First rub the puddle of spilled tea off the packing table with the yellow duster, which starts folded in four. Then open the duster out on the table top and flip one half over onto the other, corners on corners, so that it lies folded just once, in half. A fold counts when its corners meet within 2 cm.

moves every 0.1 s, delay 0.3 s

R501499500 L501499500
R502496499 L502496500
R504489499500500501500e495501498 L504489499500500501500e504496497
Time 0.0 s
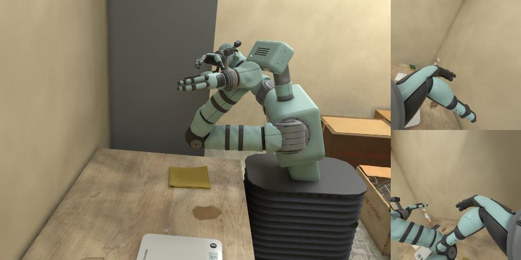C522 R522574579509529405403479485080t513490603i518589604m503590605e550582696 L499568498403519512514509599081t513510603i518411604m503411605e514624536

R505482499e494498498 L505481499e508492493
R505476499e497492498 L505476499e511488492
R503473500e499489497 L505473499e511485492
R501474500e500487497 L502473500e511485492
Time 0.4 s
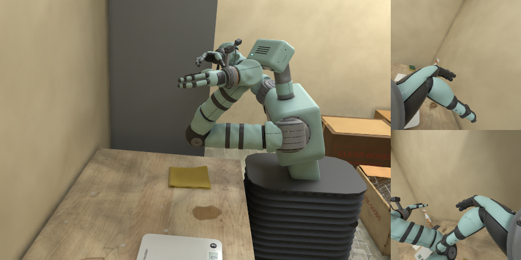C522 R523571579508529405403479485080t513490603i518589604m503590605e549582695 L499564498402519512514509599081t513510603i518411604m503411605e514622536

R500477500e502486497 L500477500e511490491
R500479499e502486498 L500479499e511490491
R500479499e503486498 L500479499e511490492
R500479500e503486498 L501479500e511489492
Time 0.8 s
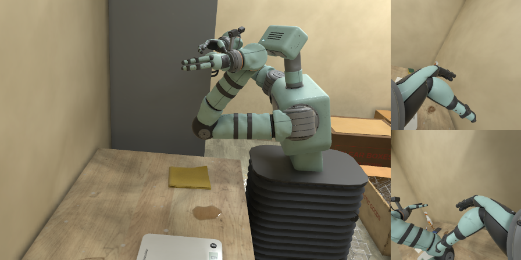C522 R524560579508529405404478485080t513490603i518589604m503590605e550576694 L501553498402518512514509599081t513510603i518411604m503411605e519614534

R500479500e503486498 L501479500e510489493
R500480500e502486497 L500480500e510489493
R500481500e502487498 L499481500e510489493
R500481500e502488497 L499481500e510488493
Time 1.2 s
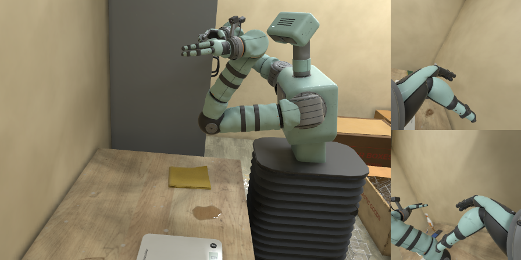C522 R524551579508529405404478485080t513490603i518589604m503590605e551569693 L500543498402518512514509599081t513510603i518411604m503411605e524607531

R499484500e501490497 L500484500e510491492
R499490500e500495498 L500490499e510497492
R499497499500500499500e498501498 L499497499500500499500e506501495
Re498503499
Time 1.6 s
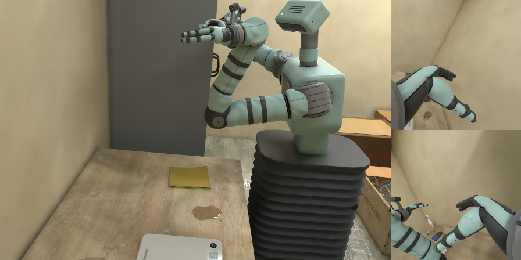C522 R523542579508529405404478485080t513490603i518589604m503590605e553563692 L499535498402519512514509599081t513510603i518411604m503411605e528601528

hold
hold
hold
hold
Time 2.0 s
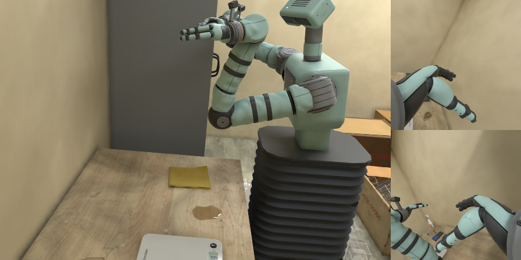C522 R522542579509529405403480485080t513490603i518589604m503590605e553562692 L499535498403520512514509599081t513510603i518411604m503411605e531600527

Li499500500m500507500
Li497500500m500525495
Li496500500m501545478
Li496500500m502544461
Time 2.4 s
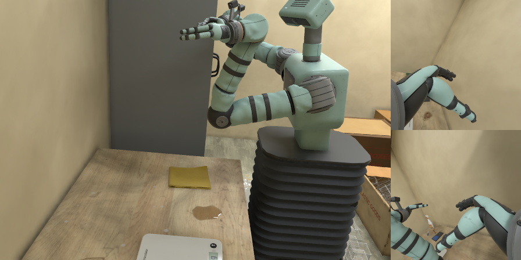C522 R522541579509529405403479485080t513490603i518589604m503590605e552562692 L499534498403519512514509599081t513510603i518411604m503411605e530600527

Lm501527463
L502498500m500508480
Lm501501493
R502498500 Lm500500497
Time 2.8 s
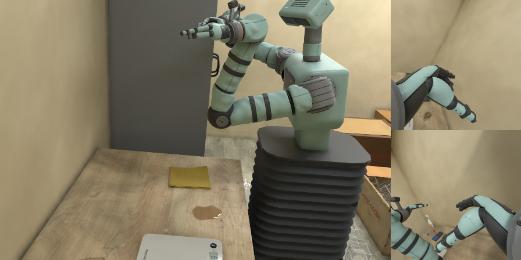C522 R522541579509529405403479485080t513490603i518589604m503590605e552562692 L499534498403520512514509599063t513510603i514412604m504459577e530600527

hold
L498500503497501500500
L492503510490504499500
L483511519482508497500e509525476
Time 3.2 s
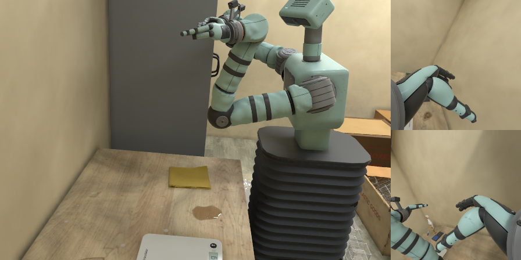C522 R522541579509529405403479485080t513490603i518589604m503590605e553562692 L499534498403519512514509599061t513511603i513412604m505463563e530600527

L474524531475513494500e516535464
L468545543470519490500e524541455
L468572552468525485500e534544449
L475601556469530479500e544543446
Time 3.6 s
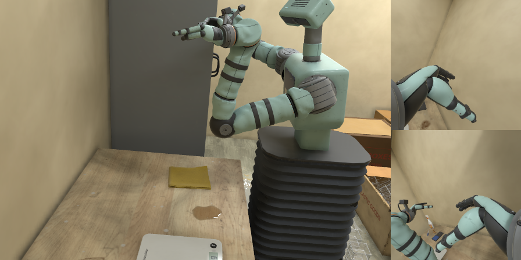C522 R522541579509529405403479485080t513490603i518589604m503590605e553562692 L492539505405526515523528593061t513511603i513412604m505463562e533606522

L490627553473533473500e553537446
L512642544479533468500e558529449
L534643533486531467500e557520454
L550629521492527468500e553511460
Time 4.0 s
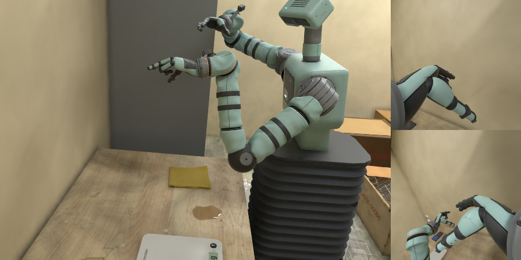C522 R522541579509529405403479485080t513490603i518589604m503590605e553562692 L479578528426561528565552556060t513511603i513412604m505463562e548625501

L555603511497520471500e543504469
L547571506499513478500e530499478
L530540503500508486500e516497487
L513514501
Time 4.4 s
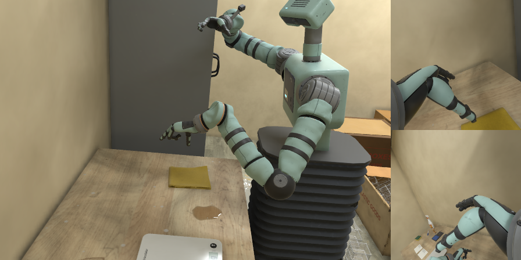C522 R522541579509529405403479485080t513490603i518589604m503590605e553562692 L496638541477591536597519514060t513511603i513413604m505463562e573635482

hold
hold
L501498500
hold
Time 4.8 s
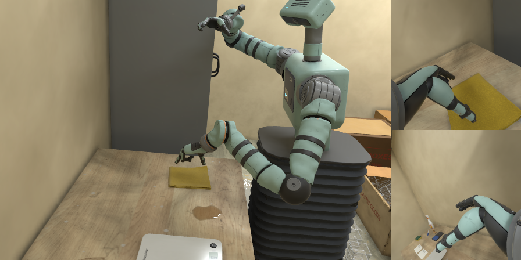C522 R522541579509529405403479485080t513490603i518589604m503590605e553562692 L507654543496593537600502505060t513511603i513412604m505463562e583635476

hold
L501498500
L502497500
hold
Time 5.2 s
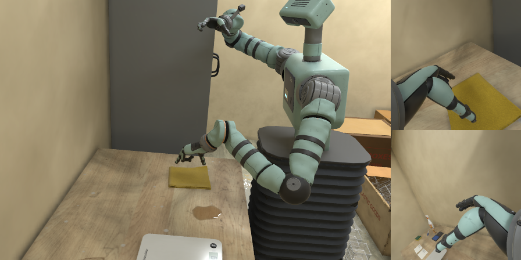C522 R522541579509529405403479485080t513490603i518589604m503590605e553562692 L507654543497593537600502505060t513511603i513412604m505463562e583635476

hold
L501510500
L500522500
L501526501
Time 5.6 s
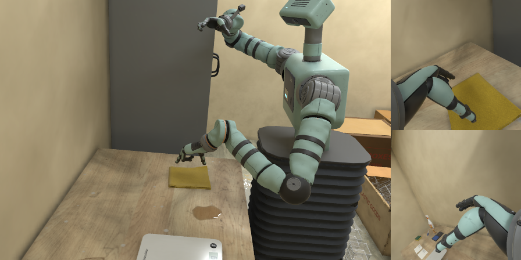C522 R522541579509529405403479485080t513490603i518589604m503590605e553562692 L508653543497593537600502505060t513511603i513412604m505463562e583634476

L501526501
L501519500
L502512500
L501507500
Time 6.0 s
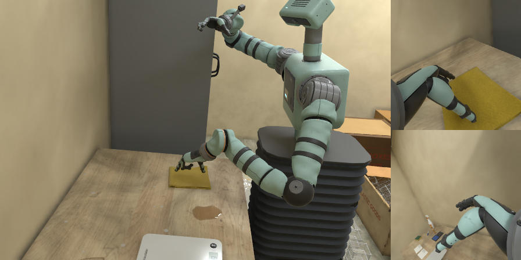C522 R522541579509529405403479485080t513490603i518589604m503590605e553562692 L508663543497593537600502505060t513511603i513412604m505463562e586637478

L500503500
L501501500
hold
hold
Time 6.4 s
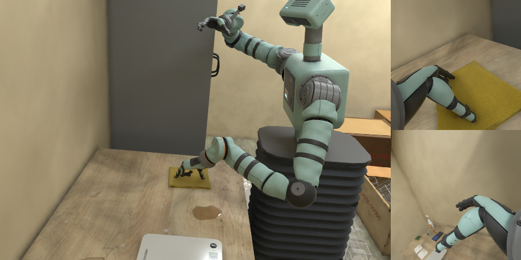C522 R522541579509529405403479485080t513490603i518589604m503590605e553562692 L508669543497593537600502505061t513511603i513413604m505463562e589639479

L501500492i500498499
L502501482
L503501472t498499500i500497499
L503500464
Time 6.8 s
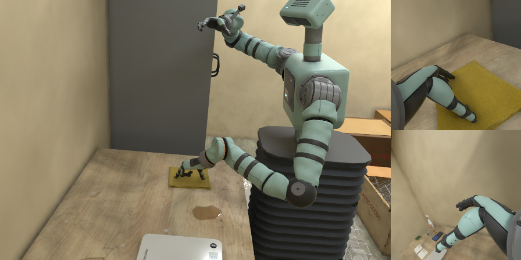C522 R522541579509529405403479485080t513490603i518589604m503590605e553562692 L508669543497593537600501505061t514511603i513412604m505463562e589639479

L502500460t496499500
L502500459t496499500i499498499
L503500460t495499500
L503500461
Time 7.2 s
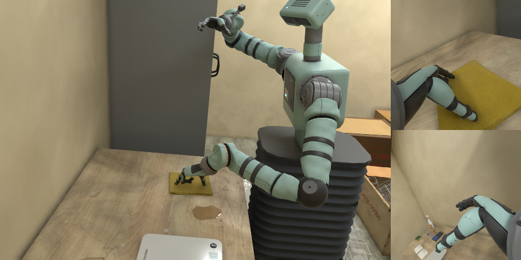C522 R522541579509529405403479485080t513490603i518589604m503590605e553562692 L509669530497593537600502505062t515511603i513411604m505463562e593634472

L502500461t495498500
L503500460
L503500460t495498500
L503500460t495498500
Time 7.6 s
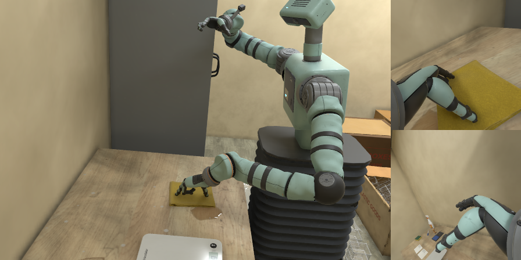C522 R522541579509529405403479485080t513490603i518589604m503590605e553562692 L510669512497593538600501505062t514511603i513411604m505463562e599624462

L503500460
L502500460t495498500e505482492
L502501460t495498500e505486494
L503500463t495498500e504490496
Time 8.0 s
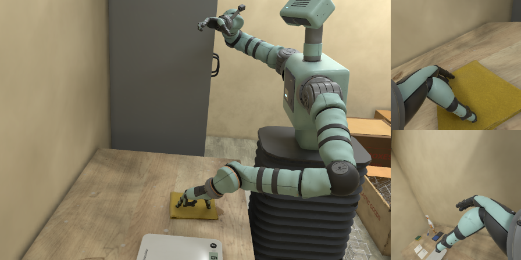C522 R522541579509529405403479485080t513490603i518589604m503590605e553562692 L512669495497593538600501505062t514511603i513411604m505463562e603612455

L503500477e503495498
Lt494498499
Lt494497499
Lt494496500
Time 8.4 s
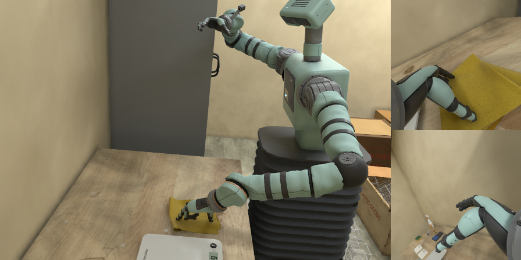C522 R522541579509529405403479485080t513490603i518589604m503590605e553562692 L513669479497593538600501505061t514510603i513411604m505463562e606605452

Lt492495500
L501500499
Li500499500
hold
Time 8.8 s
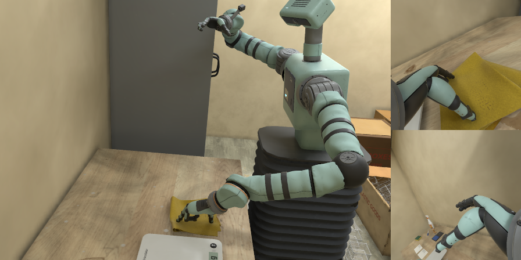C522 R522541579509529405403479485080t513490603i518589604m503590605e553562692 L513669478497593538600501505060t514509603i513411604m505463562e606604452

L502501502t497497500
L506501511t499498500i500501500
L510501521
L511502532
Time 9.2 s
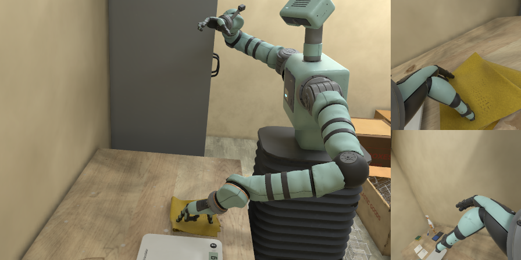C522 R522541579509529405403479485080t513490603i518589604m503590605e553562692 L513669478497593538600501505059t512508603i513410603m505463562e606604452

L510502539
L508502542
L507502542
L507501538t502497501
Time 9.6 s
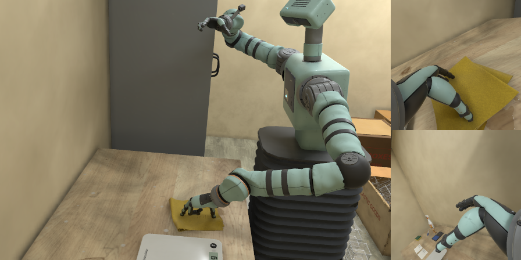C522 R522541579509529405403479485080t513490603i518589604m503590605e552562692 L516669488498593537600501504058t509508602i513411603m505463562e607604452

L507501532
L505501519
L502501508
hold
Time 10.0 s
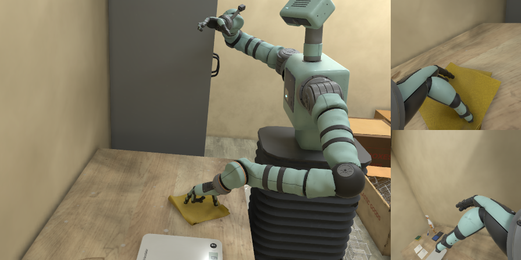C522 R522541579509529405403479485080t513490603i518589604m503590605e553562692 L518669504498593537600501504059t509509602i513411603m505463562e607614456

hold
hold
hold
hold
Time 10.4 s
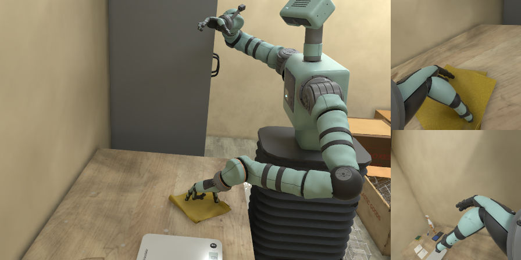C522 R522541579509529405403479485080t513490603i518589604m503590605e553562692 L519669507498593537600501504059t509509602i513411603m505463562e607617457

hold
hold
hold
hold
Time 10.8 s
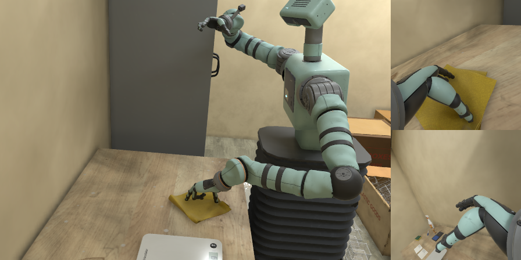C522 R522541579509529405403479485080t513490603i518589604m503590605e553562692 L519669507498593537600501504059t509509602i513411603m505463562e607616457

hold
hold
hold
hold
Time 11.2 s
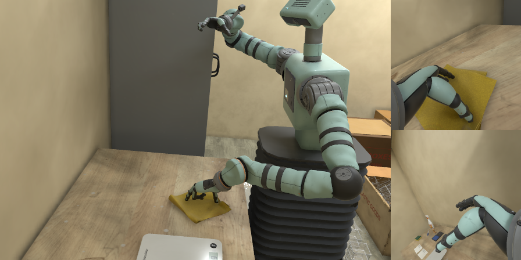C522 R522541579509529405403479485080t513490603i518589604m503590605e553562692 L519669507498593537600501504059t509509602i513411603m505463562e607616457

hold
hold
hold
hold
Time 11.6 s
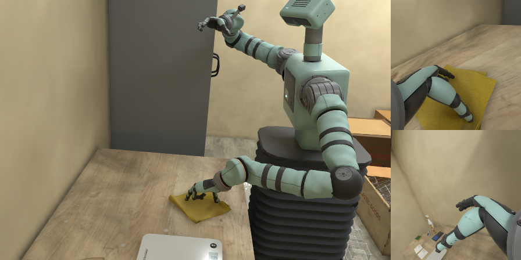C522 R522541579509529405403479485080t513490603i518589604m503590605e553562692 L519669507498593537600501504059t509509602i513411603m505463562e607616457

hold
hold
hold
hold
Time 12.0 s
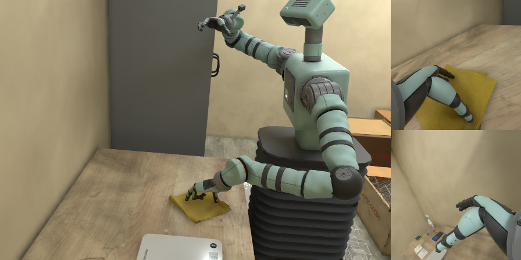C522 R522541579509529405403479485080t513490603i518589604m503590605e553562692 L519669507498593537600501504059t509509602i513411603m505463562e607616457

hold
hold
hold
hold
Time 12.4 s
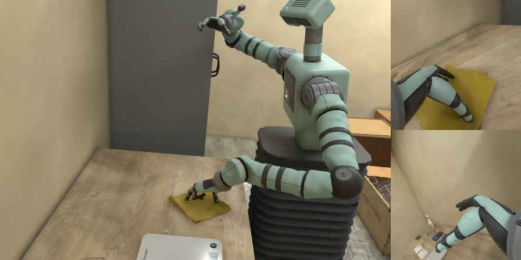C522 R522541579509529405403479485080t513490603i518589604m503590605e553562692 L519669507498593537600501504059t509509602i513411603m505463562e607616457

hold
hold
hold
hold
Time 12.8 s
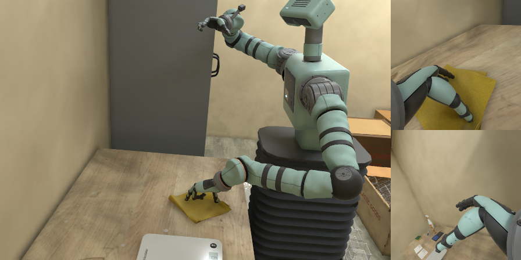C522 R522541579509529405403479485080t513490603i518589604m503590605e553562692 L519669507498593537600501504059t509509602i513411603m505463562e607616457

hold
L502494502
L503487501500500500500
L507485497500502496500t501500501
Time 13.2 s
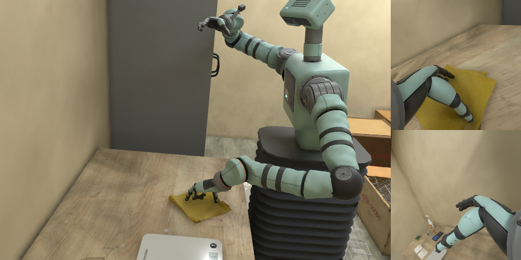C522 R522541579509529405403479485080t513490603i518589604m503590605e553562692 L519669507498593537600501504059t509509602i513411603m505463562e607616457

L513488492500504492500t504504501
L516495490500505489500t501504500e494473490
L515500490500506489500t500503500
L509504494t500501500
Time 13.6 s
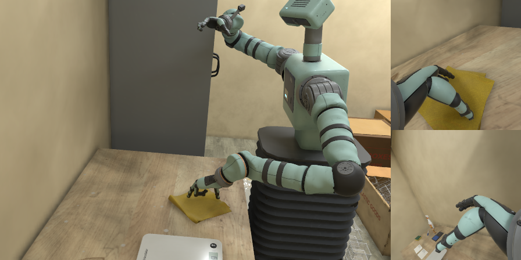C522 R522541579509529405403479485080t513490603i518589604m503590605e553562692 L521665506503593537600496502057t511507603i513411603m505463562e607612455

L503508499500501498500
L501507501t501500500
L501504500
hold
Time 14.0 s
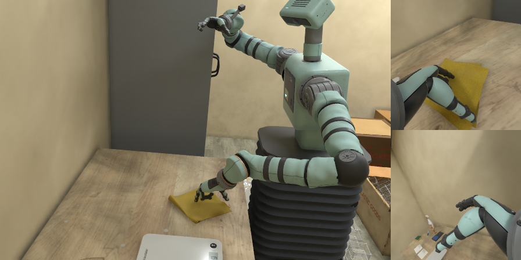C522 R522541579509529405403479485080t513490603i518589604m503590605e553562692 L526666503516592537599485496061t512510603i513411603m505463562e606603452

L501501501
hold
hold
hold
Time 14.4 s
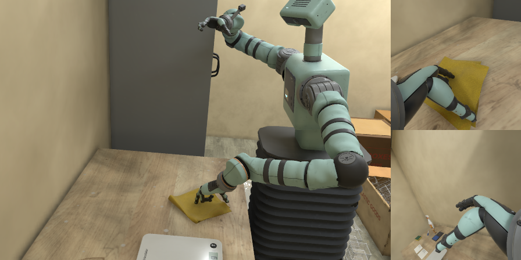C522 R523541579509529405403479485080t513490603i518589604m503590605e553562692 L526667503516592537599485496061t513510603i513411603m505463562e606604452

hold
hold
Li499501500
Li499502500
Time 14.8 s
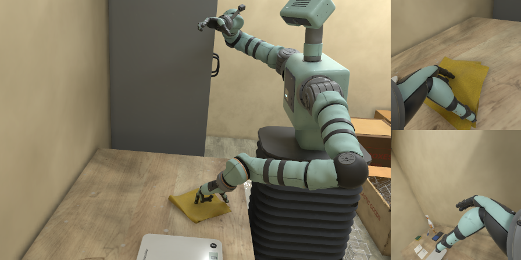C522 R522541579509529405403479485080t513490603i518589604m503590605e553562692 L526667503515592537599485496061t513510603i513411604m505463562e606605452

Li499503501
Li500504501
Li500506502
Li500507502
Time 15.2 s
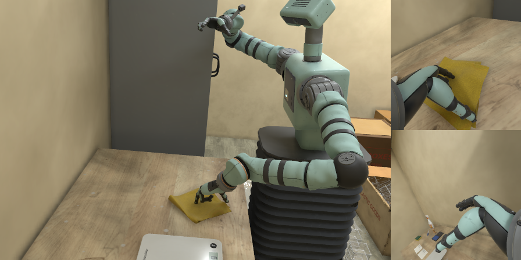C522 R522541579509529405403479485080t513490603i518589604m503590605e553562692 L526667503515592537599485496061t513510603i513412603m505463562e606605452

Li500508502
Li500509502
Li500510502
Li499510502
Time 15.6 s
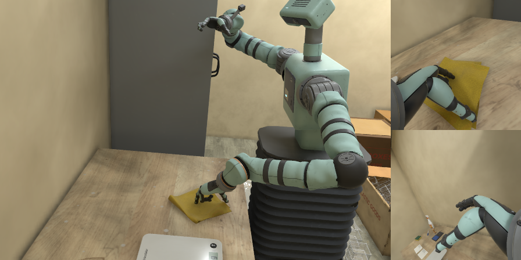C522 R522541579509529405403479485080t513490603i518589604m503590605e553562692 L526667503515592537599485496060t513510603i513413604m505463562e606605452

Li499510502
Li499511502
hold
hold
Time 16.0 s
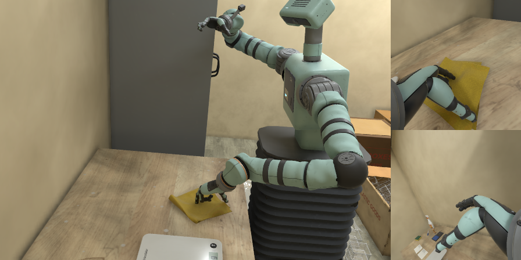C522 R522541579509529405403479485080t513490603i518589604m503590605e553562692 L526667503515592537599486496059t513510603i513415605m505463562e606605452

hold
hold
hold
hold
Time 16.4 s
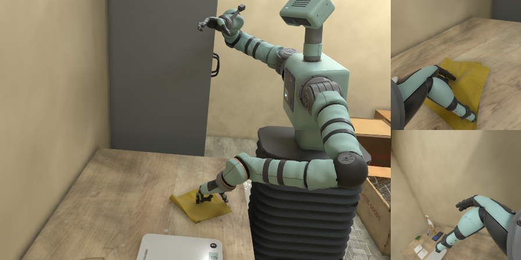C522 R522541579509529405403479485080t513490603i518589604m503590605e553562692 L526667503515592537599486496058t513510603i513418605m505463562e606605452

hold
hold
hold
hold
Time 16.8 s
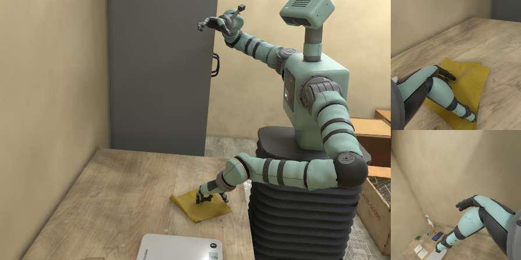C522 R522541579509529405403479485080t513490603i518589604m503590605e553562692 L526667503515592537599486496058t513510603i513418605m505463562e606605452

hold
hold
Li499508501
hold
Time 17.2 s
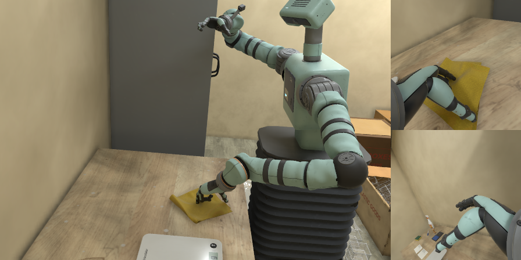C522 R522541579509529405403479485080t513490603i518589604m503590605e553562692 L526667503515592537599486496058t513510603i513418605m505463562e606605452

L502502497
L502502489
L501502478i498507501
L501502468
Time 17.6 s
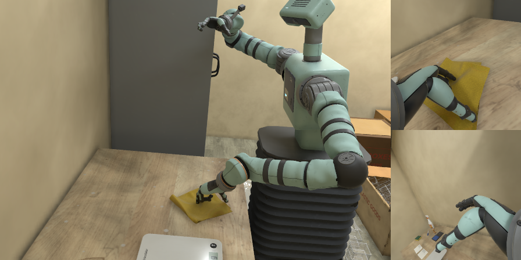C522 R522541579509529405403479485080t513490603i518589604m503590605e553562692 L526667503515592537599486496057t513510603i513418605m505463562e606605452

L502502463i497504500
L504502464i497502500
L507502476i496501500
L513502496i496499500
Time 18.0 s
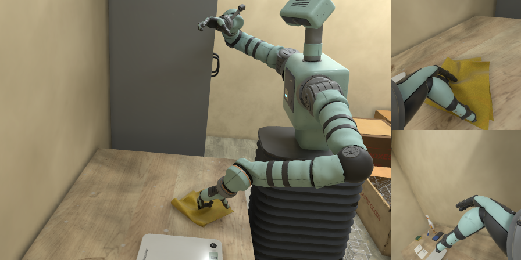C522 R522541580509529405403479485080t513490603i518589604m503590605e553562692 L526667493515591537599486495055t513511603i515424607m505463562e607600451

L516502515
L514503529i497503500e501505501
L510503539i500505501e497515503
L507503543i502505501e493523506
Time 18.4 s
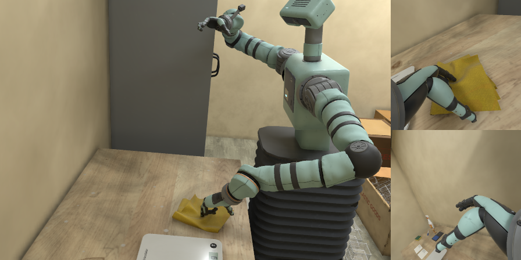C522 R522541579509529405403479485080t513490603i518589604m503590605e553562692 L529667487515592537599486496057t513511603i511419606m505463562e611596450

L503503545
R500499501 L499503546i503504501
L496503547i504503501
L493503547
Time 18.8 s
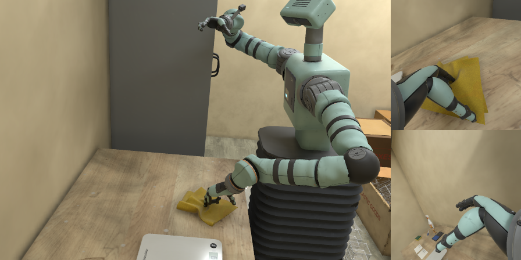C522 R523541579509529405403479485080t513490603i518589604m503590605e552562692 L532667502514592537599486497057t513510603i509419605m505463562e611600451

L492503547i504501501
L491503548i504500500
L490503547i504499500
L490503545i503497500
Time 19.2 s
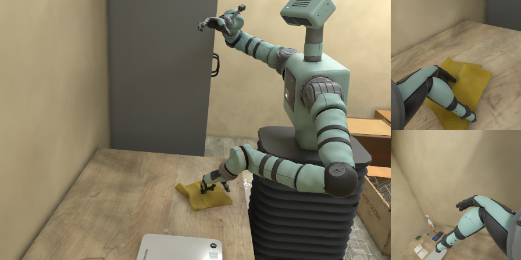C522 R523541579509529405403479485080t513490603i518589604m503590605e552562692 L528667522514592537599486497055t513510603i511423606m505463562e603614456

L492502539
L494502530i501496500
L496502520i501496499
hold
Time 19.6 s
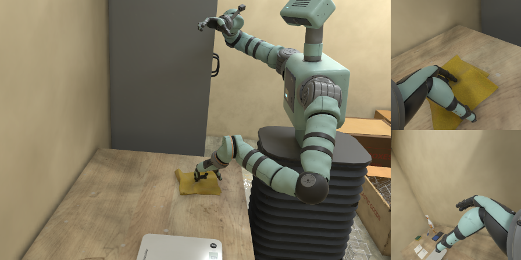C522 R522541579509529405403479485080t513490603i518589604m503590605e552562692 L523667540515592537599485496055t513511603i514424606m505463562e590627466

Li501496499
Li500496500
L501502502i500497500
Li500497500
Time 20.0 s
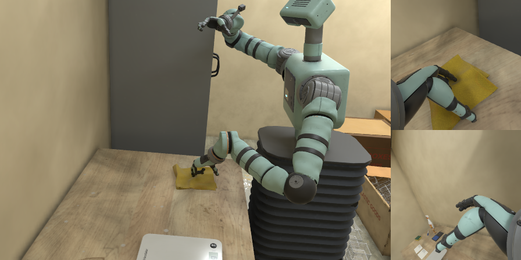C522 R522541579509529405403479485080t513490603i518589604m503590605e552562692 L521667546515592537599485496055t513511603i514423606m505463562e585631472

Li500496499
Li500496499
hold
L501502502
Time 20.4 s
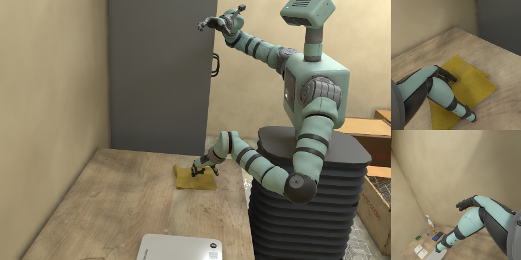C522 R523541579509529405403479485080t513490603i518589604m503590605e552562692 L521667547515592537599485496056t513511603i514422606m505463562e585631472

Li500496499
hold
Li500496500
hold
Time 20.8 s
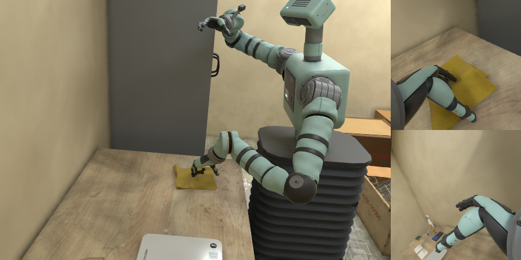C522 R523541579509529405403479485080t513490603i518589604m503590605e552562692 L521667547515592537599485496056t513511603i514422606m505463562e585631472

Li500497500
hold
Li500496499
hold
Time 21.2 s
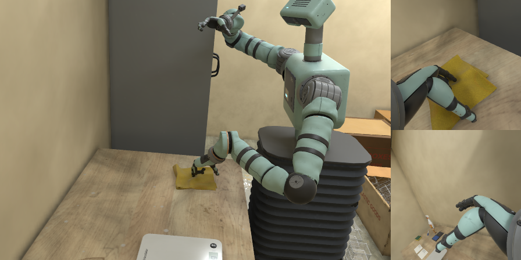C522 R523541579509529405403479485080t513490603i518589604m503590605e552562692 L521667547515592537599485496056t513511603i513422606m505463562e585631472

hold
hold
hold
Li500495499
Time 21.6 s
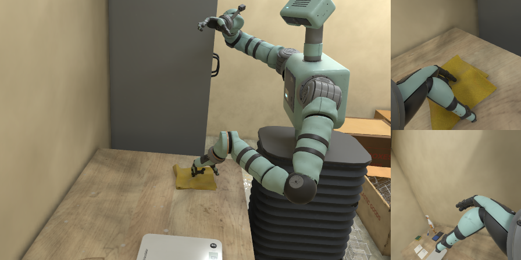C522 R522541579509529405403479485080t513490603i518589604m503590605e552562692 L521667547515592537599485496056t513511603i513422606m505463562e585631472

hold
hold
hold
hold
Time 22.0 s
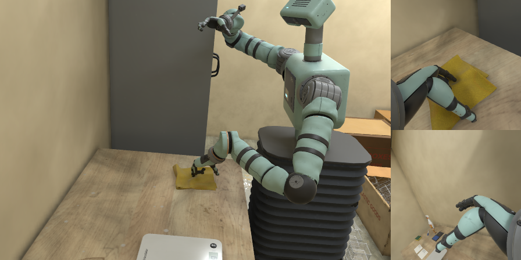C522 R523541579509529405403479485080t513490603i518589604m503590605e552562692 L521667547515592537599485496056t513511603i513422606m505463562e585631472

hold
hold
Li501496499
hold
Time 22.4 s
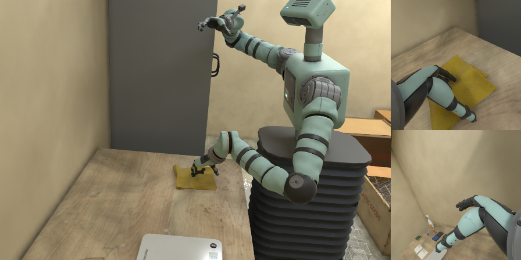C522 R523541579509529405403479485080t513490603i518589604m503590605e552562692 L521667547515592537599485496056t513511603i513422606m505463562e585631472

hold
Li500498500
Li500499501
hold
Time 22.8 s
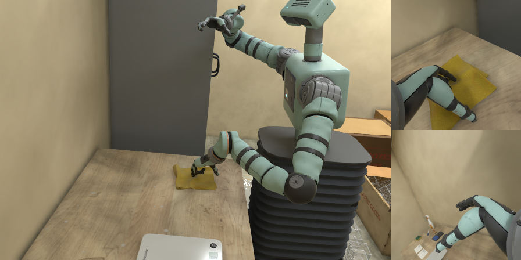C522 R522541579509529405403479485080t513490603i518589604m503590605e552562692 L521667547515592537599485496056t513511603i513422605m505463562e585631472

Li500498500
Li500497499
Li500496499
hold
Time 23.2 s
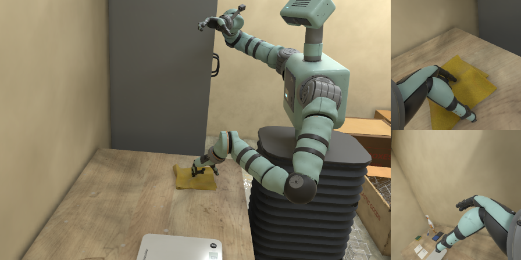C522 R523541579509529405403479485080t513490603i518589604m503590605e552562692 L521667547515592537599485496055t513511603i513423606m505463562e585631472

hold
hold
hold
hold
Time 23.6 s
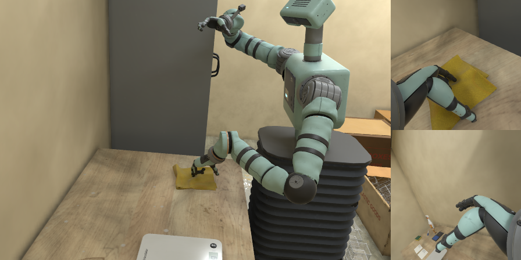C522 R523541579509529405403479485080t513490603i518589604m503590605e552562692 L521667547515592537599485496056t513511603i513422606m505463562e585631472

hold
hold
Li501496499
hold
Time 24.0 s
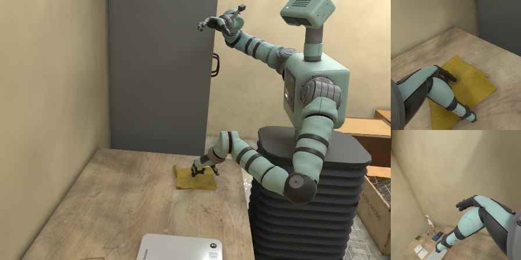C522 R523541579509529405403479485080t513490603i518589604m503590605e552562692 L521667547515592537599485496056t513511603i513422606m505463562e585631472

hold
Li500497500
hold
hold
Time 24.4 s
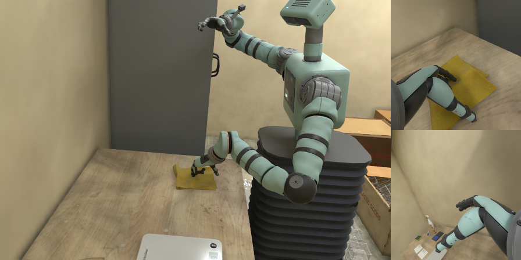C522 R522541579509529405403479485080t513490603i518589604m503590605e552562692 L521667547515592537599485496056t513511603i513422606m505463562e585631472

hold
hold
hold
hold
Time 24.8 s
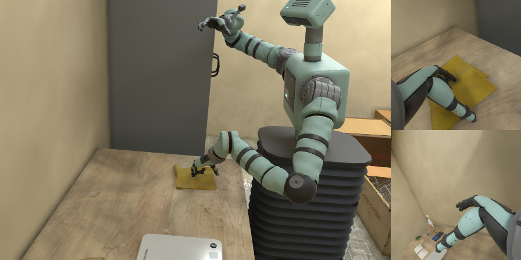C522 R523541579509529405403479485080t513490603i518589604m503590605e552562692 L521667547515592537599485496056t513511603i513422606m505463562e585631472

L501502500
L503502492
L505502482
L508502469
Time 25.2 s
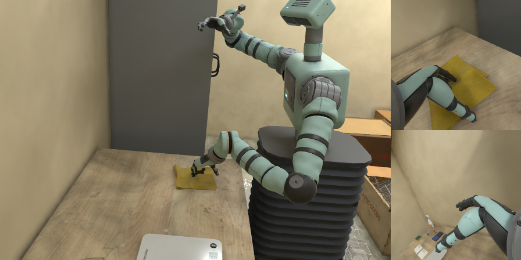C522 R523541579509529405403479485080t513490603i518589604m503590605e552562692 L521667547515592537599485496056t513511603i513422606m505463562e585631472

L511502459i497500500e525480476
L513501454
L514501452i495503500
R501499500 L513501452i495504500
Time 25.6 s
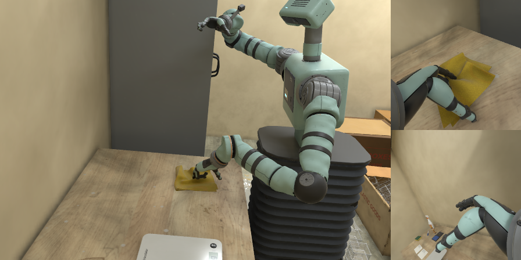C522 R522541580509529405403479485080t513490603i518589604m503590605e552562692 L523667537515592537599485495058t513511603i516417605m505463562e590627466

L513501453
L512502455i496504500
L510502458i496504500
L507502462i496505501e511474492
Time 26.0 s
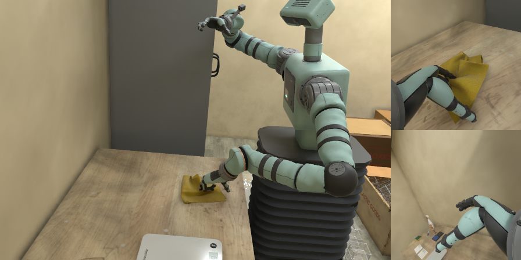C522 R522541579509529405403479485080t513490603i518589604m503590605e553562692 L530667517515591538599485495058t513510603i514417605m505463562e603613456

L505502466i496505501e507480495
L504502467e504481496
L503502471i496505500e503485497
L507502488i496504500
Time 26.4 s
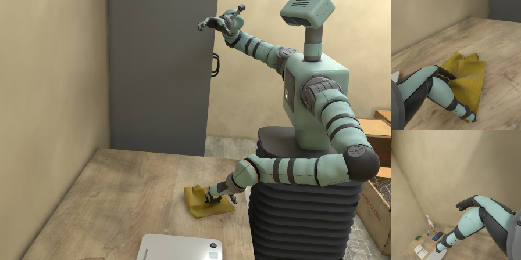C522 R522541579509529405403479485080t513490603i518589604m503590605e553562692 L533667500515591538599486495057t513510603i514419606m505463562e611599450

L511502507i496502500
L513502519i496504500
L514503524i499506501
L516503519i501507501
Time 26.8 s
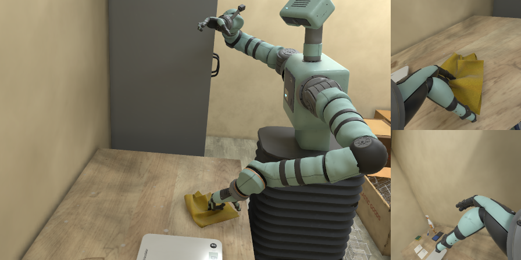C522 R522541579509529405403479485080t513490603i518589604m503590605e552562692 L535667493515592537599486495058t513510603i512418605m505463562e613593449

L518502509i502508502
L513502491i503510502
L504502477i503511503
L493502476
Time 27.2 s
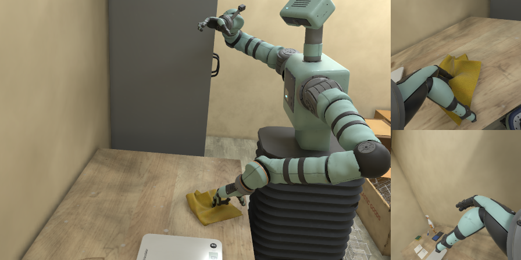C522 R522541579509529405403479485080t513490603i518589604m503590605e552562692 L540667500514592537599486496059t513510603i509415604m505463562e616595450

L484502483i499507501
L483502498i497502500
L486502513i497497499
L491502524i497491499
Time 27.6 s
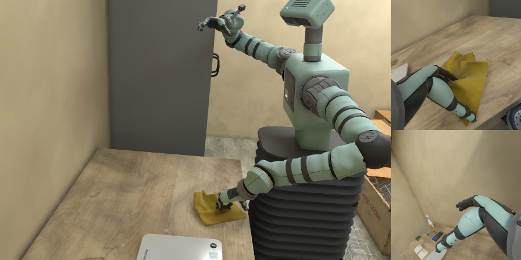C522 R523541580509529405403479485080t513490603i518589604m503590605e553562692 L540667493515591537599486495054t513510603i515426607m505463562e616589449

L495502532i498487499
L495502541i499486499
L493503547i500486498
L491503549i501488498
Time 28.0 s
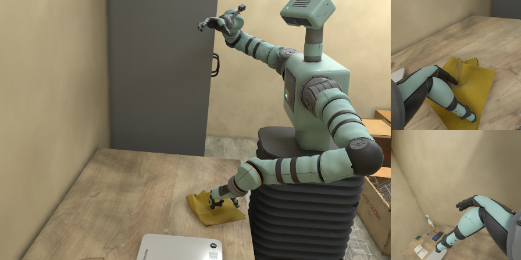C522 R523541579509529405403479485080t513490603i518589604m503590605e552562692 L534667499515592537599485496051t513511603i512432607m505463562e610593449

L490503550i502490498e476544520
L490503550i504492499e474542524
L490503549e471537527
L489502548i504498500
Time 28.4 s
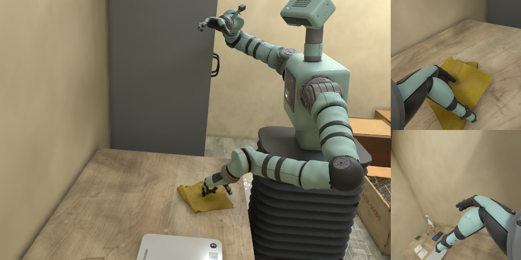C522 R523541579509529405403479485080t513490603i518589604m503590605e553562692 L529667518515592537599486496056t513511603i510421605m505463562e604608453

L489502546i504501501
L492502537i503503501
L496501526i502503501
L499501515i502504501
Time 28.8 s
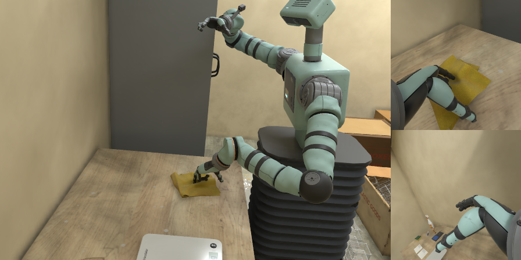C522 R522541579509529405403479485080t513490603i518589604m503590605e553562692 L523667538515592537599485496059t513510603i513415604m505463562e592624464

Li501504501
Li501504501
Li500505501
hold
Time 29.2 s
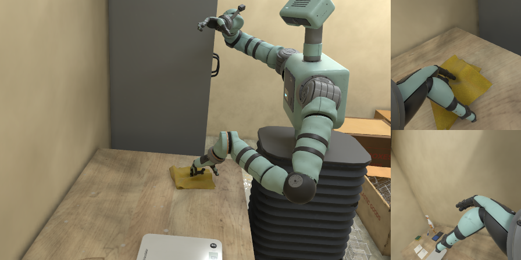C522 R522541579509529405403479485080t513490603i518589604m503590605e553562692 L521667547515592537599485496058t513510603i514417605m505463562e584630471

Li500506501
Li500507501
Li500507502
Li500508502
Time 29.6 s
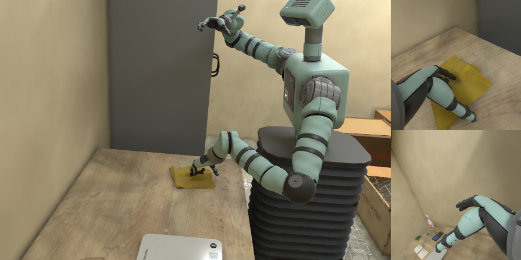C522 R522541579509529405403479485080t513490603i518589604m503590605e553562692 L521667547515592537599485496058t513510603i514417605m505463562e584631472

hold
Li500508501
hold
hold
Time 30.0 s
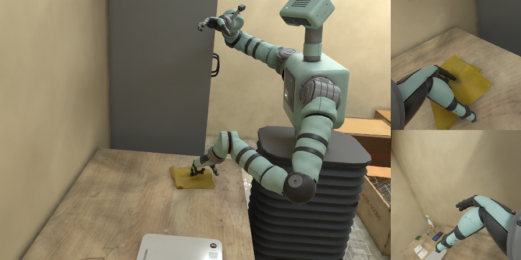C522 R522541579509529405403479485080t513490603i518589604m503590605e553562692 L521667547515592537599485496057t513510603i514418606m505463562e584631471

hold
L502502501i499506501
hold
hold
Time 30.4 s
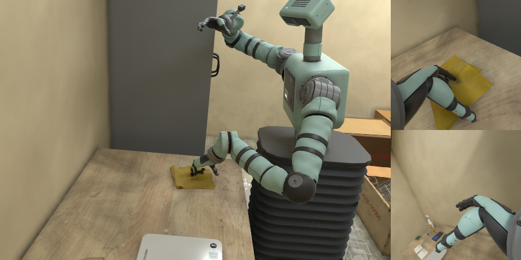C522 R522541579509529405403479485080t513490603i518589604m503590605e553562692 L520667547515592537599486496057t513510603i514419606m505463562e584631471

hold
L502502501
hold
hold
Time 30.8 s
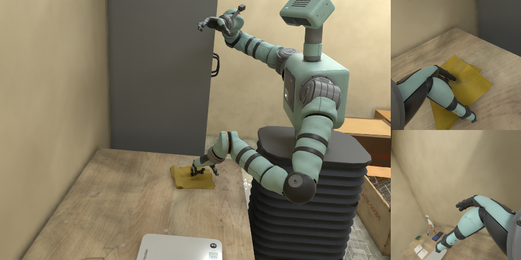C522 R522541579509529405403479485080t513490603i518589604m503590605e553562692 L520667547515592537599486496057t513510603i513419606m505463562e584631472

hold
hold
hold
hold
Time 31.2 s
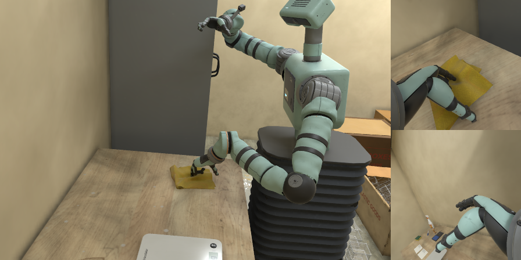C522 R522541579509529405403479485080t513490603i518589604m503590605e553562692 L520667547515592537599486496057t513510603i513419606m505463562e584631472

Li500506501
hold
hold
Li500505501
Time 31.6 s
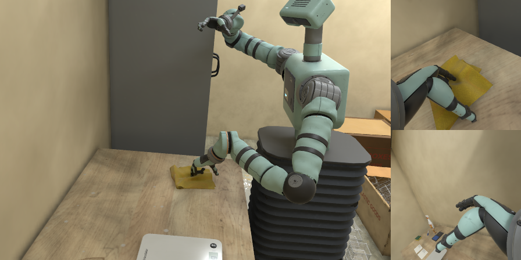C522 R522541579509529405403479485080t513490603i518589604m503590605e553562692 L520667547515592537599486496057t513510603i513419606m505463562e584631472

hold
Li499505501
hold
hold
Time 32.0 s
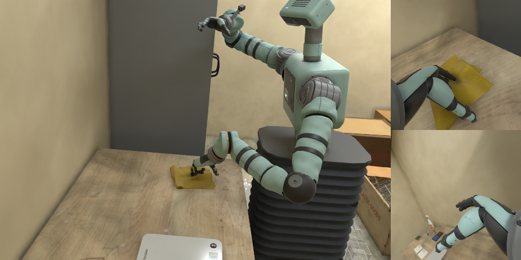C522 R522541579509529405403479485080t513490603i518589604m503590605e553562692 L520667547515592537599486496057t513510603i513419606m505463562e584631472

Li500504500
hold
hold
hold
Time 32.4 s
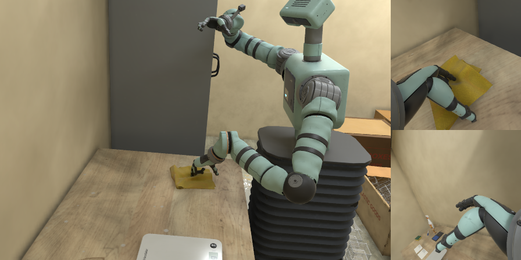C522 R522541579509529405403479485080t513490603i518589604m503590605e553562692 L521667547515592537599486496057t513510603i513419606m505463562e584631472

hold
hold
Li500506501
hold
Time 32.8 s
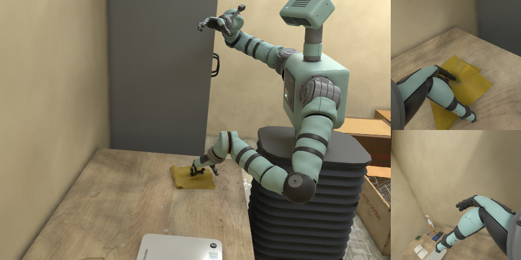C522 R522541579509529405403479485080t513490603i518589604m503590605e553562692 L521667547515592537599486496057t513510603i513419605m505463562e584631472

hold
Li500507501
hold
hold
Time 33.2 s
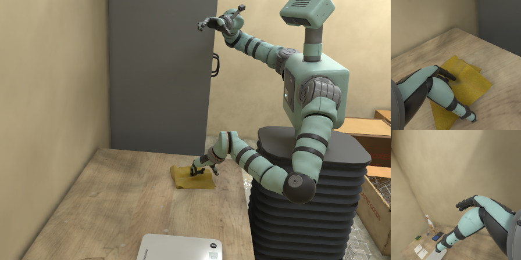C522 R522541579509529405403479485080t513490603i518589604m503590605e553562692 L520667547515592537599486496057t513510603i513419605m505463562e584631472

hold
hold
hold
hold
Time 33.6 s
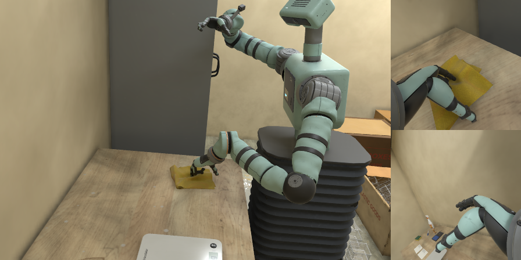C522 R522541579509529405403479485080t513490603i518589604m503590605e553562692 L520667547515592537599486496057t513510603i513419605m505463562e584631472

Li499507501
hold
hold
hold
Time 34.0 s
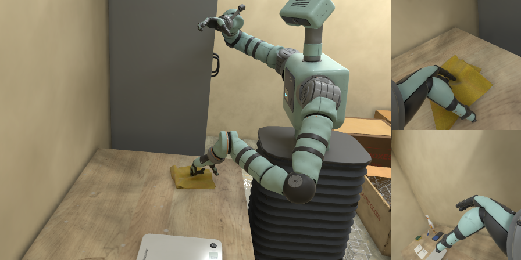C522 R522541579509529405403479485080t513490603i518589604m503590605e553562692 L520667547515592537599486496057t513510603i513419605m505463562e584631472

hold
hold
hold
hold
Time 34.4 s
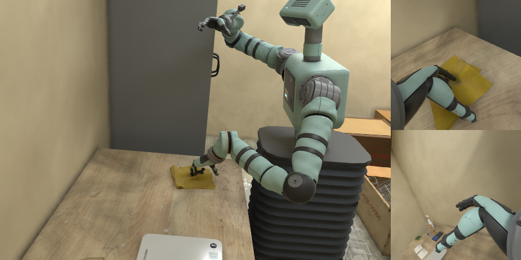C522 R522541579509529405403479485080t513490603i518589604m503590605e553562692 L520667547515592537599486496057t513510603i513419605m505463562e584631472

hold
hold
hold
Li500507502
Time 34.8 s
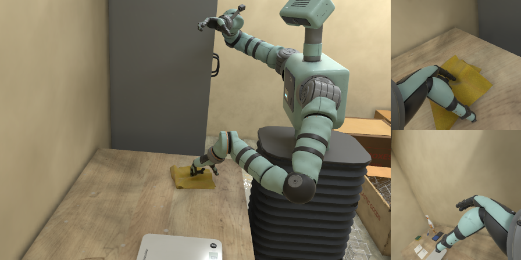C522 R522541579509529405403479485080t513490603i518589604m503590605e553562692 L520667547515592537599486496057t513510603i513419605m505463562e584631472

hold
hold
Li500507501
Li500506501
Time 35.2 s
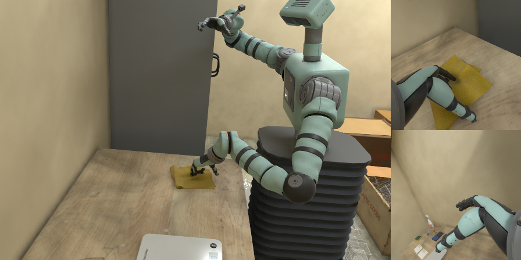C522 R522541579509529405403479485080t513490603i518589604m503590605e553562692 L520667547515592537599486496057t513510603i513419606m505463562e584631472

Li500505500
hold
Li500504500
hold
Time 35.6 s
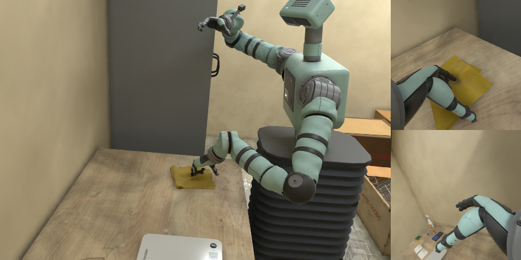C522 R522541579509529405403479485080t513490603i518589604m503590605e553562692 L520667547515592537599486496057t513510603i513419606m505463562e584631472

Li500505501
hold
Li500506501
hold
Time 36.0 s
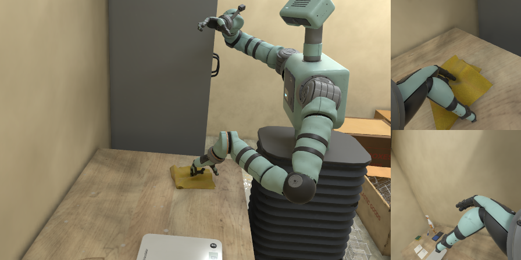C522 R522541579509529405403479485080t513490603i518589604m503590605e553562692 L520667547515592537599486496057t513510603i513419605m505463562e584631472

Li500507501
hold
Li500507501
hold
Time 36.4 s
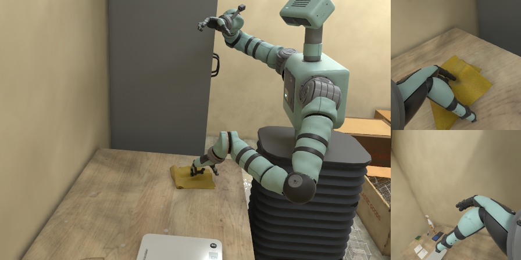C522 R522541579509529405403479485080t513490603i518589604m503590605e553562692 L520667547515592537599486496057t513510603i513419605m505463562e584631472

hold
hold
hold
hold
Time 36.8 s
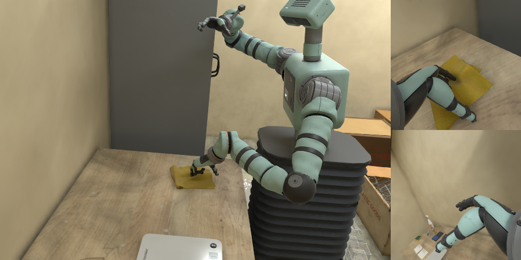C522 R522541579509529405403479485080t513490603i518589604m503590605e553562692 L520667547515592537599486496057t513510603i513419605m505463562e584631472

hold
hold
hold
Li499507501
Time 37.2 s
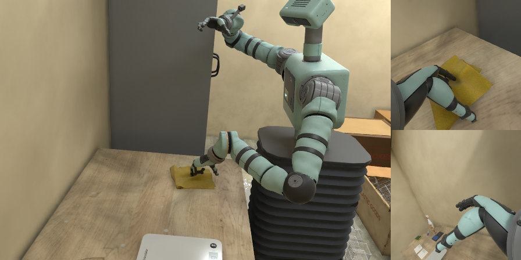C522 R522541579509529405403479485080t513490603i518589604m503590605e553562692 L520667547515592537599486496057t513510603i513419605m505463562e584631472

hold
hold
hold
hold
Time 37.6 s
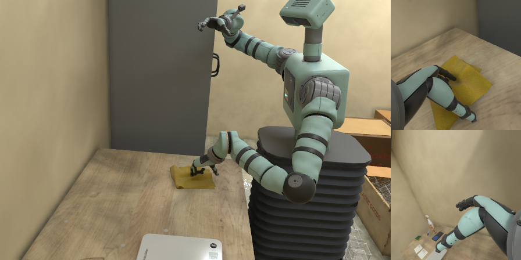C522 R522541579509529405403479485080t513490603i518589604m503590605e553562692 L520667547515592537599486496057t513510603i513419605m505463562e584631472

hold
hold
hold
hold
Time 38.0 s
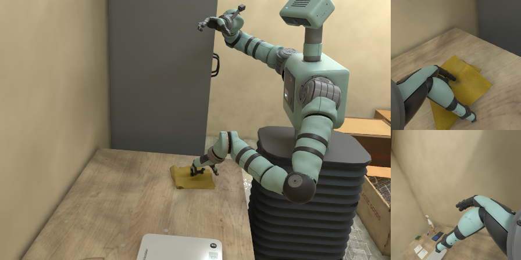C522 R522541579509529405403479485080t513490603i518589604m503590605e553562692 L520667547515592537599486496057t513510603i513419605m505463562e584631472

Li500507501
hold
hold
hold
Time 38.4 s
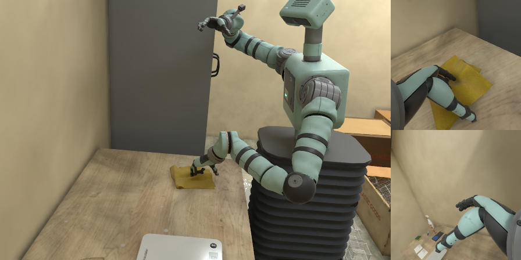C522 R522541579509529405403479485080t513490603i518589604m503590605e553562692 L520667547515592537599486496057t513510603i513419605m505463562e584631472

hold
hold
hold
hold
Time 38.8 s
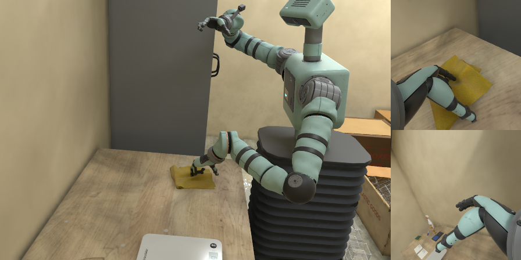C522 R522541579509529405403479485080t513490603i518589604m503590605e553562692 L520667547515592537599486496057t513510603i513419605m505463562e584631472

hold
hold
hold
hold
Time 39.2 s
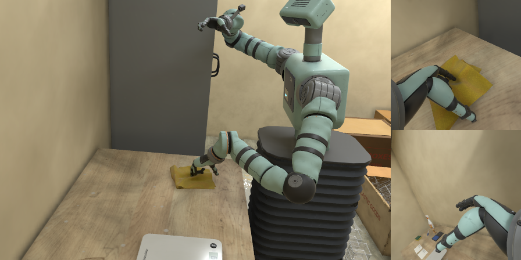C522 R522541579509529405403479485080t513490603i518589604m503590605e553562692 L520667547515592537599486496057t513510603i513419605m505463562e584631472

hold
hold
hold
hold
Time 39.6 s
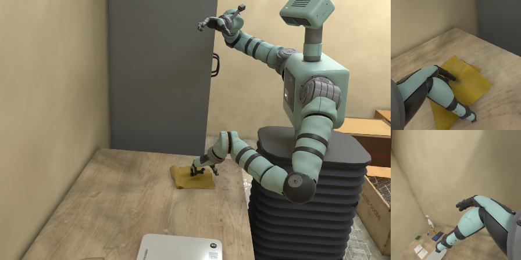C522 R522541579509529405403479485080t513490603i518589604m503590605e553562692 L520667547515592537599486496057t513510603i513419605m505463562e584631472

hold
hold
hold
hold
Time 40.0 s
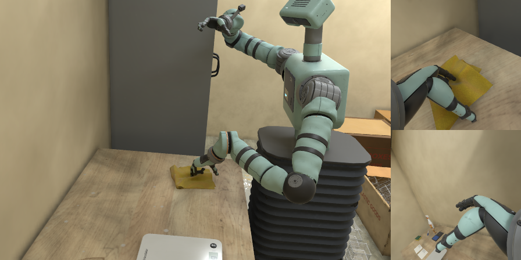C522 R522541579509529405403479485080t513490603i518589604m503590605e553562692 L520667547515592537599486496057t513510603i513419605m505463562e584631472

hold
hold
hold
hold
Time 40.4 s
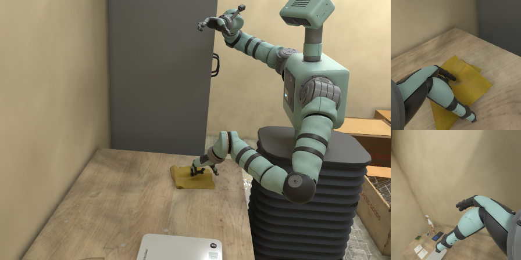C522 R522541579509529405403479485080t513490603i518589604m503590605e553562692 L520667547515592537599486496057t513510603i513419605m505463562e584631472

hold
hold
hold
hold
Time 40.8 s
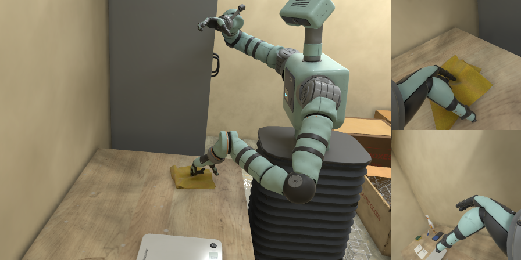C522 R522541579509529405403479485080t513490603i518589604m503590605e553562692 L520667547515592537599486496057t513510603i513419605m505463562e584631472

hold
hold
hold
hold
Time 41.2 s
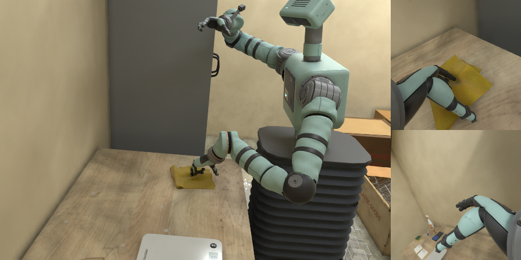C522 R522541579509529405403479485080t513490603i518589604m503590605e553562692 L520667547515592537599486496057t513510603i513419605m505463562e584631472

Li501507501
hold
hold
Li500507501
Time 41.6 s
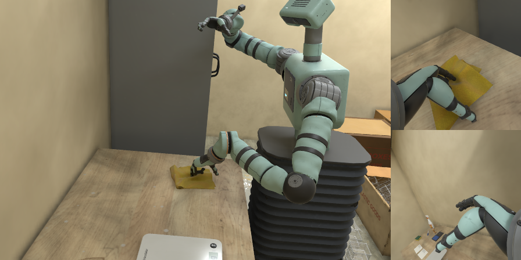C522 R522541579509529405403479485080t513490603i518589604m503590605e553562692 L520667547515592537599486496057t513510603i513419605m505463562e584631472

hold
hold
hold
Ri499500500m500490501
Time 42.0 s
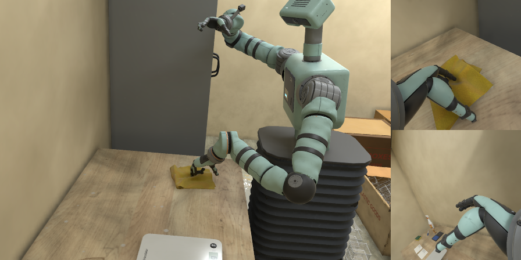C522 R522541579509529405403479485080t513490603i518589604m503590605e553562692 L520667547515592537599486496057t513510603i514419606m505463562e584631472

Ri497500500m500463490 Li499507501
Ri496500500m501450470
Ri496500500m502462462
Rm502482470
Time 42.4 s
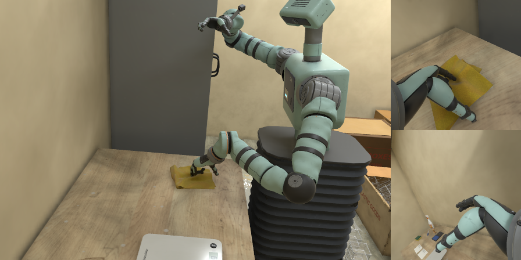C522 R522541579509529405403479485080t513490603i517589604m503584606e553562692 L520667547515592537599486496057t513510603i514419606m505463562e584631472

hold
Rm500498494
Rm500500495
hold
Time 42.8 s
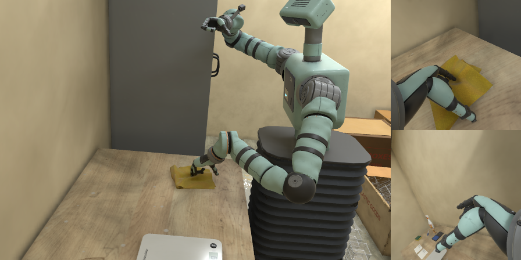C522 R522541579509529405403479485060t513490603i513588604m505537568e553562692 L520667547515592537599486496057t513510603i513419606m505463562e584631472

Rm500500498
R503503502t500505501i500494501 L502497500t500490501i500509501
R506511506501500500500t500511501i500489501 L502489500t500484501i500512500
R508517509t500512501i500488500 L501477498499500500500t500485501
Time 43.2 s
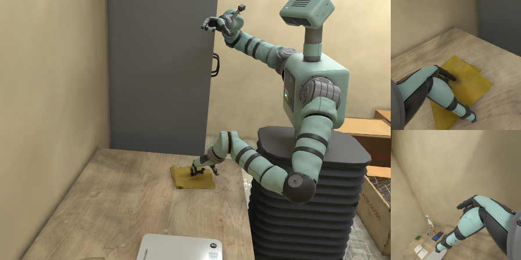C522 R522541579509529405403479485060t513489603i513588604m505537562e553562692 L520667547515592537599486496057t513510603i513419606m505463562e584631472

R508519510501500500500t500513500i500492499 L501465494500500502500t500488500i500507499
R509518509t500512500i500492499 L501464484500500503500t500489500i500503500
R509518509501501500500t500512500i500495500 L500473471500500505500t500495500i500504500
R508519509502501500500t500505500i500494500 L501483462501500505500t500496500
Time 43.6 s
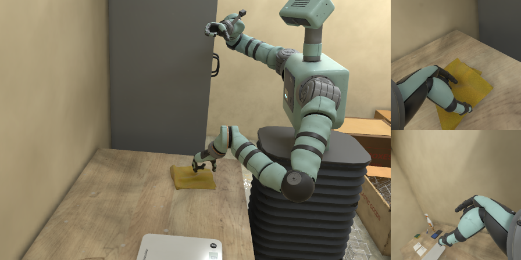C522 R524547582508530405403480485043t513500605i513575606m505537562e555565695 L521660546515592537599486496036t513496605i513431606m505463562e582628470

R508519508502500500500t500503500i500495500 L502489458501500505500t500501500i500501500e531476477
R508519508t500502500 L502493458500500504500t500492499i500509498m500500499e532477480
R508519509501500500500t500508499i500491499m500500499 L502495457500500504500t500499500i499500500m500501500e531475483
R508518510502500499500t500501500i500499500m500500501 L502496457500500503500t500495499i500504499e530475486
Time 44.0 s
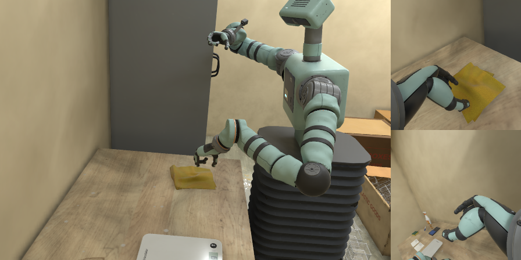C522 R527556586507532405403480486028t513512605i513568605m505537562e559569700 L521650532508592537600493496027t513488605i513435606m505463562e588617460

R508518510t500507499i500493499m500500499 L502498458500500503500t500501500i500496500m500500501e527476489
R508517509501500500500t500498500i500503500m500500501 L502498462500500503500e524480492
R506514506e507513504 L502499468i500497501
R506510498502500501500i500504501e485560486 L501499473500500501500
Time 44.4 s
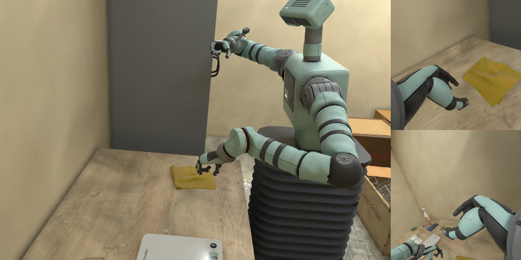C522 R530565590508533406403480485021t513516604i513562605m505536562e564574704 L522648513503593538600498496021t513484604i513439605m505464562e603606453

R504509503502500500500e479607465 L501499478500500501500
R501506509500500499500e493580470 L501499487
R501502506e501529488
hold
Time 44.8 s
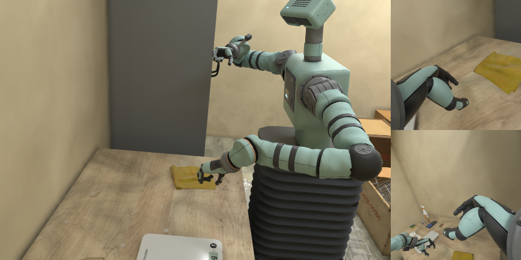C522 R533571592507535407403480485023t513515604i513565605m505536563e564587704 L523648499501592538600501495024t513485604i513435606m505463563e611598450

R502498501
L501499501
hold
R502498499498499498500
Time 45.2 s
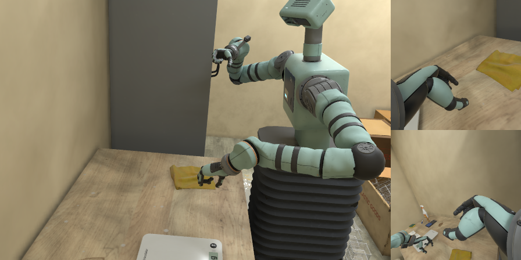C522 R533573594507535407403480485024t513514604i513565606m505537563e563607696 L523648497501593538600501495024t513485604i513435606m505463563e613597450

R504497495494497494500e498502497
R507495491490495489500e497503496
R509492488485492482500e496505493
R511488485480488476500e495507491
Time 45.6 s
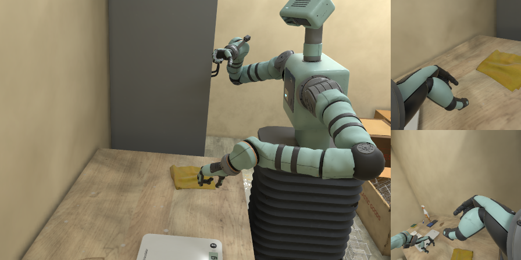C522 R533572593510533406403483484024t513514604i513565606m505537563e563608696 L523648497501593538600501495024t513485604i513435606m505463563e613597450

R512484484476486470500e494509489
R510480485472484462500e493510487
R507477486469481455500e492511484
R500474489467479449500e491512482
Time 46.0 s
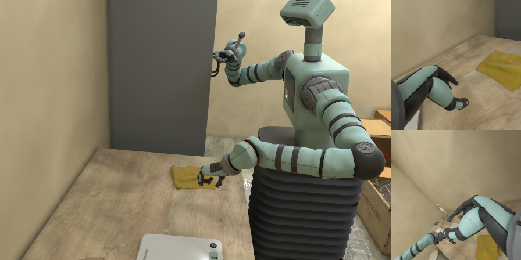C522 R538567587530502405405509471024t513514604i513565606m505537563e561610693 L523648497501593538600501495024t513485604i513435606m505463563e613597450

R491474493465477442500e491513480
R481478495464474436500e492514478
R469485496464472431500e492513475
R459497494464471427500e492513473
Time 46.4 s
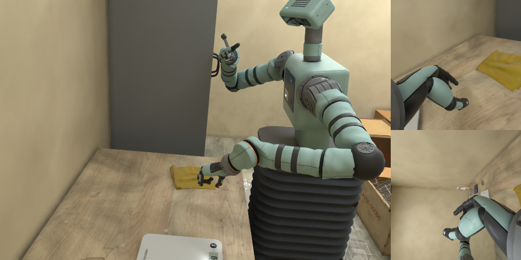C522 R539555582531436430443547432024t513514604i513565606m505537563e558614686 L523648497501593538600501495024t513485604i513435606m505463563e613597450

R452513490463471424500e492513473
R449530485463472423500e493511473
R451547478463475423500e494509472
R459561472464479424500e495508471
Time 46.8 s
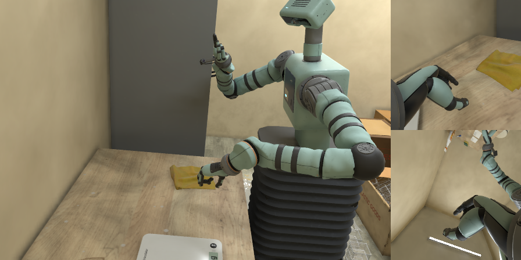C522 R521550580458413473526517405024t513514604i513565606m505537563e554620675 L523648497501593538600501495024t513485604i513435606m505463563e613597450

R471572467465484425500e496507471
R485579464468490428500e496505472
R500582464473496432500e496504472
R512580467478502437500e497503473
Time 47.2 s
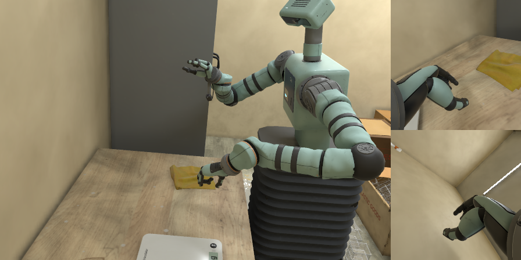C522 R498576568404493473524429433024t513514604i513565606m505537563e552625662 L523648497501593538600501495024t513485604i513435606m505463563e613597450

R521575471483507443500e498502473
R528567477488510450500e500502475
R532558483492512456500e500501477
R533548488496512463500e500500479
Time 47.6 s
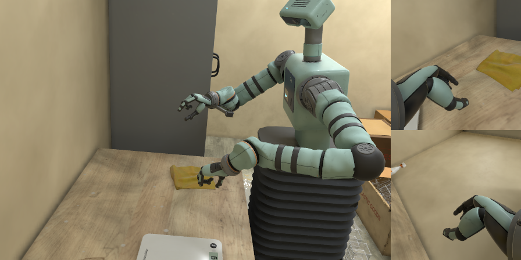C522 R501615551439567458444425464024t513514604i513565606m505537563e552628650 L523648497501593538600501495024t513485604i513435606m505463563e613597450

R531539492499512470500e500500481
R527531495501511476500e500499484
R522523497502509482500e501499486
R517516499503507488500e501499490
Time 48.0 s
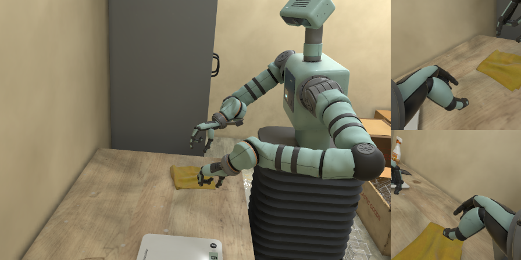C522 R516642544481589458405472484024t513514604i513565606m505537563e552629640 L523648497501593538600501495024t513485604i513435606m505463563e613597450

R512510500502504492500e500499493
R506503501501502496500e500500496
R502499501e500500498
Re499499499
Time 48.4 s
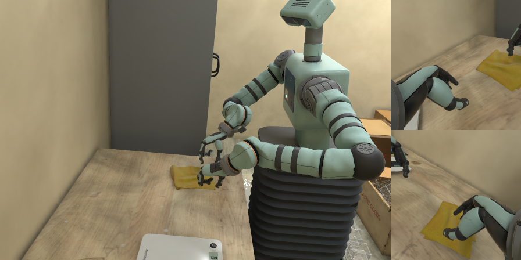C522 R525652543498593462400496496024t513514604i513565606m505537563e553629634 L523648497501593538600501495024t513485604i513435606m505463563e613597450

hold
hold
hold
hold
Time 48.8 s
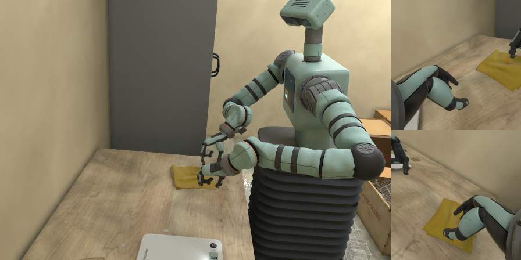C522 R526653543500593463400499497024t513514604i513565606m505537563e553629634 L523648497501593538600501495024t513485604i513435606m505463563e613597450

R502497501
hold
R502498501
hold
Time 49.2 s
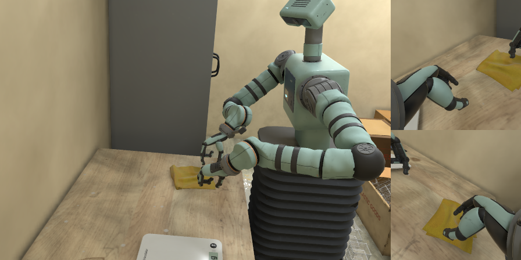C522 R526653543500593463400498497024t513514604i513565606m505537563e553629634 L523648497501593538600501495024t513485604i513435606m505463563e613597450

hold
R497506489500499500500
R493513478
R494517477e496491482
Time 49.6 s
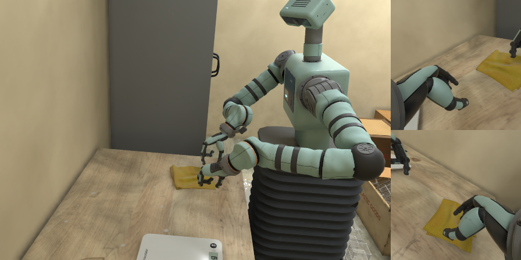C522 R526652543500593463400498497024t513514604i513565606m505537563e553629634 L523648497501593538600501495024t513485604i513435606m505463563e613597450

R497519481499499500500e492486486
R499519487e491485489
R500519492e493487491
R500515496e496491493
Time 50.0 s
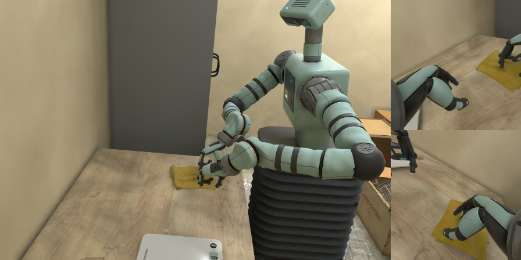C522 R524659534501593463400499496024t513514604i513565606m505537563e553627627 L523648497501593538600501495024t513485604i513435606m505463563e613597450

R500510499e497494496
R501506501e497495498
R501504502e497495498
Re498497498
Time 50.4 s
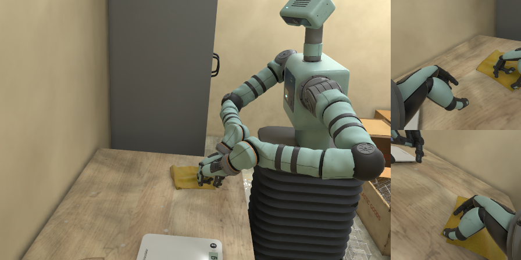C522 R524667531501593462400499495024t513514604i513565606m505537563e550622624 L523648497501593538600501495024t513485604i513435606m505463563e613597450

R501501501
hold
Ri499500500
Rt499503501i499497500
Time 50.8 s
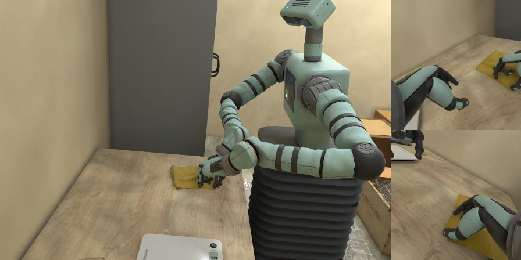C522 R524669531500593462400498495024t513514604i513565606m505537563e549620623 L523648497501593538600501495024t513485604i513435606m505463563e613597450

Rt499505501i499495500
Rt499505500
Rt499506500i500494500
Rt499507500i500493500
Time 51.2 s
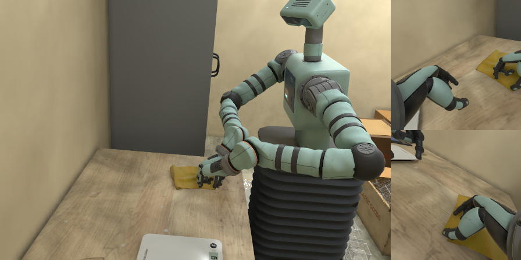C522 R524669531501593462400498495023t513514605i513564606m505537563e549620623 L523648497501593538600501495024t513485604i513435606m505463563e613597450

hold
Rt499506499i500497499
Rt499506499
hold
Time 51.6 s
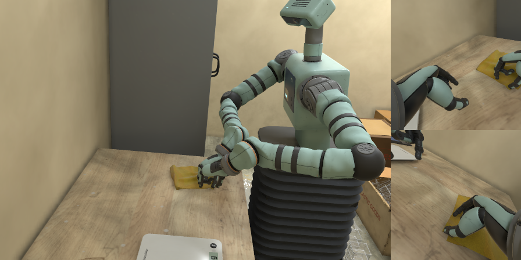C522 R524669531500593462400498495016t514520605i513561606m505537563e549620623 L523648497501593538600501495024t513485604i513435606m505463563e613597450

Rt499504500i500499500
Rt499503500i499500500
Rt499503500
Rt499504500
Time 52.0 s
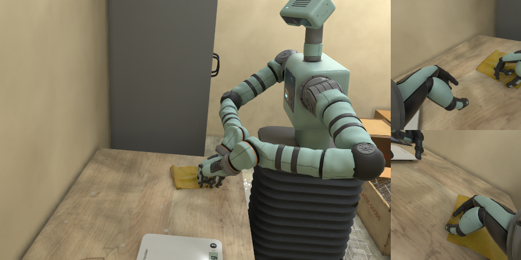C522 R524669531500593462400498495011t514525604i513560605m505537563e549620623 L523648497501593538600501495024t513485604i513435606m505463563e613597450

Rt499504500i500499500
Rt499504500
Rt499504500
Rt499505500
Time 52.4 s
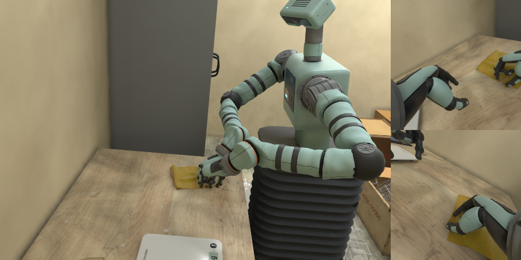C522 R524669531500593462400498495008t513528605i513561605m505537563e549620623 L523648497501593538600501495024t513485604i513435606m505463563e613597450

hold
Rt499505500
Rt499505500
Rt499505500
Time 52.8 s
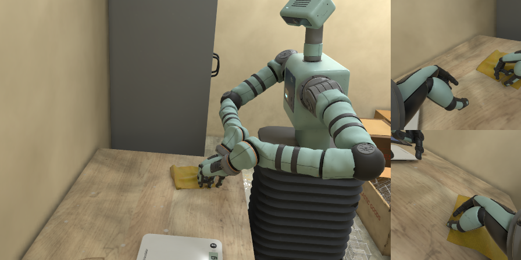C522 R524669531500593462400498495003t514533605i513561605m505537563e549620623 L523648497501593538600501495024t513485604i513435606m505463563e613597450

Rt499505499i500497500
Rt500508497i501490498m500500498
Rt500512495i501486497m500500497
Rt500512495i501485496
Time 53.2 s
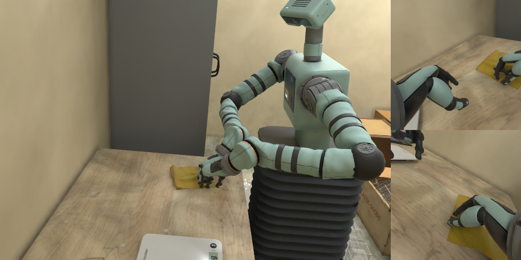C522 R524669531500593462400498495000t514537605i513561605m505537563e549620623 L523648497501593538600501495024t513485604i513435606m505463563e613597450

Rt500509497m500500497
R502500501m500500497
R502496501e497496498
R501490501m500500497e493489499 L501498503500499501500
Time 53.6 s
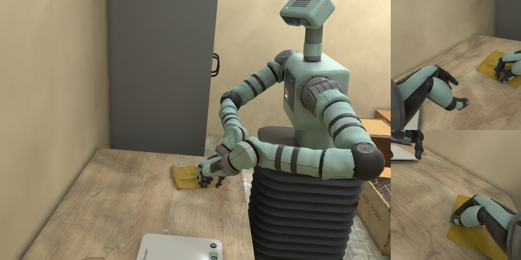C522 R524669531500593462400498495000t513543603i513556605m505537560e549620623 L523648497501593538600501495024t513485604i513435606m505463563e613597450

R495480504500500500500t501509496e488482502 L502500512500497500500
R490473509e487481507 L504502522499495500500
R485475514499502500500m500500497 L504504529499494500500
R482481517497504500500 L505506533500494500500
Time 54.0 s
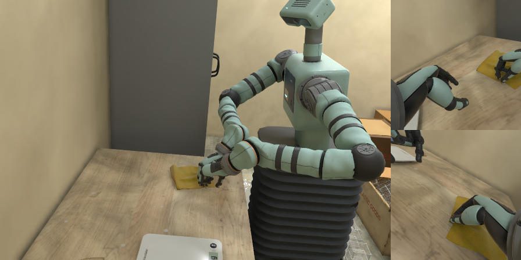C522 R523666531501593462400499495000t513543604i513555604m505538558e547617623 L523648498500593538600502497024t513485604i513435606m505463563e613597450

R481486518497505500500 L505508534500494500500
R481490519497505500500m500500498 L505509534500495500500
R480493521497504500500m500500498 L506510533500495500500
R481495520498503501500e496495517 L506510530500495501500
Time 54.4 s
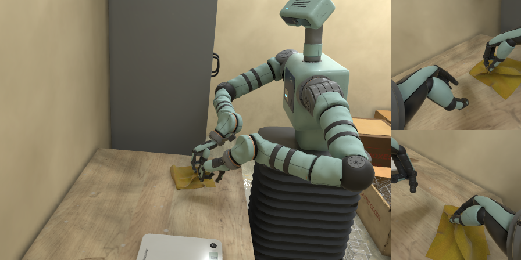C522 R516657537499592460400499499000t513543603i513555604m505538555e542612629 L524651511497593537600501506024t513486604i513436606m505463563e610606453

R489497513499502501500m500500498e497495509 L504505519
R498498505499501500500
L502499501
R501499500
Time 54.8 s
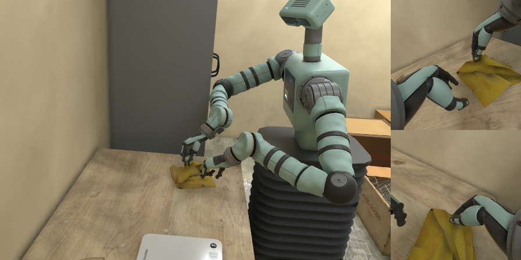C522 R507654545496590457400498505000t513543603i513555604m505538554e540610636 L525656524493593537599502513024t513486604i513436606m505463563e606622460

hold
hold
hold
L500508508500499500500
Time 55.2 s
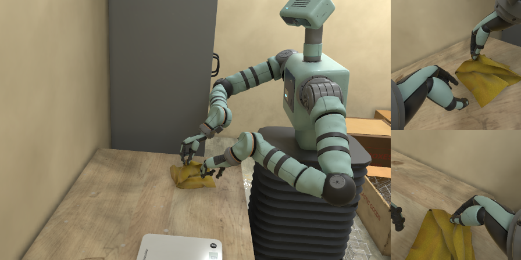C522 R506654545496590456400499505000t513543603i513555604m505538553e540610637 L525656525493593537599502513024t513486604i513436606m505463563e606623461

L499517516500498500500
R501498501 L498519518500498500500
L499519517500498500500
L500515511
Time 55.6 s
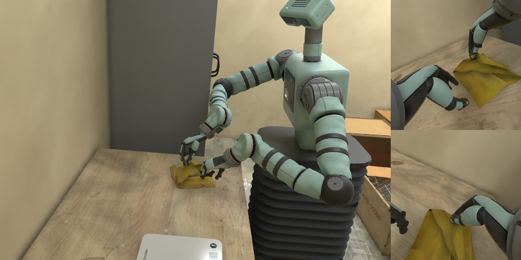C522 R506654545496590456400499505000t513543603i513555604m505538553e540610637 L525659527493593537599502514024t513486604i513436606m505463563e606625463

L501510504
L501507501
L501504500
hold
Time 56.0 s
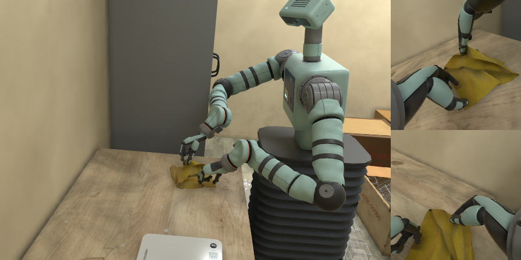C522 R506654545496590456400499505000t513543603i513555604m505538553e540610637 L524667533493593537599501516024t513486604i513436606m505463563e605634470

L501501501
Lt499501501
hold
Li499500499
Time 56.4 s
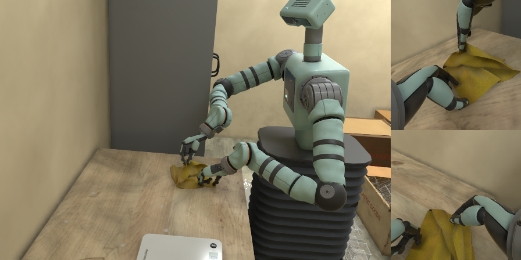C522 R507654545496590456400499505000t513543603i513555604m505538553e540610637 L524669533492593537599502516024t514485604i513436606m505463563e606635471

L501501501500500502500t498501500
L501501501499500504500
hold
hold
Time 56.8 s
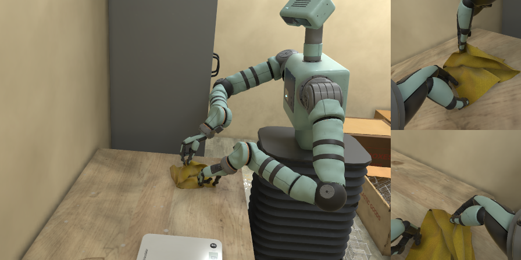C522 R507654545496590456400499505000t513543603i513555604m505538553e540610637 L524669533492593537599502516023t514485605i513436605m505463563e606635470

Lt497501500
hold
hold
L501501501500499499500
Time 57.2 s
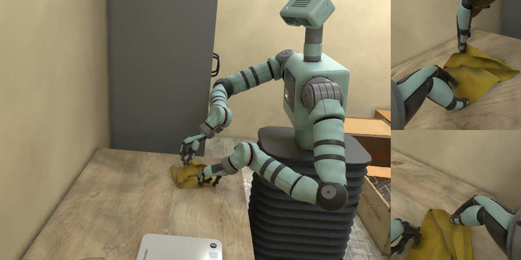C522 R507654545496590456400499505000t513543603i513555604m505538553e540610637 L524669533490593536599504516024t514486604i512436605m505463563e607635471

L501501501500499497500
L501501501500500498500
Lt497502500
hold
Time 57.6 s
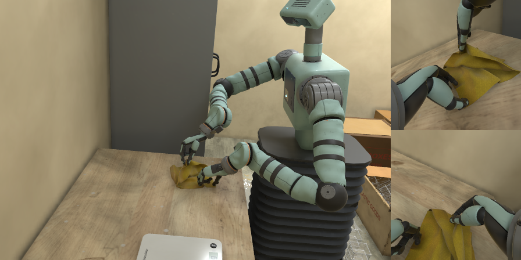C522 R506654545496590456400499505000t513543603i513555604m505538553e540610637 L524669533491593536599503517024t513485604i512436605m505463563e607635471

Li500500501
Lt498499500i500502500
Lt499496500i500504500
Lt500496500i501505500
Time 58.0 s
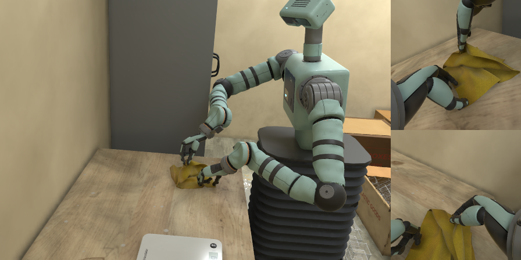C522 R506654545496590456400499505000t513543603i513555604m505538553e540610637 L524669533493593537599501517024t513485604i512435605m505463563e606635471

Lt500496500i500505500
Lt500496500i500504500
Lt499496500i500505500
Lt499496500
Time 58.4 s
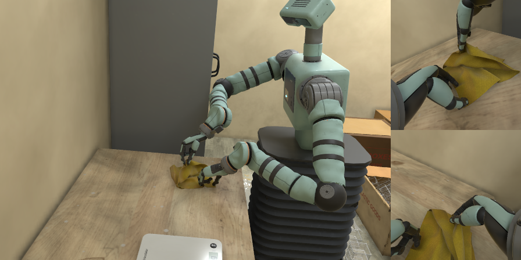C522 R507654545496590456400499505000t513543603i513555604m505538553e540610637 L524669533493593537599501517021t513484604i513439605m505463563e606635471

Lt499495500i500505500
Lt499495500i500505500
Lt499495500i500505500
Lt498494500i500505500
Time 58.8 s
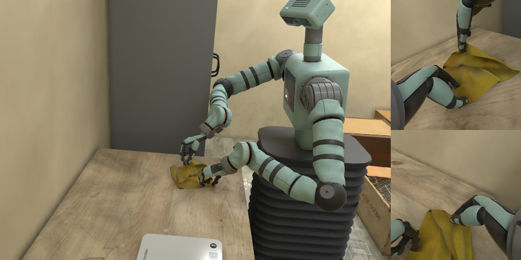C522 R507654545496590456400499505000t513543603i513555604m505538553e540610637 L524669533493593537599501517017t514482605i513443605m505463563e606635471

Lt498494500i500506500
Lt499494500i501506500
Lt499493500i501506500
Lt498493499i501507499
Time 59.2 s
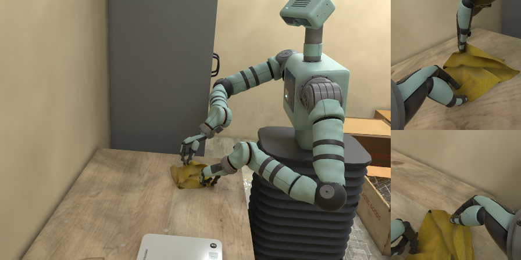C522 R507654545496590456400499505000t513543603i513555604m505538553e540610637 L524669533493593537599501517010t514478605i513448606m505463563e606635471

Lt498492499i501507499
Lt498492499i501506499
Li501505499
Li501506498
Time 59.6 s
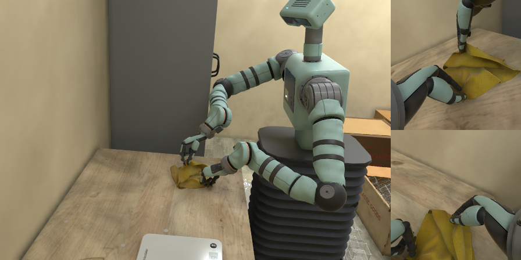C522 R507654545496590456400499505000t513543603i513555604m505538553e540610637 L524669533492593537599501517001t515473605i514455606m505463563e606635471

Lt499493498i501507498m500500499
Lt499488496i502511496m500500497
Lt499484494i502514494
Lm500500497
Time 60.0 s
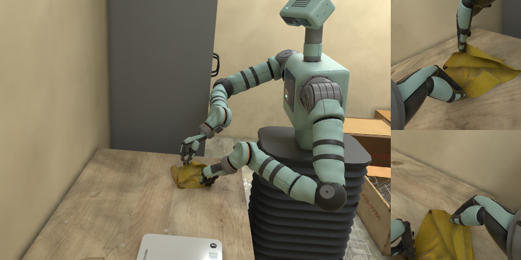C522 R507654545496590456400499505000t513543603i513555604m505538553e540610637 L524669533492593537599502517000t515470605i514457605m505463563e606635471

Li501514494m500500497
hold
L501496500m500500497
L500492498500501500500
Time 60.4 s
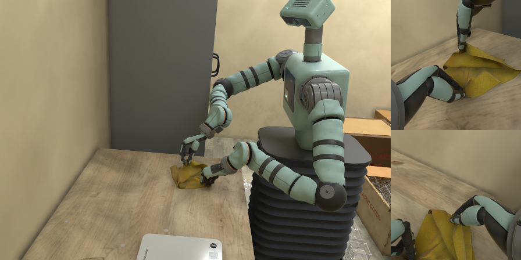C522 R506654545496590456400499505000t513543603i513555604m505538553e540610637 L524669533492593537599502517000t515470605i515457606m505463559e606635471

L499485490500504500500m500500498
L498480481500507500500m500500498
L498479477501509500500m500500498
L498479476501509500500m500500498
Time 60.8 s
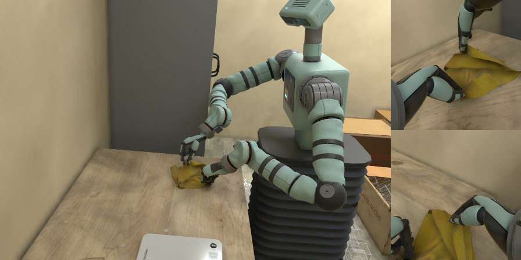C522 R506654545496590456400499505000t513543603i513555604m505538553e540610637 L524667532493593537599501515000t514469605i514457605m505463556e606634470

L498479476501509500500m500499498
L497480478501508500500
L498487487500505500500
hold
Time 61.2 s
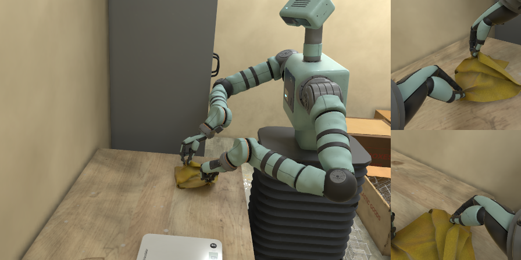C522 R506654545496590456400499505000t513543603i513555604m505538553e540610637 L523658521498592538600501502000t514469605i514457605m505463554e605619458

hold
hold
hold
hold
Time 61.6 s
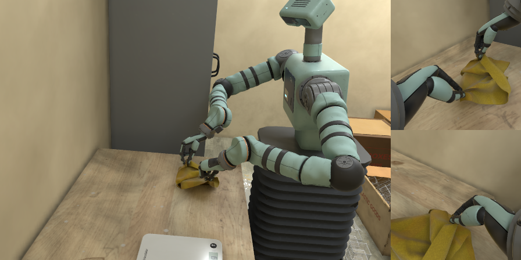C522 R506654545496590456400499505000t513543603i513555604m505538553e540610637 L522654516500592539600501496000t514469605i514457605m505462553e604607453

hold
hold
Re505509499
Re513525497
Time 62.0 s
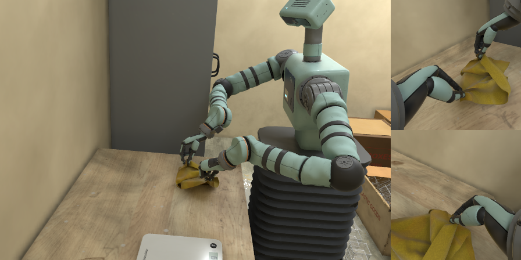C522 R506654545496590456400499505000t513543603i513555604m505538553e540610637 L522654516500592539600501496000t514469605i514457605m505462553e604607453

Re520535495
R501499501e524536492
Re526534489
Re522525489
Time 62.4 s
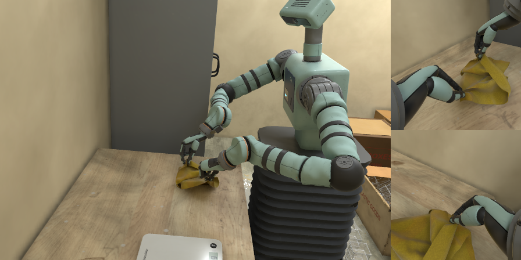C522 R506654545497590456400499505000t513543603i513555604m505538553e543615637 L522654516501592539600501496000t514469605i514457605m505462553e604607453

hold
hold
L501499502
hold
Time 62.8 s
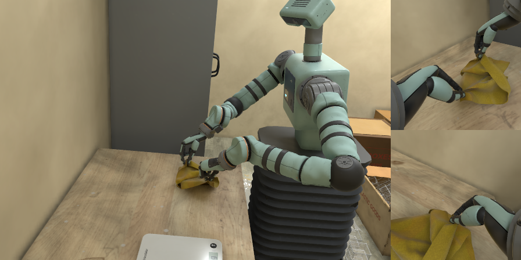C522 R506654545497590456400499505000t513543603i513555604m505538553e553629634 L523654516500592539600501496000t514469605i514457605m505462553e604607453

hold
R509487502500500501500 L502487488501500501500
R516475502501500502500 L503475475501500502500
R519471502501500503500 L504471473501500503500e516461489
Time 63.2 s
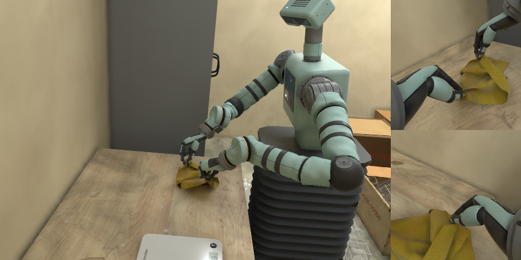C522 R506654545496590456400499505000t513543603i513555604m505538553e554629633 L522654517501592539600501496000t514469605i514457605m505462553e604608453

R520470502 L505471475502500502500e516465493
R520469502501500502500 L505470476501500502500
R519468502501500502500e502500489 L504469477501500502500
R519467502501500502500e495492491 L505468478501500502500
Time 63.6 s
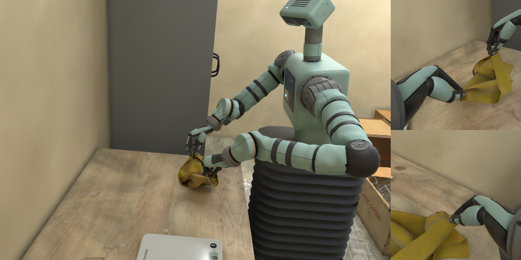C522 R513644546494590457400495505000t513543603i513555604m505538553e555631633 L524644506498591541600504496000t514469605i514457605m505462553e609595450

R520466501501500502500e489486493 L507467480501500502500
R520466501501501502500e487483493 L508467481501500502500
R520465501e487481491 L509466482
R521465501500500501500e487480489 L510465483500500501500
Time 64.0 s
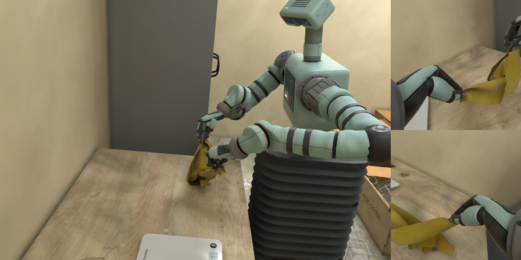C522 R521631547491590458400492505000t513543603i513555604m505538553e555630630 L526631496495591542600508496000t514469605i514457605m505462553e618584449

R521465501e488480487 L510465485500500501500
R520464501500500501500e489478485 L511465487500500501500
R519465501501500501500e487472487 L512466488
R515473501501500501500e486471493 L510474491
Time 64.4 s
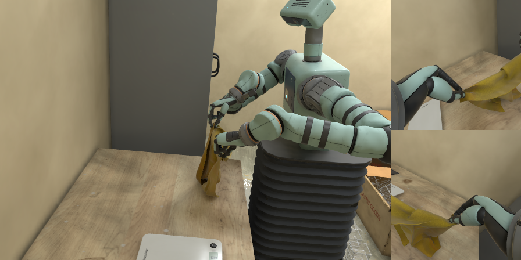C522 R529616547488590458401490506000t513543603i513555604m505538553e550623626 L530616488492590543599510496000t514469605i514457605m505462553e626584450

R513482499501498501500e479459504 L507482495500500501500
R512488498e464408523 L505486497
R509488500e470362529 L505486498
R505485504e500352519 L506486498
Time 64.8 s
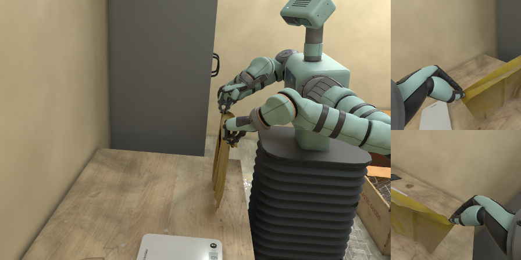C522 R536604547487590458401488505000t513543603i513555604m505538553e544612621 L534604484491590543599511496000t514469605i514457605m505462553e631583451

R503484505499501499500e523377509 L506489498
Re519438503
R501495502
hold
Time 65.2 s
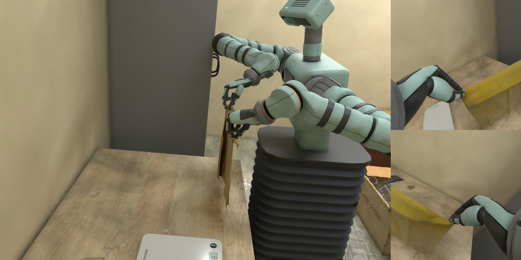C522 R539599547486590459401487505000t513543603i513555604m505538553e535560630 L535598482491590543599512496000t514469605i514457605m505462553e632583452

hold
Lt500486495
hold
hold
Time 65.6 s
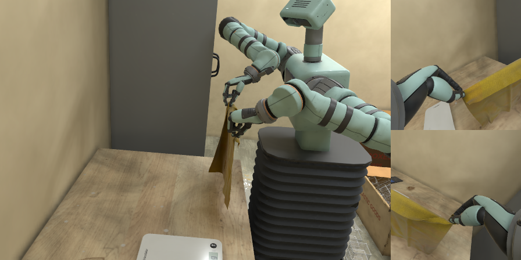C522 R539598548487590458401488506000t513543603i513555604m505538553e540544631 L536598482491590543599512496000t514467604i514459605m505462553e632583452

hold
Li502511495
hold
hold
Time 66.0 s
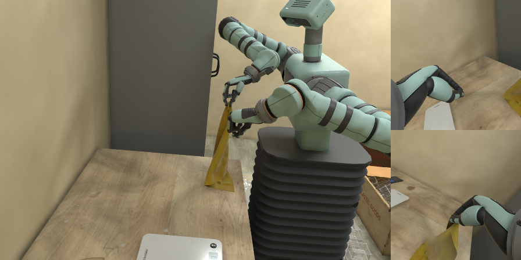C522 R539598548487590458401488506000t513543603i513555604m505538553e540544631 L536598482491590543599512496000t513467604i514459605m505462553e633583452

R501498501 Lt500493498i500506498m500500499
Lt500497499i499502499m500500501
Lt500498499m500501502
Lm500501503
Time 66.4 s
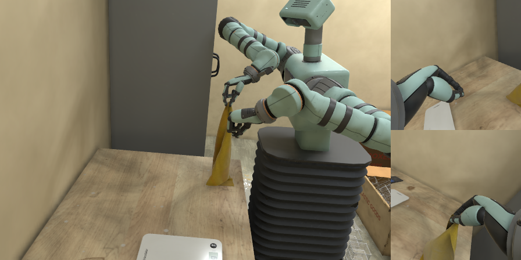C522 R539598548487590458401488506000t513543603i513555604m505538553e540544631 L536598482491590543599512496000t513467604i516459605m505462553e632583452

Li501500500m500501504
hold
Li501500500m500500503
Li500501500
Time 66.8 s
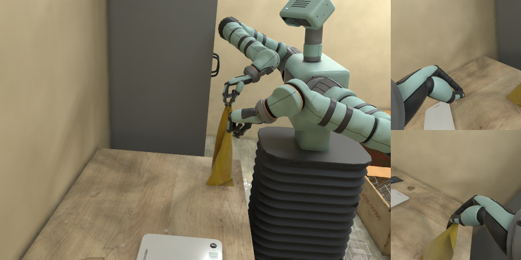C522 R539598548487590458401488506000t513543603i513555604m505538553e540544631 L536598482491590543599512496000t513469605i515460604m505463555e632583452

hold
Lt500495498
Lm500500499
Lt500496499i500502499
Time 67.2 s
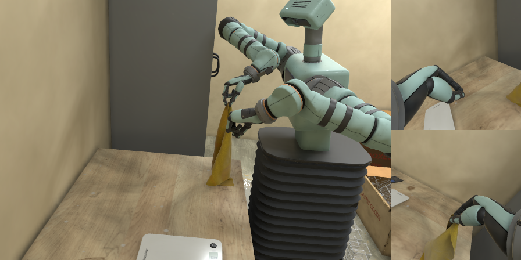C522 R539598548487590458401488506000t513543603i513555604m505538553e540544631 L536598482491590543599512496000t513468604i515459605m505463558e632583452

hold
hold
hold
hold
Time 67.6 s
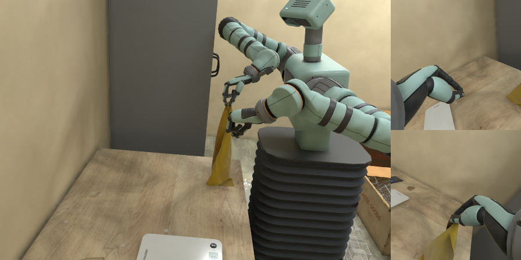C522 R539598548487590458401488506000t513543603i513555604m505538553e540544631 L536598482491590543599512496000t513467604i515458605m505463557e632583452

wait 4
R486498489502494503500 L491505499499504502500t500498499i501502499
R471497478504488506500 L481512496498508503500t499505500i499494501m500500502
R464496476504486507500 L475516495498508503500t499515501i498483502m500500504
R463496477504485508500 L473517497498508504500t499520500i498477500m500500505
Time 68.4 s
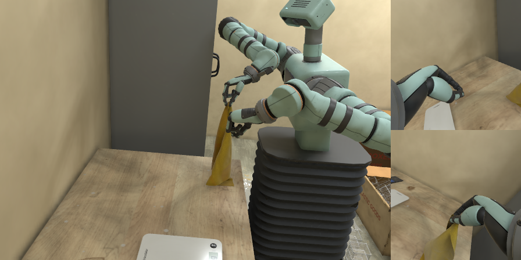C522 R538597547487590459401487504000t513543603i513555604m505538553e540544631 L536598482491590543599512495000t513467604i515458605m505463557e632583452

R462496482504485509500 L473518499497509505500t500516500
R462496488503485509500 L472519501497510505500i499490499
R461497494502487508500 L469521503497510505500
R459497497501490508500e497513503 L466523504497510505500t501501500
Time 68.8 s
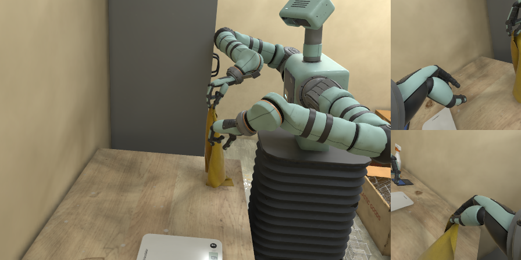C522 R522597536486592462404478482000t513543603i513555604m505538553e536555630 L524606479492591541597517481017t512482605i513440606m505463562e622584449

R459497499501491508500e498511503 L465524504497509505500i500501500
R460498500501491508500e498511500 L465523504497509505500t500499500
R462498500501491507500e499508499 L466523504497509505500
R464497501501492507500e500507498 L466523505497508505500
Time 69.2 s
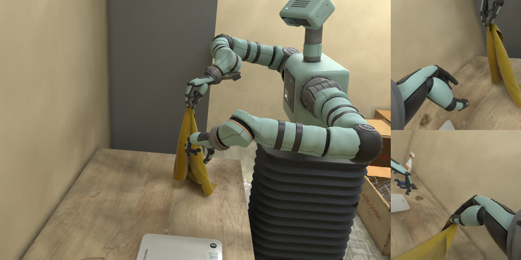C522 R504596532482591463412468464000t514543603i513555604m505538553e535562632 L509617480493592538591522465026t512487604i513434606m505463562e607584448

R465497502500492507500e500506496 L465523507497508505500
R466498503500492507500e500506493 L465523508497508504500
R467498503501493506500e501507489 L465524508497508504500
R469497503501494506500e501507485 L468522508497507504500
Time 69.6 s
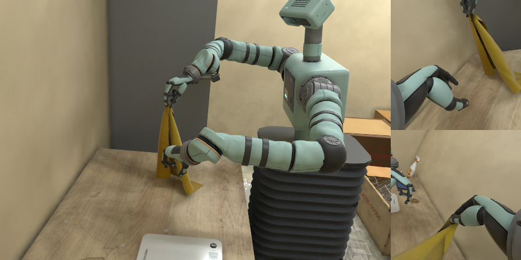C522 R487596531478590463422461452000t514543603i513555604m505538553e534565631 L493628480492593535584525452025t512486604i513435606m505463562e590594451

R482497502500496504500e501503489 L481512506499504503500
R496497502e500502495 L495502503
L502498502
L503497502499500500500
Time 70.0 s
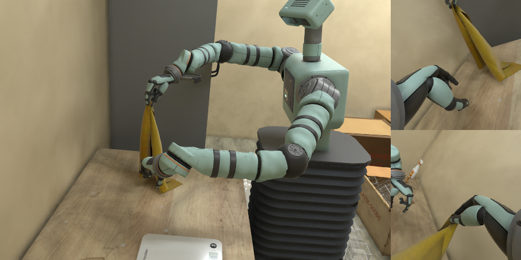C522 R472596531475589462430456444000t514543603i513555604m505538553e534567628 L478639482492594534576527441025t512486604i513435606m505463562e571605461

hold
L500499501
hold
hold
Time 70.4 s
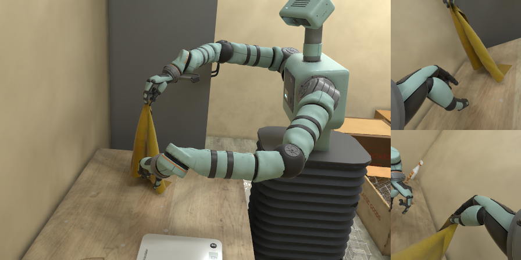C522 R472596531474588461431455444000t514543603i513555604m505538553e535567627 L477639483492594533576528441025t512486604i513435606m505463562e569606462

hold
hold
hold
hold
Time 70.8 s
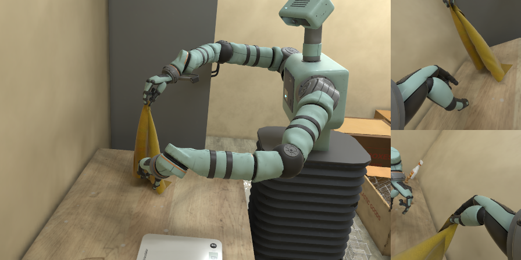C522 R472596531474588461431455444000t514543603i513555604m505538553e535567627 L477639482492594533576527441025t512486604i513435606m505463562e569606463

hold
hold
L502498501
hold
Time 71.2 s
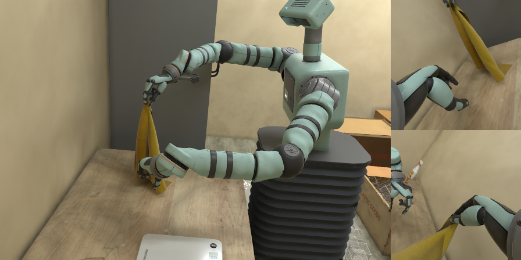C522 R472596531474588461431455444000t514543603i513555604m505538553e535567627 L477639482492594533576527441025t512486604i513435606m505463562e569606463

hold
hold
hold
hold
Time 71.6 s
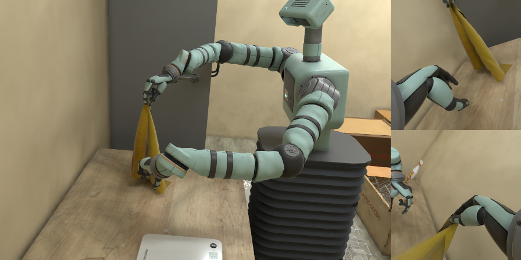C522 R472596531474588461431455444000t514543603i513555604m505538553e535567627 L477639482492594533576527441025t512486604i513435606m505463562e569606463

hold
hold
hold
hold
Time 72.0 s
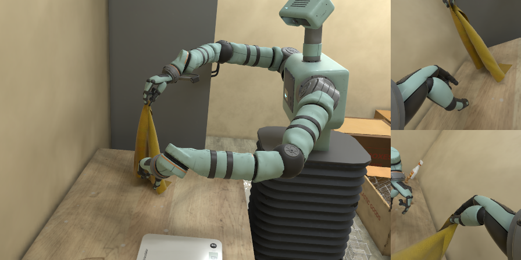C522 R472596531474588461431455444000t514543603i513555604m505538553e535567627 L477639482492594533576527441025t512486604i513435606m505463562e569606463

hold
hold
hold
hold
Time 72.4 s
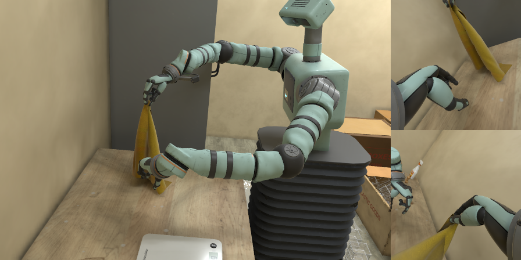C522 R472596531474588461431455444000t514543603i513555604m505538553e535567627 L477639482492594533576527441025t512486604i513435606m505463562e569606463

hold
hold
hold
hold
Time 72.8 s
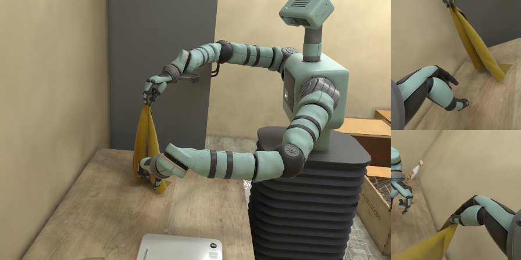C522 R472596531474588461431455444000t514543603i513555604m505538553e535567627 L477639482492594533576527441025t512486604i513435606m505463562e569606463

hold
hold
hold
hold
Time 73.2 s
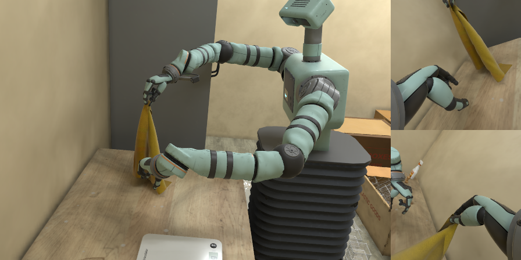C522 R472596531474588461431455444000t514543603i513555604m505538553e535567627 L477639482492594533576527441025t512486604i513435606m505463562e569606463

hold
hold
hold
hold
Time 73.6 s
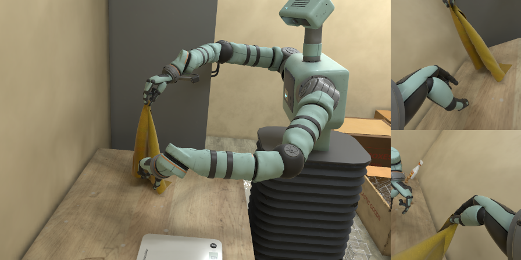C522 R472596531474588461431455444000t514543603i513555604m505538553e535567627 L477639482492594533576527441025t512486604i513435606m505463562e569606463

hold
hold
hold
hold
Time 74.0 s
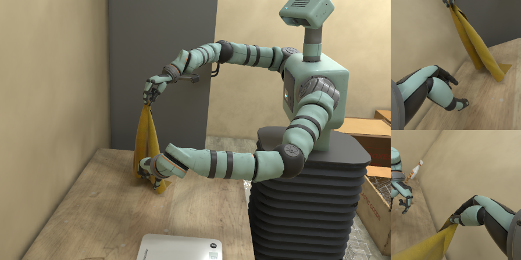C522 R472596531474588461431455444000t514543603i513555604m505538553e535567627 L477639482492594533576527441025t512486604i513435606m505463562e569606463

R513508499500500499500
R524517497501500498500
R527521497502500498500
R528523498502500497500
R530527498501500496500
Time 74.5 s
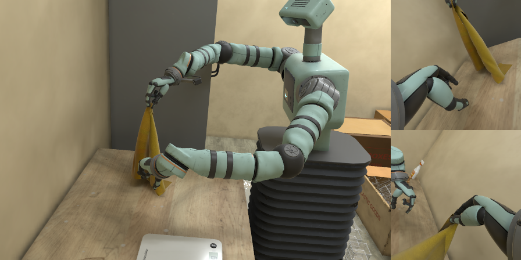C522 R475599530475589461430456443000t514543603i513555604m505538553e534568628 L477639482492594533576527441025t512486604i513435606m505463562e569606463

R532529498501501496500
R532530499502501496500e500516501
R531530499502500496500e501516500
R531530499502500496500e501519499
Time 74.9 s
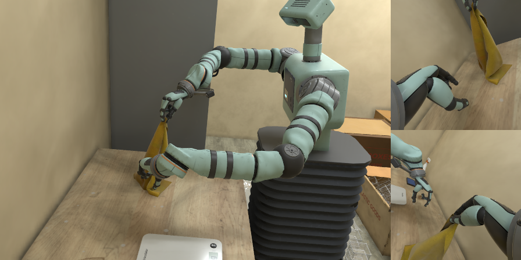C522 R488611529479591464428460443000t514543603i513555604m505538553e533574631 L477639482492594533576527441025t512486604i513435606m505463562e569606463

R532530500501501495500e501520497
R532530501501501495500
R532529502501501496500
R533528503501501496500
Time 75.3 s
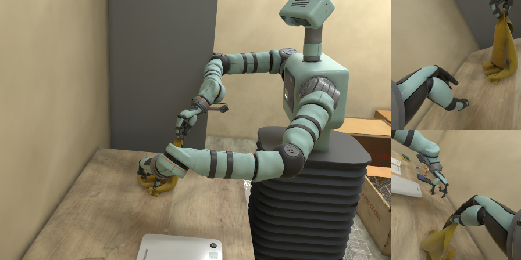C522 R502625529484593466425466443000t514543603i513555604m505538553e534582632 L477639482492594533576527441025t512486604i513435606m505463562e569606463

R533528503501501496500
R534527504502501496500e505519498
R533525504501501496500e506517498
R530521504501502496500
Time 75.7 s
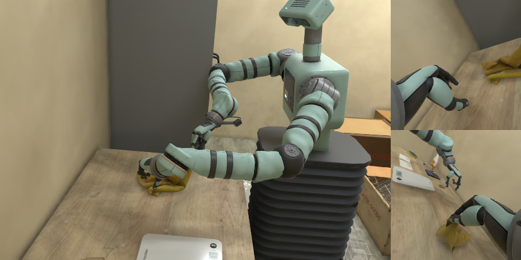C522 R516639530489594468422472444000t514543603i513555604m505538553e535592632 L477639482492594533576527441025t512486604i513435606m505463562e569606463

R529517505501502495500
R527515505501502495500
R525513505500502496500
R516507504500502497500
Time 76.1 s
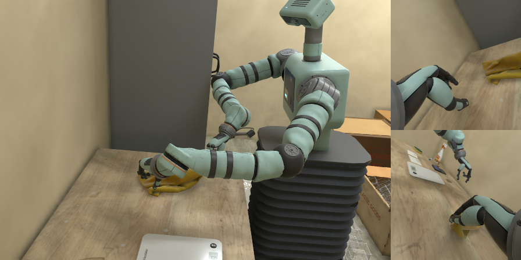C522 R530650532494595470419478445000t514543603i513555604m505538553e538601632 L477639482492594533576527441025t512486604i513435606m505463562e569605463

hold
hold
R501499500
hold
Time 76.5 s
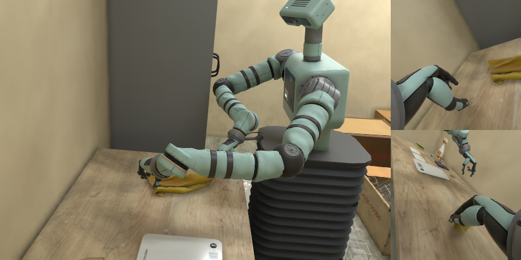C522 R538655534499595470416483448000t514543603i513555604m505538553e540608632 L477639482492594533576527441025t512486604i513435606m505463562e569606463

R501498501 L501499503499500501500
L501502514495504503500
L501506525491508506500
L501508529489510507500
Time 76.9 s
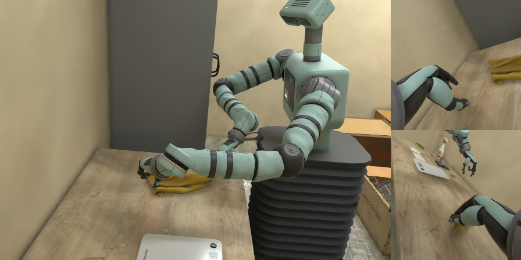C522 R538655534499596471416483448000t514543603i513555604m505538553e540608632 L477639483492594533576527441025t512486604i513435606m505463562e569605463

L501508529489510507500
L501508529489510507500
L501508529489510507500
L501509530489510507500
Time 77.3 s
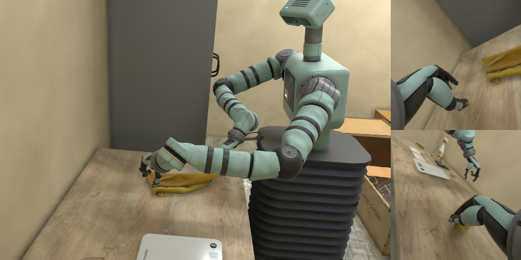C522 R538655534499596471416483448000t514543603i513555604m505538553e540608632 L477643492487597520566524429025t512486604i513435606m505463562e569607464

L501508529489510507500
L501508529489510507500
L502509530488510506500
L501509529489510507500
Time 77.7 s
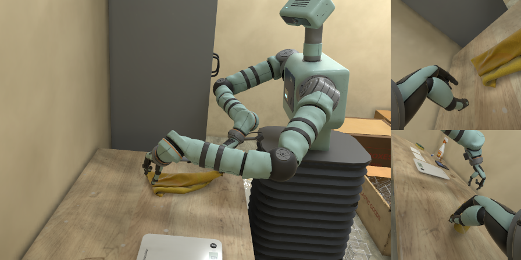C522 R538655534499596471416483448000t514543603i513555604m505538553e540608632 L476648505479598506552516416025t512486604i513435606m505463562e566610467

L501508527490509507500
L502503517494505504500
L502499505498502501500
hold
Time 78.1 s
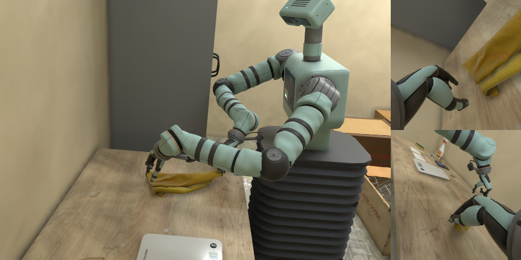C522 R538655534499596471416483448000t514543603i513555604m505538553e540608632 L475653517469595493537505407025t512486604i513435606m505463562e563613471

hold
hold
L500500521
L499502540
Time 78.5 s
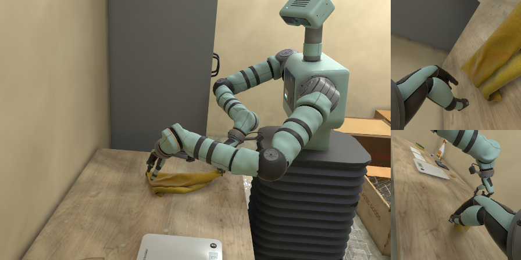C522 R538655534499596471416483448000t514543603i513555604m505538553e540608632 L475654519467594490534502406025t512486604i513435606m505463562e562614472

L500506542
L500512537
L500519527
L501523516
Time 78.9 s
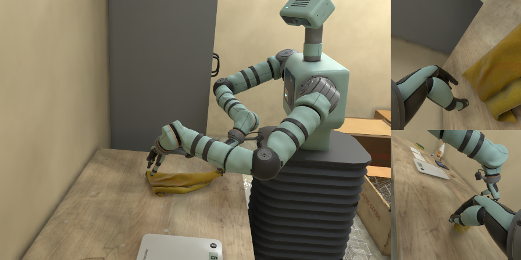C522 R538655534499596471416483448000t514543603i513555604m505538553e540608632 L474655530467594490534502406025t512486604i513435606m505463562e558615476

L502520508
L502513503
L501508501
L501505501
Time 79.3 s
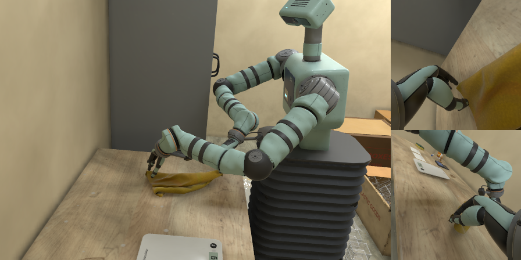C522 R538655534499596471416483448000t514543603i513555604m505538553e540608632 L473665540468594490534502406025t512486604i513435606m505463562e556621484

L501502501
hold
Lt501500501
hold
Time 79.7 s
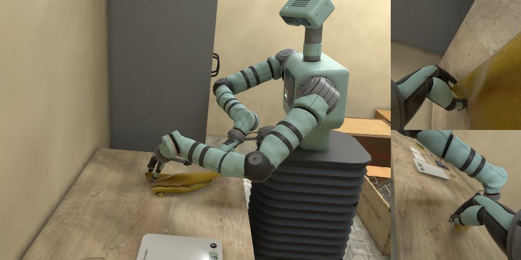C522 R538655534499596471416483448000t514543603i513555604m505538553e540608632 L473668540467594490534502406025t512486604i513435606m505463562e556623486

Lt501498501i500503500
Lt501495500i500506500
Lt501494500
L501500500t501494500i500506500
Lt501494500i500506500
Lt501494500i500506500
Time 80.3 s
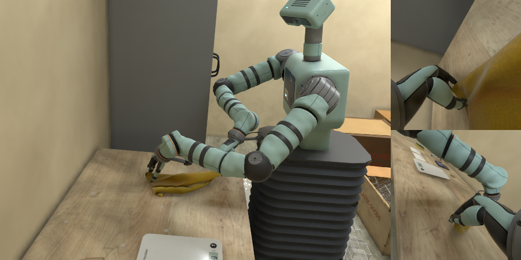C522 R538655534499596471416483448000t514543603i513555604m505538553e540608632 L473668540467594490534502406021t512485605i513439606m505463562e556623486

Lt501493500i500506500
Lt501493500i500507500
Lt502493500i501507500
Lt502492499i501507499
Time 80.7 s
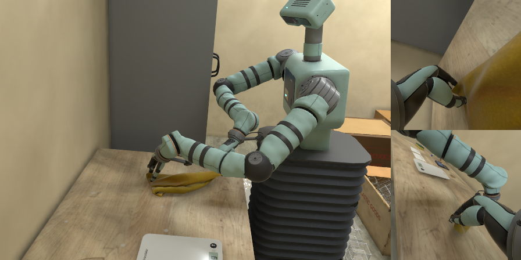C522 R538655534499596471417483448000t514543603i513555604m505538553e540608632 L473668540467594490534502406013t511480605i513445606m505463562e556623486

Lt502492499i501507499
Lt502492499i501506499
Li500505500
Lt502493499i501505499
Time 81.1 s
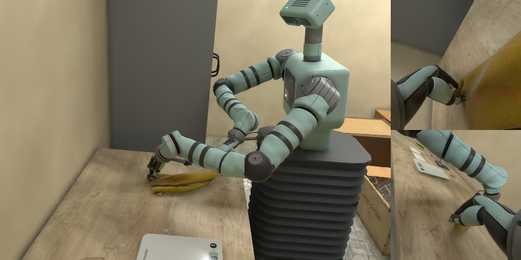C522 R538655534499596471416483448000t514543603i513555604m505538553e540608632 L473668540467594490534502406004t511474605i514453606m505463562e556623486

Lt502493500
Lt502498500i501505499
hold
Lt502497499i500504499
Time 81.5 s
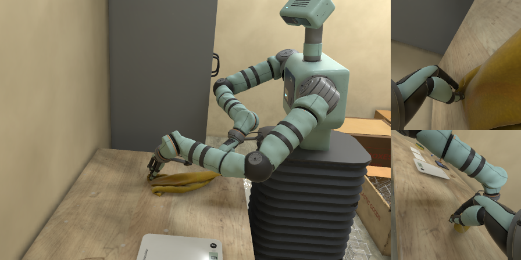C522 R538655534499596471416483448000t514543603i513555604m505538553e540608632 L473668540467594490534502406000t511470605i514457605m505463562e556623486

Lt502489497i500505498m500500499
Lt503484495i501509496m500500497
Lt503481494i502513495
Lm500500497
L501499501m500500497
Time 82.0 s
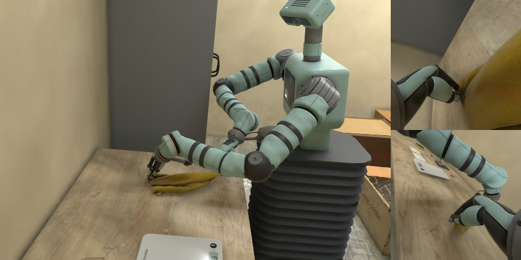C522 R538655534499596470416483448000t514543603i513555604m505538553e540608632 L473668540467594490534502406000t511470605i514457605m505463562e556623486

L501496501
L501490500t504484495m500500497
L501477497
L501466494t505485495m500500498
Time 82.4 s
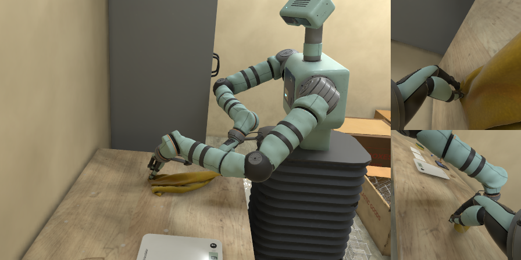C522 R538655534499596470416483448000t514543603i513555604m505538553e540608632 L473668541467594490534502406000t510467605i520460605m505463558e556623486

L501463491t505485495i497512495m500500498
L502464488m500500498
L501466483500499500500m500500498
L501469478500497500500m500499498
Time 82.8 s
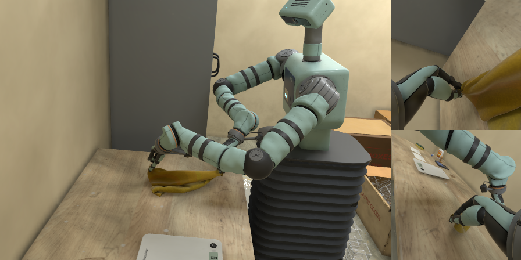C522 R538655534499596471417483448000t514543603i513555604m505538553e540608632 L473658538467594490534502406000t508465604i520460605m505463555e555619482

L502474474500497500500
L502477472500497500500
L502480470500497499500
L503482468500497499500
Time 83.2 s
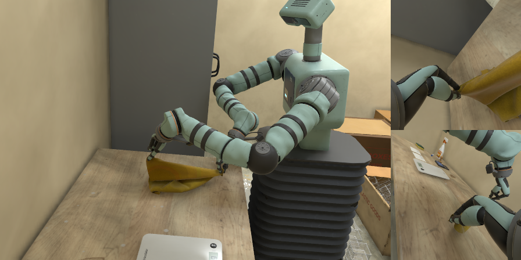C522 R538655534499596470416483448000t514543603i513555604m505538553e540608632 L474644529467594489536502407000t504465604i514458605m505463553e556611475

L503485466499497500500
L502488468
L502493481500499500500
hold
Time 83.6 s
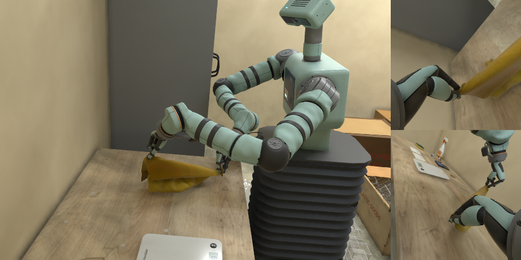C522 R538655534499596470416483448000t514543603i513555604m505538553e540608632 L475636515468594488541502409000t504465604i514458605m505462553e561604468

hold
L500498501
hold
hold
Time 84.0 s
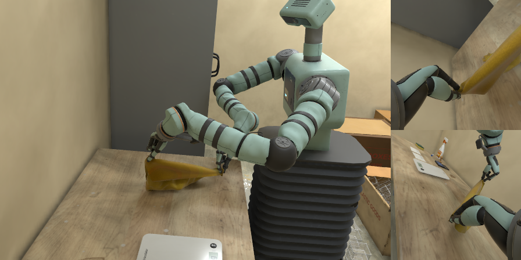C522 R538655534499596470416483448000t514543603i513555604m505538553e540608632 L476634508468594487542502409000t504465604i514458605m505462553e564602464

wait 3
L505498488500496500500
L510498474500492500500
L513498469500490500500e520496486
L515498469500490500500
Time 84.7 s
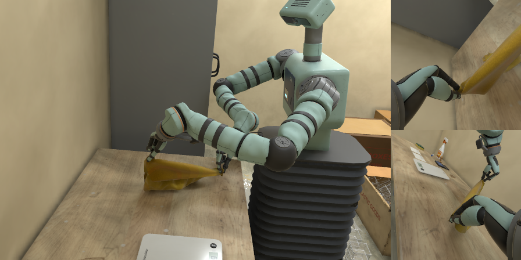C522 R538655534499596470417483448000t514543603i513555604m505538553e540608632 L476634508468594487542502409000t504465604i514458605m505462553e564602464

L517498471499490500500
L519499473499490500500
L520500475500491500500
L520500477500492500500
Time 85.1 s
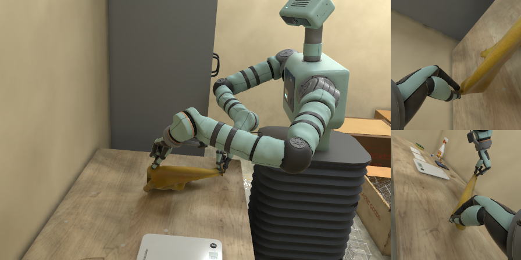C522 R538655534499596470417483448000t514543603i513555604m505538553e540608632 L481634495471594483554502416000t504465604i514458605m505462553e573599458

L513499486500495500500
L505498496
L501498499
L500498500499500500500
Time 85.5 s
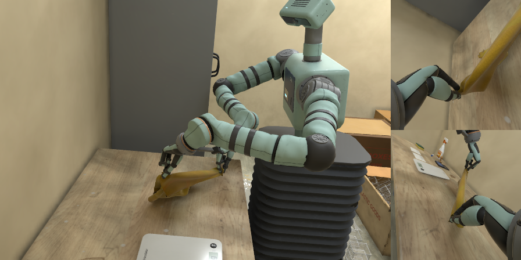C522 R538655534499596470417483448000t514543603i513555604m505538553e540608632 L490635484473594479565502424000t504465604i514458605m505462553e585593453

L501498500
hold
hold
hold
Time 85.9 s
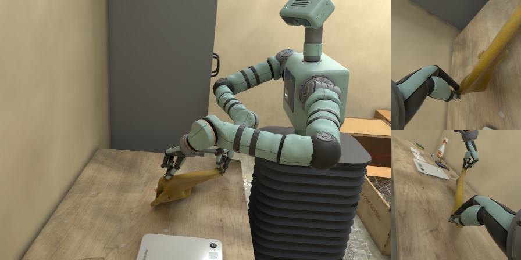C522 R538655534499596470417483448000t514543603i513555604m505538553e540608632 L491635483474594479567502425000t505465604i514458605m505462553e586593452

hold
R500490501500500501500e497492498 L505491496505497496500
R499480501500501501500e495488498 L509483493511495492500
R500476501500502501500e495489498 L511481492513495491500
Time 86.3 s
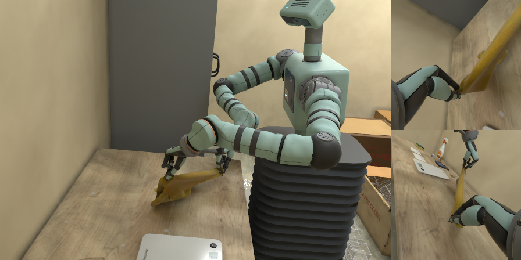C522 R538655534499596470417483448000t514543603i513555604m505538553e540608632 L491635483473594479567502425000t505465604i514458605m505462553e586592452

R500477501500502501500e496490498 L511482492513495490500
R499477501500502501500e497489498 L511481492513495490500
R498477501500502502500e497489498 L511482493513495490500
R499477501e497489497 L511483493513495490500
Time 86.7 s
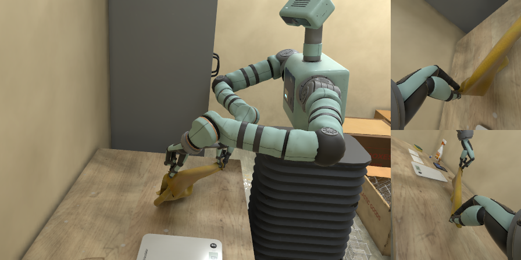C522 R537648534497595470416482449000t514543603i513555604m505538553e539604631 L495630481483598490571505430000t505465604i515458605m505462553e588588451

R500477501500502501500e497489497 L511483493513495490500
R500476501499502502500e497489497 L512483493512495491500
R500477501499502502500e497489497 L512483493512495491500
R500475501500502501500 L513482494511495492500
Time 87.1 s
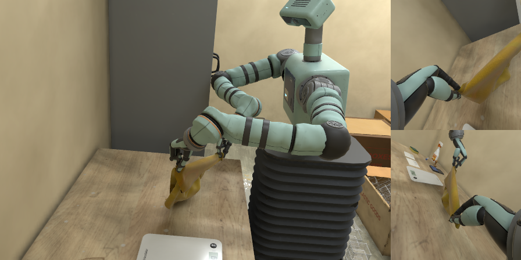C522 R536639534495595470415480451000t514543603i513555604m505538553e537599630 L500623478498599510577508437000t505465604i515458605m505462552e590584450

R500472501500502501500 L515482494509494494500e510495497
R500468501500503501500 L519480493506493498500e518502496
R500464502500503501500 L521477493502491501500e526507495
R500462502500503501500e499487497 L523476493500490503500e528507496
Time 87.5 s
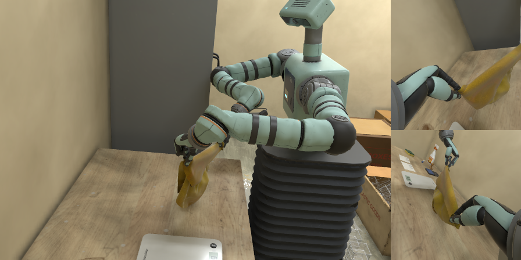C522 R536628534492595470414478454000t514543603i513555604m505538553e536594629 L505616476508595529583509445000t505465604i515459605m505462552e592579450

R501463502501504501500e498477494 L523478494500491503500e527508497
R500462503501504501500e498467494 L522478494500491502500
R500465503500504501500 L520480494500491502500
R501478502 L512487497500495502500
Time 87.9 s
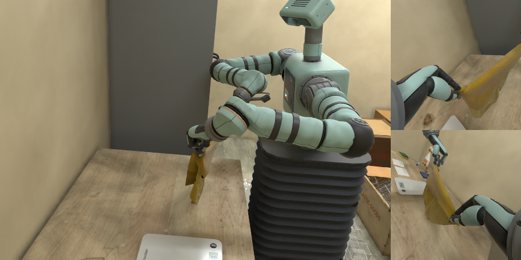C522 R535613534489595470413477457000t514543603i513555604m505538553e535587628 L513607472503594534590513457000t505465604i515459605m505462552e603581448

L505495499
Li502513494
hold
hold
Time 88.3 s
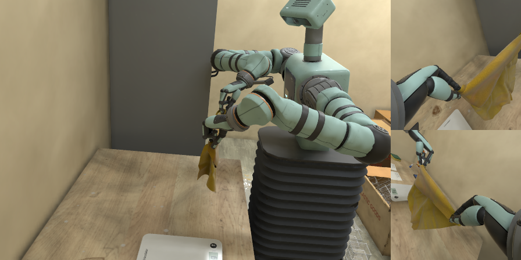C522 R535600535487595471411476462000t514543603i513555604m505538553e534575626 L520600470496594534593516468000t505465604i515459605m505462552e613584448

hold
L502497502
hold
hold
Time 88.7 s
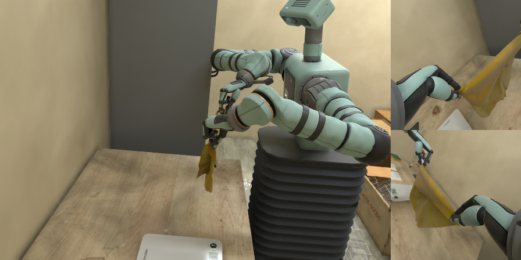C522 R534600535487595471411476462000t514543603i513555604m505538553e534575626 L520600470496594534593516468000t505465604i515459605m505462552e613584448

hold
hold
hold
hold
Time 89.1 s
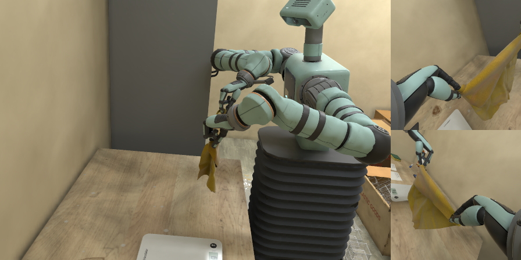C522 R535600535487595471411476462000t514543603i513555604m505538553e534575626 L521600470496594534593516468000t505465604i515459605m505462552e613584448

hold
hold
hold
hold
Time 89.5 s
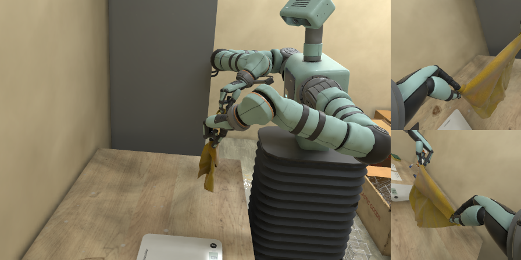C522 R535600535487595471411476462000t514543603i513555604m505538553e534575626 L521600470496594534593516468000t505465604i515459605m505462552e613584448

hold
hold
hold
hold
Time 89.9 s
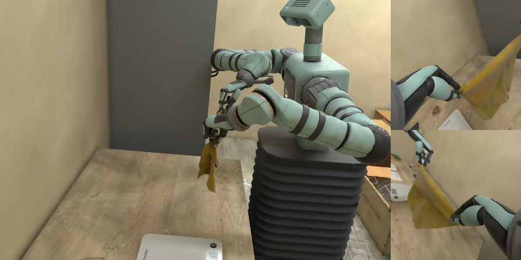C522 R535600535487595471411476462000t514543603i513555604m505538553e534575626 L521600470496594534593516468000t505465604i515459605m505462552e613584448

hold
hold
hold
hold
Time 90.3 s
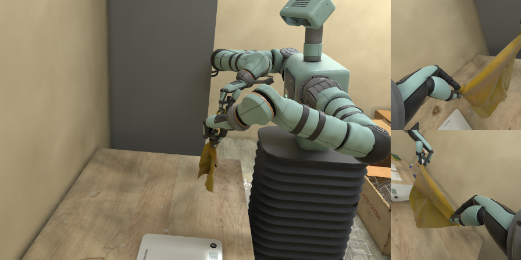C522 R535600535487595471411476462000t514543603i513555604m505538553e534575626 L521600470496594534593516468000t505465604i515459605m505462552e613584448

hold
hold
hold
hold
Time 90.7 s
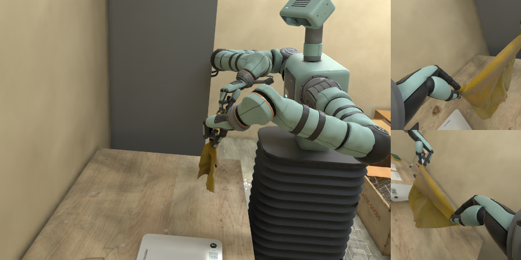C522 R535600535487595471411476462000t514543603i513555604m505538553e534575626 L521600470496594534593516468000t505465604i515459605m505462552e613584448

R493512500500500501500 L494512499500499501500
R485526498500500502500 L485526498500498501500
R479531498499501502500 L479531499500497502500
R474531500499501502500 L476531500500497504500
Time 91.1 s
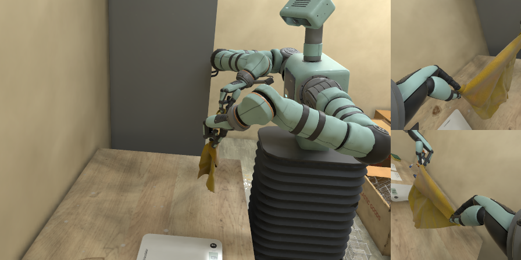C522 R535600535487595471411476462000t514543603i513555604m505538553e534575626 L521600470496594534593516468000t505465604i515459605m505462552e613584448

R473530502499501503500 L474530502499497504500
R472529503498502503500 L473530502499497504500
R471528503498502503500 L473530503499497505500
R470528503499502503500e502512503 L472529503499497505500
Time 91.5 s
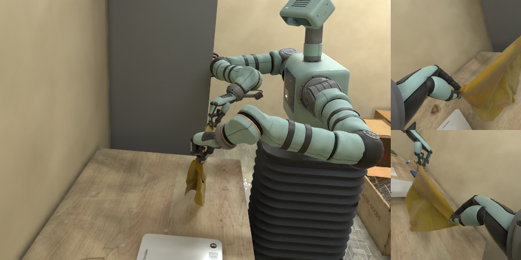C522 R525613533484594471411474463000t514543603i513555604m505538553e535585628 L511613469492594535594519471000t505464604i515459605m505462552e608589449

R471528504499501503500e502510503 L472530504499497505500
R471527506499501503500e503513503 L472530505499497505500
R471527507499502503500e503513502 L472530507499497505500
R471526508498502504500e503512500 L472530508499496505500
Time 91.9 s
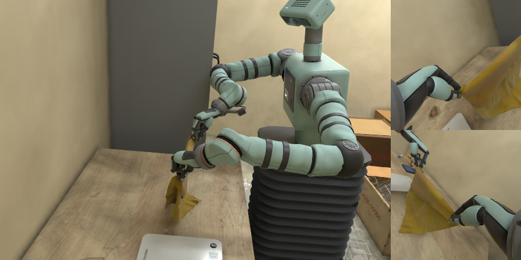C522 R512627533480593470411470466000t514543603i513555604m505538553e535593630 L498627469486593533594523475000t505464604i515459605m505462552e599597451

R472524509498501504500 L472529509499496505500
R472522509499501503500 L473528509499497505500
R474519509499502503500 L476526509499497504500
R477516509499502503500 L478523508499497504500
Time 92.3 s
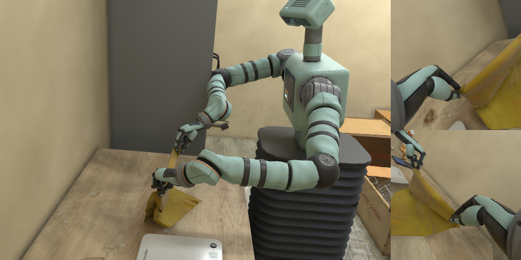C522 R498640535475592469412465468000t514543603i513555604m505538553e537598631 L485642471478592532593529479000t505464604i515459605m505462552e588609456

R478515508499502503500 L479522508499497504500
R478513509499502503500e502503492 L480521509498497504500
R477512510 L480521509498496504500
R479510509499501502500 L481520509499496503500
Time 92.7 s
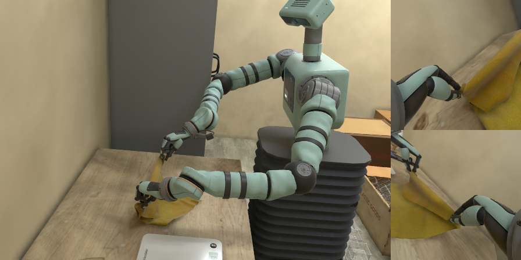C522 R486649538471590468413462470000t514543603i513555604m505538553e538602630 L473654474472591530592534482000t505464604i515459605m505462552e579619465

R488505506 L489511506499498502500
L497502503
hold
hold
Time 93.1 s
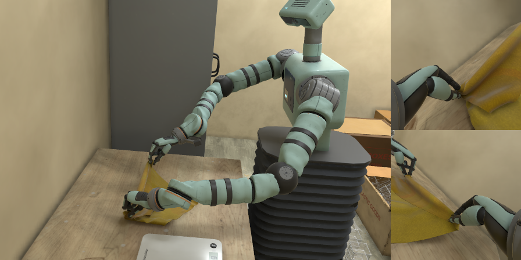C522 R475655541468589468413459472000t514543603i513555604m505538553e539604627 L463665477466590527591538486000t505464604i515459605m505462552e570625474

hold
hold
R500498502
R500498501 L501497500
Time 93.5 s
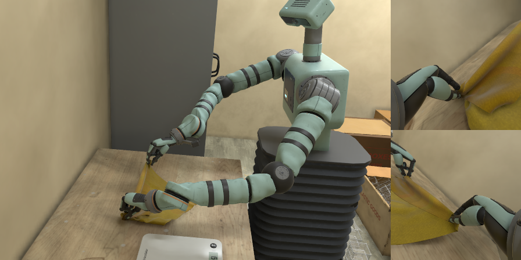C522 R474656542467589468413458473000t514543603i513555604m505538553e539604627 L462666478465590526591539486000t505464604i515459605m505462552e569625475

L501497500
hold
hold
Lt509489497i501510496m500500501
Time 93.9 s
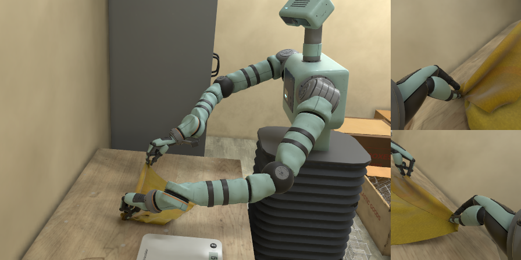C522 R474656542467589468413458473000t514543603i513555604m505538553e539604627 L462666478466590526591539486000t505464604i515459605m505462552e569625475

Lt508502500i499497500m500501504
Lt508516501i498482501m500499506
Lt507521500i497477500m500501508
Lt505520500i498478499m500501506
Lt501511499i499489499
Lt500504500i499497500m500500502
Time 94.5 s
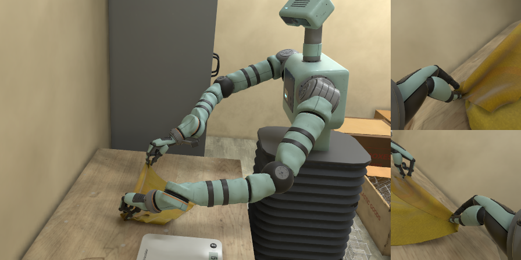C522 R474656542467589468413458473000t514543603i513555604m505538553e540604627 L462666477465590526591539486000t509469604i515454606m505463556e569625475

hold
L502491501i500501500
L502480501
L503473501500499500500
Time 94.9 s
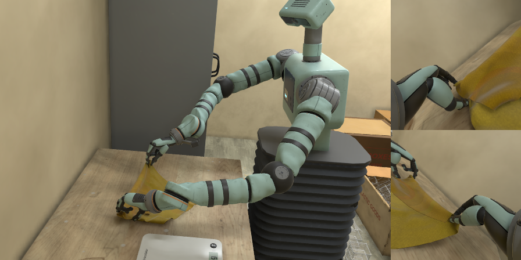C522 R474656542467589468413458473000t514543603i513555604m505538553e540604627 L462666477465590526591539486025t513486604i513434605m505464562e569625475

L506473501501497499500
L511477501502493498500
L518482503503488496500
L526486506504485495500
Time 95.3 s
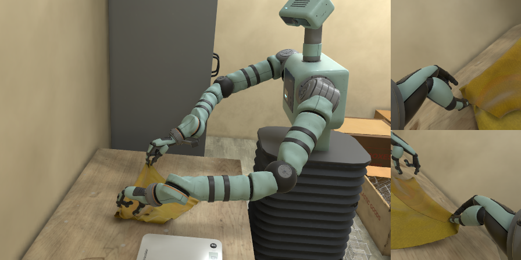C522 R474656542467589468413458473000t514543603i513555604m505538553e539604627 L462659477465590526591539487025t512487605i513436605m505463563e571622471

L533488509505485495500
L537490510505485495500
L538492510505484495500
L536495510505483495500
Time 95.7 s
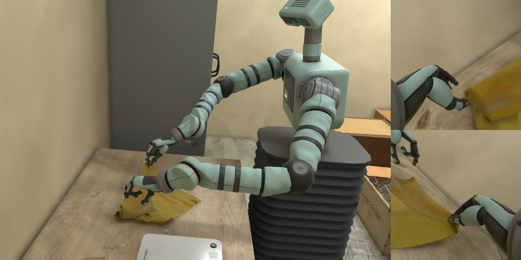C522 R474656542467589468413458473000t514543603i513555604m505538553e539604627 L470651478466591524594534504025t512487605i513436605m505463563e580617463

L533497510505483494500
L531499511505484494500
L530501511504484494500
L529502512504484494500
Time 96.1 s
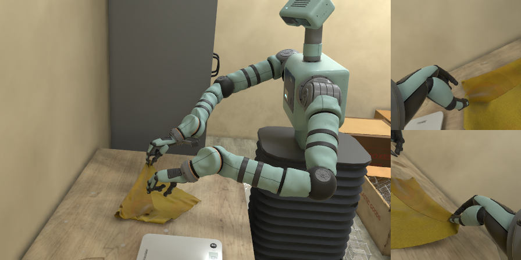C522 R474656542467589468413458473000t514543603i513555604m505538553e540604627 L486648483466591522592527529025t512486605i513435605m505463563e594621461

L529503513504484494500
L530505514505484494500
L530507515505484494500
L529509516504483494500
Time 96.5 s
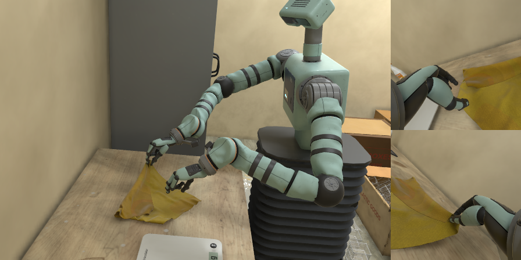C522 R474656542467589468413458473000t514543603i513555604m505538553e540604627 L499649488468592521583517553025t512486605i513435605m505463563e601628465

L529510517504483494500
L522508514503488495500
L511504507501495497500
hold
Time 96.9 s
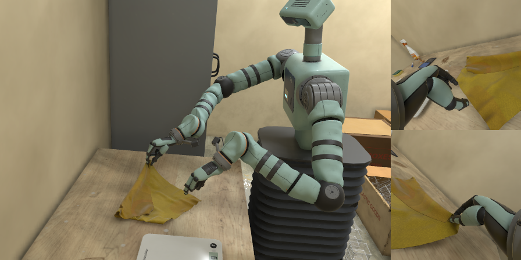C522 R474656542467589468413458473000t514543603i513555604m505538553e540604626 L512652494469593520568507573025t512486605i513435605m505463563e605636472

L501500501
hold
hold
hold
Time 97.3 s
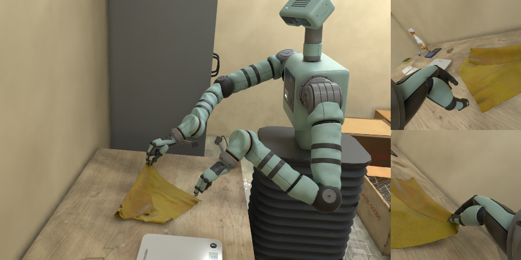C522 R474656542467589468413458473000t514543603i513555604m505538553e540604626 L517654498471594519559502580025t512486605i513435605m505463563e607641478

L501499501
hold
L501499501
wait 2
L495509505
L490519509
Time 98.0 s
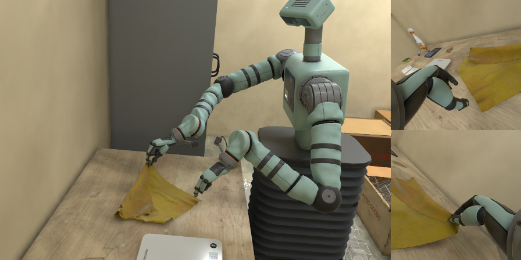C522 R474656542467589468413458473000t514543603i513555604m505538553e540604626 L517655498471594519560502580025t512486605i513435605m505463563e607641478

L488522511
L488521510500501500500
L493516506
L499510502
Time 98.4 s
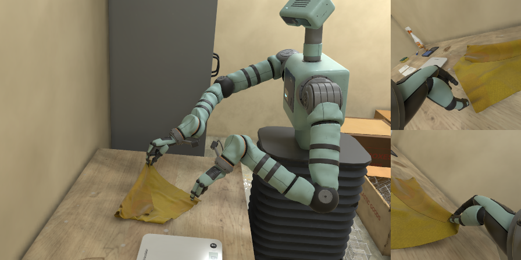C522 R474656542467589468413458473000t514543603i513555604m505538553e540604626 L514661500472594519560502580025t512486605i513435605m505463563e606642480

L502506501
L502503500
L501501500
hold
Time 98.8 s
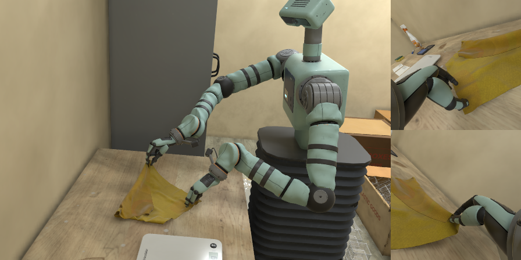C522 R474656542467589468413458473000t514543603i513555604m505538553e540604626 L511668502472594519560502580025t512486605i513435605m505463563e604644482

hold
Lt499495500i500504500
hold
Li500504500
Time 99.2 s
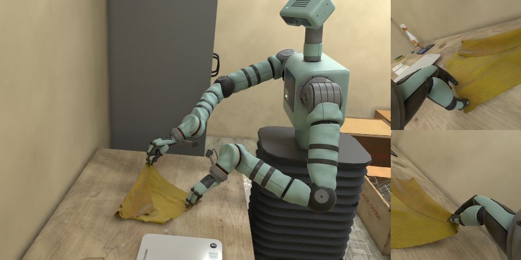C522 R474656542467589468413458473000t514543603i513555604m505538553e540604626 L511669502472594519560501580025t514486604i513435605m505463563e605643481

Lt499495500i500504500
Lt499495500i500504500
Lt499494500i500504500
Li500504500
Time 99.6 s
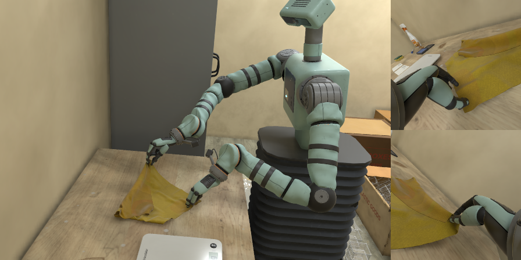C522 R474656542467589468413458473000t514543603i513555604m505538553e540604626 L511669502472594520560501580022t514485605i513439605m505463563e604643481

Lt499493499i500504500
Lt499493499i500504500
Li500504500
Lt498494500i500504500
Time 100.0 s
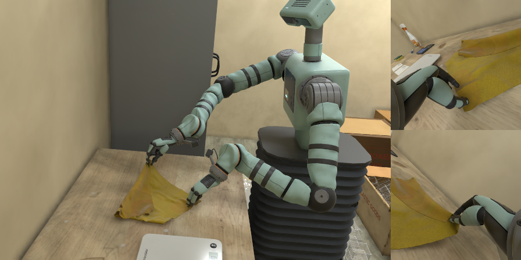C522 R474656542467589468413458473000t514543603i513555604m505538553e540604626 L511669502472594520560501580018t514484605i513444605m505463563e604643481

Li500505500
Lt498495500i500505500
Lt499494500i501505500
Lt499493499i501505500
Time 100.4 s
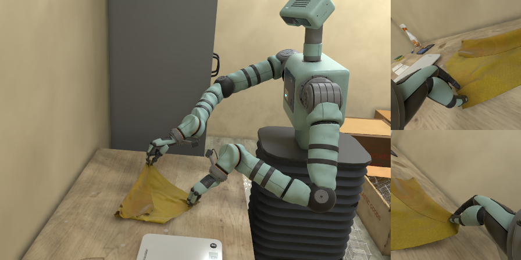C522 R474656542467589468413458473000t514543603i513555604m505538553e540604626 L511669502472594520560501580012t514479605i513448605m505463563e604643481

Lt499492499i501506500
Lt498492499i500506499
Li501506499
Lt498495500i501506498
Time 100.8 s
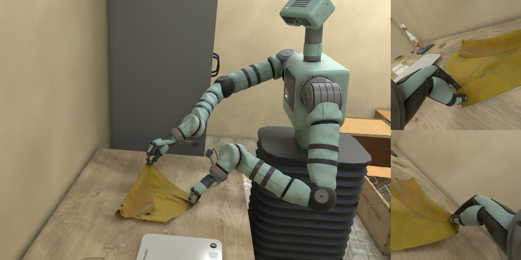C522 R474656542467589468413458473000t514543603i513555604m505538553e540604626 L511669502472594520560501580006t515476605i514453606m505463563e604643481

Lt499494500
Lt498494500
Lt499496499i500501500
Lt499491497i501507498m500500499
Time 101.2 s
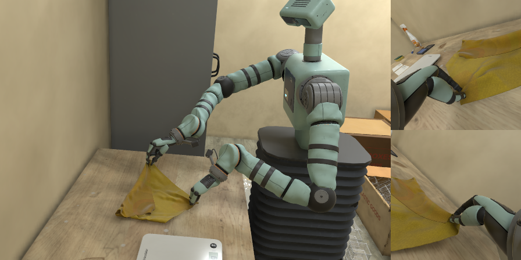C522 R474656542467589468413458473000t514543603i513555604m505538553e540604626 L511669502472594519560502580000t514471605i514458605m505463563e604643481

Lt499486495i502512496m500500497
Lt499484494i502513494
Lt500483494i502513494m500500497
L500499501t499481494i501513494m500500497
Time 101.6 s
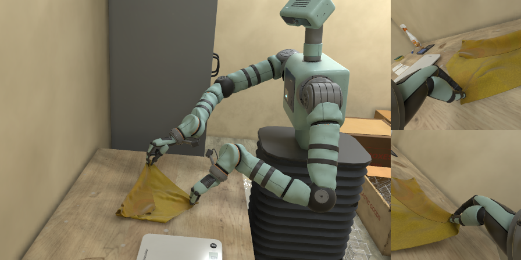C522 R474656542467589468413458473000t514543603i513555604m505538553e540604626 L511669502472594519560502580000t514471605i514458605m505463562e604643481

L500494502t499481494i501513494
L502488499500502500500m500500497
L505482493500506501500t500485495i502513495e503488483
L507479490501509501500t500489496i502509496m500500497
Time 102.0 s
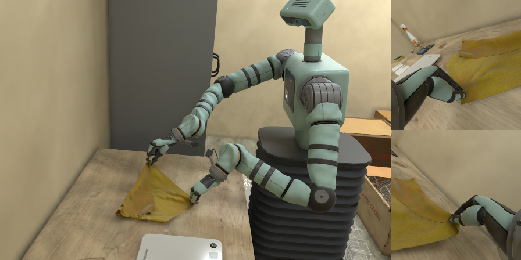C522 R474656542467589468413458473000t514543603i513555604m505538553e540604626 L511668502472594519560501580000t514470605i515458605m505463558e604643481

L507478489501510500500t499490497i501508497
L507478490500510500500
L507479490500510501500
L504484493501508501500m500500501
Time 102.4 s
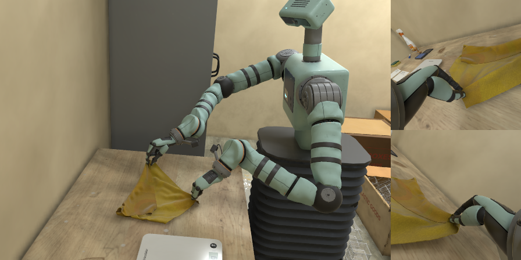C522 R474656542467589468413458473000t514543603i513555604m505538553e539604626 L513661499473594523568501573000t515470605i515458605m505463555e606639475

L502491497
hold
hold
hold
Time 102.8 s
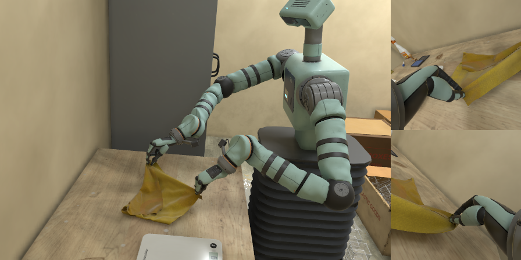C522 R474656542467589468413458473000t514543603i513555604m505538553e539604627 L515654495476593527577502564000t514469605i514457605m505463555e610631467

hold
R504498501 L502499500500501500500
R516496498500501498500 L503500493500506500500
R529495496500502495500 L504500486500511500500
R535495495499503494500e500502507 L505499484500513500500
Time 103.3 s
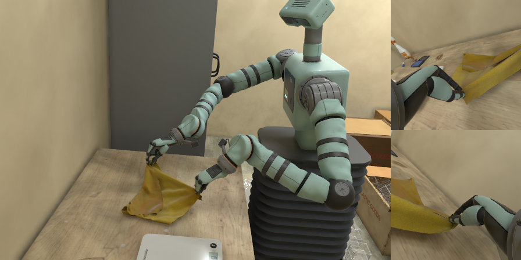C522 R474656542467589468413458473000t514543603i513555604m505538553e539604627 L515654495476593527577501564000t514469605i514457605m505463555e610631467

R537495495499503494500 L505499485500514500500
R536496496499502493500 L504500486500514500500
R536497497499502493500 L504500486500513501500
R536498498500502493500e503506502 L504500487500513501500
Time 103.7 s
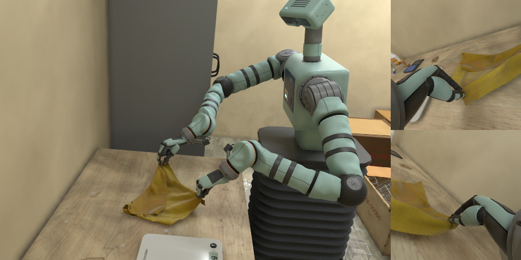C522 R487654540472591468410464476000t514543603i513555604m505538553e539606630 L517655489481593531587501550000t514469605i514457605m505463555e615624462

R537498498499502493500e503506501 L504500489500514500500t500489496i502510496
R537499499499503493500e504509501 L504500489500513500500t500490497i502509497
R537499501499503492500e505511500 L504500490500513500500e499482492
R537499502499502492500e506512501 L504501491500513500500e497483493
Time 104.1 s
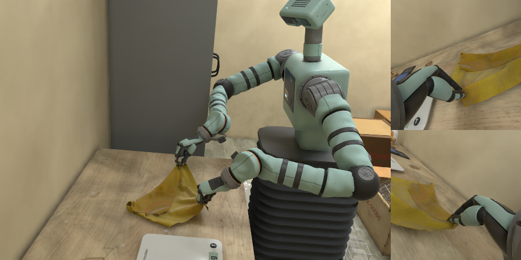C522 R502654539481593468406473479000t514543603i513555604m505538553e540609632 L519655483488593534595501530000t514469605i514457605m505463555e619616457

R534499502499502493500e506511500 L504500492500512500500
R521499501 L503499496499508500500
L502499499
R502499501 L501499500500500500500
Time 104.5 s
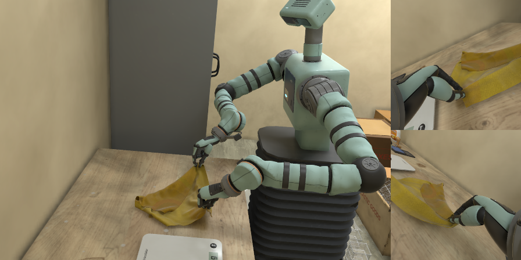C522 R519654540490594467403483483000t514543603i513555604m505538553e543614633 L520656479495593536599501511000t514469605i515458605m505463555e618608454

R501498501500500499500
R501498501
hold
hold
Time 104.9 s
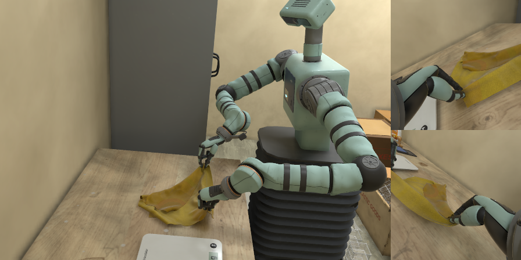C522 R522654540492594467402486484000t514543603i513555604m505538553e544616633 L521657477496593536600501506000t514469605i515458605m505463555e618606453

hold
L501508501
L501518501
L500521501
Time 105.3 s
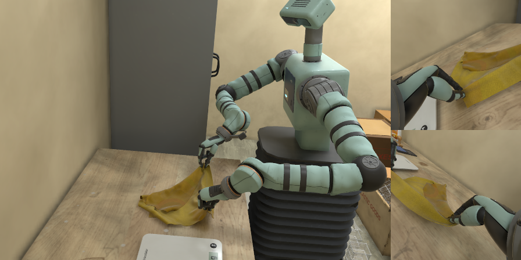C522 R522654540492594467402486484000t514543603i513555604m505538553e544615633 L521657478496593536600501506000t514469605i515458605m505463555e618606453

L500519500
L501511501
hold
hold
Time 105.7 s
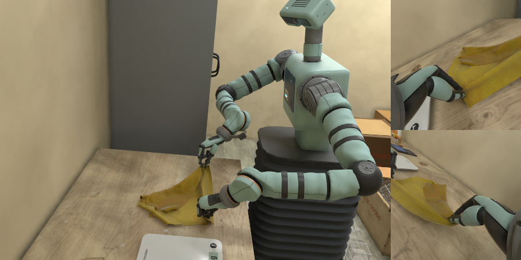C522 R522654540492594467402486484000t514543603i513555604m505538553e544615633 L521665478497593536600501506000t514469605i515458605m505463555e618611455

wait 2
L501498500
L500497499
hold
L501498501
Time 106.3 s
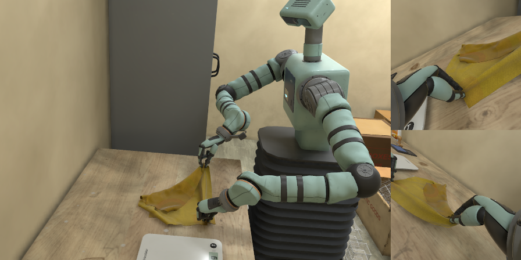C522 R522654540492594467402486484000t514543603i513555604m505538553e544615633 L521667478496593536600501506000t514469605i515458605m505463555e617613456

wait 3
Li500508497
Lt499496498i499501499m500500502
Lt499508499i498488501m500500505
Lt499515499i498476501m500501506
Lt500516499i499476499m500500505
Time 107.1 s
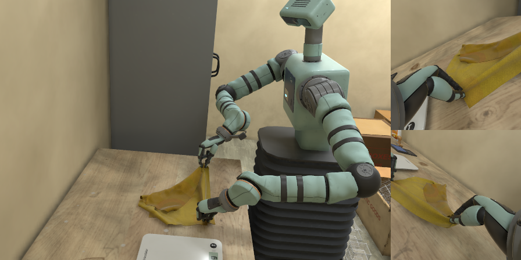C522 R522654540492594467402486484000t514543603i513555604m505538553e544615633 L521667477496593536600501506000t513469605i514458605m505463555e617613456

Lt500511500i499485498
Li500495499
Li500499500
hold
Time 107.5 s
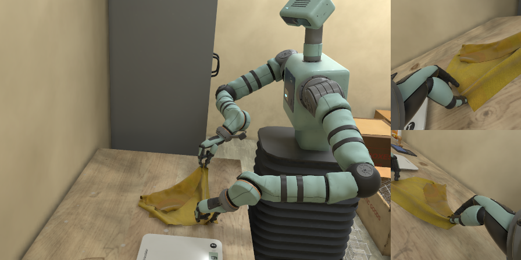C522 R522654540492594467402486484000t514543603i513555604m505538553e544615633 L521667477496593536600501506020t513483604i513438606m505464562e617613456

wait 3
L504498506500495500500
L507499510500490500500
L508501511500490500500
L506503509500492500500
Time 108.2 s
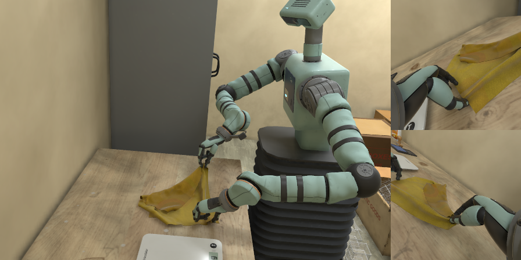C522 R522654540492594467402486484000t514543603i513555604m505538553e544615633 L521667477496593536600501506025t512486605i513435605m505463562e617613456

L503503505500495501500
L502503502
L501502501
hold
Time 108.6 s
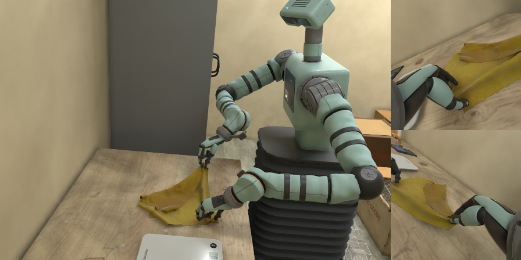C522 R522654540492594467402486484000t514543603i513555604m505538553e544615633 L523668481492593535598501520025t512486605i513435605m505463562e621616458

hold
Lt500497500i500503500
Lt500495500i500505500
Li500505500
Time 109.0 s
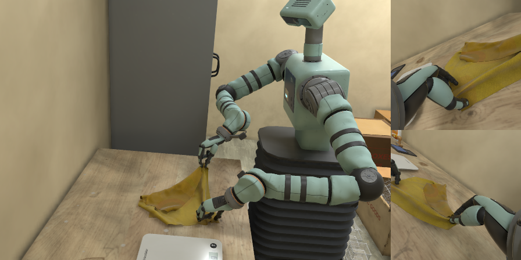C522 R522654540492594467402486484000t514543603i513555604m505538553e544615633 L523669482491593535598502522024t513486605i513435605m505463562e622617459

Lt500495500i500505500
Lt500495500i500505500
Li500505500
Lt499494500i500505500
Lt499494500i500505500
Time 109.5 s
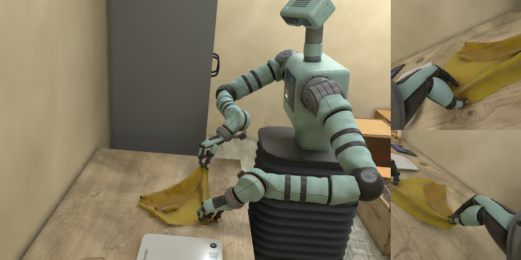C522 R522654540492594467402486484000t514543603i513555604m505538553e544615633 L523669482491593535598501522020t513484605i513440605m505463562e622617459

Lt499494500i500505500
Lt499493499i501505500
Lt499492499i501506500
Li500506500
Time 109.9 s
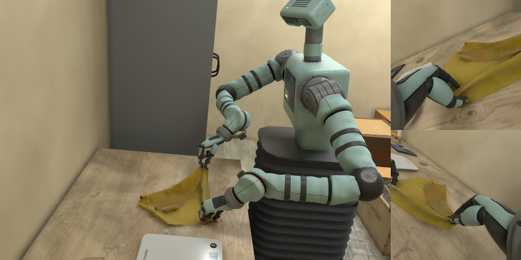C522 R522654540492594467402486484000t514543603i513555604m505538553e544615633 L523669482491593535598501522015t514482605i513446606m505463562e622617459

Lt498494500i500506500
Lt498495500i500506499
Lt498495500i501507499
Lt498494499i501506498
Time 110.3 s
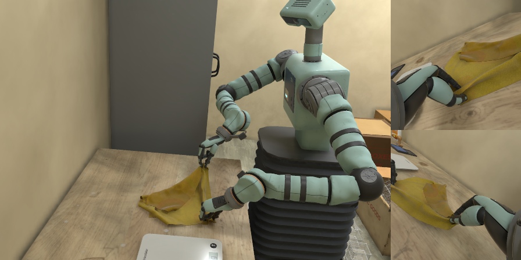C522 R522654540492594467402486484000t514543603i513555604m505538553e544615633 L523669482491593535598502522006t515476605i514452606m505463562e622617459

Lt498493500
Lt498496499i500502499
Lt499489497i501508497m500500499
Lt500482494i503514494m500500497
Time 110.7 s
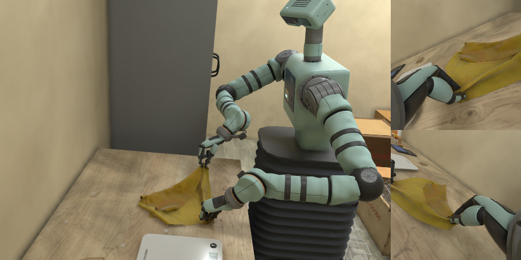C522 R522654540492594467402486484000t514543603i513555604m505538553e544615633 L523669482490593535598502522000t514473605i514458605m505463562e622617459

Lt500478493i503517492
Lm500500497
L501500500m500500497
L501497500
L501490500499501500500m500500497
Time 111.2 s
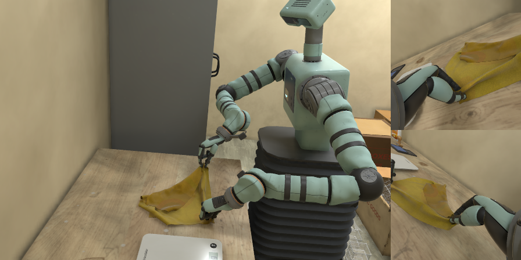C522 R522654540492594467402486484000t514543603i513555604m505538553e543615633 L523669482490593535598502522000t514473606i515460604m505463560e622617459

L500474498499505500500t500481493i503514493
L500462496500509500500t499486496i501510496m500500498
L500473498t499487496i502510496m500500498
L500489500500502500500t499486496i502512495
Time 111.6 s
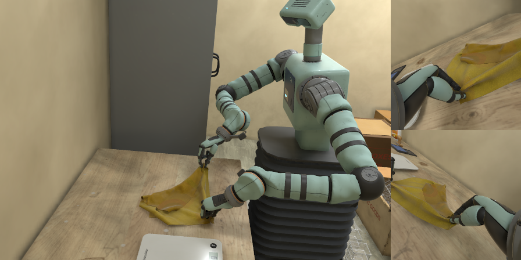C522 R522654540492594467402486484000t514543603i513555604m505538553e544615633 L523665481491593535598502520000t514472606i515460605m505463556e622616458

L501497501t500488496i502510496m500499498
Lt499488496m500499499
hold
Lm500500501
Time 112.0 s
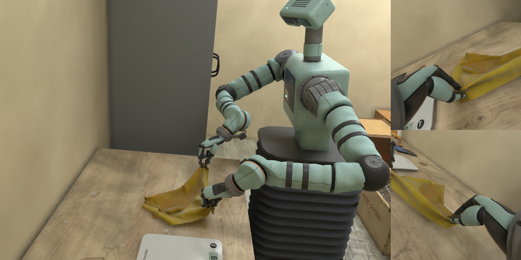C522 R522654540492594467402486484000t514543603i513555604m505538553e544615633 L523657480494593535599502513000t514471606i517459605m505463554e620606454

hold
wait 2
R502484499501499501500 L501483499500502501500e501494498
R502470498501498502500 L501468497500503503500
R504466497501498502500 L502463497499504504500
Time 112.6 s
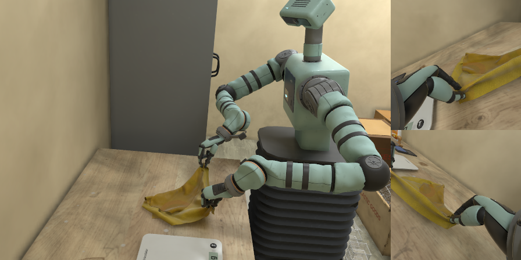C522 R522654540492594467402486484000t514543603i513555604m505538553e544615633 L523657480494593535599502513000t513471606i516459605m505462554e620606454

R505465497502498502500 L503463498499504503500t500486496i500512495m500500499
R505465498502498502500e493484492 L503463498499504503500t500484495i500513494
R506465497502498503500e493483492 L503463497499504503500t501483494i501514493
R506465497501498503500e495484491 L504463498499504503500t501481493i501516492
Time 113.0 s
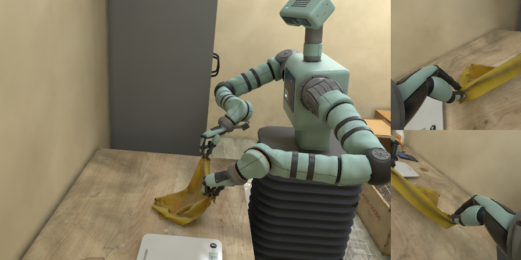C522 R523642539491594469403484481000t514543603i513555604m505538553e542612632 L523644479492593535599506508000t513471606i516459605m505462554e622601452

R507464497501498502500e496483491 L504463498500504503500t501480493i501517492
R509464497502499502500e496483489 L506461497499504503500
R511463497502499503500e497482487 L508460497499504503500
R513462497e497481486 L510461497499504502500i503517492
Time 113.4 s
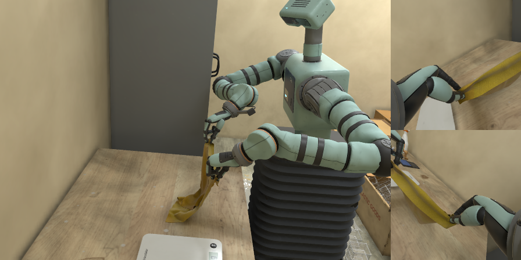C522 R525627537488595470404481478000t514543603i513555604m505538553e539605629 L524628477489594534599511502000t512471605i514459605m505462553e624594451

R515462497501499502500e497478486 L511461497499504502500
R515463497502499503500e495465489 L513462497499504503500
R515465498e496461490 L513464497499504503500
R511479499501500501500 L508478499
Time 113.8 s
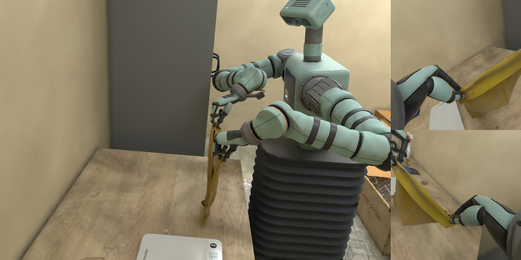C522 R530610536485595472405478476000t514543603i513555604m505538553e538597623 L528611475488594533599514496000t512471606i515460605m505462553e627589451

L503492501
R500498501 Lt502482494i503515493m500500499
Lt501487496i502510496
Lt501488497i501509497
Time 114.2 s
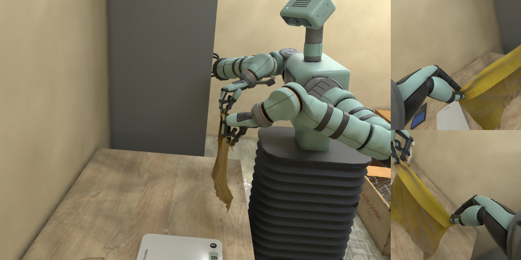C522 R535599535483595474406476475000t514543603i513555604m505538553e537584619 L532599474486594532598517492000t512471606i514460605m505462553e629587451

Li501509496m500500501
R503498501
hold
Lm500500501
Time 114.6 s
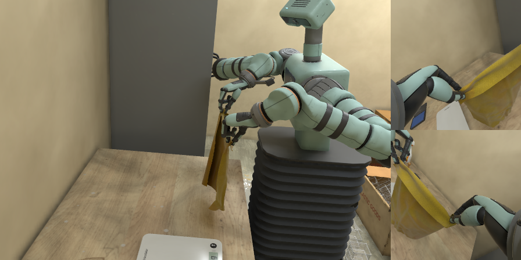C522 R534599535483595474406476475000t514543603i513555604m505538553e537584619 L531599474486594532598517492000t512472606i514460605m505462552e629587451

hold
hold
hold
hold
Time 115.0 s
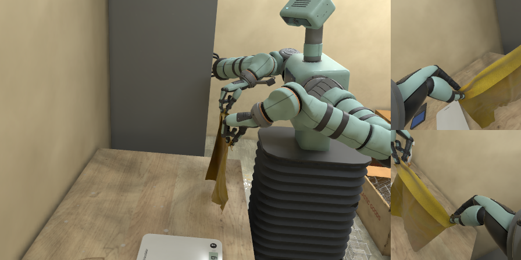C522 R535599535483595474406476475000t514543603i513555604m505538553e537583619 L531599474486594532598517492000t512471606i514458605m505462554e629587451

hold
hold
hold
hold
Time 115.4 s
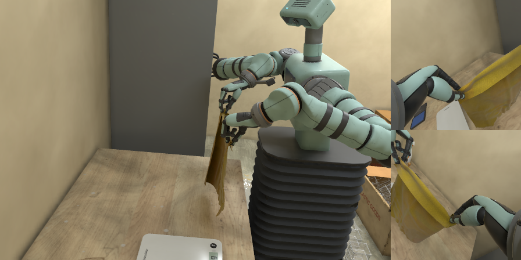C522 R535599535483595474406476475000t514543603i513555604m505538553e537583619 L531599474486594532598517492000t512470606i514458605m505462554e629587451

hold
hold
hold
hold
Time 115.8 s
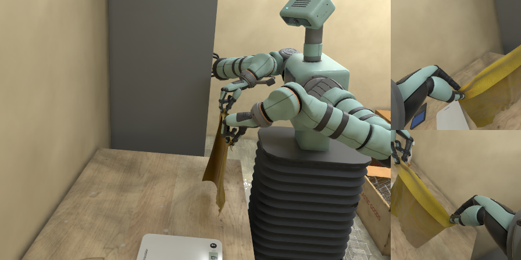C522 R535599535483595474406476475000t514543603i513555604m505538553e537583619 L531599474486594532598517492000t512470606i514458605m505462554e629587451

hold
hold
hold
hold
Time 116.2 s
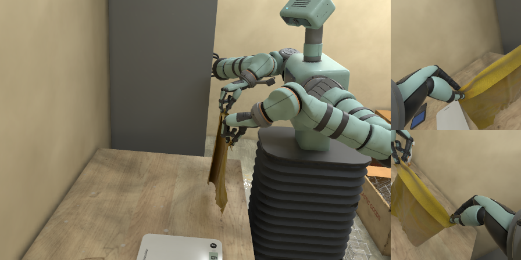C522 R535599535483595474406476475000t514543603i513555604m505538553e537583619 L531599474486594532598517492000t512470606i514458605m505462554e629587451

hold
hold
hold
hold
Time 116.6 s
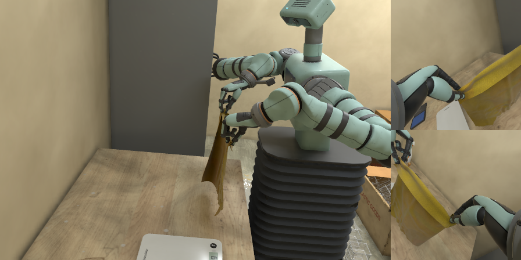C522 R535599535483595474406476475000t514543603i513555604m505538553e537583619 L531599474486594532598517492000t512470606i514458605m505462554e629587451

hold
hold
hold
hold
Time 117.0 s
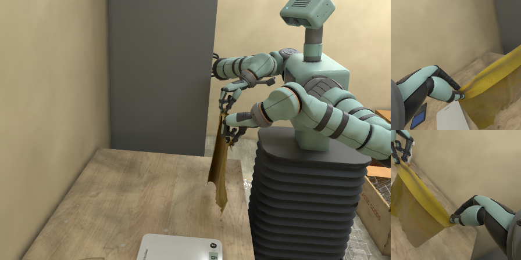C522 R535599535483595474406476475000t514543603i513555604m505538553e537583619 L531599474486594532598517492000t512470606i514458605m505462554e629587451

hold
hold
hold
hold
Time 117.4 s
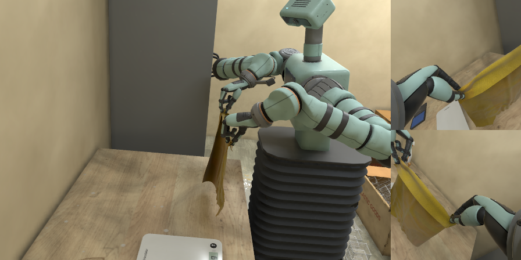C522 R535599535483595474406476475000t514543603i513555604m505538553e537583619 L531599474486594532598517492000t512470606i514458605m505462554e629587451

hold
hold
hold
hold
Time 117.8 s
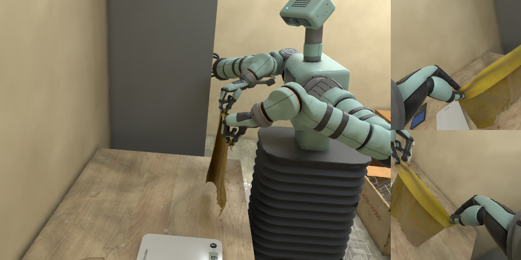C522 R535599535483595474406476475000t514543603i513555604m505538553e537583619 L531599474486594532598517492000t512470606i514458605m505462554e629587451

hold
hold
hold
hold
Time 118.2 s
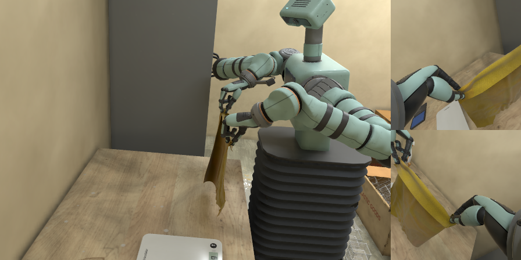C522 R535599535483595474406476475000t514543603i513555604m505538553e537583619 L531599474486594532598517492000t512470606i514458605m505462554e629587451

hold
hold
hold
hold
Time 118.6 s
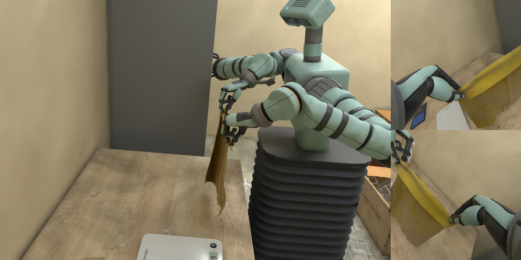C522 R535599535483595474406476475000t514543603i513555604m505538553e537583619 L531599474486594532598517492000t512470606i514458605m505462554e629587451

R513502513e497486509 L512501511
R523506524500502500500e495479515 L523506520500500499500
R525512526500504499500e497486510 L525513522500500498500t502488496i502511496
R522518522500504498500e498489507 L521519518500500497500t502487496i502512495
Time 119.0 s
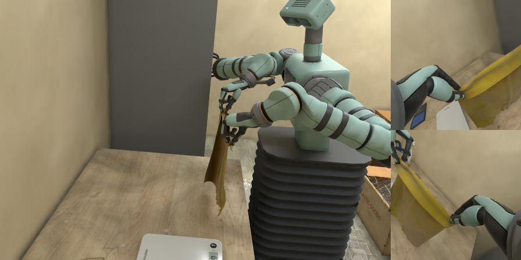C522 R535600535483595474406476475000t514543603i513555604m505538553e537583619 L532600475486594532598517492000t512470606i514458605m505462554e629587451

R512522511e499499503 L512525508t502485495i502514494m500500499
R502524500500501499500e500515500 L503529499t502483494i502515493
R496523493498500499500 L498529493t502482493i501516492
R494521490497500499500 L496525488500500501500t502480492i502518491
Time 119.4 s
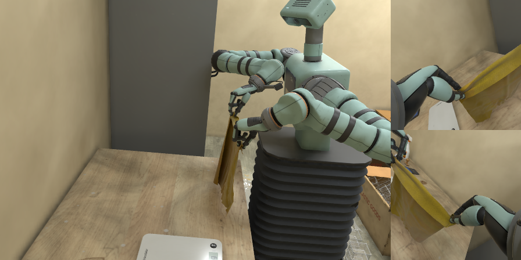C522 R544606545482595474405477479000t514543603i513555604m505538553e535576625 L541607483489594532599515492000t513471606i516459605m505462554e637591454

R492517486496501499500 L494519484499500502500
R489513482494501499500 L491514481499500502500t503480493
R485512482494501500500 L488514481500500502500
R481513485494501501500 L485514484500500503500
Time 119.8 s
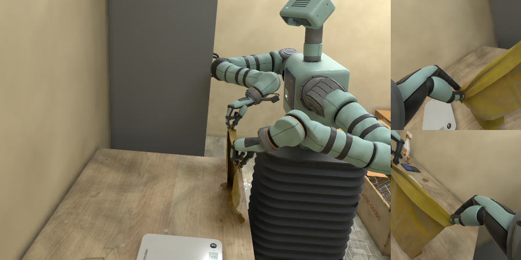C522 R542617541484594471404478480000t514543603i513555604m505538553e535585624 L540620479488594533598515492000t512471605i514459605m505462553e639598456

R479513489493501501500 L482513488500500503500
R479512493494501501500 L482511492500499503500
R487507497 L489506496499499502500
hold
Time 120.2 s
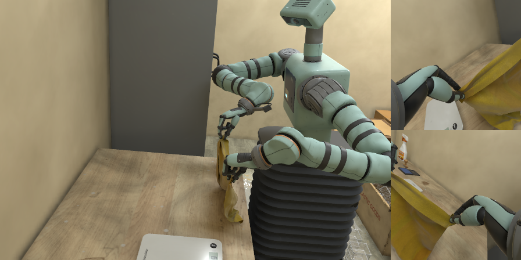C522 R535624533484592464404477484000t514543603i513555604m505538553e537592622 L533627471485593533598519491000t512471605i514459605m505462553e635604456

R502498501499500500500 Lt502483494i503515493
Lt502487496i502511495
Lt502489497i502509496
hold
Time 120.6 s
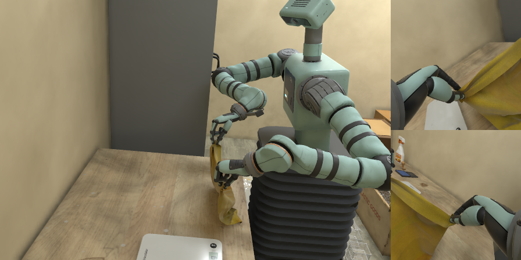C522 R530627531483590460404476486000t514543603i513555604m505538553e537594623 L529630469483593532598520492000t512471605i514459605m505462553e631607456

R500498501 Li501510496m500500501
R500498501
hold
hold
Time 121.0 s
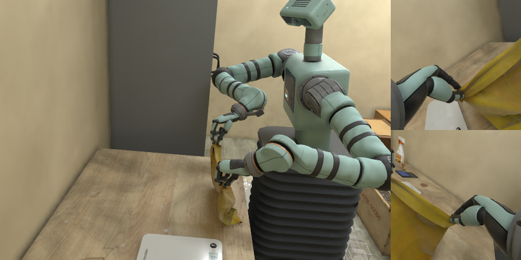C522 R530626531484590460404476486000t514543603i513555604m505538553e537594623 L529630469483593532598521492000t512470605i516458605m505462553e631607456

hold
R504493502493503502500 L503492501
R506488504486505503500e501508506 L504487501500500499500
R507486505484505504500 L505486502
R507486504485505504500 L505485502500500499500e500495498
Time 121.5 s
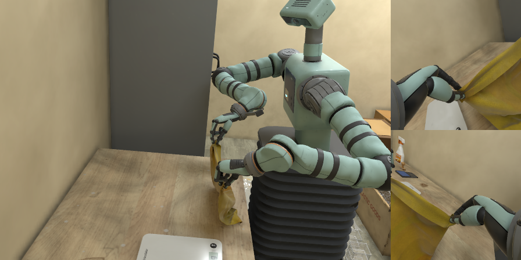C522 R530626531483590460404476486000t514543603i513555604m505538553e537594624 L529630469483593532598521492000t512471606i516459605m505462554e631607456

R508487503485505503500e506522503 L505485502
R508487503484505503500e511530502 L505486501500500499500
R507487503484506504500e514532501 L505486501
R507487503485506504500e515531499 L505486502500500499500
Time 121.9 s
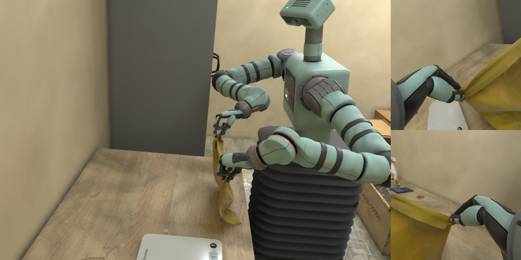C522 R532621532476578443405470499000t514543603i513555604m505538553e538599627 L531624469484593532598519492000t512471606i516459605m505462554e632603455

R508488503485505504500e516529498 L505485502500501498500
R507488503484505504500e517528498 L505485501
R507487503484505504500e517525496 L504486501500500499500
R507487503484506504500e513518495 L505486501
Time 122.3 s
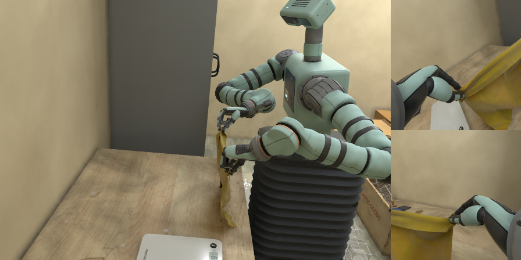C522 R534615532468562428406468514000t514543603i513555604m505538553e543613628 L533619469485593532598518492000t512471606i516459605m505462554e632600454

R507488502484506504500 L505485502499500499500
R508488502485505504500 L505485502
R507488502485505504500e515515493 L505486502500500499500
R507488502485505504500e520519492 L504487501
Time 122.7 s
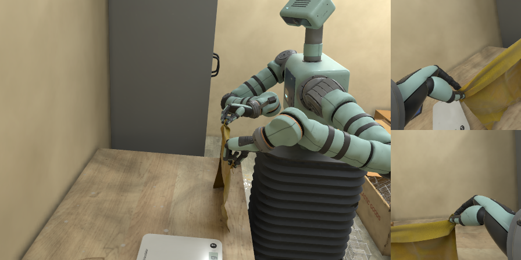C522 R537609533459541418410469530000t514543603i513555604m505538553e550623627 L534613469487594532598516492000t512471606i516459605m505462554e633596453

R505492502491503503500e514512494 L503491501500500499500
R502497501497501501500
hold
hold
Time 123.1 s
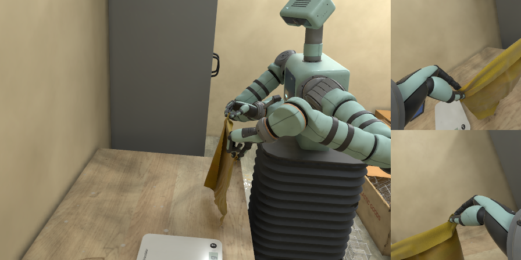C522 R539603534451519415414474543000t514543603i513555604m505538553e557630624 L536607470489594532599514492000t512471606i516459605m505462554e633592453

hold
hold
hold
hold
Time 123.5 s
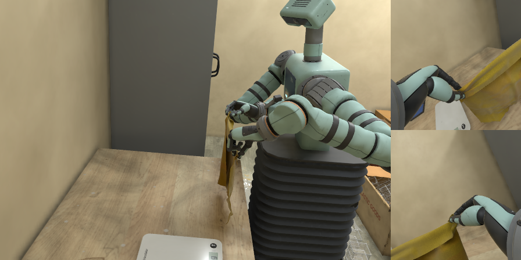C522 R539603534450517415414474545000t514543603i513555604m505538553e558631624 L536607470490594532599514492000t512471606i516459605m505462554e633592453

hold
hold
hold
hold
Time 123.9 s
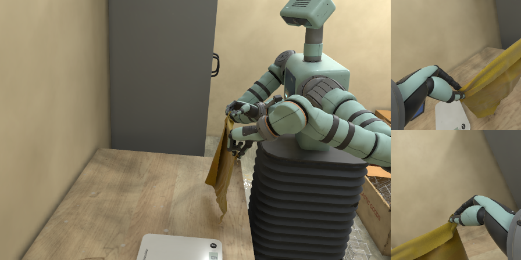C522 R539603534450517415414474545000t514543603i513555604m505538553e558631624 L536607470490594532599514492000t512471606i516459605m505462554e633592453

hold
hold
hold
hold
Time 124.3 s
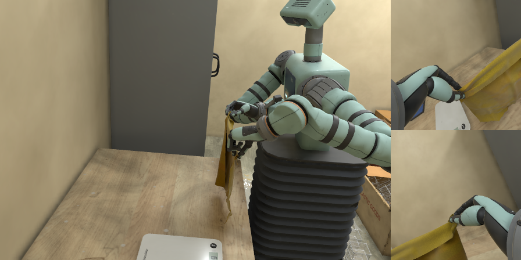C522 R539603534450517415414474545000t514543603i513555604m505538553e558631624 L536607470490594532599514492000t512471606i516459605m505462554e633592453

hold
hold
hold
hold
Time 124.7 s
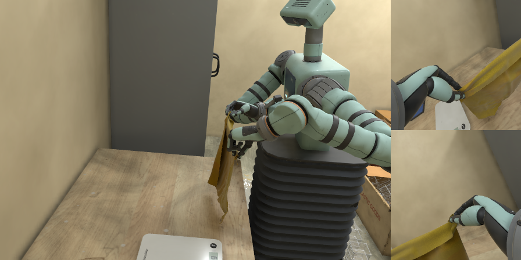C522 R539603534450517415414474545000t514543603i513555604m505538553e558631624 L536607470490594532599514492000t512471606i516459605m505462554e633592453

hold
hold
hold
hold
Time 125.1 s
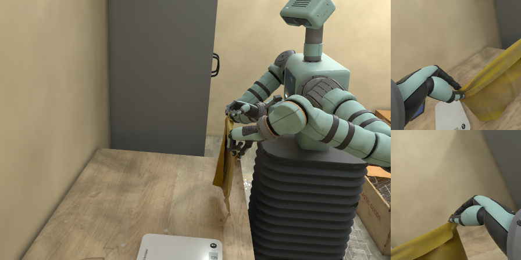C522 R539603534450517415414474545000t514543603i513555604m505538553e558631624 L536607470490594532599514492000t512471606i516459605m505462554e633592453

hold
hold
hold
hold
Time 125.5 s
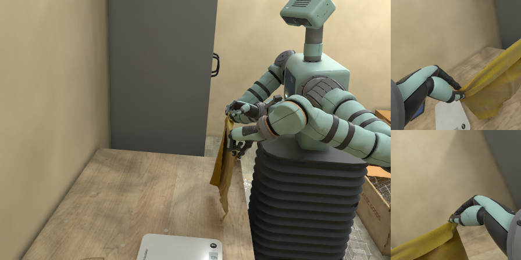C522 R539603534450517415414474545000t514543603i513555604m505538553e558631624 L536607470490594532599514492000t512471606i516459605m505462554e633592453

hold
hold
hold
hold
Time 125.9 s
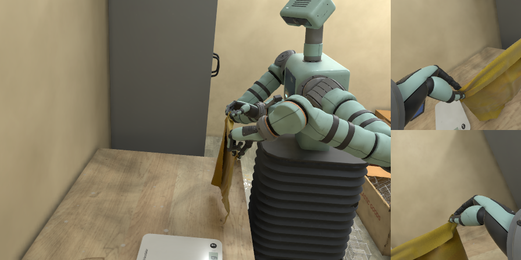C522 R539603534450517415414474545000t514543603i513555604m505538553e558631624 L536607470490594532599514492000t512471606i516459605m505462554e633592453

hold
hold
hold
hold
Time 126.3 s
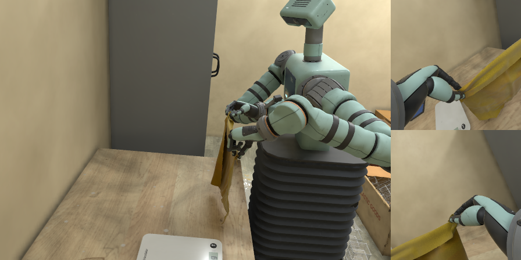C522 R539603534450517415414474545000t514543603i513555604m505538553e558631624 L536607470490594532599514492000t512471606i516459605m505462554e633592453

hold
hold
hold
hold
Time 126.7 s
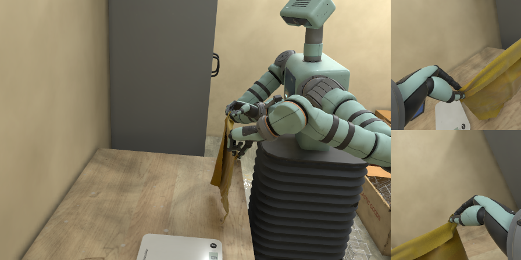C522 R539603534450517415414474545000t514543603i513555604m505538553e558631624 L536607470490594532599514492000t512471606i516459605m505462554e633592453

R500500507502501498500 L503488510498498500500
R499501513504501497500e498500507 L505479518496497499500
R498501517504501496500e497500509 L506476522495496498500t501488496
R498501516504501496500 L506476522495496498500t501486496i500512495
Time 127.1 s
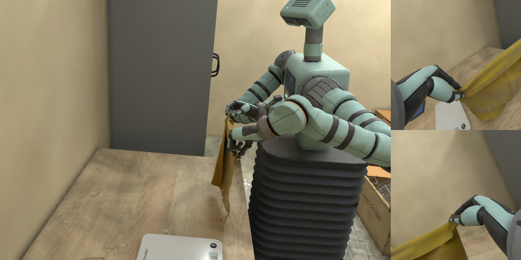C522 R539603534450517415414474545000t514543603i513555604m505538553e558631624 L536607470490594532599514492000t512471606i516459605m505462554e633592453

R498501515505501496500e507508506 L506477521496496499500t501485495i501513494m500500499
R498501515505501496500e512512505 L506477520496496499500t502483494i500515493
R498501515505501496500e514513504 L506476520496496498500t503483494
R497501515505502496500 L506476521496497498500t505482494i502517492e487485497
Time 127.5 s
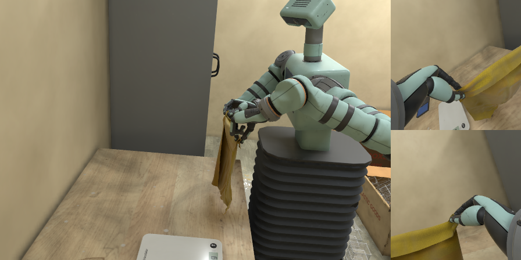C522 R538604540450525417414476544000t514543603i513555604m505538553e558632628 L538598478490596525599511497000t512471605i517459605m505462554e632583452

R497501515504502496500 L506477522496497499500e483488498
R498501514504501497500 L505479520496496499500e483485499
R499501509503501498500 L503486512497498499500
R501499503 L502494504
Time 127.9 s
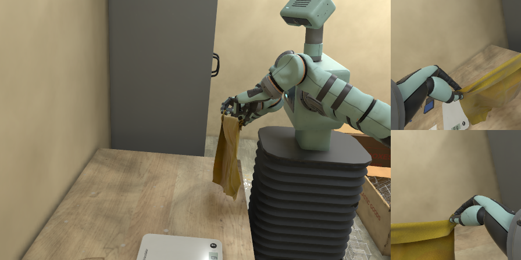C522 R536606546451535420413478544000t514543603i513555604m505538553e563637630 L540588487491598518600508502000t508469605i514460605m505462553e628575451

L502498501t506484494i503514493
Lt505488497i502510496
Lt505490497i502508496
hold
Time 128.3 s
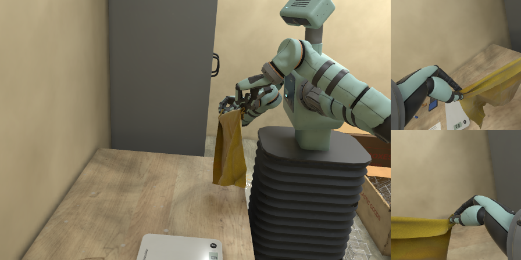C522 R535607550451540422413479544000t514543603i513555604m505538553e564638632 L541582492492599513600507506000t508469605i515460604m505462553e624571450

R501499502 Lm500500501
R501499502 L501498502
hold
hold
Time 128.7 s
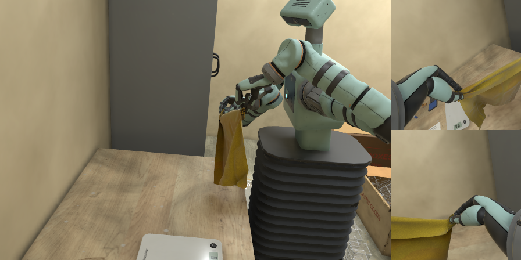C522 R535607550451540423413479544000t514543603i513555604m505538553e564638632 L541582492492599513600507505000t509470605i516461604m505462553e624571450

hold
hold
hold
hold
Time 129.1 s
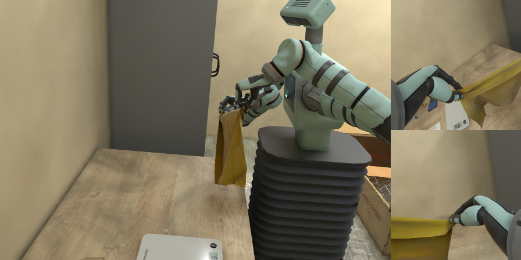C522 R535607550451540423413479544000t514543603i513555604m505538553e564638632 L541582492492599513600507505000t510469605i517460605m505462554e624571450

hold
hold
hold
hold
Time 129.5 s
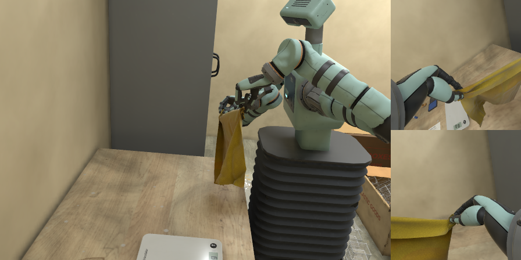C522 R535607550451540423413479544000t514543603i513555604m505538553e564638632 L541582492492599513600507505000t510469605i517460605m505462554e624571450

hold
hold
hold
hold
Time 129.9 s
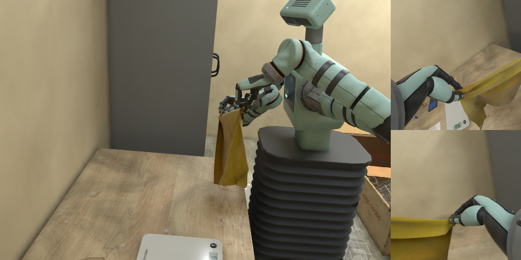C522 R535607550451540423413479544000t514543603i513555604m505538553e564638632 L541582492492599513600507505000t510469605i517460605m505462554e624571450

hold
hold
hold
hold
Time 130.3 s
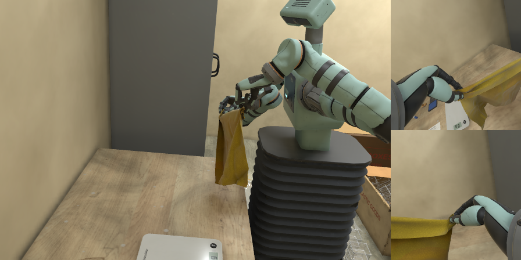C522 R535607550451540423413479544000t514543603i513555604m505538553e564638632 L541582492492599513600507505000t510469605i517460605m505462554e624571450

hold
hold
hold
hold
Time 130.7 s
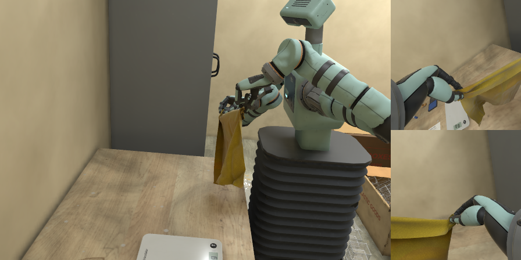C522 R535607550451540423413479544000t514543603i513555604m505538553e564638632 L541582492492599513600507505000t510469605i517460605m505462554e624571450

hold
hold
hold
hold
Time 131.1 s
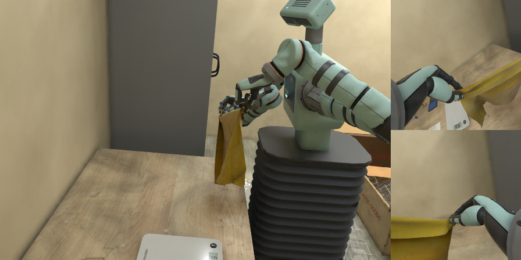C522 R535607550451540423413479544000t514543603i513555604m505538553e564638632 L541582492492599513600507505000t510469605i517460605m505462554e624571450

hold
hold
hold
hold
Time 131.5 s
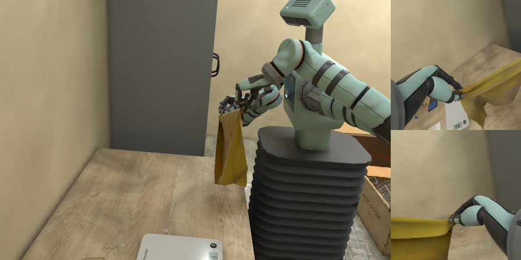C522 R535607550451540423413479544000t514543603i513555604m505538553e564638632 L541582492492599513600507505000t510469605i517460605m505462554e624571450

hold
hold
R508498514500498500500 L504500511503502497500
R514499526501496499500 L505504521505503494500
R513503526502496499500 L504510521507504494500t504489497i499509496
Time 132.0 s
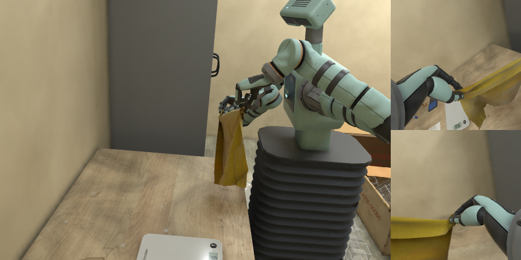C522 R535607550451540423413479544000t514543603i513555604m505538553e564638632 L541582492492599513600507505000t510469605i517460605m505462554e624571450

R509507518502497499500e501502522 L502517515508506494500
R503515507502498499500e498499520 L500522505507505496500t504488496i500511495m500500499
R498521499501499500500e498499516 L499525496505503498500t505487496i501512495
R497518493500500500500e499500506 L498525490503502501500t505485495i502514494
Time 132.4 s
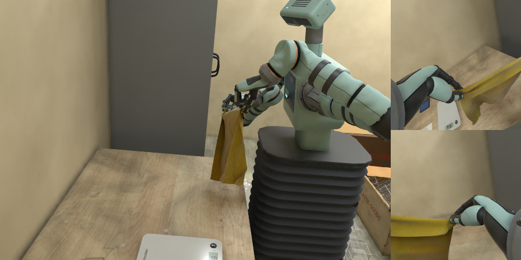C522 R539607558455542421411479540000t514543603i513555604m505538553e566641639 L542585499499598521600500501000t510469605i517460605m505462554e622569450

R496511490500501500500e499499495 L497524487502501502500t506483495i503515493
R496505486500502500500e498498487 L496521481502500503500t506482494i503516492
R496502483500502500500e499499481 L496518477501500504500
R495501480e502501479 L496517476501500504500
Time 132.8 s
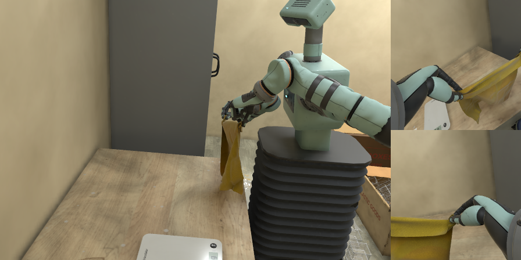C522 R539616558457543421410479538000t514543603i513555604m505538553e565641646 L541597498504596529600497495000t508469605i514460604m505462553e625574450

R494501480500502500500e502500479 L495516476501500504500
R494501482 L494516477500500505500
R494502482500502500500 L494516479500499506500
R493502482e493492483 L494515480500499506500
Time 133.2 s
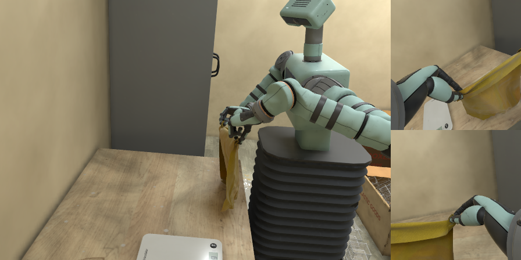C522 R536618550455543422411479540000t514543603i513555604m505538553e565641638 L539606489499595531600502495000t508469605i515460604m505462553e630583451

R493502483499502500500e487487486 L494513482500500506500
R496500490 L496507489
hold
Lt505484495i502514494
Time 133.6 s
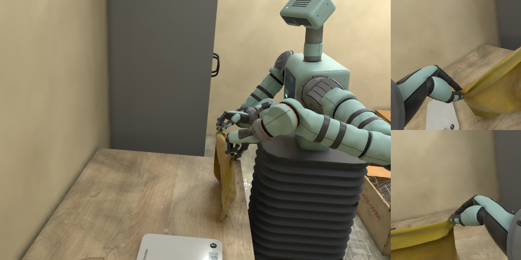C522 R533619541452543424412479543000t514543603i513555604m505538553e564639630 L536614478492594532599511495000t508469605i515460604m505462553e633592453

L502498502499500501500t505489497i501510496
Lt505490497i501508496
Li500508497
Lm500500501
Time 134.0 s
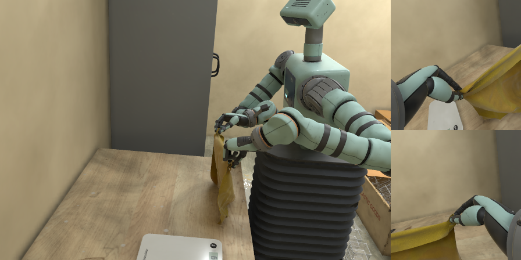C522 R532620538451543424413480544000t514543603i513555604m505538553e563637628 L534617475489594532599513495000t508469605i515460604m505462553e633594453

R501499501
R501499501
R501499501
hold
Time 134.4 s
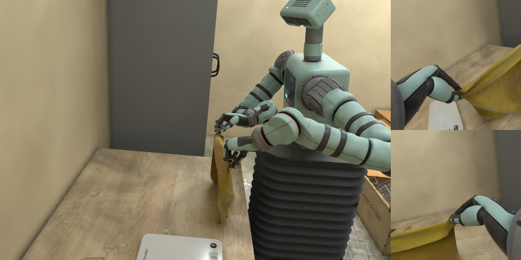C522 R532620538451543424413480544000t514543603i513555604m505538553e562636628 L534617475488594531599514495000t508469605i515460604m505462553e634595454

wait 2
R486505502501500500500 L487506502
R472512503502500500500e495498508 L472515503500500502500
R467516503502500500500e500502507 L467519503
R468517503502500501500e498500506 L468520503500499502500t506488497i502510496
R469518504503500501500e491494507 L470521503500499503500t506486496i502512495m500500499
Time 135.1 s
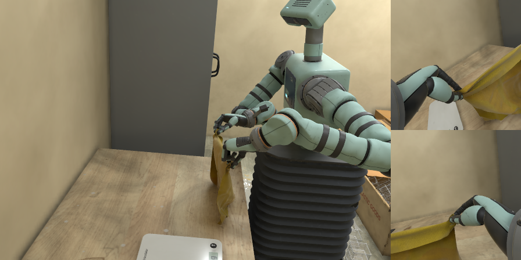C522 R530621538451543424413479544000t514543603i513555604m505538553e561636629 L532618475488594532599514495000t508469605i515460604m505462554e631595453

R470519504504500500500e487489507 L470523503500500503500t506485495i503513494
R470520505505500500500e487488505 L470525503500500503500t506483494i503514493
R470522504505500500500e488488503 L470527503500500504500t506482493i503515492
R470523504505500500500e489488501 L471528503
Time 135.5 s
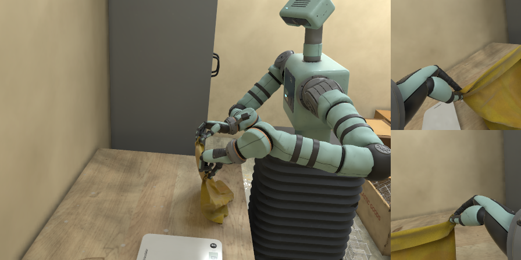C522 R515630538451546426413477543000t514543603i513555604m505538553e559635632 L517628476486594532598517495000t508469605i515461604m505462554e619598451

R470523504505499500500e489487500 L471527503500499503500
R470522504508496502500e487484500 L470525504499499504500
R471520504510494504500e485482499 L470523504499499504500
R471518505511493504500e486481497 L471522504500500503500
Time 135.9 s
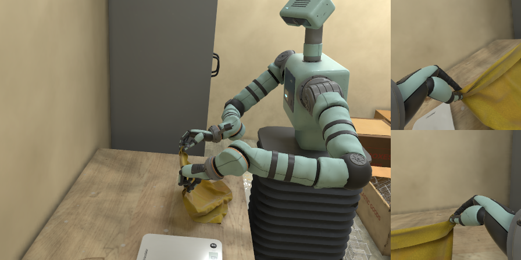C522 R501640539451552430413474542000t514543603i513555604m505538553e554630633 L503641476483593533598520495000t508469604i515461604m505462553e606606453

R471518504511492504500e488481494 L471521504500500503500
R472517504511492504500e490483489 L471520504499499503500
R473517504510494503500e495489486 L473520504499499503500
R477514504507497502500 L478517504
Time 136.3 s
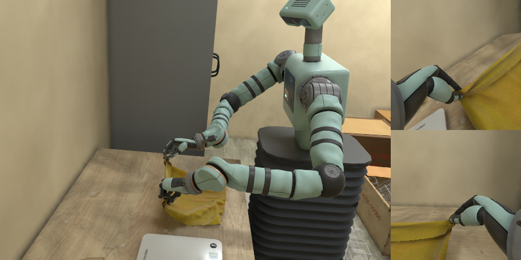C522 R487651540453559434412464530000t514543603i513555604m505538553e548623632 L489652477479592533597524495000t508469604i515461604m505462553e594617459

R481512504504499501500 L482513503500500502500
R483511503502500500500 L484511503
R485510503502501500500 L486510503
R492505502 L491505502499499501500
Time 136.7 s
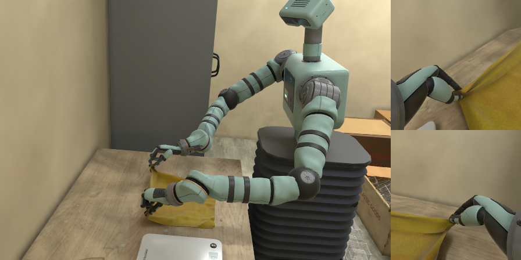C522 R475659541456565438412456517000t514543603i513555604m505538553e546618627 L477662478476591532596527495000t508469604i515461604m505462553e583624466

Lt506484495i502514494
Lt506489497i502509496
R502497502 Lt505490498i501508497
hold
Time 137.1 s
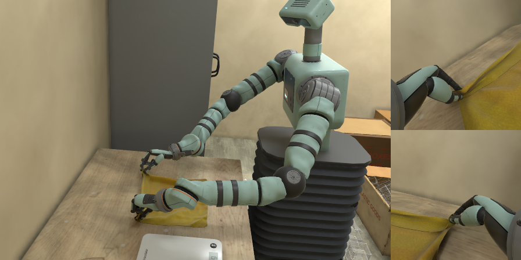C522 R468664541456567440412456516000t514543603i513555604m505538553e548617619 L470666479474591533596529495000t508469604i515461604m505462553e576626471

Lt505489497m500500501
hold
hold
R502497501
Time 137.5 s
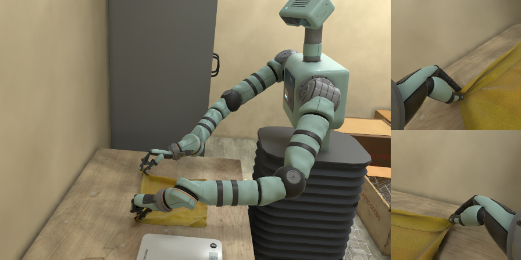C522 R468664542455567440412456517000t514543603i513555604m505538553e548617619 L471666479474591532596529495000t508470605i515461604m505462553e576626471

hold
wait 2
R507483500505502497500 L507484500500500498500
R514469499510504493500e487485516 L514471500500500496500
R522467499511503491500e487483514 L519467500500500495500t505488497i501508497
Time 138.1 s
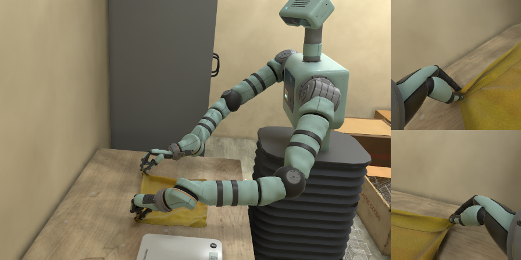C522 R468664541455567440412456517000t514543603i513555604m505538553e548617619 L471666479474591532596529495000t508470605i515461604m505462554e576626471

R528469498510502491500e490486511 L524469499500501494500t506487496i502509496
R532473497509500490500e493491508 L528473499501501494500t506485496i502511495m500500499
R535479497508499490500e496495505 L530478499501500494500t506484495i502513494
R537491497506499489500e500500502 L532489498501500493500t506483494i503514493
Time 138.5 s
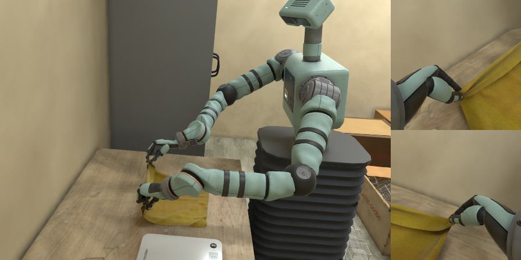C522 R475653541460578452409463515000t514543603i513555604m505538553e544612625 L477656478479592532597523496000t508470605i515461604m505462554e581620465

R538502497505498488500e503505500 L534500498501501493500t506482493i502515492
R537511497503497488500e505509500 L534509498501501494500
R535517497502497488500e506511499 L531515498501501494500
R530520498501498489500e506511499 L527517499501500494500t506482494
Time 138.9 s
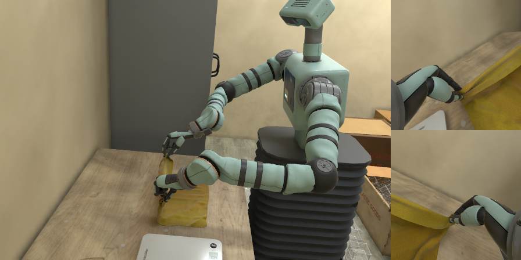C522 R491648540474588461404476511000t514543603i513555604m505538553e542611628 L490650478488594533599514496000t508469605i515461604m505462553e590612457

R524520499500499492500 L522517499501500495500
R520520500500499493500 L518518499501500496500t506484495i502513494
R517519501500499494500 L516517499501500496500t506489497i501509496e508510504
R510511501 L510510499t506491498i501508497e504508503
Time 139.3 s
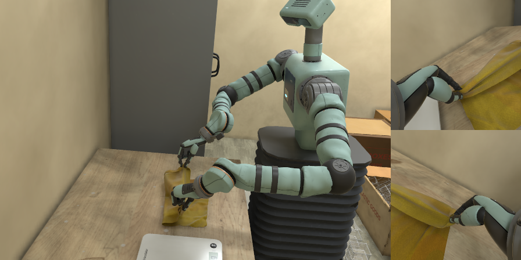C522 R506656540490592463401492507000t514543603i513555604m505538553e544615629 L503657477496594534600506496000t508469604i515461604m505462553e600611455

R504503501
Lm500500501
L501498501t505490497
hold
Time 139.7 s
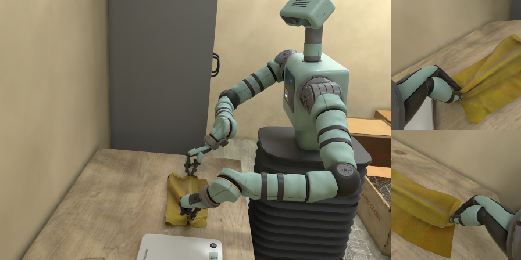C522 R511663540496593463400498506000t514543603i513555604m505538553e547620629 L508663477500593536600502496000t508469605i515461604m505462553e604613456

L503499501
R506501501 L509502501
R510505502 L514506500
R507507502 L510507500
R502507502 L502507501
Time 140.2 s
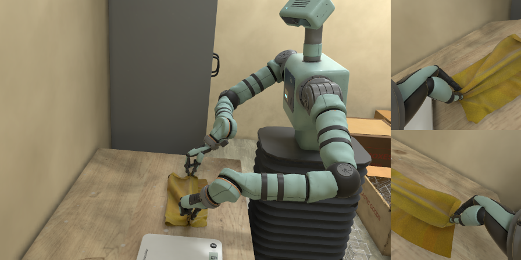C522 R511663540496593463400498506000t514543603i513555604m505538553e547620629 L509663477500593536600502496000t508470605i516461604m505462554e605613456

R498506501500500499500 L498506501
R497504501 L497503501
R499501501 L499501501
Lt505488497i500508496
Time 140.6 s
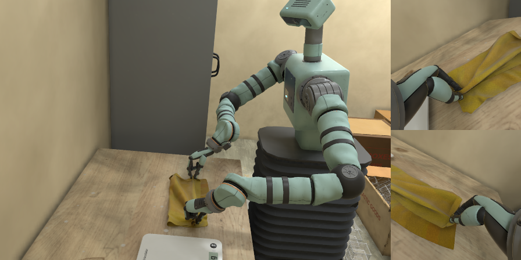C522 R514667540496593463400498506000t514543603i513555604m505538553e548622630 L512667477500593536600502496000t508470605i516461604m505462554e607615456

Lt506486496i501510495m500500499
Lt506485496i502511495
Lt506484495i502513494
Lt507482494i503515493
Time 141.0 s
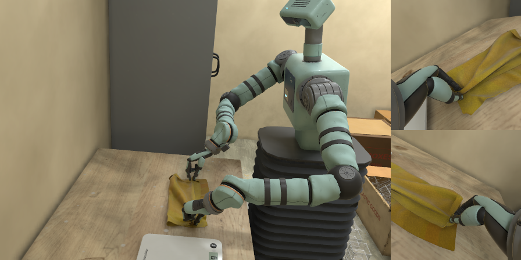C522 R513668540497593463400499506000t514543603i513555604m505538553e548622629 L511668477500593536600502496000t508470605i515461604m505462554e606616457

R500499501
hold
hold
R497492501 L495492501
R493485501e494490500 L487483502
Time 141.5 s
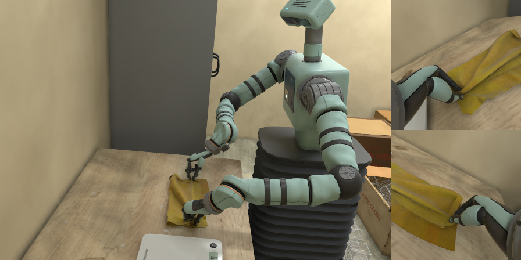C522 R513668540497593463400499506000t514543603i513555604m505538553e548622629 L511668477500593536600502496000t508470605i515462604m505462553e606616457

R489481501 L478477503t506483495i502512494
R487480502 L472476503t506488497i502508497
R490488503 L476485503t506490497i501507497
R495498502 L485496502
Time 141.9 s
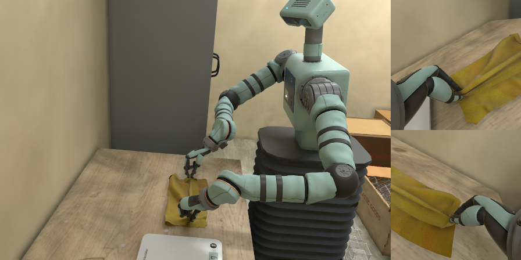C522 R510664540497593463400499506000t514543603i513555604m505538553e547620629 L507664477500593536600501496000t508470605i515462604m505462553e604614456

R504508501 L498509501i497506497m500500501
R512515500 L508519500i500507497
R512516500 L511519499
R509513500 L509513500
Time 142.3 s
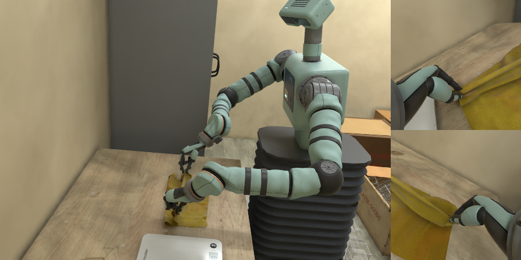C522 R506662540497593463400499506000t514543603i513555604m505538553e545617629 L498660478500593536600501496000t507469604i515461604m505462553e594613457

R505507501 L505507501
R502501501
Lt507489497i502508496
Lt507487497i502510496m500500499
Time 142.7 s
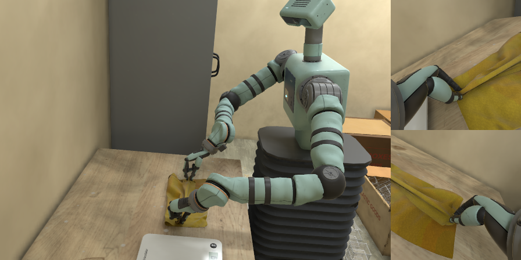C522 R510668540497593463400499506000t514543603i513555604m505538553e548621629 L501668477500593536600502496000t507469604i515462604m505462554e597617458

Lt506486496i501511495
Lt505485495i499512494
Lt507484494i502514493
R500498501 L500498500t507483494i503515493
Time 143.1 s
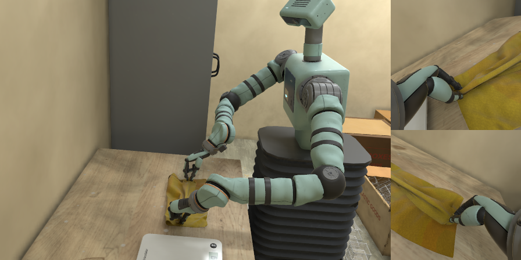C522 R510669540497593463400499506000t514543603i513555604m505538553e548622629 L501668477500593536600502496000t508468604i517462604m505462554e597617458

R493486500500500502500e494491500 L495487501500500499500
R484473500500499504500e489484499 L488474503
R476471502500500504500e489482498 L480472503500501499500t507485495i502512494
R469474504500501505500e491482496 L475476503t507489497i502508496
R464479504501501507500e492483494 L472480504t506491498i501506497
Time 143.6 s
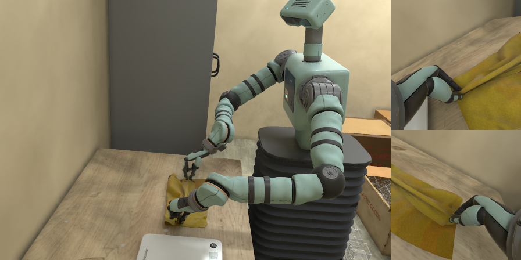C522 R509666540495593463400497506000t514543603i513555604m505538553e547620629 L500666477501593536600501496000t507468604i515462604m505462553e596616458

R465483504501502507500e493484492 L473484504
R484488503e497492496 L489489502499500497500t507490497i502508496
R507492501499500500500 L509491500499499494500t507488497i502510496
R526498499499499497500 L526496498499499492500t506492498i500507497
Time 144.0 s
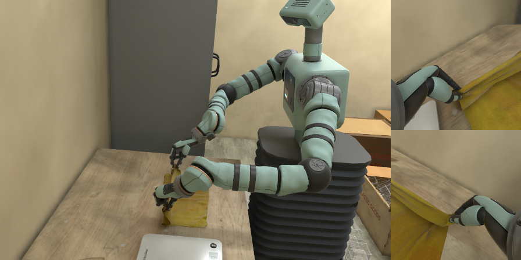C522 R495656540488592464401489506000t514543603i513555604m505538553e543612628 L489656478502593536600500495000t507468604i515461604m505462553e585612459

R537505498500499495500 L536502498499500490500t505490497i498508496
R537515498499499495500e507514502 L535514498499501490500t506488497i501510496
R531525499499499494500 L530524498499500490500t506486495i500510495
R522527500500499495500 L522526499500500491500t506488496i498505497
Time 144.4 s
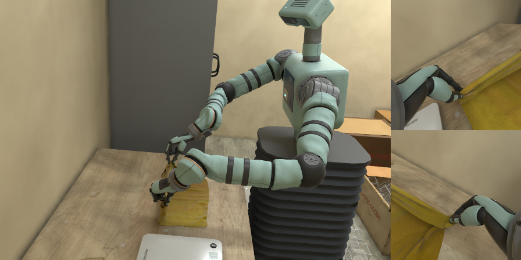C522 R495653540487592463401489506000t514543603i513555604m505538553e543612628 L491654478510593535600491496000t507468604i515462604m505462553e584608457

R515522501500500497500 L515522500500500494500t506492498i498505498
R509515501 L506515500500500503500
R503508501500500499500 L497508501501500513500m500500501
R501505501 L494504501501500517500
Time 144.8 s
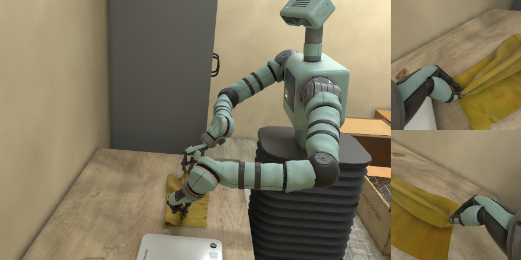C522 R509663540495593463400496505000t514543603i513555604m505538553e546619629 L504663477523591535597477496000t506467604i516462604m505462553e589608455

R500504501 L494502500501500518500t508491498i501508497
L497501500501500512500t509489497i502509496
Lt508487496i502510495m500500499
Lt508486495i502511494
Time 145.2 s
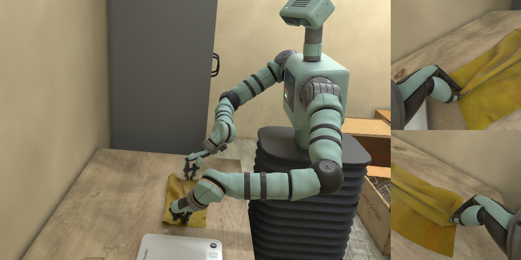C522 R511668540496593463400498505000t514543603i513555604m505538553e548621629 L503668477510593536599491495000t505468604i515462604m505462554e594613457

Lt509484495i503513494
L500500501
hold
hold
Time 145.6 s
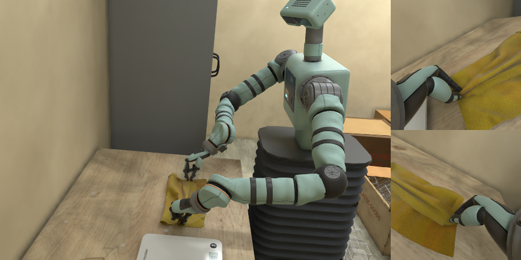C522 R511669540496593463400498505000t514543603i513555604m505538553e548621629 L502668477500593536600502495000t505468604i515463603m505462553e597617458

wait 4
R501500501t500508497i502490498 L502500501i502512494
R502500501t499498500i501495499m500500502 L503500501t508495499i500499500m500500502
R503500501t498481502i500505501m500499505 L504500500t507514501i498478503m500500505
R504500500t498471501i499510501m500499505 L505500500t507526501i497468503m500502507
R504500500t498470500i499512500m500499507 L505500501t507528500i498466500m500501507
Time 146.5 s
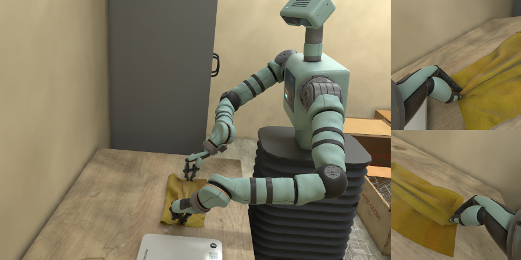C522 R511669540496593463400498505000t514543604i513555605m505538553e548621629 L502668477500593536600502496000t505468604i515463603m505462553e597617458

R504500500t498472499i500511500 L505499501t503525499i499472497m500500505
R504500500t498476498i500508500m500500504 L504499500t502518498i499479496
R504500500t497481498i500506500m500500502 L504498500t501511498i500486497
R503500501t499493499i500502500 L504498501t499499500i500497499
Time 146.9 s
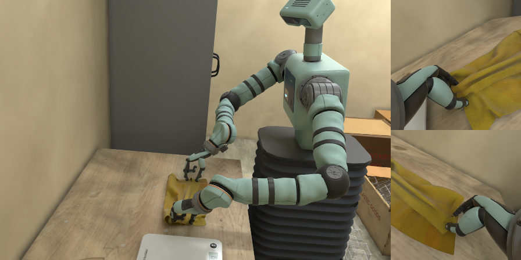C522 R512669540496593463400498505014t514523604i513563605m505537560e548622629 L504668477500593536600502495028t513489605i513433606m505464561e599616458

R503500501t500510501i500494500m500500499 L504498501t499492501i501511502
R503500500t501502502i500498500m500499500 L504498501t499485502i500519503m500500498
R504499500t501504502 L504498501t499496501i500507502m500501500
Rt500503501i500499500m500500501 L504498500m500500501
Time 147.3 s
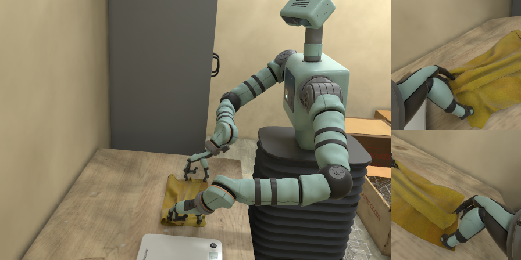C522 R513669540496593463400498505036t512504602i513567605m505537562e549622629 L505669477500593536600502495048t514500603i513418603m505463562e600616457

L505498500m500500501
Rt499500500i500500501 L505499501
Rt500504500i500495500m500500499 L504499501e503504502
Rt500509499i501489499m500500497 L504498500
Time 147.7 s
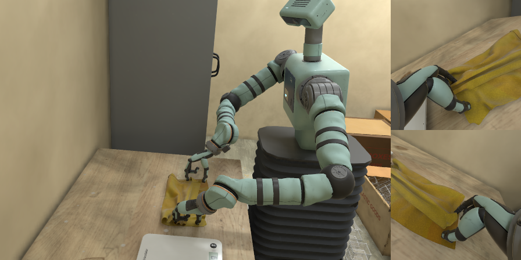C522 R513669540496593463400498505029t513509605i513566605m505536562e549623629 L507668477500593536600501495035t513493605i513428605m505464562e602616457

Rt500513499i501486498 L504498500
Rt500512498i501488498m500500497 L504499501
Rt500507499m500500497 L504499501
Rt500502500i500499500
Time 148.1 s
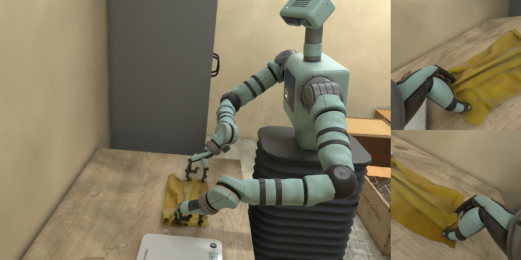C522 R513669540496593463400498505022t513514604i513561605m505537561e549623629 L508668477500593536600501495037t512494605i513427605m505463562e604616457

R501499501i499501501m500500497 L502498501
Lt500500499
Rm500500499
Rm500500502 L501497501t500499500i500503500
L500492502t500494500i500505500
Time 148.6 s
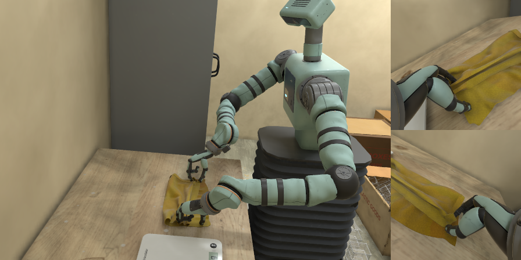C522 R513669540496593463400498505010t513522604i514553604m505537557e549623629 L510668477500593536600501495036t513494605i513427605m505463562e605616457

Rt499499501m500500503 L499486504i500505500
L495486508i500505500
Rm500500502 L490490513t500496500i500505500
L489496514t500496500i500505500
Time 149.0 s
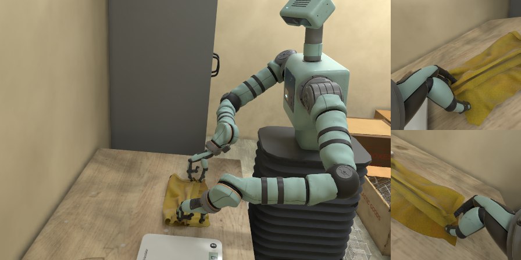C522 R514669540496593463400498505010t513522604i513553604m505536558e549623629 L509667477500593536600501495032t513491604i513431605m505463562e605615456

L491501512t500496500
Rm500500501 L495506508t500495499i500506499
L498508504t501480496i502520495m500500498
L498507502t500499500i500502500m499500500
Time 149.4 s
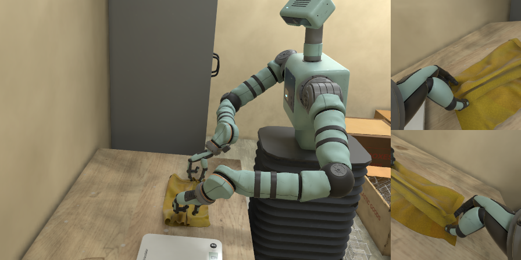C522 R513669540496593463400498505010t513522604i513553604m505536560e549623629 L505664482500593536600501495024t513486604i513436605m505463562e601614456

L498504501i500494501m500500501
Rm500500501 L499503501i499489502m500500501
L500502501
hold
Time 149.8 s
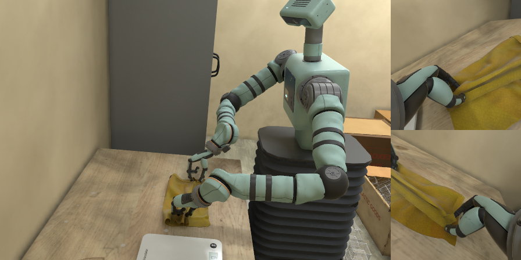C522 R514669540496593463400498505010t513522604i513553604m506536560e549623629 L503668483500593536600501495009t513477603i514446604m505463562e598617458

Lt499502501
Lt499503501
hold
L502501501t499506500i500497500
L503501501t499513500i500491500
L504501501t499521499i500486500
L505501500t499527498i500484500
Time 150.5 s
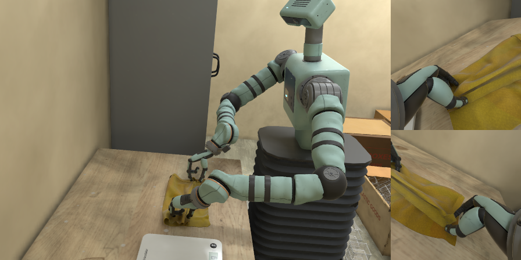C522 R514669540496593463400498505010t513522604i513553604m506536561e549623629 L503669483500593536600502495019t513482604i513438605m505463562e598618459

L505501500t498524497
L505500501t497518496
L504500501i500497500
L504500500t498503499
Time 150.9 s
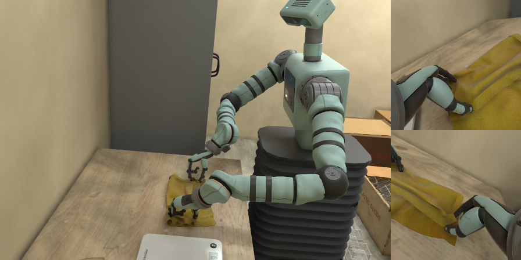C522 R514669540496593463400498505010t514522604i513553604m506536561e549623629 L504669483500593536600501496047t515502604i513423605m505463562e599618458

L504499500t499498501
L504499501t500494502i500502500
L504500501t501485504i500510501m500500499
L504500501t501478504i500517501m500500497
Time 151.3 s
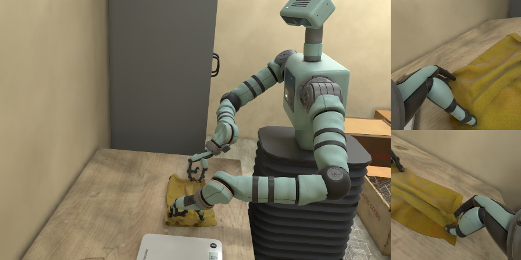C522 R514669540496593463400498505010t513522604i513553604m506536561e549623629 L505669483500593536600502495062t512515601i513418605m505463562e600618458

L504500501t501475503i500519500
L504501500t500483501i500511500m500500497
L504502500m500500497
Lt498492498i500502499
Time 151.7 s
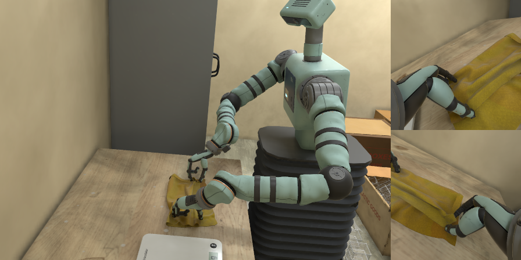C522 R514669540496593463400498505010t513523604i513554604m506536561e549623629 L506669483500593536600501495044t514502605i513429606m505463561e601617458

Lt498494499m500500497
Li500502499
L501501501t498496500i500502500m500500499
Lm500500501
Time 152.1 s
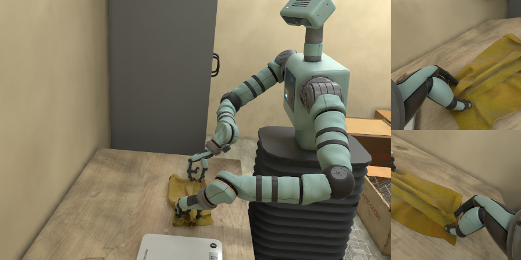C522 R514669540496593463400498505010t513523604i513554604m506536561e549623629 L507669483500593536600501495029t515491605i513436605m505463557e602617457

L501500501t498494500i500504500m500500503
R499497501e497496499 L500497501t499481497i501516497m500500502
R498495501 L499494501t500468491i503528490m500499500
L500494501t502468489i504529488m500500497
Lt501483495i502514495
Rt500496500i500507501m500500501 Lt500495499i500503500m500500498
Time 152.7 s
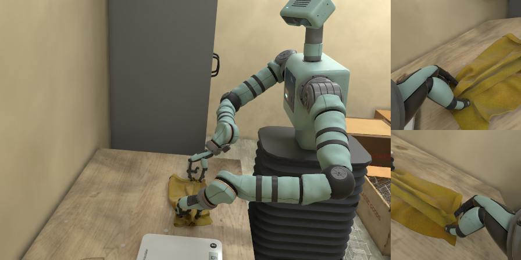C522 R513668540496593463400498505010t513522605i513554605m506536561e549622629 L507669483501593536600501495019t514484604i514442605m505463558e602616457

R501498501t500492500i500511501 Lt499501501i499497502m500500498
Lt499504502i499495503m500500498
Li499497502m500500499
Lt500502501m500500501
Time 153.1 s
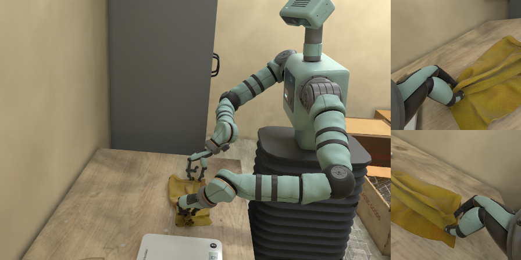C522 R513668540496593463400498505012t513521605i513555605m506536561e548622629 L507668483500593536600501495000t514469602i514455602m505463555e602616457

Lt500499500i500501500m500500502
Rt500505500i499497500 Li500502500m500500503
Rt500507500i499495500 Lt500498500
Ri500495500 Lt500498500i500503500m500500501
Rt500505500i500494500 Lt500498499
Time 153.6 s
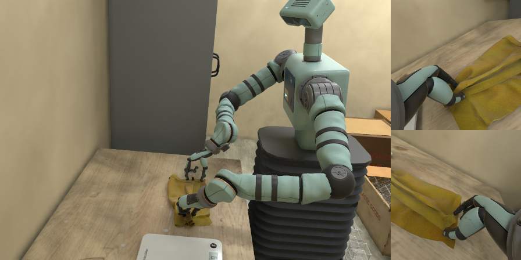C522 R513668540496593463400498505024t513514605i513565606m506536562e548621629 L507668483500593536600501495003t513472604i513452604m505463555e602616457

Rt500505500i500494500 Lt500497499i500503499m500500499
Rt500505500i500494500
Rt500505500i500493500 Lt500498500
Rt500505500i501493500
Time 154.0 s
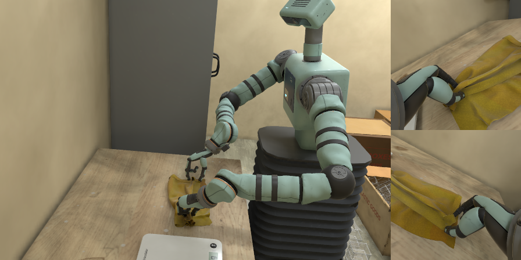C522 R513668540496593463400498505015t513520605i513559606m506536562e548621629 L507668483500593536600501495000t513470603i514454605m505463557e602616457

Rt500505500i501493500
Rt500505500i501493500
Rt500505500i501493500
Rt500506500i501493499
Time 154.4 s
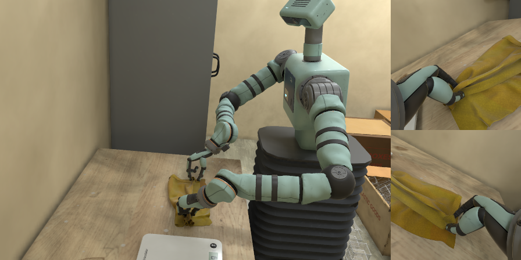C522 R513668540496593463400498505005t513526605i513552606m506536562e548621629 L507668483500593536600501495000t513469603i514455604m505463556e602616457

Rt500506500i501492498
Rt500507499
Rt500508499i500497499
Rt500509497i501493497
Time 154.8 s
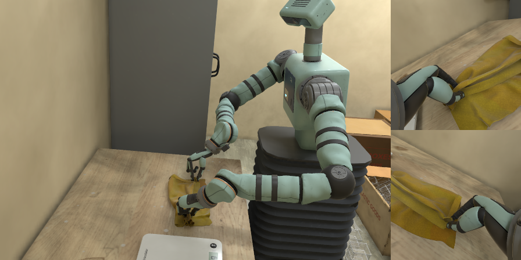C522 R513668540496593463400498505000t513531605i514545606m506536562e548621629 L507668483500593536600501495000t513469603i514455604m505463556e602616457

Rt501514495i502487495m500500498
Rt501517493i503484493m500500497
Ri503485494
Rm500500497
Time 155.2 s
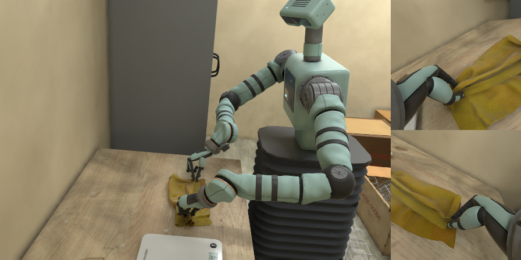C522 R513668540496593463400498505000t513532606i514544606m506536562e548621629 L507668483500593536600501495000t513469603i514455604m505463556e602616457

R501497501m500500497 L501497501
R501494501 L501494501
R499489501m500500497 L500489501
R491480501500501503500 L494480501500500502500
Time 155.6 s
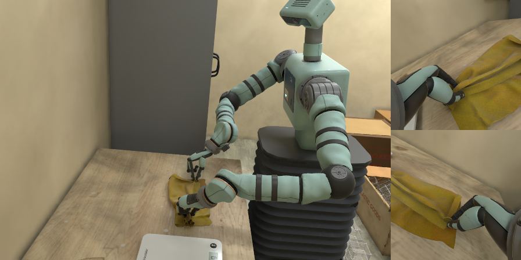C522 R513668540496593463400498505000t513532605i514544606m506536559e548621629 L507668483500593536600501495000t513469603i514455604m505463556e602616457

R482472501500501507500m500500497 L488474502500500503500
R474471502500501510500e490484497 L481475503500500504500
R468475503499502511500m500501498e490483497 L474477503500500506500
R463479504498503512500e492485497 L468481503499500507500
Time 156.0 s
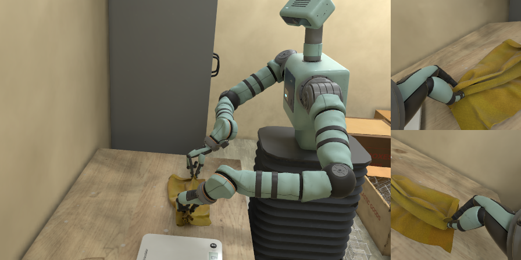C522 R511663540494593463400496506000t513532605i514544606m506536555e547620629 L506663483499593536600503495000t513469603i514455604m505463556e601614456

R461484505498503512500m500501499e494488496 L464485503499500507500
R461496505496502513500e497493495 L464495503499500507500t500497499i500503499
R463507505493502513500e501499493 L465506503499499507500t500496499m500500499
R466516505491501512500 L468515503499499507500t500495499i501505499m500499498
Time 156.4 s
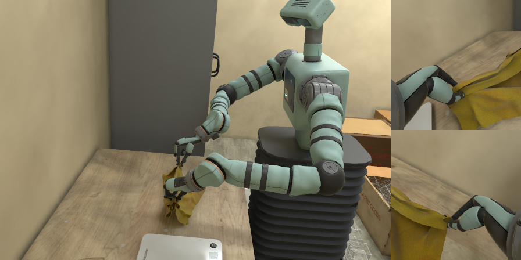C522 R496652540479590462402481509000t513532605i514544606m506537553e543613629 L494654484492593536599510495000t513469603i514455604m505463556e593613457

R471523505491500512500 L473522503499499507500t500494498i501506498
R478525504492499510500e509508481 L478524503499499506500t500492497i501508497m500500498
R485523503493498508500e510506479 L484522503499500504500t501491497i502509496m500500499
R493513502 L492513502m500500499
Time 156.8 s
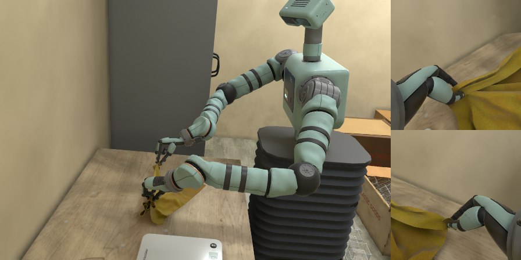C522 R478655541462581455407465514000t513532605i514544606m506538553e543612626 L477656484483592535598520495000t513469603i514455604m505463555e581619464

R500504502
R502499502499500500500 Lt500493498i501507497
Lt500496499i500504499
Lt499498499i499503499m500500501
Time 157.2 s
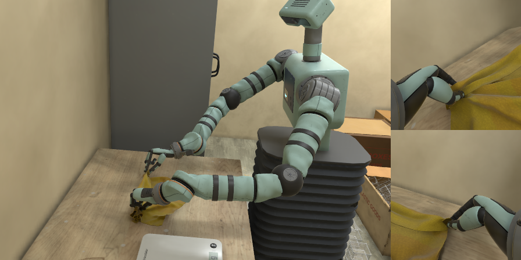C522 R470664541455571447412456516000t513532605i514544606m506538553e547615619 L469665485478591534597525495000t514469603i515455604m505462553e574625471

hold
L501499500m500501502
L501498500
hold
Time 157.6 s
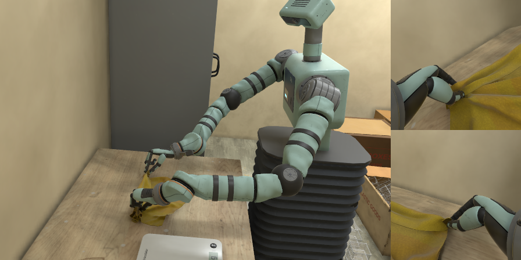C522 R470664542455571446412457517000t513532605i514544606m506538553e547615619 L469665485478591534597525495000t513469603i514455605m505462553e574625471

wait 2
Rt501514495i502487495m500500501 Lt500499500i500501500m500500501
Rt500502498i500500499m500499504 Lt500506501i500493501m500500504
Rt500488499i499516500m500498507 Lt500514501i499484501
Rt500483499i499520500m500500505 Lt500516501i499481501
Rt500482499i499520499m500501504 Li499486500m500500502
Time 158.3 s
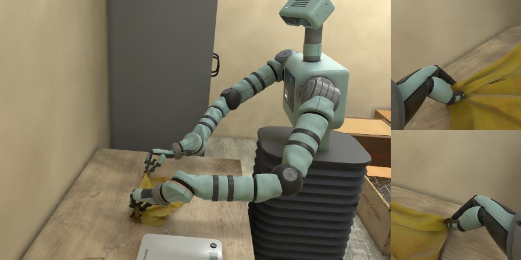C522 R470664542455571446412457517000t513532605i514544606m506538553e547615619 L469665484478591534597525495000t513470603i514455605m505463555e574625472

Rt500490500i500510500m500501503 Lm500500502
Rm500500503 Lm500500503
hold
hold
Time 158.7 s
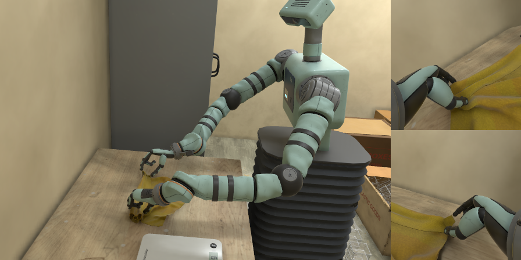C522 R470664542455571446412457517022t513516604i513563605m506537560e547615619 L469665484478591534597525495022t513484605i513437606m505463559e574625472

hold
R502490501 L501491501
R503477501 L501477501
R506473500500501498500 L502470500500501500500
R510479500501503495500 L503473500500503498500
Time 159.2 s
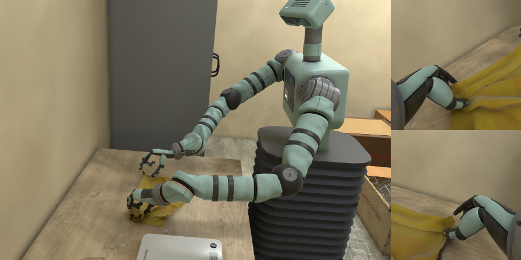C522 R470664542455571446412456517024t513514605i513565606m506537562e547615619 L469665484478591534597525495024t513486605i513435605m505463562e574625471

R517487498502505491500 L505479497500505495500
R526493495502506486500e499498499 L509484493500507493500
R535497493503507484500e501501496 L515488489499508492500
R543499491503507485500e505506492 L521491485499509492500
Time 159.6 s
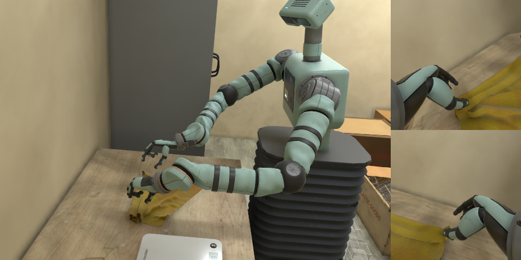C522 R473655541457574449410461519024t513514605i513565606m506537562e544613624 L470654484481592534597523492024t513486605i513435605m505463562e574620468

R548499490503507485500e504502489 L524492483500508492500
R549499490503507486500e500493487 L525494482500507493500
R550501490503506488500e498488485 L525496482499507494500
R550502489503505489500e498485483 L525497482499506494500
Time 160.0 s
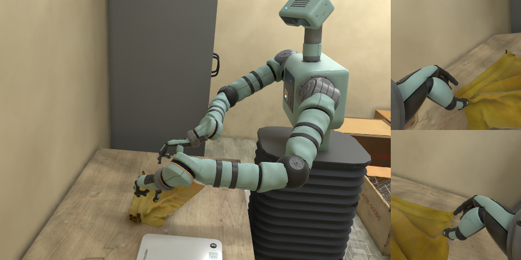C522 R490654539471585456406482528024t513514605i513565606m506537562e545614624 L478650478496594535597512480024t513486605i513435605m505463562e574614464

R538501492502504491500e499487485 L520498486500504495500
R518499497e500493491 L510498494
hold
R501499502
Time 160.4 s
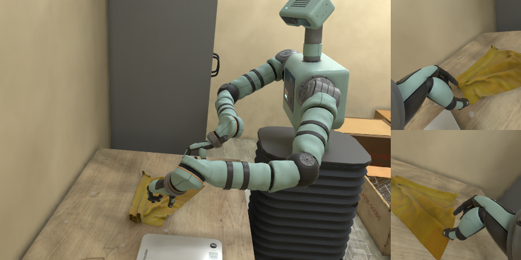C522 R511655535482591462406496535024t513514605i513565606m506537562e544610619 L489649470508594535596503471024t513486605i513435605m505463562e579610460

hold
hold
R502505500501501500500e500495494 L497508506
R502511499e500492491 L492518511
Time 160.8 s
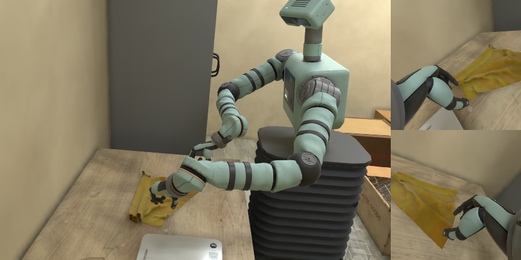C522 R514656534484591462407498536024t513514605i513565606m506537562e544608617 L490649470509593535595502470024t513486605i513435605m505463562e579609459

R501513499501502499500e502497491 L490522512500499500500
R502514500 L490522512
R502513500501501499500 L490522512
R503512500502501500500 L491519512
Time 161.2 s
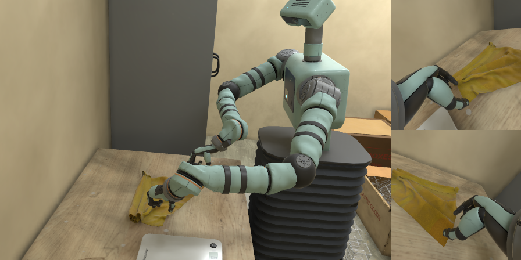C522 R514659534484592464407498537024t513514605i513565606m506537562e544607615 L487655472509593535595501470024t513486605i513435605m505463562e577611461

R502512501501501500500 L496516508499499501500
R501510501 L500512503
R502507501 L501507501
R502505501 L501504500500500500500
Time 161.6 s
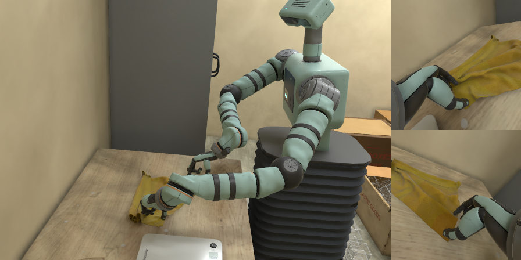C522 R514666534484593466408498539024t513514605i513565606m506537562e547609612 L483665477509593535596501471024t513486605i513435605m505463562e572617467

hold
Lt499500500
hold
R500502500t498499500i499499499
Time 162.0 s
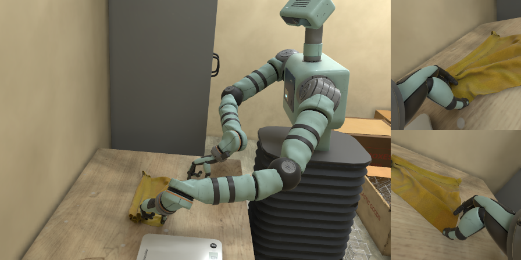C522 R515669534484593466408499539024t514515604i513565606m506537562e548611612 L483669477509593535596502472024t513486605i513435605m505463562e571619469

Rt498503500i499496499 Lt499497500i500503500
Rt498505500i499495500 Lt499495500i500505500
hold
Ri500495500 Lt499495500i500505500
Rt499505500i501493500 Lt499495500i500505500
Lt499495500i500505500
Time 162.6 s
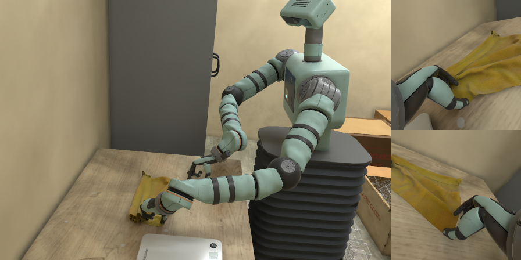C522 R515669534485593466408499539022t514515604i512563605m506537562e548611612 L483669477509593535596501472022t514485605i513438605m505463562e570619469

Rt499506500i500493500 Lt499494500i500505500
Ri500493500 Lt499494500i500505500
Rt499507499i500492499 Lt498493499i500505500
Rt499507499i501491499 Lt498493499i500506500
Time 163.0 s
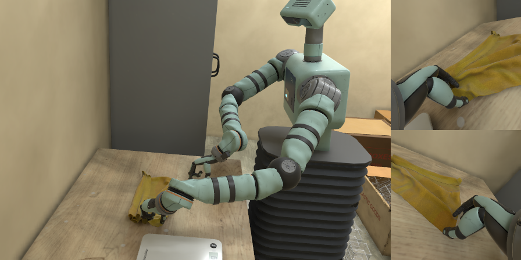C522 R515669534484593466408499539020t514516605i513559606m506537562e548611612 L483669477509593535596501472017t514482605i513443605m505463562e570619469

Rt499507499i501491499 Lt498493499i500506500
Ri500496499 Li501506500
Rt499505500 Lt499495500i501506500
L501500501t499495500i501506499
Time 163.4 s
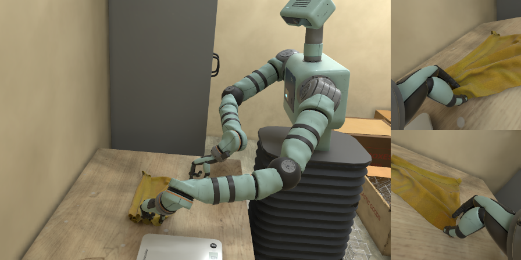C522 R514669534484593466408498539014t514519605i513555606m506537562e548611612 L483669477509593535596501472009t514478605i513449606m505463562e570619469

Rt499504500 Lt499495500i501506499
Rt499504500 Lt499494499i501506498
Rt499504500 Lt498494500
Rt499505500 Lt498494500
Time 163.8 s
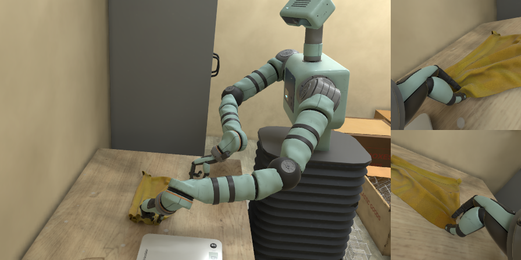C522 R515669534484593466408498539008t514524604i513554606m506537562e548611612 L483669477509593535596501472002t514473605i514456606m505463562e571619469

Rt499505500 Lt499495498i500502499
Rt499506500i500499500 Lt499489496i501508497m500500499
Rt499507499 Lt500484494i502514494m500500497
Rt499508499 Lt500483494i503515494
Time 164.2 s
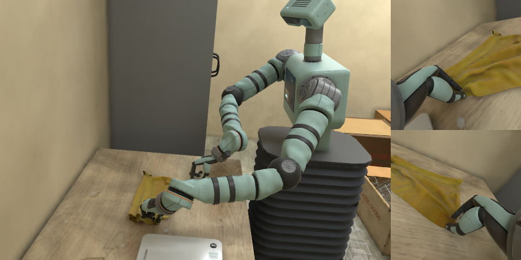C522 R515669534484593466408499539006t514526605i513553606m506537562e548611612 L483669477509593535596502472000t514471606i514458605m505463562e571619469

Rt499509499 Lm500500497
Lm500500497
Rt498509499
Rt498511499 Lm500500497
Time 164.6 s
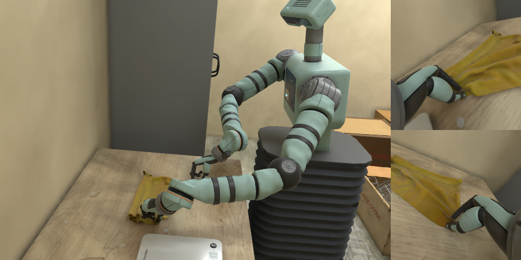C522 R515669534485593466408499539003t514529606i513552606m506537562e548611612 L483669477509593535596502472000t514471605i516458605m506463560e570619469

Ri501496499
Rt499514495i502490497m500500499 Lm500500498
Rt499517493i502486495m500500497 Lm500500498
Ri502487495
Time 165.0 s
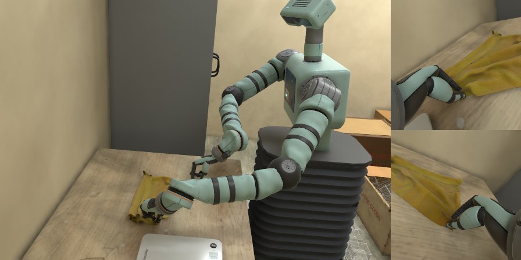C522 R515669534485593466408499539001t514531606i513552606m506537562e548611612 L483669477509593535596502472000t514471605i514459605m506463556e570619469

Rt499514494m500500497 Lm500499498
Ri502488496m500500497
R499501501
R499497501m500500497 L501496501
R499491502 L501491501
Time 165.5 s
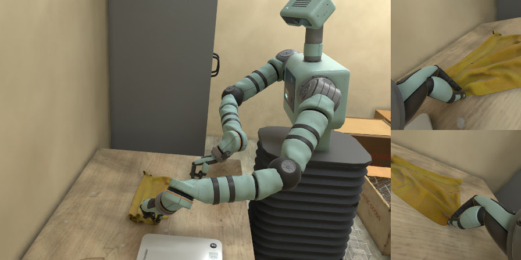C522 R515669534484593466408499539000t515537605i513549605m506537559e548611612 L483669477509593535596502472000t514471605i514459605m506463553e571619469

R494481505500496500500m500500498 L501481500500498500500t500484495i502512495
R489473508500492500500t498510496i501492497m500500498 L503472500500496500500t500488497i502508497
R487470510500491500500t498507498i501496499m500500498e485480517 L504470501500496501500t499489497i501508497m500500501
R488472509500492500500e487479515 L504473501500496501500t499487496i500510496
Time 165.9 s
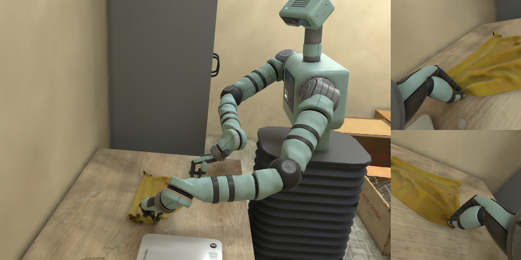C522 R514667534485593466408499538000t515537605i513548605m506537556e547610612 L482666477509593535596501472000t514471605i514459605m506462553e571618468

R493483505500495500500e493488508 L503483501t500486495i501511495
Rm500500501e498496502 Lt500485495i502513495
Ri501494498 Lt500486495i501511495m500500499
Lt499491497i497508497
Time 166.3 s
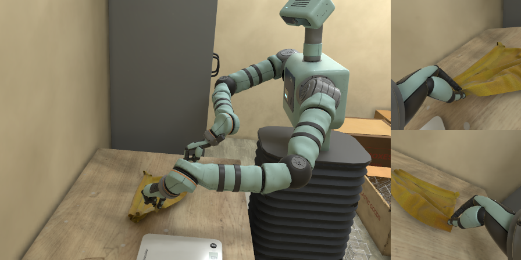C522 R508655537489593465404498527000t515537605i514549605m506537554e541603620 L483655477506594535598502478000t513471605i514458605m506462553e575613463

Lm500501500
Lm500500501
hold
R501499502 L501498501m500500501
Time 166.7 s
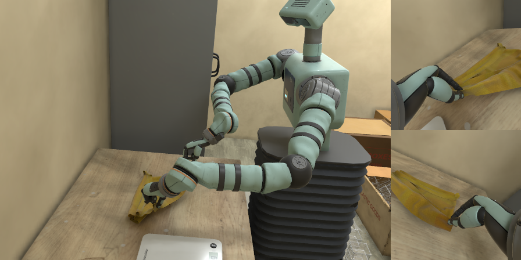C522 R507655537489593465403498526000t515537605i514549605m506537555e540601620 L483655476506593535598502478000t510469605i514458605m506462553e576613463

hold
hold
Lm500500501
R502498501
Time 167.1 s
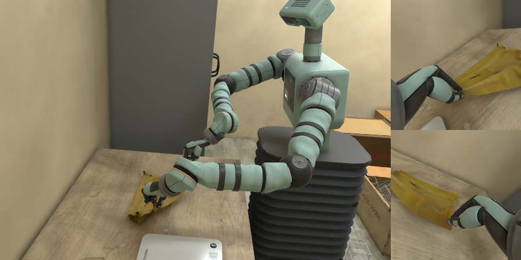C522 R508655537489593465403498526000t515537605i514549605m506537555e540602620 L483655477506593535598502478000t510469605i514458605m506462554e576613463

hold
hold
hold
hold
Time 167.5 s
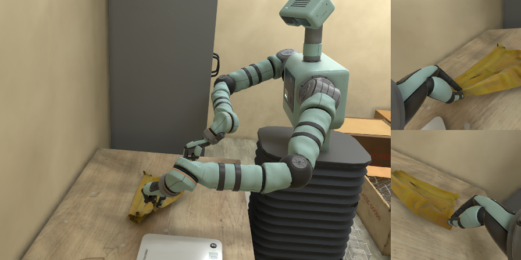C522 R508655537489593465403498526000t515537605i514549605m506537555e540602620 L483655477506593535598502478000t510469605i514458605m506463555e576613463

hold
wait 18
R501510500500502500500
R500522499500504500500
R500525498499504501500t499507497
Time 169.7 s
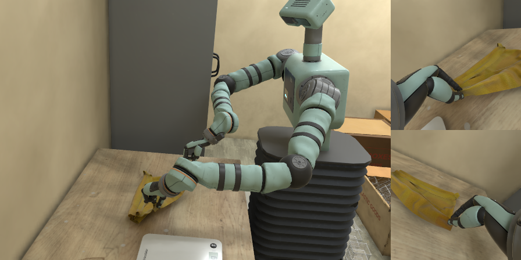C522 R508655537489593465403498526000t515537605i514549605m506537555e540602620 L483655477506593535598502478000t510469605i514458605m506463555e576613463

R501523498499504501500t499509497i501492498
R501513500500503500500t499510496i501491497m500500499
R501503501t499509497i501492498
Rt499507497i501495498
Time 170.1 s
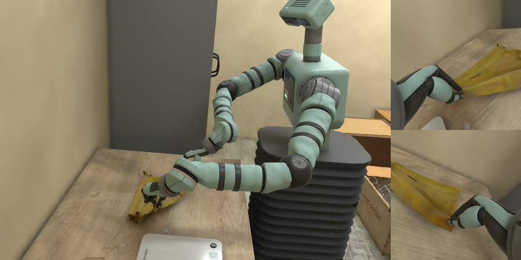C522 R507665536487593465405498531000t515537605i514549605m506537555e543606617 L483655477506593535598502478000t510469605i514458605m506463555e576613463

hold
Rm500500501
hold
R501498500
R500498500
hold
R501498501
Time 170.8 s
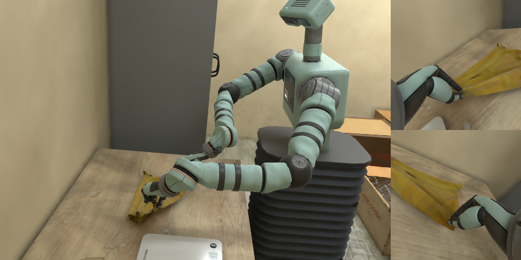C522 R507667536487593465406499533000t515537605i513549605m506537554e545608616 L483655477506593535598502478000t510469605i514458605m506463555e576613463

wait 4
Rt499504499i501496499m500500501
Rt498495500i500502500m500499503
Rt498485500i499509500m499499506
Rt498482500i499510501m499501504
Rm500501503
Ri500504500m500500502
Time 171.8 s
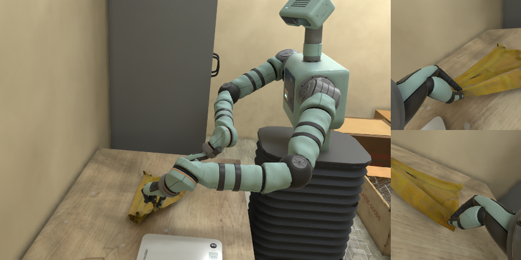C522 R507667536487593465406499533000t514536605i514549605m506537556e545608615 L483655477506593535598502478000t510469605i514458605m506463555e576613463

Rm500499503
Rm500500502
Rm500500501
hold
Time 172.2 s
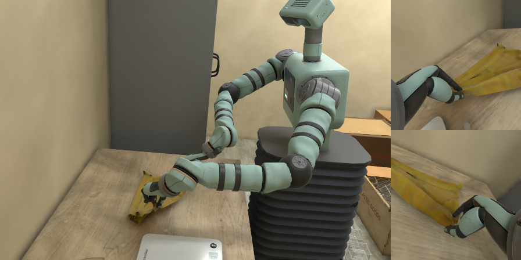C522 R507667536487593465406499533016t512520605i513559606m505537560e545608615 L483655477506593535598502478000t510469605i514458605m506463555e576613463

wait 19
R498498499t500497500i499504500
R495497498
R495500498i500503500
R497503499
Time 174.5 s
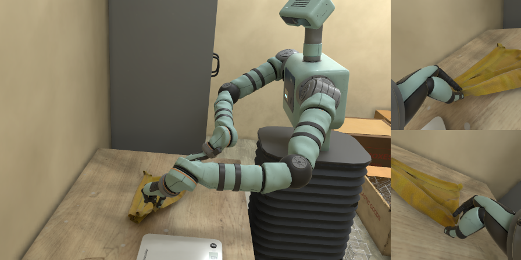C522 R507667536487593465406499533017t512519605i513560605m505537562e545608615 L483655477506593535598502478000t510469605i514458605m506463555e576613463

R500503500
R501502501
hold
hold
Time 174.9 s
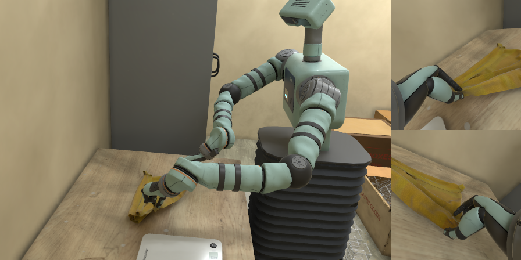C522 R505668535487593465406499533021t512516605i513563605m505537562e546608613 L483655477506593535598502478000t510469605i514458605m506463555e576613463

L501498501
Rt500499500
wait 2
Rt500504500i500497500
Rt500505500i500495500
hold
Rt500505500i500496500
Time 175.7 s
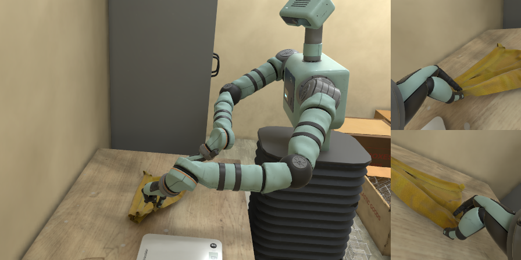C522 R505669535487593465406499533022t513516604i513563605m505537562e546609613 L483655477506593535598502478000t510469605i514458605m506463555e576613463

Rt500505500i500496500
Ri500496500
Rt499505500i500495500
Rt499506500i500495500
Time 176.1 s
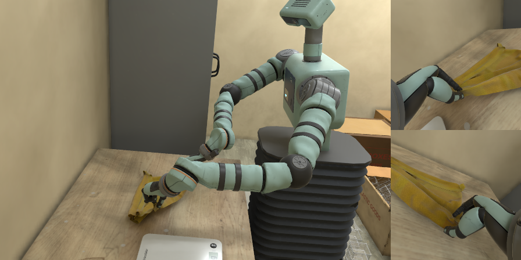C522 R505669534487593465406499533016t513519605i513558605m505536562e546609613 L483655477506593535598502478000t510469605i514458605m506463555e576613463

Ri500495500
R501500501t499507499i500495500
Rt499507499i501495500
Rt499507499i501494500
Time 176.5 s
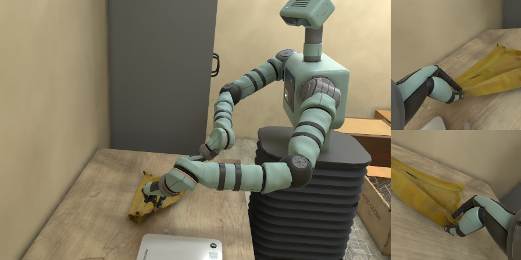C522 R505669534487593465406499533009t514523605i513553605m505536562e546609613 L483655477506593535598502478000t510469605i514458605m506463555e576613463

Ri501494500
Rt499505500i501494500
Rt499505500i501494499
Rt499506500i501493498
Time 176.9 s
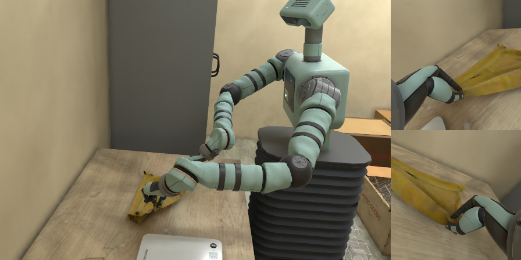C522 R505669534487593465406499533001t514528605i514548606m505536562e546609613 L483655477506593535598502478000t510469605i514458605m506463555e576613463

Rt499507499
Rt498509499
Rt499508498
Rt499513495i501489496m500500498
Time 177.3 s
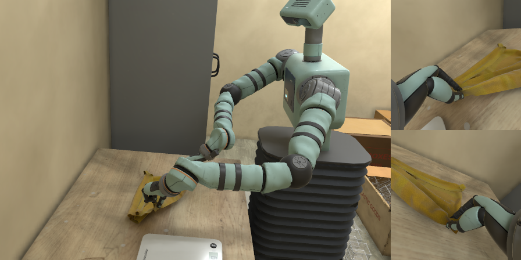C522 R505669534487593465406499533000t514530606i515543606m505536562e546609613 L483655477506593535598502478000t510469605i514458605m506463555e576613463

Rt500518493i502484493m500500497
Rt500519493i503483493
Rm500500497
Rm500500497
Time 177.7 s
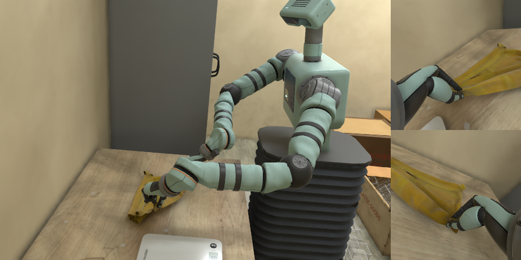C522 R505669534487593465406499533000t514531606i514543605m505536561e546609613 L483655477506593535598502478000t510469605i514458605m506463555e575613463

R501499501
R501495501m500500497e498495498
R500489502500499500500
R499481505500496501500t500515495i502488495m500500498
R498474507500492501500t500512496i501492497m500500498
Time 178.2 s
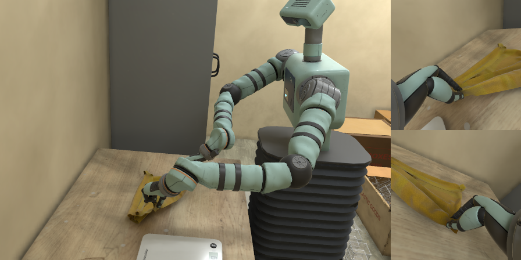C522 R505668534487593465406499533000t514530606i514542605m505537557e546609613 L483655477506593535598502478000t510469605i514458605m506463555e576613463

R496472508500491500500i501491497m500501498
R497475507500492499500t500513496i501489496
R499484504500495500500t500515495i502488495
Rt500511497i501492497
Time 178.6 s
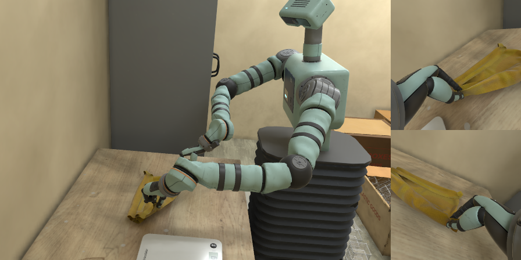C522 R504660536489593464403498525000t514531606i515543606m505537554e542604618 L483655477506593535598502478000t510469605i514458605m506463555e576613462

Ri499492497m500500501
hold
hold
hold
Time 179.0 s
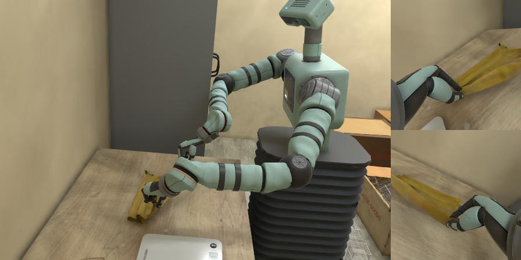C522 R503655537491593464402498519000t514531606i516543606m505538553e539601622 L483655477506593535598502478000t510469605i514458605m506463555e576613463

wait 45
R491484502500499501500e497488499 L497483501500499501500
R480469503501498502500e494479500 L492469500500498502500
R478464503501497503500e494479500 L491464500500497503500
R478464503501497503500e495481500 L491464500500497504500
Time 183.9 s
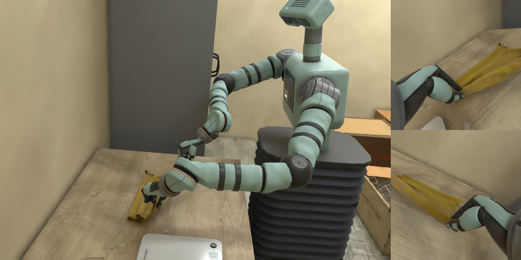C522 R503655537491593464402498519000t513531606i514543605m505538554e539601622 L483655477506593535598502478000t510469605i514458605m506463555e576613462

R479463502501498503500e497480500 L490463500500498504500
R479464503501498503500e497481498 L490464500500498503500
R479464503501497504500e498481498 L490463500500497503500
R479463503501497504500 L490463501501497504500
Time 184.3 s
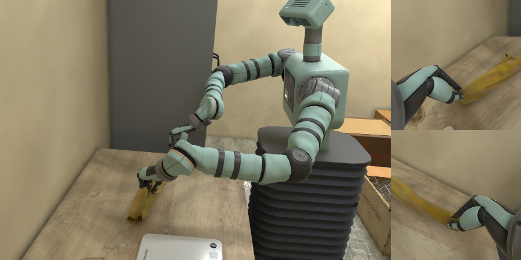C522 R493641538489593465401494515000t513531606i514543605m505538554e537591623 L479640476501594535598506482000t510469605i514458605m506463555e574607461

R480462503501498504500 L490462501501497504500
R480462503501498504500 L490462501500496504500
R480461503501497504500 L489461501500496505500
R480461503500497505500 L489461502500496505500
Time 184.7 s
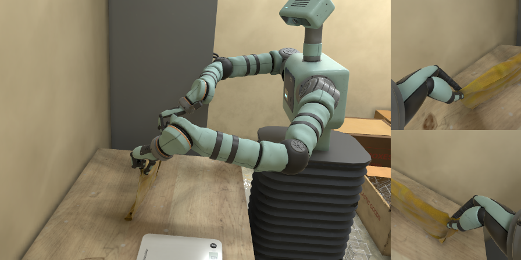C522 R482625538486593466401489511000t513531606i514543605m505538554e536582622 L473625476495593536598511486000t510469605i514458605m506463555e570600460

R480462503500498505500 L489461502501496504500
R482464503501498504500 L489463502501496504500
R490477502t501513496i502490496 L494477501
R498491501t501514495i502488495m500500499
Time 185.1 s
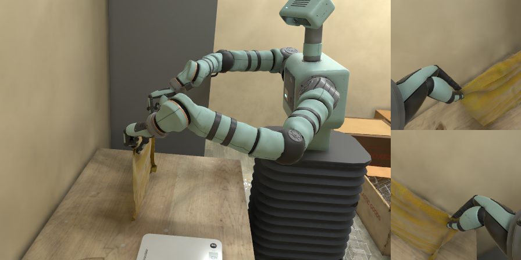C522 R473608539482592467402483507000t513531606i514543605m505538554e536575620 L468608475487593535598517492000t510469605i514458605m506463555e566593461

Rt501512496i502490496
Rt501510497i502491497
R502499502m500500501
hold
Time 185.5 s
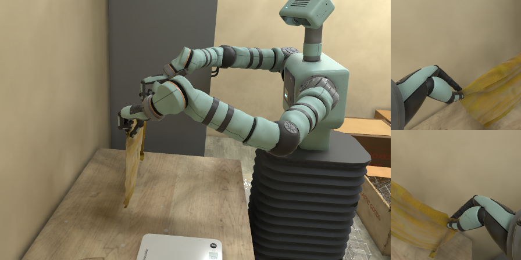C522 R467599539479592467402480505000t513531606i514543606m505538554e537570617 L464599476482592535598521495000t510469605i514458605m506463555e563589462

hold
hold
hold
hold
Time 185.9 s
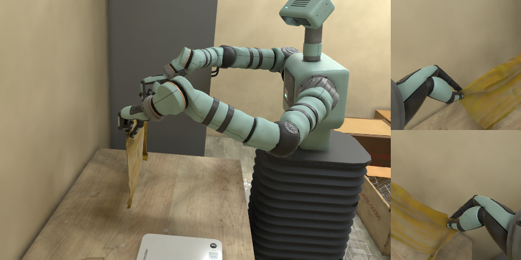C522 R467599539479592467402480505000t513531606i515543606m505538554e537570618 L464599476482592535598521495000t510469605i514458605m506463555e563589462

hold
hold
hold
hold
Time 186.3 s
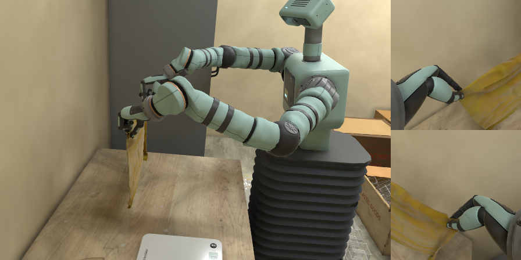C522 R467599539479592467402480505000t514531606i515543605m505538555e537570618 L464599475482592535598521495000t510469605i514458605m506463555e563590462

hold
hold
hold
hold
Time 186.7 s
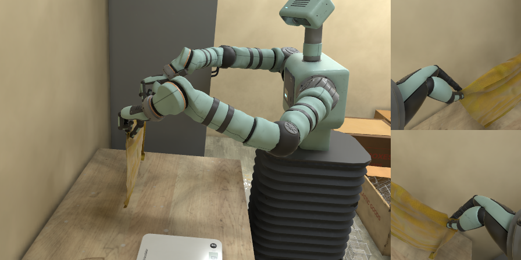C522 R467599539479592467402480505000t514531606i515543605m505538555e537570618 L464599476482592535598521495000t510469605i514458605m506463555e563590462

hold
hold
hold
hold
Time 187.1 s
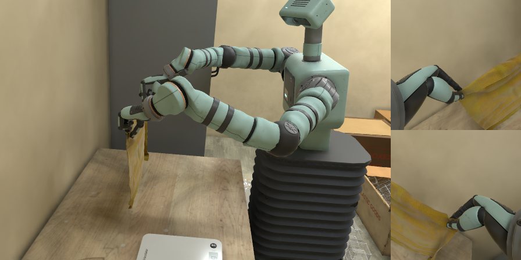C522 R467599539479592467402480505000t514531606i515543605m505538555e537570618 L464599476482592535598521495000t510469605i514458605m506463555e563590462

hold
hold
hold
hold
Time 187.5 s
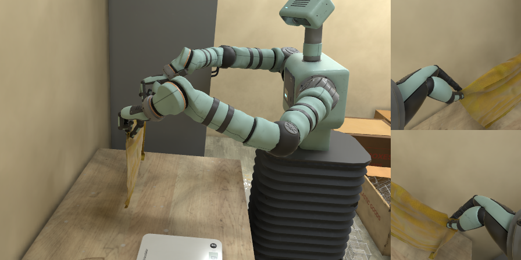C522 R467599539479592467402480505000t514531606i515543605m505538555e537570618 L464599476482592535598521495000t510469605i514458605m506463555e563590462

hold
hold
hold
hold
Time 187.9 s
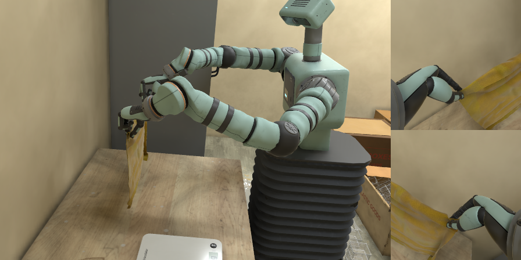C522 R467599539479592467402480505000t514531606i515543605m505538555e537570618 L464599476482592535598521495000t510469605i514458605m506463555e563590462

hold
hold
hold
hold
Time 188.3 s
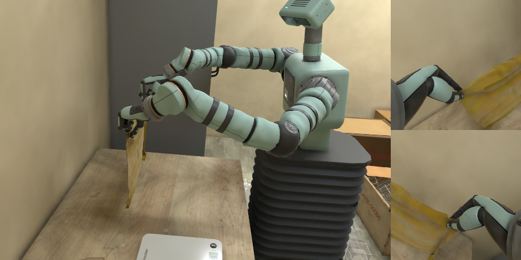C522 R467599539479592467402480505000t514531606i515543605m505538555e537570618 L464599476482592535598521495000t510469605i514458605m506463555e563590462

hold
hold
hold
hold
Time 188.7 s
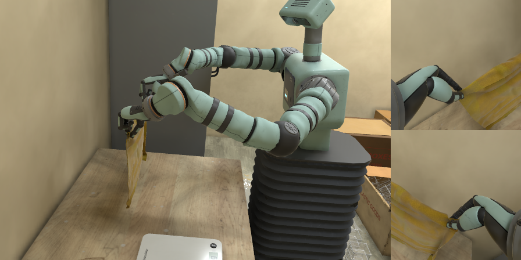C522 R467599539479592467402480505000t514531606i515543605m505538555e537570618 L464599476482592535598521495000t510469605i514458605m506463555e563590462

hold
hold
hold
hold
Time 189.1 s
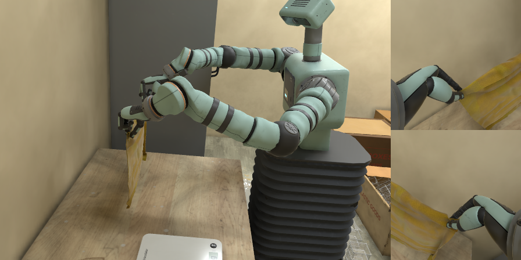C522 R467599539479592467402480505000t514531606i515543605m505538555e537570618 L464599476482592535598521495000t510469605i514458605m506463555e563590462

hold
hold
hold
hold
hold
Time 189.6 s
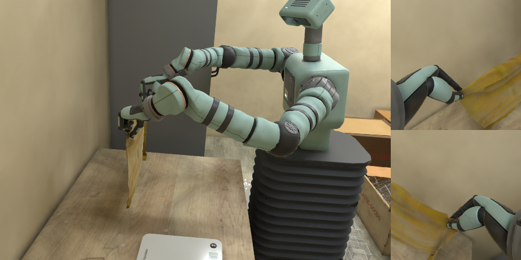C522 R467599539479592467402480505000t514531606i515543605m505538555e537570618 L464599476482592535598521495000t510469605i514458605m506463555e563590462

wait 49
R504513506 L503507506
R506527511e495513514 L505518511
R507532510 L507524510
R510532507t500512496i501491496 L510526506
R517530502500500499500t500511497i501491497 L517526502500500499500
R523528498500500498500 L523527498500500498500
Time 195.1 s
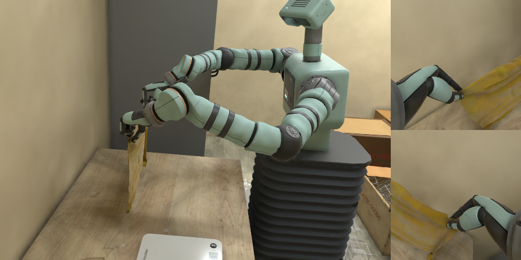C522 R468607542479592467402479505000t514531606i515543605m505538555e536573621 L465605478482592535598521495000t510469605i514458605m506463555e565592461

R527526496500500498500i500491497 L527527496500500498500t503490497i502510496m500500499
R529524496500499498500 L529526496500500497500t503488497i502511496
R531524496500499497500e502512503 L530527495500501497500t503487496i502512495m500500498
R531525496500499498500e502512500 L531528495500501497500t503486495i502514494
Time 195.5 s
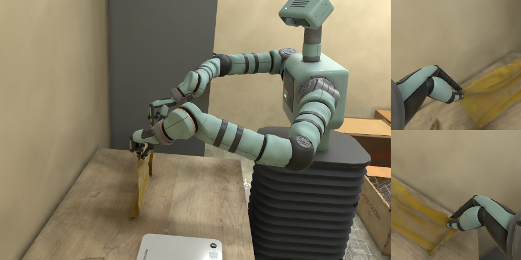C522 R476621542480592467402481505000t514531606i515543606m505538555e535581625 L473618478483592535598519496000t510469605i514458605m506463555e573598458

R532524494500498498500t501512496i502490496e502514499 L533527494500500496500t503485494i502515493
R534524493500498498500t501511497i502491497e503516497 L534526493500500496500t503484494i502516493
R534522493500499498500e504515496 L534525493500500497500e527510497
R534522493500499498500e505516495 L534526493499500497500
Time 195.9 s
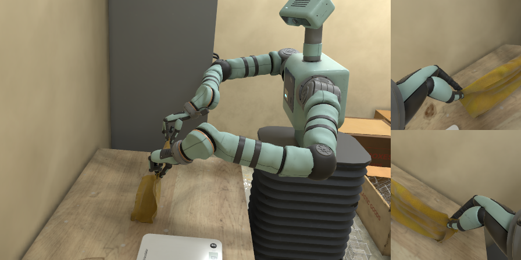C522 R489633540483593467401483503000t513531606i514543605m505538555e535587627 L486631476487593535599515495000t510469605i515458605m506463553e586601454

R535523493500498498500e505517494 L534525493499501497500
R535523494500498498500e506516493 L534524494500501497500
R535523494500498498500e507517492 L535524494500500497500
R535522493e508517491 L535523494500500497500
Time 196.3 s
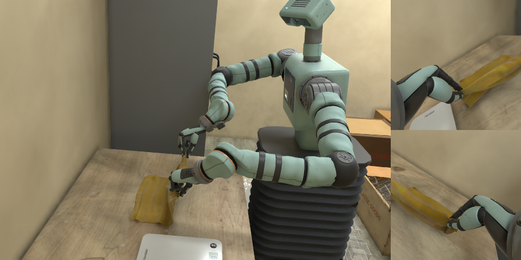C522 R504644537487593466401486501000t514531606i515543606m505538555e537594626 L501643473491594534599511496000t510469605i515459605m506463553e600604452

R534521493500498498500e508517490 L534522494500500497500t504485495i502513494
R533520494500498498500e509516492 L532521494t503487496i501512495
R529517496500498499500e508514493 L529518495500500498500t503491498i501508497
R526515497500498499500 L526515497t504492498
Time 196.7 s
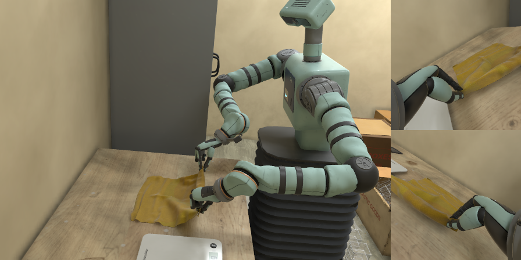C522 R520655534490593466401488499000t514531606i515543606m505538555e540602623 L517654470495594535600507495000t510469605i515459605m506463553e613607453

R524514498500498498500e512522497 L525514498499501498500m500500501
R523513497e513523498 L523513497i501508497
R514507499500499500500e508513497 L515508499
R506501500e502504499 Lm500500501
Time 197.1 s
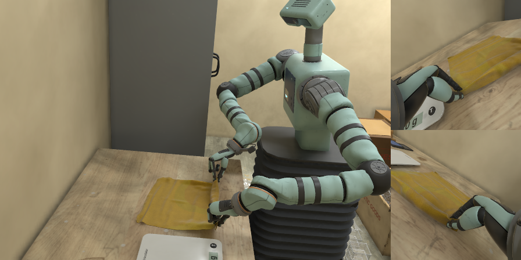C522 R532663532492594466401490496000t514531606i515543606m505538555e543609620 L530663469497594535600505496000t510469605i514458605m506463553e624610456

hold
R500499501
hold
hold
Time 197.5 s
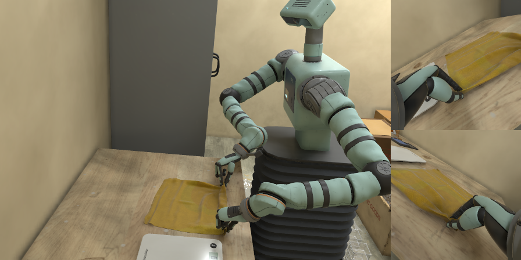C522 R538666531494594466401491494000t514531606i515543606m505538555e547615620 L535666468498594534600504495000t510469605i514458605m506463554e629611458

hold
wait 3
R501495501 L500495501
R499481502501499501500 L499480502500500501500
R497466503502497502500e491485502 L498465503500500502500
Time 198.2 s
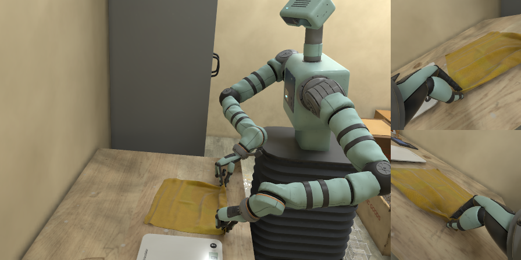C522 R537666531494594466401491494000t514531606i515543606m505538555e547615620 L534666468498594534600503495000t510469605i514458605m505463554e629611458

R497459503502497503500e490481502 L498459504499500503500t504491498
R498457503502497503500t500512496e491481501 L498458504499500503500t504489497i502510496
R500457503502497503500t500513496i501489496e492481500 L499458504500500502500t504488496i502511495m500500499
R500458504503497503500t500514495i501488495m500500499e492481499 L500457504500500502500t504486496i502513495
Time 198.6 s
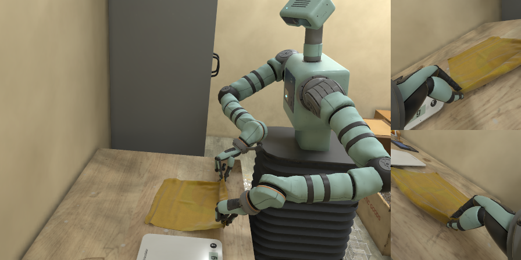C522 R536659532493594467401490492000t514531606i515543606m505538555e545612621 L533658468497594534600505495000t510469605i514458605m505463554e630607456

R501456504503497503500t500516494i501486494e493480498 L502456504500500503500t504484495i502514494
R503455504503497504500t500517494i501485494e494479497 L503455505500500503500t504482494i502515493m500500499
R503454505503498504500t501518493i502483493m500500499e494477496 L503454505499500503500i503516493
R503455505503498504500e494476496 L503455505500500503500
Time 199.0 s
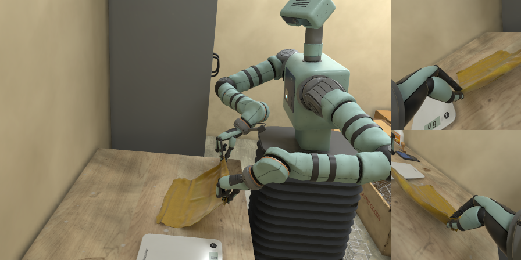C522 R535640533490595470402486487000t514531606i516543606m505538554e541603621 L532640470494594533600509495000t510469605i515459605m506463554e631597453

R503460504502498503500i502484493 L503460505500500502500
R503465503502498502500 L503465504500500502500
R503469503501498502500t501515495i502488495 L503468503500500502500
R504472502501498502500t500511497i501492497 L504471502500500502500
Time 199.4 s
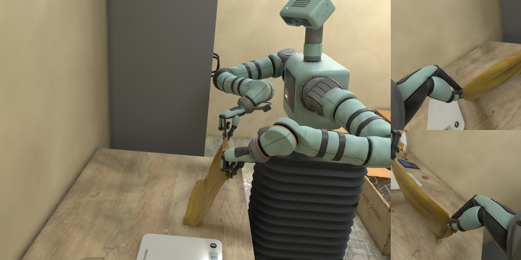C522 R536620535486595473404481482000t513531606i514542605m505538553e538593620 L533620471489594532599513495000t510468605i514459605m506463553e634590453

R504473502m500500501 L504472503
R504474502500499501500e499476499 L503474502501500501500t504485495i502514494
R502483502e499482500 L502484501500500501500t504489497i502510496
Rm500500501 Lt503491498i501509497
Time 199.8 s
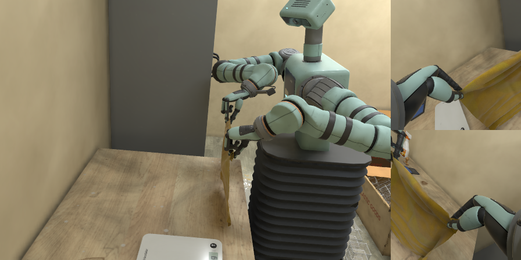C522 R537607536484595475405478479000t513531606i514543606m505538553e537585619 L534606472486594531599516495000t509468605i514459605m506463553e634585452

Lm500500501
hold
hold
Lt504490497m500500501
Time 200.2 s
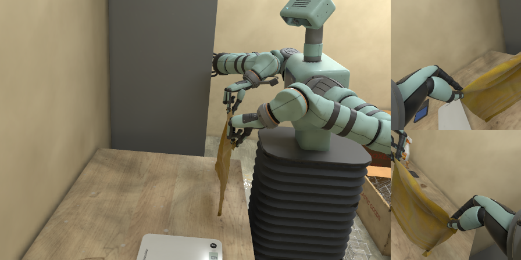C522 R538600536483595475405477478000t513532606i514544606m505538554e536578619 L535600473485594531598517495000t510468605i516458605m506463553e634583452

hold
R502499502
hold
hold
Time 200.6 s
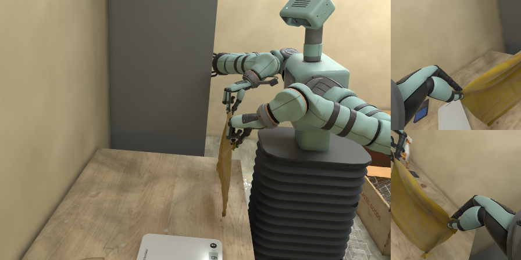C522 R537600536483595475405477478000t513532606i514544606m505538555e536578619 L535600473485594531598517495000t509469605i514459605m506463554e634583452

hold
hold
hold
hold
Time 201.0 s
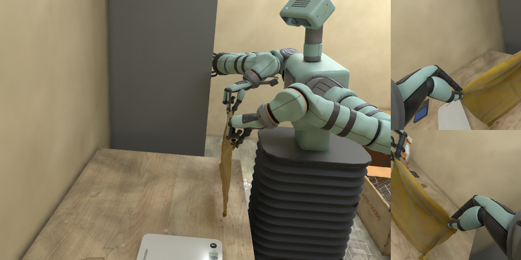C522 R538600536483595474405477478000t513532606i514544606m505538555e536578620 L535600473485594531598517495000t509469605i514459605m505463554e634583452

hold
hold
hold
hold
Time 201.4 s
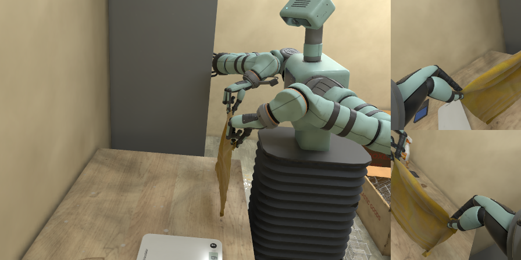C522 R538600536483595475405477478000t513532606i514544606m505538555e536578620 L535600473485594531598517495000t509469605i514459605m505463554e634583452

hold
hold
hold
hold
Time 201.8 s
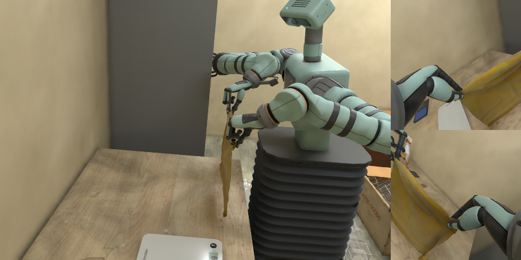C522 R538600536483595475405477478000t513532606i514544606m505538555e536578620 L535600473485594531598517495000t509469605i514459605m505463554e634583452

hold
hold
hold
hold
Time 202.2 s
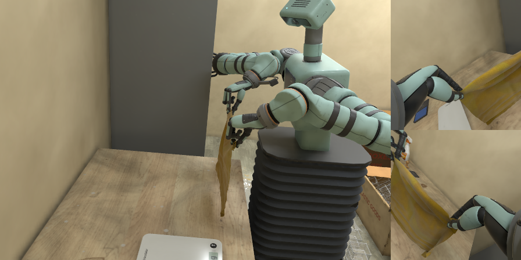C522 R538600536483595475405477478000t513532606i514544606m505538555e536578620 L535600473485594531598517495000t509469605i514459605m505463554e634583452

hold
hold
hold
hold
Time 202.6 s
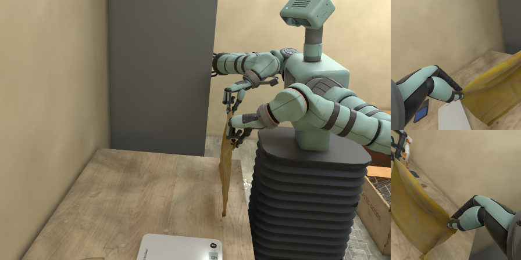C522 R538600536483595474405477478000t513532606i514544606m505538555e536578620 L535600473485594531598517495000t509469605i514459605m505463554e634583452

hold
hold
hold
hold
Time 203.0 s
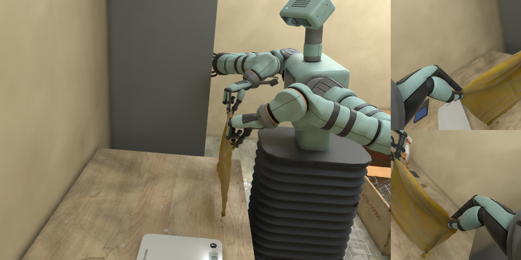C522 R538600536483595475405477478000t513532606i514544606m505538555e536578620 L535600473485594531598517495000t509469605i514459605m505463554e634583452

hold
hold
hold
hold
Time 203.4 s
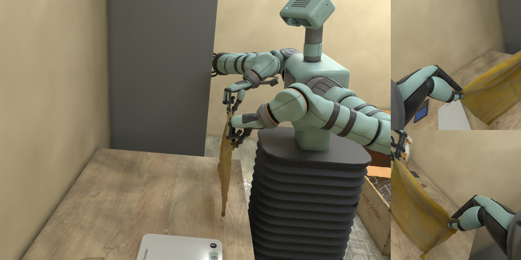C522 R538600536483595475405477478000t513532606i514544606m505538555e536578620 L535600473485594531598517495000t509469605i514459605m505463554e634583452

hold
hold
hold
hold
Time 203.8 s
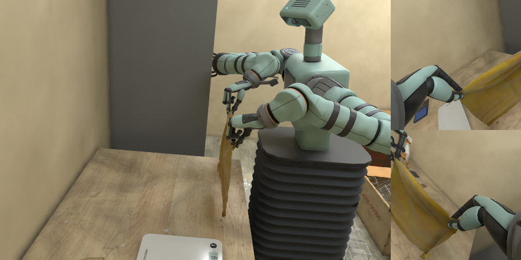C522 R538600536483595475405477478000t513532606i514544606m505538555e536578620 L535600473485594531598517495000t509469605i514459605m505463554e634583452

hold
hold
hold
hold
hold
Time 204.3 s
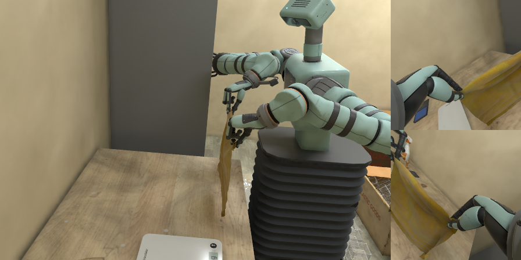C522 R538600536483595475405477478000t513532606i514544606m505538555e536578620 L535600473485594531598517495000t509469605i514459605m505463554e634583452

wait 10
R495513502499501500500 L494509502500500501500
R488527503498502500500 L486520503
R483531503497502501500 L482523503500500501500t504489497i502509496
R481530503496502501500 L480524503t504488497i502511496
R480530504496503501500t501511496i502490496 L477526503500500502500t504486496i502512495m500500499
R478530504496504501500t501512496i502488496 L474528504t504484495i501513494
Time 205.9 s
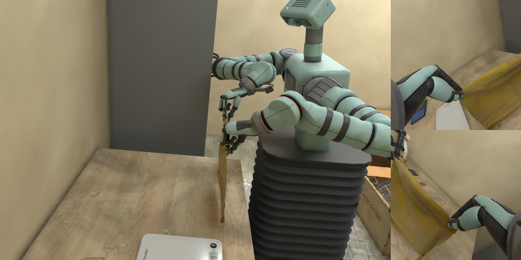C522 R534608537483595473405477480000t513532606i514544606m505538555e536584621 L530606473485594532598518495000t509469605i514459605m505463554e632584451

R475529504496504501500t501514495i502487495m500500499 L472529504500500502500t503483494i501515493
R474527504496503501500t501515495i502486495 L470529504t505482494i503516493m500500499
R473525505495503502500t501517494i503484494e502510509 L469528504500499502500
R472524505495504502500t501518493i503483493m500500499e502508507 L468528504500499503500
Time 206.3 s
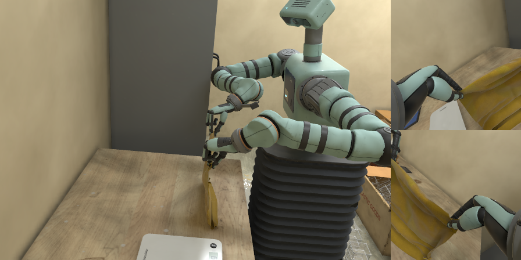C522 R523622537480593469404475486000t513532605i514544606m505538555e536594626 L519619474484593532598519495000t509468605i514459605m506463554e623586450

R473525505496503501500i503484493e502509505 L468528504e468519503
R472526505496503502500t502520493i503484493e502510503 L469528504500499503500e469530506
R471526505496503502500e503509501 L469527504e471535510
R471526505496503502500e504509498 L468527505500500503500e471538513
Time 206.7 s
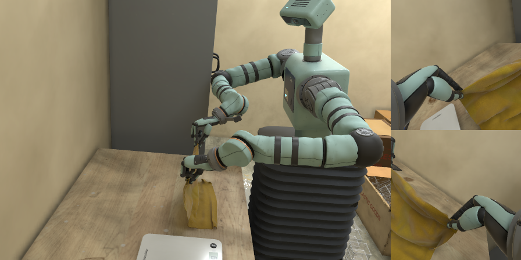C522 R510635538477590464404473493000t513531606i514542605m505538553e537599630 L504633475481593532598521495000t509468605i515459605m506463553e609587448

R470526505496503503500e504509496 L468528505499500504500
R470526505496503503500e505510493 L469528505
R473524504496502503500e505509491 L471526505500499503500
R476522504497502502500e505507489 L473523504
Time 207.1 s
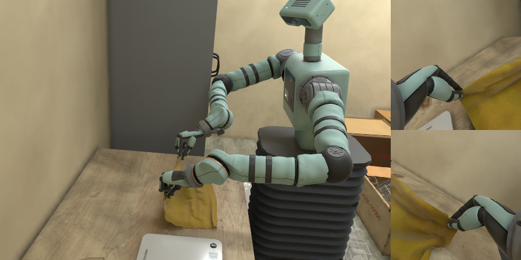C522 R497647539473588460405470499000t513532606i514543605m505538553e538604631 L489646476478592533597524495000t509468605i515459605m506463553e595601452

R480518503497501501500e505507488 L477519503500500502500
R482515503497501502500e506506488 L480517503
R483514503 L482516503499499502500
R485513502498500501500 L484514503
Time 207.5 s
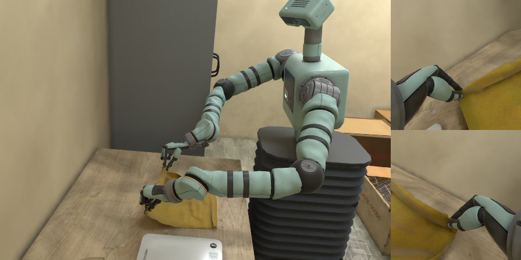C522 R484659540469585457405468503000t513532606i514543605m505538553e541608628 L476658477476591533596527495000t509468605i515459605m506463553e583615460

R491507501 L490508502
hold
Rt501517494i503485494 Lt504485495i502514494
Rt501513496i502489496 Lt504489497i501510496
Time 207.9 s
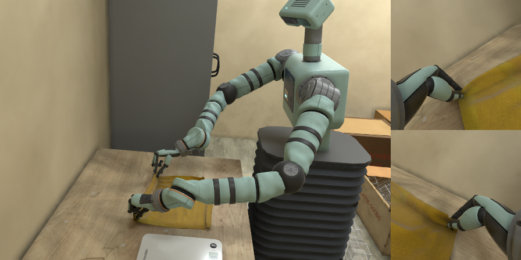C522 R477666540468583455406466504000t513532606i514543605m505538553e543610623 L468666477474591533596529495000t509468605i515459605m506463553e574621468

Rt501511497i502491497 Lt504490497i501509496
Rm500500501 Lm500500501
hold
R501497501
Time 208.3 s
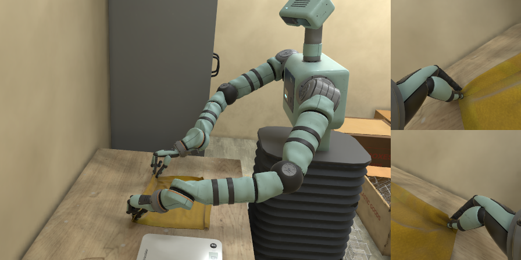C522 R477666540468583455406466504000t513531606i514543605m505538553e544611622 L468666477474591532596529495000t509469605i514459605m506463553e573621469

Rm500500501 Lm500500501
R501498501
hold
hold
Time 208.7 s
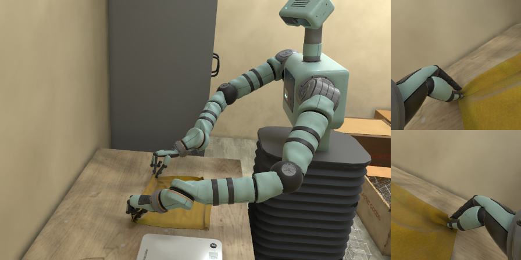C522 R477666540468583455406466504000t513531606i515543606m505538554e544610622 L468666477474591532596529495000t509468605i514458605m506463554e573621469

Lt504493498i501507498m500500501
Lt504502499i500497500m500501504
Lt504511500i499485501m500500505
Lt504514499i499480500m500500505
Lt502513500i499483500m500500505
Lt500507500m500500502
Lm500500502
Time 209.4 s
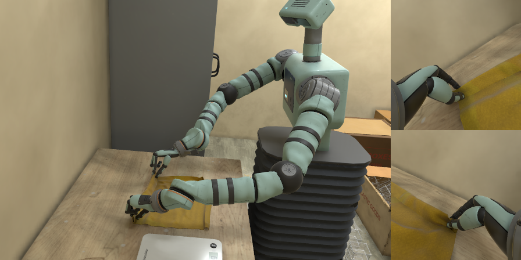C522 R476666540468583454406466504000t513531606i515543606m505538555e544610622 L468666477474591532596529495004t512473605i514451606m506463559e573621469

hold
hold
Li500501500
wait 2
L502492500
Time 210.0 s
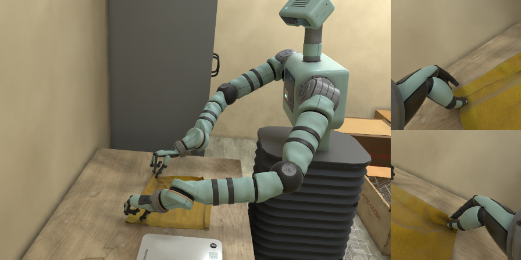C522 R476666540468583455406466504000t513531606i515543606m505538555e544610622 L468666477474591532596529495020t513483605i513438605m506463562e573621469

L502481499
L504474498
L508472499500499499500
L519476504500496498500
L534482512500493497500
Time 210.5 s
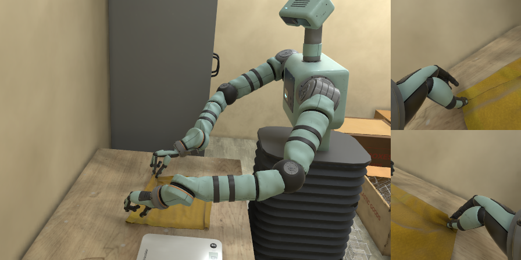C522 R476666540468583454406466504000t513531606i515543606m505538555e544610622 L468661477474591532596529496020t513483605i513439605m506463562e574619467

L544488520501493496500
L547492524501494496500e534490485
L546495526501494497500
L544497528501493497500
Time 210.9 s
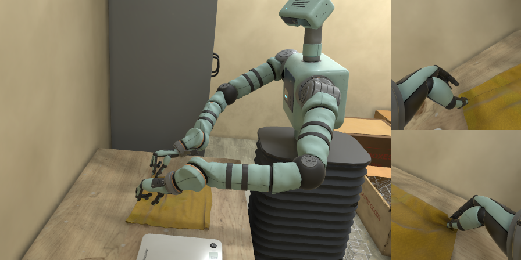C522 R476666540468583454406466504000t513531606i515543606m505538555e544610622 L479653480475592530597526503020t513483605i513439605m506463562e583611459

L543499529500492496500
L542501531500491496500
L540503532500490497500
L538504534500490498500
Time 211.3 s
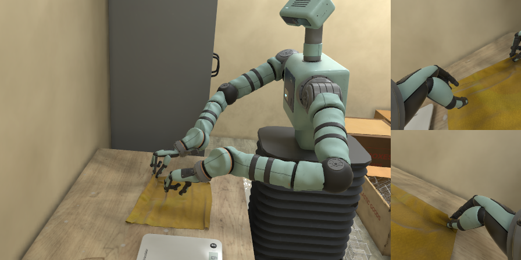C522 R477666540468583454406466504000t513531606i515543606m505538555e544610622 L498651492476593528597521514020t513483605i513439605m506463562e598610455

L533505537500490498500
L527506540500490497500
L521507540500491497500
L516509538500493498500
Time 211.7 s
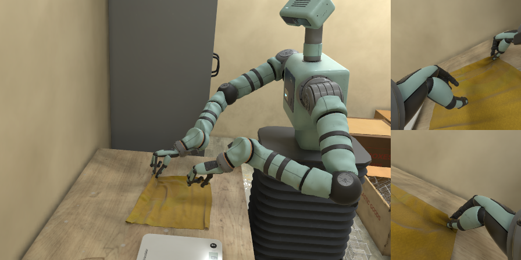C522 R477666540468583454406466504000t513531606i515543606m505538555e544610621 L515653506475594524594518529020t513483605i513439605m506463562e609621460

L512510537501494499500
L510511537501495500500
L507508529501496500500
L503503514
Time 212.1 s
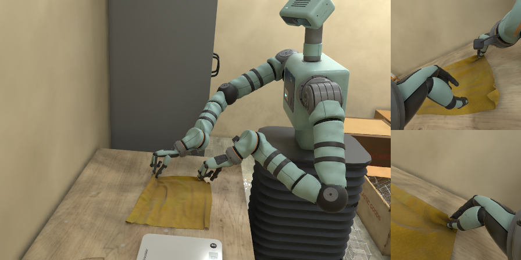C522 R476666540468583455406466504000t513531606i515543606m505538555e544610621 L522657524475594521590515541020t513483605i513439605m506463562e609638474

hold
L501499500
hold
hold
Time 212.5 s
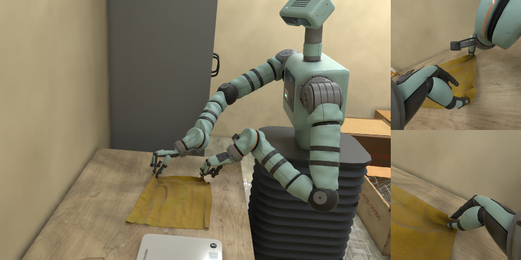C522 R477666541468583454406466504000t513531606i515543606m505538555e544610621 L524661533474594521588514545020t513483605i513439605m506463562e609647487

L499502505502493496500
L497505509504487493500e492517534
L498505509505485492500e493516537
L500505506505486492500
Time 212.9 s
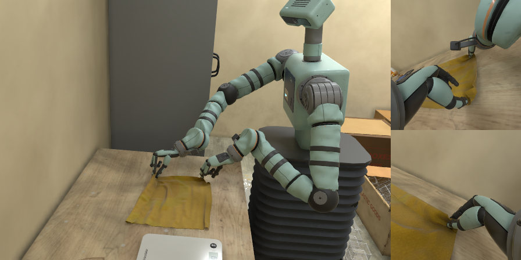C522 R477666540468583455406466504000t513531606i515543606m505538555e544610621 L524661533474594521587513547020t513483605i513439605m506463562e609647487

L502507503503491495500
L502509501
L501507500500499500500
L501505500
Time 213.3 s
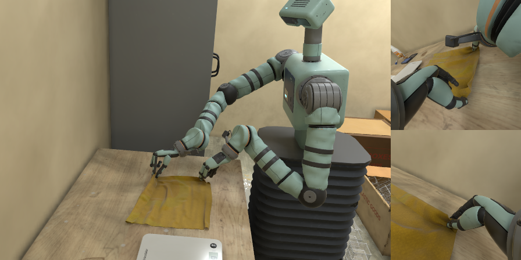C522 R476666540468583454406466504000t513531606i515543606m505538555e544610621 L523664536481595525576499565020t513483605i513439605m506463562e607653502

L501502501
hold
hold
hold
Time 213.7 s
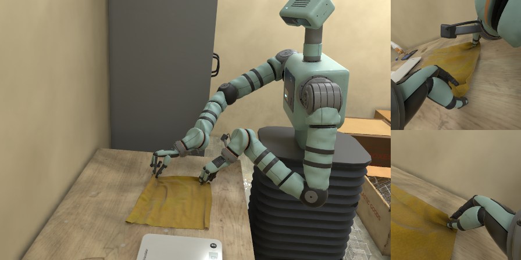C522 R477666540468583455406466504000t513531606i515543606m505538555e544610621 L523668536481595524575498566020t513483605i513439605m506463562e608654503

Lt500494500i500505500
hold
Li500505500
Lt500495500i500505500
Lt500496500i500505500
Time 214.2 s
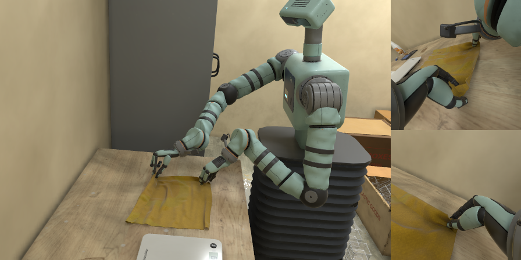C522 R477666540468583455406466504000t513531606i515543606m505538555e544610621 L523668536481595525575498566016t513481605i513441605m506463562e608654503

Lt500496500i500505500
Lt500495500i500505500
Lt500495500i500505500
Lt500495500i501505500
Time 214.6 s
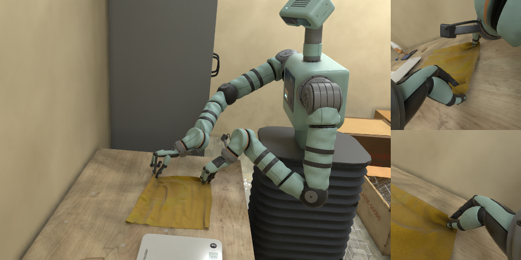C522 R477666540468583455406466504000t513531606i515543606m505538555e544610621 L523668536481595525575498566007t513475605i513447605m506463562e608654503

Lt500495500i501506500
Lt500495500i501506500
Lt500494500i501506499
Lt500494500i501506498
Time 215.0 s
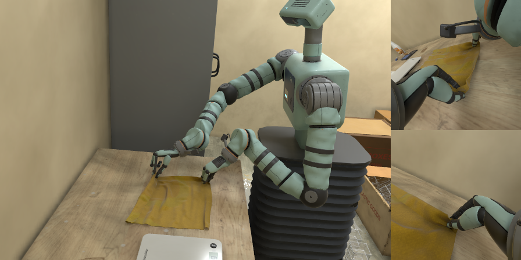C522 R477666540468583455406466504000t513531606i515543606m505538555e544610621 L523668536481595525575498566000t513470605i514453606m506463562e608654503

Lt500492499i501506498
Lt500493498i500504499
Lt501489496i501508497m500500498
Lt501485495i502512495m500500497
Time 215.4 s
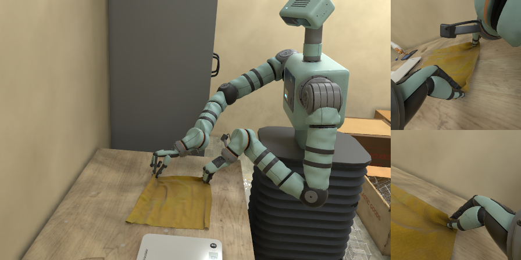C522 R477666540468583455406466504000t513531606i515543606m505538555e544610621 L523668536481595525575498566000t513467606i514457605m506463562e608654503

Lt501486496
Lm500500497
Lm500500497
L503498502499501500500
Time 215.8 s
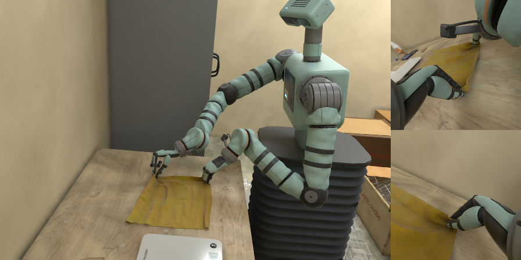C522 R477666540468583455406466504000t513531606i515543606m505538555e544610621 L523668536481595525575498566000t512465605i515456606m506463560e608654503

L507499504499503500500m500500497
L510499505499504501500
L511499505499505501500m500500497
L511498505499505500500
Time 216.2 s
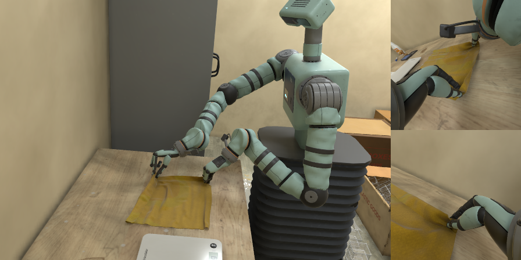C522 R476666540468583454406466504000t513531606i515543606m505538555e544610621 L524668537481595524576499565000t509464605i515457605m506463557e608654503

L511498505499504500500m500500498
L511499505499504501500m500499498e504496491
Rt500513496i501489496 L512499505499505501500
Rt500515495i501488495m500500499 L509499504499504500500
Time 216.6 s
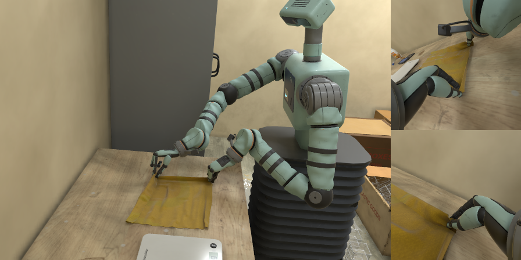C522 R477666540468583454406466504000t513531606i515543606m505538555e544610621 L528668539482595524580500560000t509464605i515457605m506463555e611653500

Rt500516494i501487494 L505499502
Rt500511496i500491496
hold
Rm500500501
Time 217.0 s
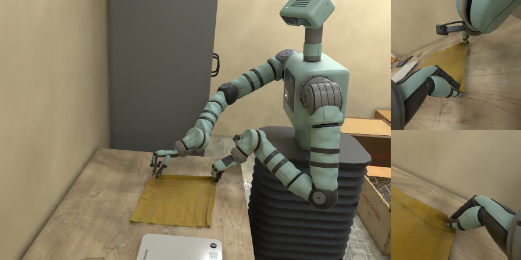C522 R477666540468583455406466504000t513532606i515543606m505538554e544610621 L532668540483596524584502555000t509464605i515457605m506462553e613651497

Ri502490497
hold
L500499500
hold
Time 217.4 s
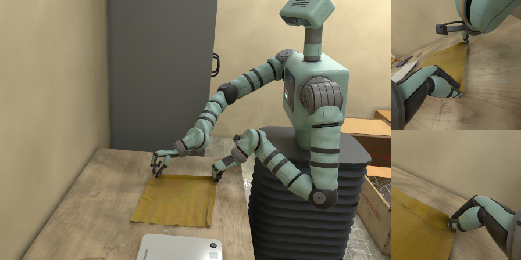C522 R477666540468583455406466504000t513532605i514543605m505538554e544610621 L532668540483596524584501555000t509464605i515457605m506462553e614651497

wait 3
Lt505491498i500509497m500501500
L500499501t504502500i498499500m500502503
L500498501t505513500i498487500m500501507
L500497501t505517500i498483500m500501508
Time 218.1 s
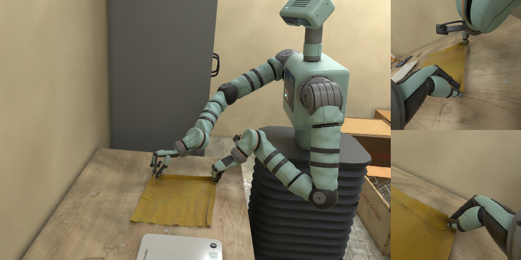C522 R477666540468583455406466504000t513531605i515543605m505538555e544610621 L532668540483596524584501555000t509464605i515457605m506462553e613651497

L500493501t504516498i499482498
L499488501500501500500t501509499i499490499
L496485502500506495500t500503499i500497500m500500501
L494485504501510491500
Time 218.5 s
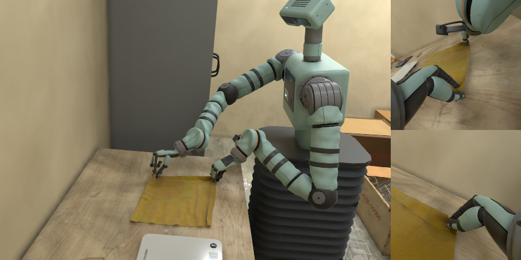C522 R477666540468583455406466504000t513531605i515543605m505538555e544610621 L532668540483596524584501555004t512473605i513449606m506463559e613651497

L497490503501507494500
L500495501500503498500
hold
L501498501
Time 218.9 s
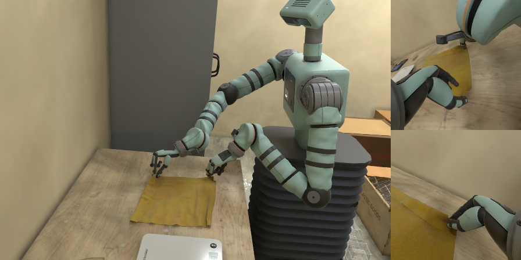C522 R477666540468583455406466504000t513531605i515543605m505538555e544610621 L530663541492596526588495548017t513481604i513440605m506464562e608653501

L501500502500500500500
L501506508501501497500e495500501
L501511513503503494500
L502511510502503495500
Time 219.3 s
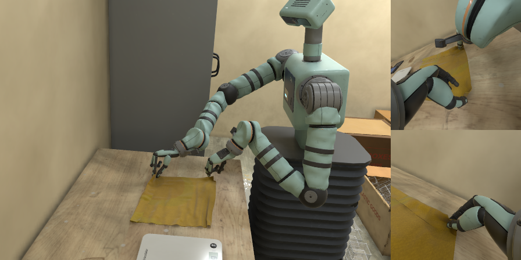C522 R477666540468583455406466504000t513531605i515543605m505538555e544610621 L530662541494596526589493545017t513481604i513440605m506464562e607653502

L503509505
L504505503
L504502501
L506500501
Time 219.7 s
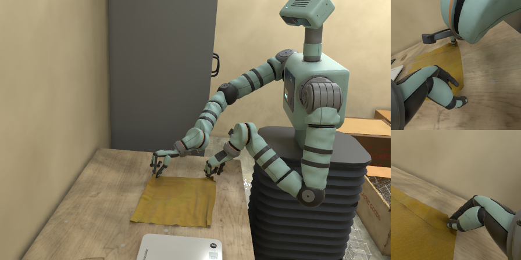C522 R476666540468583455406466504000t513531605i515543605m505538555e544610621 L530666545501596529590486542017t513481604i513440605m506464562e606653503

L510499501
L512499501
L512499501
L512499501i500502500
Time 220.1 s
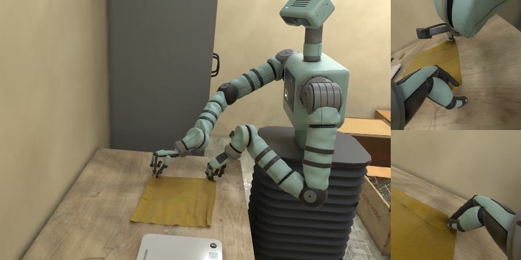C522 R477666540468583455406466504000t513531605i515543605m505538555e544610621 L532668546501596529590486542017t513481604i513440605m506464562e608653502

L512499501
L512499501i499503500
L511497501
L508489500e503501502
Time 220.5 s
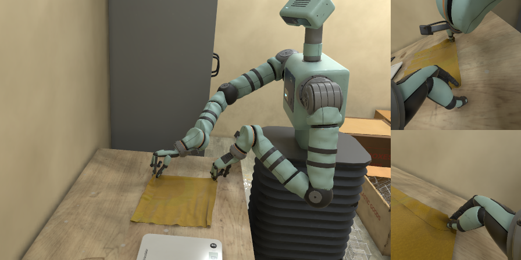C522 R477666540468583454406466504000t513531605i515543605m505538555e544610621 L537668546501596529590486542018t513481604i513439605m506464562e612653502

L504483496e498501503
L494482486500503503500i501500500e499500498
L484483476500506506500e516506531
L480486468499507508500i500499500e514506527
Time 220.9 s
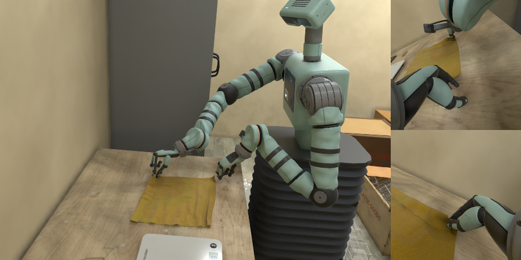C522 R477666540468583455406466504000t513531605i515543605m505538555e544610621 L541666546501596529590486542017t513481604i512441606m506464562e615653502

L480487467498507508500e498497487
L479488467498507508500e490492465
L477490466499507508500
L474492465499507507500
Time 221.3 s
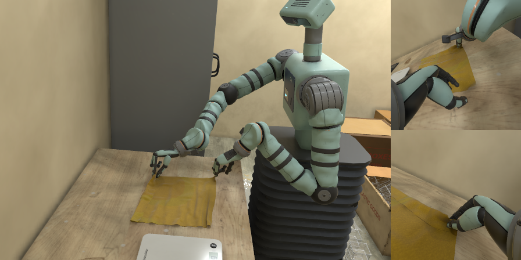C522 R477666540468583454406466504000t513531605i515543605m505538555e544610621 L535659536496596529593493535017t513481604i513441606m506464562e619654509

L472492464499507506500
L472492463500507505500
L471492463500507505500
L470493464500507505500
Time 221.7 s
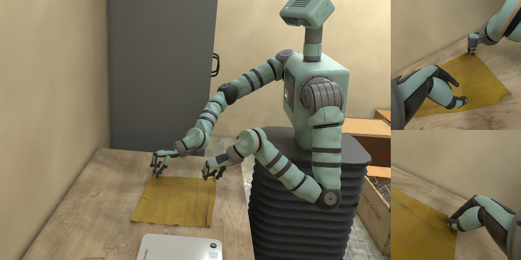C522 R477666540468583455406466504000t513531605i515543605m505538555e544610621 L525655520490595528597504524017t513481604i512440606m506464562e614650493

L469495465500507505500e480489486
L467496467500507505500e477491490
L465497470500507505500e473491492
L464500474499506504500
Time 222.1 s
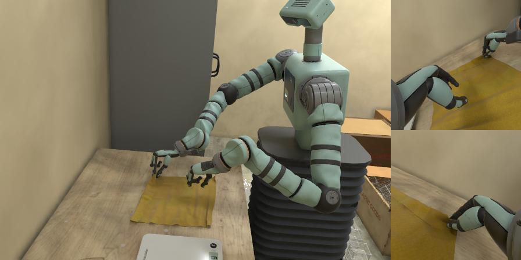C522 R477666540468583455406466504000t513531605i515543605m505538555e544610621 L511653503486595529599510512017t513481604i512440606m506464562e607643480

L464502479499504503500
L465506483499503503500
L464510486499503502500
L464512488500502502500
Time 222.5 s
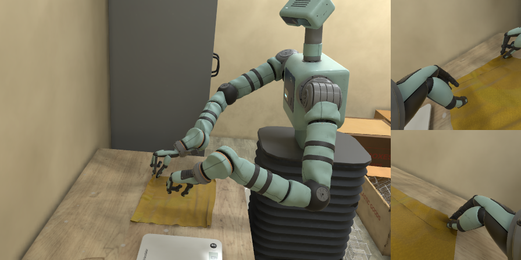C522 R477666540468583455406466504000t513531605i515543605m505538555e544610621 L496652488484594531599517501017t513481604i512440606m506464562e596638476

L466513491499502502500
L478508497
hold
hold
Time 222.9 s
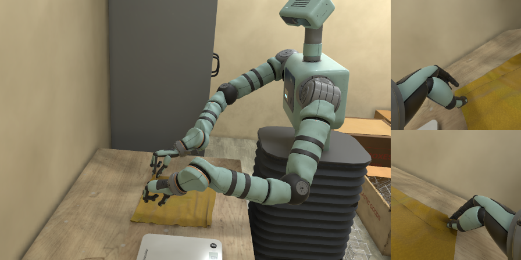C522 R476666540468583455406466504000t513531605i515543605m505538555e544610622 L479656480482593532598520497017t513481604i512440606m506464562e580634477

L502499502500500500500
hold
hold
L496504502500499495500t500502501i500498500
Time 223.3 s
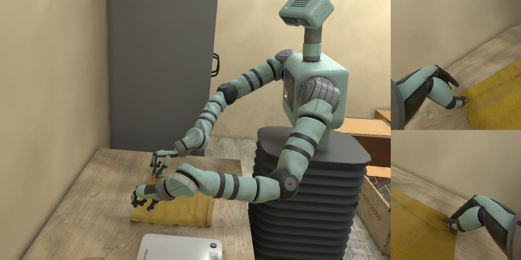C522 R476666540468583455406466504000t513531605i515543605m505538555e544610622 L473659478482593532598521496017t513481604i512440606m506464562e575633479

L491509503501498490500
L489510503501498488500t500502500
L490509502501499489500
L494509502500499493500
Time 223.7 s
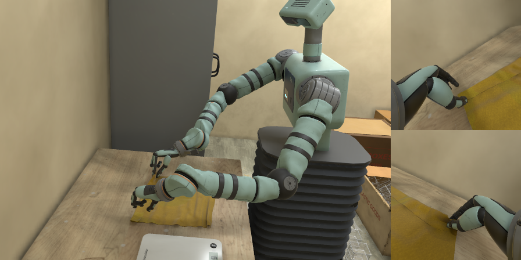C522 R477666540468583455406466504000t513531605i515543605m505538555e544610622 L473660478484593532598518496018t513482604i512440606m506464562e573632479

L499509501
L502507501
L502503501
L502501501
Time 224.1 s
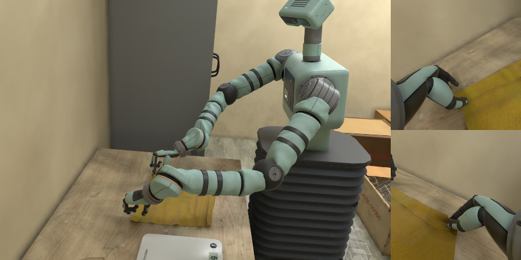C522 R476666540468583455406466504000t513531605i515543605m505538555e544610622 L468665479498594534600503498020t513483604i512438606m506464562e563627482

L501499501
hold
hold
hold
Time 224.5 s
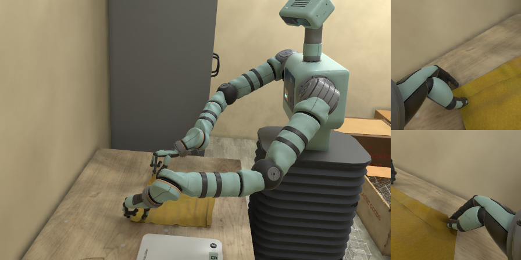C522 R477666540468583455406466504000t513531605i515543605m505538555e544610622 L469668479498594534600502499020t513484604i512438606m506464562e563627482

hold
L502497501
hold
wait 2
L501499501t500495500i500506500
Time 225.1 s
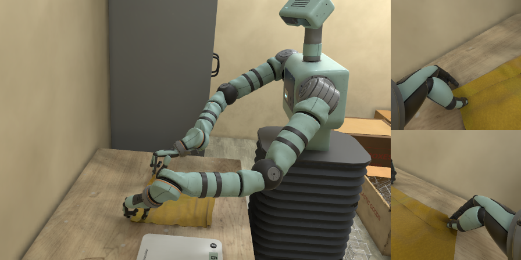C522 R476666540468583454406466504000t513531605i515543605m505538555e544610622 L469668479498594534600502499020t513484604i512438606m506464562e563627482

L500499501
L499499501t500495500i500506500
L499498501t500496500i500506500
L499498501t500496500i501506500
L499498501t500496500i501507500
L499497502t500496500i501507500
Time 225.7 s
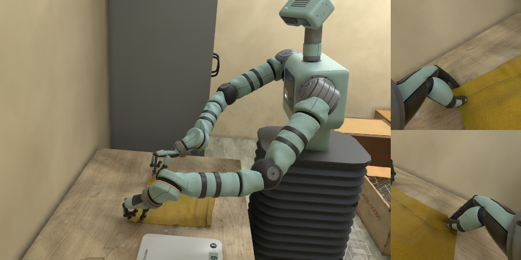C522 R476666540468583455406466504000t513531605i515543605m505538555e544610622 L468669479498594534600502498013t513479604i513444606m506464562e562627483

L499497502t500496500i501506500
L499498501t500495500i501507499
Lt500495500i501507499
L500497501t499495500
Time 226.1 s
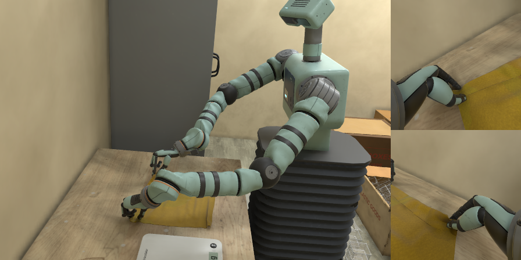C522 R476666540468583455406466504000t513531605i515543605m505538555e544610622 L467668479498594534600502498006t513476605i513451606m506464562e561626483

Lt499495500i500504499
Lt499494500i500504499
Lt500493500
Lt500492500
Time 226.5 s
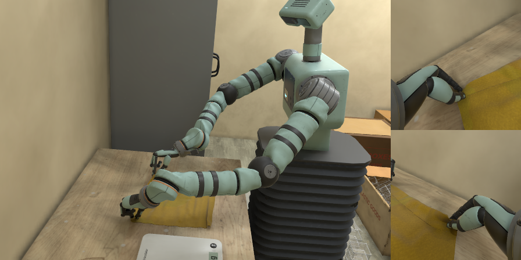C522 R476666540468583455406466504000t513531605i515543605m505538555e544610622 L466668479498594534600502498000t513471605i514458605m506464562e560626483

Lt501491499
L502495501t501492498
L503491501500500501500t501486496i502511496m500500499
L509485500501501507500t502481493i503516493m500500497
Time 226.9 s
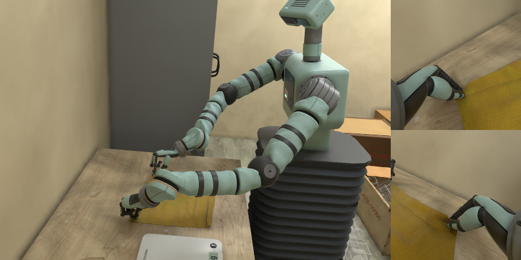C522 R476666540468583454406466504000t513531605i515543605m505538555e544610622 L466668479498594534600502499000t512468606i514458605m506464562e560626483

L514480500501502511500t502480493i503517493
L511485500501501508500t504481493i503515493m500500497
Lm500500497
hold
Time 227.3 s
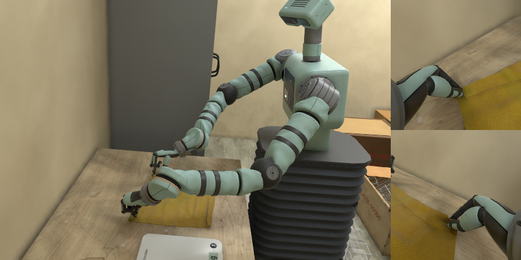C522 R476666540468583454406466504000t513531605i515543605m505538555e544610622 L468665479494594534600507498000t511465605i515459605m506463561e564627482

Lt505500500i499497501m500500497
R501498501 Lm500500501
Lm500500503
Lt504493498i501504499
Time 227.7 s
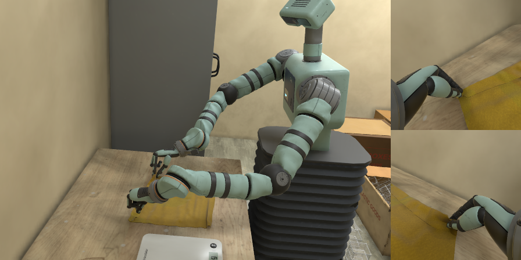C522 R477666540468583455406466504000t513531605i515543605m505538555e544610622 L470662479488593535599514497000t507463605i515461604m506463557e568630480

Lt503495498i500502499
Lm500500501
Lt503495499i500503499
Lt503494498i501504498
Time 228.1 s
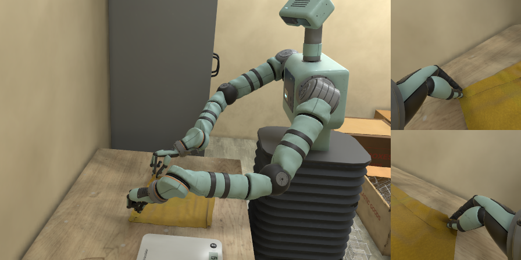C522 R476666540468583455406466504000t513531605i515543605m505538555e544610622 L470662479488593535599514497000t510466605i514458605m506463559e568630480

L503498500500500502500t503498499i501501500
L505499500500500504500t502510500i499489501m500500501
L506501499500500504500t502520500i498479501m500500502e505507504
L505501499500500504500t501521500i498477500
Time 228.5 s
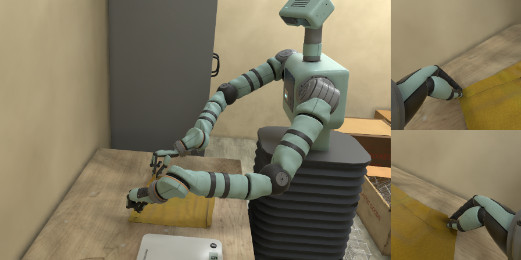C522 R476666540468583455406466504000t513531605i515543605m505538555e544610622 L470662479488593535599514497000t510465605i514458605m506463560e568630480

L505500499500500505500i499484498
L505500499500500505500i500493498
L504500500500500503500
Lt501501500
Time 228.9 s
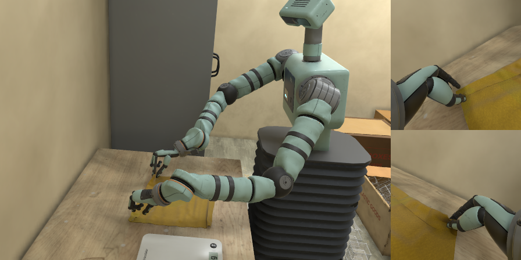C522 R476666540468583455406466504000t513531605i515543605m505538555e544610622 L471663478483592535598519497016t512480605i513441607m506463562e571633481

Lt501500500
hold
hold
L494500503498500503500
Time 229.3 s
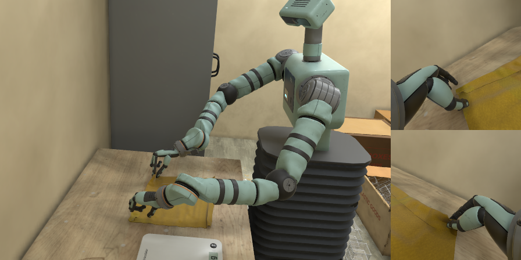C522 R476666540468583455406466504000t513531605i515543605m505538555e544610622 L472663478478591535597524497026t513487604i513434605m506463562e574634481

L488502504497499506500
L489503504498499507500
L493503502499500507500
L495502501
L496500501
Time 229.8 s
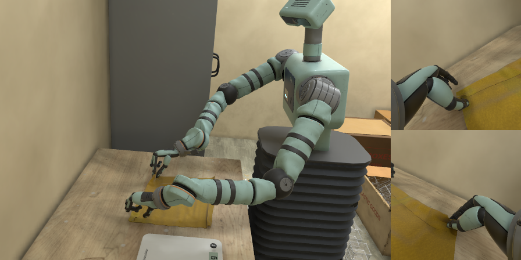C522 R476666540468583455406466504000t513531605i515543605m505538555e544610622 L469665478473591532596529497026t513487604i513434605m506463562e572635483

L497499502
L497498502
L497497501
L497497501
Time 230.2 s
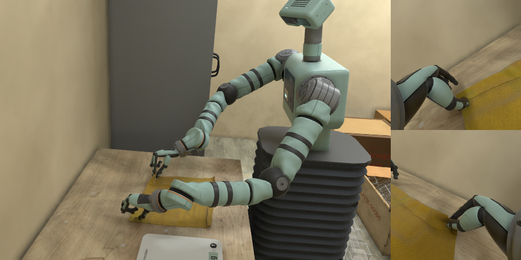C522 R476666540468583455406466504000t513531605i515543605m505538555e544610622 L466666478469590532594534497026t513487604i513434605m506463562e570635485

L497497501
L498497501
hold
L501497501
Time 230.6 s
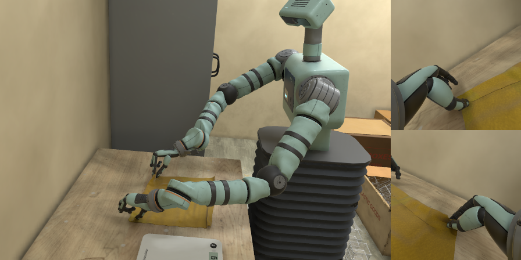C522 R476666540468583455406466504000t513531605i515543605m505538555e544610622 L464666479469590532594534497026t513487604i513434605m506463562e568634486

L501497501
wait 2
L500496501
L499495501
L499495501
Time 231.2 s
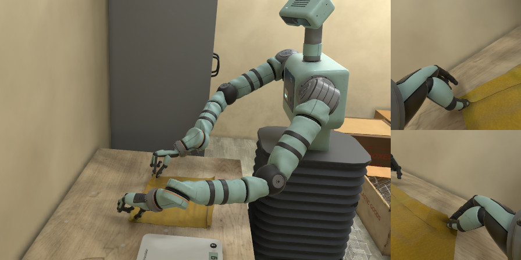C522 R476666540468583455406466504000t513531605i515543605m505538555e544610622 L463666479469590532594534497026t513487604i513434605m506463562e567634486

L498494501
L497494502
L497495502
L496496501
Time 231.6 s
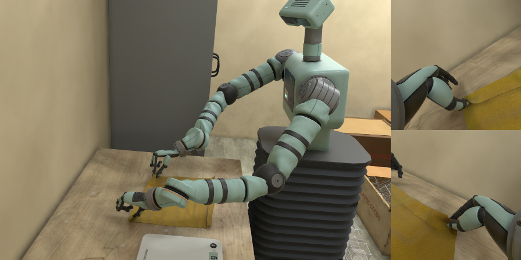C522 R476666540468583455406466504000t513531605i515543605m505538555e544610622 L462665479469590532594534497026t513487604i513434605m506463562e567633486

L496497501
hold
hold
hold
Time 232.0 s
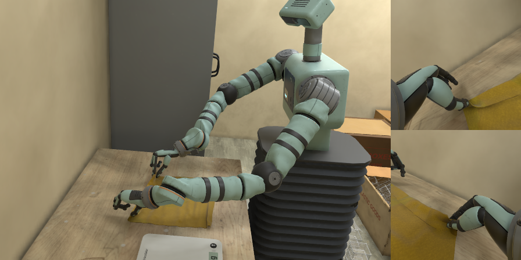C522 R476666540468583455406466504000t513531605i515543605m505538555e544610622 L460664479469590532594534497026t513487604i513434605m506463562e564632486

L502495501
L503494501500500498500
L508497501500500491500
L512500500500500486500
L514502500500500484500
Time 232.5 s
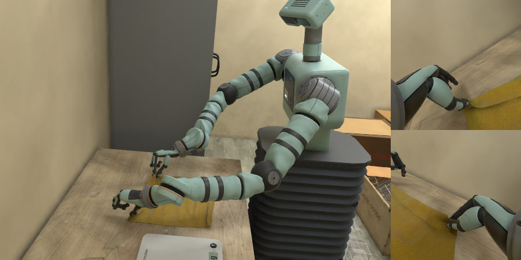C522 R476666540468583455406466504000t513531605i515543605m505538555e544610622 L460663479469590532594534497026t513487604i513434605m506463562e564631486

L514502500500500484500
L509500500500500490500
hold
hold
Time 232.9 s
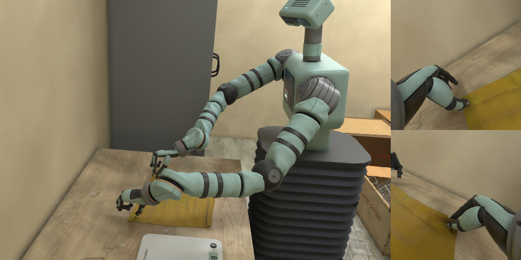C522 R476666540468583455406466504000t513531605i515543605m505538555e544610622 L464664479486594532599516497026t513487604i513434605m506463562e563628483

R504490501500501499500 L505489503500500503500
R508482500501501498500 L509481504500500506500
R510479499501500498500 L512482505500501508500
R512479499501499497500e493488506 L513485506501501508500
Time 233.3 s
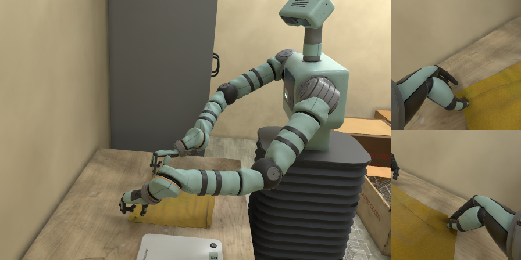C522 R476666540468583454406466504000t513531605i515543605m505538555e544610622 L467665479494594533600507497026t513487604i513434605m506463562e562627483

R513481499502499497500e493488506 L511489507501501507500
R515483499502499497500t501512496i501490496e495491505 L510492508500501506500
R516485498501499497500t501514496i501489496e496492505 L510494508500501506500
R515486498501499497500t500512496i500490496e497493503 L510496507500501506500
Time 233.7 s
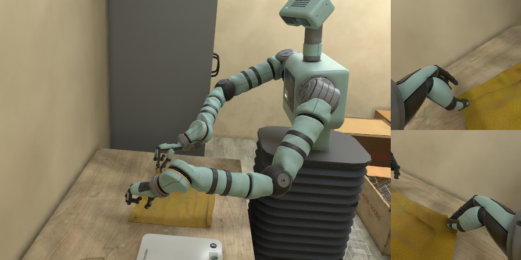C522 R480658540471585456405469504000t513531605i515543605m505538555e541607625 L471658481484593533598518497026t513487604i513434605m506463562e571631480

R510491500501499498500t500511497i500491497m500500499 L507498505
L503498502500500501500
R501498501m500499500
Rm500500501
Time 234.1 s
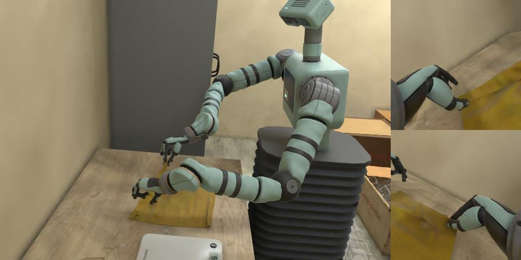C522 R487652539475587458404473502000t513531606i514542605m505538555e539603628 L474656484476592532596527495026t513487604i513434605m506463562e577636480

hold
hold
R506487499502499499500 L504492501500503498500
R511475498503499499500 L506487501501507495500
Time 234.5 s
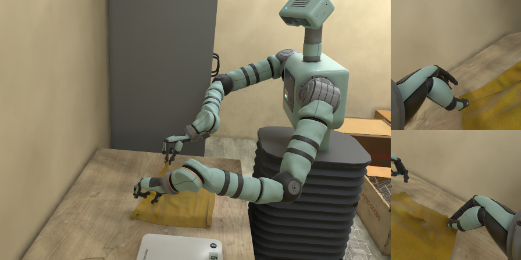C522 R488651539476588458403474501000t512531606i514543605m505537555e538603628 L475656484475591532596528495026t513487604i513434605m506463562e578636481

R512472498503499499500 L506485502502508495500
R511472498503498499500t501512496i502490496e495483499 L507485502502508495500
R511473498503498499500t501511497e496483499 L507485503501509495500
R511475498502498499500e497485498 L507486503501509495500
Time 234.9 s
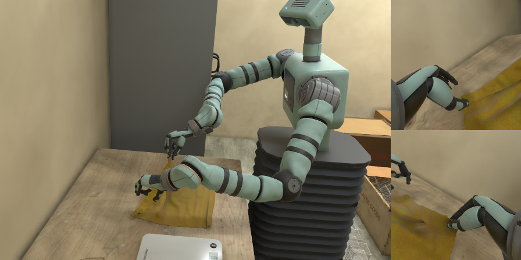C522 R490645539477589460403475500000t512531606i514543605m505537555e538600629 L476653484482592535597523489026t513487604i513434605m506463562e577634479

R511476497502498499500 L507485504501508495500
R511477498502499499500 L507486504501508496500
R507485499 L505491502
L503495501
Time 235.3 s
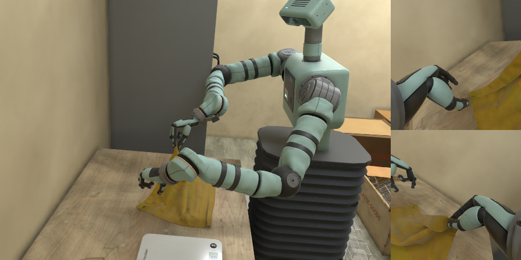C522 R495634537480591463403476496000t513532605i514544606m505538555e536593629 L479647485493592539596517477026t513487604i513434605m506463562e574628475

hold
hold
hold
hold
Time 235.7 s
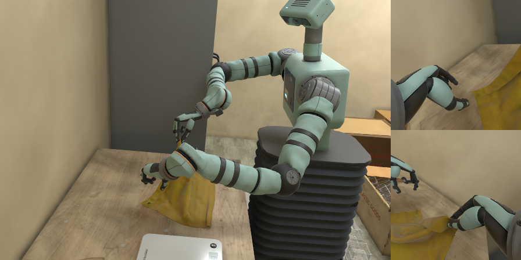C522 R497629537480591465403477495000t513533606i514544606m505538555e535590628 L481644486498592539595514472026t513487604i513434605m506463562e573625473

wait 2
R506480497500499500500 L504497496503500498500
R510462493499499501500 L508495490507499497500
R512457492499499502500e498478494 L511494488508497497500
R514458492499499502500e498476494 L513494488508497497500
R513459493499499502500 L515494488508498497500
R512460494 L515494489509497497500
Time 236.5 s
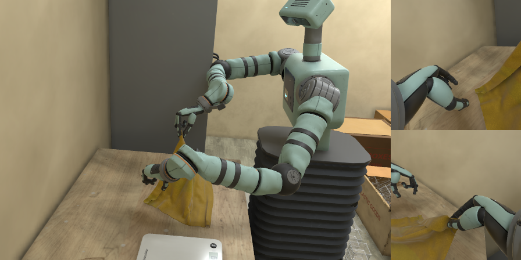C522 R499621535480591464403477494000t513533606i514544606m505538555e535587628 L482644484500590544595513473026t513487604i513434605m506463562e573625472

R513463495500499501500 L517495489509497497500
R514465495500499502500 L519495489509497497500e512502497
R514465495500499502500 L520495490510497497500
R513466495499499502500 L521495491510497497500
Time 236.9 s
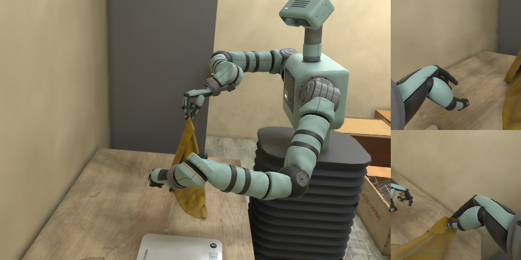C522 R504604532478590463404474493000t513533606i514544606m505538555e534577625 L488642479501583556597513479026t513487604i513434605m506463562e578625469

R510469497 L519496494509497497500
R508472499500500501500 L516496496508497497500
R507476500 L514497497507497498500
R506479500500500501500 L513497498506497499500
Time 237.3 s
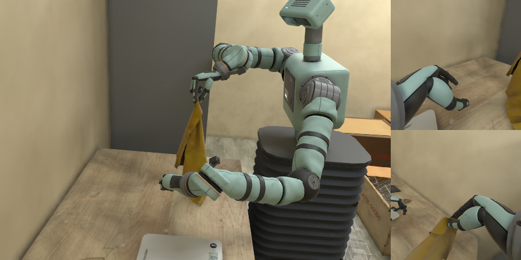C522 R510589529477589462405471492000t513533606i514544606m505538555e536568622 L497640474501573568598511486026t513487604i513434605m506463562e586626467

R505479500 L512496500506497499500
R505480500500500501500 L511496500505498498500
R504487501 L507498500503499499500
hold
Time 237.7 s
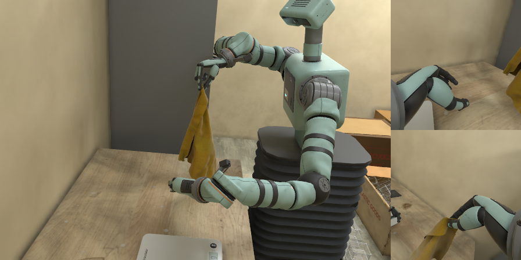C522 R512578528475589462405470491000t513533606i514544606m505538555e537562620 L503639473499565576599510492026t513487604i513434605m506463562e592627466

L501498501
hold
hold
hold
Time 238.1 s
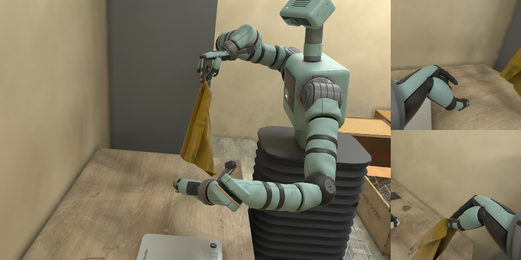C522 R514573528475589462405470491000t513533606i514544606m505538555e538559620 L506638473498561579599509495026t513487604i513434605m506463562e595628466

hold
hold
R502499501
hold
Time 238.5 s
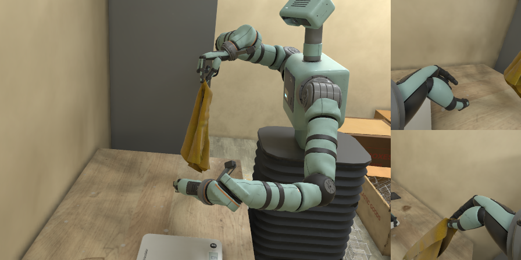C522 R513573528475589462405470491000t513533606i514544606m505538555e538559620 L506638473498561579599509495026t513487604i513434605m506463562e595628466

hold
hold
hold
hold
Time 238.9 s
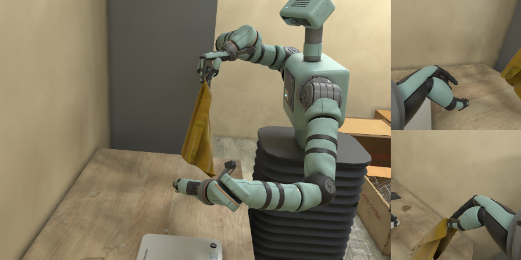C522 R514573528475589462405470491000t513533606i514544606m505538555e538559620 L506638473498561579599509495026t513487604i513434605m506463562e595628466

hold
hold
hold
hold
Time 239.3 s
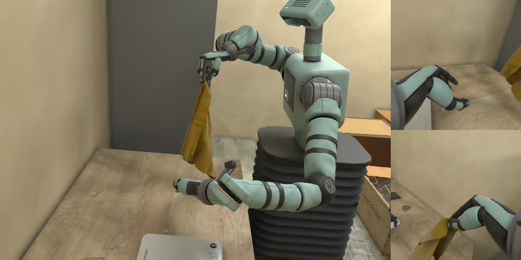C522 R514573528475589462405470491000t513533606i514544606m505538555e538559620 L506638473498561579599509495026t513487604i513434605m506463562e595628466

hold
hold
hold
hold
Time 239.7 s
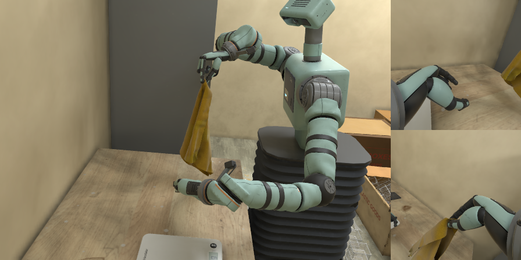C522 R514573528475589462405470491000t513533606i514544606m505538555e538559620 L506638473498561579599509495026t513487604i513434605m506463562e595628466

hold
hold
hold
hold
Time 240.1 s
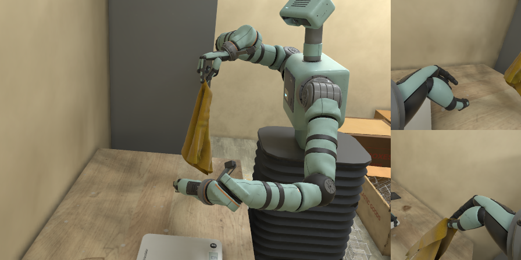C522 R514573528475589462405470491000t513533606i514544606m505538555e538559620 L506638473498561579599509495026t513487604i513434605m506463562e595628466

hold
hold
hold
hold
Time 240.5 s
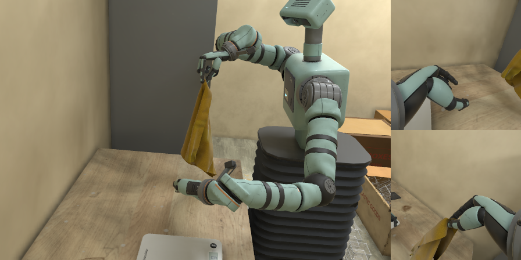C522 R514573528475589462405470491000t513533606i514544606m505538555e538559620 L506638473498561579599509495026t513487604i513434605m506463562e595628466

hold
hold
hold
hold
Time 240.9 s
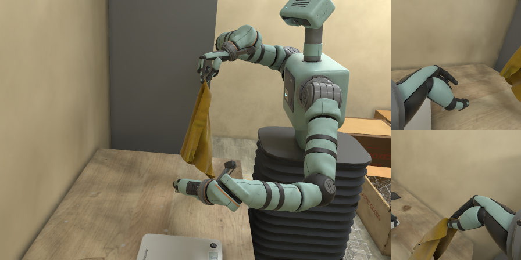C522 R514573528475589462405470491000t513533606i514544606m505538555e538559620 L506638473498561579599509495026t513487604i513434605m506463562e595628466

hold
hold
hold
hold
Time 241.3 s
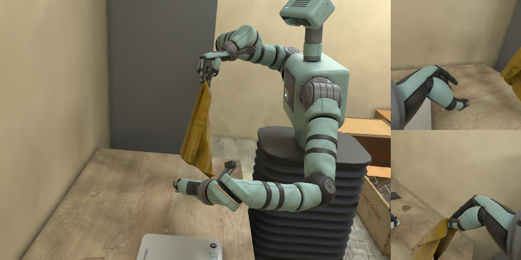C522 R514573528475589462405470491000t513533606i514544606m505538555e538559620 L506638473498561579599509495026t513487604i513434605m506463562e595628466

hold
hold
hold
hold
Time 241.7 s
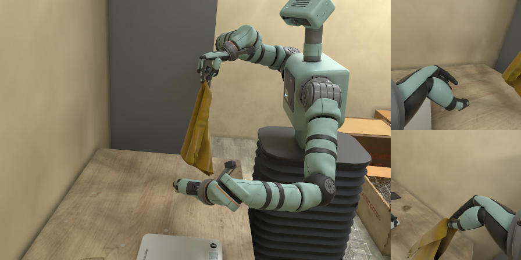C522 R514573528475589462405470491000t513533606i514544606m505538555e538559620 L506638473498561579599509495026t513487604i513434605m506463562e595628466

hold
hold
hold
hold
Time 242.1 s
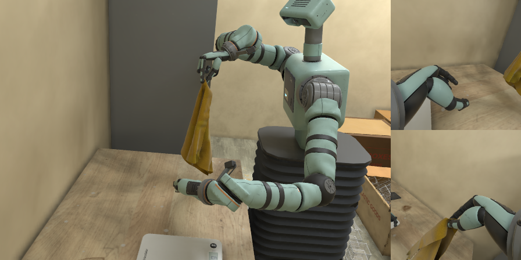C522 R514573528475589462405470491000t513533606i514544606m505538555e538559620 L506638473498561579599509495026t513487604i513434605m506463562e595628466

hold
hold
hold
hold
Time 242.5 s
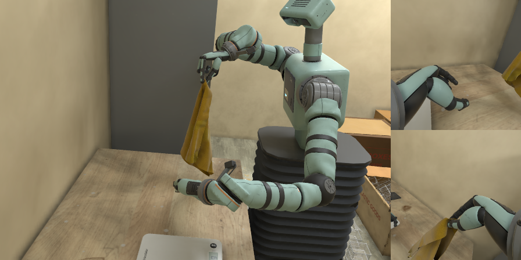C522 R514573528475589462405470491000t513533606i514544606m505538555e538559620 L506638473498561579599509495026t513487604i513434605m506463562e595628466

hold
hold
hold
hold
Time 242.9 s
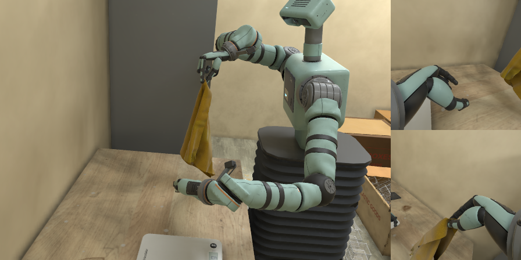C522 R514573528475589462405470491000t513533606i514544606m505538555e538559620 L506638473498561579599509495026t513487604i513434605m506463562e595628466

hold
hold
hold
L504496510504494500500t500498500i500503500
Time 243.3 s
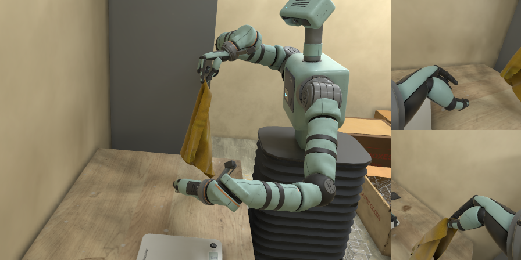C522 R514573528475589462405470491000t513533606i514544606m505538555e538559620 L506638473498561579599509495026t513487604i513434605m506463562e595628466

L507493519507488500500t500496500
L509491522508486500500t500498500i500502500
L509492523508486500500t500496500i500503500e523519515
L508492523508487500500t499500500i500500501e521518517
L508492522508487500500t500501500i500499500e520516517
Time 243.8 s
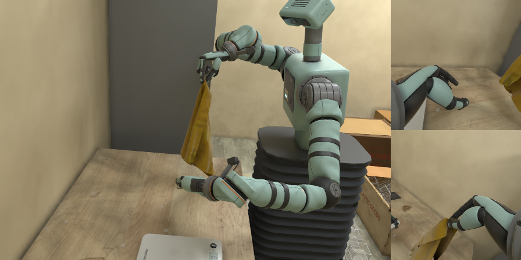C522 R514573528475589462405470491000t513533606i514544606m505538555e538559620 L507637478489556582599509508023t513485605i513437605m506463562e600631468

L508492522508487501500t500501500i500499500
L508492522508487501500
L508492523508486500500
L508492523508486500500
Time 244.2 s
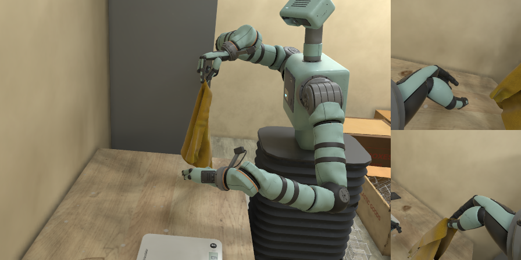C522 R514573528475589462405470491000t513533606i514544606m505538555e538559620 L509633488471546584595507530022t513484605i513437605m506463562e611638475

L508492523508487501500
L508492521508488501500
L505494513505493500500
L502497505
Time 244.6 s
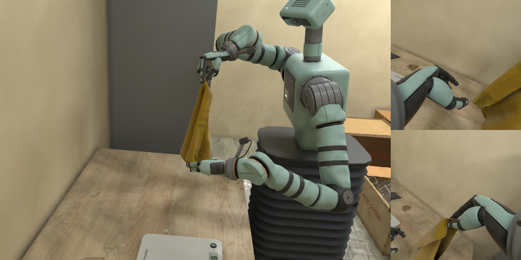C522 R514573528475589462405470491000t513533606i514544606m505538555e538559620 L512630498452536580587503550022t513484605i513437605m506463562e619645484

L501499501500500500500
hold
L501498501
hold
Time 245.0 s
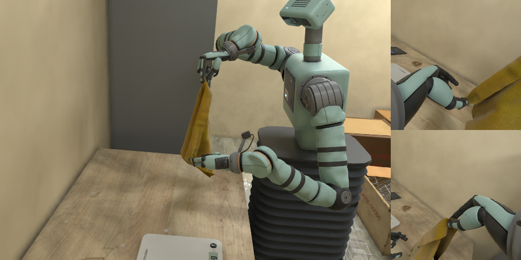C522 R514573528475589462405470491000t513533606i514544606m505538555e538559619 L513628502445531578582500558022t513484605i513437605m506463562e621649492

hold
hold
hold
hold
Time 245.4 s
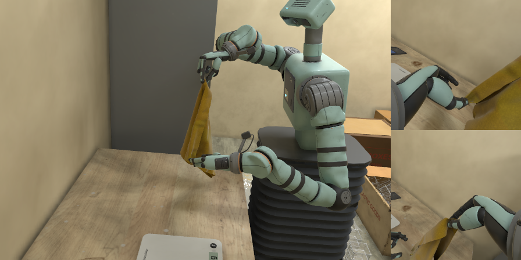C522 R514573528475589462405469491000t513533606i514544606m505538555e538559619 L513628502445531578582500558022t513484605i513437605m506463562e621649493

hold
hold
hold
hold
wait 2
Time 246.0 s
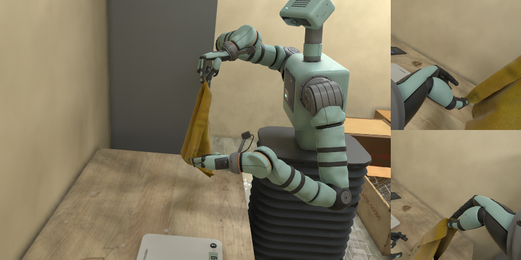C522 R514573528475589462405470491000t513533606i514544606m505538555e538559619 L513628502445531578582500558022t513484605i513437605m506463562e621649493

hold
hold
hold
hold
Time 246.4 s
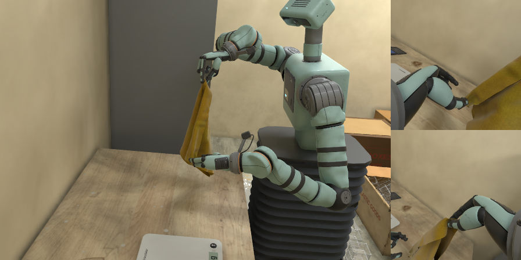C522 R514573528475589462405470491000t513533606i514544606m505538555e538559620 L513628502445531578582500558022t513484605i513437605m506463562e621649493

hold
L497500502500507501500t500504500i500496500
L494502503501515501500t500509500i500491500e488491479
L493503503502517500500i500492500
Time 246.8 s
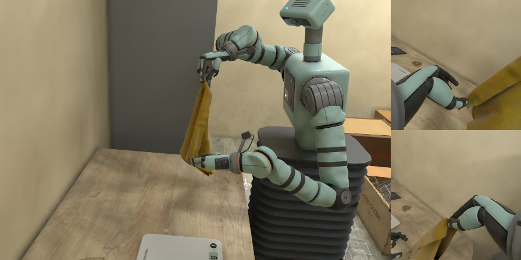C522 R514573528475589462405470491000t513533606i514544606m505538555e538559620 L513628502445531578582500558022t513484605i513437605m506463562e621649493

L493503504502516500500
L495501506501514501500
L496500507501511501500
L497501508500506500500
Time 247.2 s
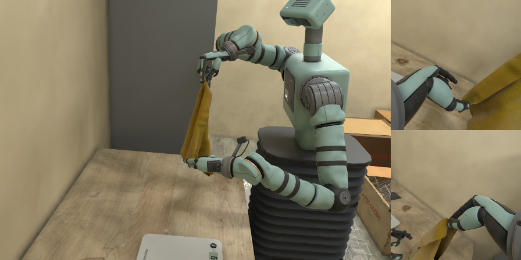C522 R514573528475589462405469491000t513533606i514544606m505538555e538559619 L510630503462529588592499539033t513492605i513429605m506463562e617645485

L498502509500502500500
L499501510
L499501510
L499501511
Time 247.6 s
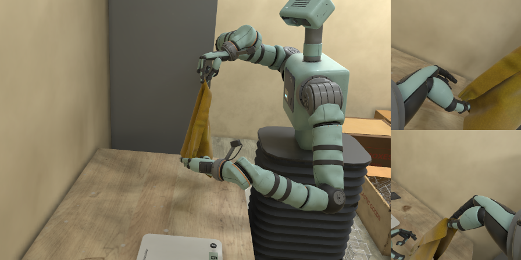C522 R514573528475589462405470491000t513533606i514544606m505538555e538559620 L508631506475528593596500526035t513493605i513428605m506463562e611643481

L500500510
L501499506
hold
hold
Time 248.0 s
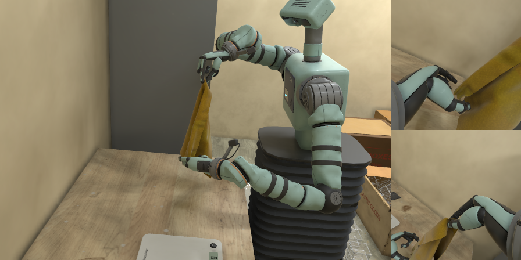C522 R514573528475589462405470491000t513533606i514544606m505538555e538559620 L507633511475527593596500526035t513493605i513428605m506463562e610645483

hold
hold
L501499501
hold
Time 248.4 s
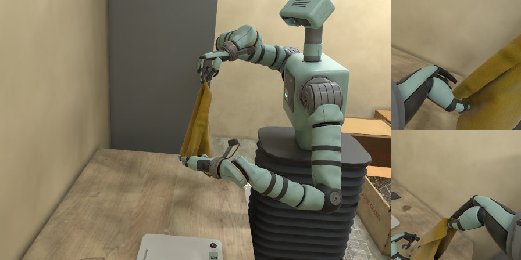C522 R514573528475589462405470491000t513533606i514544606m505538555e538559620 L507633511475527593596500526035t513493605i513428605m506463562e610645484

hold
hold
hold
hold
hold
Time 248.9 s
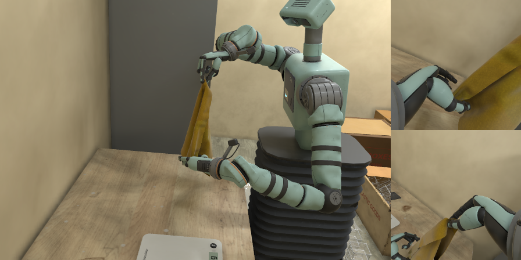C522 R514573528475589462405470491000t513533606i514544606m505538555e538559620 L507633511475527593596500526035t513493605i513428605m506463562e610645484

Lt500499500i500501500
Lt500494500i500505500
L500499502
Li500505500
L501498501t500496500i500505500
Lt500497500i500505500
Lt500496500i500505500
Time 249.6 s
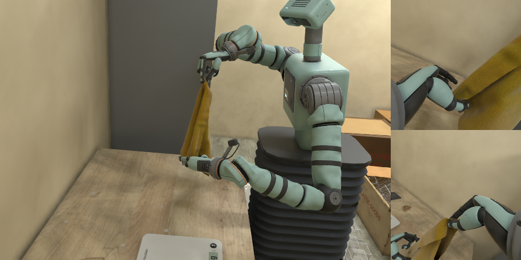C522 R514573528475589462405470491000t513533606i514544606m505538555e538559620 L507633512475527593596500526029t513489605i513432605m506463562e610645484

Lt500496500i500505500
Lt500496500i500505500
Lt500496500i500505500
Lt500495500i500505500
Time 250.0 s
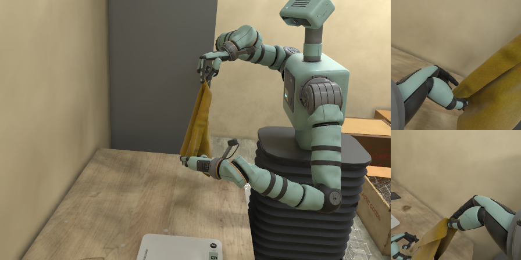C522 R514573528475589462405470491000t513533606i514544606m505538555e538559620 L507633512475527593596500526023t513485605i513438605m506463562e610645484

Lt500495500i500505500
Lt500495500i500505500
Lt500495500i500505500
Lt500495500i501506500
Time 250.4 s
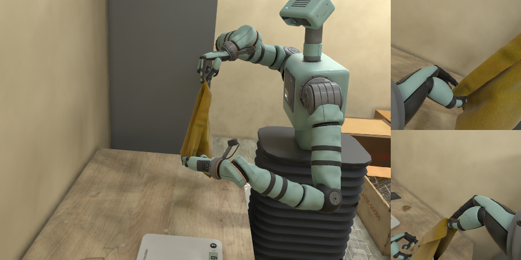C522 R514573528475589462405470491000t513533606i514544606m505538555e538559620 L507633512475527593596500526015t513481605i513443605m506463562e610645484

Lt500495500i501506500
Lt500495500i501506500
Lt500495500i501506500
Lt500495500i501506499
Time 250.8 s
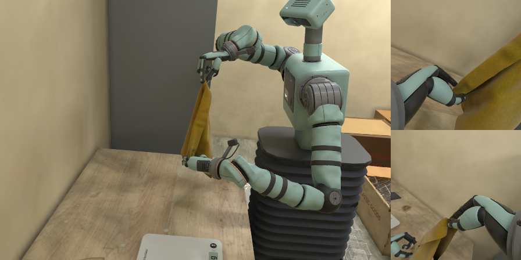C522 R514573528475589462405470491000t513533606i514544606m505538555e538559620 L507633512475527593596500526006t513475605i513449606m506463562e610645484

Lt500494500i501506499
Lt499494499i500506498
Lt499493499
Lt500494499i500503499
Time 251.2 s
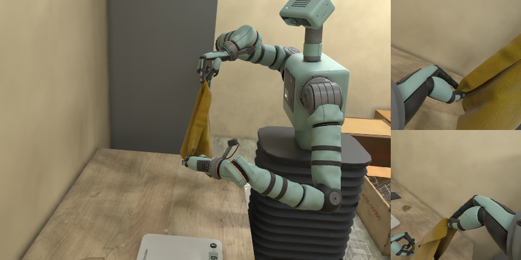C522 R514573528475589462405470491000t513533606i514544606m505538555e538559620 L507633512475527593596500526000t513469605i514456606m506463562e610645484

Lt501489497i502508497m500500499
Lt501484494i502514494m500500497
Lt502482493i503516493
Lt501480493i501516493m500500497
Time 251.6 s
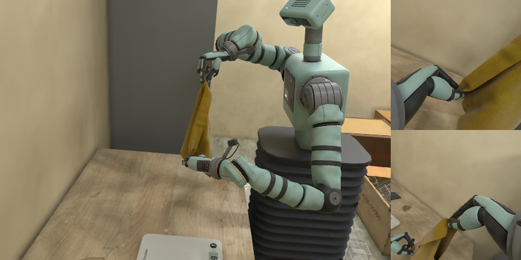C522 R514573528475589462405470491000t513533606i514544606m505538555e538559620 L507633512475527593596500526000t512469606i514457605m506463562e610645484

Lm500500497
L501498502
Lm500500497
hold
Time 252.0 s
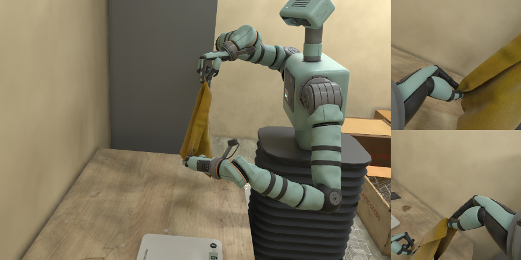C522 R514573528475589462405470491000t513533606i514544606m505538555e538559620 L507633512475527593596500526000t511468605i515458605m506463559e610645484

L500498502m500500498
Lm500500498
hold
L501498502m500499498
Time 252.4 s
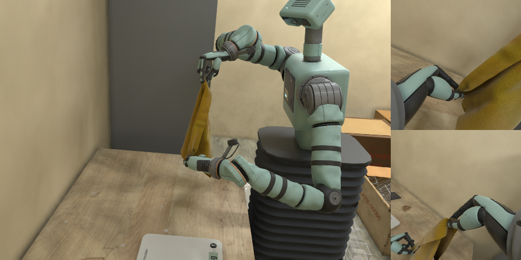C522 R514573528475589462405470491000t513533606i514544606m505538555e538559620 L507633512475527593596500526000t511468606i514458605m506463555e610645484

hold
hold
hold
hold
hold
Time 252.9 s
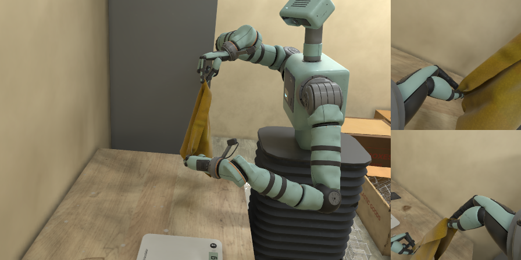C522 R514573528475589462405470491000t513533606i514544606m505538555e538559620 L507633512475527593596500526000t511468606i514458605m506462553e610645484

hold
hold
hold
hold
R506505504501499500500 L506497486494502500500
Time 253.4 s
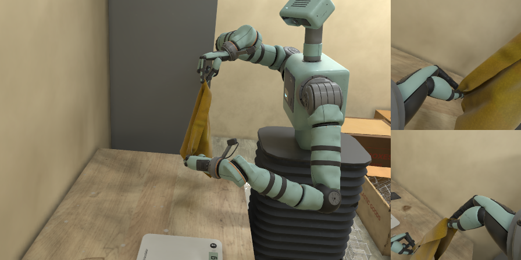C522 R514573528475589462405470491000t513533606i514544606m505538555e538559620 L507633512475527593596500526000t511468606i514458605m506462553e610645484

R511511506502499499500 L511495470488505500500e502484477
R514514506502499499500 L513494466486506500500
R515514506502499499500 L514492467486505500500
R515515506503499498500t501511496 L515490469485505501500
R515515507503499498500t501512496i502487495m500500499 L516488470484505501500
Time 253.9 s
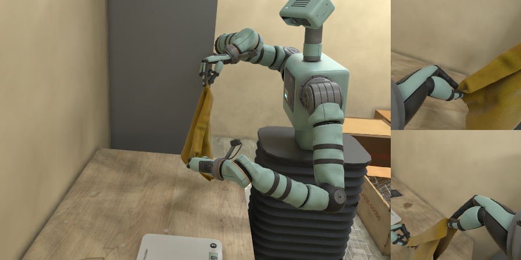C522 R516577530476590463405470490000t513533606i514544606m505538555e537560621 L510632504479538590598502522000t511468606i514458605m506462553e611642479

R515515507503499498500t501511497i502489496 L517484472483505501500
R516515506503498498500t501510497i501490496 L518479474483504502500
R516513505503498499500t500512496i500488495 L518474477483504502500e507476483
R515513506503498499500t500510497i500490496 L517470480483504502500
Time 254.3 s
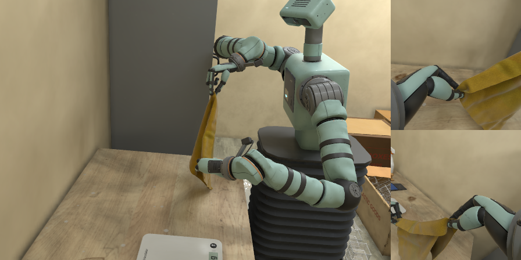C522 R523585532478592467405473487000t513532605i516544606m505538555e537562622 L517629489485558580599507513000t511468605i514458605m506462553e615632468

R514512505502498498500 L515469485483503503500
R512511504502498498500m500500501 L514468490483503503500
R511510504502499499500i500489496 L513468493483503503500
R511508504502499499500 L512467495484502503500
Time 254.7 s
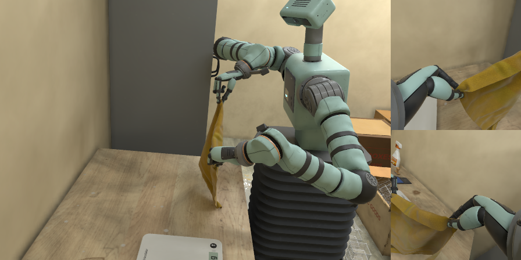C522 R529592535481593470405475483000t513533606i516544606m505537554e536563623 L525618478487577562599512505000t511468605i514458605m506462553e619620460

R509507503502499499500 L510467497485502503500e498478491
R508506502502499499500 L508469499486502502500
R505503502 L505480501492501501500
hold
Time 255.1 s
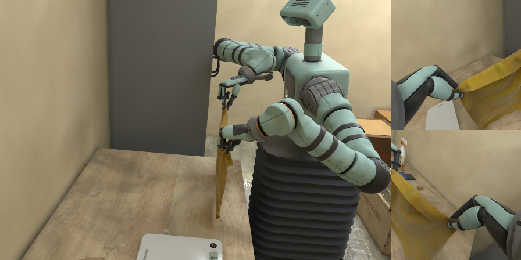C522 R533596536483595472405477481000t513532606i515544606m505537555e536564623 L530605474486590541599516498000t511468605i514458605m506462553e622609455

hold
hold
hold
hold
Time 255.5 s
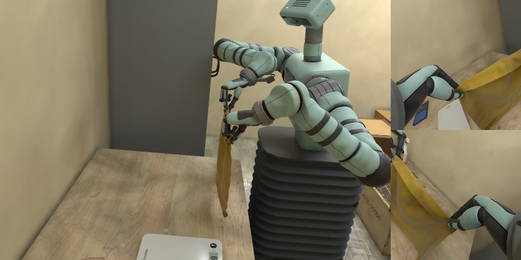C522 R535598536484595474405478480000t513532606i514544606m505538555e536565622 L532598474485594532598517495000t511468605i514458605m506462553e621602452

hold
hold
hold
hold
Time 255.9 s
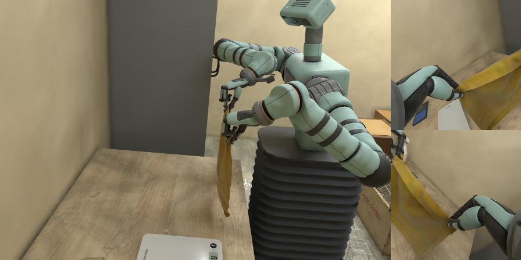C522 R535598536484595474405478480000t513532606i514544606m505538555e536565622 L532598474485594532598517495000t511468605i514458605m506462553e621602452

hold
hold
hold
hold
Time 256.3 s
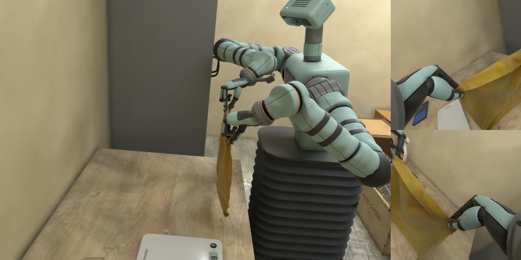C522 R535598536484595474405478480000t513532606i514544606m505538555e536565622 L531598474485594532598517495000t511468605i514458605m506462553e621603452

hold
hold
hold
hold
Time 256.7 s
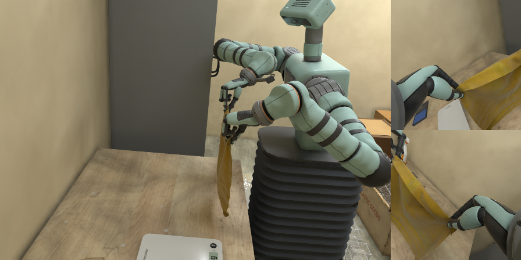C522 R535598536484595474405478480000t513532606i514544606m505538555e536565622 L532598474485594532598517495000t511468605i514458605m506462553e621603452

hold
hold
hold
hold
hold
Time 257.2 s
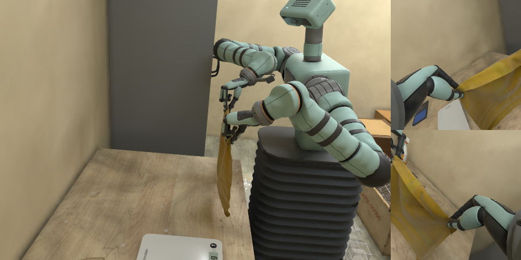C522 R535598536484595474405478480000t513532606i514544606m505538555e536565622 L531598474485594532598517495000t511468605i514458605m506462553e621603452

R494514502499501501500 L494511501500500501500
R487530503498501501500 L486524501
R482535503497502501500 L480529501500500501500
R479534504496503501500 L477530502499500502500
R477533505496503501500t501511496 L474531503e482525509
R474532505496503502500t501513496i502488496m500500499 L471532503500500502500
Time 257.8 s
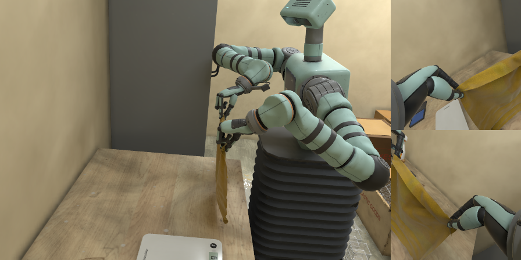C522 R530607537483594472405477481000t513532606i514544606m505538555e535570624 L527606474485593532598518495000t510468605i514458605m506462553e620606453

R471531505495504502500t501514495i502486494e500521508 L468532503
R470529505495504501500t501516495i502485494m500500498 L467532504500499502500
R469529505496504501500t501518494i501485494 L466531504500499503500
R469529505496504502500t501520493i501483493 L466531504
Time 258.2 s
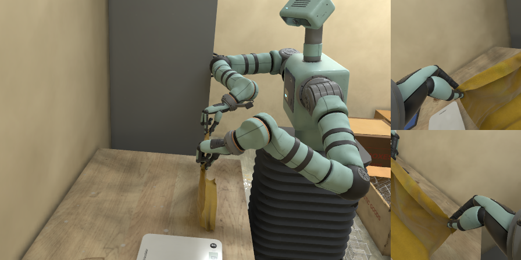C522 R519623538480592467404474487000t513532606i515543606m505538555e534583628 L514621474483593532598520495000t510468605i514458605m506462553e611615457

R469529505495503503500 L467531504500499503500e472521521
R469530506495503503500 L467531504500499503500e472521524
R469530506496503503500 L467532503499500503500
R468530505496503503500 L466532503499500503500
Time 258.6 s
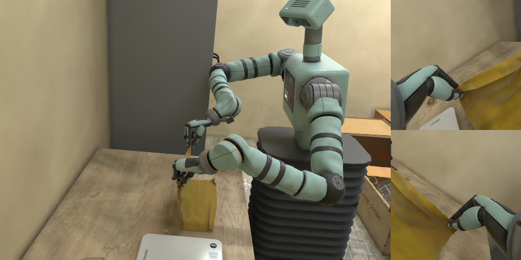C522 R504636538476590463404472495000t512531606i514543605m505538553e535591630 L498636475481593533597522495000t510468605i514458605m506462553e599624462

R469529505496502503500e505513490 L467530503499499503500
R471527504496502503500 L470528503500499503500
R475523504496502502500 L475524503500499503500
R480519503496501502500 L479519502
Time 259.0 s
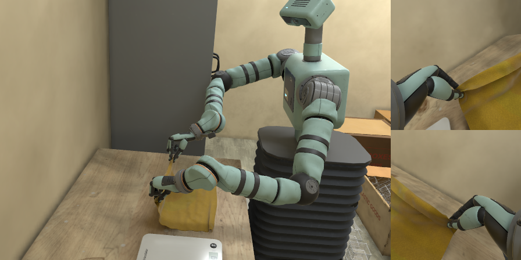C522 R489651540471587459405469501000t513532606i515543605m505537553e537599629 L482651476478592533597526494000t510468605i514458605m506462553e586631471

R482517503497500503500 L481518502
R483515503497500503500 L483517503
R490508502 L490509502499499501500
hold
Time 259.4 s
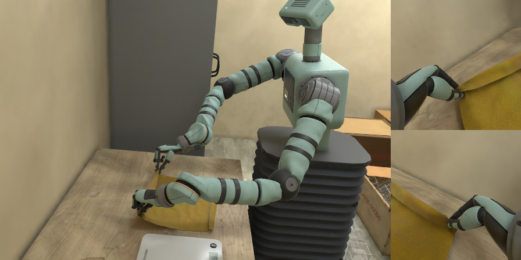C522 R478662540468583455406466504000t513532606i515543605m505537553e541605624 L471662476475591533596528495000t510468605i514458605m506462553e575633479

R501497501t501517494i502485494 L501497500500500501500
Rt501513496i501489496
Rt501512496i501490496
Rm500500501
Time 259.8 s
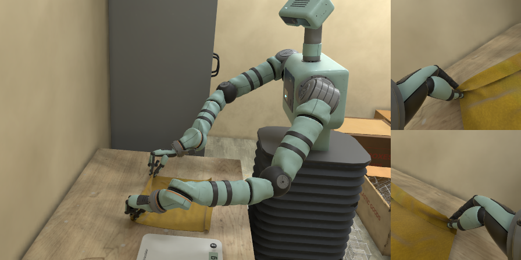C522 R474666541467582453407464504000t513532606i515543605m505537553e543608620 L467666477474591532596529495000t510468605i514458605m506462553e570632482

hold
hold
R501498500m500500501 L502498501
hold
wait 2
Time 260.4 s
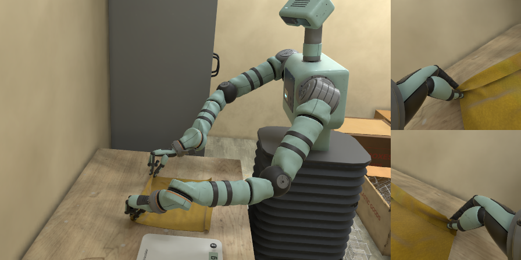C522 R474666541467582453407464505000t512531606i514542605m505537554e543608620 L467666477474591533596529495000t510468605i514458605m506462553e570632482

hold
R505486501501500499500 L506485500499500498500
R510475501502499497500 L511474500499500495500
R516472500502499495500 L517471499500500494500
R519473499502499494500t501515496i502489496 L521471498500500494500
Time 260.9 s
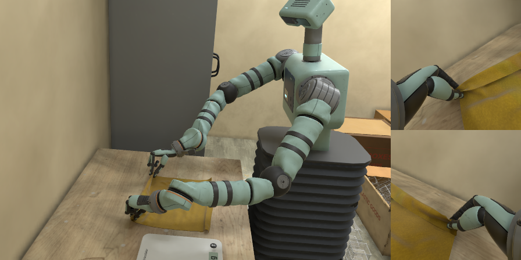C522 R474665540467582454407465504000t512531606i514542605m505537554e543608620 L467665477474591532596529495000t510468605i514458605m506462553e570632482

R523475498502498494500t501516495i502488495m500500499 L525473498500500495500
R528477498503498494500t502518494i503486494e493483509 L528475498501501495500e516494485
R531481498503498493500t502518493i503484493e494485507 L532479497501501494500
R533487498502498493500t502519493i503483492m500500499e496490505 L535484497501500494500
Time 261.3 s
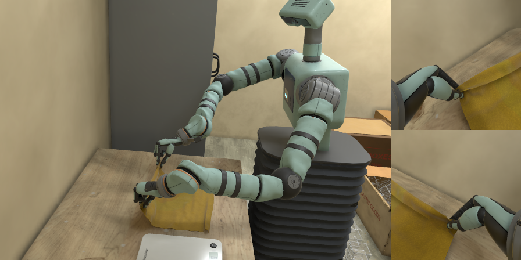C522 R481654540473586456404471502000t512531606i514542605m505537554e539602626 L475653476482593531598520496000t510468605i514458605m506462553e575630475

R535495498502497492500 L536493497501500494500
R535501498503497492500 L537502497501501494500
R535507497502497492500 L537508497501501493500
R534510497502497492500e502504498 L535511497501501493500
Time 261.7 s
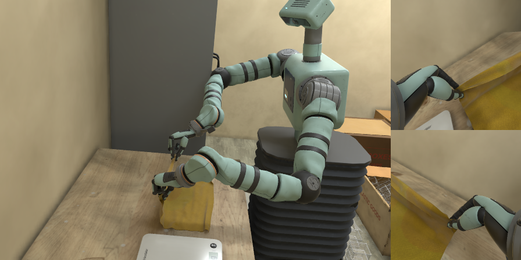C522 R495647540483590459402481498000t512532606i514543606m505537553e536596630 L489646475489594532599513496000t510468605i514458605m506462553e586627468

R531511498502498492500t501517494i502484493e502504496 L533512497501501494500
R528511499502499493500t501516495i502485494e502506496 L530513497501500494500
R525512499501500493500t501511496i501489496e502507496 L527514498500500494500
R523512499501500493500i502490496 L524513499499500495500
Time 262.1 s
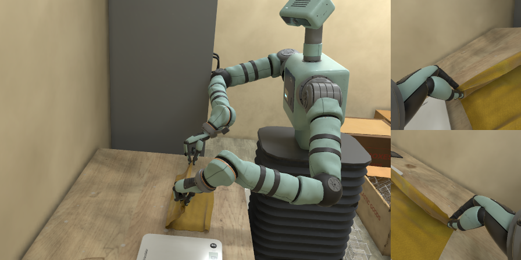C522 R510651539496592462401492493000t513532606i515543606m505537553e536598631 L505650474498594534600503495000t510468605i514458605m506462553e599626464

R522513499501500494500m500500501 L523515499500500495500
R520514499501499495500t501511497 L521515499500501495500e512503503
R512508500501499497500t501511497 L512508500
Rm500500501 L504501500500500498500
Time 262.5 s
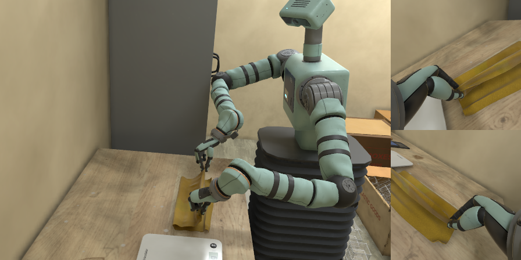C522 R521657538505593464400503493000t512532605i514543606m505537553e537601629 L517657473506594534600495496000t510468605i514458605m506462553e609627463

hold
hold
L501498501
hold
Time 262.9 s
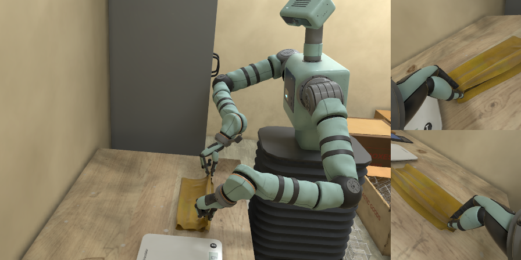C522 R526661538509593465401507492000t512533605i514544606m505537554e539603628 L521661473510593534599491495000t510468605i514458605m506462553e612627464

R500496501 L500496501500500501500
R491487502499500504500 L491486502500500504500
R482477503498500507500 L481475503500500506500
R477475503498501508500 L476472503500500507500
R475477503498501508500e496487502 L473474503500500507500
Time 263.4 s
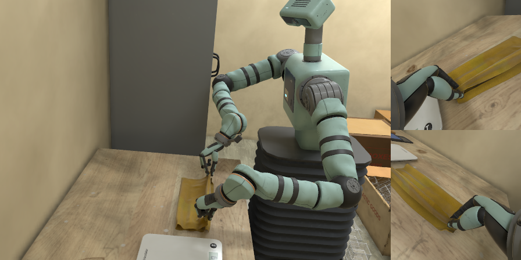C522 R525660538509593465401507492000t512533605i514544606m505537554e539603628 L521661473510594534600491495000t510468605i514458605m506462553e612627464

R473479504499502508500e496487502 L471477503500500506500
R472481504499502508500e497490501 L470479504499500505500
R472485503498502507500e498494500 L471483503499500505500
R473489503498502506500e499496499 L472488503500500505500
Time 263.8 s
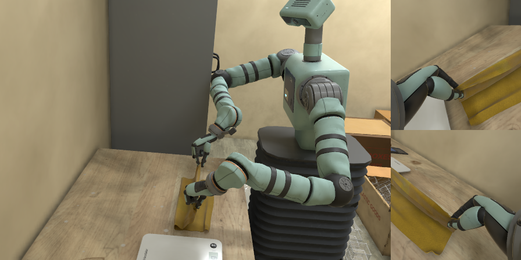C522 R515651538498592462400495493000t512533605i514544606m505537554e537598631 L510650473501594534600501495000t510468605i514458605m506462553e604625463

R474493504498502505500t501511497i501488496e500498499 L473492504500499505500
R478496504499501504500t501513496i502487495e500499498 L478495503500499504500
R498502502500500500500t502514495i503486494m500500499e501502498 L498503501500500500500
R518508499500500495500t501513495i502487495e501505499 L519511499499500496500
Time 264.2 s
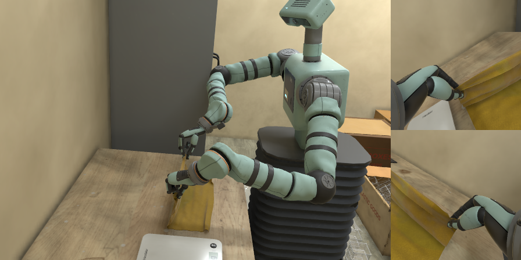C522 R501645539488591460401485496000t512533605i514544606m505537554e536594631 L496644474494594533600508495000t510468605i514458605m506462553e592624463

R526511498501499493500t500511496i500490496e502507498 L528513498499500495500
R527514498501499492500t500511497e502508498 L528515499500500494500
R524515499501499492500m500500501e502507497 L525516499500500493500
R522517500501499491500e503508497 L523518499500500493500
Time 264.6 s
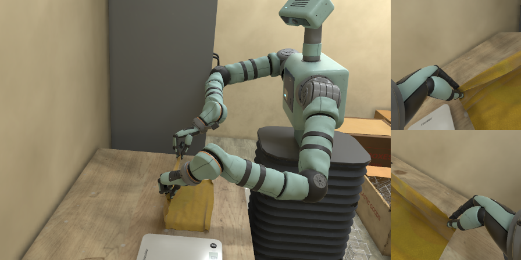C522 R499646539488591460401486497000t513532606i515544606m505537554e536595631 L494646474494594533600508495000t510468605i514458605m506462553e591625464

R521517499501499491500 L522518499500500493500
R520516499501499491500 L522518499500500493500
R518514499501499492500 L519515499500500493500
R515511499501499494500 L515511499500500494500e504502500
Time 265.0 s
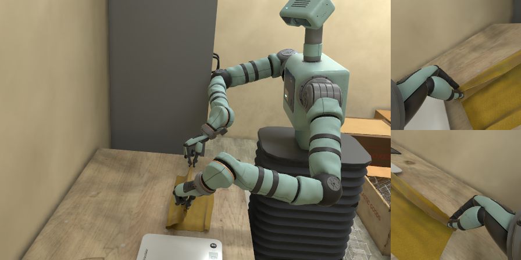C522 R510654539500592462400499496000t512533606i514544606m505537554e537599630 L506654474503594533600498495000t510468605i514458605m506462553e599626463

R513510500502500494500 L513510500500500494500e503502501
R512509501502500494500 L512508500500500494500
R508504501 L508504500
hold
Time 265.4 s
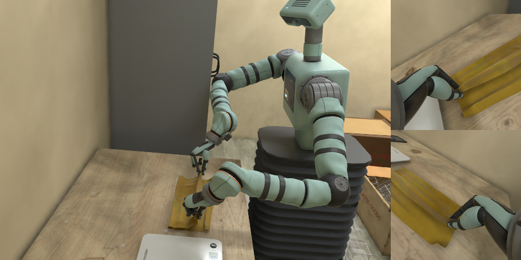C522 R518661538512592463401510494000t512533606i514544606m505537555e538602629 L514661473513593534599488496000t510468605i514458605m506462553e604626463

hold
hold
R503501500500500499500 L502500500499500499500
R506503499 L504501500499500498500
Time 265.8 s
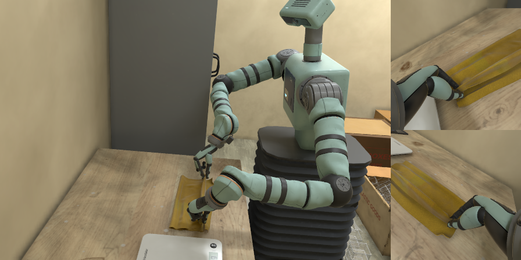C522 R522664538517592465401516494000t512533606i514544606m505537555e539603628 L517664473518592534598483496000t510468605i514458605m506462553e605626463

R506503499500500499500 L504502500
R504503500500500498500 L503502500500500499500
R503503501 L502502500500500498500
R502503501500500499500 L501502500
R501502500
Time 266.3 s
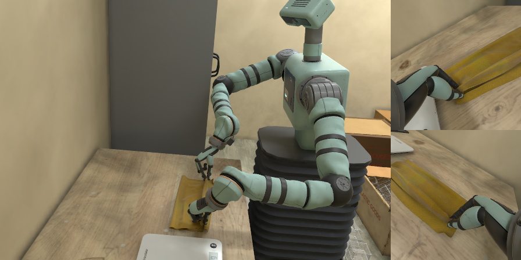C522 R523665538518592465402517495000t512533606i514544606m505537555e539604627 L518665473519592533598481496000t510468605i514458605m506462553e606626463

hold
hold
hold
R502498501
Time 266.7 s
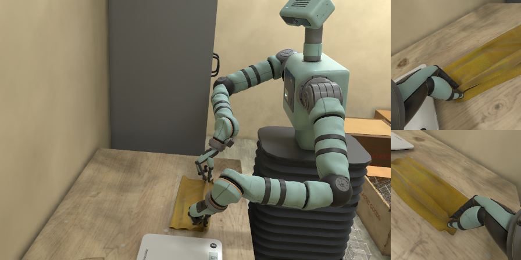C522 R524667537520592466402519495000t512533606i514544606m505537555e540605627 L519667473521592533598479496000t510468605i514458605m506462553e605626463

R503498501t501506498i500494498m500499502 L502498500t503488496i501510496m500501502
R504498501t501498499i499503500m500500505 L503498500t503499498i500497499m500500505
R504498501t501492499i499509500m500500505 L504497501t503507499i499488500m500502507
R504498501t501492499i499511499m500500505 L504497501t503509499i499488499m500501507
R504498500t500493499m500500504 L503497501t502509500i499489500m500500505
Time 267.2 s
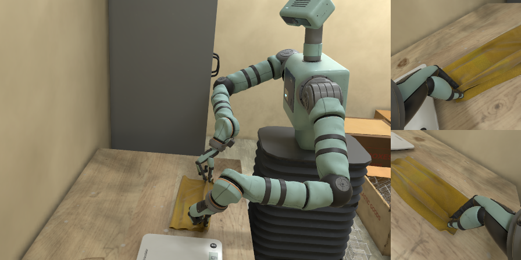C522 R524667537520592466402519495000t512533606i514544606m505537555e540605627 L519667473521592533598479496000t510468605i514458605m506462553e605626463

R503498500i499504500m500500502 Lt500504500i499496500m500500502
Rt500499500m500500501 Lm500500501
hold
hold
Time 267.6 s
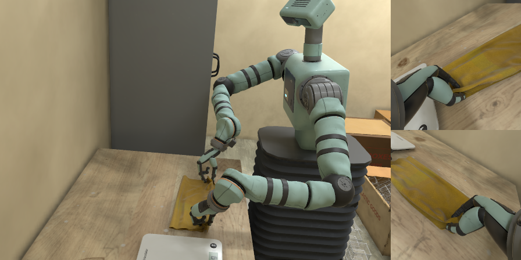C522 R525667537520592466402519495007t513525605i513553605m505537561e540606627 L520666473521592533598479496007t513475604i513446605m506464561e606625463

hold
R502497501t500498500i500502500 L502497500t500504500i500496500
R502496501t500495500i500505500 L503496500t500505500i500495500
R502493502 L503493500
R503489502 L502488500
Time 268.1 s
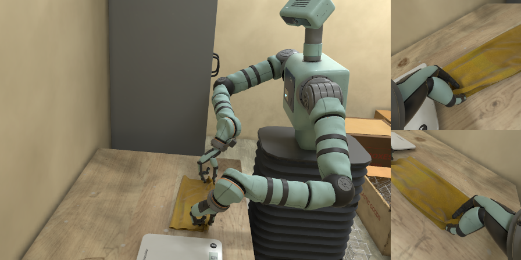C522 R526667537520592466402519495009t513524604i513555605m505537562e540606627 L520666473521592533598479496009t513476604i513445605m506464562e606625463

R503483503e495489503 L502482499
R501477505t500499500e493484505 L501477497
R500471508 L499471494
R499469509 L497469493
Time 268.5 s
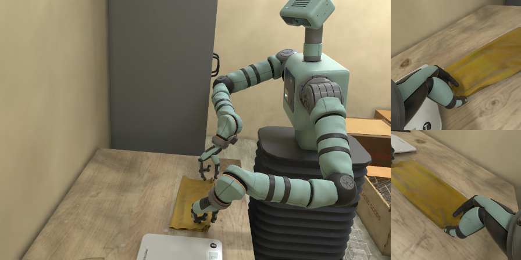C522 R526663538520592465402519495016t513520604i513559606m505537562e539604628 L521663472521592533598479496016t513481604i513441605m506464562e607624462

R500480506 L498479496
R501492502
R501498501
hold
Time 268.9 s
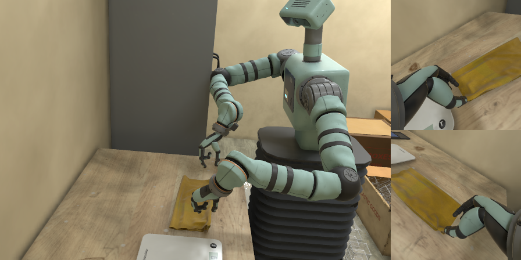C522 R526652541519592465402519495016t513519604i513560606m505537562e536597631 L520651469521592533598479496016t513481604i513440605m506464562e606617457

hold
hold
R502505500499500502500t500502500i500497500 L503504502500500503500i500501500
R503511499499500505500t501507499i501493499m500500499 L505511504500500505500t500495500i500503500e509518510
R504512499500500506500t500502500i500498500m500499500 L506513504500500506500t500498500i500501500
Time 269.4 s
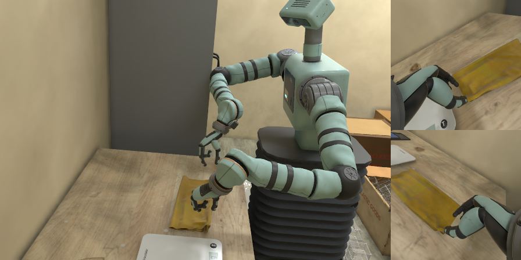C522 R526651541520592466402519495016t513519604i513560606m505537562e536596632 L520651469521592533598479496016t513481604i513440605m506464562e606616457

R504512499500500505500t500506499i501494499m500500499 L505513504501500506500t500498500i500501500
R503513499500500505500t499499500i499501500m500500501 L505513505501500506500t501494499i501506499m500500499
R502512499500500505500 L505512504500500506500t500499500i500500501m499500500
R502507500 L503506503t500495499i500504499m500500499
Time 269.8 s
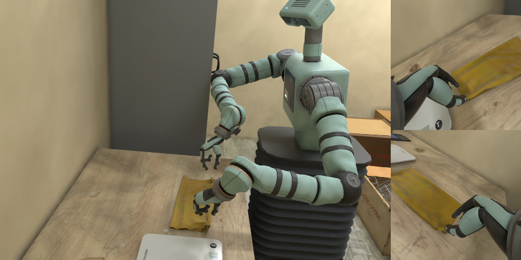C522 R526656540514593465401513494010t513523604i513555605m505536562e537599631 L521656470514593534599487496013t513478604i513442605m506464562e609622460

R502501501 Lt499503501i499499501m500500501
Ri500501500 L501499501
hold
R501499501
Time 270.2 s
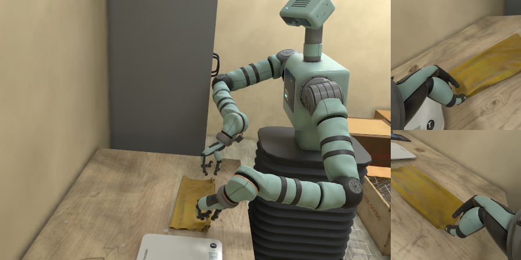C522 R527661540509593465400507494011t513522604i512556605m506537563e538603629 L522661472508594534600493495008t513475604i513445605m505464561e613627464

R501504501 L501503501
R500510501500500501500 L501508501
R499510500 L501509502
R500508500 L501507502
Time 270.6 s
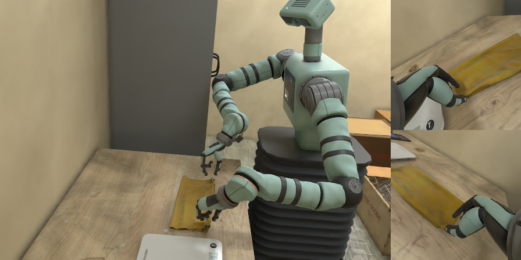C522 R527661540509593465400508494012t513522604i513556605m506537563e538603629 L522661472508594534600493495012t512478605i512444606m506464562e613627464

R501506501 L501504501
R501503501 L501502501
hold
hold
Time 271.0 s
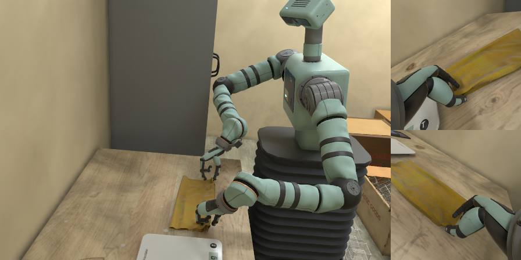C522 R526666540508593465400507494012t513522604i513556605m506537563e540606629 L522666472508594534600493495012t512478605i512444606m506464562e613629466

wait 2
Rt500504500i500496500 Lt500493500i501507500
hold
Rt500504500i500496500 Lt500493500i501507500
Rt500503500i500495500 Lt501494500i501507500
Rt500503500 Lt500494500i500507500
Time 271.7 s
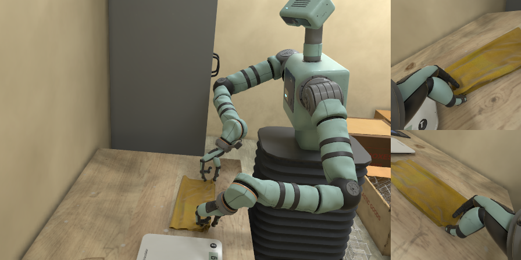C522 R526667540508593465400507494011t513523604i513556605m506537563e540607629 L522666472508594534600493495010t512477605i513445606m506464562e613630466

Rt500503500i501495500 Lt500494500i501508499
Rt500503500i501495500 Lt500494500i501508498
Rt500503500i501495500 Lt500492499i501508498
Rt500504500i500495500 Lt501491499i501504499
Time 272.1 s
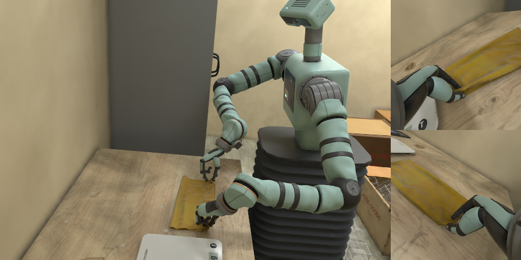C522 R526667540508593465400507494004t513527604i513550605m506537563e540607629 L522666472508594534600493495000t513469605i513453606m506464562e613630466

Ri500495499 Lt501490496i501509497m500500499
Rt500504500i501495499 Lt502484495i503515495m500500497
Rt500504500i501495498 Lt502482494i503518493
Rt500505500 Lm500500497
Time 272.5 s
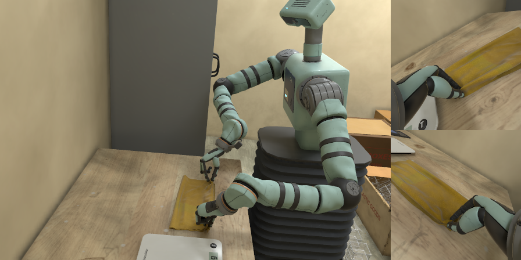C522 R526667540508593465400507494000t513531604i514545606m506537563e540607629 L522666472508594534600493495000t512467606i514455606m506464562e613630466

Rt500506500 Lm500500497
Rt500505498
Rt501510496i501491497m500500498 Lm500500497
Rt501515494i502486495m500500497
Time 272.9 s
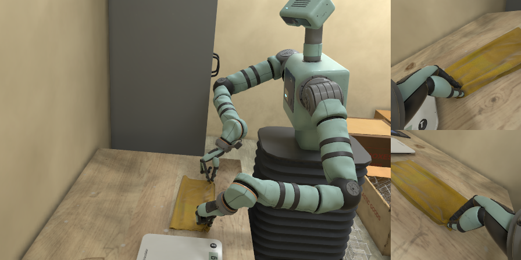C522 R526667540508593465400507494000t513531605i514543605m506537563e540607629 L522666472508594534600493495000t512466606i516456606m506464559e613630466

Lm500500497
Rm500500497
Rt502516494i502487494m500500497
Rt502517494 Lm500499499
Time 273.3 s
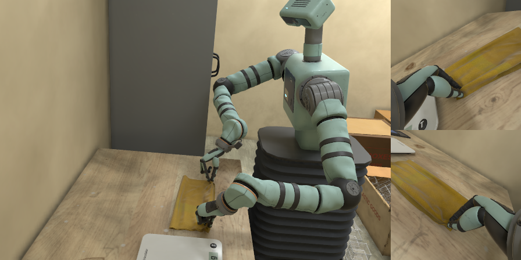C522 R526667540508593465400507494000t512532605i514543605m506537561e540607629 L522666472508594534600493495000t510466606i515456606m506464556e613630466

R502498501m500500497e499497498 Lm500499499
Ri499487494 Lm500499499
Rm500500497 Lm500499499
hold
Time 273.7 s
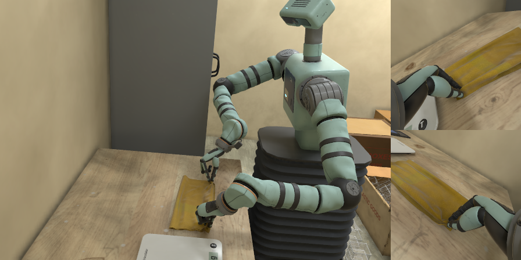C522 R526667540508593465400507494000t513532605i517542605m506537558e540607629 L522666472508594534600493495000t510466606i515457606m506463554e613630466

R502498500m500500498
Rm500501498
R501498501
R501497501 L501496501
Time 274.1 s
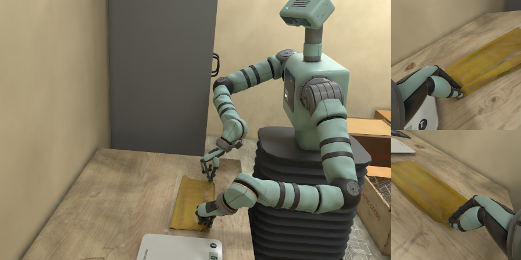C522 R527667540508593465400507494000t509534604i516541605m506537554e540606629 L522666472508594534600493495000t510466606i515457606m506462553e613630466

R501494501 L501493501
R499490501 L500490501
R498487501 L498487501
R496485501 L496485502e493497497
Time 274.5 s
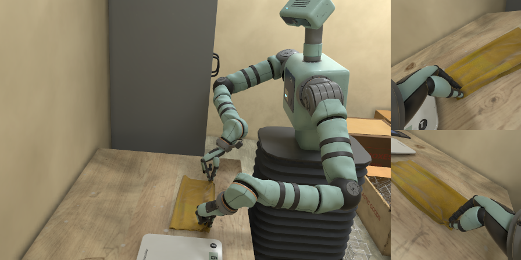C522 R527667539508593465400507494000t509535604i516541605m506538553e540606629 L522666472508594534600493495000t510466606i515457606m506462553e613630466

R494484502 L494484503
R495487502 L495488502
hold
L501497501
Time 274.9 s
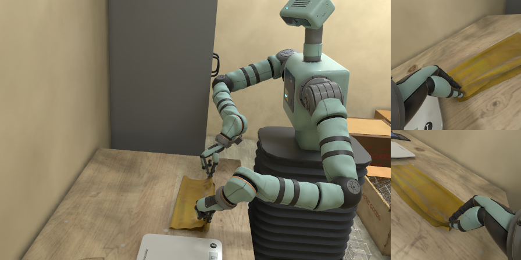C522 R526662539508593465400507494000t509535604i516541605m506538553e538603629 L521661472508594534600493496000t510466606i515457606m506462553e612628465

hold
hold
hold
R497494502500500497500 L496494501500500498500
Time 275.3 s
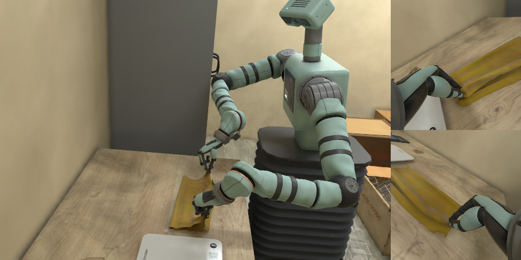C522 R524659540508593465400507494000t509535604i516541605m506538553e538601630 L519658472508594534600493495000t510466606i515457606m506462553e611627464

R493490502500500495500 L492490500500500495500
R491489503500500494500 L491489500499500494500
R492489503500500494500e497489502 L491489500499500494500
R492489503500500494500 L492489500499500494500
R493489502500500494500 L493489500500500495500
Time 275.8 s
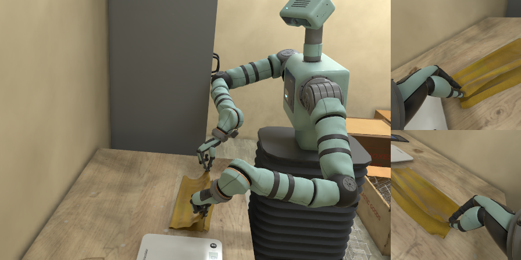C522 R522657540512593465401511494000t509535604i516541605m506538553e537600630 L518657472512593534599489495000t510466606i515457606m506462553e607624462

R496493502 L496492500500500497500
hold
hold
R502498501
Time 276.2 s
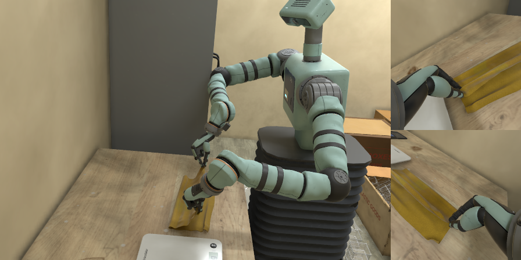C522 R519653541521592466402520494000t509535604i516541605m506538553e536596631 L514653472520592534598480495000t510466606i515457606m506462553e600619459

hold
hold
hold
R490488502500500499500 L489488502
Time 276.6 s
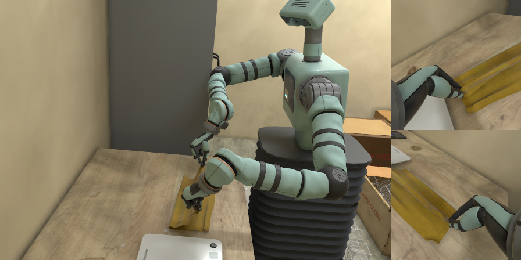C522 R518652541521591466402521494000t509535604i516541605m506538553e536595631 L513652472521592534598479495000t510466606i515457606m506462553e599618458

R478478503500501499500 L477478503
R472478504499501498500 L472478503
R471482504499501499500 L470482504t504482494e467494507
R471488504500501502500 L468487505500500503500
R470494503499502505500 L467493504500500506500
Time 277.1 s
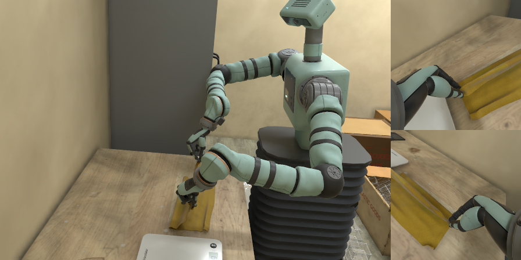C522 R513648541522591466402522495000t509535604i516541605m506538553e535593631 L508648472521592534598479495000t510466606i515457606m506462553e593615458

R470499504498502509500 L467499504500500508500
R471502504498502512500 L468502504500500510500
R472505504498503513500 L470504505500499512500
R475506504498503514500 L471506504500499512500
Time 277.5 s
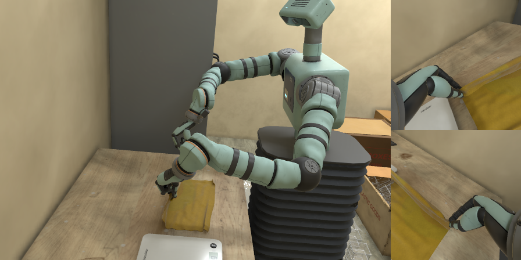C522 R499643542520591464402520497000t509535604i516541605m506538553e535590630 L493643473518592534598482495000t510467606i515457606m506462553e580614461

R479508503497502515500 L475509503500500512500
R482511503497502515500e503511496 L480511503501500513500
R484514503497502514500 L483514503501499513500
R487514502498502513500 L485515502500499511500
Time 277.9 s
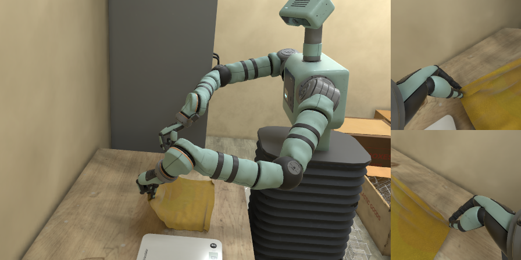C522 R486645542502592461400502500000t509534604i516541605m506538552e536594629 L478645474504594534600498495000t509466606i515457605m506462553e571617468

R494508501499501508500 L491509501
R499501501 L498502501500500503500
hold
hold
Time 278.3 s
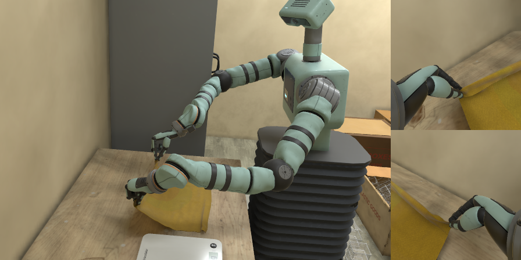C522 R477652543483589457402482503000t509535604i516541605m506538552e538599628 L469652474488593535599515495000t509467606i515457605m506462553e567623474

hold
hold
hold
hold
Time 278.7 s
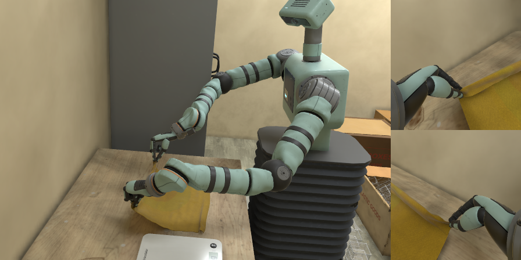C522 R476652543480588457402480503000t509535604i516541605m506538552e538600627 L468653474485592535598517495000t509467606i515457605m506462553e567624475

R503497501 L503495501499500499500
R508489501500500497500 L510486500499500496500
R513481500501499492500 L518477499500500493500
R517480499502498490500 L524476499500500490500
R519483499502498489500 L527480499499500489500
R519489499502498487500 L529488498499500487500
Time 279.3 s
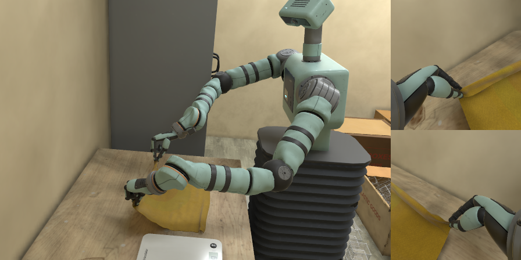C522 R478651543482589457402482503000t509535604i516541605m506538552e537599628 L469651474488593534599515495000t509467606i515457605m506462553e568623473

R519495499502498486500e498489496 L529495498499500485500e507490489
R519501499502498485500 L529503497499500485500
R518504499501497484500 L528508498500501484500
R517506499501497485500 L526511498500501485500
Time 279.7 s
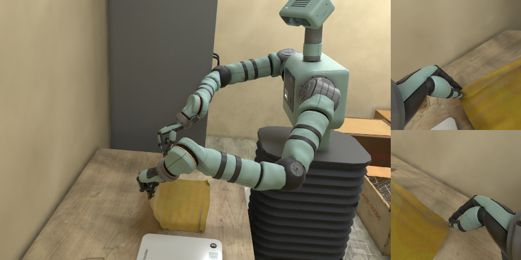C522 R486644542499592460400498500000t509535604i516541605m506538552e536594630 L481643474503594534600498496000t509467606i515457605m506462553e574617466

R516509500501498487500 L523512498499500487500
R516511500501499488500 L521514499499500488500
R515513500501499489500 L519515499499500489500
R514515500501499490500 L517516500499500489500
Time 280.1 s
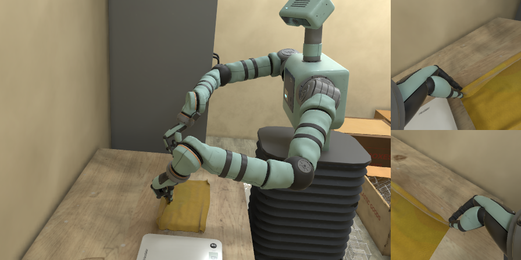C522 R494647542521591463402521496000t509535604i516541605m506538552e536592628 L493647473524591533597476495000t509466606i515457605m506462553e578614462

R513515500501499491500 L515516500499500490500
R508509500 L509509500
hold
R502498502500500500500 L501498501500500499500
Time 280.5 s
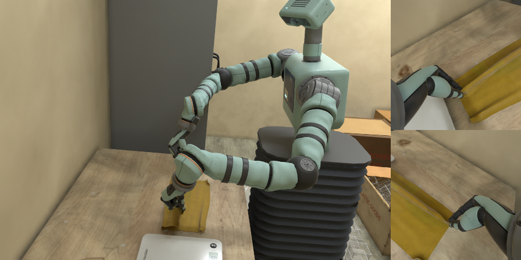C522 R501653542537586466408538495000t509535604i516541605m506538552e537596626 L502654472540586532591459496000t509466606i515457605m506462553e579613461

hold
L501498501
hold
hold
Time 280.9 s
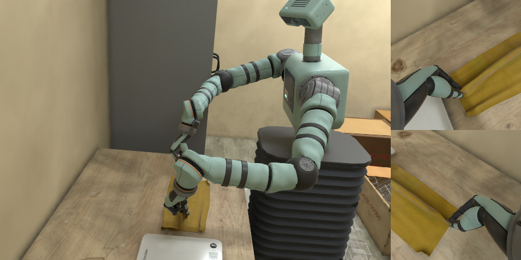C522 R503656541541585466409542495000t509535604i516541605m506538552e538598626 L504657472544584532589454496000t509466606i515457605m506462553e579613461

hold
R501498501
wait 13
R501499501500500499500 L501499501
R503503501500500497500 L503503501
R504507501500500495500 L504508501500500499500
R502508501 L502510501
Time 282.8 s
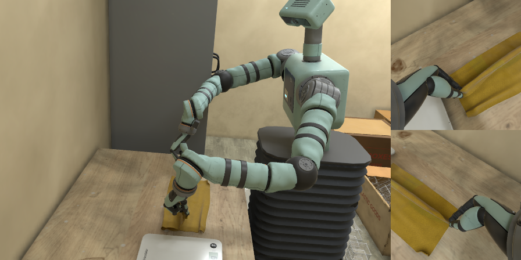C522 R503656541541585466409542495000t509535604i516541605m506538552e538598625 L504657472545583532589454496000t509466606i515457605m506462553e579613461

R499507501 L499509501
R495506501500500504500 L496507501499500502500
R492505502500500508500 L494505502499500504500
R491505502500500510500 L492503502500500506500
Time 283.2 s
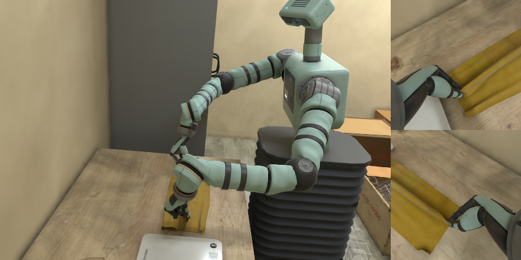C522 R504659541546583466412547495000t509535604i516541605m506538552e539600624 L505661472545583533588453496000t509466606i515457605m506462553e579615462

R490504502500500511500 L492501501501500508500
R490503502499500512500 L493500502501500509500
R492502502499500511500 L494500502500500509500
R496500502500500506500 L497499501500500506500
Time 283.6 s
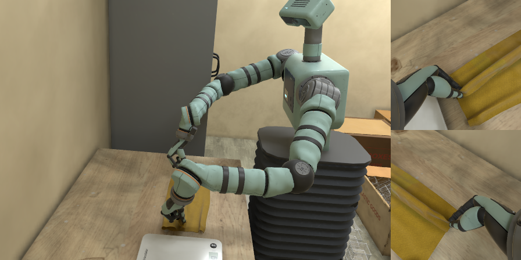C522 R499662542537586466408538495000t509535604i516541605m506538552e539601623 L502664472541585532591458496000t509466606i515457605m506462553e578617464

R499499501500500502500
hold
hold
R506500501500500497500 L504499500500500497500e496501503
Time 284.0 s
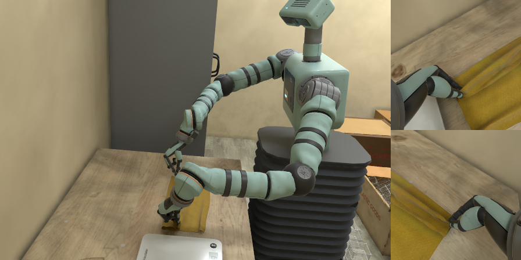C522 R495664542525590466403525494000t509535604i516541605m506538552e539602624 L498665472531589533595469496000t509466606i515457605m506462553e580620465

R510502500500500494500 L507499499499500494500
R512503500500500493500 L509498500499500493500
R515502500500500492500 L511499500499500491500
R517500499500500491500 L511499500499500491500
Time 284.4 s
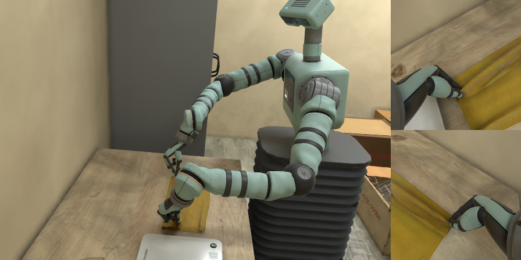C522 R496664542527590466404526494000t509535604i516541605m506538552e539602624 L499665472532589533594467496000t509466606i515457605m506462553e580620465

R517498499500500491500 L512497499499500491500
R517498499500500492500 L512496499499500492500
R516499500500500493500 L511496500500500493500
R513499500500500494500 L509496500500500494500
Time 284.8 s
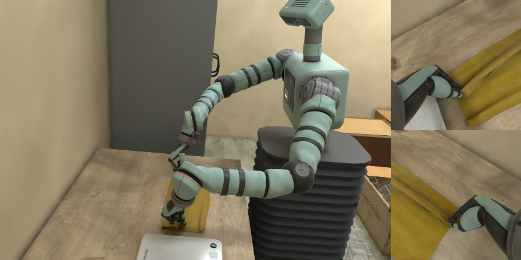C522 R502666541537586466408538495000t509535604i516541605m506538552e540603624 L503666472543584532590456496000t509466606i515457605m506462553e578618464

R510498500500500495500e500498497 L507497501499500496500
R506498501 L505498501
L502498500500500499500
hold
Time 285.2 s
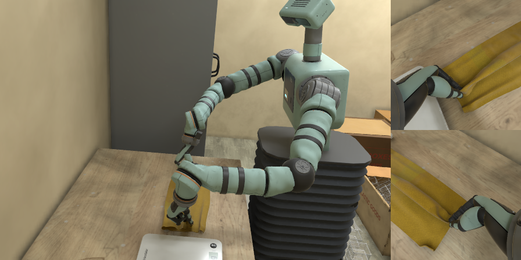C522 R509666541547582466412548495000t509535604i516541605m506538552e540604624 L508664471552579532584446496000t509466606i515457605m506462553e578615463

L501498501
hold
hold
hold
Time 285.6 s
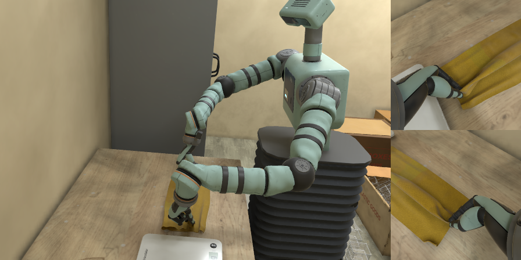C522 R510666541548581466413550495000t509535604i516541605m506538552e540603624 L509664471554578532583444496000t509466606i515457605m506462553e578615463

R498495501500500505500 L499497502501500507500
R495491501500500510500 L496495502501500513500
R493491502500500512500 L494496502501500516500
R491495503500500513500 L492498502501500516500
R489499502499500513500 L492499501501500515500
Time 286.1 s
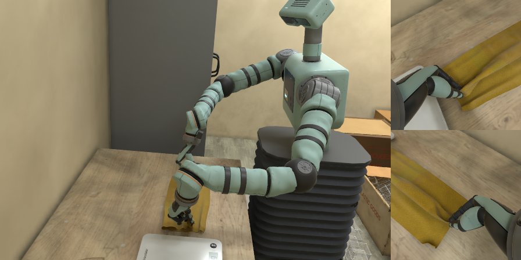C522 R509665541544583466411545495000t509535604i516541605m506538552e540603625 L508664472548581532587450496000t509466606i515457605m506462553e579616462

R489501502499500513500 L492500501501500514500
R493502502500500512500 L494501501501500513500e508516508
R496502502500500510500 L497500501501500511500
R498501501 L499499501501500506500
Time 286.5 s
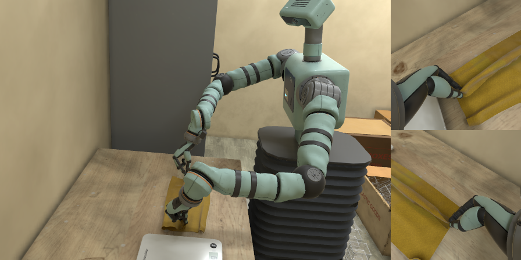C522 R503664541527590465404527495000t509535604i516540605m506538552e538602627 L503664472528590533596472496000t509466606i515458605m506462553e586620463

L501499501500500502500
hold
hold
Rt505512496i501489495
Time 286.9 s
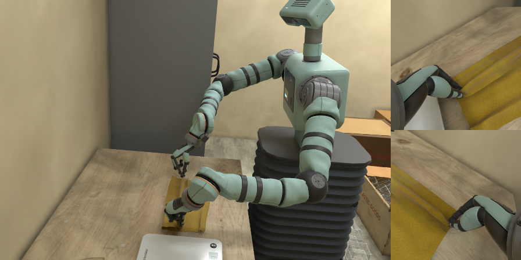C522 R501665541517592465401516494000t509535604i516540605m506538552e539603628 L501665472517593534599484495000t509466606i515458605m506462553e589625465

Rt505506498i500495498m500499502 Lt504489497i500508497m500501502
Rt504495500i498507501m500498506 Lt504503499i498495500m500502506
Rt505488501i499516501m500500507 Lt504512499i497483501m500500507
Rt505487500i498517500m500501506 Lt505513499i498483500m500500508
Rt503489500i499513500m500500503 Lt503511498i499486498
Rt500495500i499505500m500500502 Lt501505500i500495499
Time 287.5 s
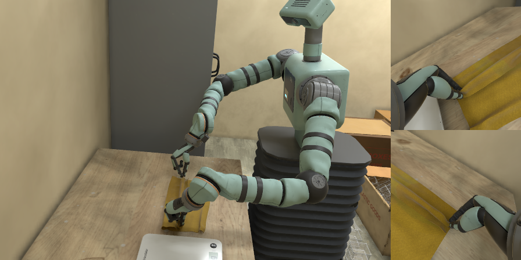C522 R501665541517592465401516494000t509532604i514543605m506536556e539603627 L501665472516593533599484495000t509469606i514457606m506464556e590625465

Lt500501500
Rm500500502
Rt500501500 Li500501500
R501497501500500501500 L501497501
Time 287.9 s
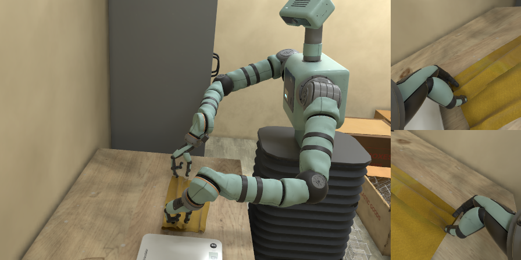C522 R501665541517592465401516495014t513521605i513558605m506537561e539603627 L501665472516593533599484495015t513480605i513441605m506463563e590625465

R502492501 L501490501500500501500
R504485501500500502500 L503483501500500502500
R509479501500499504500 L507478501501501503500
R516477500500497504500e495488507 L511477500501502504500
R522483499499496504500e496491507 L516484500500502505500
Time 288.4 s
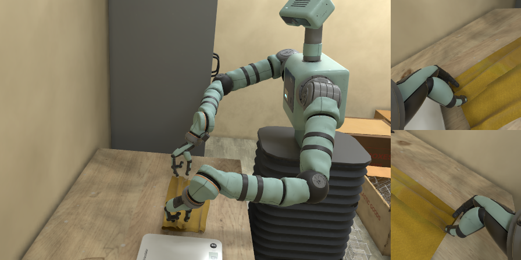C522 R501663541516592465401515495013t513522605i513557605m506537562e538602628 L501663472515593533599485495014t513479605i513442605m506463563e590625465

R527492498499495504500 L519492499500502504500
R529498497500495503500 L521498499501503503500
R529504497500496503500 L521503499501503503500
R528509497500496502500 L521508499501502502500
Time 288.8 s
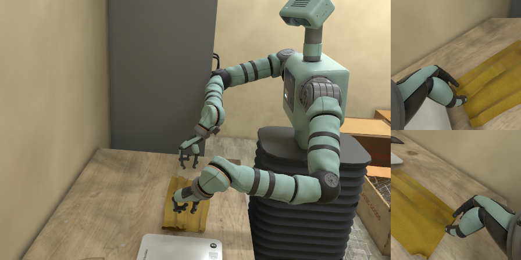C522 R508656541511593465401508490013t513522605i513557605m506537562e536598632 L507656472510594533599492493014t513479605i513442605m506463563e596623462

R524511498500496501500 L519510500501502502500
R515507499 L511506500
L504501501
hold
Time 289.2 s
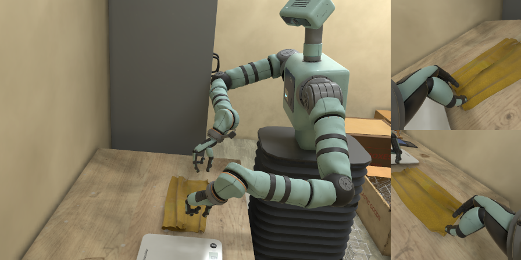C522 R521659540510593465401504483013t513522605i513557605m506537562e537601632 L516658471507594534599496489014t513479605i513442605m506463563e606625462

hold
R491496503499504504500t500503500i500497500 L490495501499499499500t500498500i500502500
R481493504498508508500e500500499 L480493501499498497500t500495499i500504499m500500499e475497500
R477495504498508509500t501507498i501493498m500500498e501501497 L476495502499497497500t500499500i500502500
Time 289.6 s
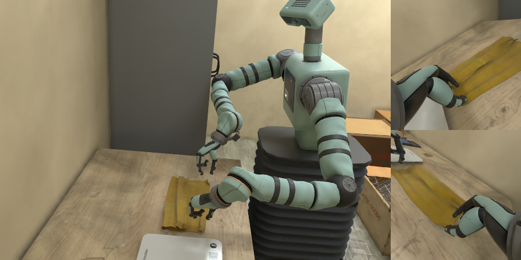C522 R523660539510593466402504482013t513522605i513557605m506537562e538603632 L517660471507594534599497488014t513479605i513442605m506463563e609626463

R477498504498508510500t500501500i500498500m499500500e502504496 L475497502499497497500
R478501504498508510500t500504499i501495499m500500499e503507495 L476500502500497497500
R480503503498507509500t500498501i500501501m500500501e504508494 L479502502500497498500m500500501
R489502502499504505500t500502500i500498500 L488501502499498499500
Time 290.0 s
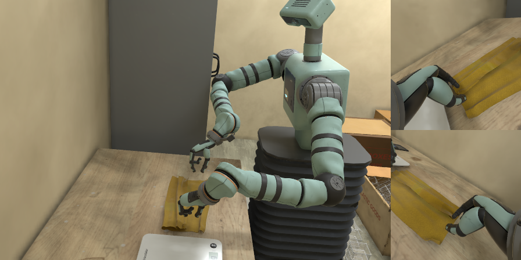C522 R514659540496593463401493493006t513526604i513553604m506537562e538603632 L508658471510594534599493492011t513477604i513444605m506463562e600625463

Rt499498501i499502501
R501498501t500499500
R501498501500500501500
Ri500501500
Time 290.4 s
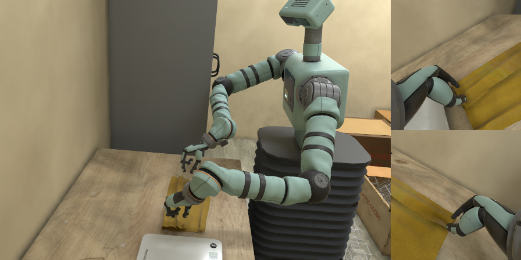C522 R506660541484591461401483501005t513527604i513552605m505537562e539606630 L500660472512593534599489495012t513478605i513444605m506463563e591624464

hold
R504498500 L503498500500500501500
R517498498501496497500 L517498499500502503500
R530498496502492494500 L531499498501503505500
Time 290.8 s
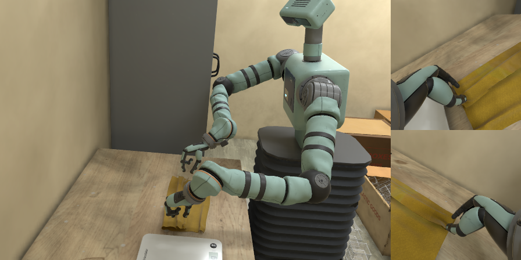C522 R506660541484591461402483501007t513525604i513553606m505537562e540606630 L501660472512593534599489495012t513478605i513444605m506463563e591624464

R533500496502492494500e499497500 L533501498501504505500
R529503496502493494500 L529504498501504505500
R521509497501494495500 L522510499501502504500
R514514499501496496500 L515515500500502502500
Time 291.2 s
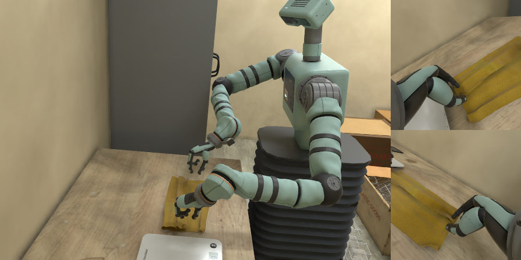C522 R515660540491592462401488493007t513525604i513553606m505537562e539606631 L509660471508594534600495492012t513478605i513444605m506463563e599625463

R507513501 L507514501500501501500
R502511501 L502511501
R501507501 L501507500
R501503501 L501504501
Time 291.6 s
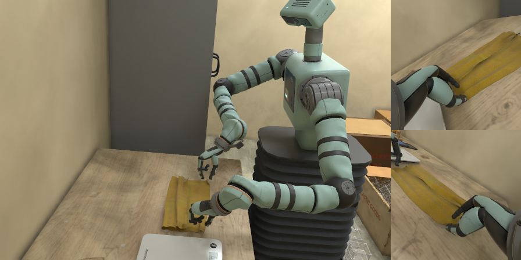C522 R524665539500593464401495486007t513525604i513553606m505537562e540608631 L517665470504594534599500488012t513478605i513444605m506463563e609629466

hold
hold
R501499500t500504500i501494500 Lt500495500i500505500
hold
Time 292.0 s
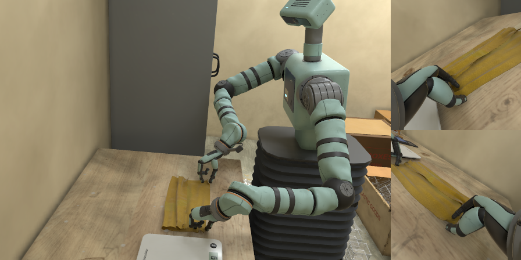C522 R524669539500593464401495486007t513525604i513553606m505537562e541610630 L517669470504594534599500488012t513478605i513444605m506463563e610631467

Ri501494500 Li500505500
Rt499504500i500494499 Lt500495500i501506500
Ri500494499 Lt500495500i501506500
Rt499504500 Li501506500
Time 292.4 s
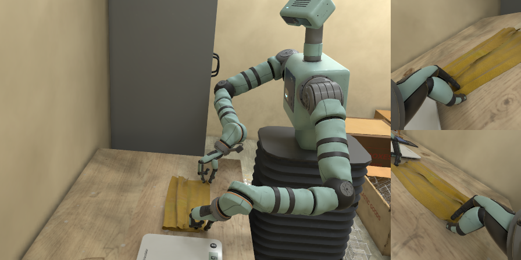C522 R524669539500593464401495486002t513528604i514549606m505537562e541610630 L517669470504594534599500488007t513475605i513447606m506463563e610631467

Rt499504500i500496500 Lt499495500i500506500
Rt500505500 Lt499494500i501507499
Rt500506500i501496499 Lt499494499i501507498
Rt500507500i501495499 Lt499492499i501507498
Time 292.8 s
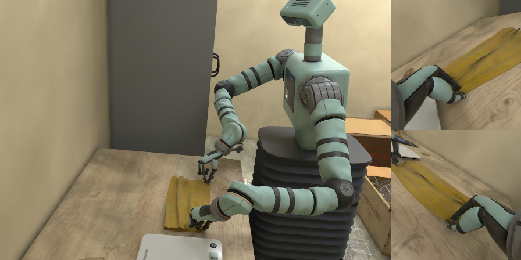C522 R524669539500593464401495486000t513531605i514544605m505537562e541610630 L517669470504594534599500488000t514471605i514453606m506463563e610631467

Rt500508499 Lt499492499
Ri500497499 Lt499494498i500504499
Rt500510497i501493498m500500499 Lt500489497i502510497m500500498
Rt500516495i502487495m500500497 Lt500485495i502514495m500500497
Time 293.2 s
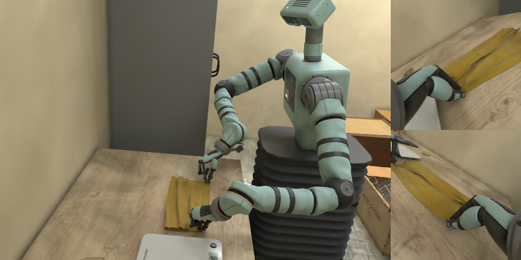C522 R524668539500593464401495486000t513533606i514544606m505537562e541610630 L518669471504594534599500488000t514469606i514456606m506463563e610631467

Rt501518494i503486494 Lt500484494i502514494
Rm500500497 Lm500500497
R501500501m500500497 Lm500500497
hold
Rm500500497 Lm500500497
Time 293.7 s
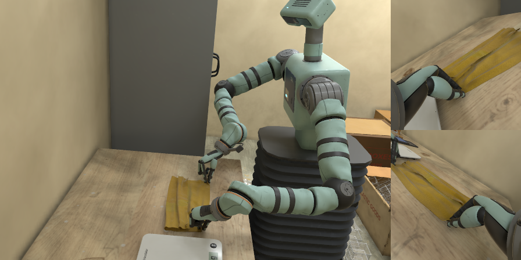C522 R524668539500593464401495486000t512534606i514544606m505537560e541610630 L518669470504594534599500488000t514468606i514456606m506463560e610631467

R502500501
Rm500500498 Lm500500497
Rm500500498
Rm500500498 Lm500500498
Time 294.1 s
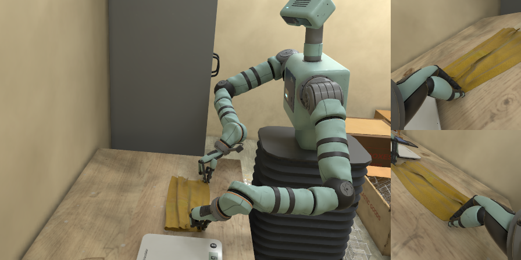C522 R524668539500593464401495486000t511535606i514544606m506537556e541610630 L517669470504594534599500488000t514468605i514456606m506463557e610631467

Lm500499498
Rm500501498
hold
R501498500 L501498501
R501494500 L501494501
R500489500e496492500 L501488501e499499498
R500484500t502512496i502488496e495489500 L501483502t500488496i502511496
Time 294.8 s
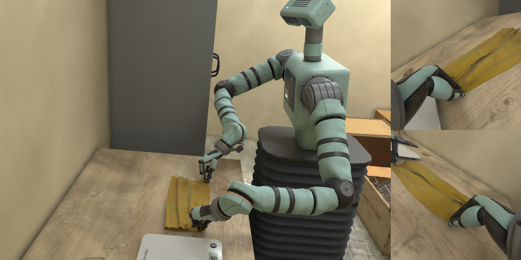C522 R524668539500593464401495486000t511535605i514544606m506538553e541610630 L517669470504594534599500488000t514468605i514456606m506462553e610631467

R499479501t502509497i501491497m500500501e495489501 L500479502t499491497i501508497m500500501
R498476501m500499502e495487501 L499476502m500501502
R498480500m500499503 L499480502
R500490500 Lm500501502
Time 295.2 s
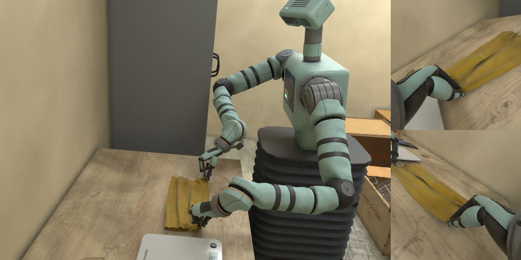C522 R524665539500593464401495486000t511535606i514544606m506538552e540607630 L517665471504594534599500488000t514468605i514456606m506462553e610630466

hold
Rm500500501
Lm500500501
L502498501
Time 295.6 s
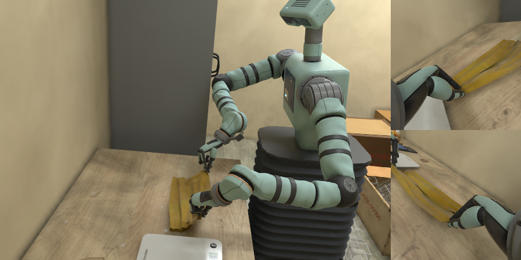C522 R523657538500593464401495486000t511534606i514542605m506537555e538603631 L517658471504594534599500488000t514468605i514455606m506463555e609626463

R501488501 L502487501500500501500
R502470500501499502500 L503469500500499502500
R502458500502498503500e493474499 L504457500501498503500
R503454501503498502500t502511497e492470498 L505453501501498504500t500490497i502509497
R504454500503498502500t502512497i501491497e494472497 L507454501500499504500t500489497i502511497
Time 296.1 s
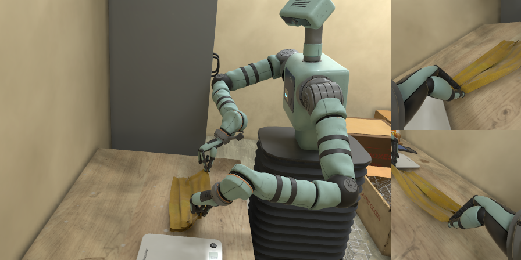C522 R523655538500593464401495486000t511534606i514542605m505537556e538602631 L517656471503594534599501488000t514468605i514455606m506463556e610626463

R505456500502499503500t502514496i502490496m500500499e495473496 L508456500500499503500t500488496i502512496m500499499
R507456500502499503500t502512497i501491497m500500498e497472496 L509456500501499503500t500487496i502513495m500499498
R510457500502499503500t503511497i502491497m500500499e498472495 L511457500501499503500t500485495i502513495
R512458500501499504500t503512496i502490496e499471495 L513457500500498503500t500484494i502514494m500500498
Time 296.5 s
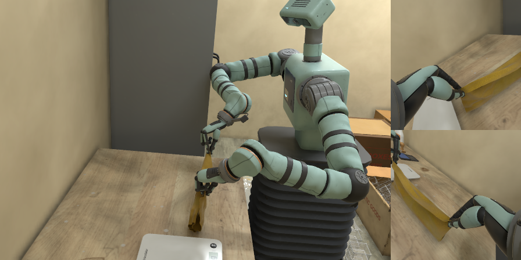C522 R523636538498595468402492482000t511534606i514542605m505537556e535590630 L519636471497594534599506491000t514467605i514455606m506463556e613617458

R514459500501499504500t503511497i502491497 L515459500500499503500i502515494
R515460499502499503500t502510497i501492497 L515460500500499503500
R514462499502499503500t502511497i501490497 L514462500499499502500m500500499e504486496
R512466500501499502500t502510497i500492497m500500501 L512467501e502487496
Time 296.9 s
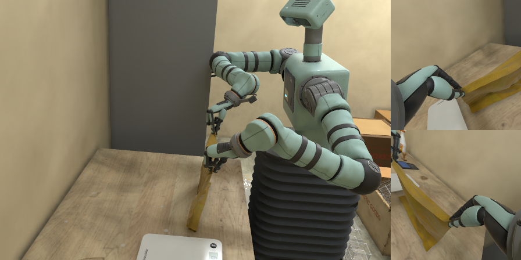C522 R527618538493595469403486481000t511534606i515543606m506537555e534577629 L523618470492594534599511494000t514467606i514455606m506462554e617608454

R509472500501499501500 L510472501500500501500
R508476500 L509476500t500487496i502513495
R508477501500500501500 L509477500499500501500t500490497i502510497
R509477501500499501500 L509477500t500491497i502509497m500500502
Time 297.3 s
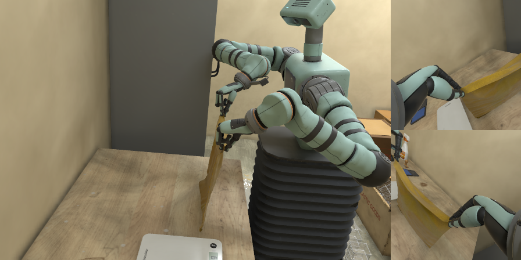C522 R533601538489595471404483479000t510535606i514543606m506537555e535565626 L529601470488594533599514495000t513467605i514455606m506462553e619601452

R510477500501499501500 L510476501
R507482500 L508482501i501509497m500500503
R504491501 L504491501
hold
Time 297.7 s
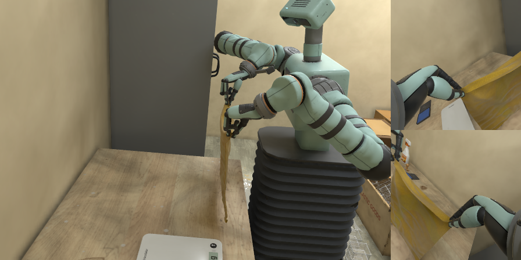C522 R536591538488595472404482478000t510535605i514543606m505537556e537557626 L532591470487594532599515495000t514467606i514455606m506462553e620596451

hold
L501498501
hold
hold
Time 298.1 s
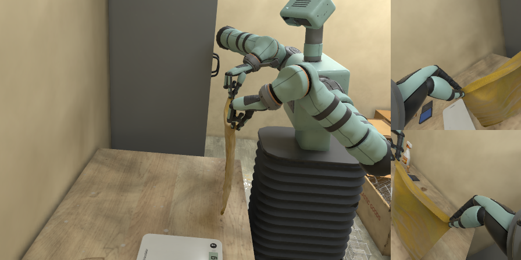C522 R538587538488595472404481477000t510535605i514543606m505537556e538553625 L534587470487594532599515495000t513467605i514455606m506463556e621593450

L502498501
hold
hold
hold
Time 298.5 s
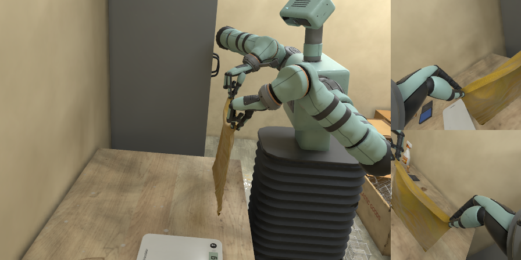C522 R537587538488595472404481477000t510535605i514543606m505537556e538553625 L534587470487594532599515495000t513468605i514455606m506462556e621593450

hold
hold
hold
hold
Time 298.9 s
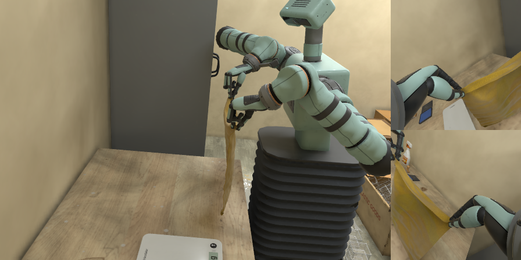C522 R537587538488595472404481477000t510535605i514543606m505537556e538553625 L534587470487594532599515495000t513468605i514455606m506462556e621593450

hold
hold
hold
hold
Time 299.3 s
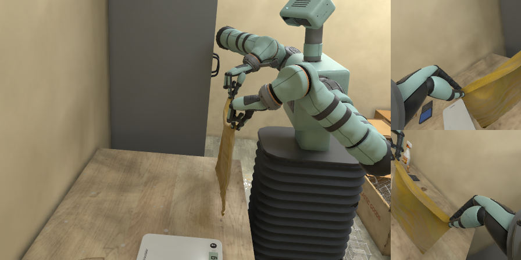C522 R537587538488595472404481477000t510535605i514543606m505537556e538553625 L534587470487594532599515495000t513468605i514455606m506462556e621593450

hold
hold
hold
hold
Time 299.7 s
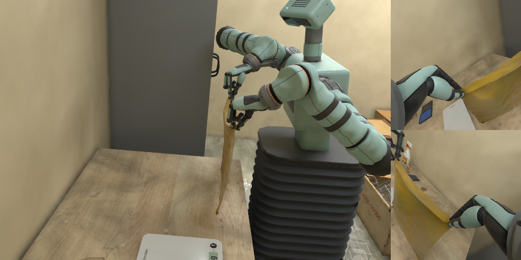C522 R537587538488595472404481477000t510535605i514543606m505537556e538553625 L534587470487594532599515495000t513468605i514455606m506462556e621593450

hold
hold
hold
hold
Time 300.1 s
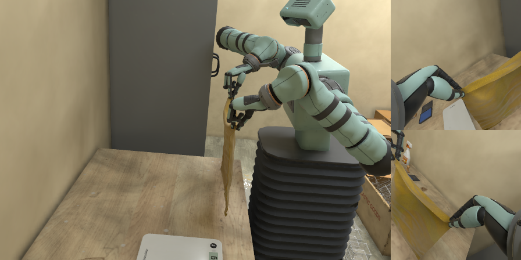C522 R537587538488595472404481477000t510535605i514543606m505537556e538553625 L534587470487594532599515495000t513468605i514455606m506462556e621593450

hold
hold
hold
hold
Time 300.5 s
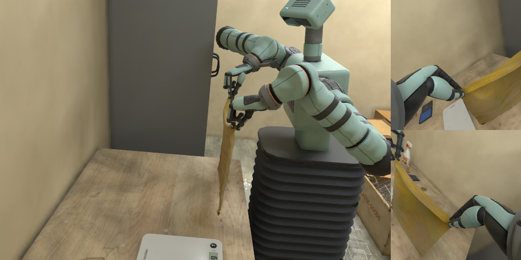C522 R537587538488595472404481477000t510535606i514543606m505537556e538553625 L534587470487594532599515495000t513468605i514455606m506462556e621593450

hold
hold
hold
hold
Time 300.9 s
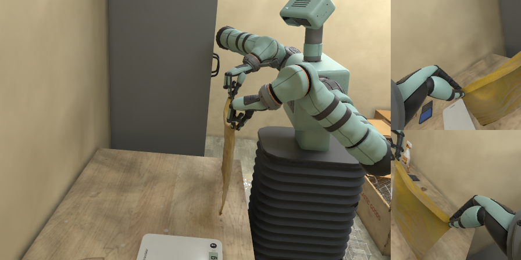C522 R537587538488595472404481477000t510535606i514543606m505537556e538553625 L534587470487594532599515495000t513468605i514455606m506462556e621593450

hold
hold
hold
hold
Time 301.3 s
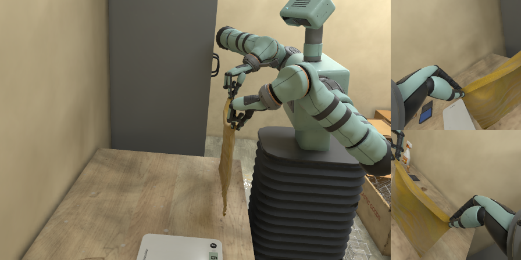C522 R537587538488595472404481477000t510535606i514543606m505537556e538553625 L534587470487594532599515495000t513468605i514455606m506462556e621593450

hold
hold
hold
hold
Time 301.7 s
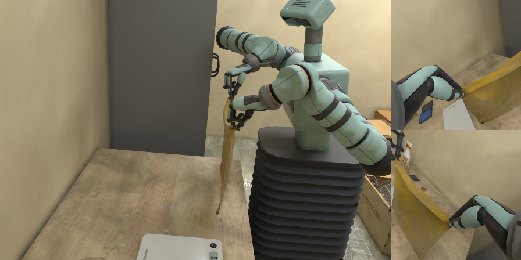C522 R537587538488595472404481477000t510535605i514543606m505537556e538553625 L534587470487594532599515495000t513468605i514455606m506462556e621593450

hold
hold
hold
hold
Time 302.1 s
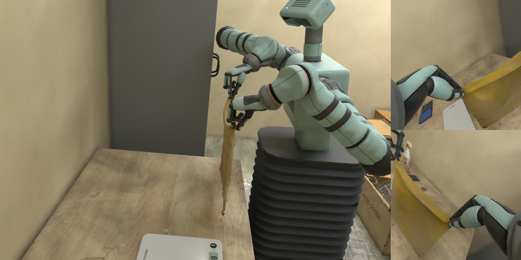C522 R537587538488595472404481477000t510535606i514543606m505537556e538553625 L534587470487594532599515495000t513468605i514455606m506462556e621593450

hold
hold
hold
hold
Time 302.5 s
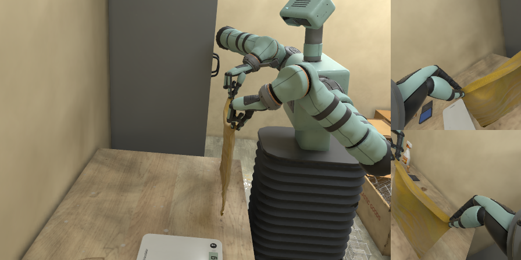C522 R537587538488595472404481477000t510535606i514543606m505537556e538553625 L534587470487594532599515495000t513468605i514455606m506462556e621593450

R496508502500501501500 L497510502
R491516502 L492522502
R489519502499501501500 L489525502500500501500
R487519503499502501500e495522501 L487524502i502509497
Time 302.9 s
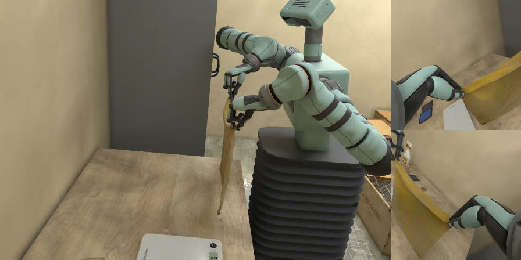C522 R537587538488595472404481477000t510535606i514543606m505537556e538553625 L534587470487594532599515495000t513468605i514455606m506462556e621593450

R484521503500503501500e496521500 L485524502t500489497i502511497
R481522503500503502500e496520503 L482525502t500488496i502512496m500500499
R478524503500503503500t503511497 L478526503500500500500t500487495i502513495m500500498
R474525504499504503500t503510497 L474525503500500499500t500485495i502513495e478513503
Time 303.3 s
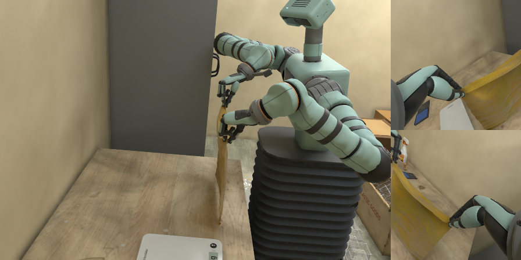C522 R532596538486595472404480480000t510535605i514543606m505537556e536561626 L529598470487594532599516495000t513468605i514455606m506462556e620599451

R472524504499504502500t503511497 L471524503t500484494i502514494m500500498e476511503
R471524504500503502500t504512497i502490497 L470524503500499500500e476510504
R471524504499503502500t503513496i502489496m500500499 L470524503
R472525504498503502500t503514496i502487495m500501498 L470524503501500500500t500485495
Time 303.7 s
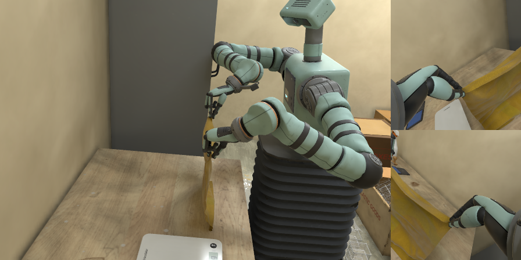C522 R521607538482594473404477485000t510535605i514543606m505537556e534570627 L519610471488594533599514495000t515468606i516456606m506462554e612604452

R471526505498502501500t504515495i502487495 L470525503
R470526505498502501500t504517494i503486494m500500498 L470525502
R470526504497502501500 L470525502500499501500
R470525503496502500500m500500499e502514497 L470525503
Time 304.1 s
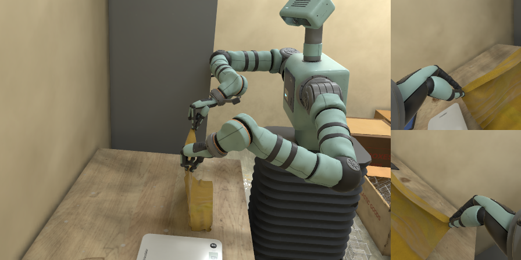C522 R508619539478594473404475490000t510535606i514543605m505537555e534579629 L504622471489594534599513495000t514467605i514455606m506462553e601609454

R473522504496502500500t505516495 L472522503500500501500
R475519504496501501500 L474519503
R477518504495501501500 L476517503500499502500
R478517504495501500500 L477515503
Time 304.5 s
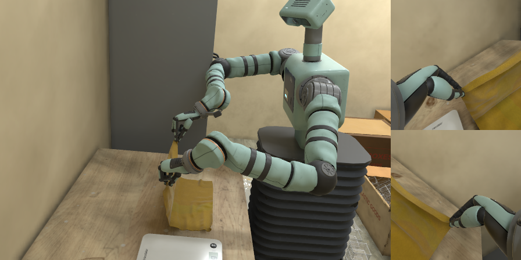C522 R493631540478593470403475494000t509536605i514542605m505538553e534586629 L490635472489593535599513495000t514467605i514455606m506462553e589615459

R479515504495501500500 L477515502
R480514503495502501500 L479514502
R488508502496501501500 L488507502
hold
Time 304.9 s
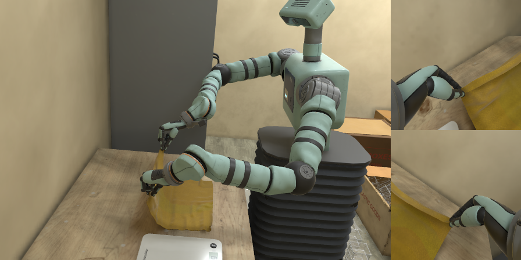C522 R482641541477591465403475497000t509536605i514542605m505538553e536592628 L479644472488593535599514495000t514467605i514455606m506462553e578619465

Rt505514496i502488495 Lt500487495i502513495
Rt504510497i501491497 L502497501500500501500t500490497i501510497
Rt504509497i501493497m500499501 L501498501500500501500t499491497i500509497m500500501
Rm500499502 Li500509497m500500502
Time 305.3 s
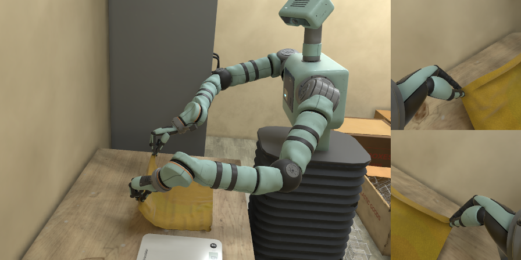C522 R476645541477589461403474499000t509536605i514542605m505538553e537596626 L472648473488593535599515495000t514467605i514455606m506462553e572620469

hold
Rt504509498m500500502 Lm500500502
hold
hold
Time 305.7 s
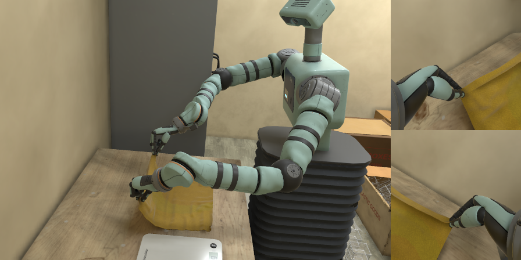C522 R476645541476589461403474499000t509536605i514542605m505537554e537596626 L472648473487593535599515495000t513468606i514456606m506463554e572620469

R507492501501500499500e498493499 L507491500500500499500
R515484500503500497500e496486501 L516482500500500498500e509497492
R522481500505500496500 L524479499499500496500
R526483499505500495500t505510497i502490497 L528481499499500495500t500489497i502510497
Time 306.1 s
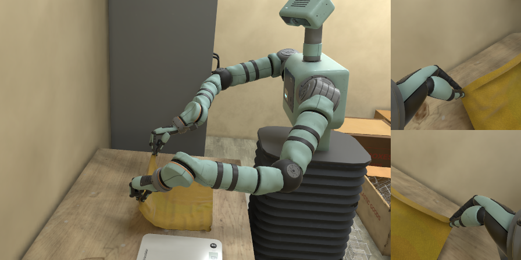C522 R476645541476589461403474499000t509536605i514543605m505538556e537596626 L472648473487593535599516495000t513468606i514456606m506463556e572620469

R528487499504499494500t505511497i502489496m500499499 L530485499500500494500t500488496i502511496m500500499
R529491499504499492500t505512497i502488496m500500498 L531489499500501492500t500486496i502512496m500500498
R530499499502499491500t505514496i502488495e499495500 L531496499500501491500t500485495i502513495
R531506499500499490500t505515495i502487494m500500498 L530505499500500491500t500484494i502514494m500500498
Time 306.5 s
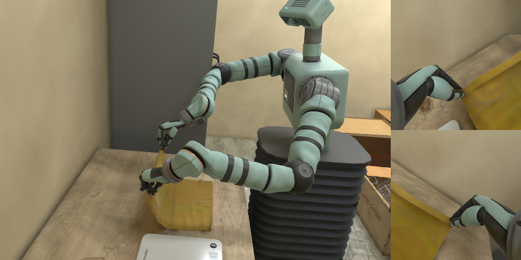C522 R485639541481592466402479498000t509536605i514543605m505538556e535590628 L482641472492594534599510496000t513468606i514456606m506463556e580617463

R529514499500499490500t505517494i502486494 L527513500499500491500t500484494
R525522499499499491500 L524519500499500492500i500514494
R522524500498499492500t505515495i501489495 L522521499500500493500t499486495i499513495
R522523500498499493500t505512497i501493497 L521521499500501493500t498490497i498509497
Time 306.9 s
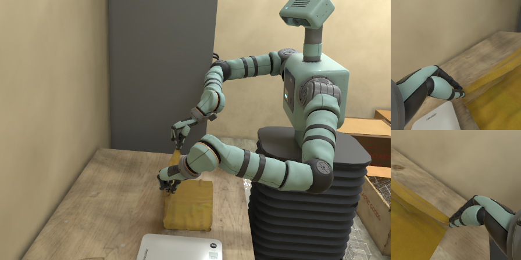C522 R498639541494595469400492496000t509535605i515540605m505538554e535589629 L495640472503594534600498496000t515468606i516456606m506462554e589613458

R522521500498499494500t506509498i500496498m500500501 L520519500500501493500t499491497i498508497m500500501
R521519500498499495500m500499502 L520517500499500494500m500500502e508505501
R520518500499499495500 L520516500499500494500
R520518500499499494500 L519516500500500494500m500500502
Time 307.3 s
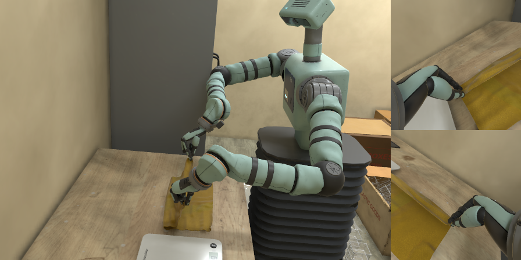C522 R509649540506594467400504495000t507538604i517537603m505538553e536596630 L505650472514593534599487495000t512468605i514456606m506462553e595613457

R515513501499499496500m500499502 L514511500500500495500
hold
R501499501
hold
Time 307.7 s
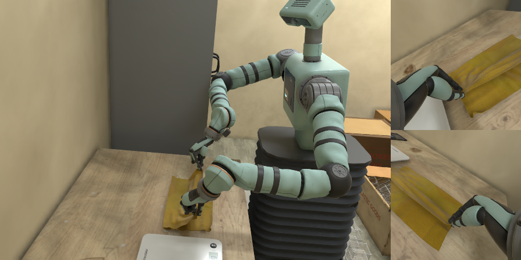C522 R518658540514593466401513493000t506539604i516538604m505538554e538602631 L514658472522591534597478495000t512469606i515457605m506463555e600615457

hold
hold
R508499500e500498498 L507500500499500499500
R514500500 L514501500499500498500
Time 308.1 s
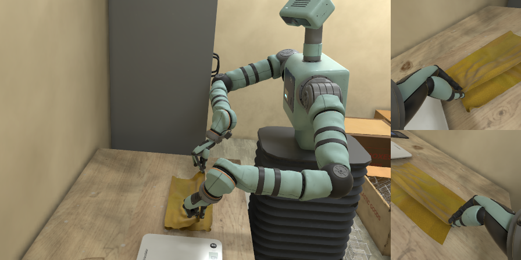C522 R519660540515593465401514493000t506539604i516538604m505539554e538603631 L515660472524591534597476495000t512469606i515457605m506463556e600615457

R516502501 L516501500500500497500
R515504501 L516502500500500496500
R512506500 L513505501500500496500
R509508501 L509507501500500496500
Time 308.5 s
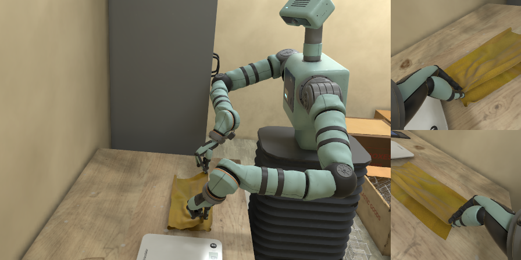C522 R523661540515593465401513493000t506539604i516538604m505539554e538603631 L519660471526591533596474496000t512469606i515457605m506463556e603614456

R505509501 L504507501499500496500
R502509501 L501507501499500497500
R501505501 L501504501
hold
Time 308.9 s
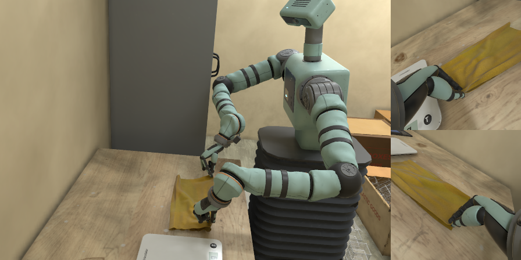C522 R527664540515593465401514493000t506539604i516538604m505539554e539606631 L524664472532589533595468496000t512469606i515457605m506463556e605613456

R501498501
hold
hold
hold
L500498501
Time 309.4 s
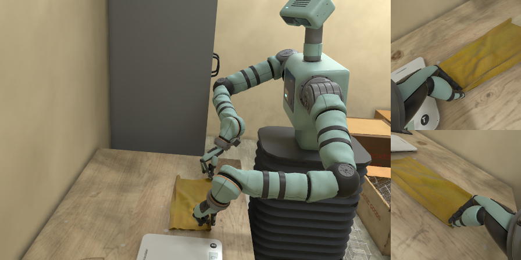C522 R527666540515593465401514492000t506539604i516538604m505539554e540607630 L524665472534588533594466496000t512469606i515457605m506463556e604614456

R500498501 L500498500
hold
hold
hold
R501500501t507506499i500498499m500498503 L501499502t501492497i500505498m500501501
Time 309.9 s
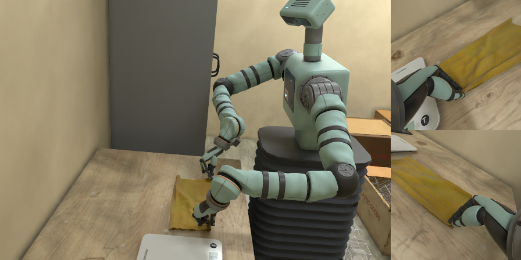C522 R527666540515593465401514493000t506539604i516538604m505539554e540607630 L523666472534588533594466496000t512469606i515457605m506463556e604614456

Rt507497501i499506502m500499503 L501500503t501498499i499498500m500501503
R502500501t507487501i498515502m500497505 Lt500506499i498489501m500500505
Rt508487500i497519501m500499505 Lt500508499i498486500m500500505
R502499501t508482500i496521501m500500505 Lt500509499i498485499
Ri498511500m500500502 Lt500505499i499492498
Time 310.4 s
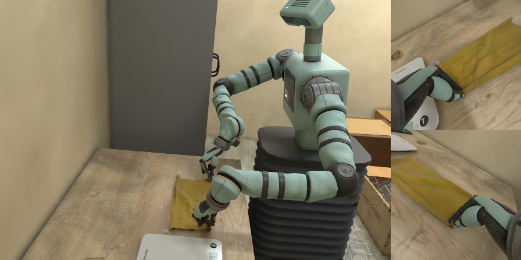C522 R527667540515593465401514493000t506538604i516538604m505538556e540607631 L523666472534588533594466496000t512470605i514457605m506464558e604614456

R502498501t500494500i499503500m500500502 L501497501i500496499
R502497501t499499500
R502496501m500500501 L501495501
R502494502i500499500m500500501 L501493501t500500501
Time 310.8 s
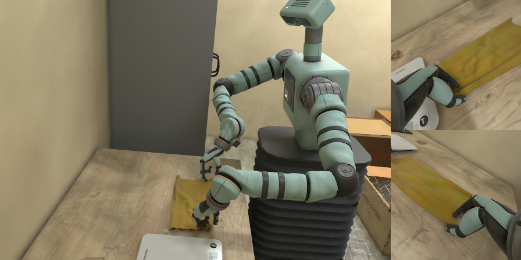C522 R527667540515593465401514493014t514521604i512559605m505537561e540608631 L523666472534588533594466496012t512478604i513444605m506463562e604614456

R501489502 L501489500
R501484501e495489500 L501484500
R501478500 L501478499
R501474500 L501474496e498488495
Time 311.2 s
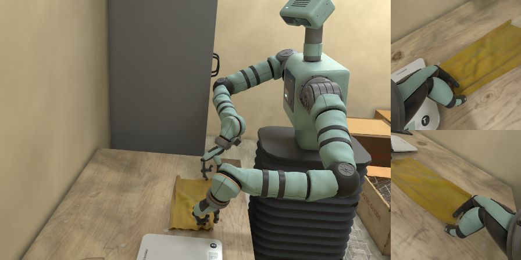C522 R528665541515593465401514493013t513521604i512558605m505536562e540607631 L523664472534588533594466496012t512478604i513443605m506463562e604613456

R501473500 L501473495e498488496
R501476500 L501475495
R501485500 L501484497
R501494500 L501494499
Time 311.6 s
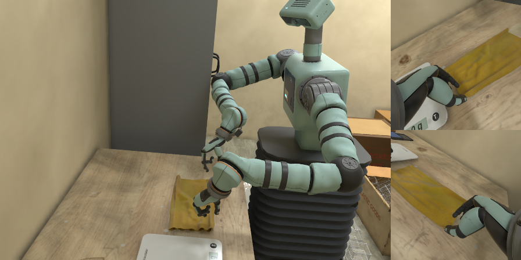C522 R528656540515593465401514493013t513521604i513558605m505536562e538602631 L523655471534588532594466496012t512478605i513443605m506463562e604608453

hold
R501499501
hold
hold
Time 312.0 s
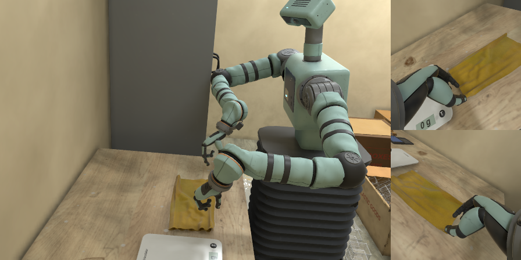C522 R528651540515593465401514493013t513521604i513558605m505536562e537598631 L523650469534588533594466496012t512478605i513443605m506463562e604604452

R506486499501498505500t500494500i500506500 L500493490501505506500t500506500i500494501
R510475497502496510500t500490500i500510500 L499489479502510511500t500511500i500489501
R511473496502496511500 L501490475502511513500i500490500
R511474496502496511500 L501491475502511514500
R511474498502496509500 L500493473503511513500
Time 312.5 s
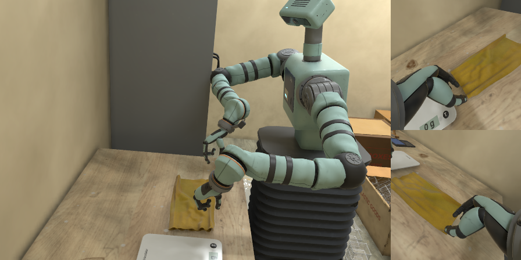C522 R529647540511594467401508490017t513519604i513560605m505536562e536597631 L523648466530590532595472490016t512480605i513440605m506463562e605605452

R510475499501497507500 L500494471504511512500
R509476499500498507500 L502495469504511513500
R508479500500498507500e499485493 L503497470504510512500
R506488500 L502498482502506507500
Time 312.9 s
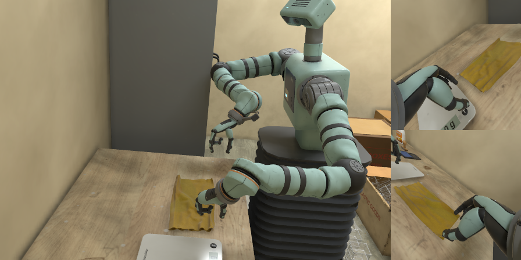C522 R533636538499595469401494484028t513512604i512567605m505536562e535590627 L523645453516593532596492473028t512488605i513433605m506463562e606610454

hold
R501498501 L501497501
hold
hold
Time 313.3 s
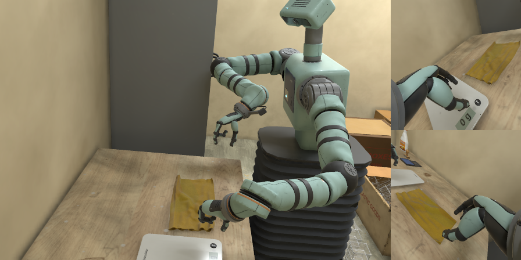C522 R536629538492595469403486482028t513511604i512567605m505536562e535584625 L523645443507593535592508462028t512488605i513432605m506463562e602612455

hold
R495517503500501495500
R488535505501502490500
R487541505501503488500
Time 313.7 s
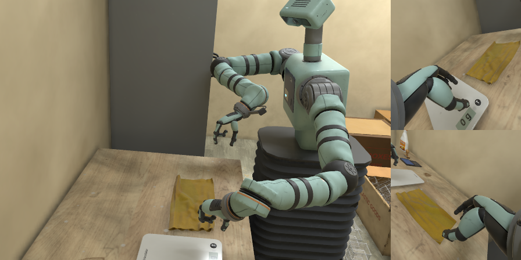C522 R535629538493595469402487482028t513511604i512567605m505536562e535584625 L523644443507594534592507462028t512488605i513432605m506463562e602612455

R490540505500503488500
R495538505500502488500
R499535504500501489500
R500530503499501490500e505516502
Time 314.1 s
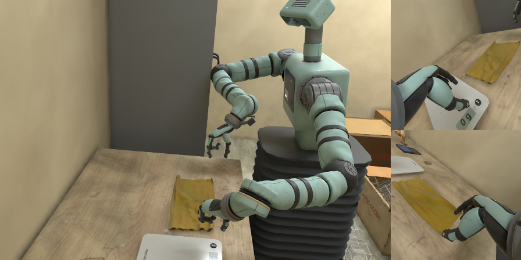C522 R531645539506595470401502486028t513511604i512567605m505536562e536592628 L523644443507594534592507462028t512488605i513432605m506463562e602612455

R501526503499501492500e504513502
R503520504499500495500e504511501
R505513504
R507507505500500500500
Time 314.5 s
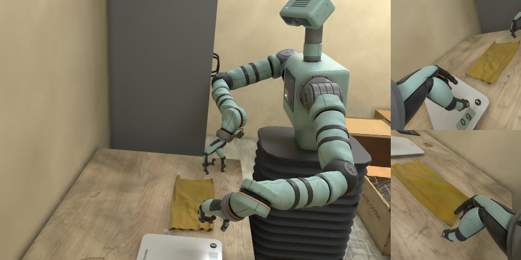C522 R530660540521593470402518488028t513511604i512567605m505536562e538601630 L523644443507594534592507462028t512488605i513432605m506463562e602612455

R509503505
R509500504
R508500504
R507499504
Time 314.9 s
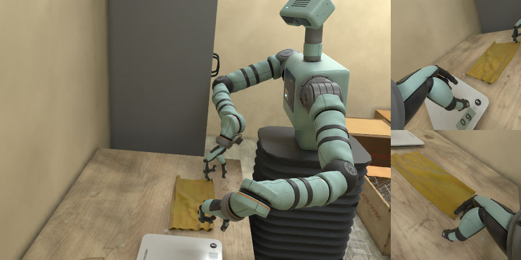C522 R532666542524592470403521487028t513511604i512567605m505536562e539605631 L523644443507594534592507462028t512488605i513432605m506463562e602612455

R506498503
R504496502
R502494502
R502495501
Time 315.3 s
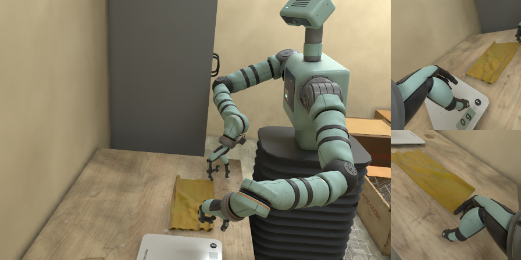C522 R535667543524592470403521488028t513511604i512567605m505536562e539606632 L523644443507594534592507462028t512488605i513432605m506463562e602612455

hold
hold
hold
R501484500500500503500
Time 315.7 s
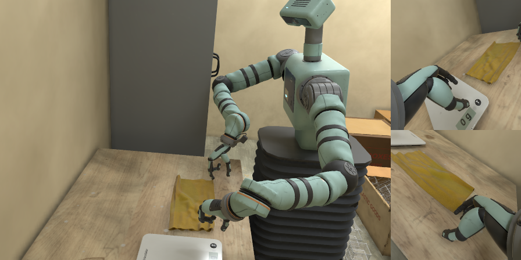C522 R536665544524592470403521488028t513511604i512567605m505536562e539606633 L523644443507594534592507462028t512488605i513432605m506463562e602612455

R502469499501500506500
R503464497501499507500
R503462496500499509500
R501458495500498512500e494474490
R501455493500497514500e495471488
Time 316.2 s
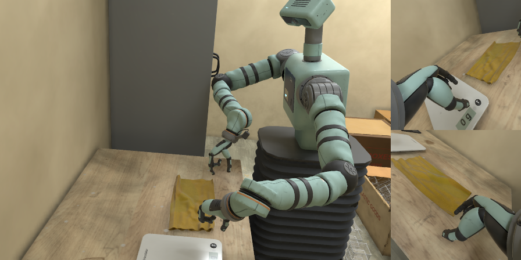C522 R536659543520594471402517488028t513511604i512567605m505536562e538602632 L523644443507594534592507462028t512488605i513432605m506463562e602612455

R500454491499497515500e497472487
R500458492499498514500
R501474495499499508500
R501491499
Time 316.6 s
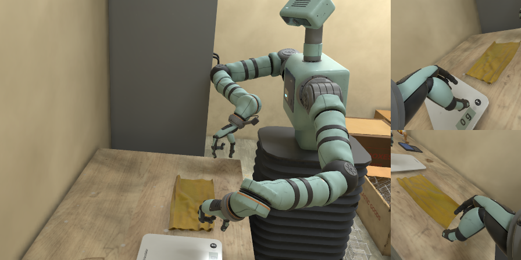C522 R536641540504595470401499484028t513511604i512567605m505536562e535591628 L523644443507594534592507462028t512488605i513432605m506463562e602612455

hold
hold
hold
hold
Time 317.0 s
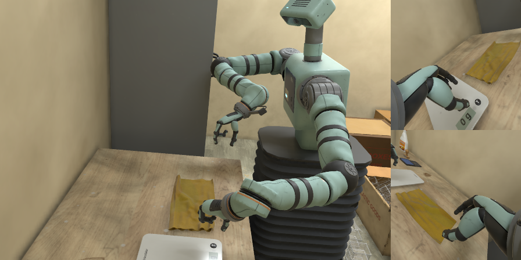C522 R536629538492595469402486483028t513511604i512567605m505536562e535584625 L523644443507594534592507462028t512488605i513432605m506463562e602612455

hold
hold
hold
hold
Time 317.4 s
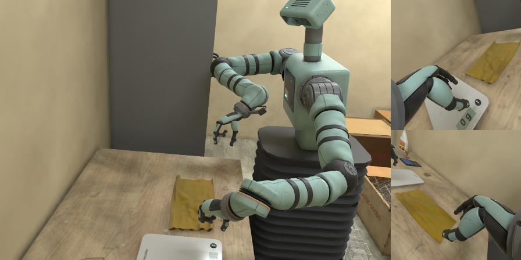C522 R535629538492595469402486483028t513511604i512567605m505536562e535584625 L523644443507594534592507462028t512488605i513432605m506463562e602612455

hold
hold
hold
hold
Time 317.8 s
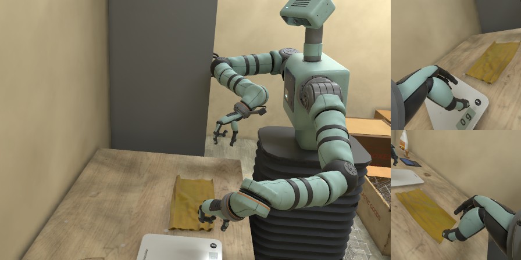C522 R535629538492595469402487483028t513511604i512567605m505536562e535584625 L523644443507594534592507462028t512488605i513432605m506463562e602612455

done
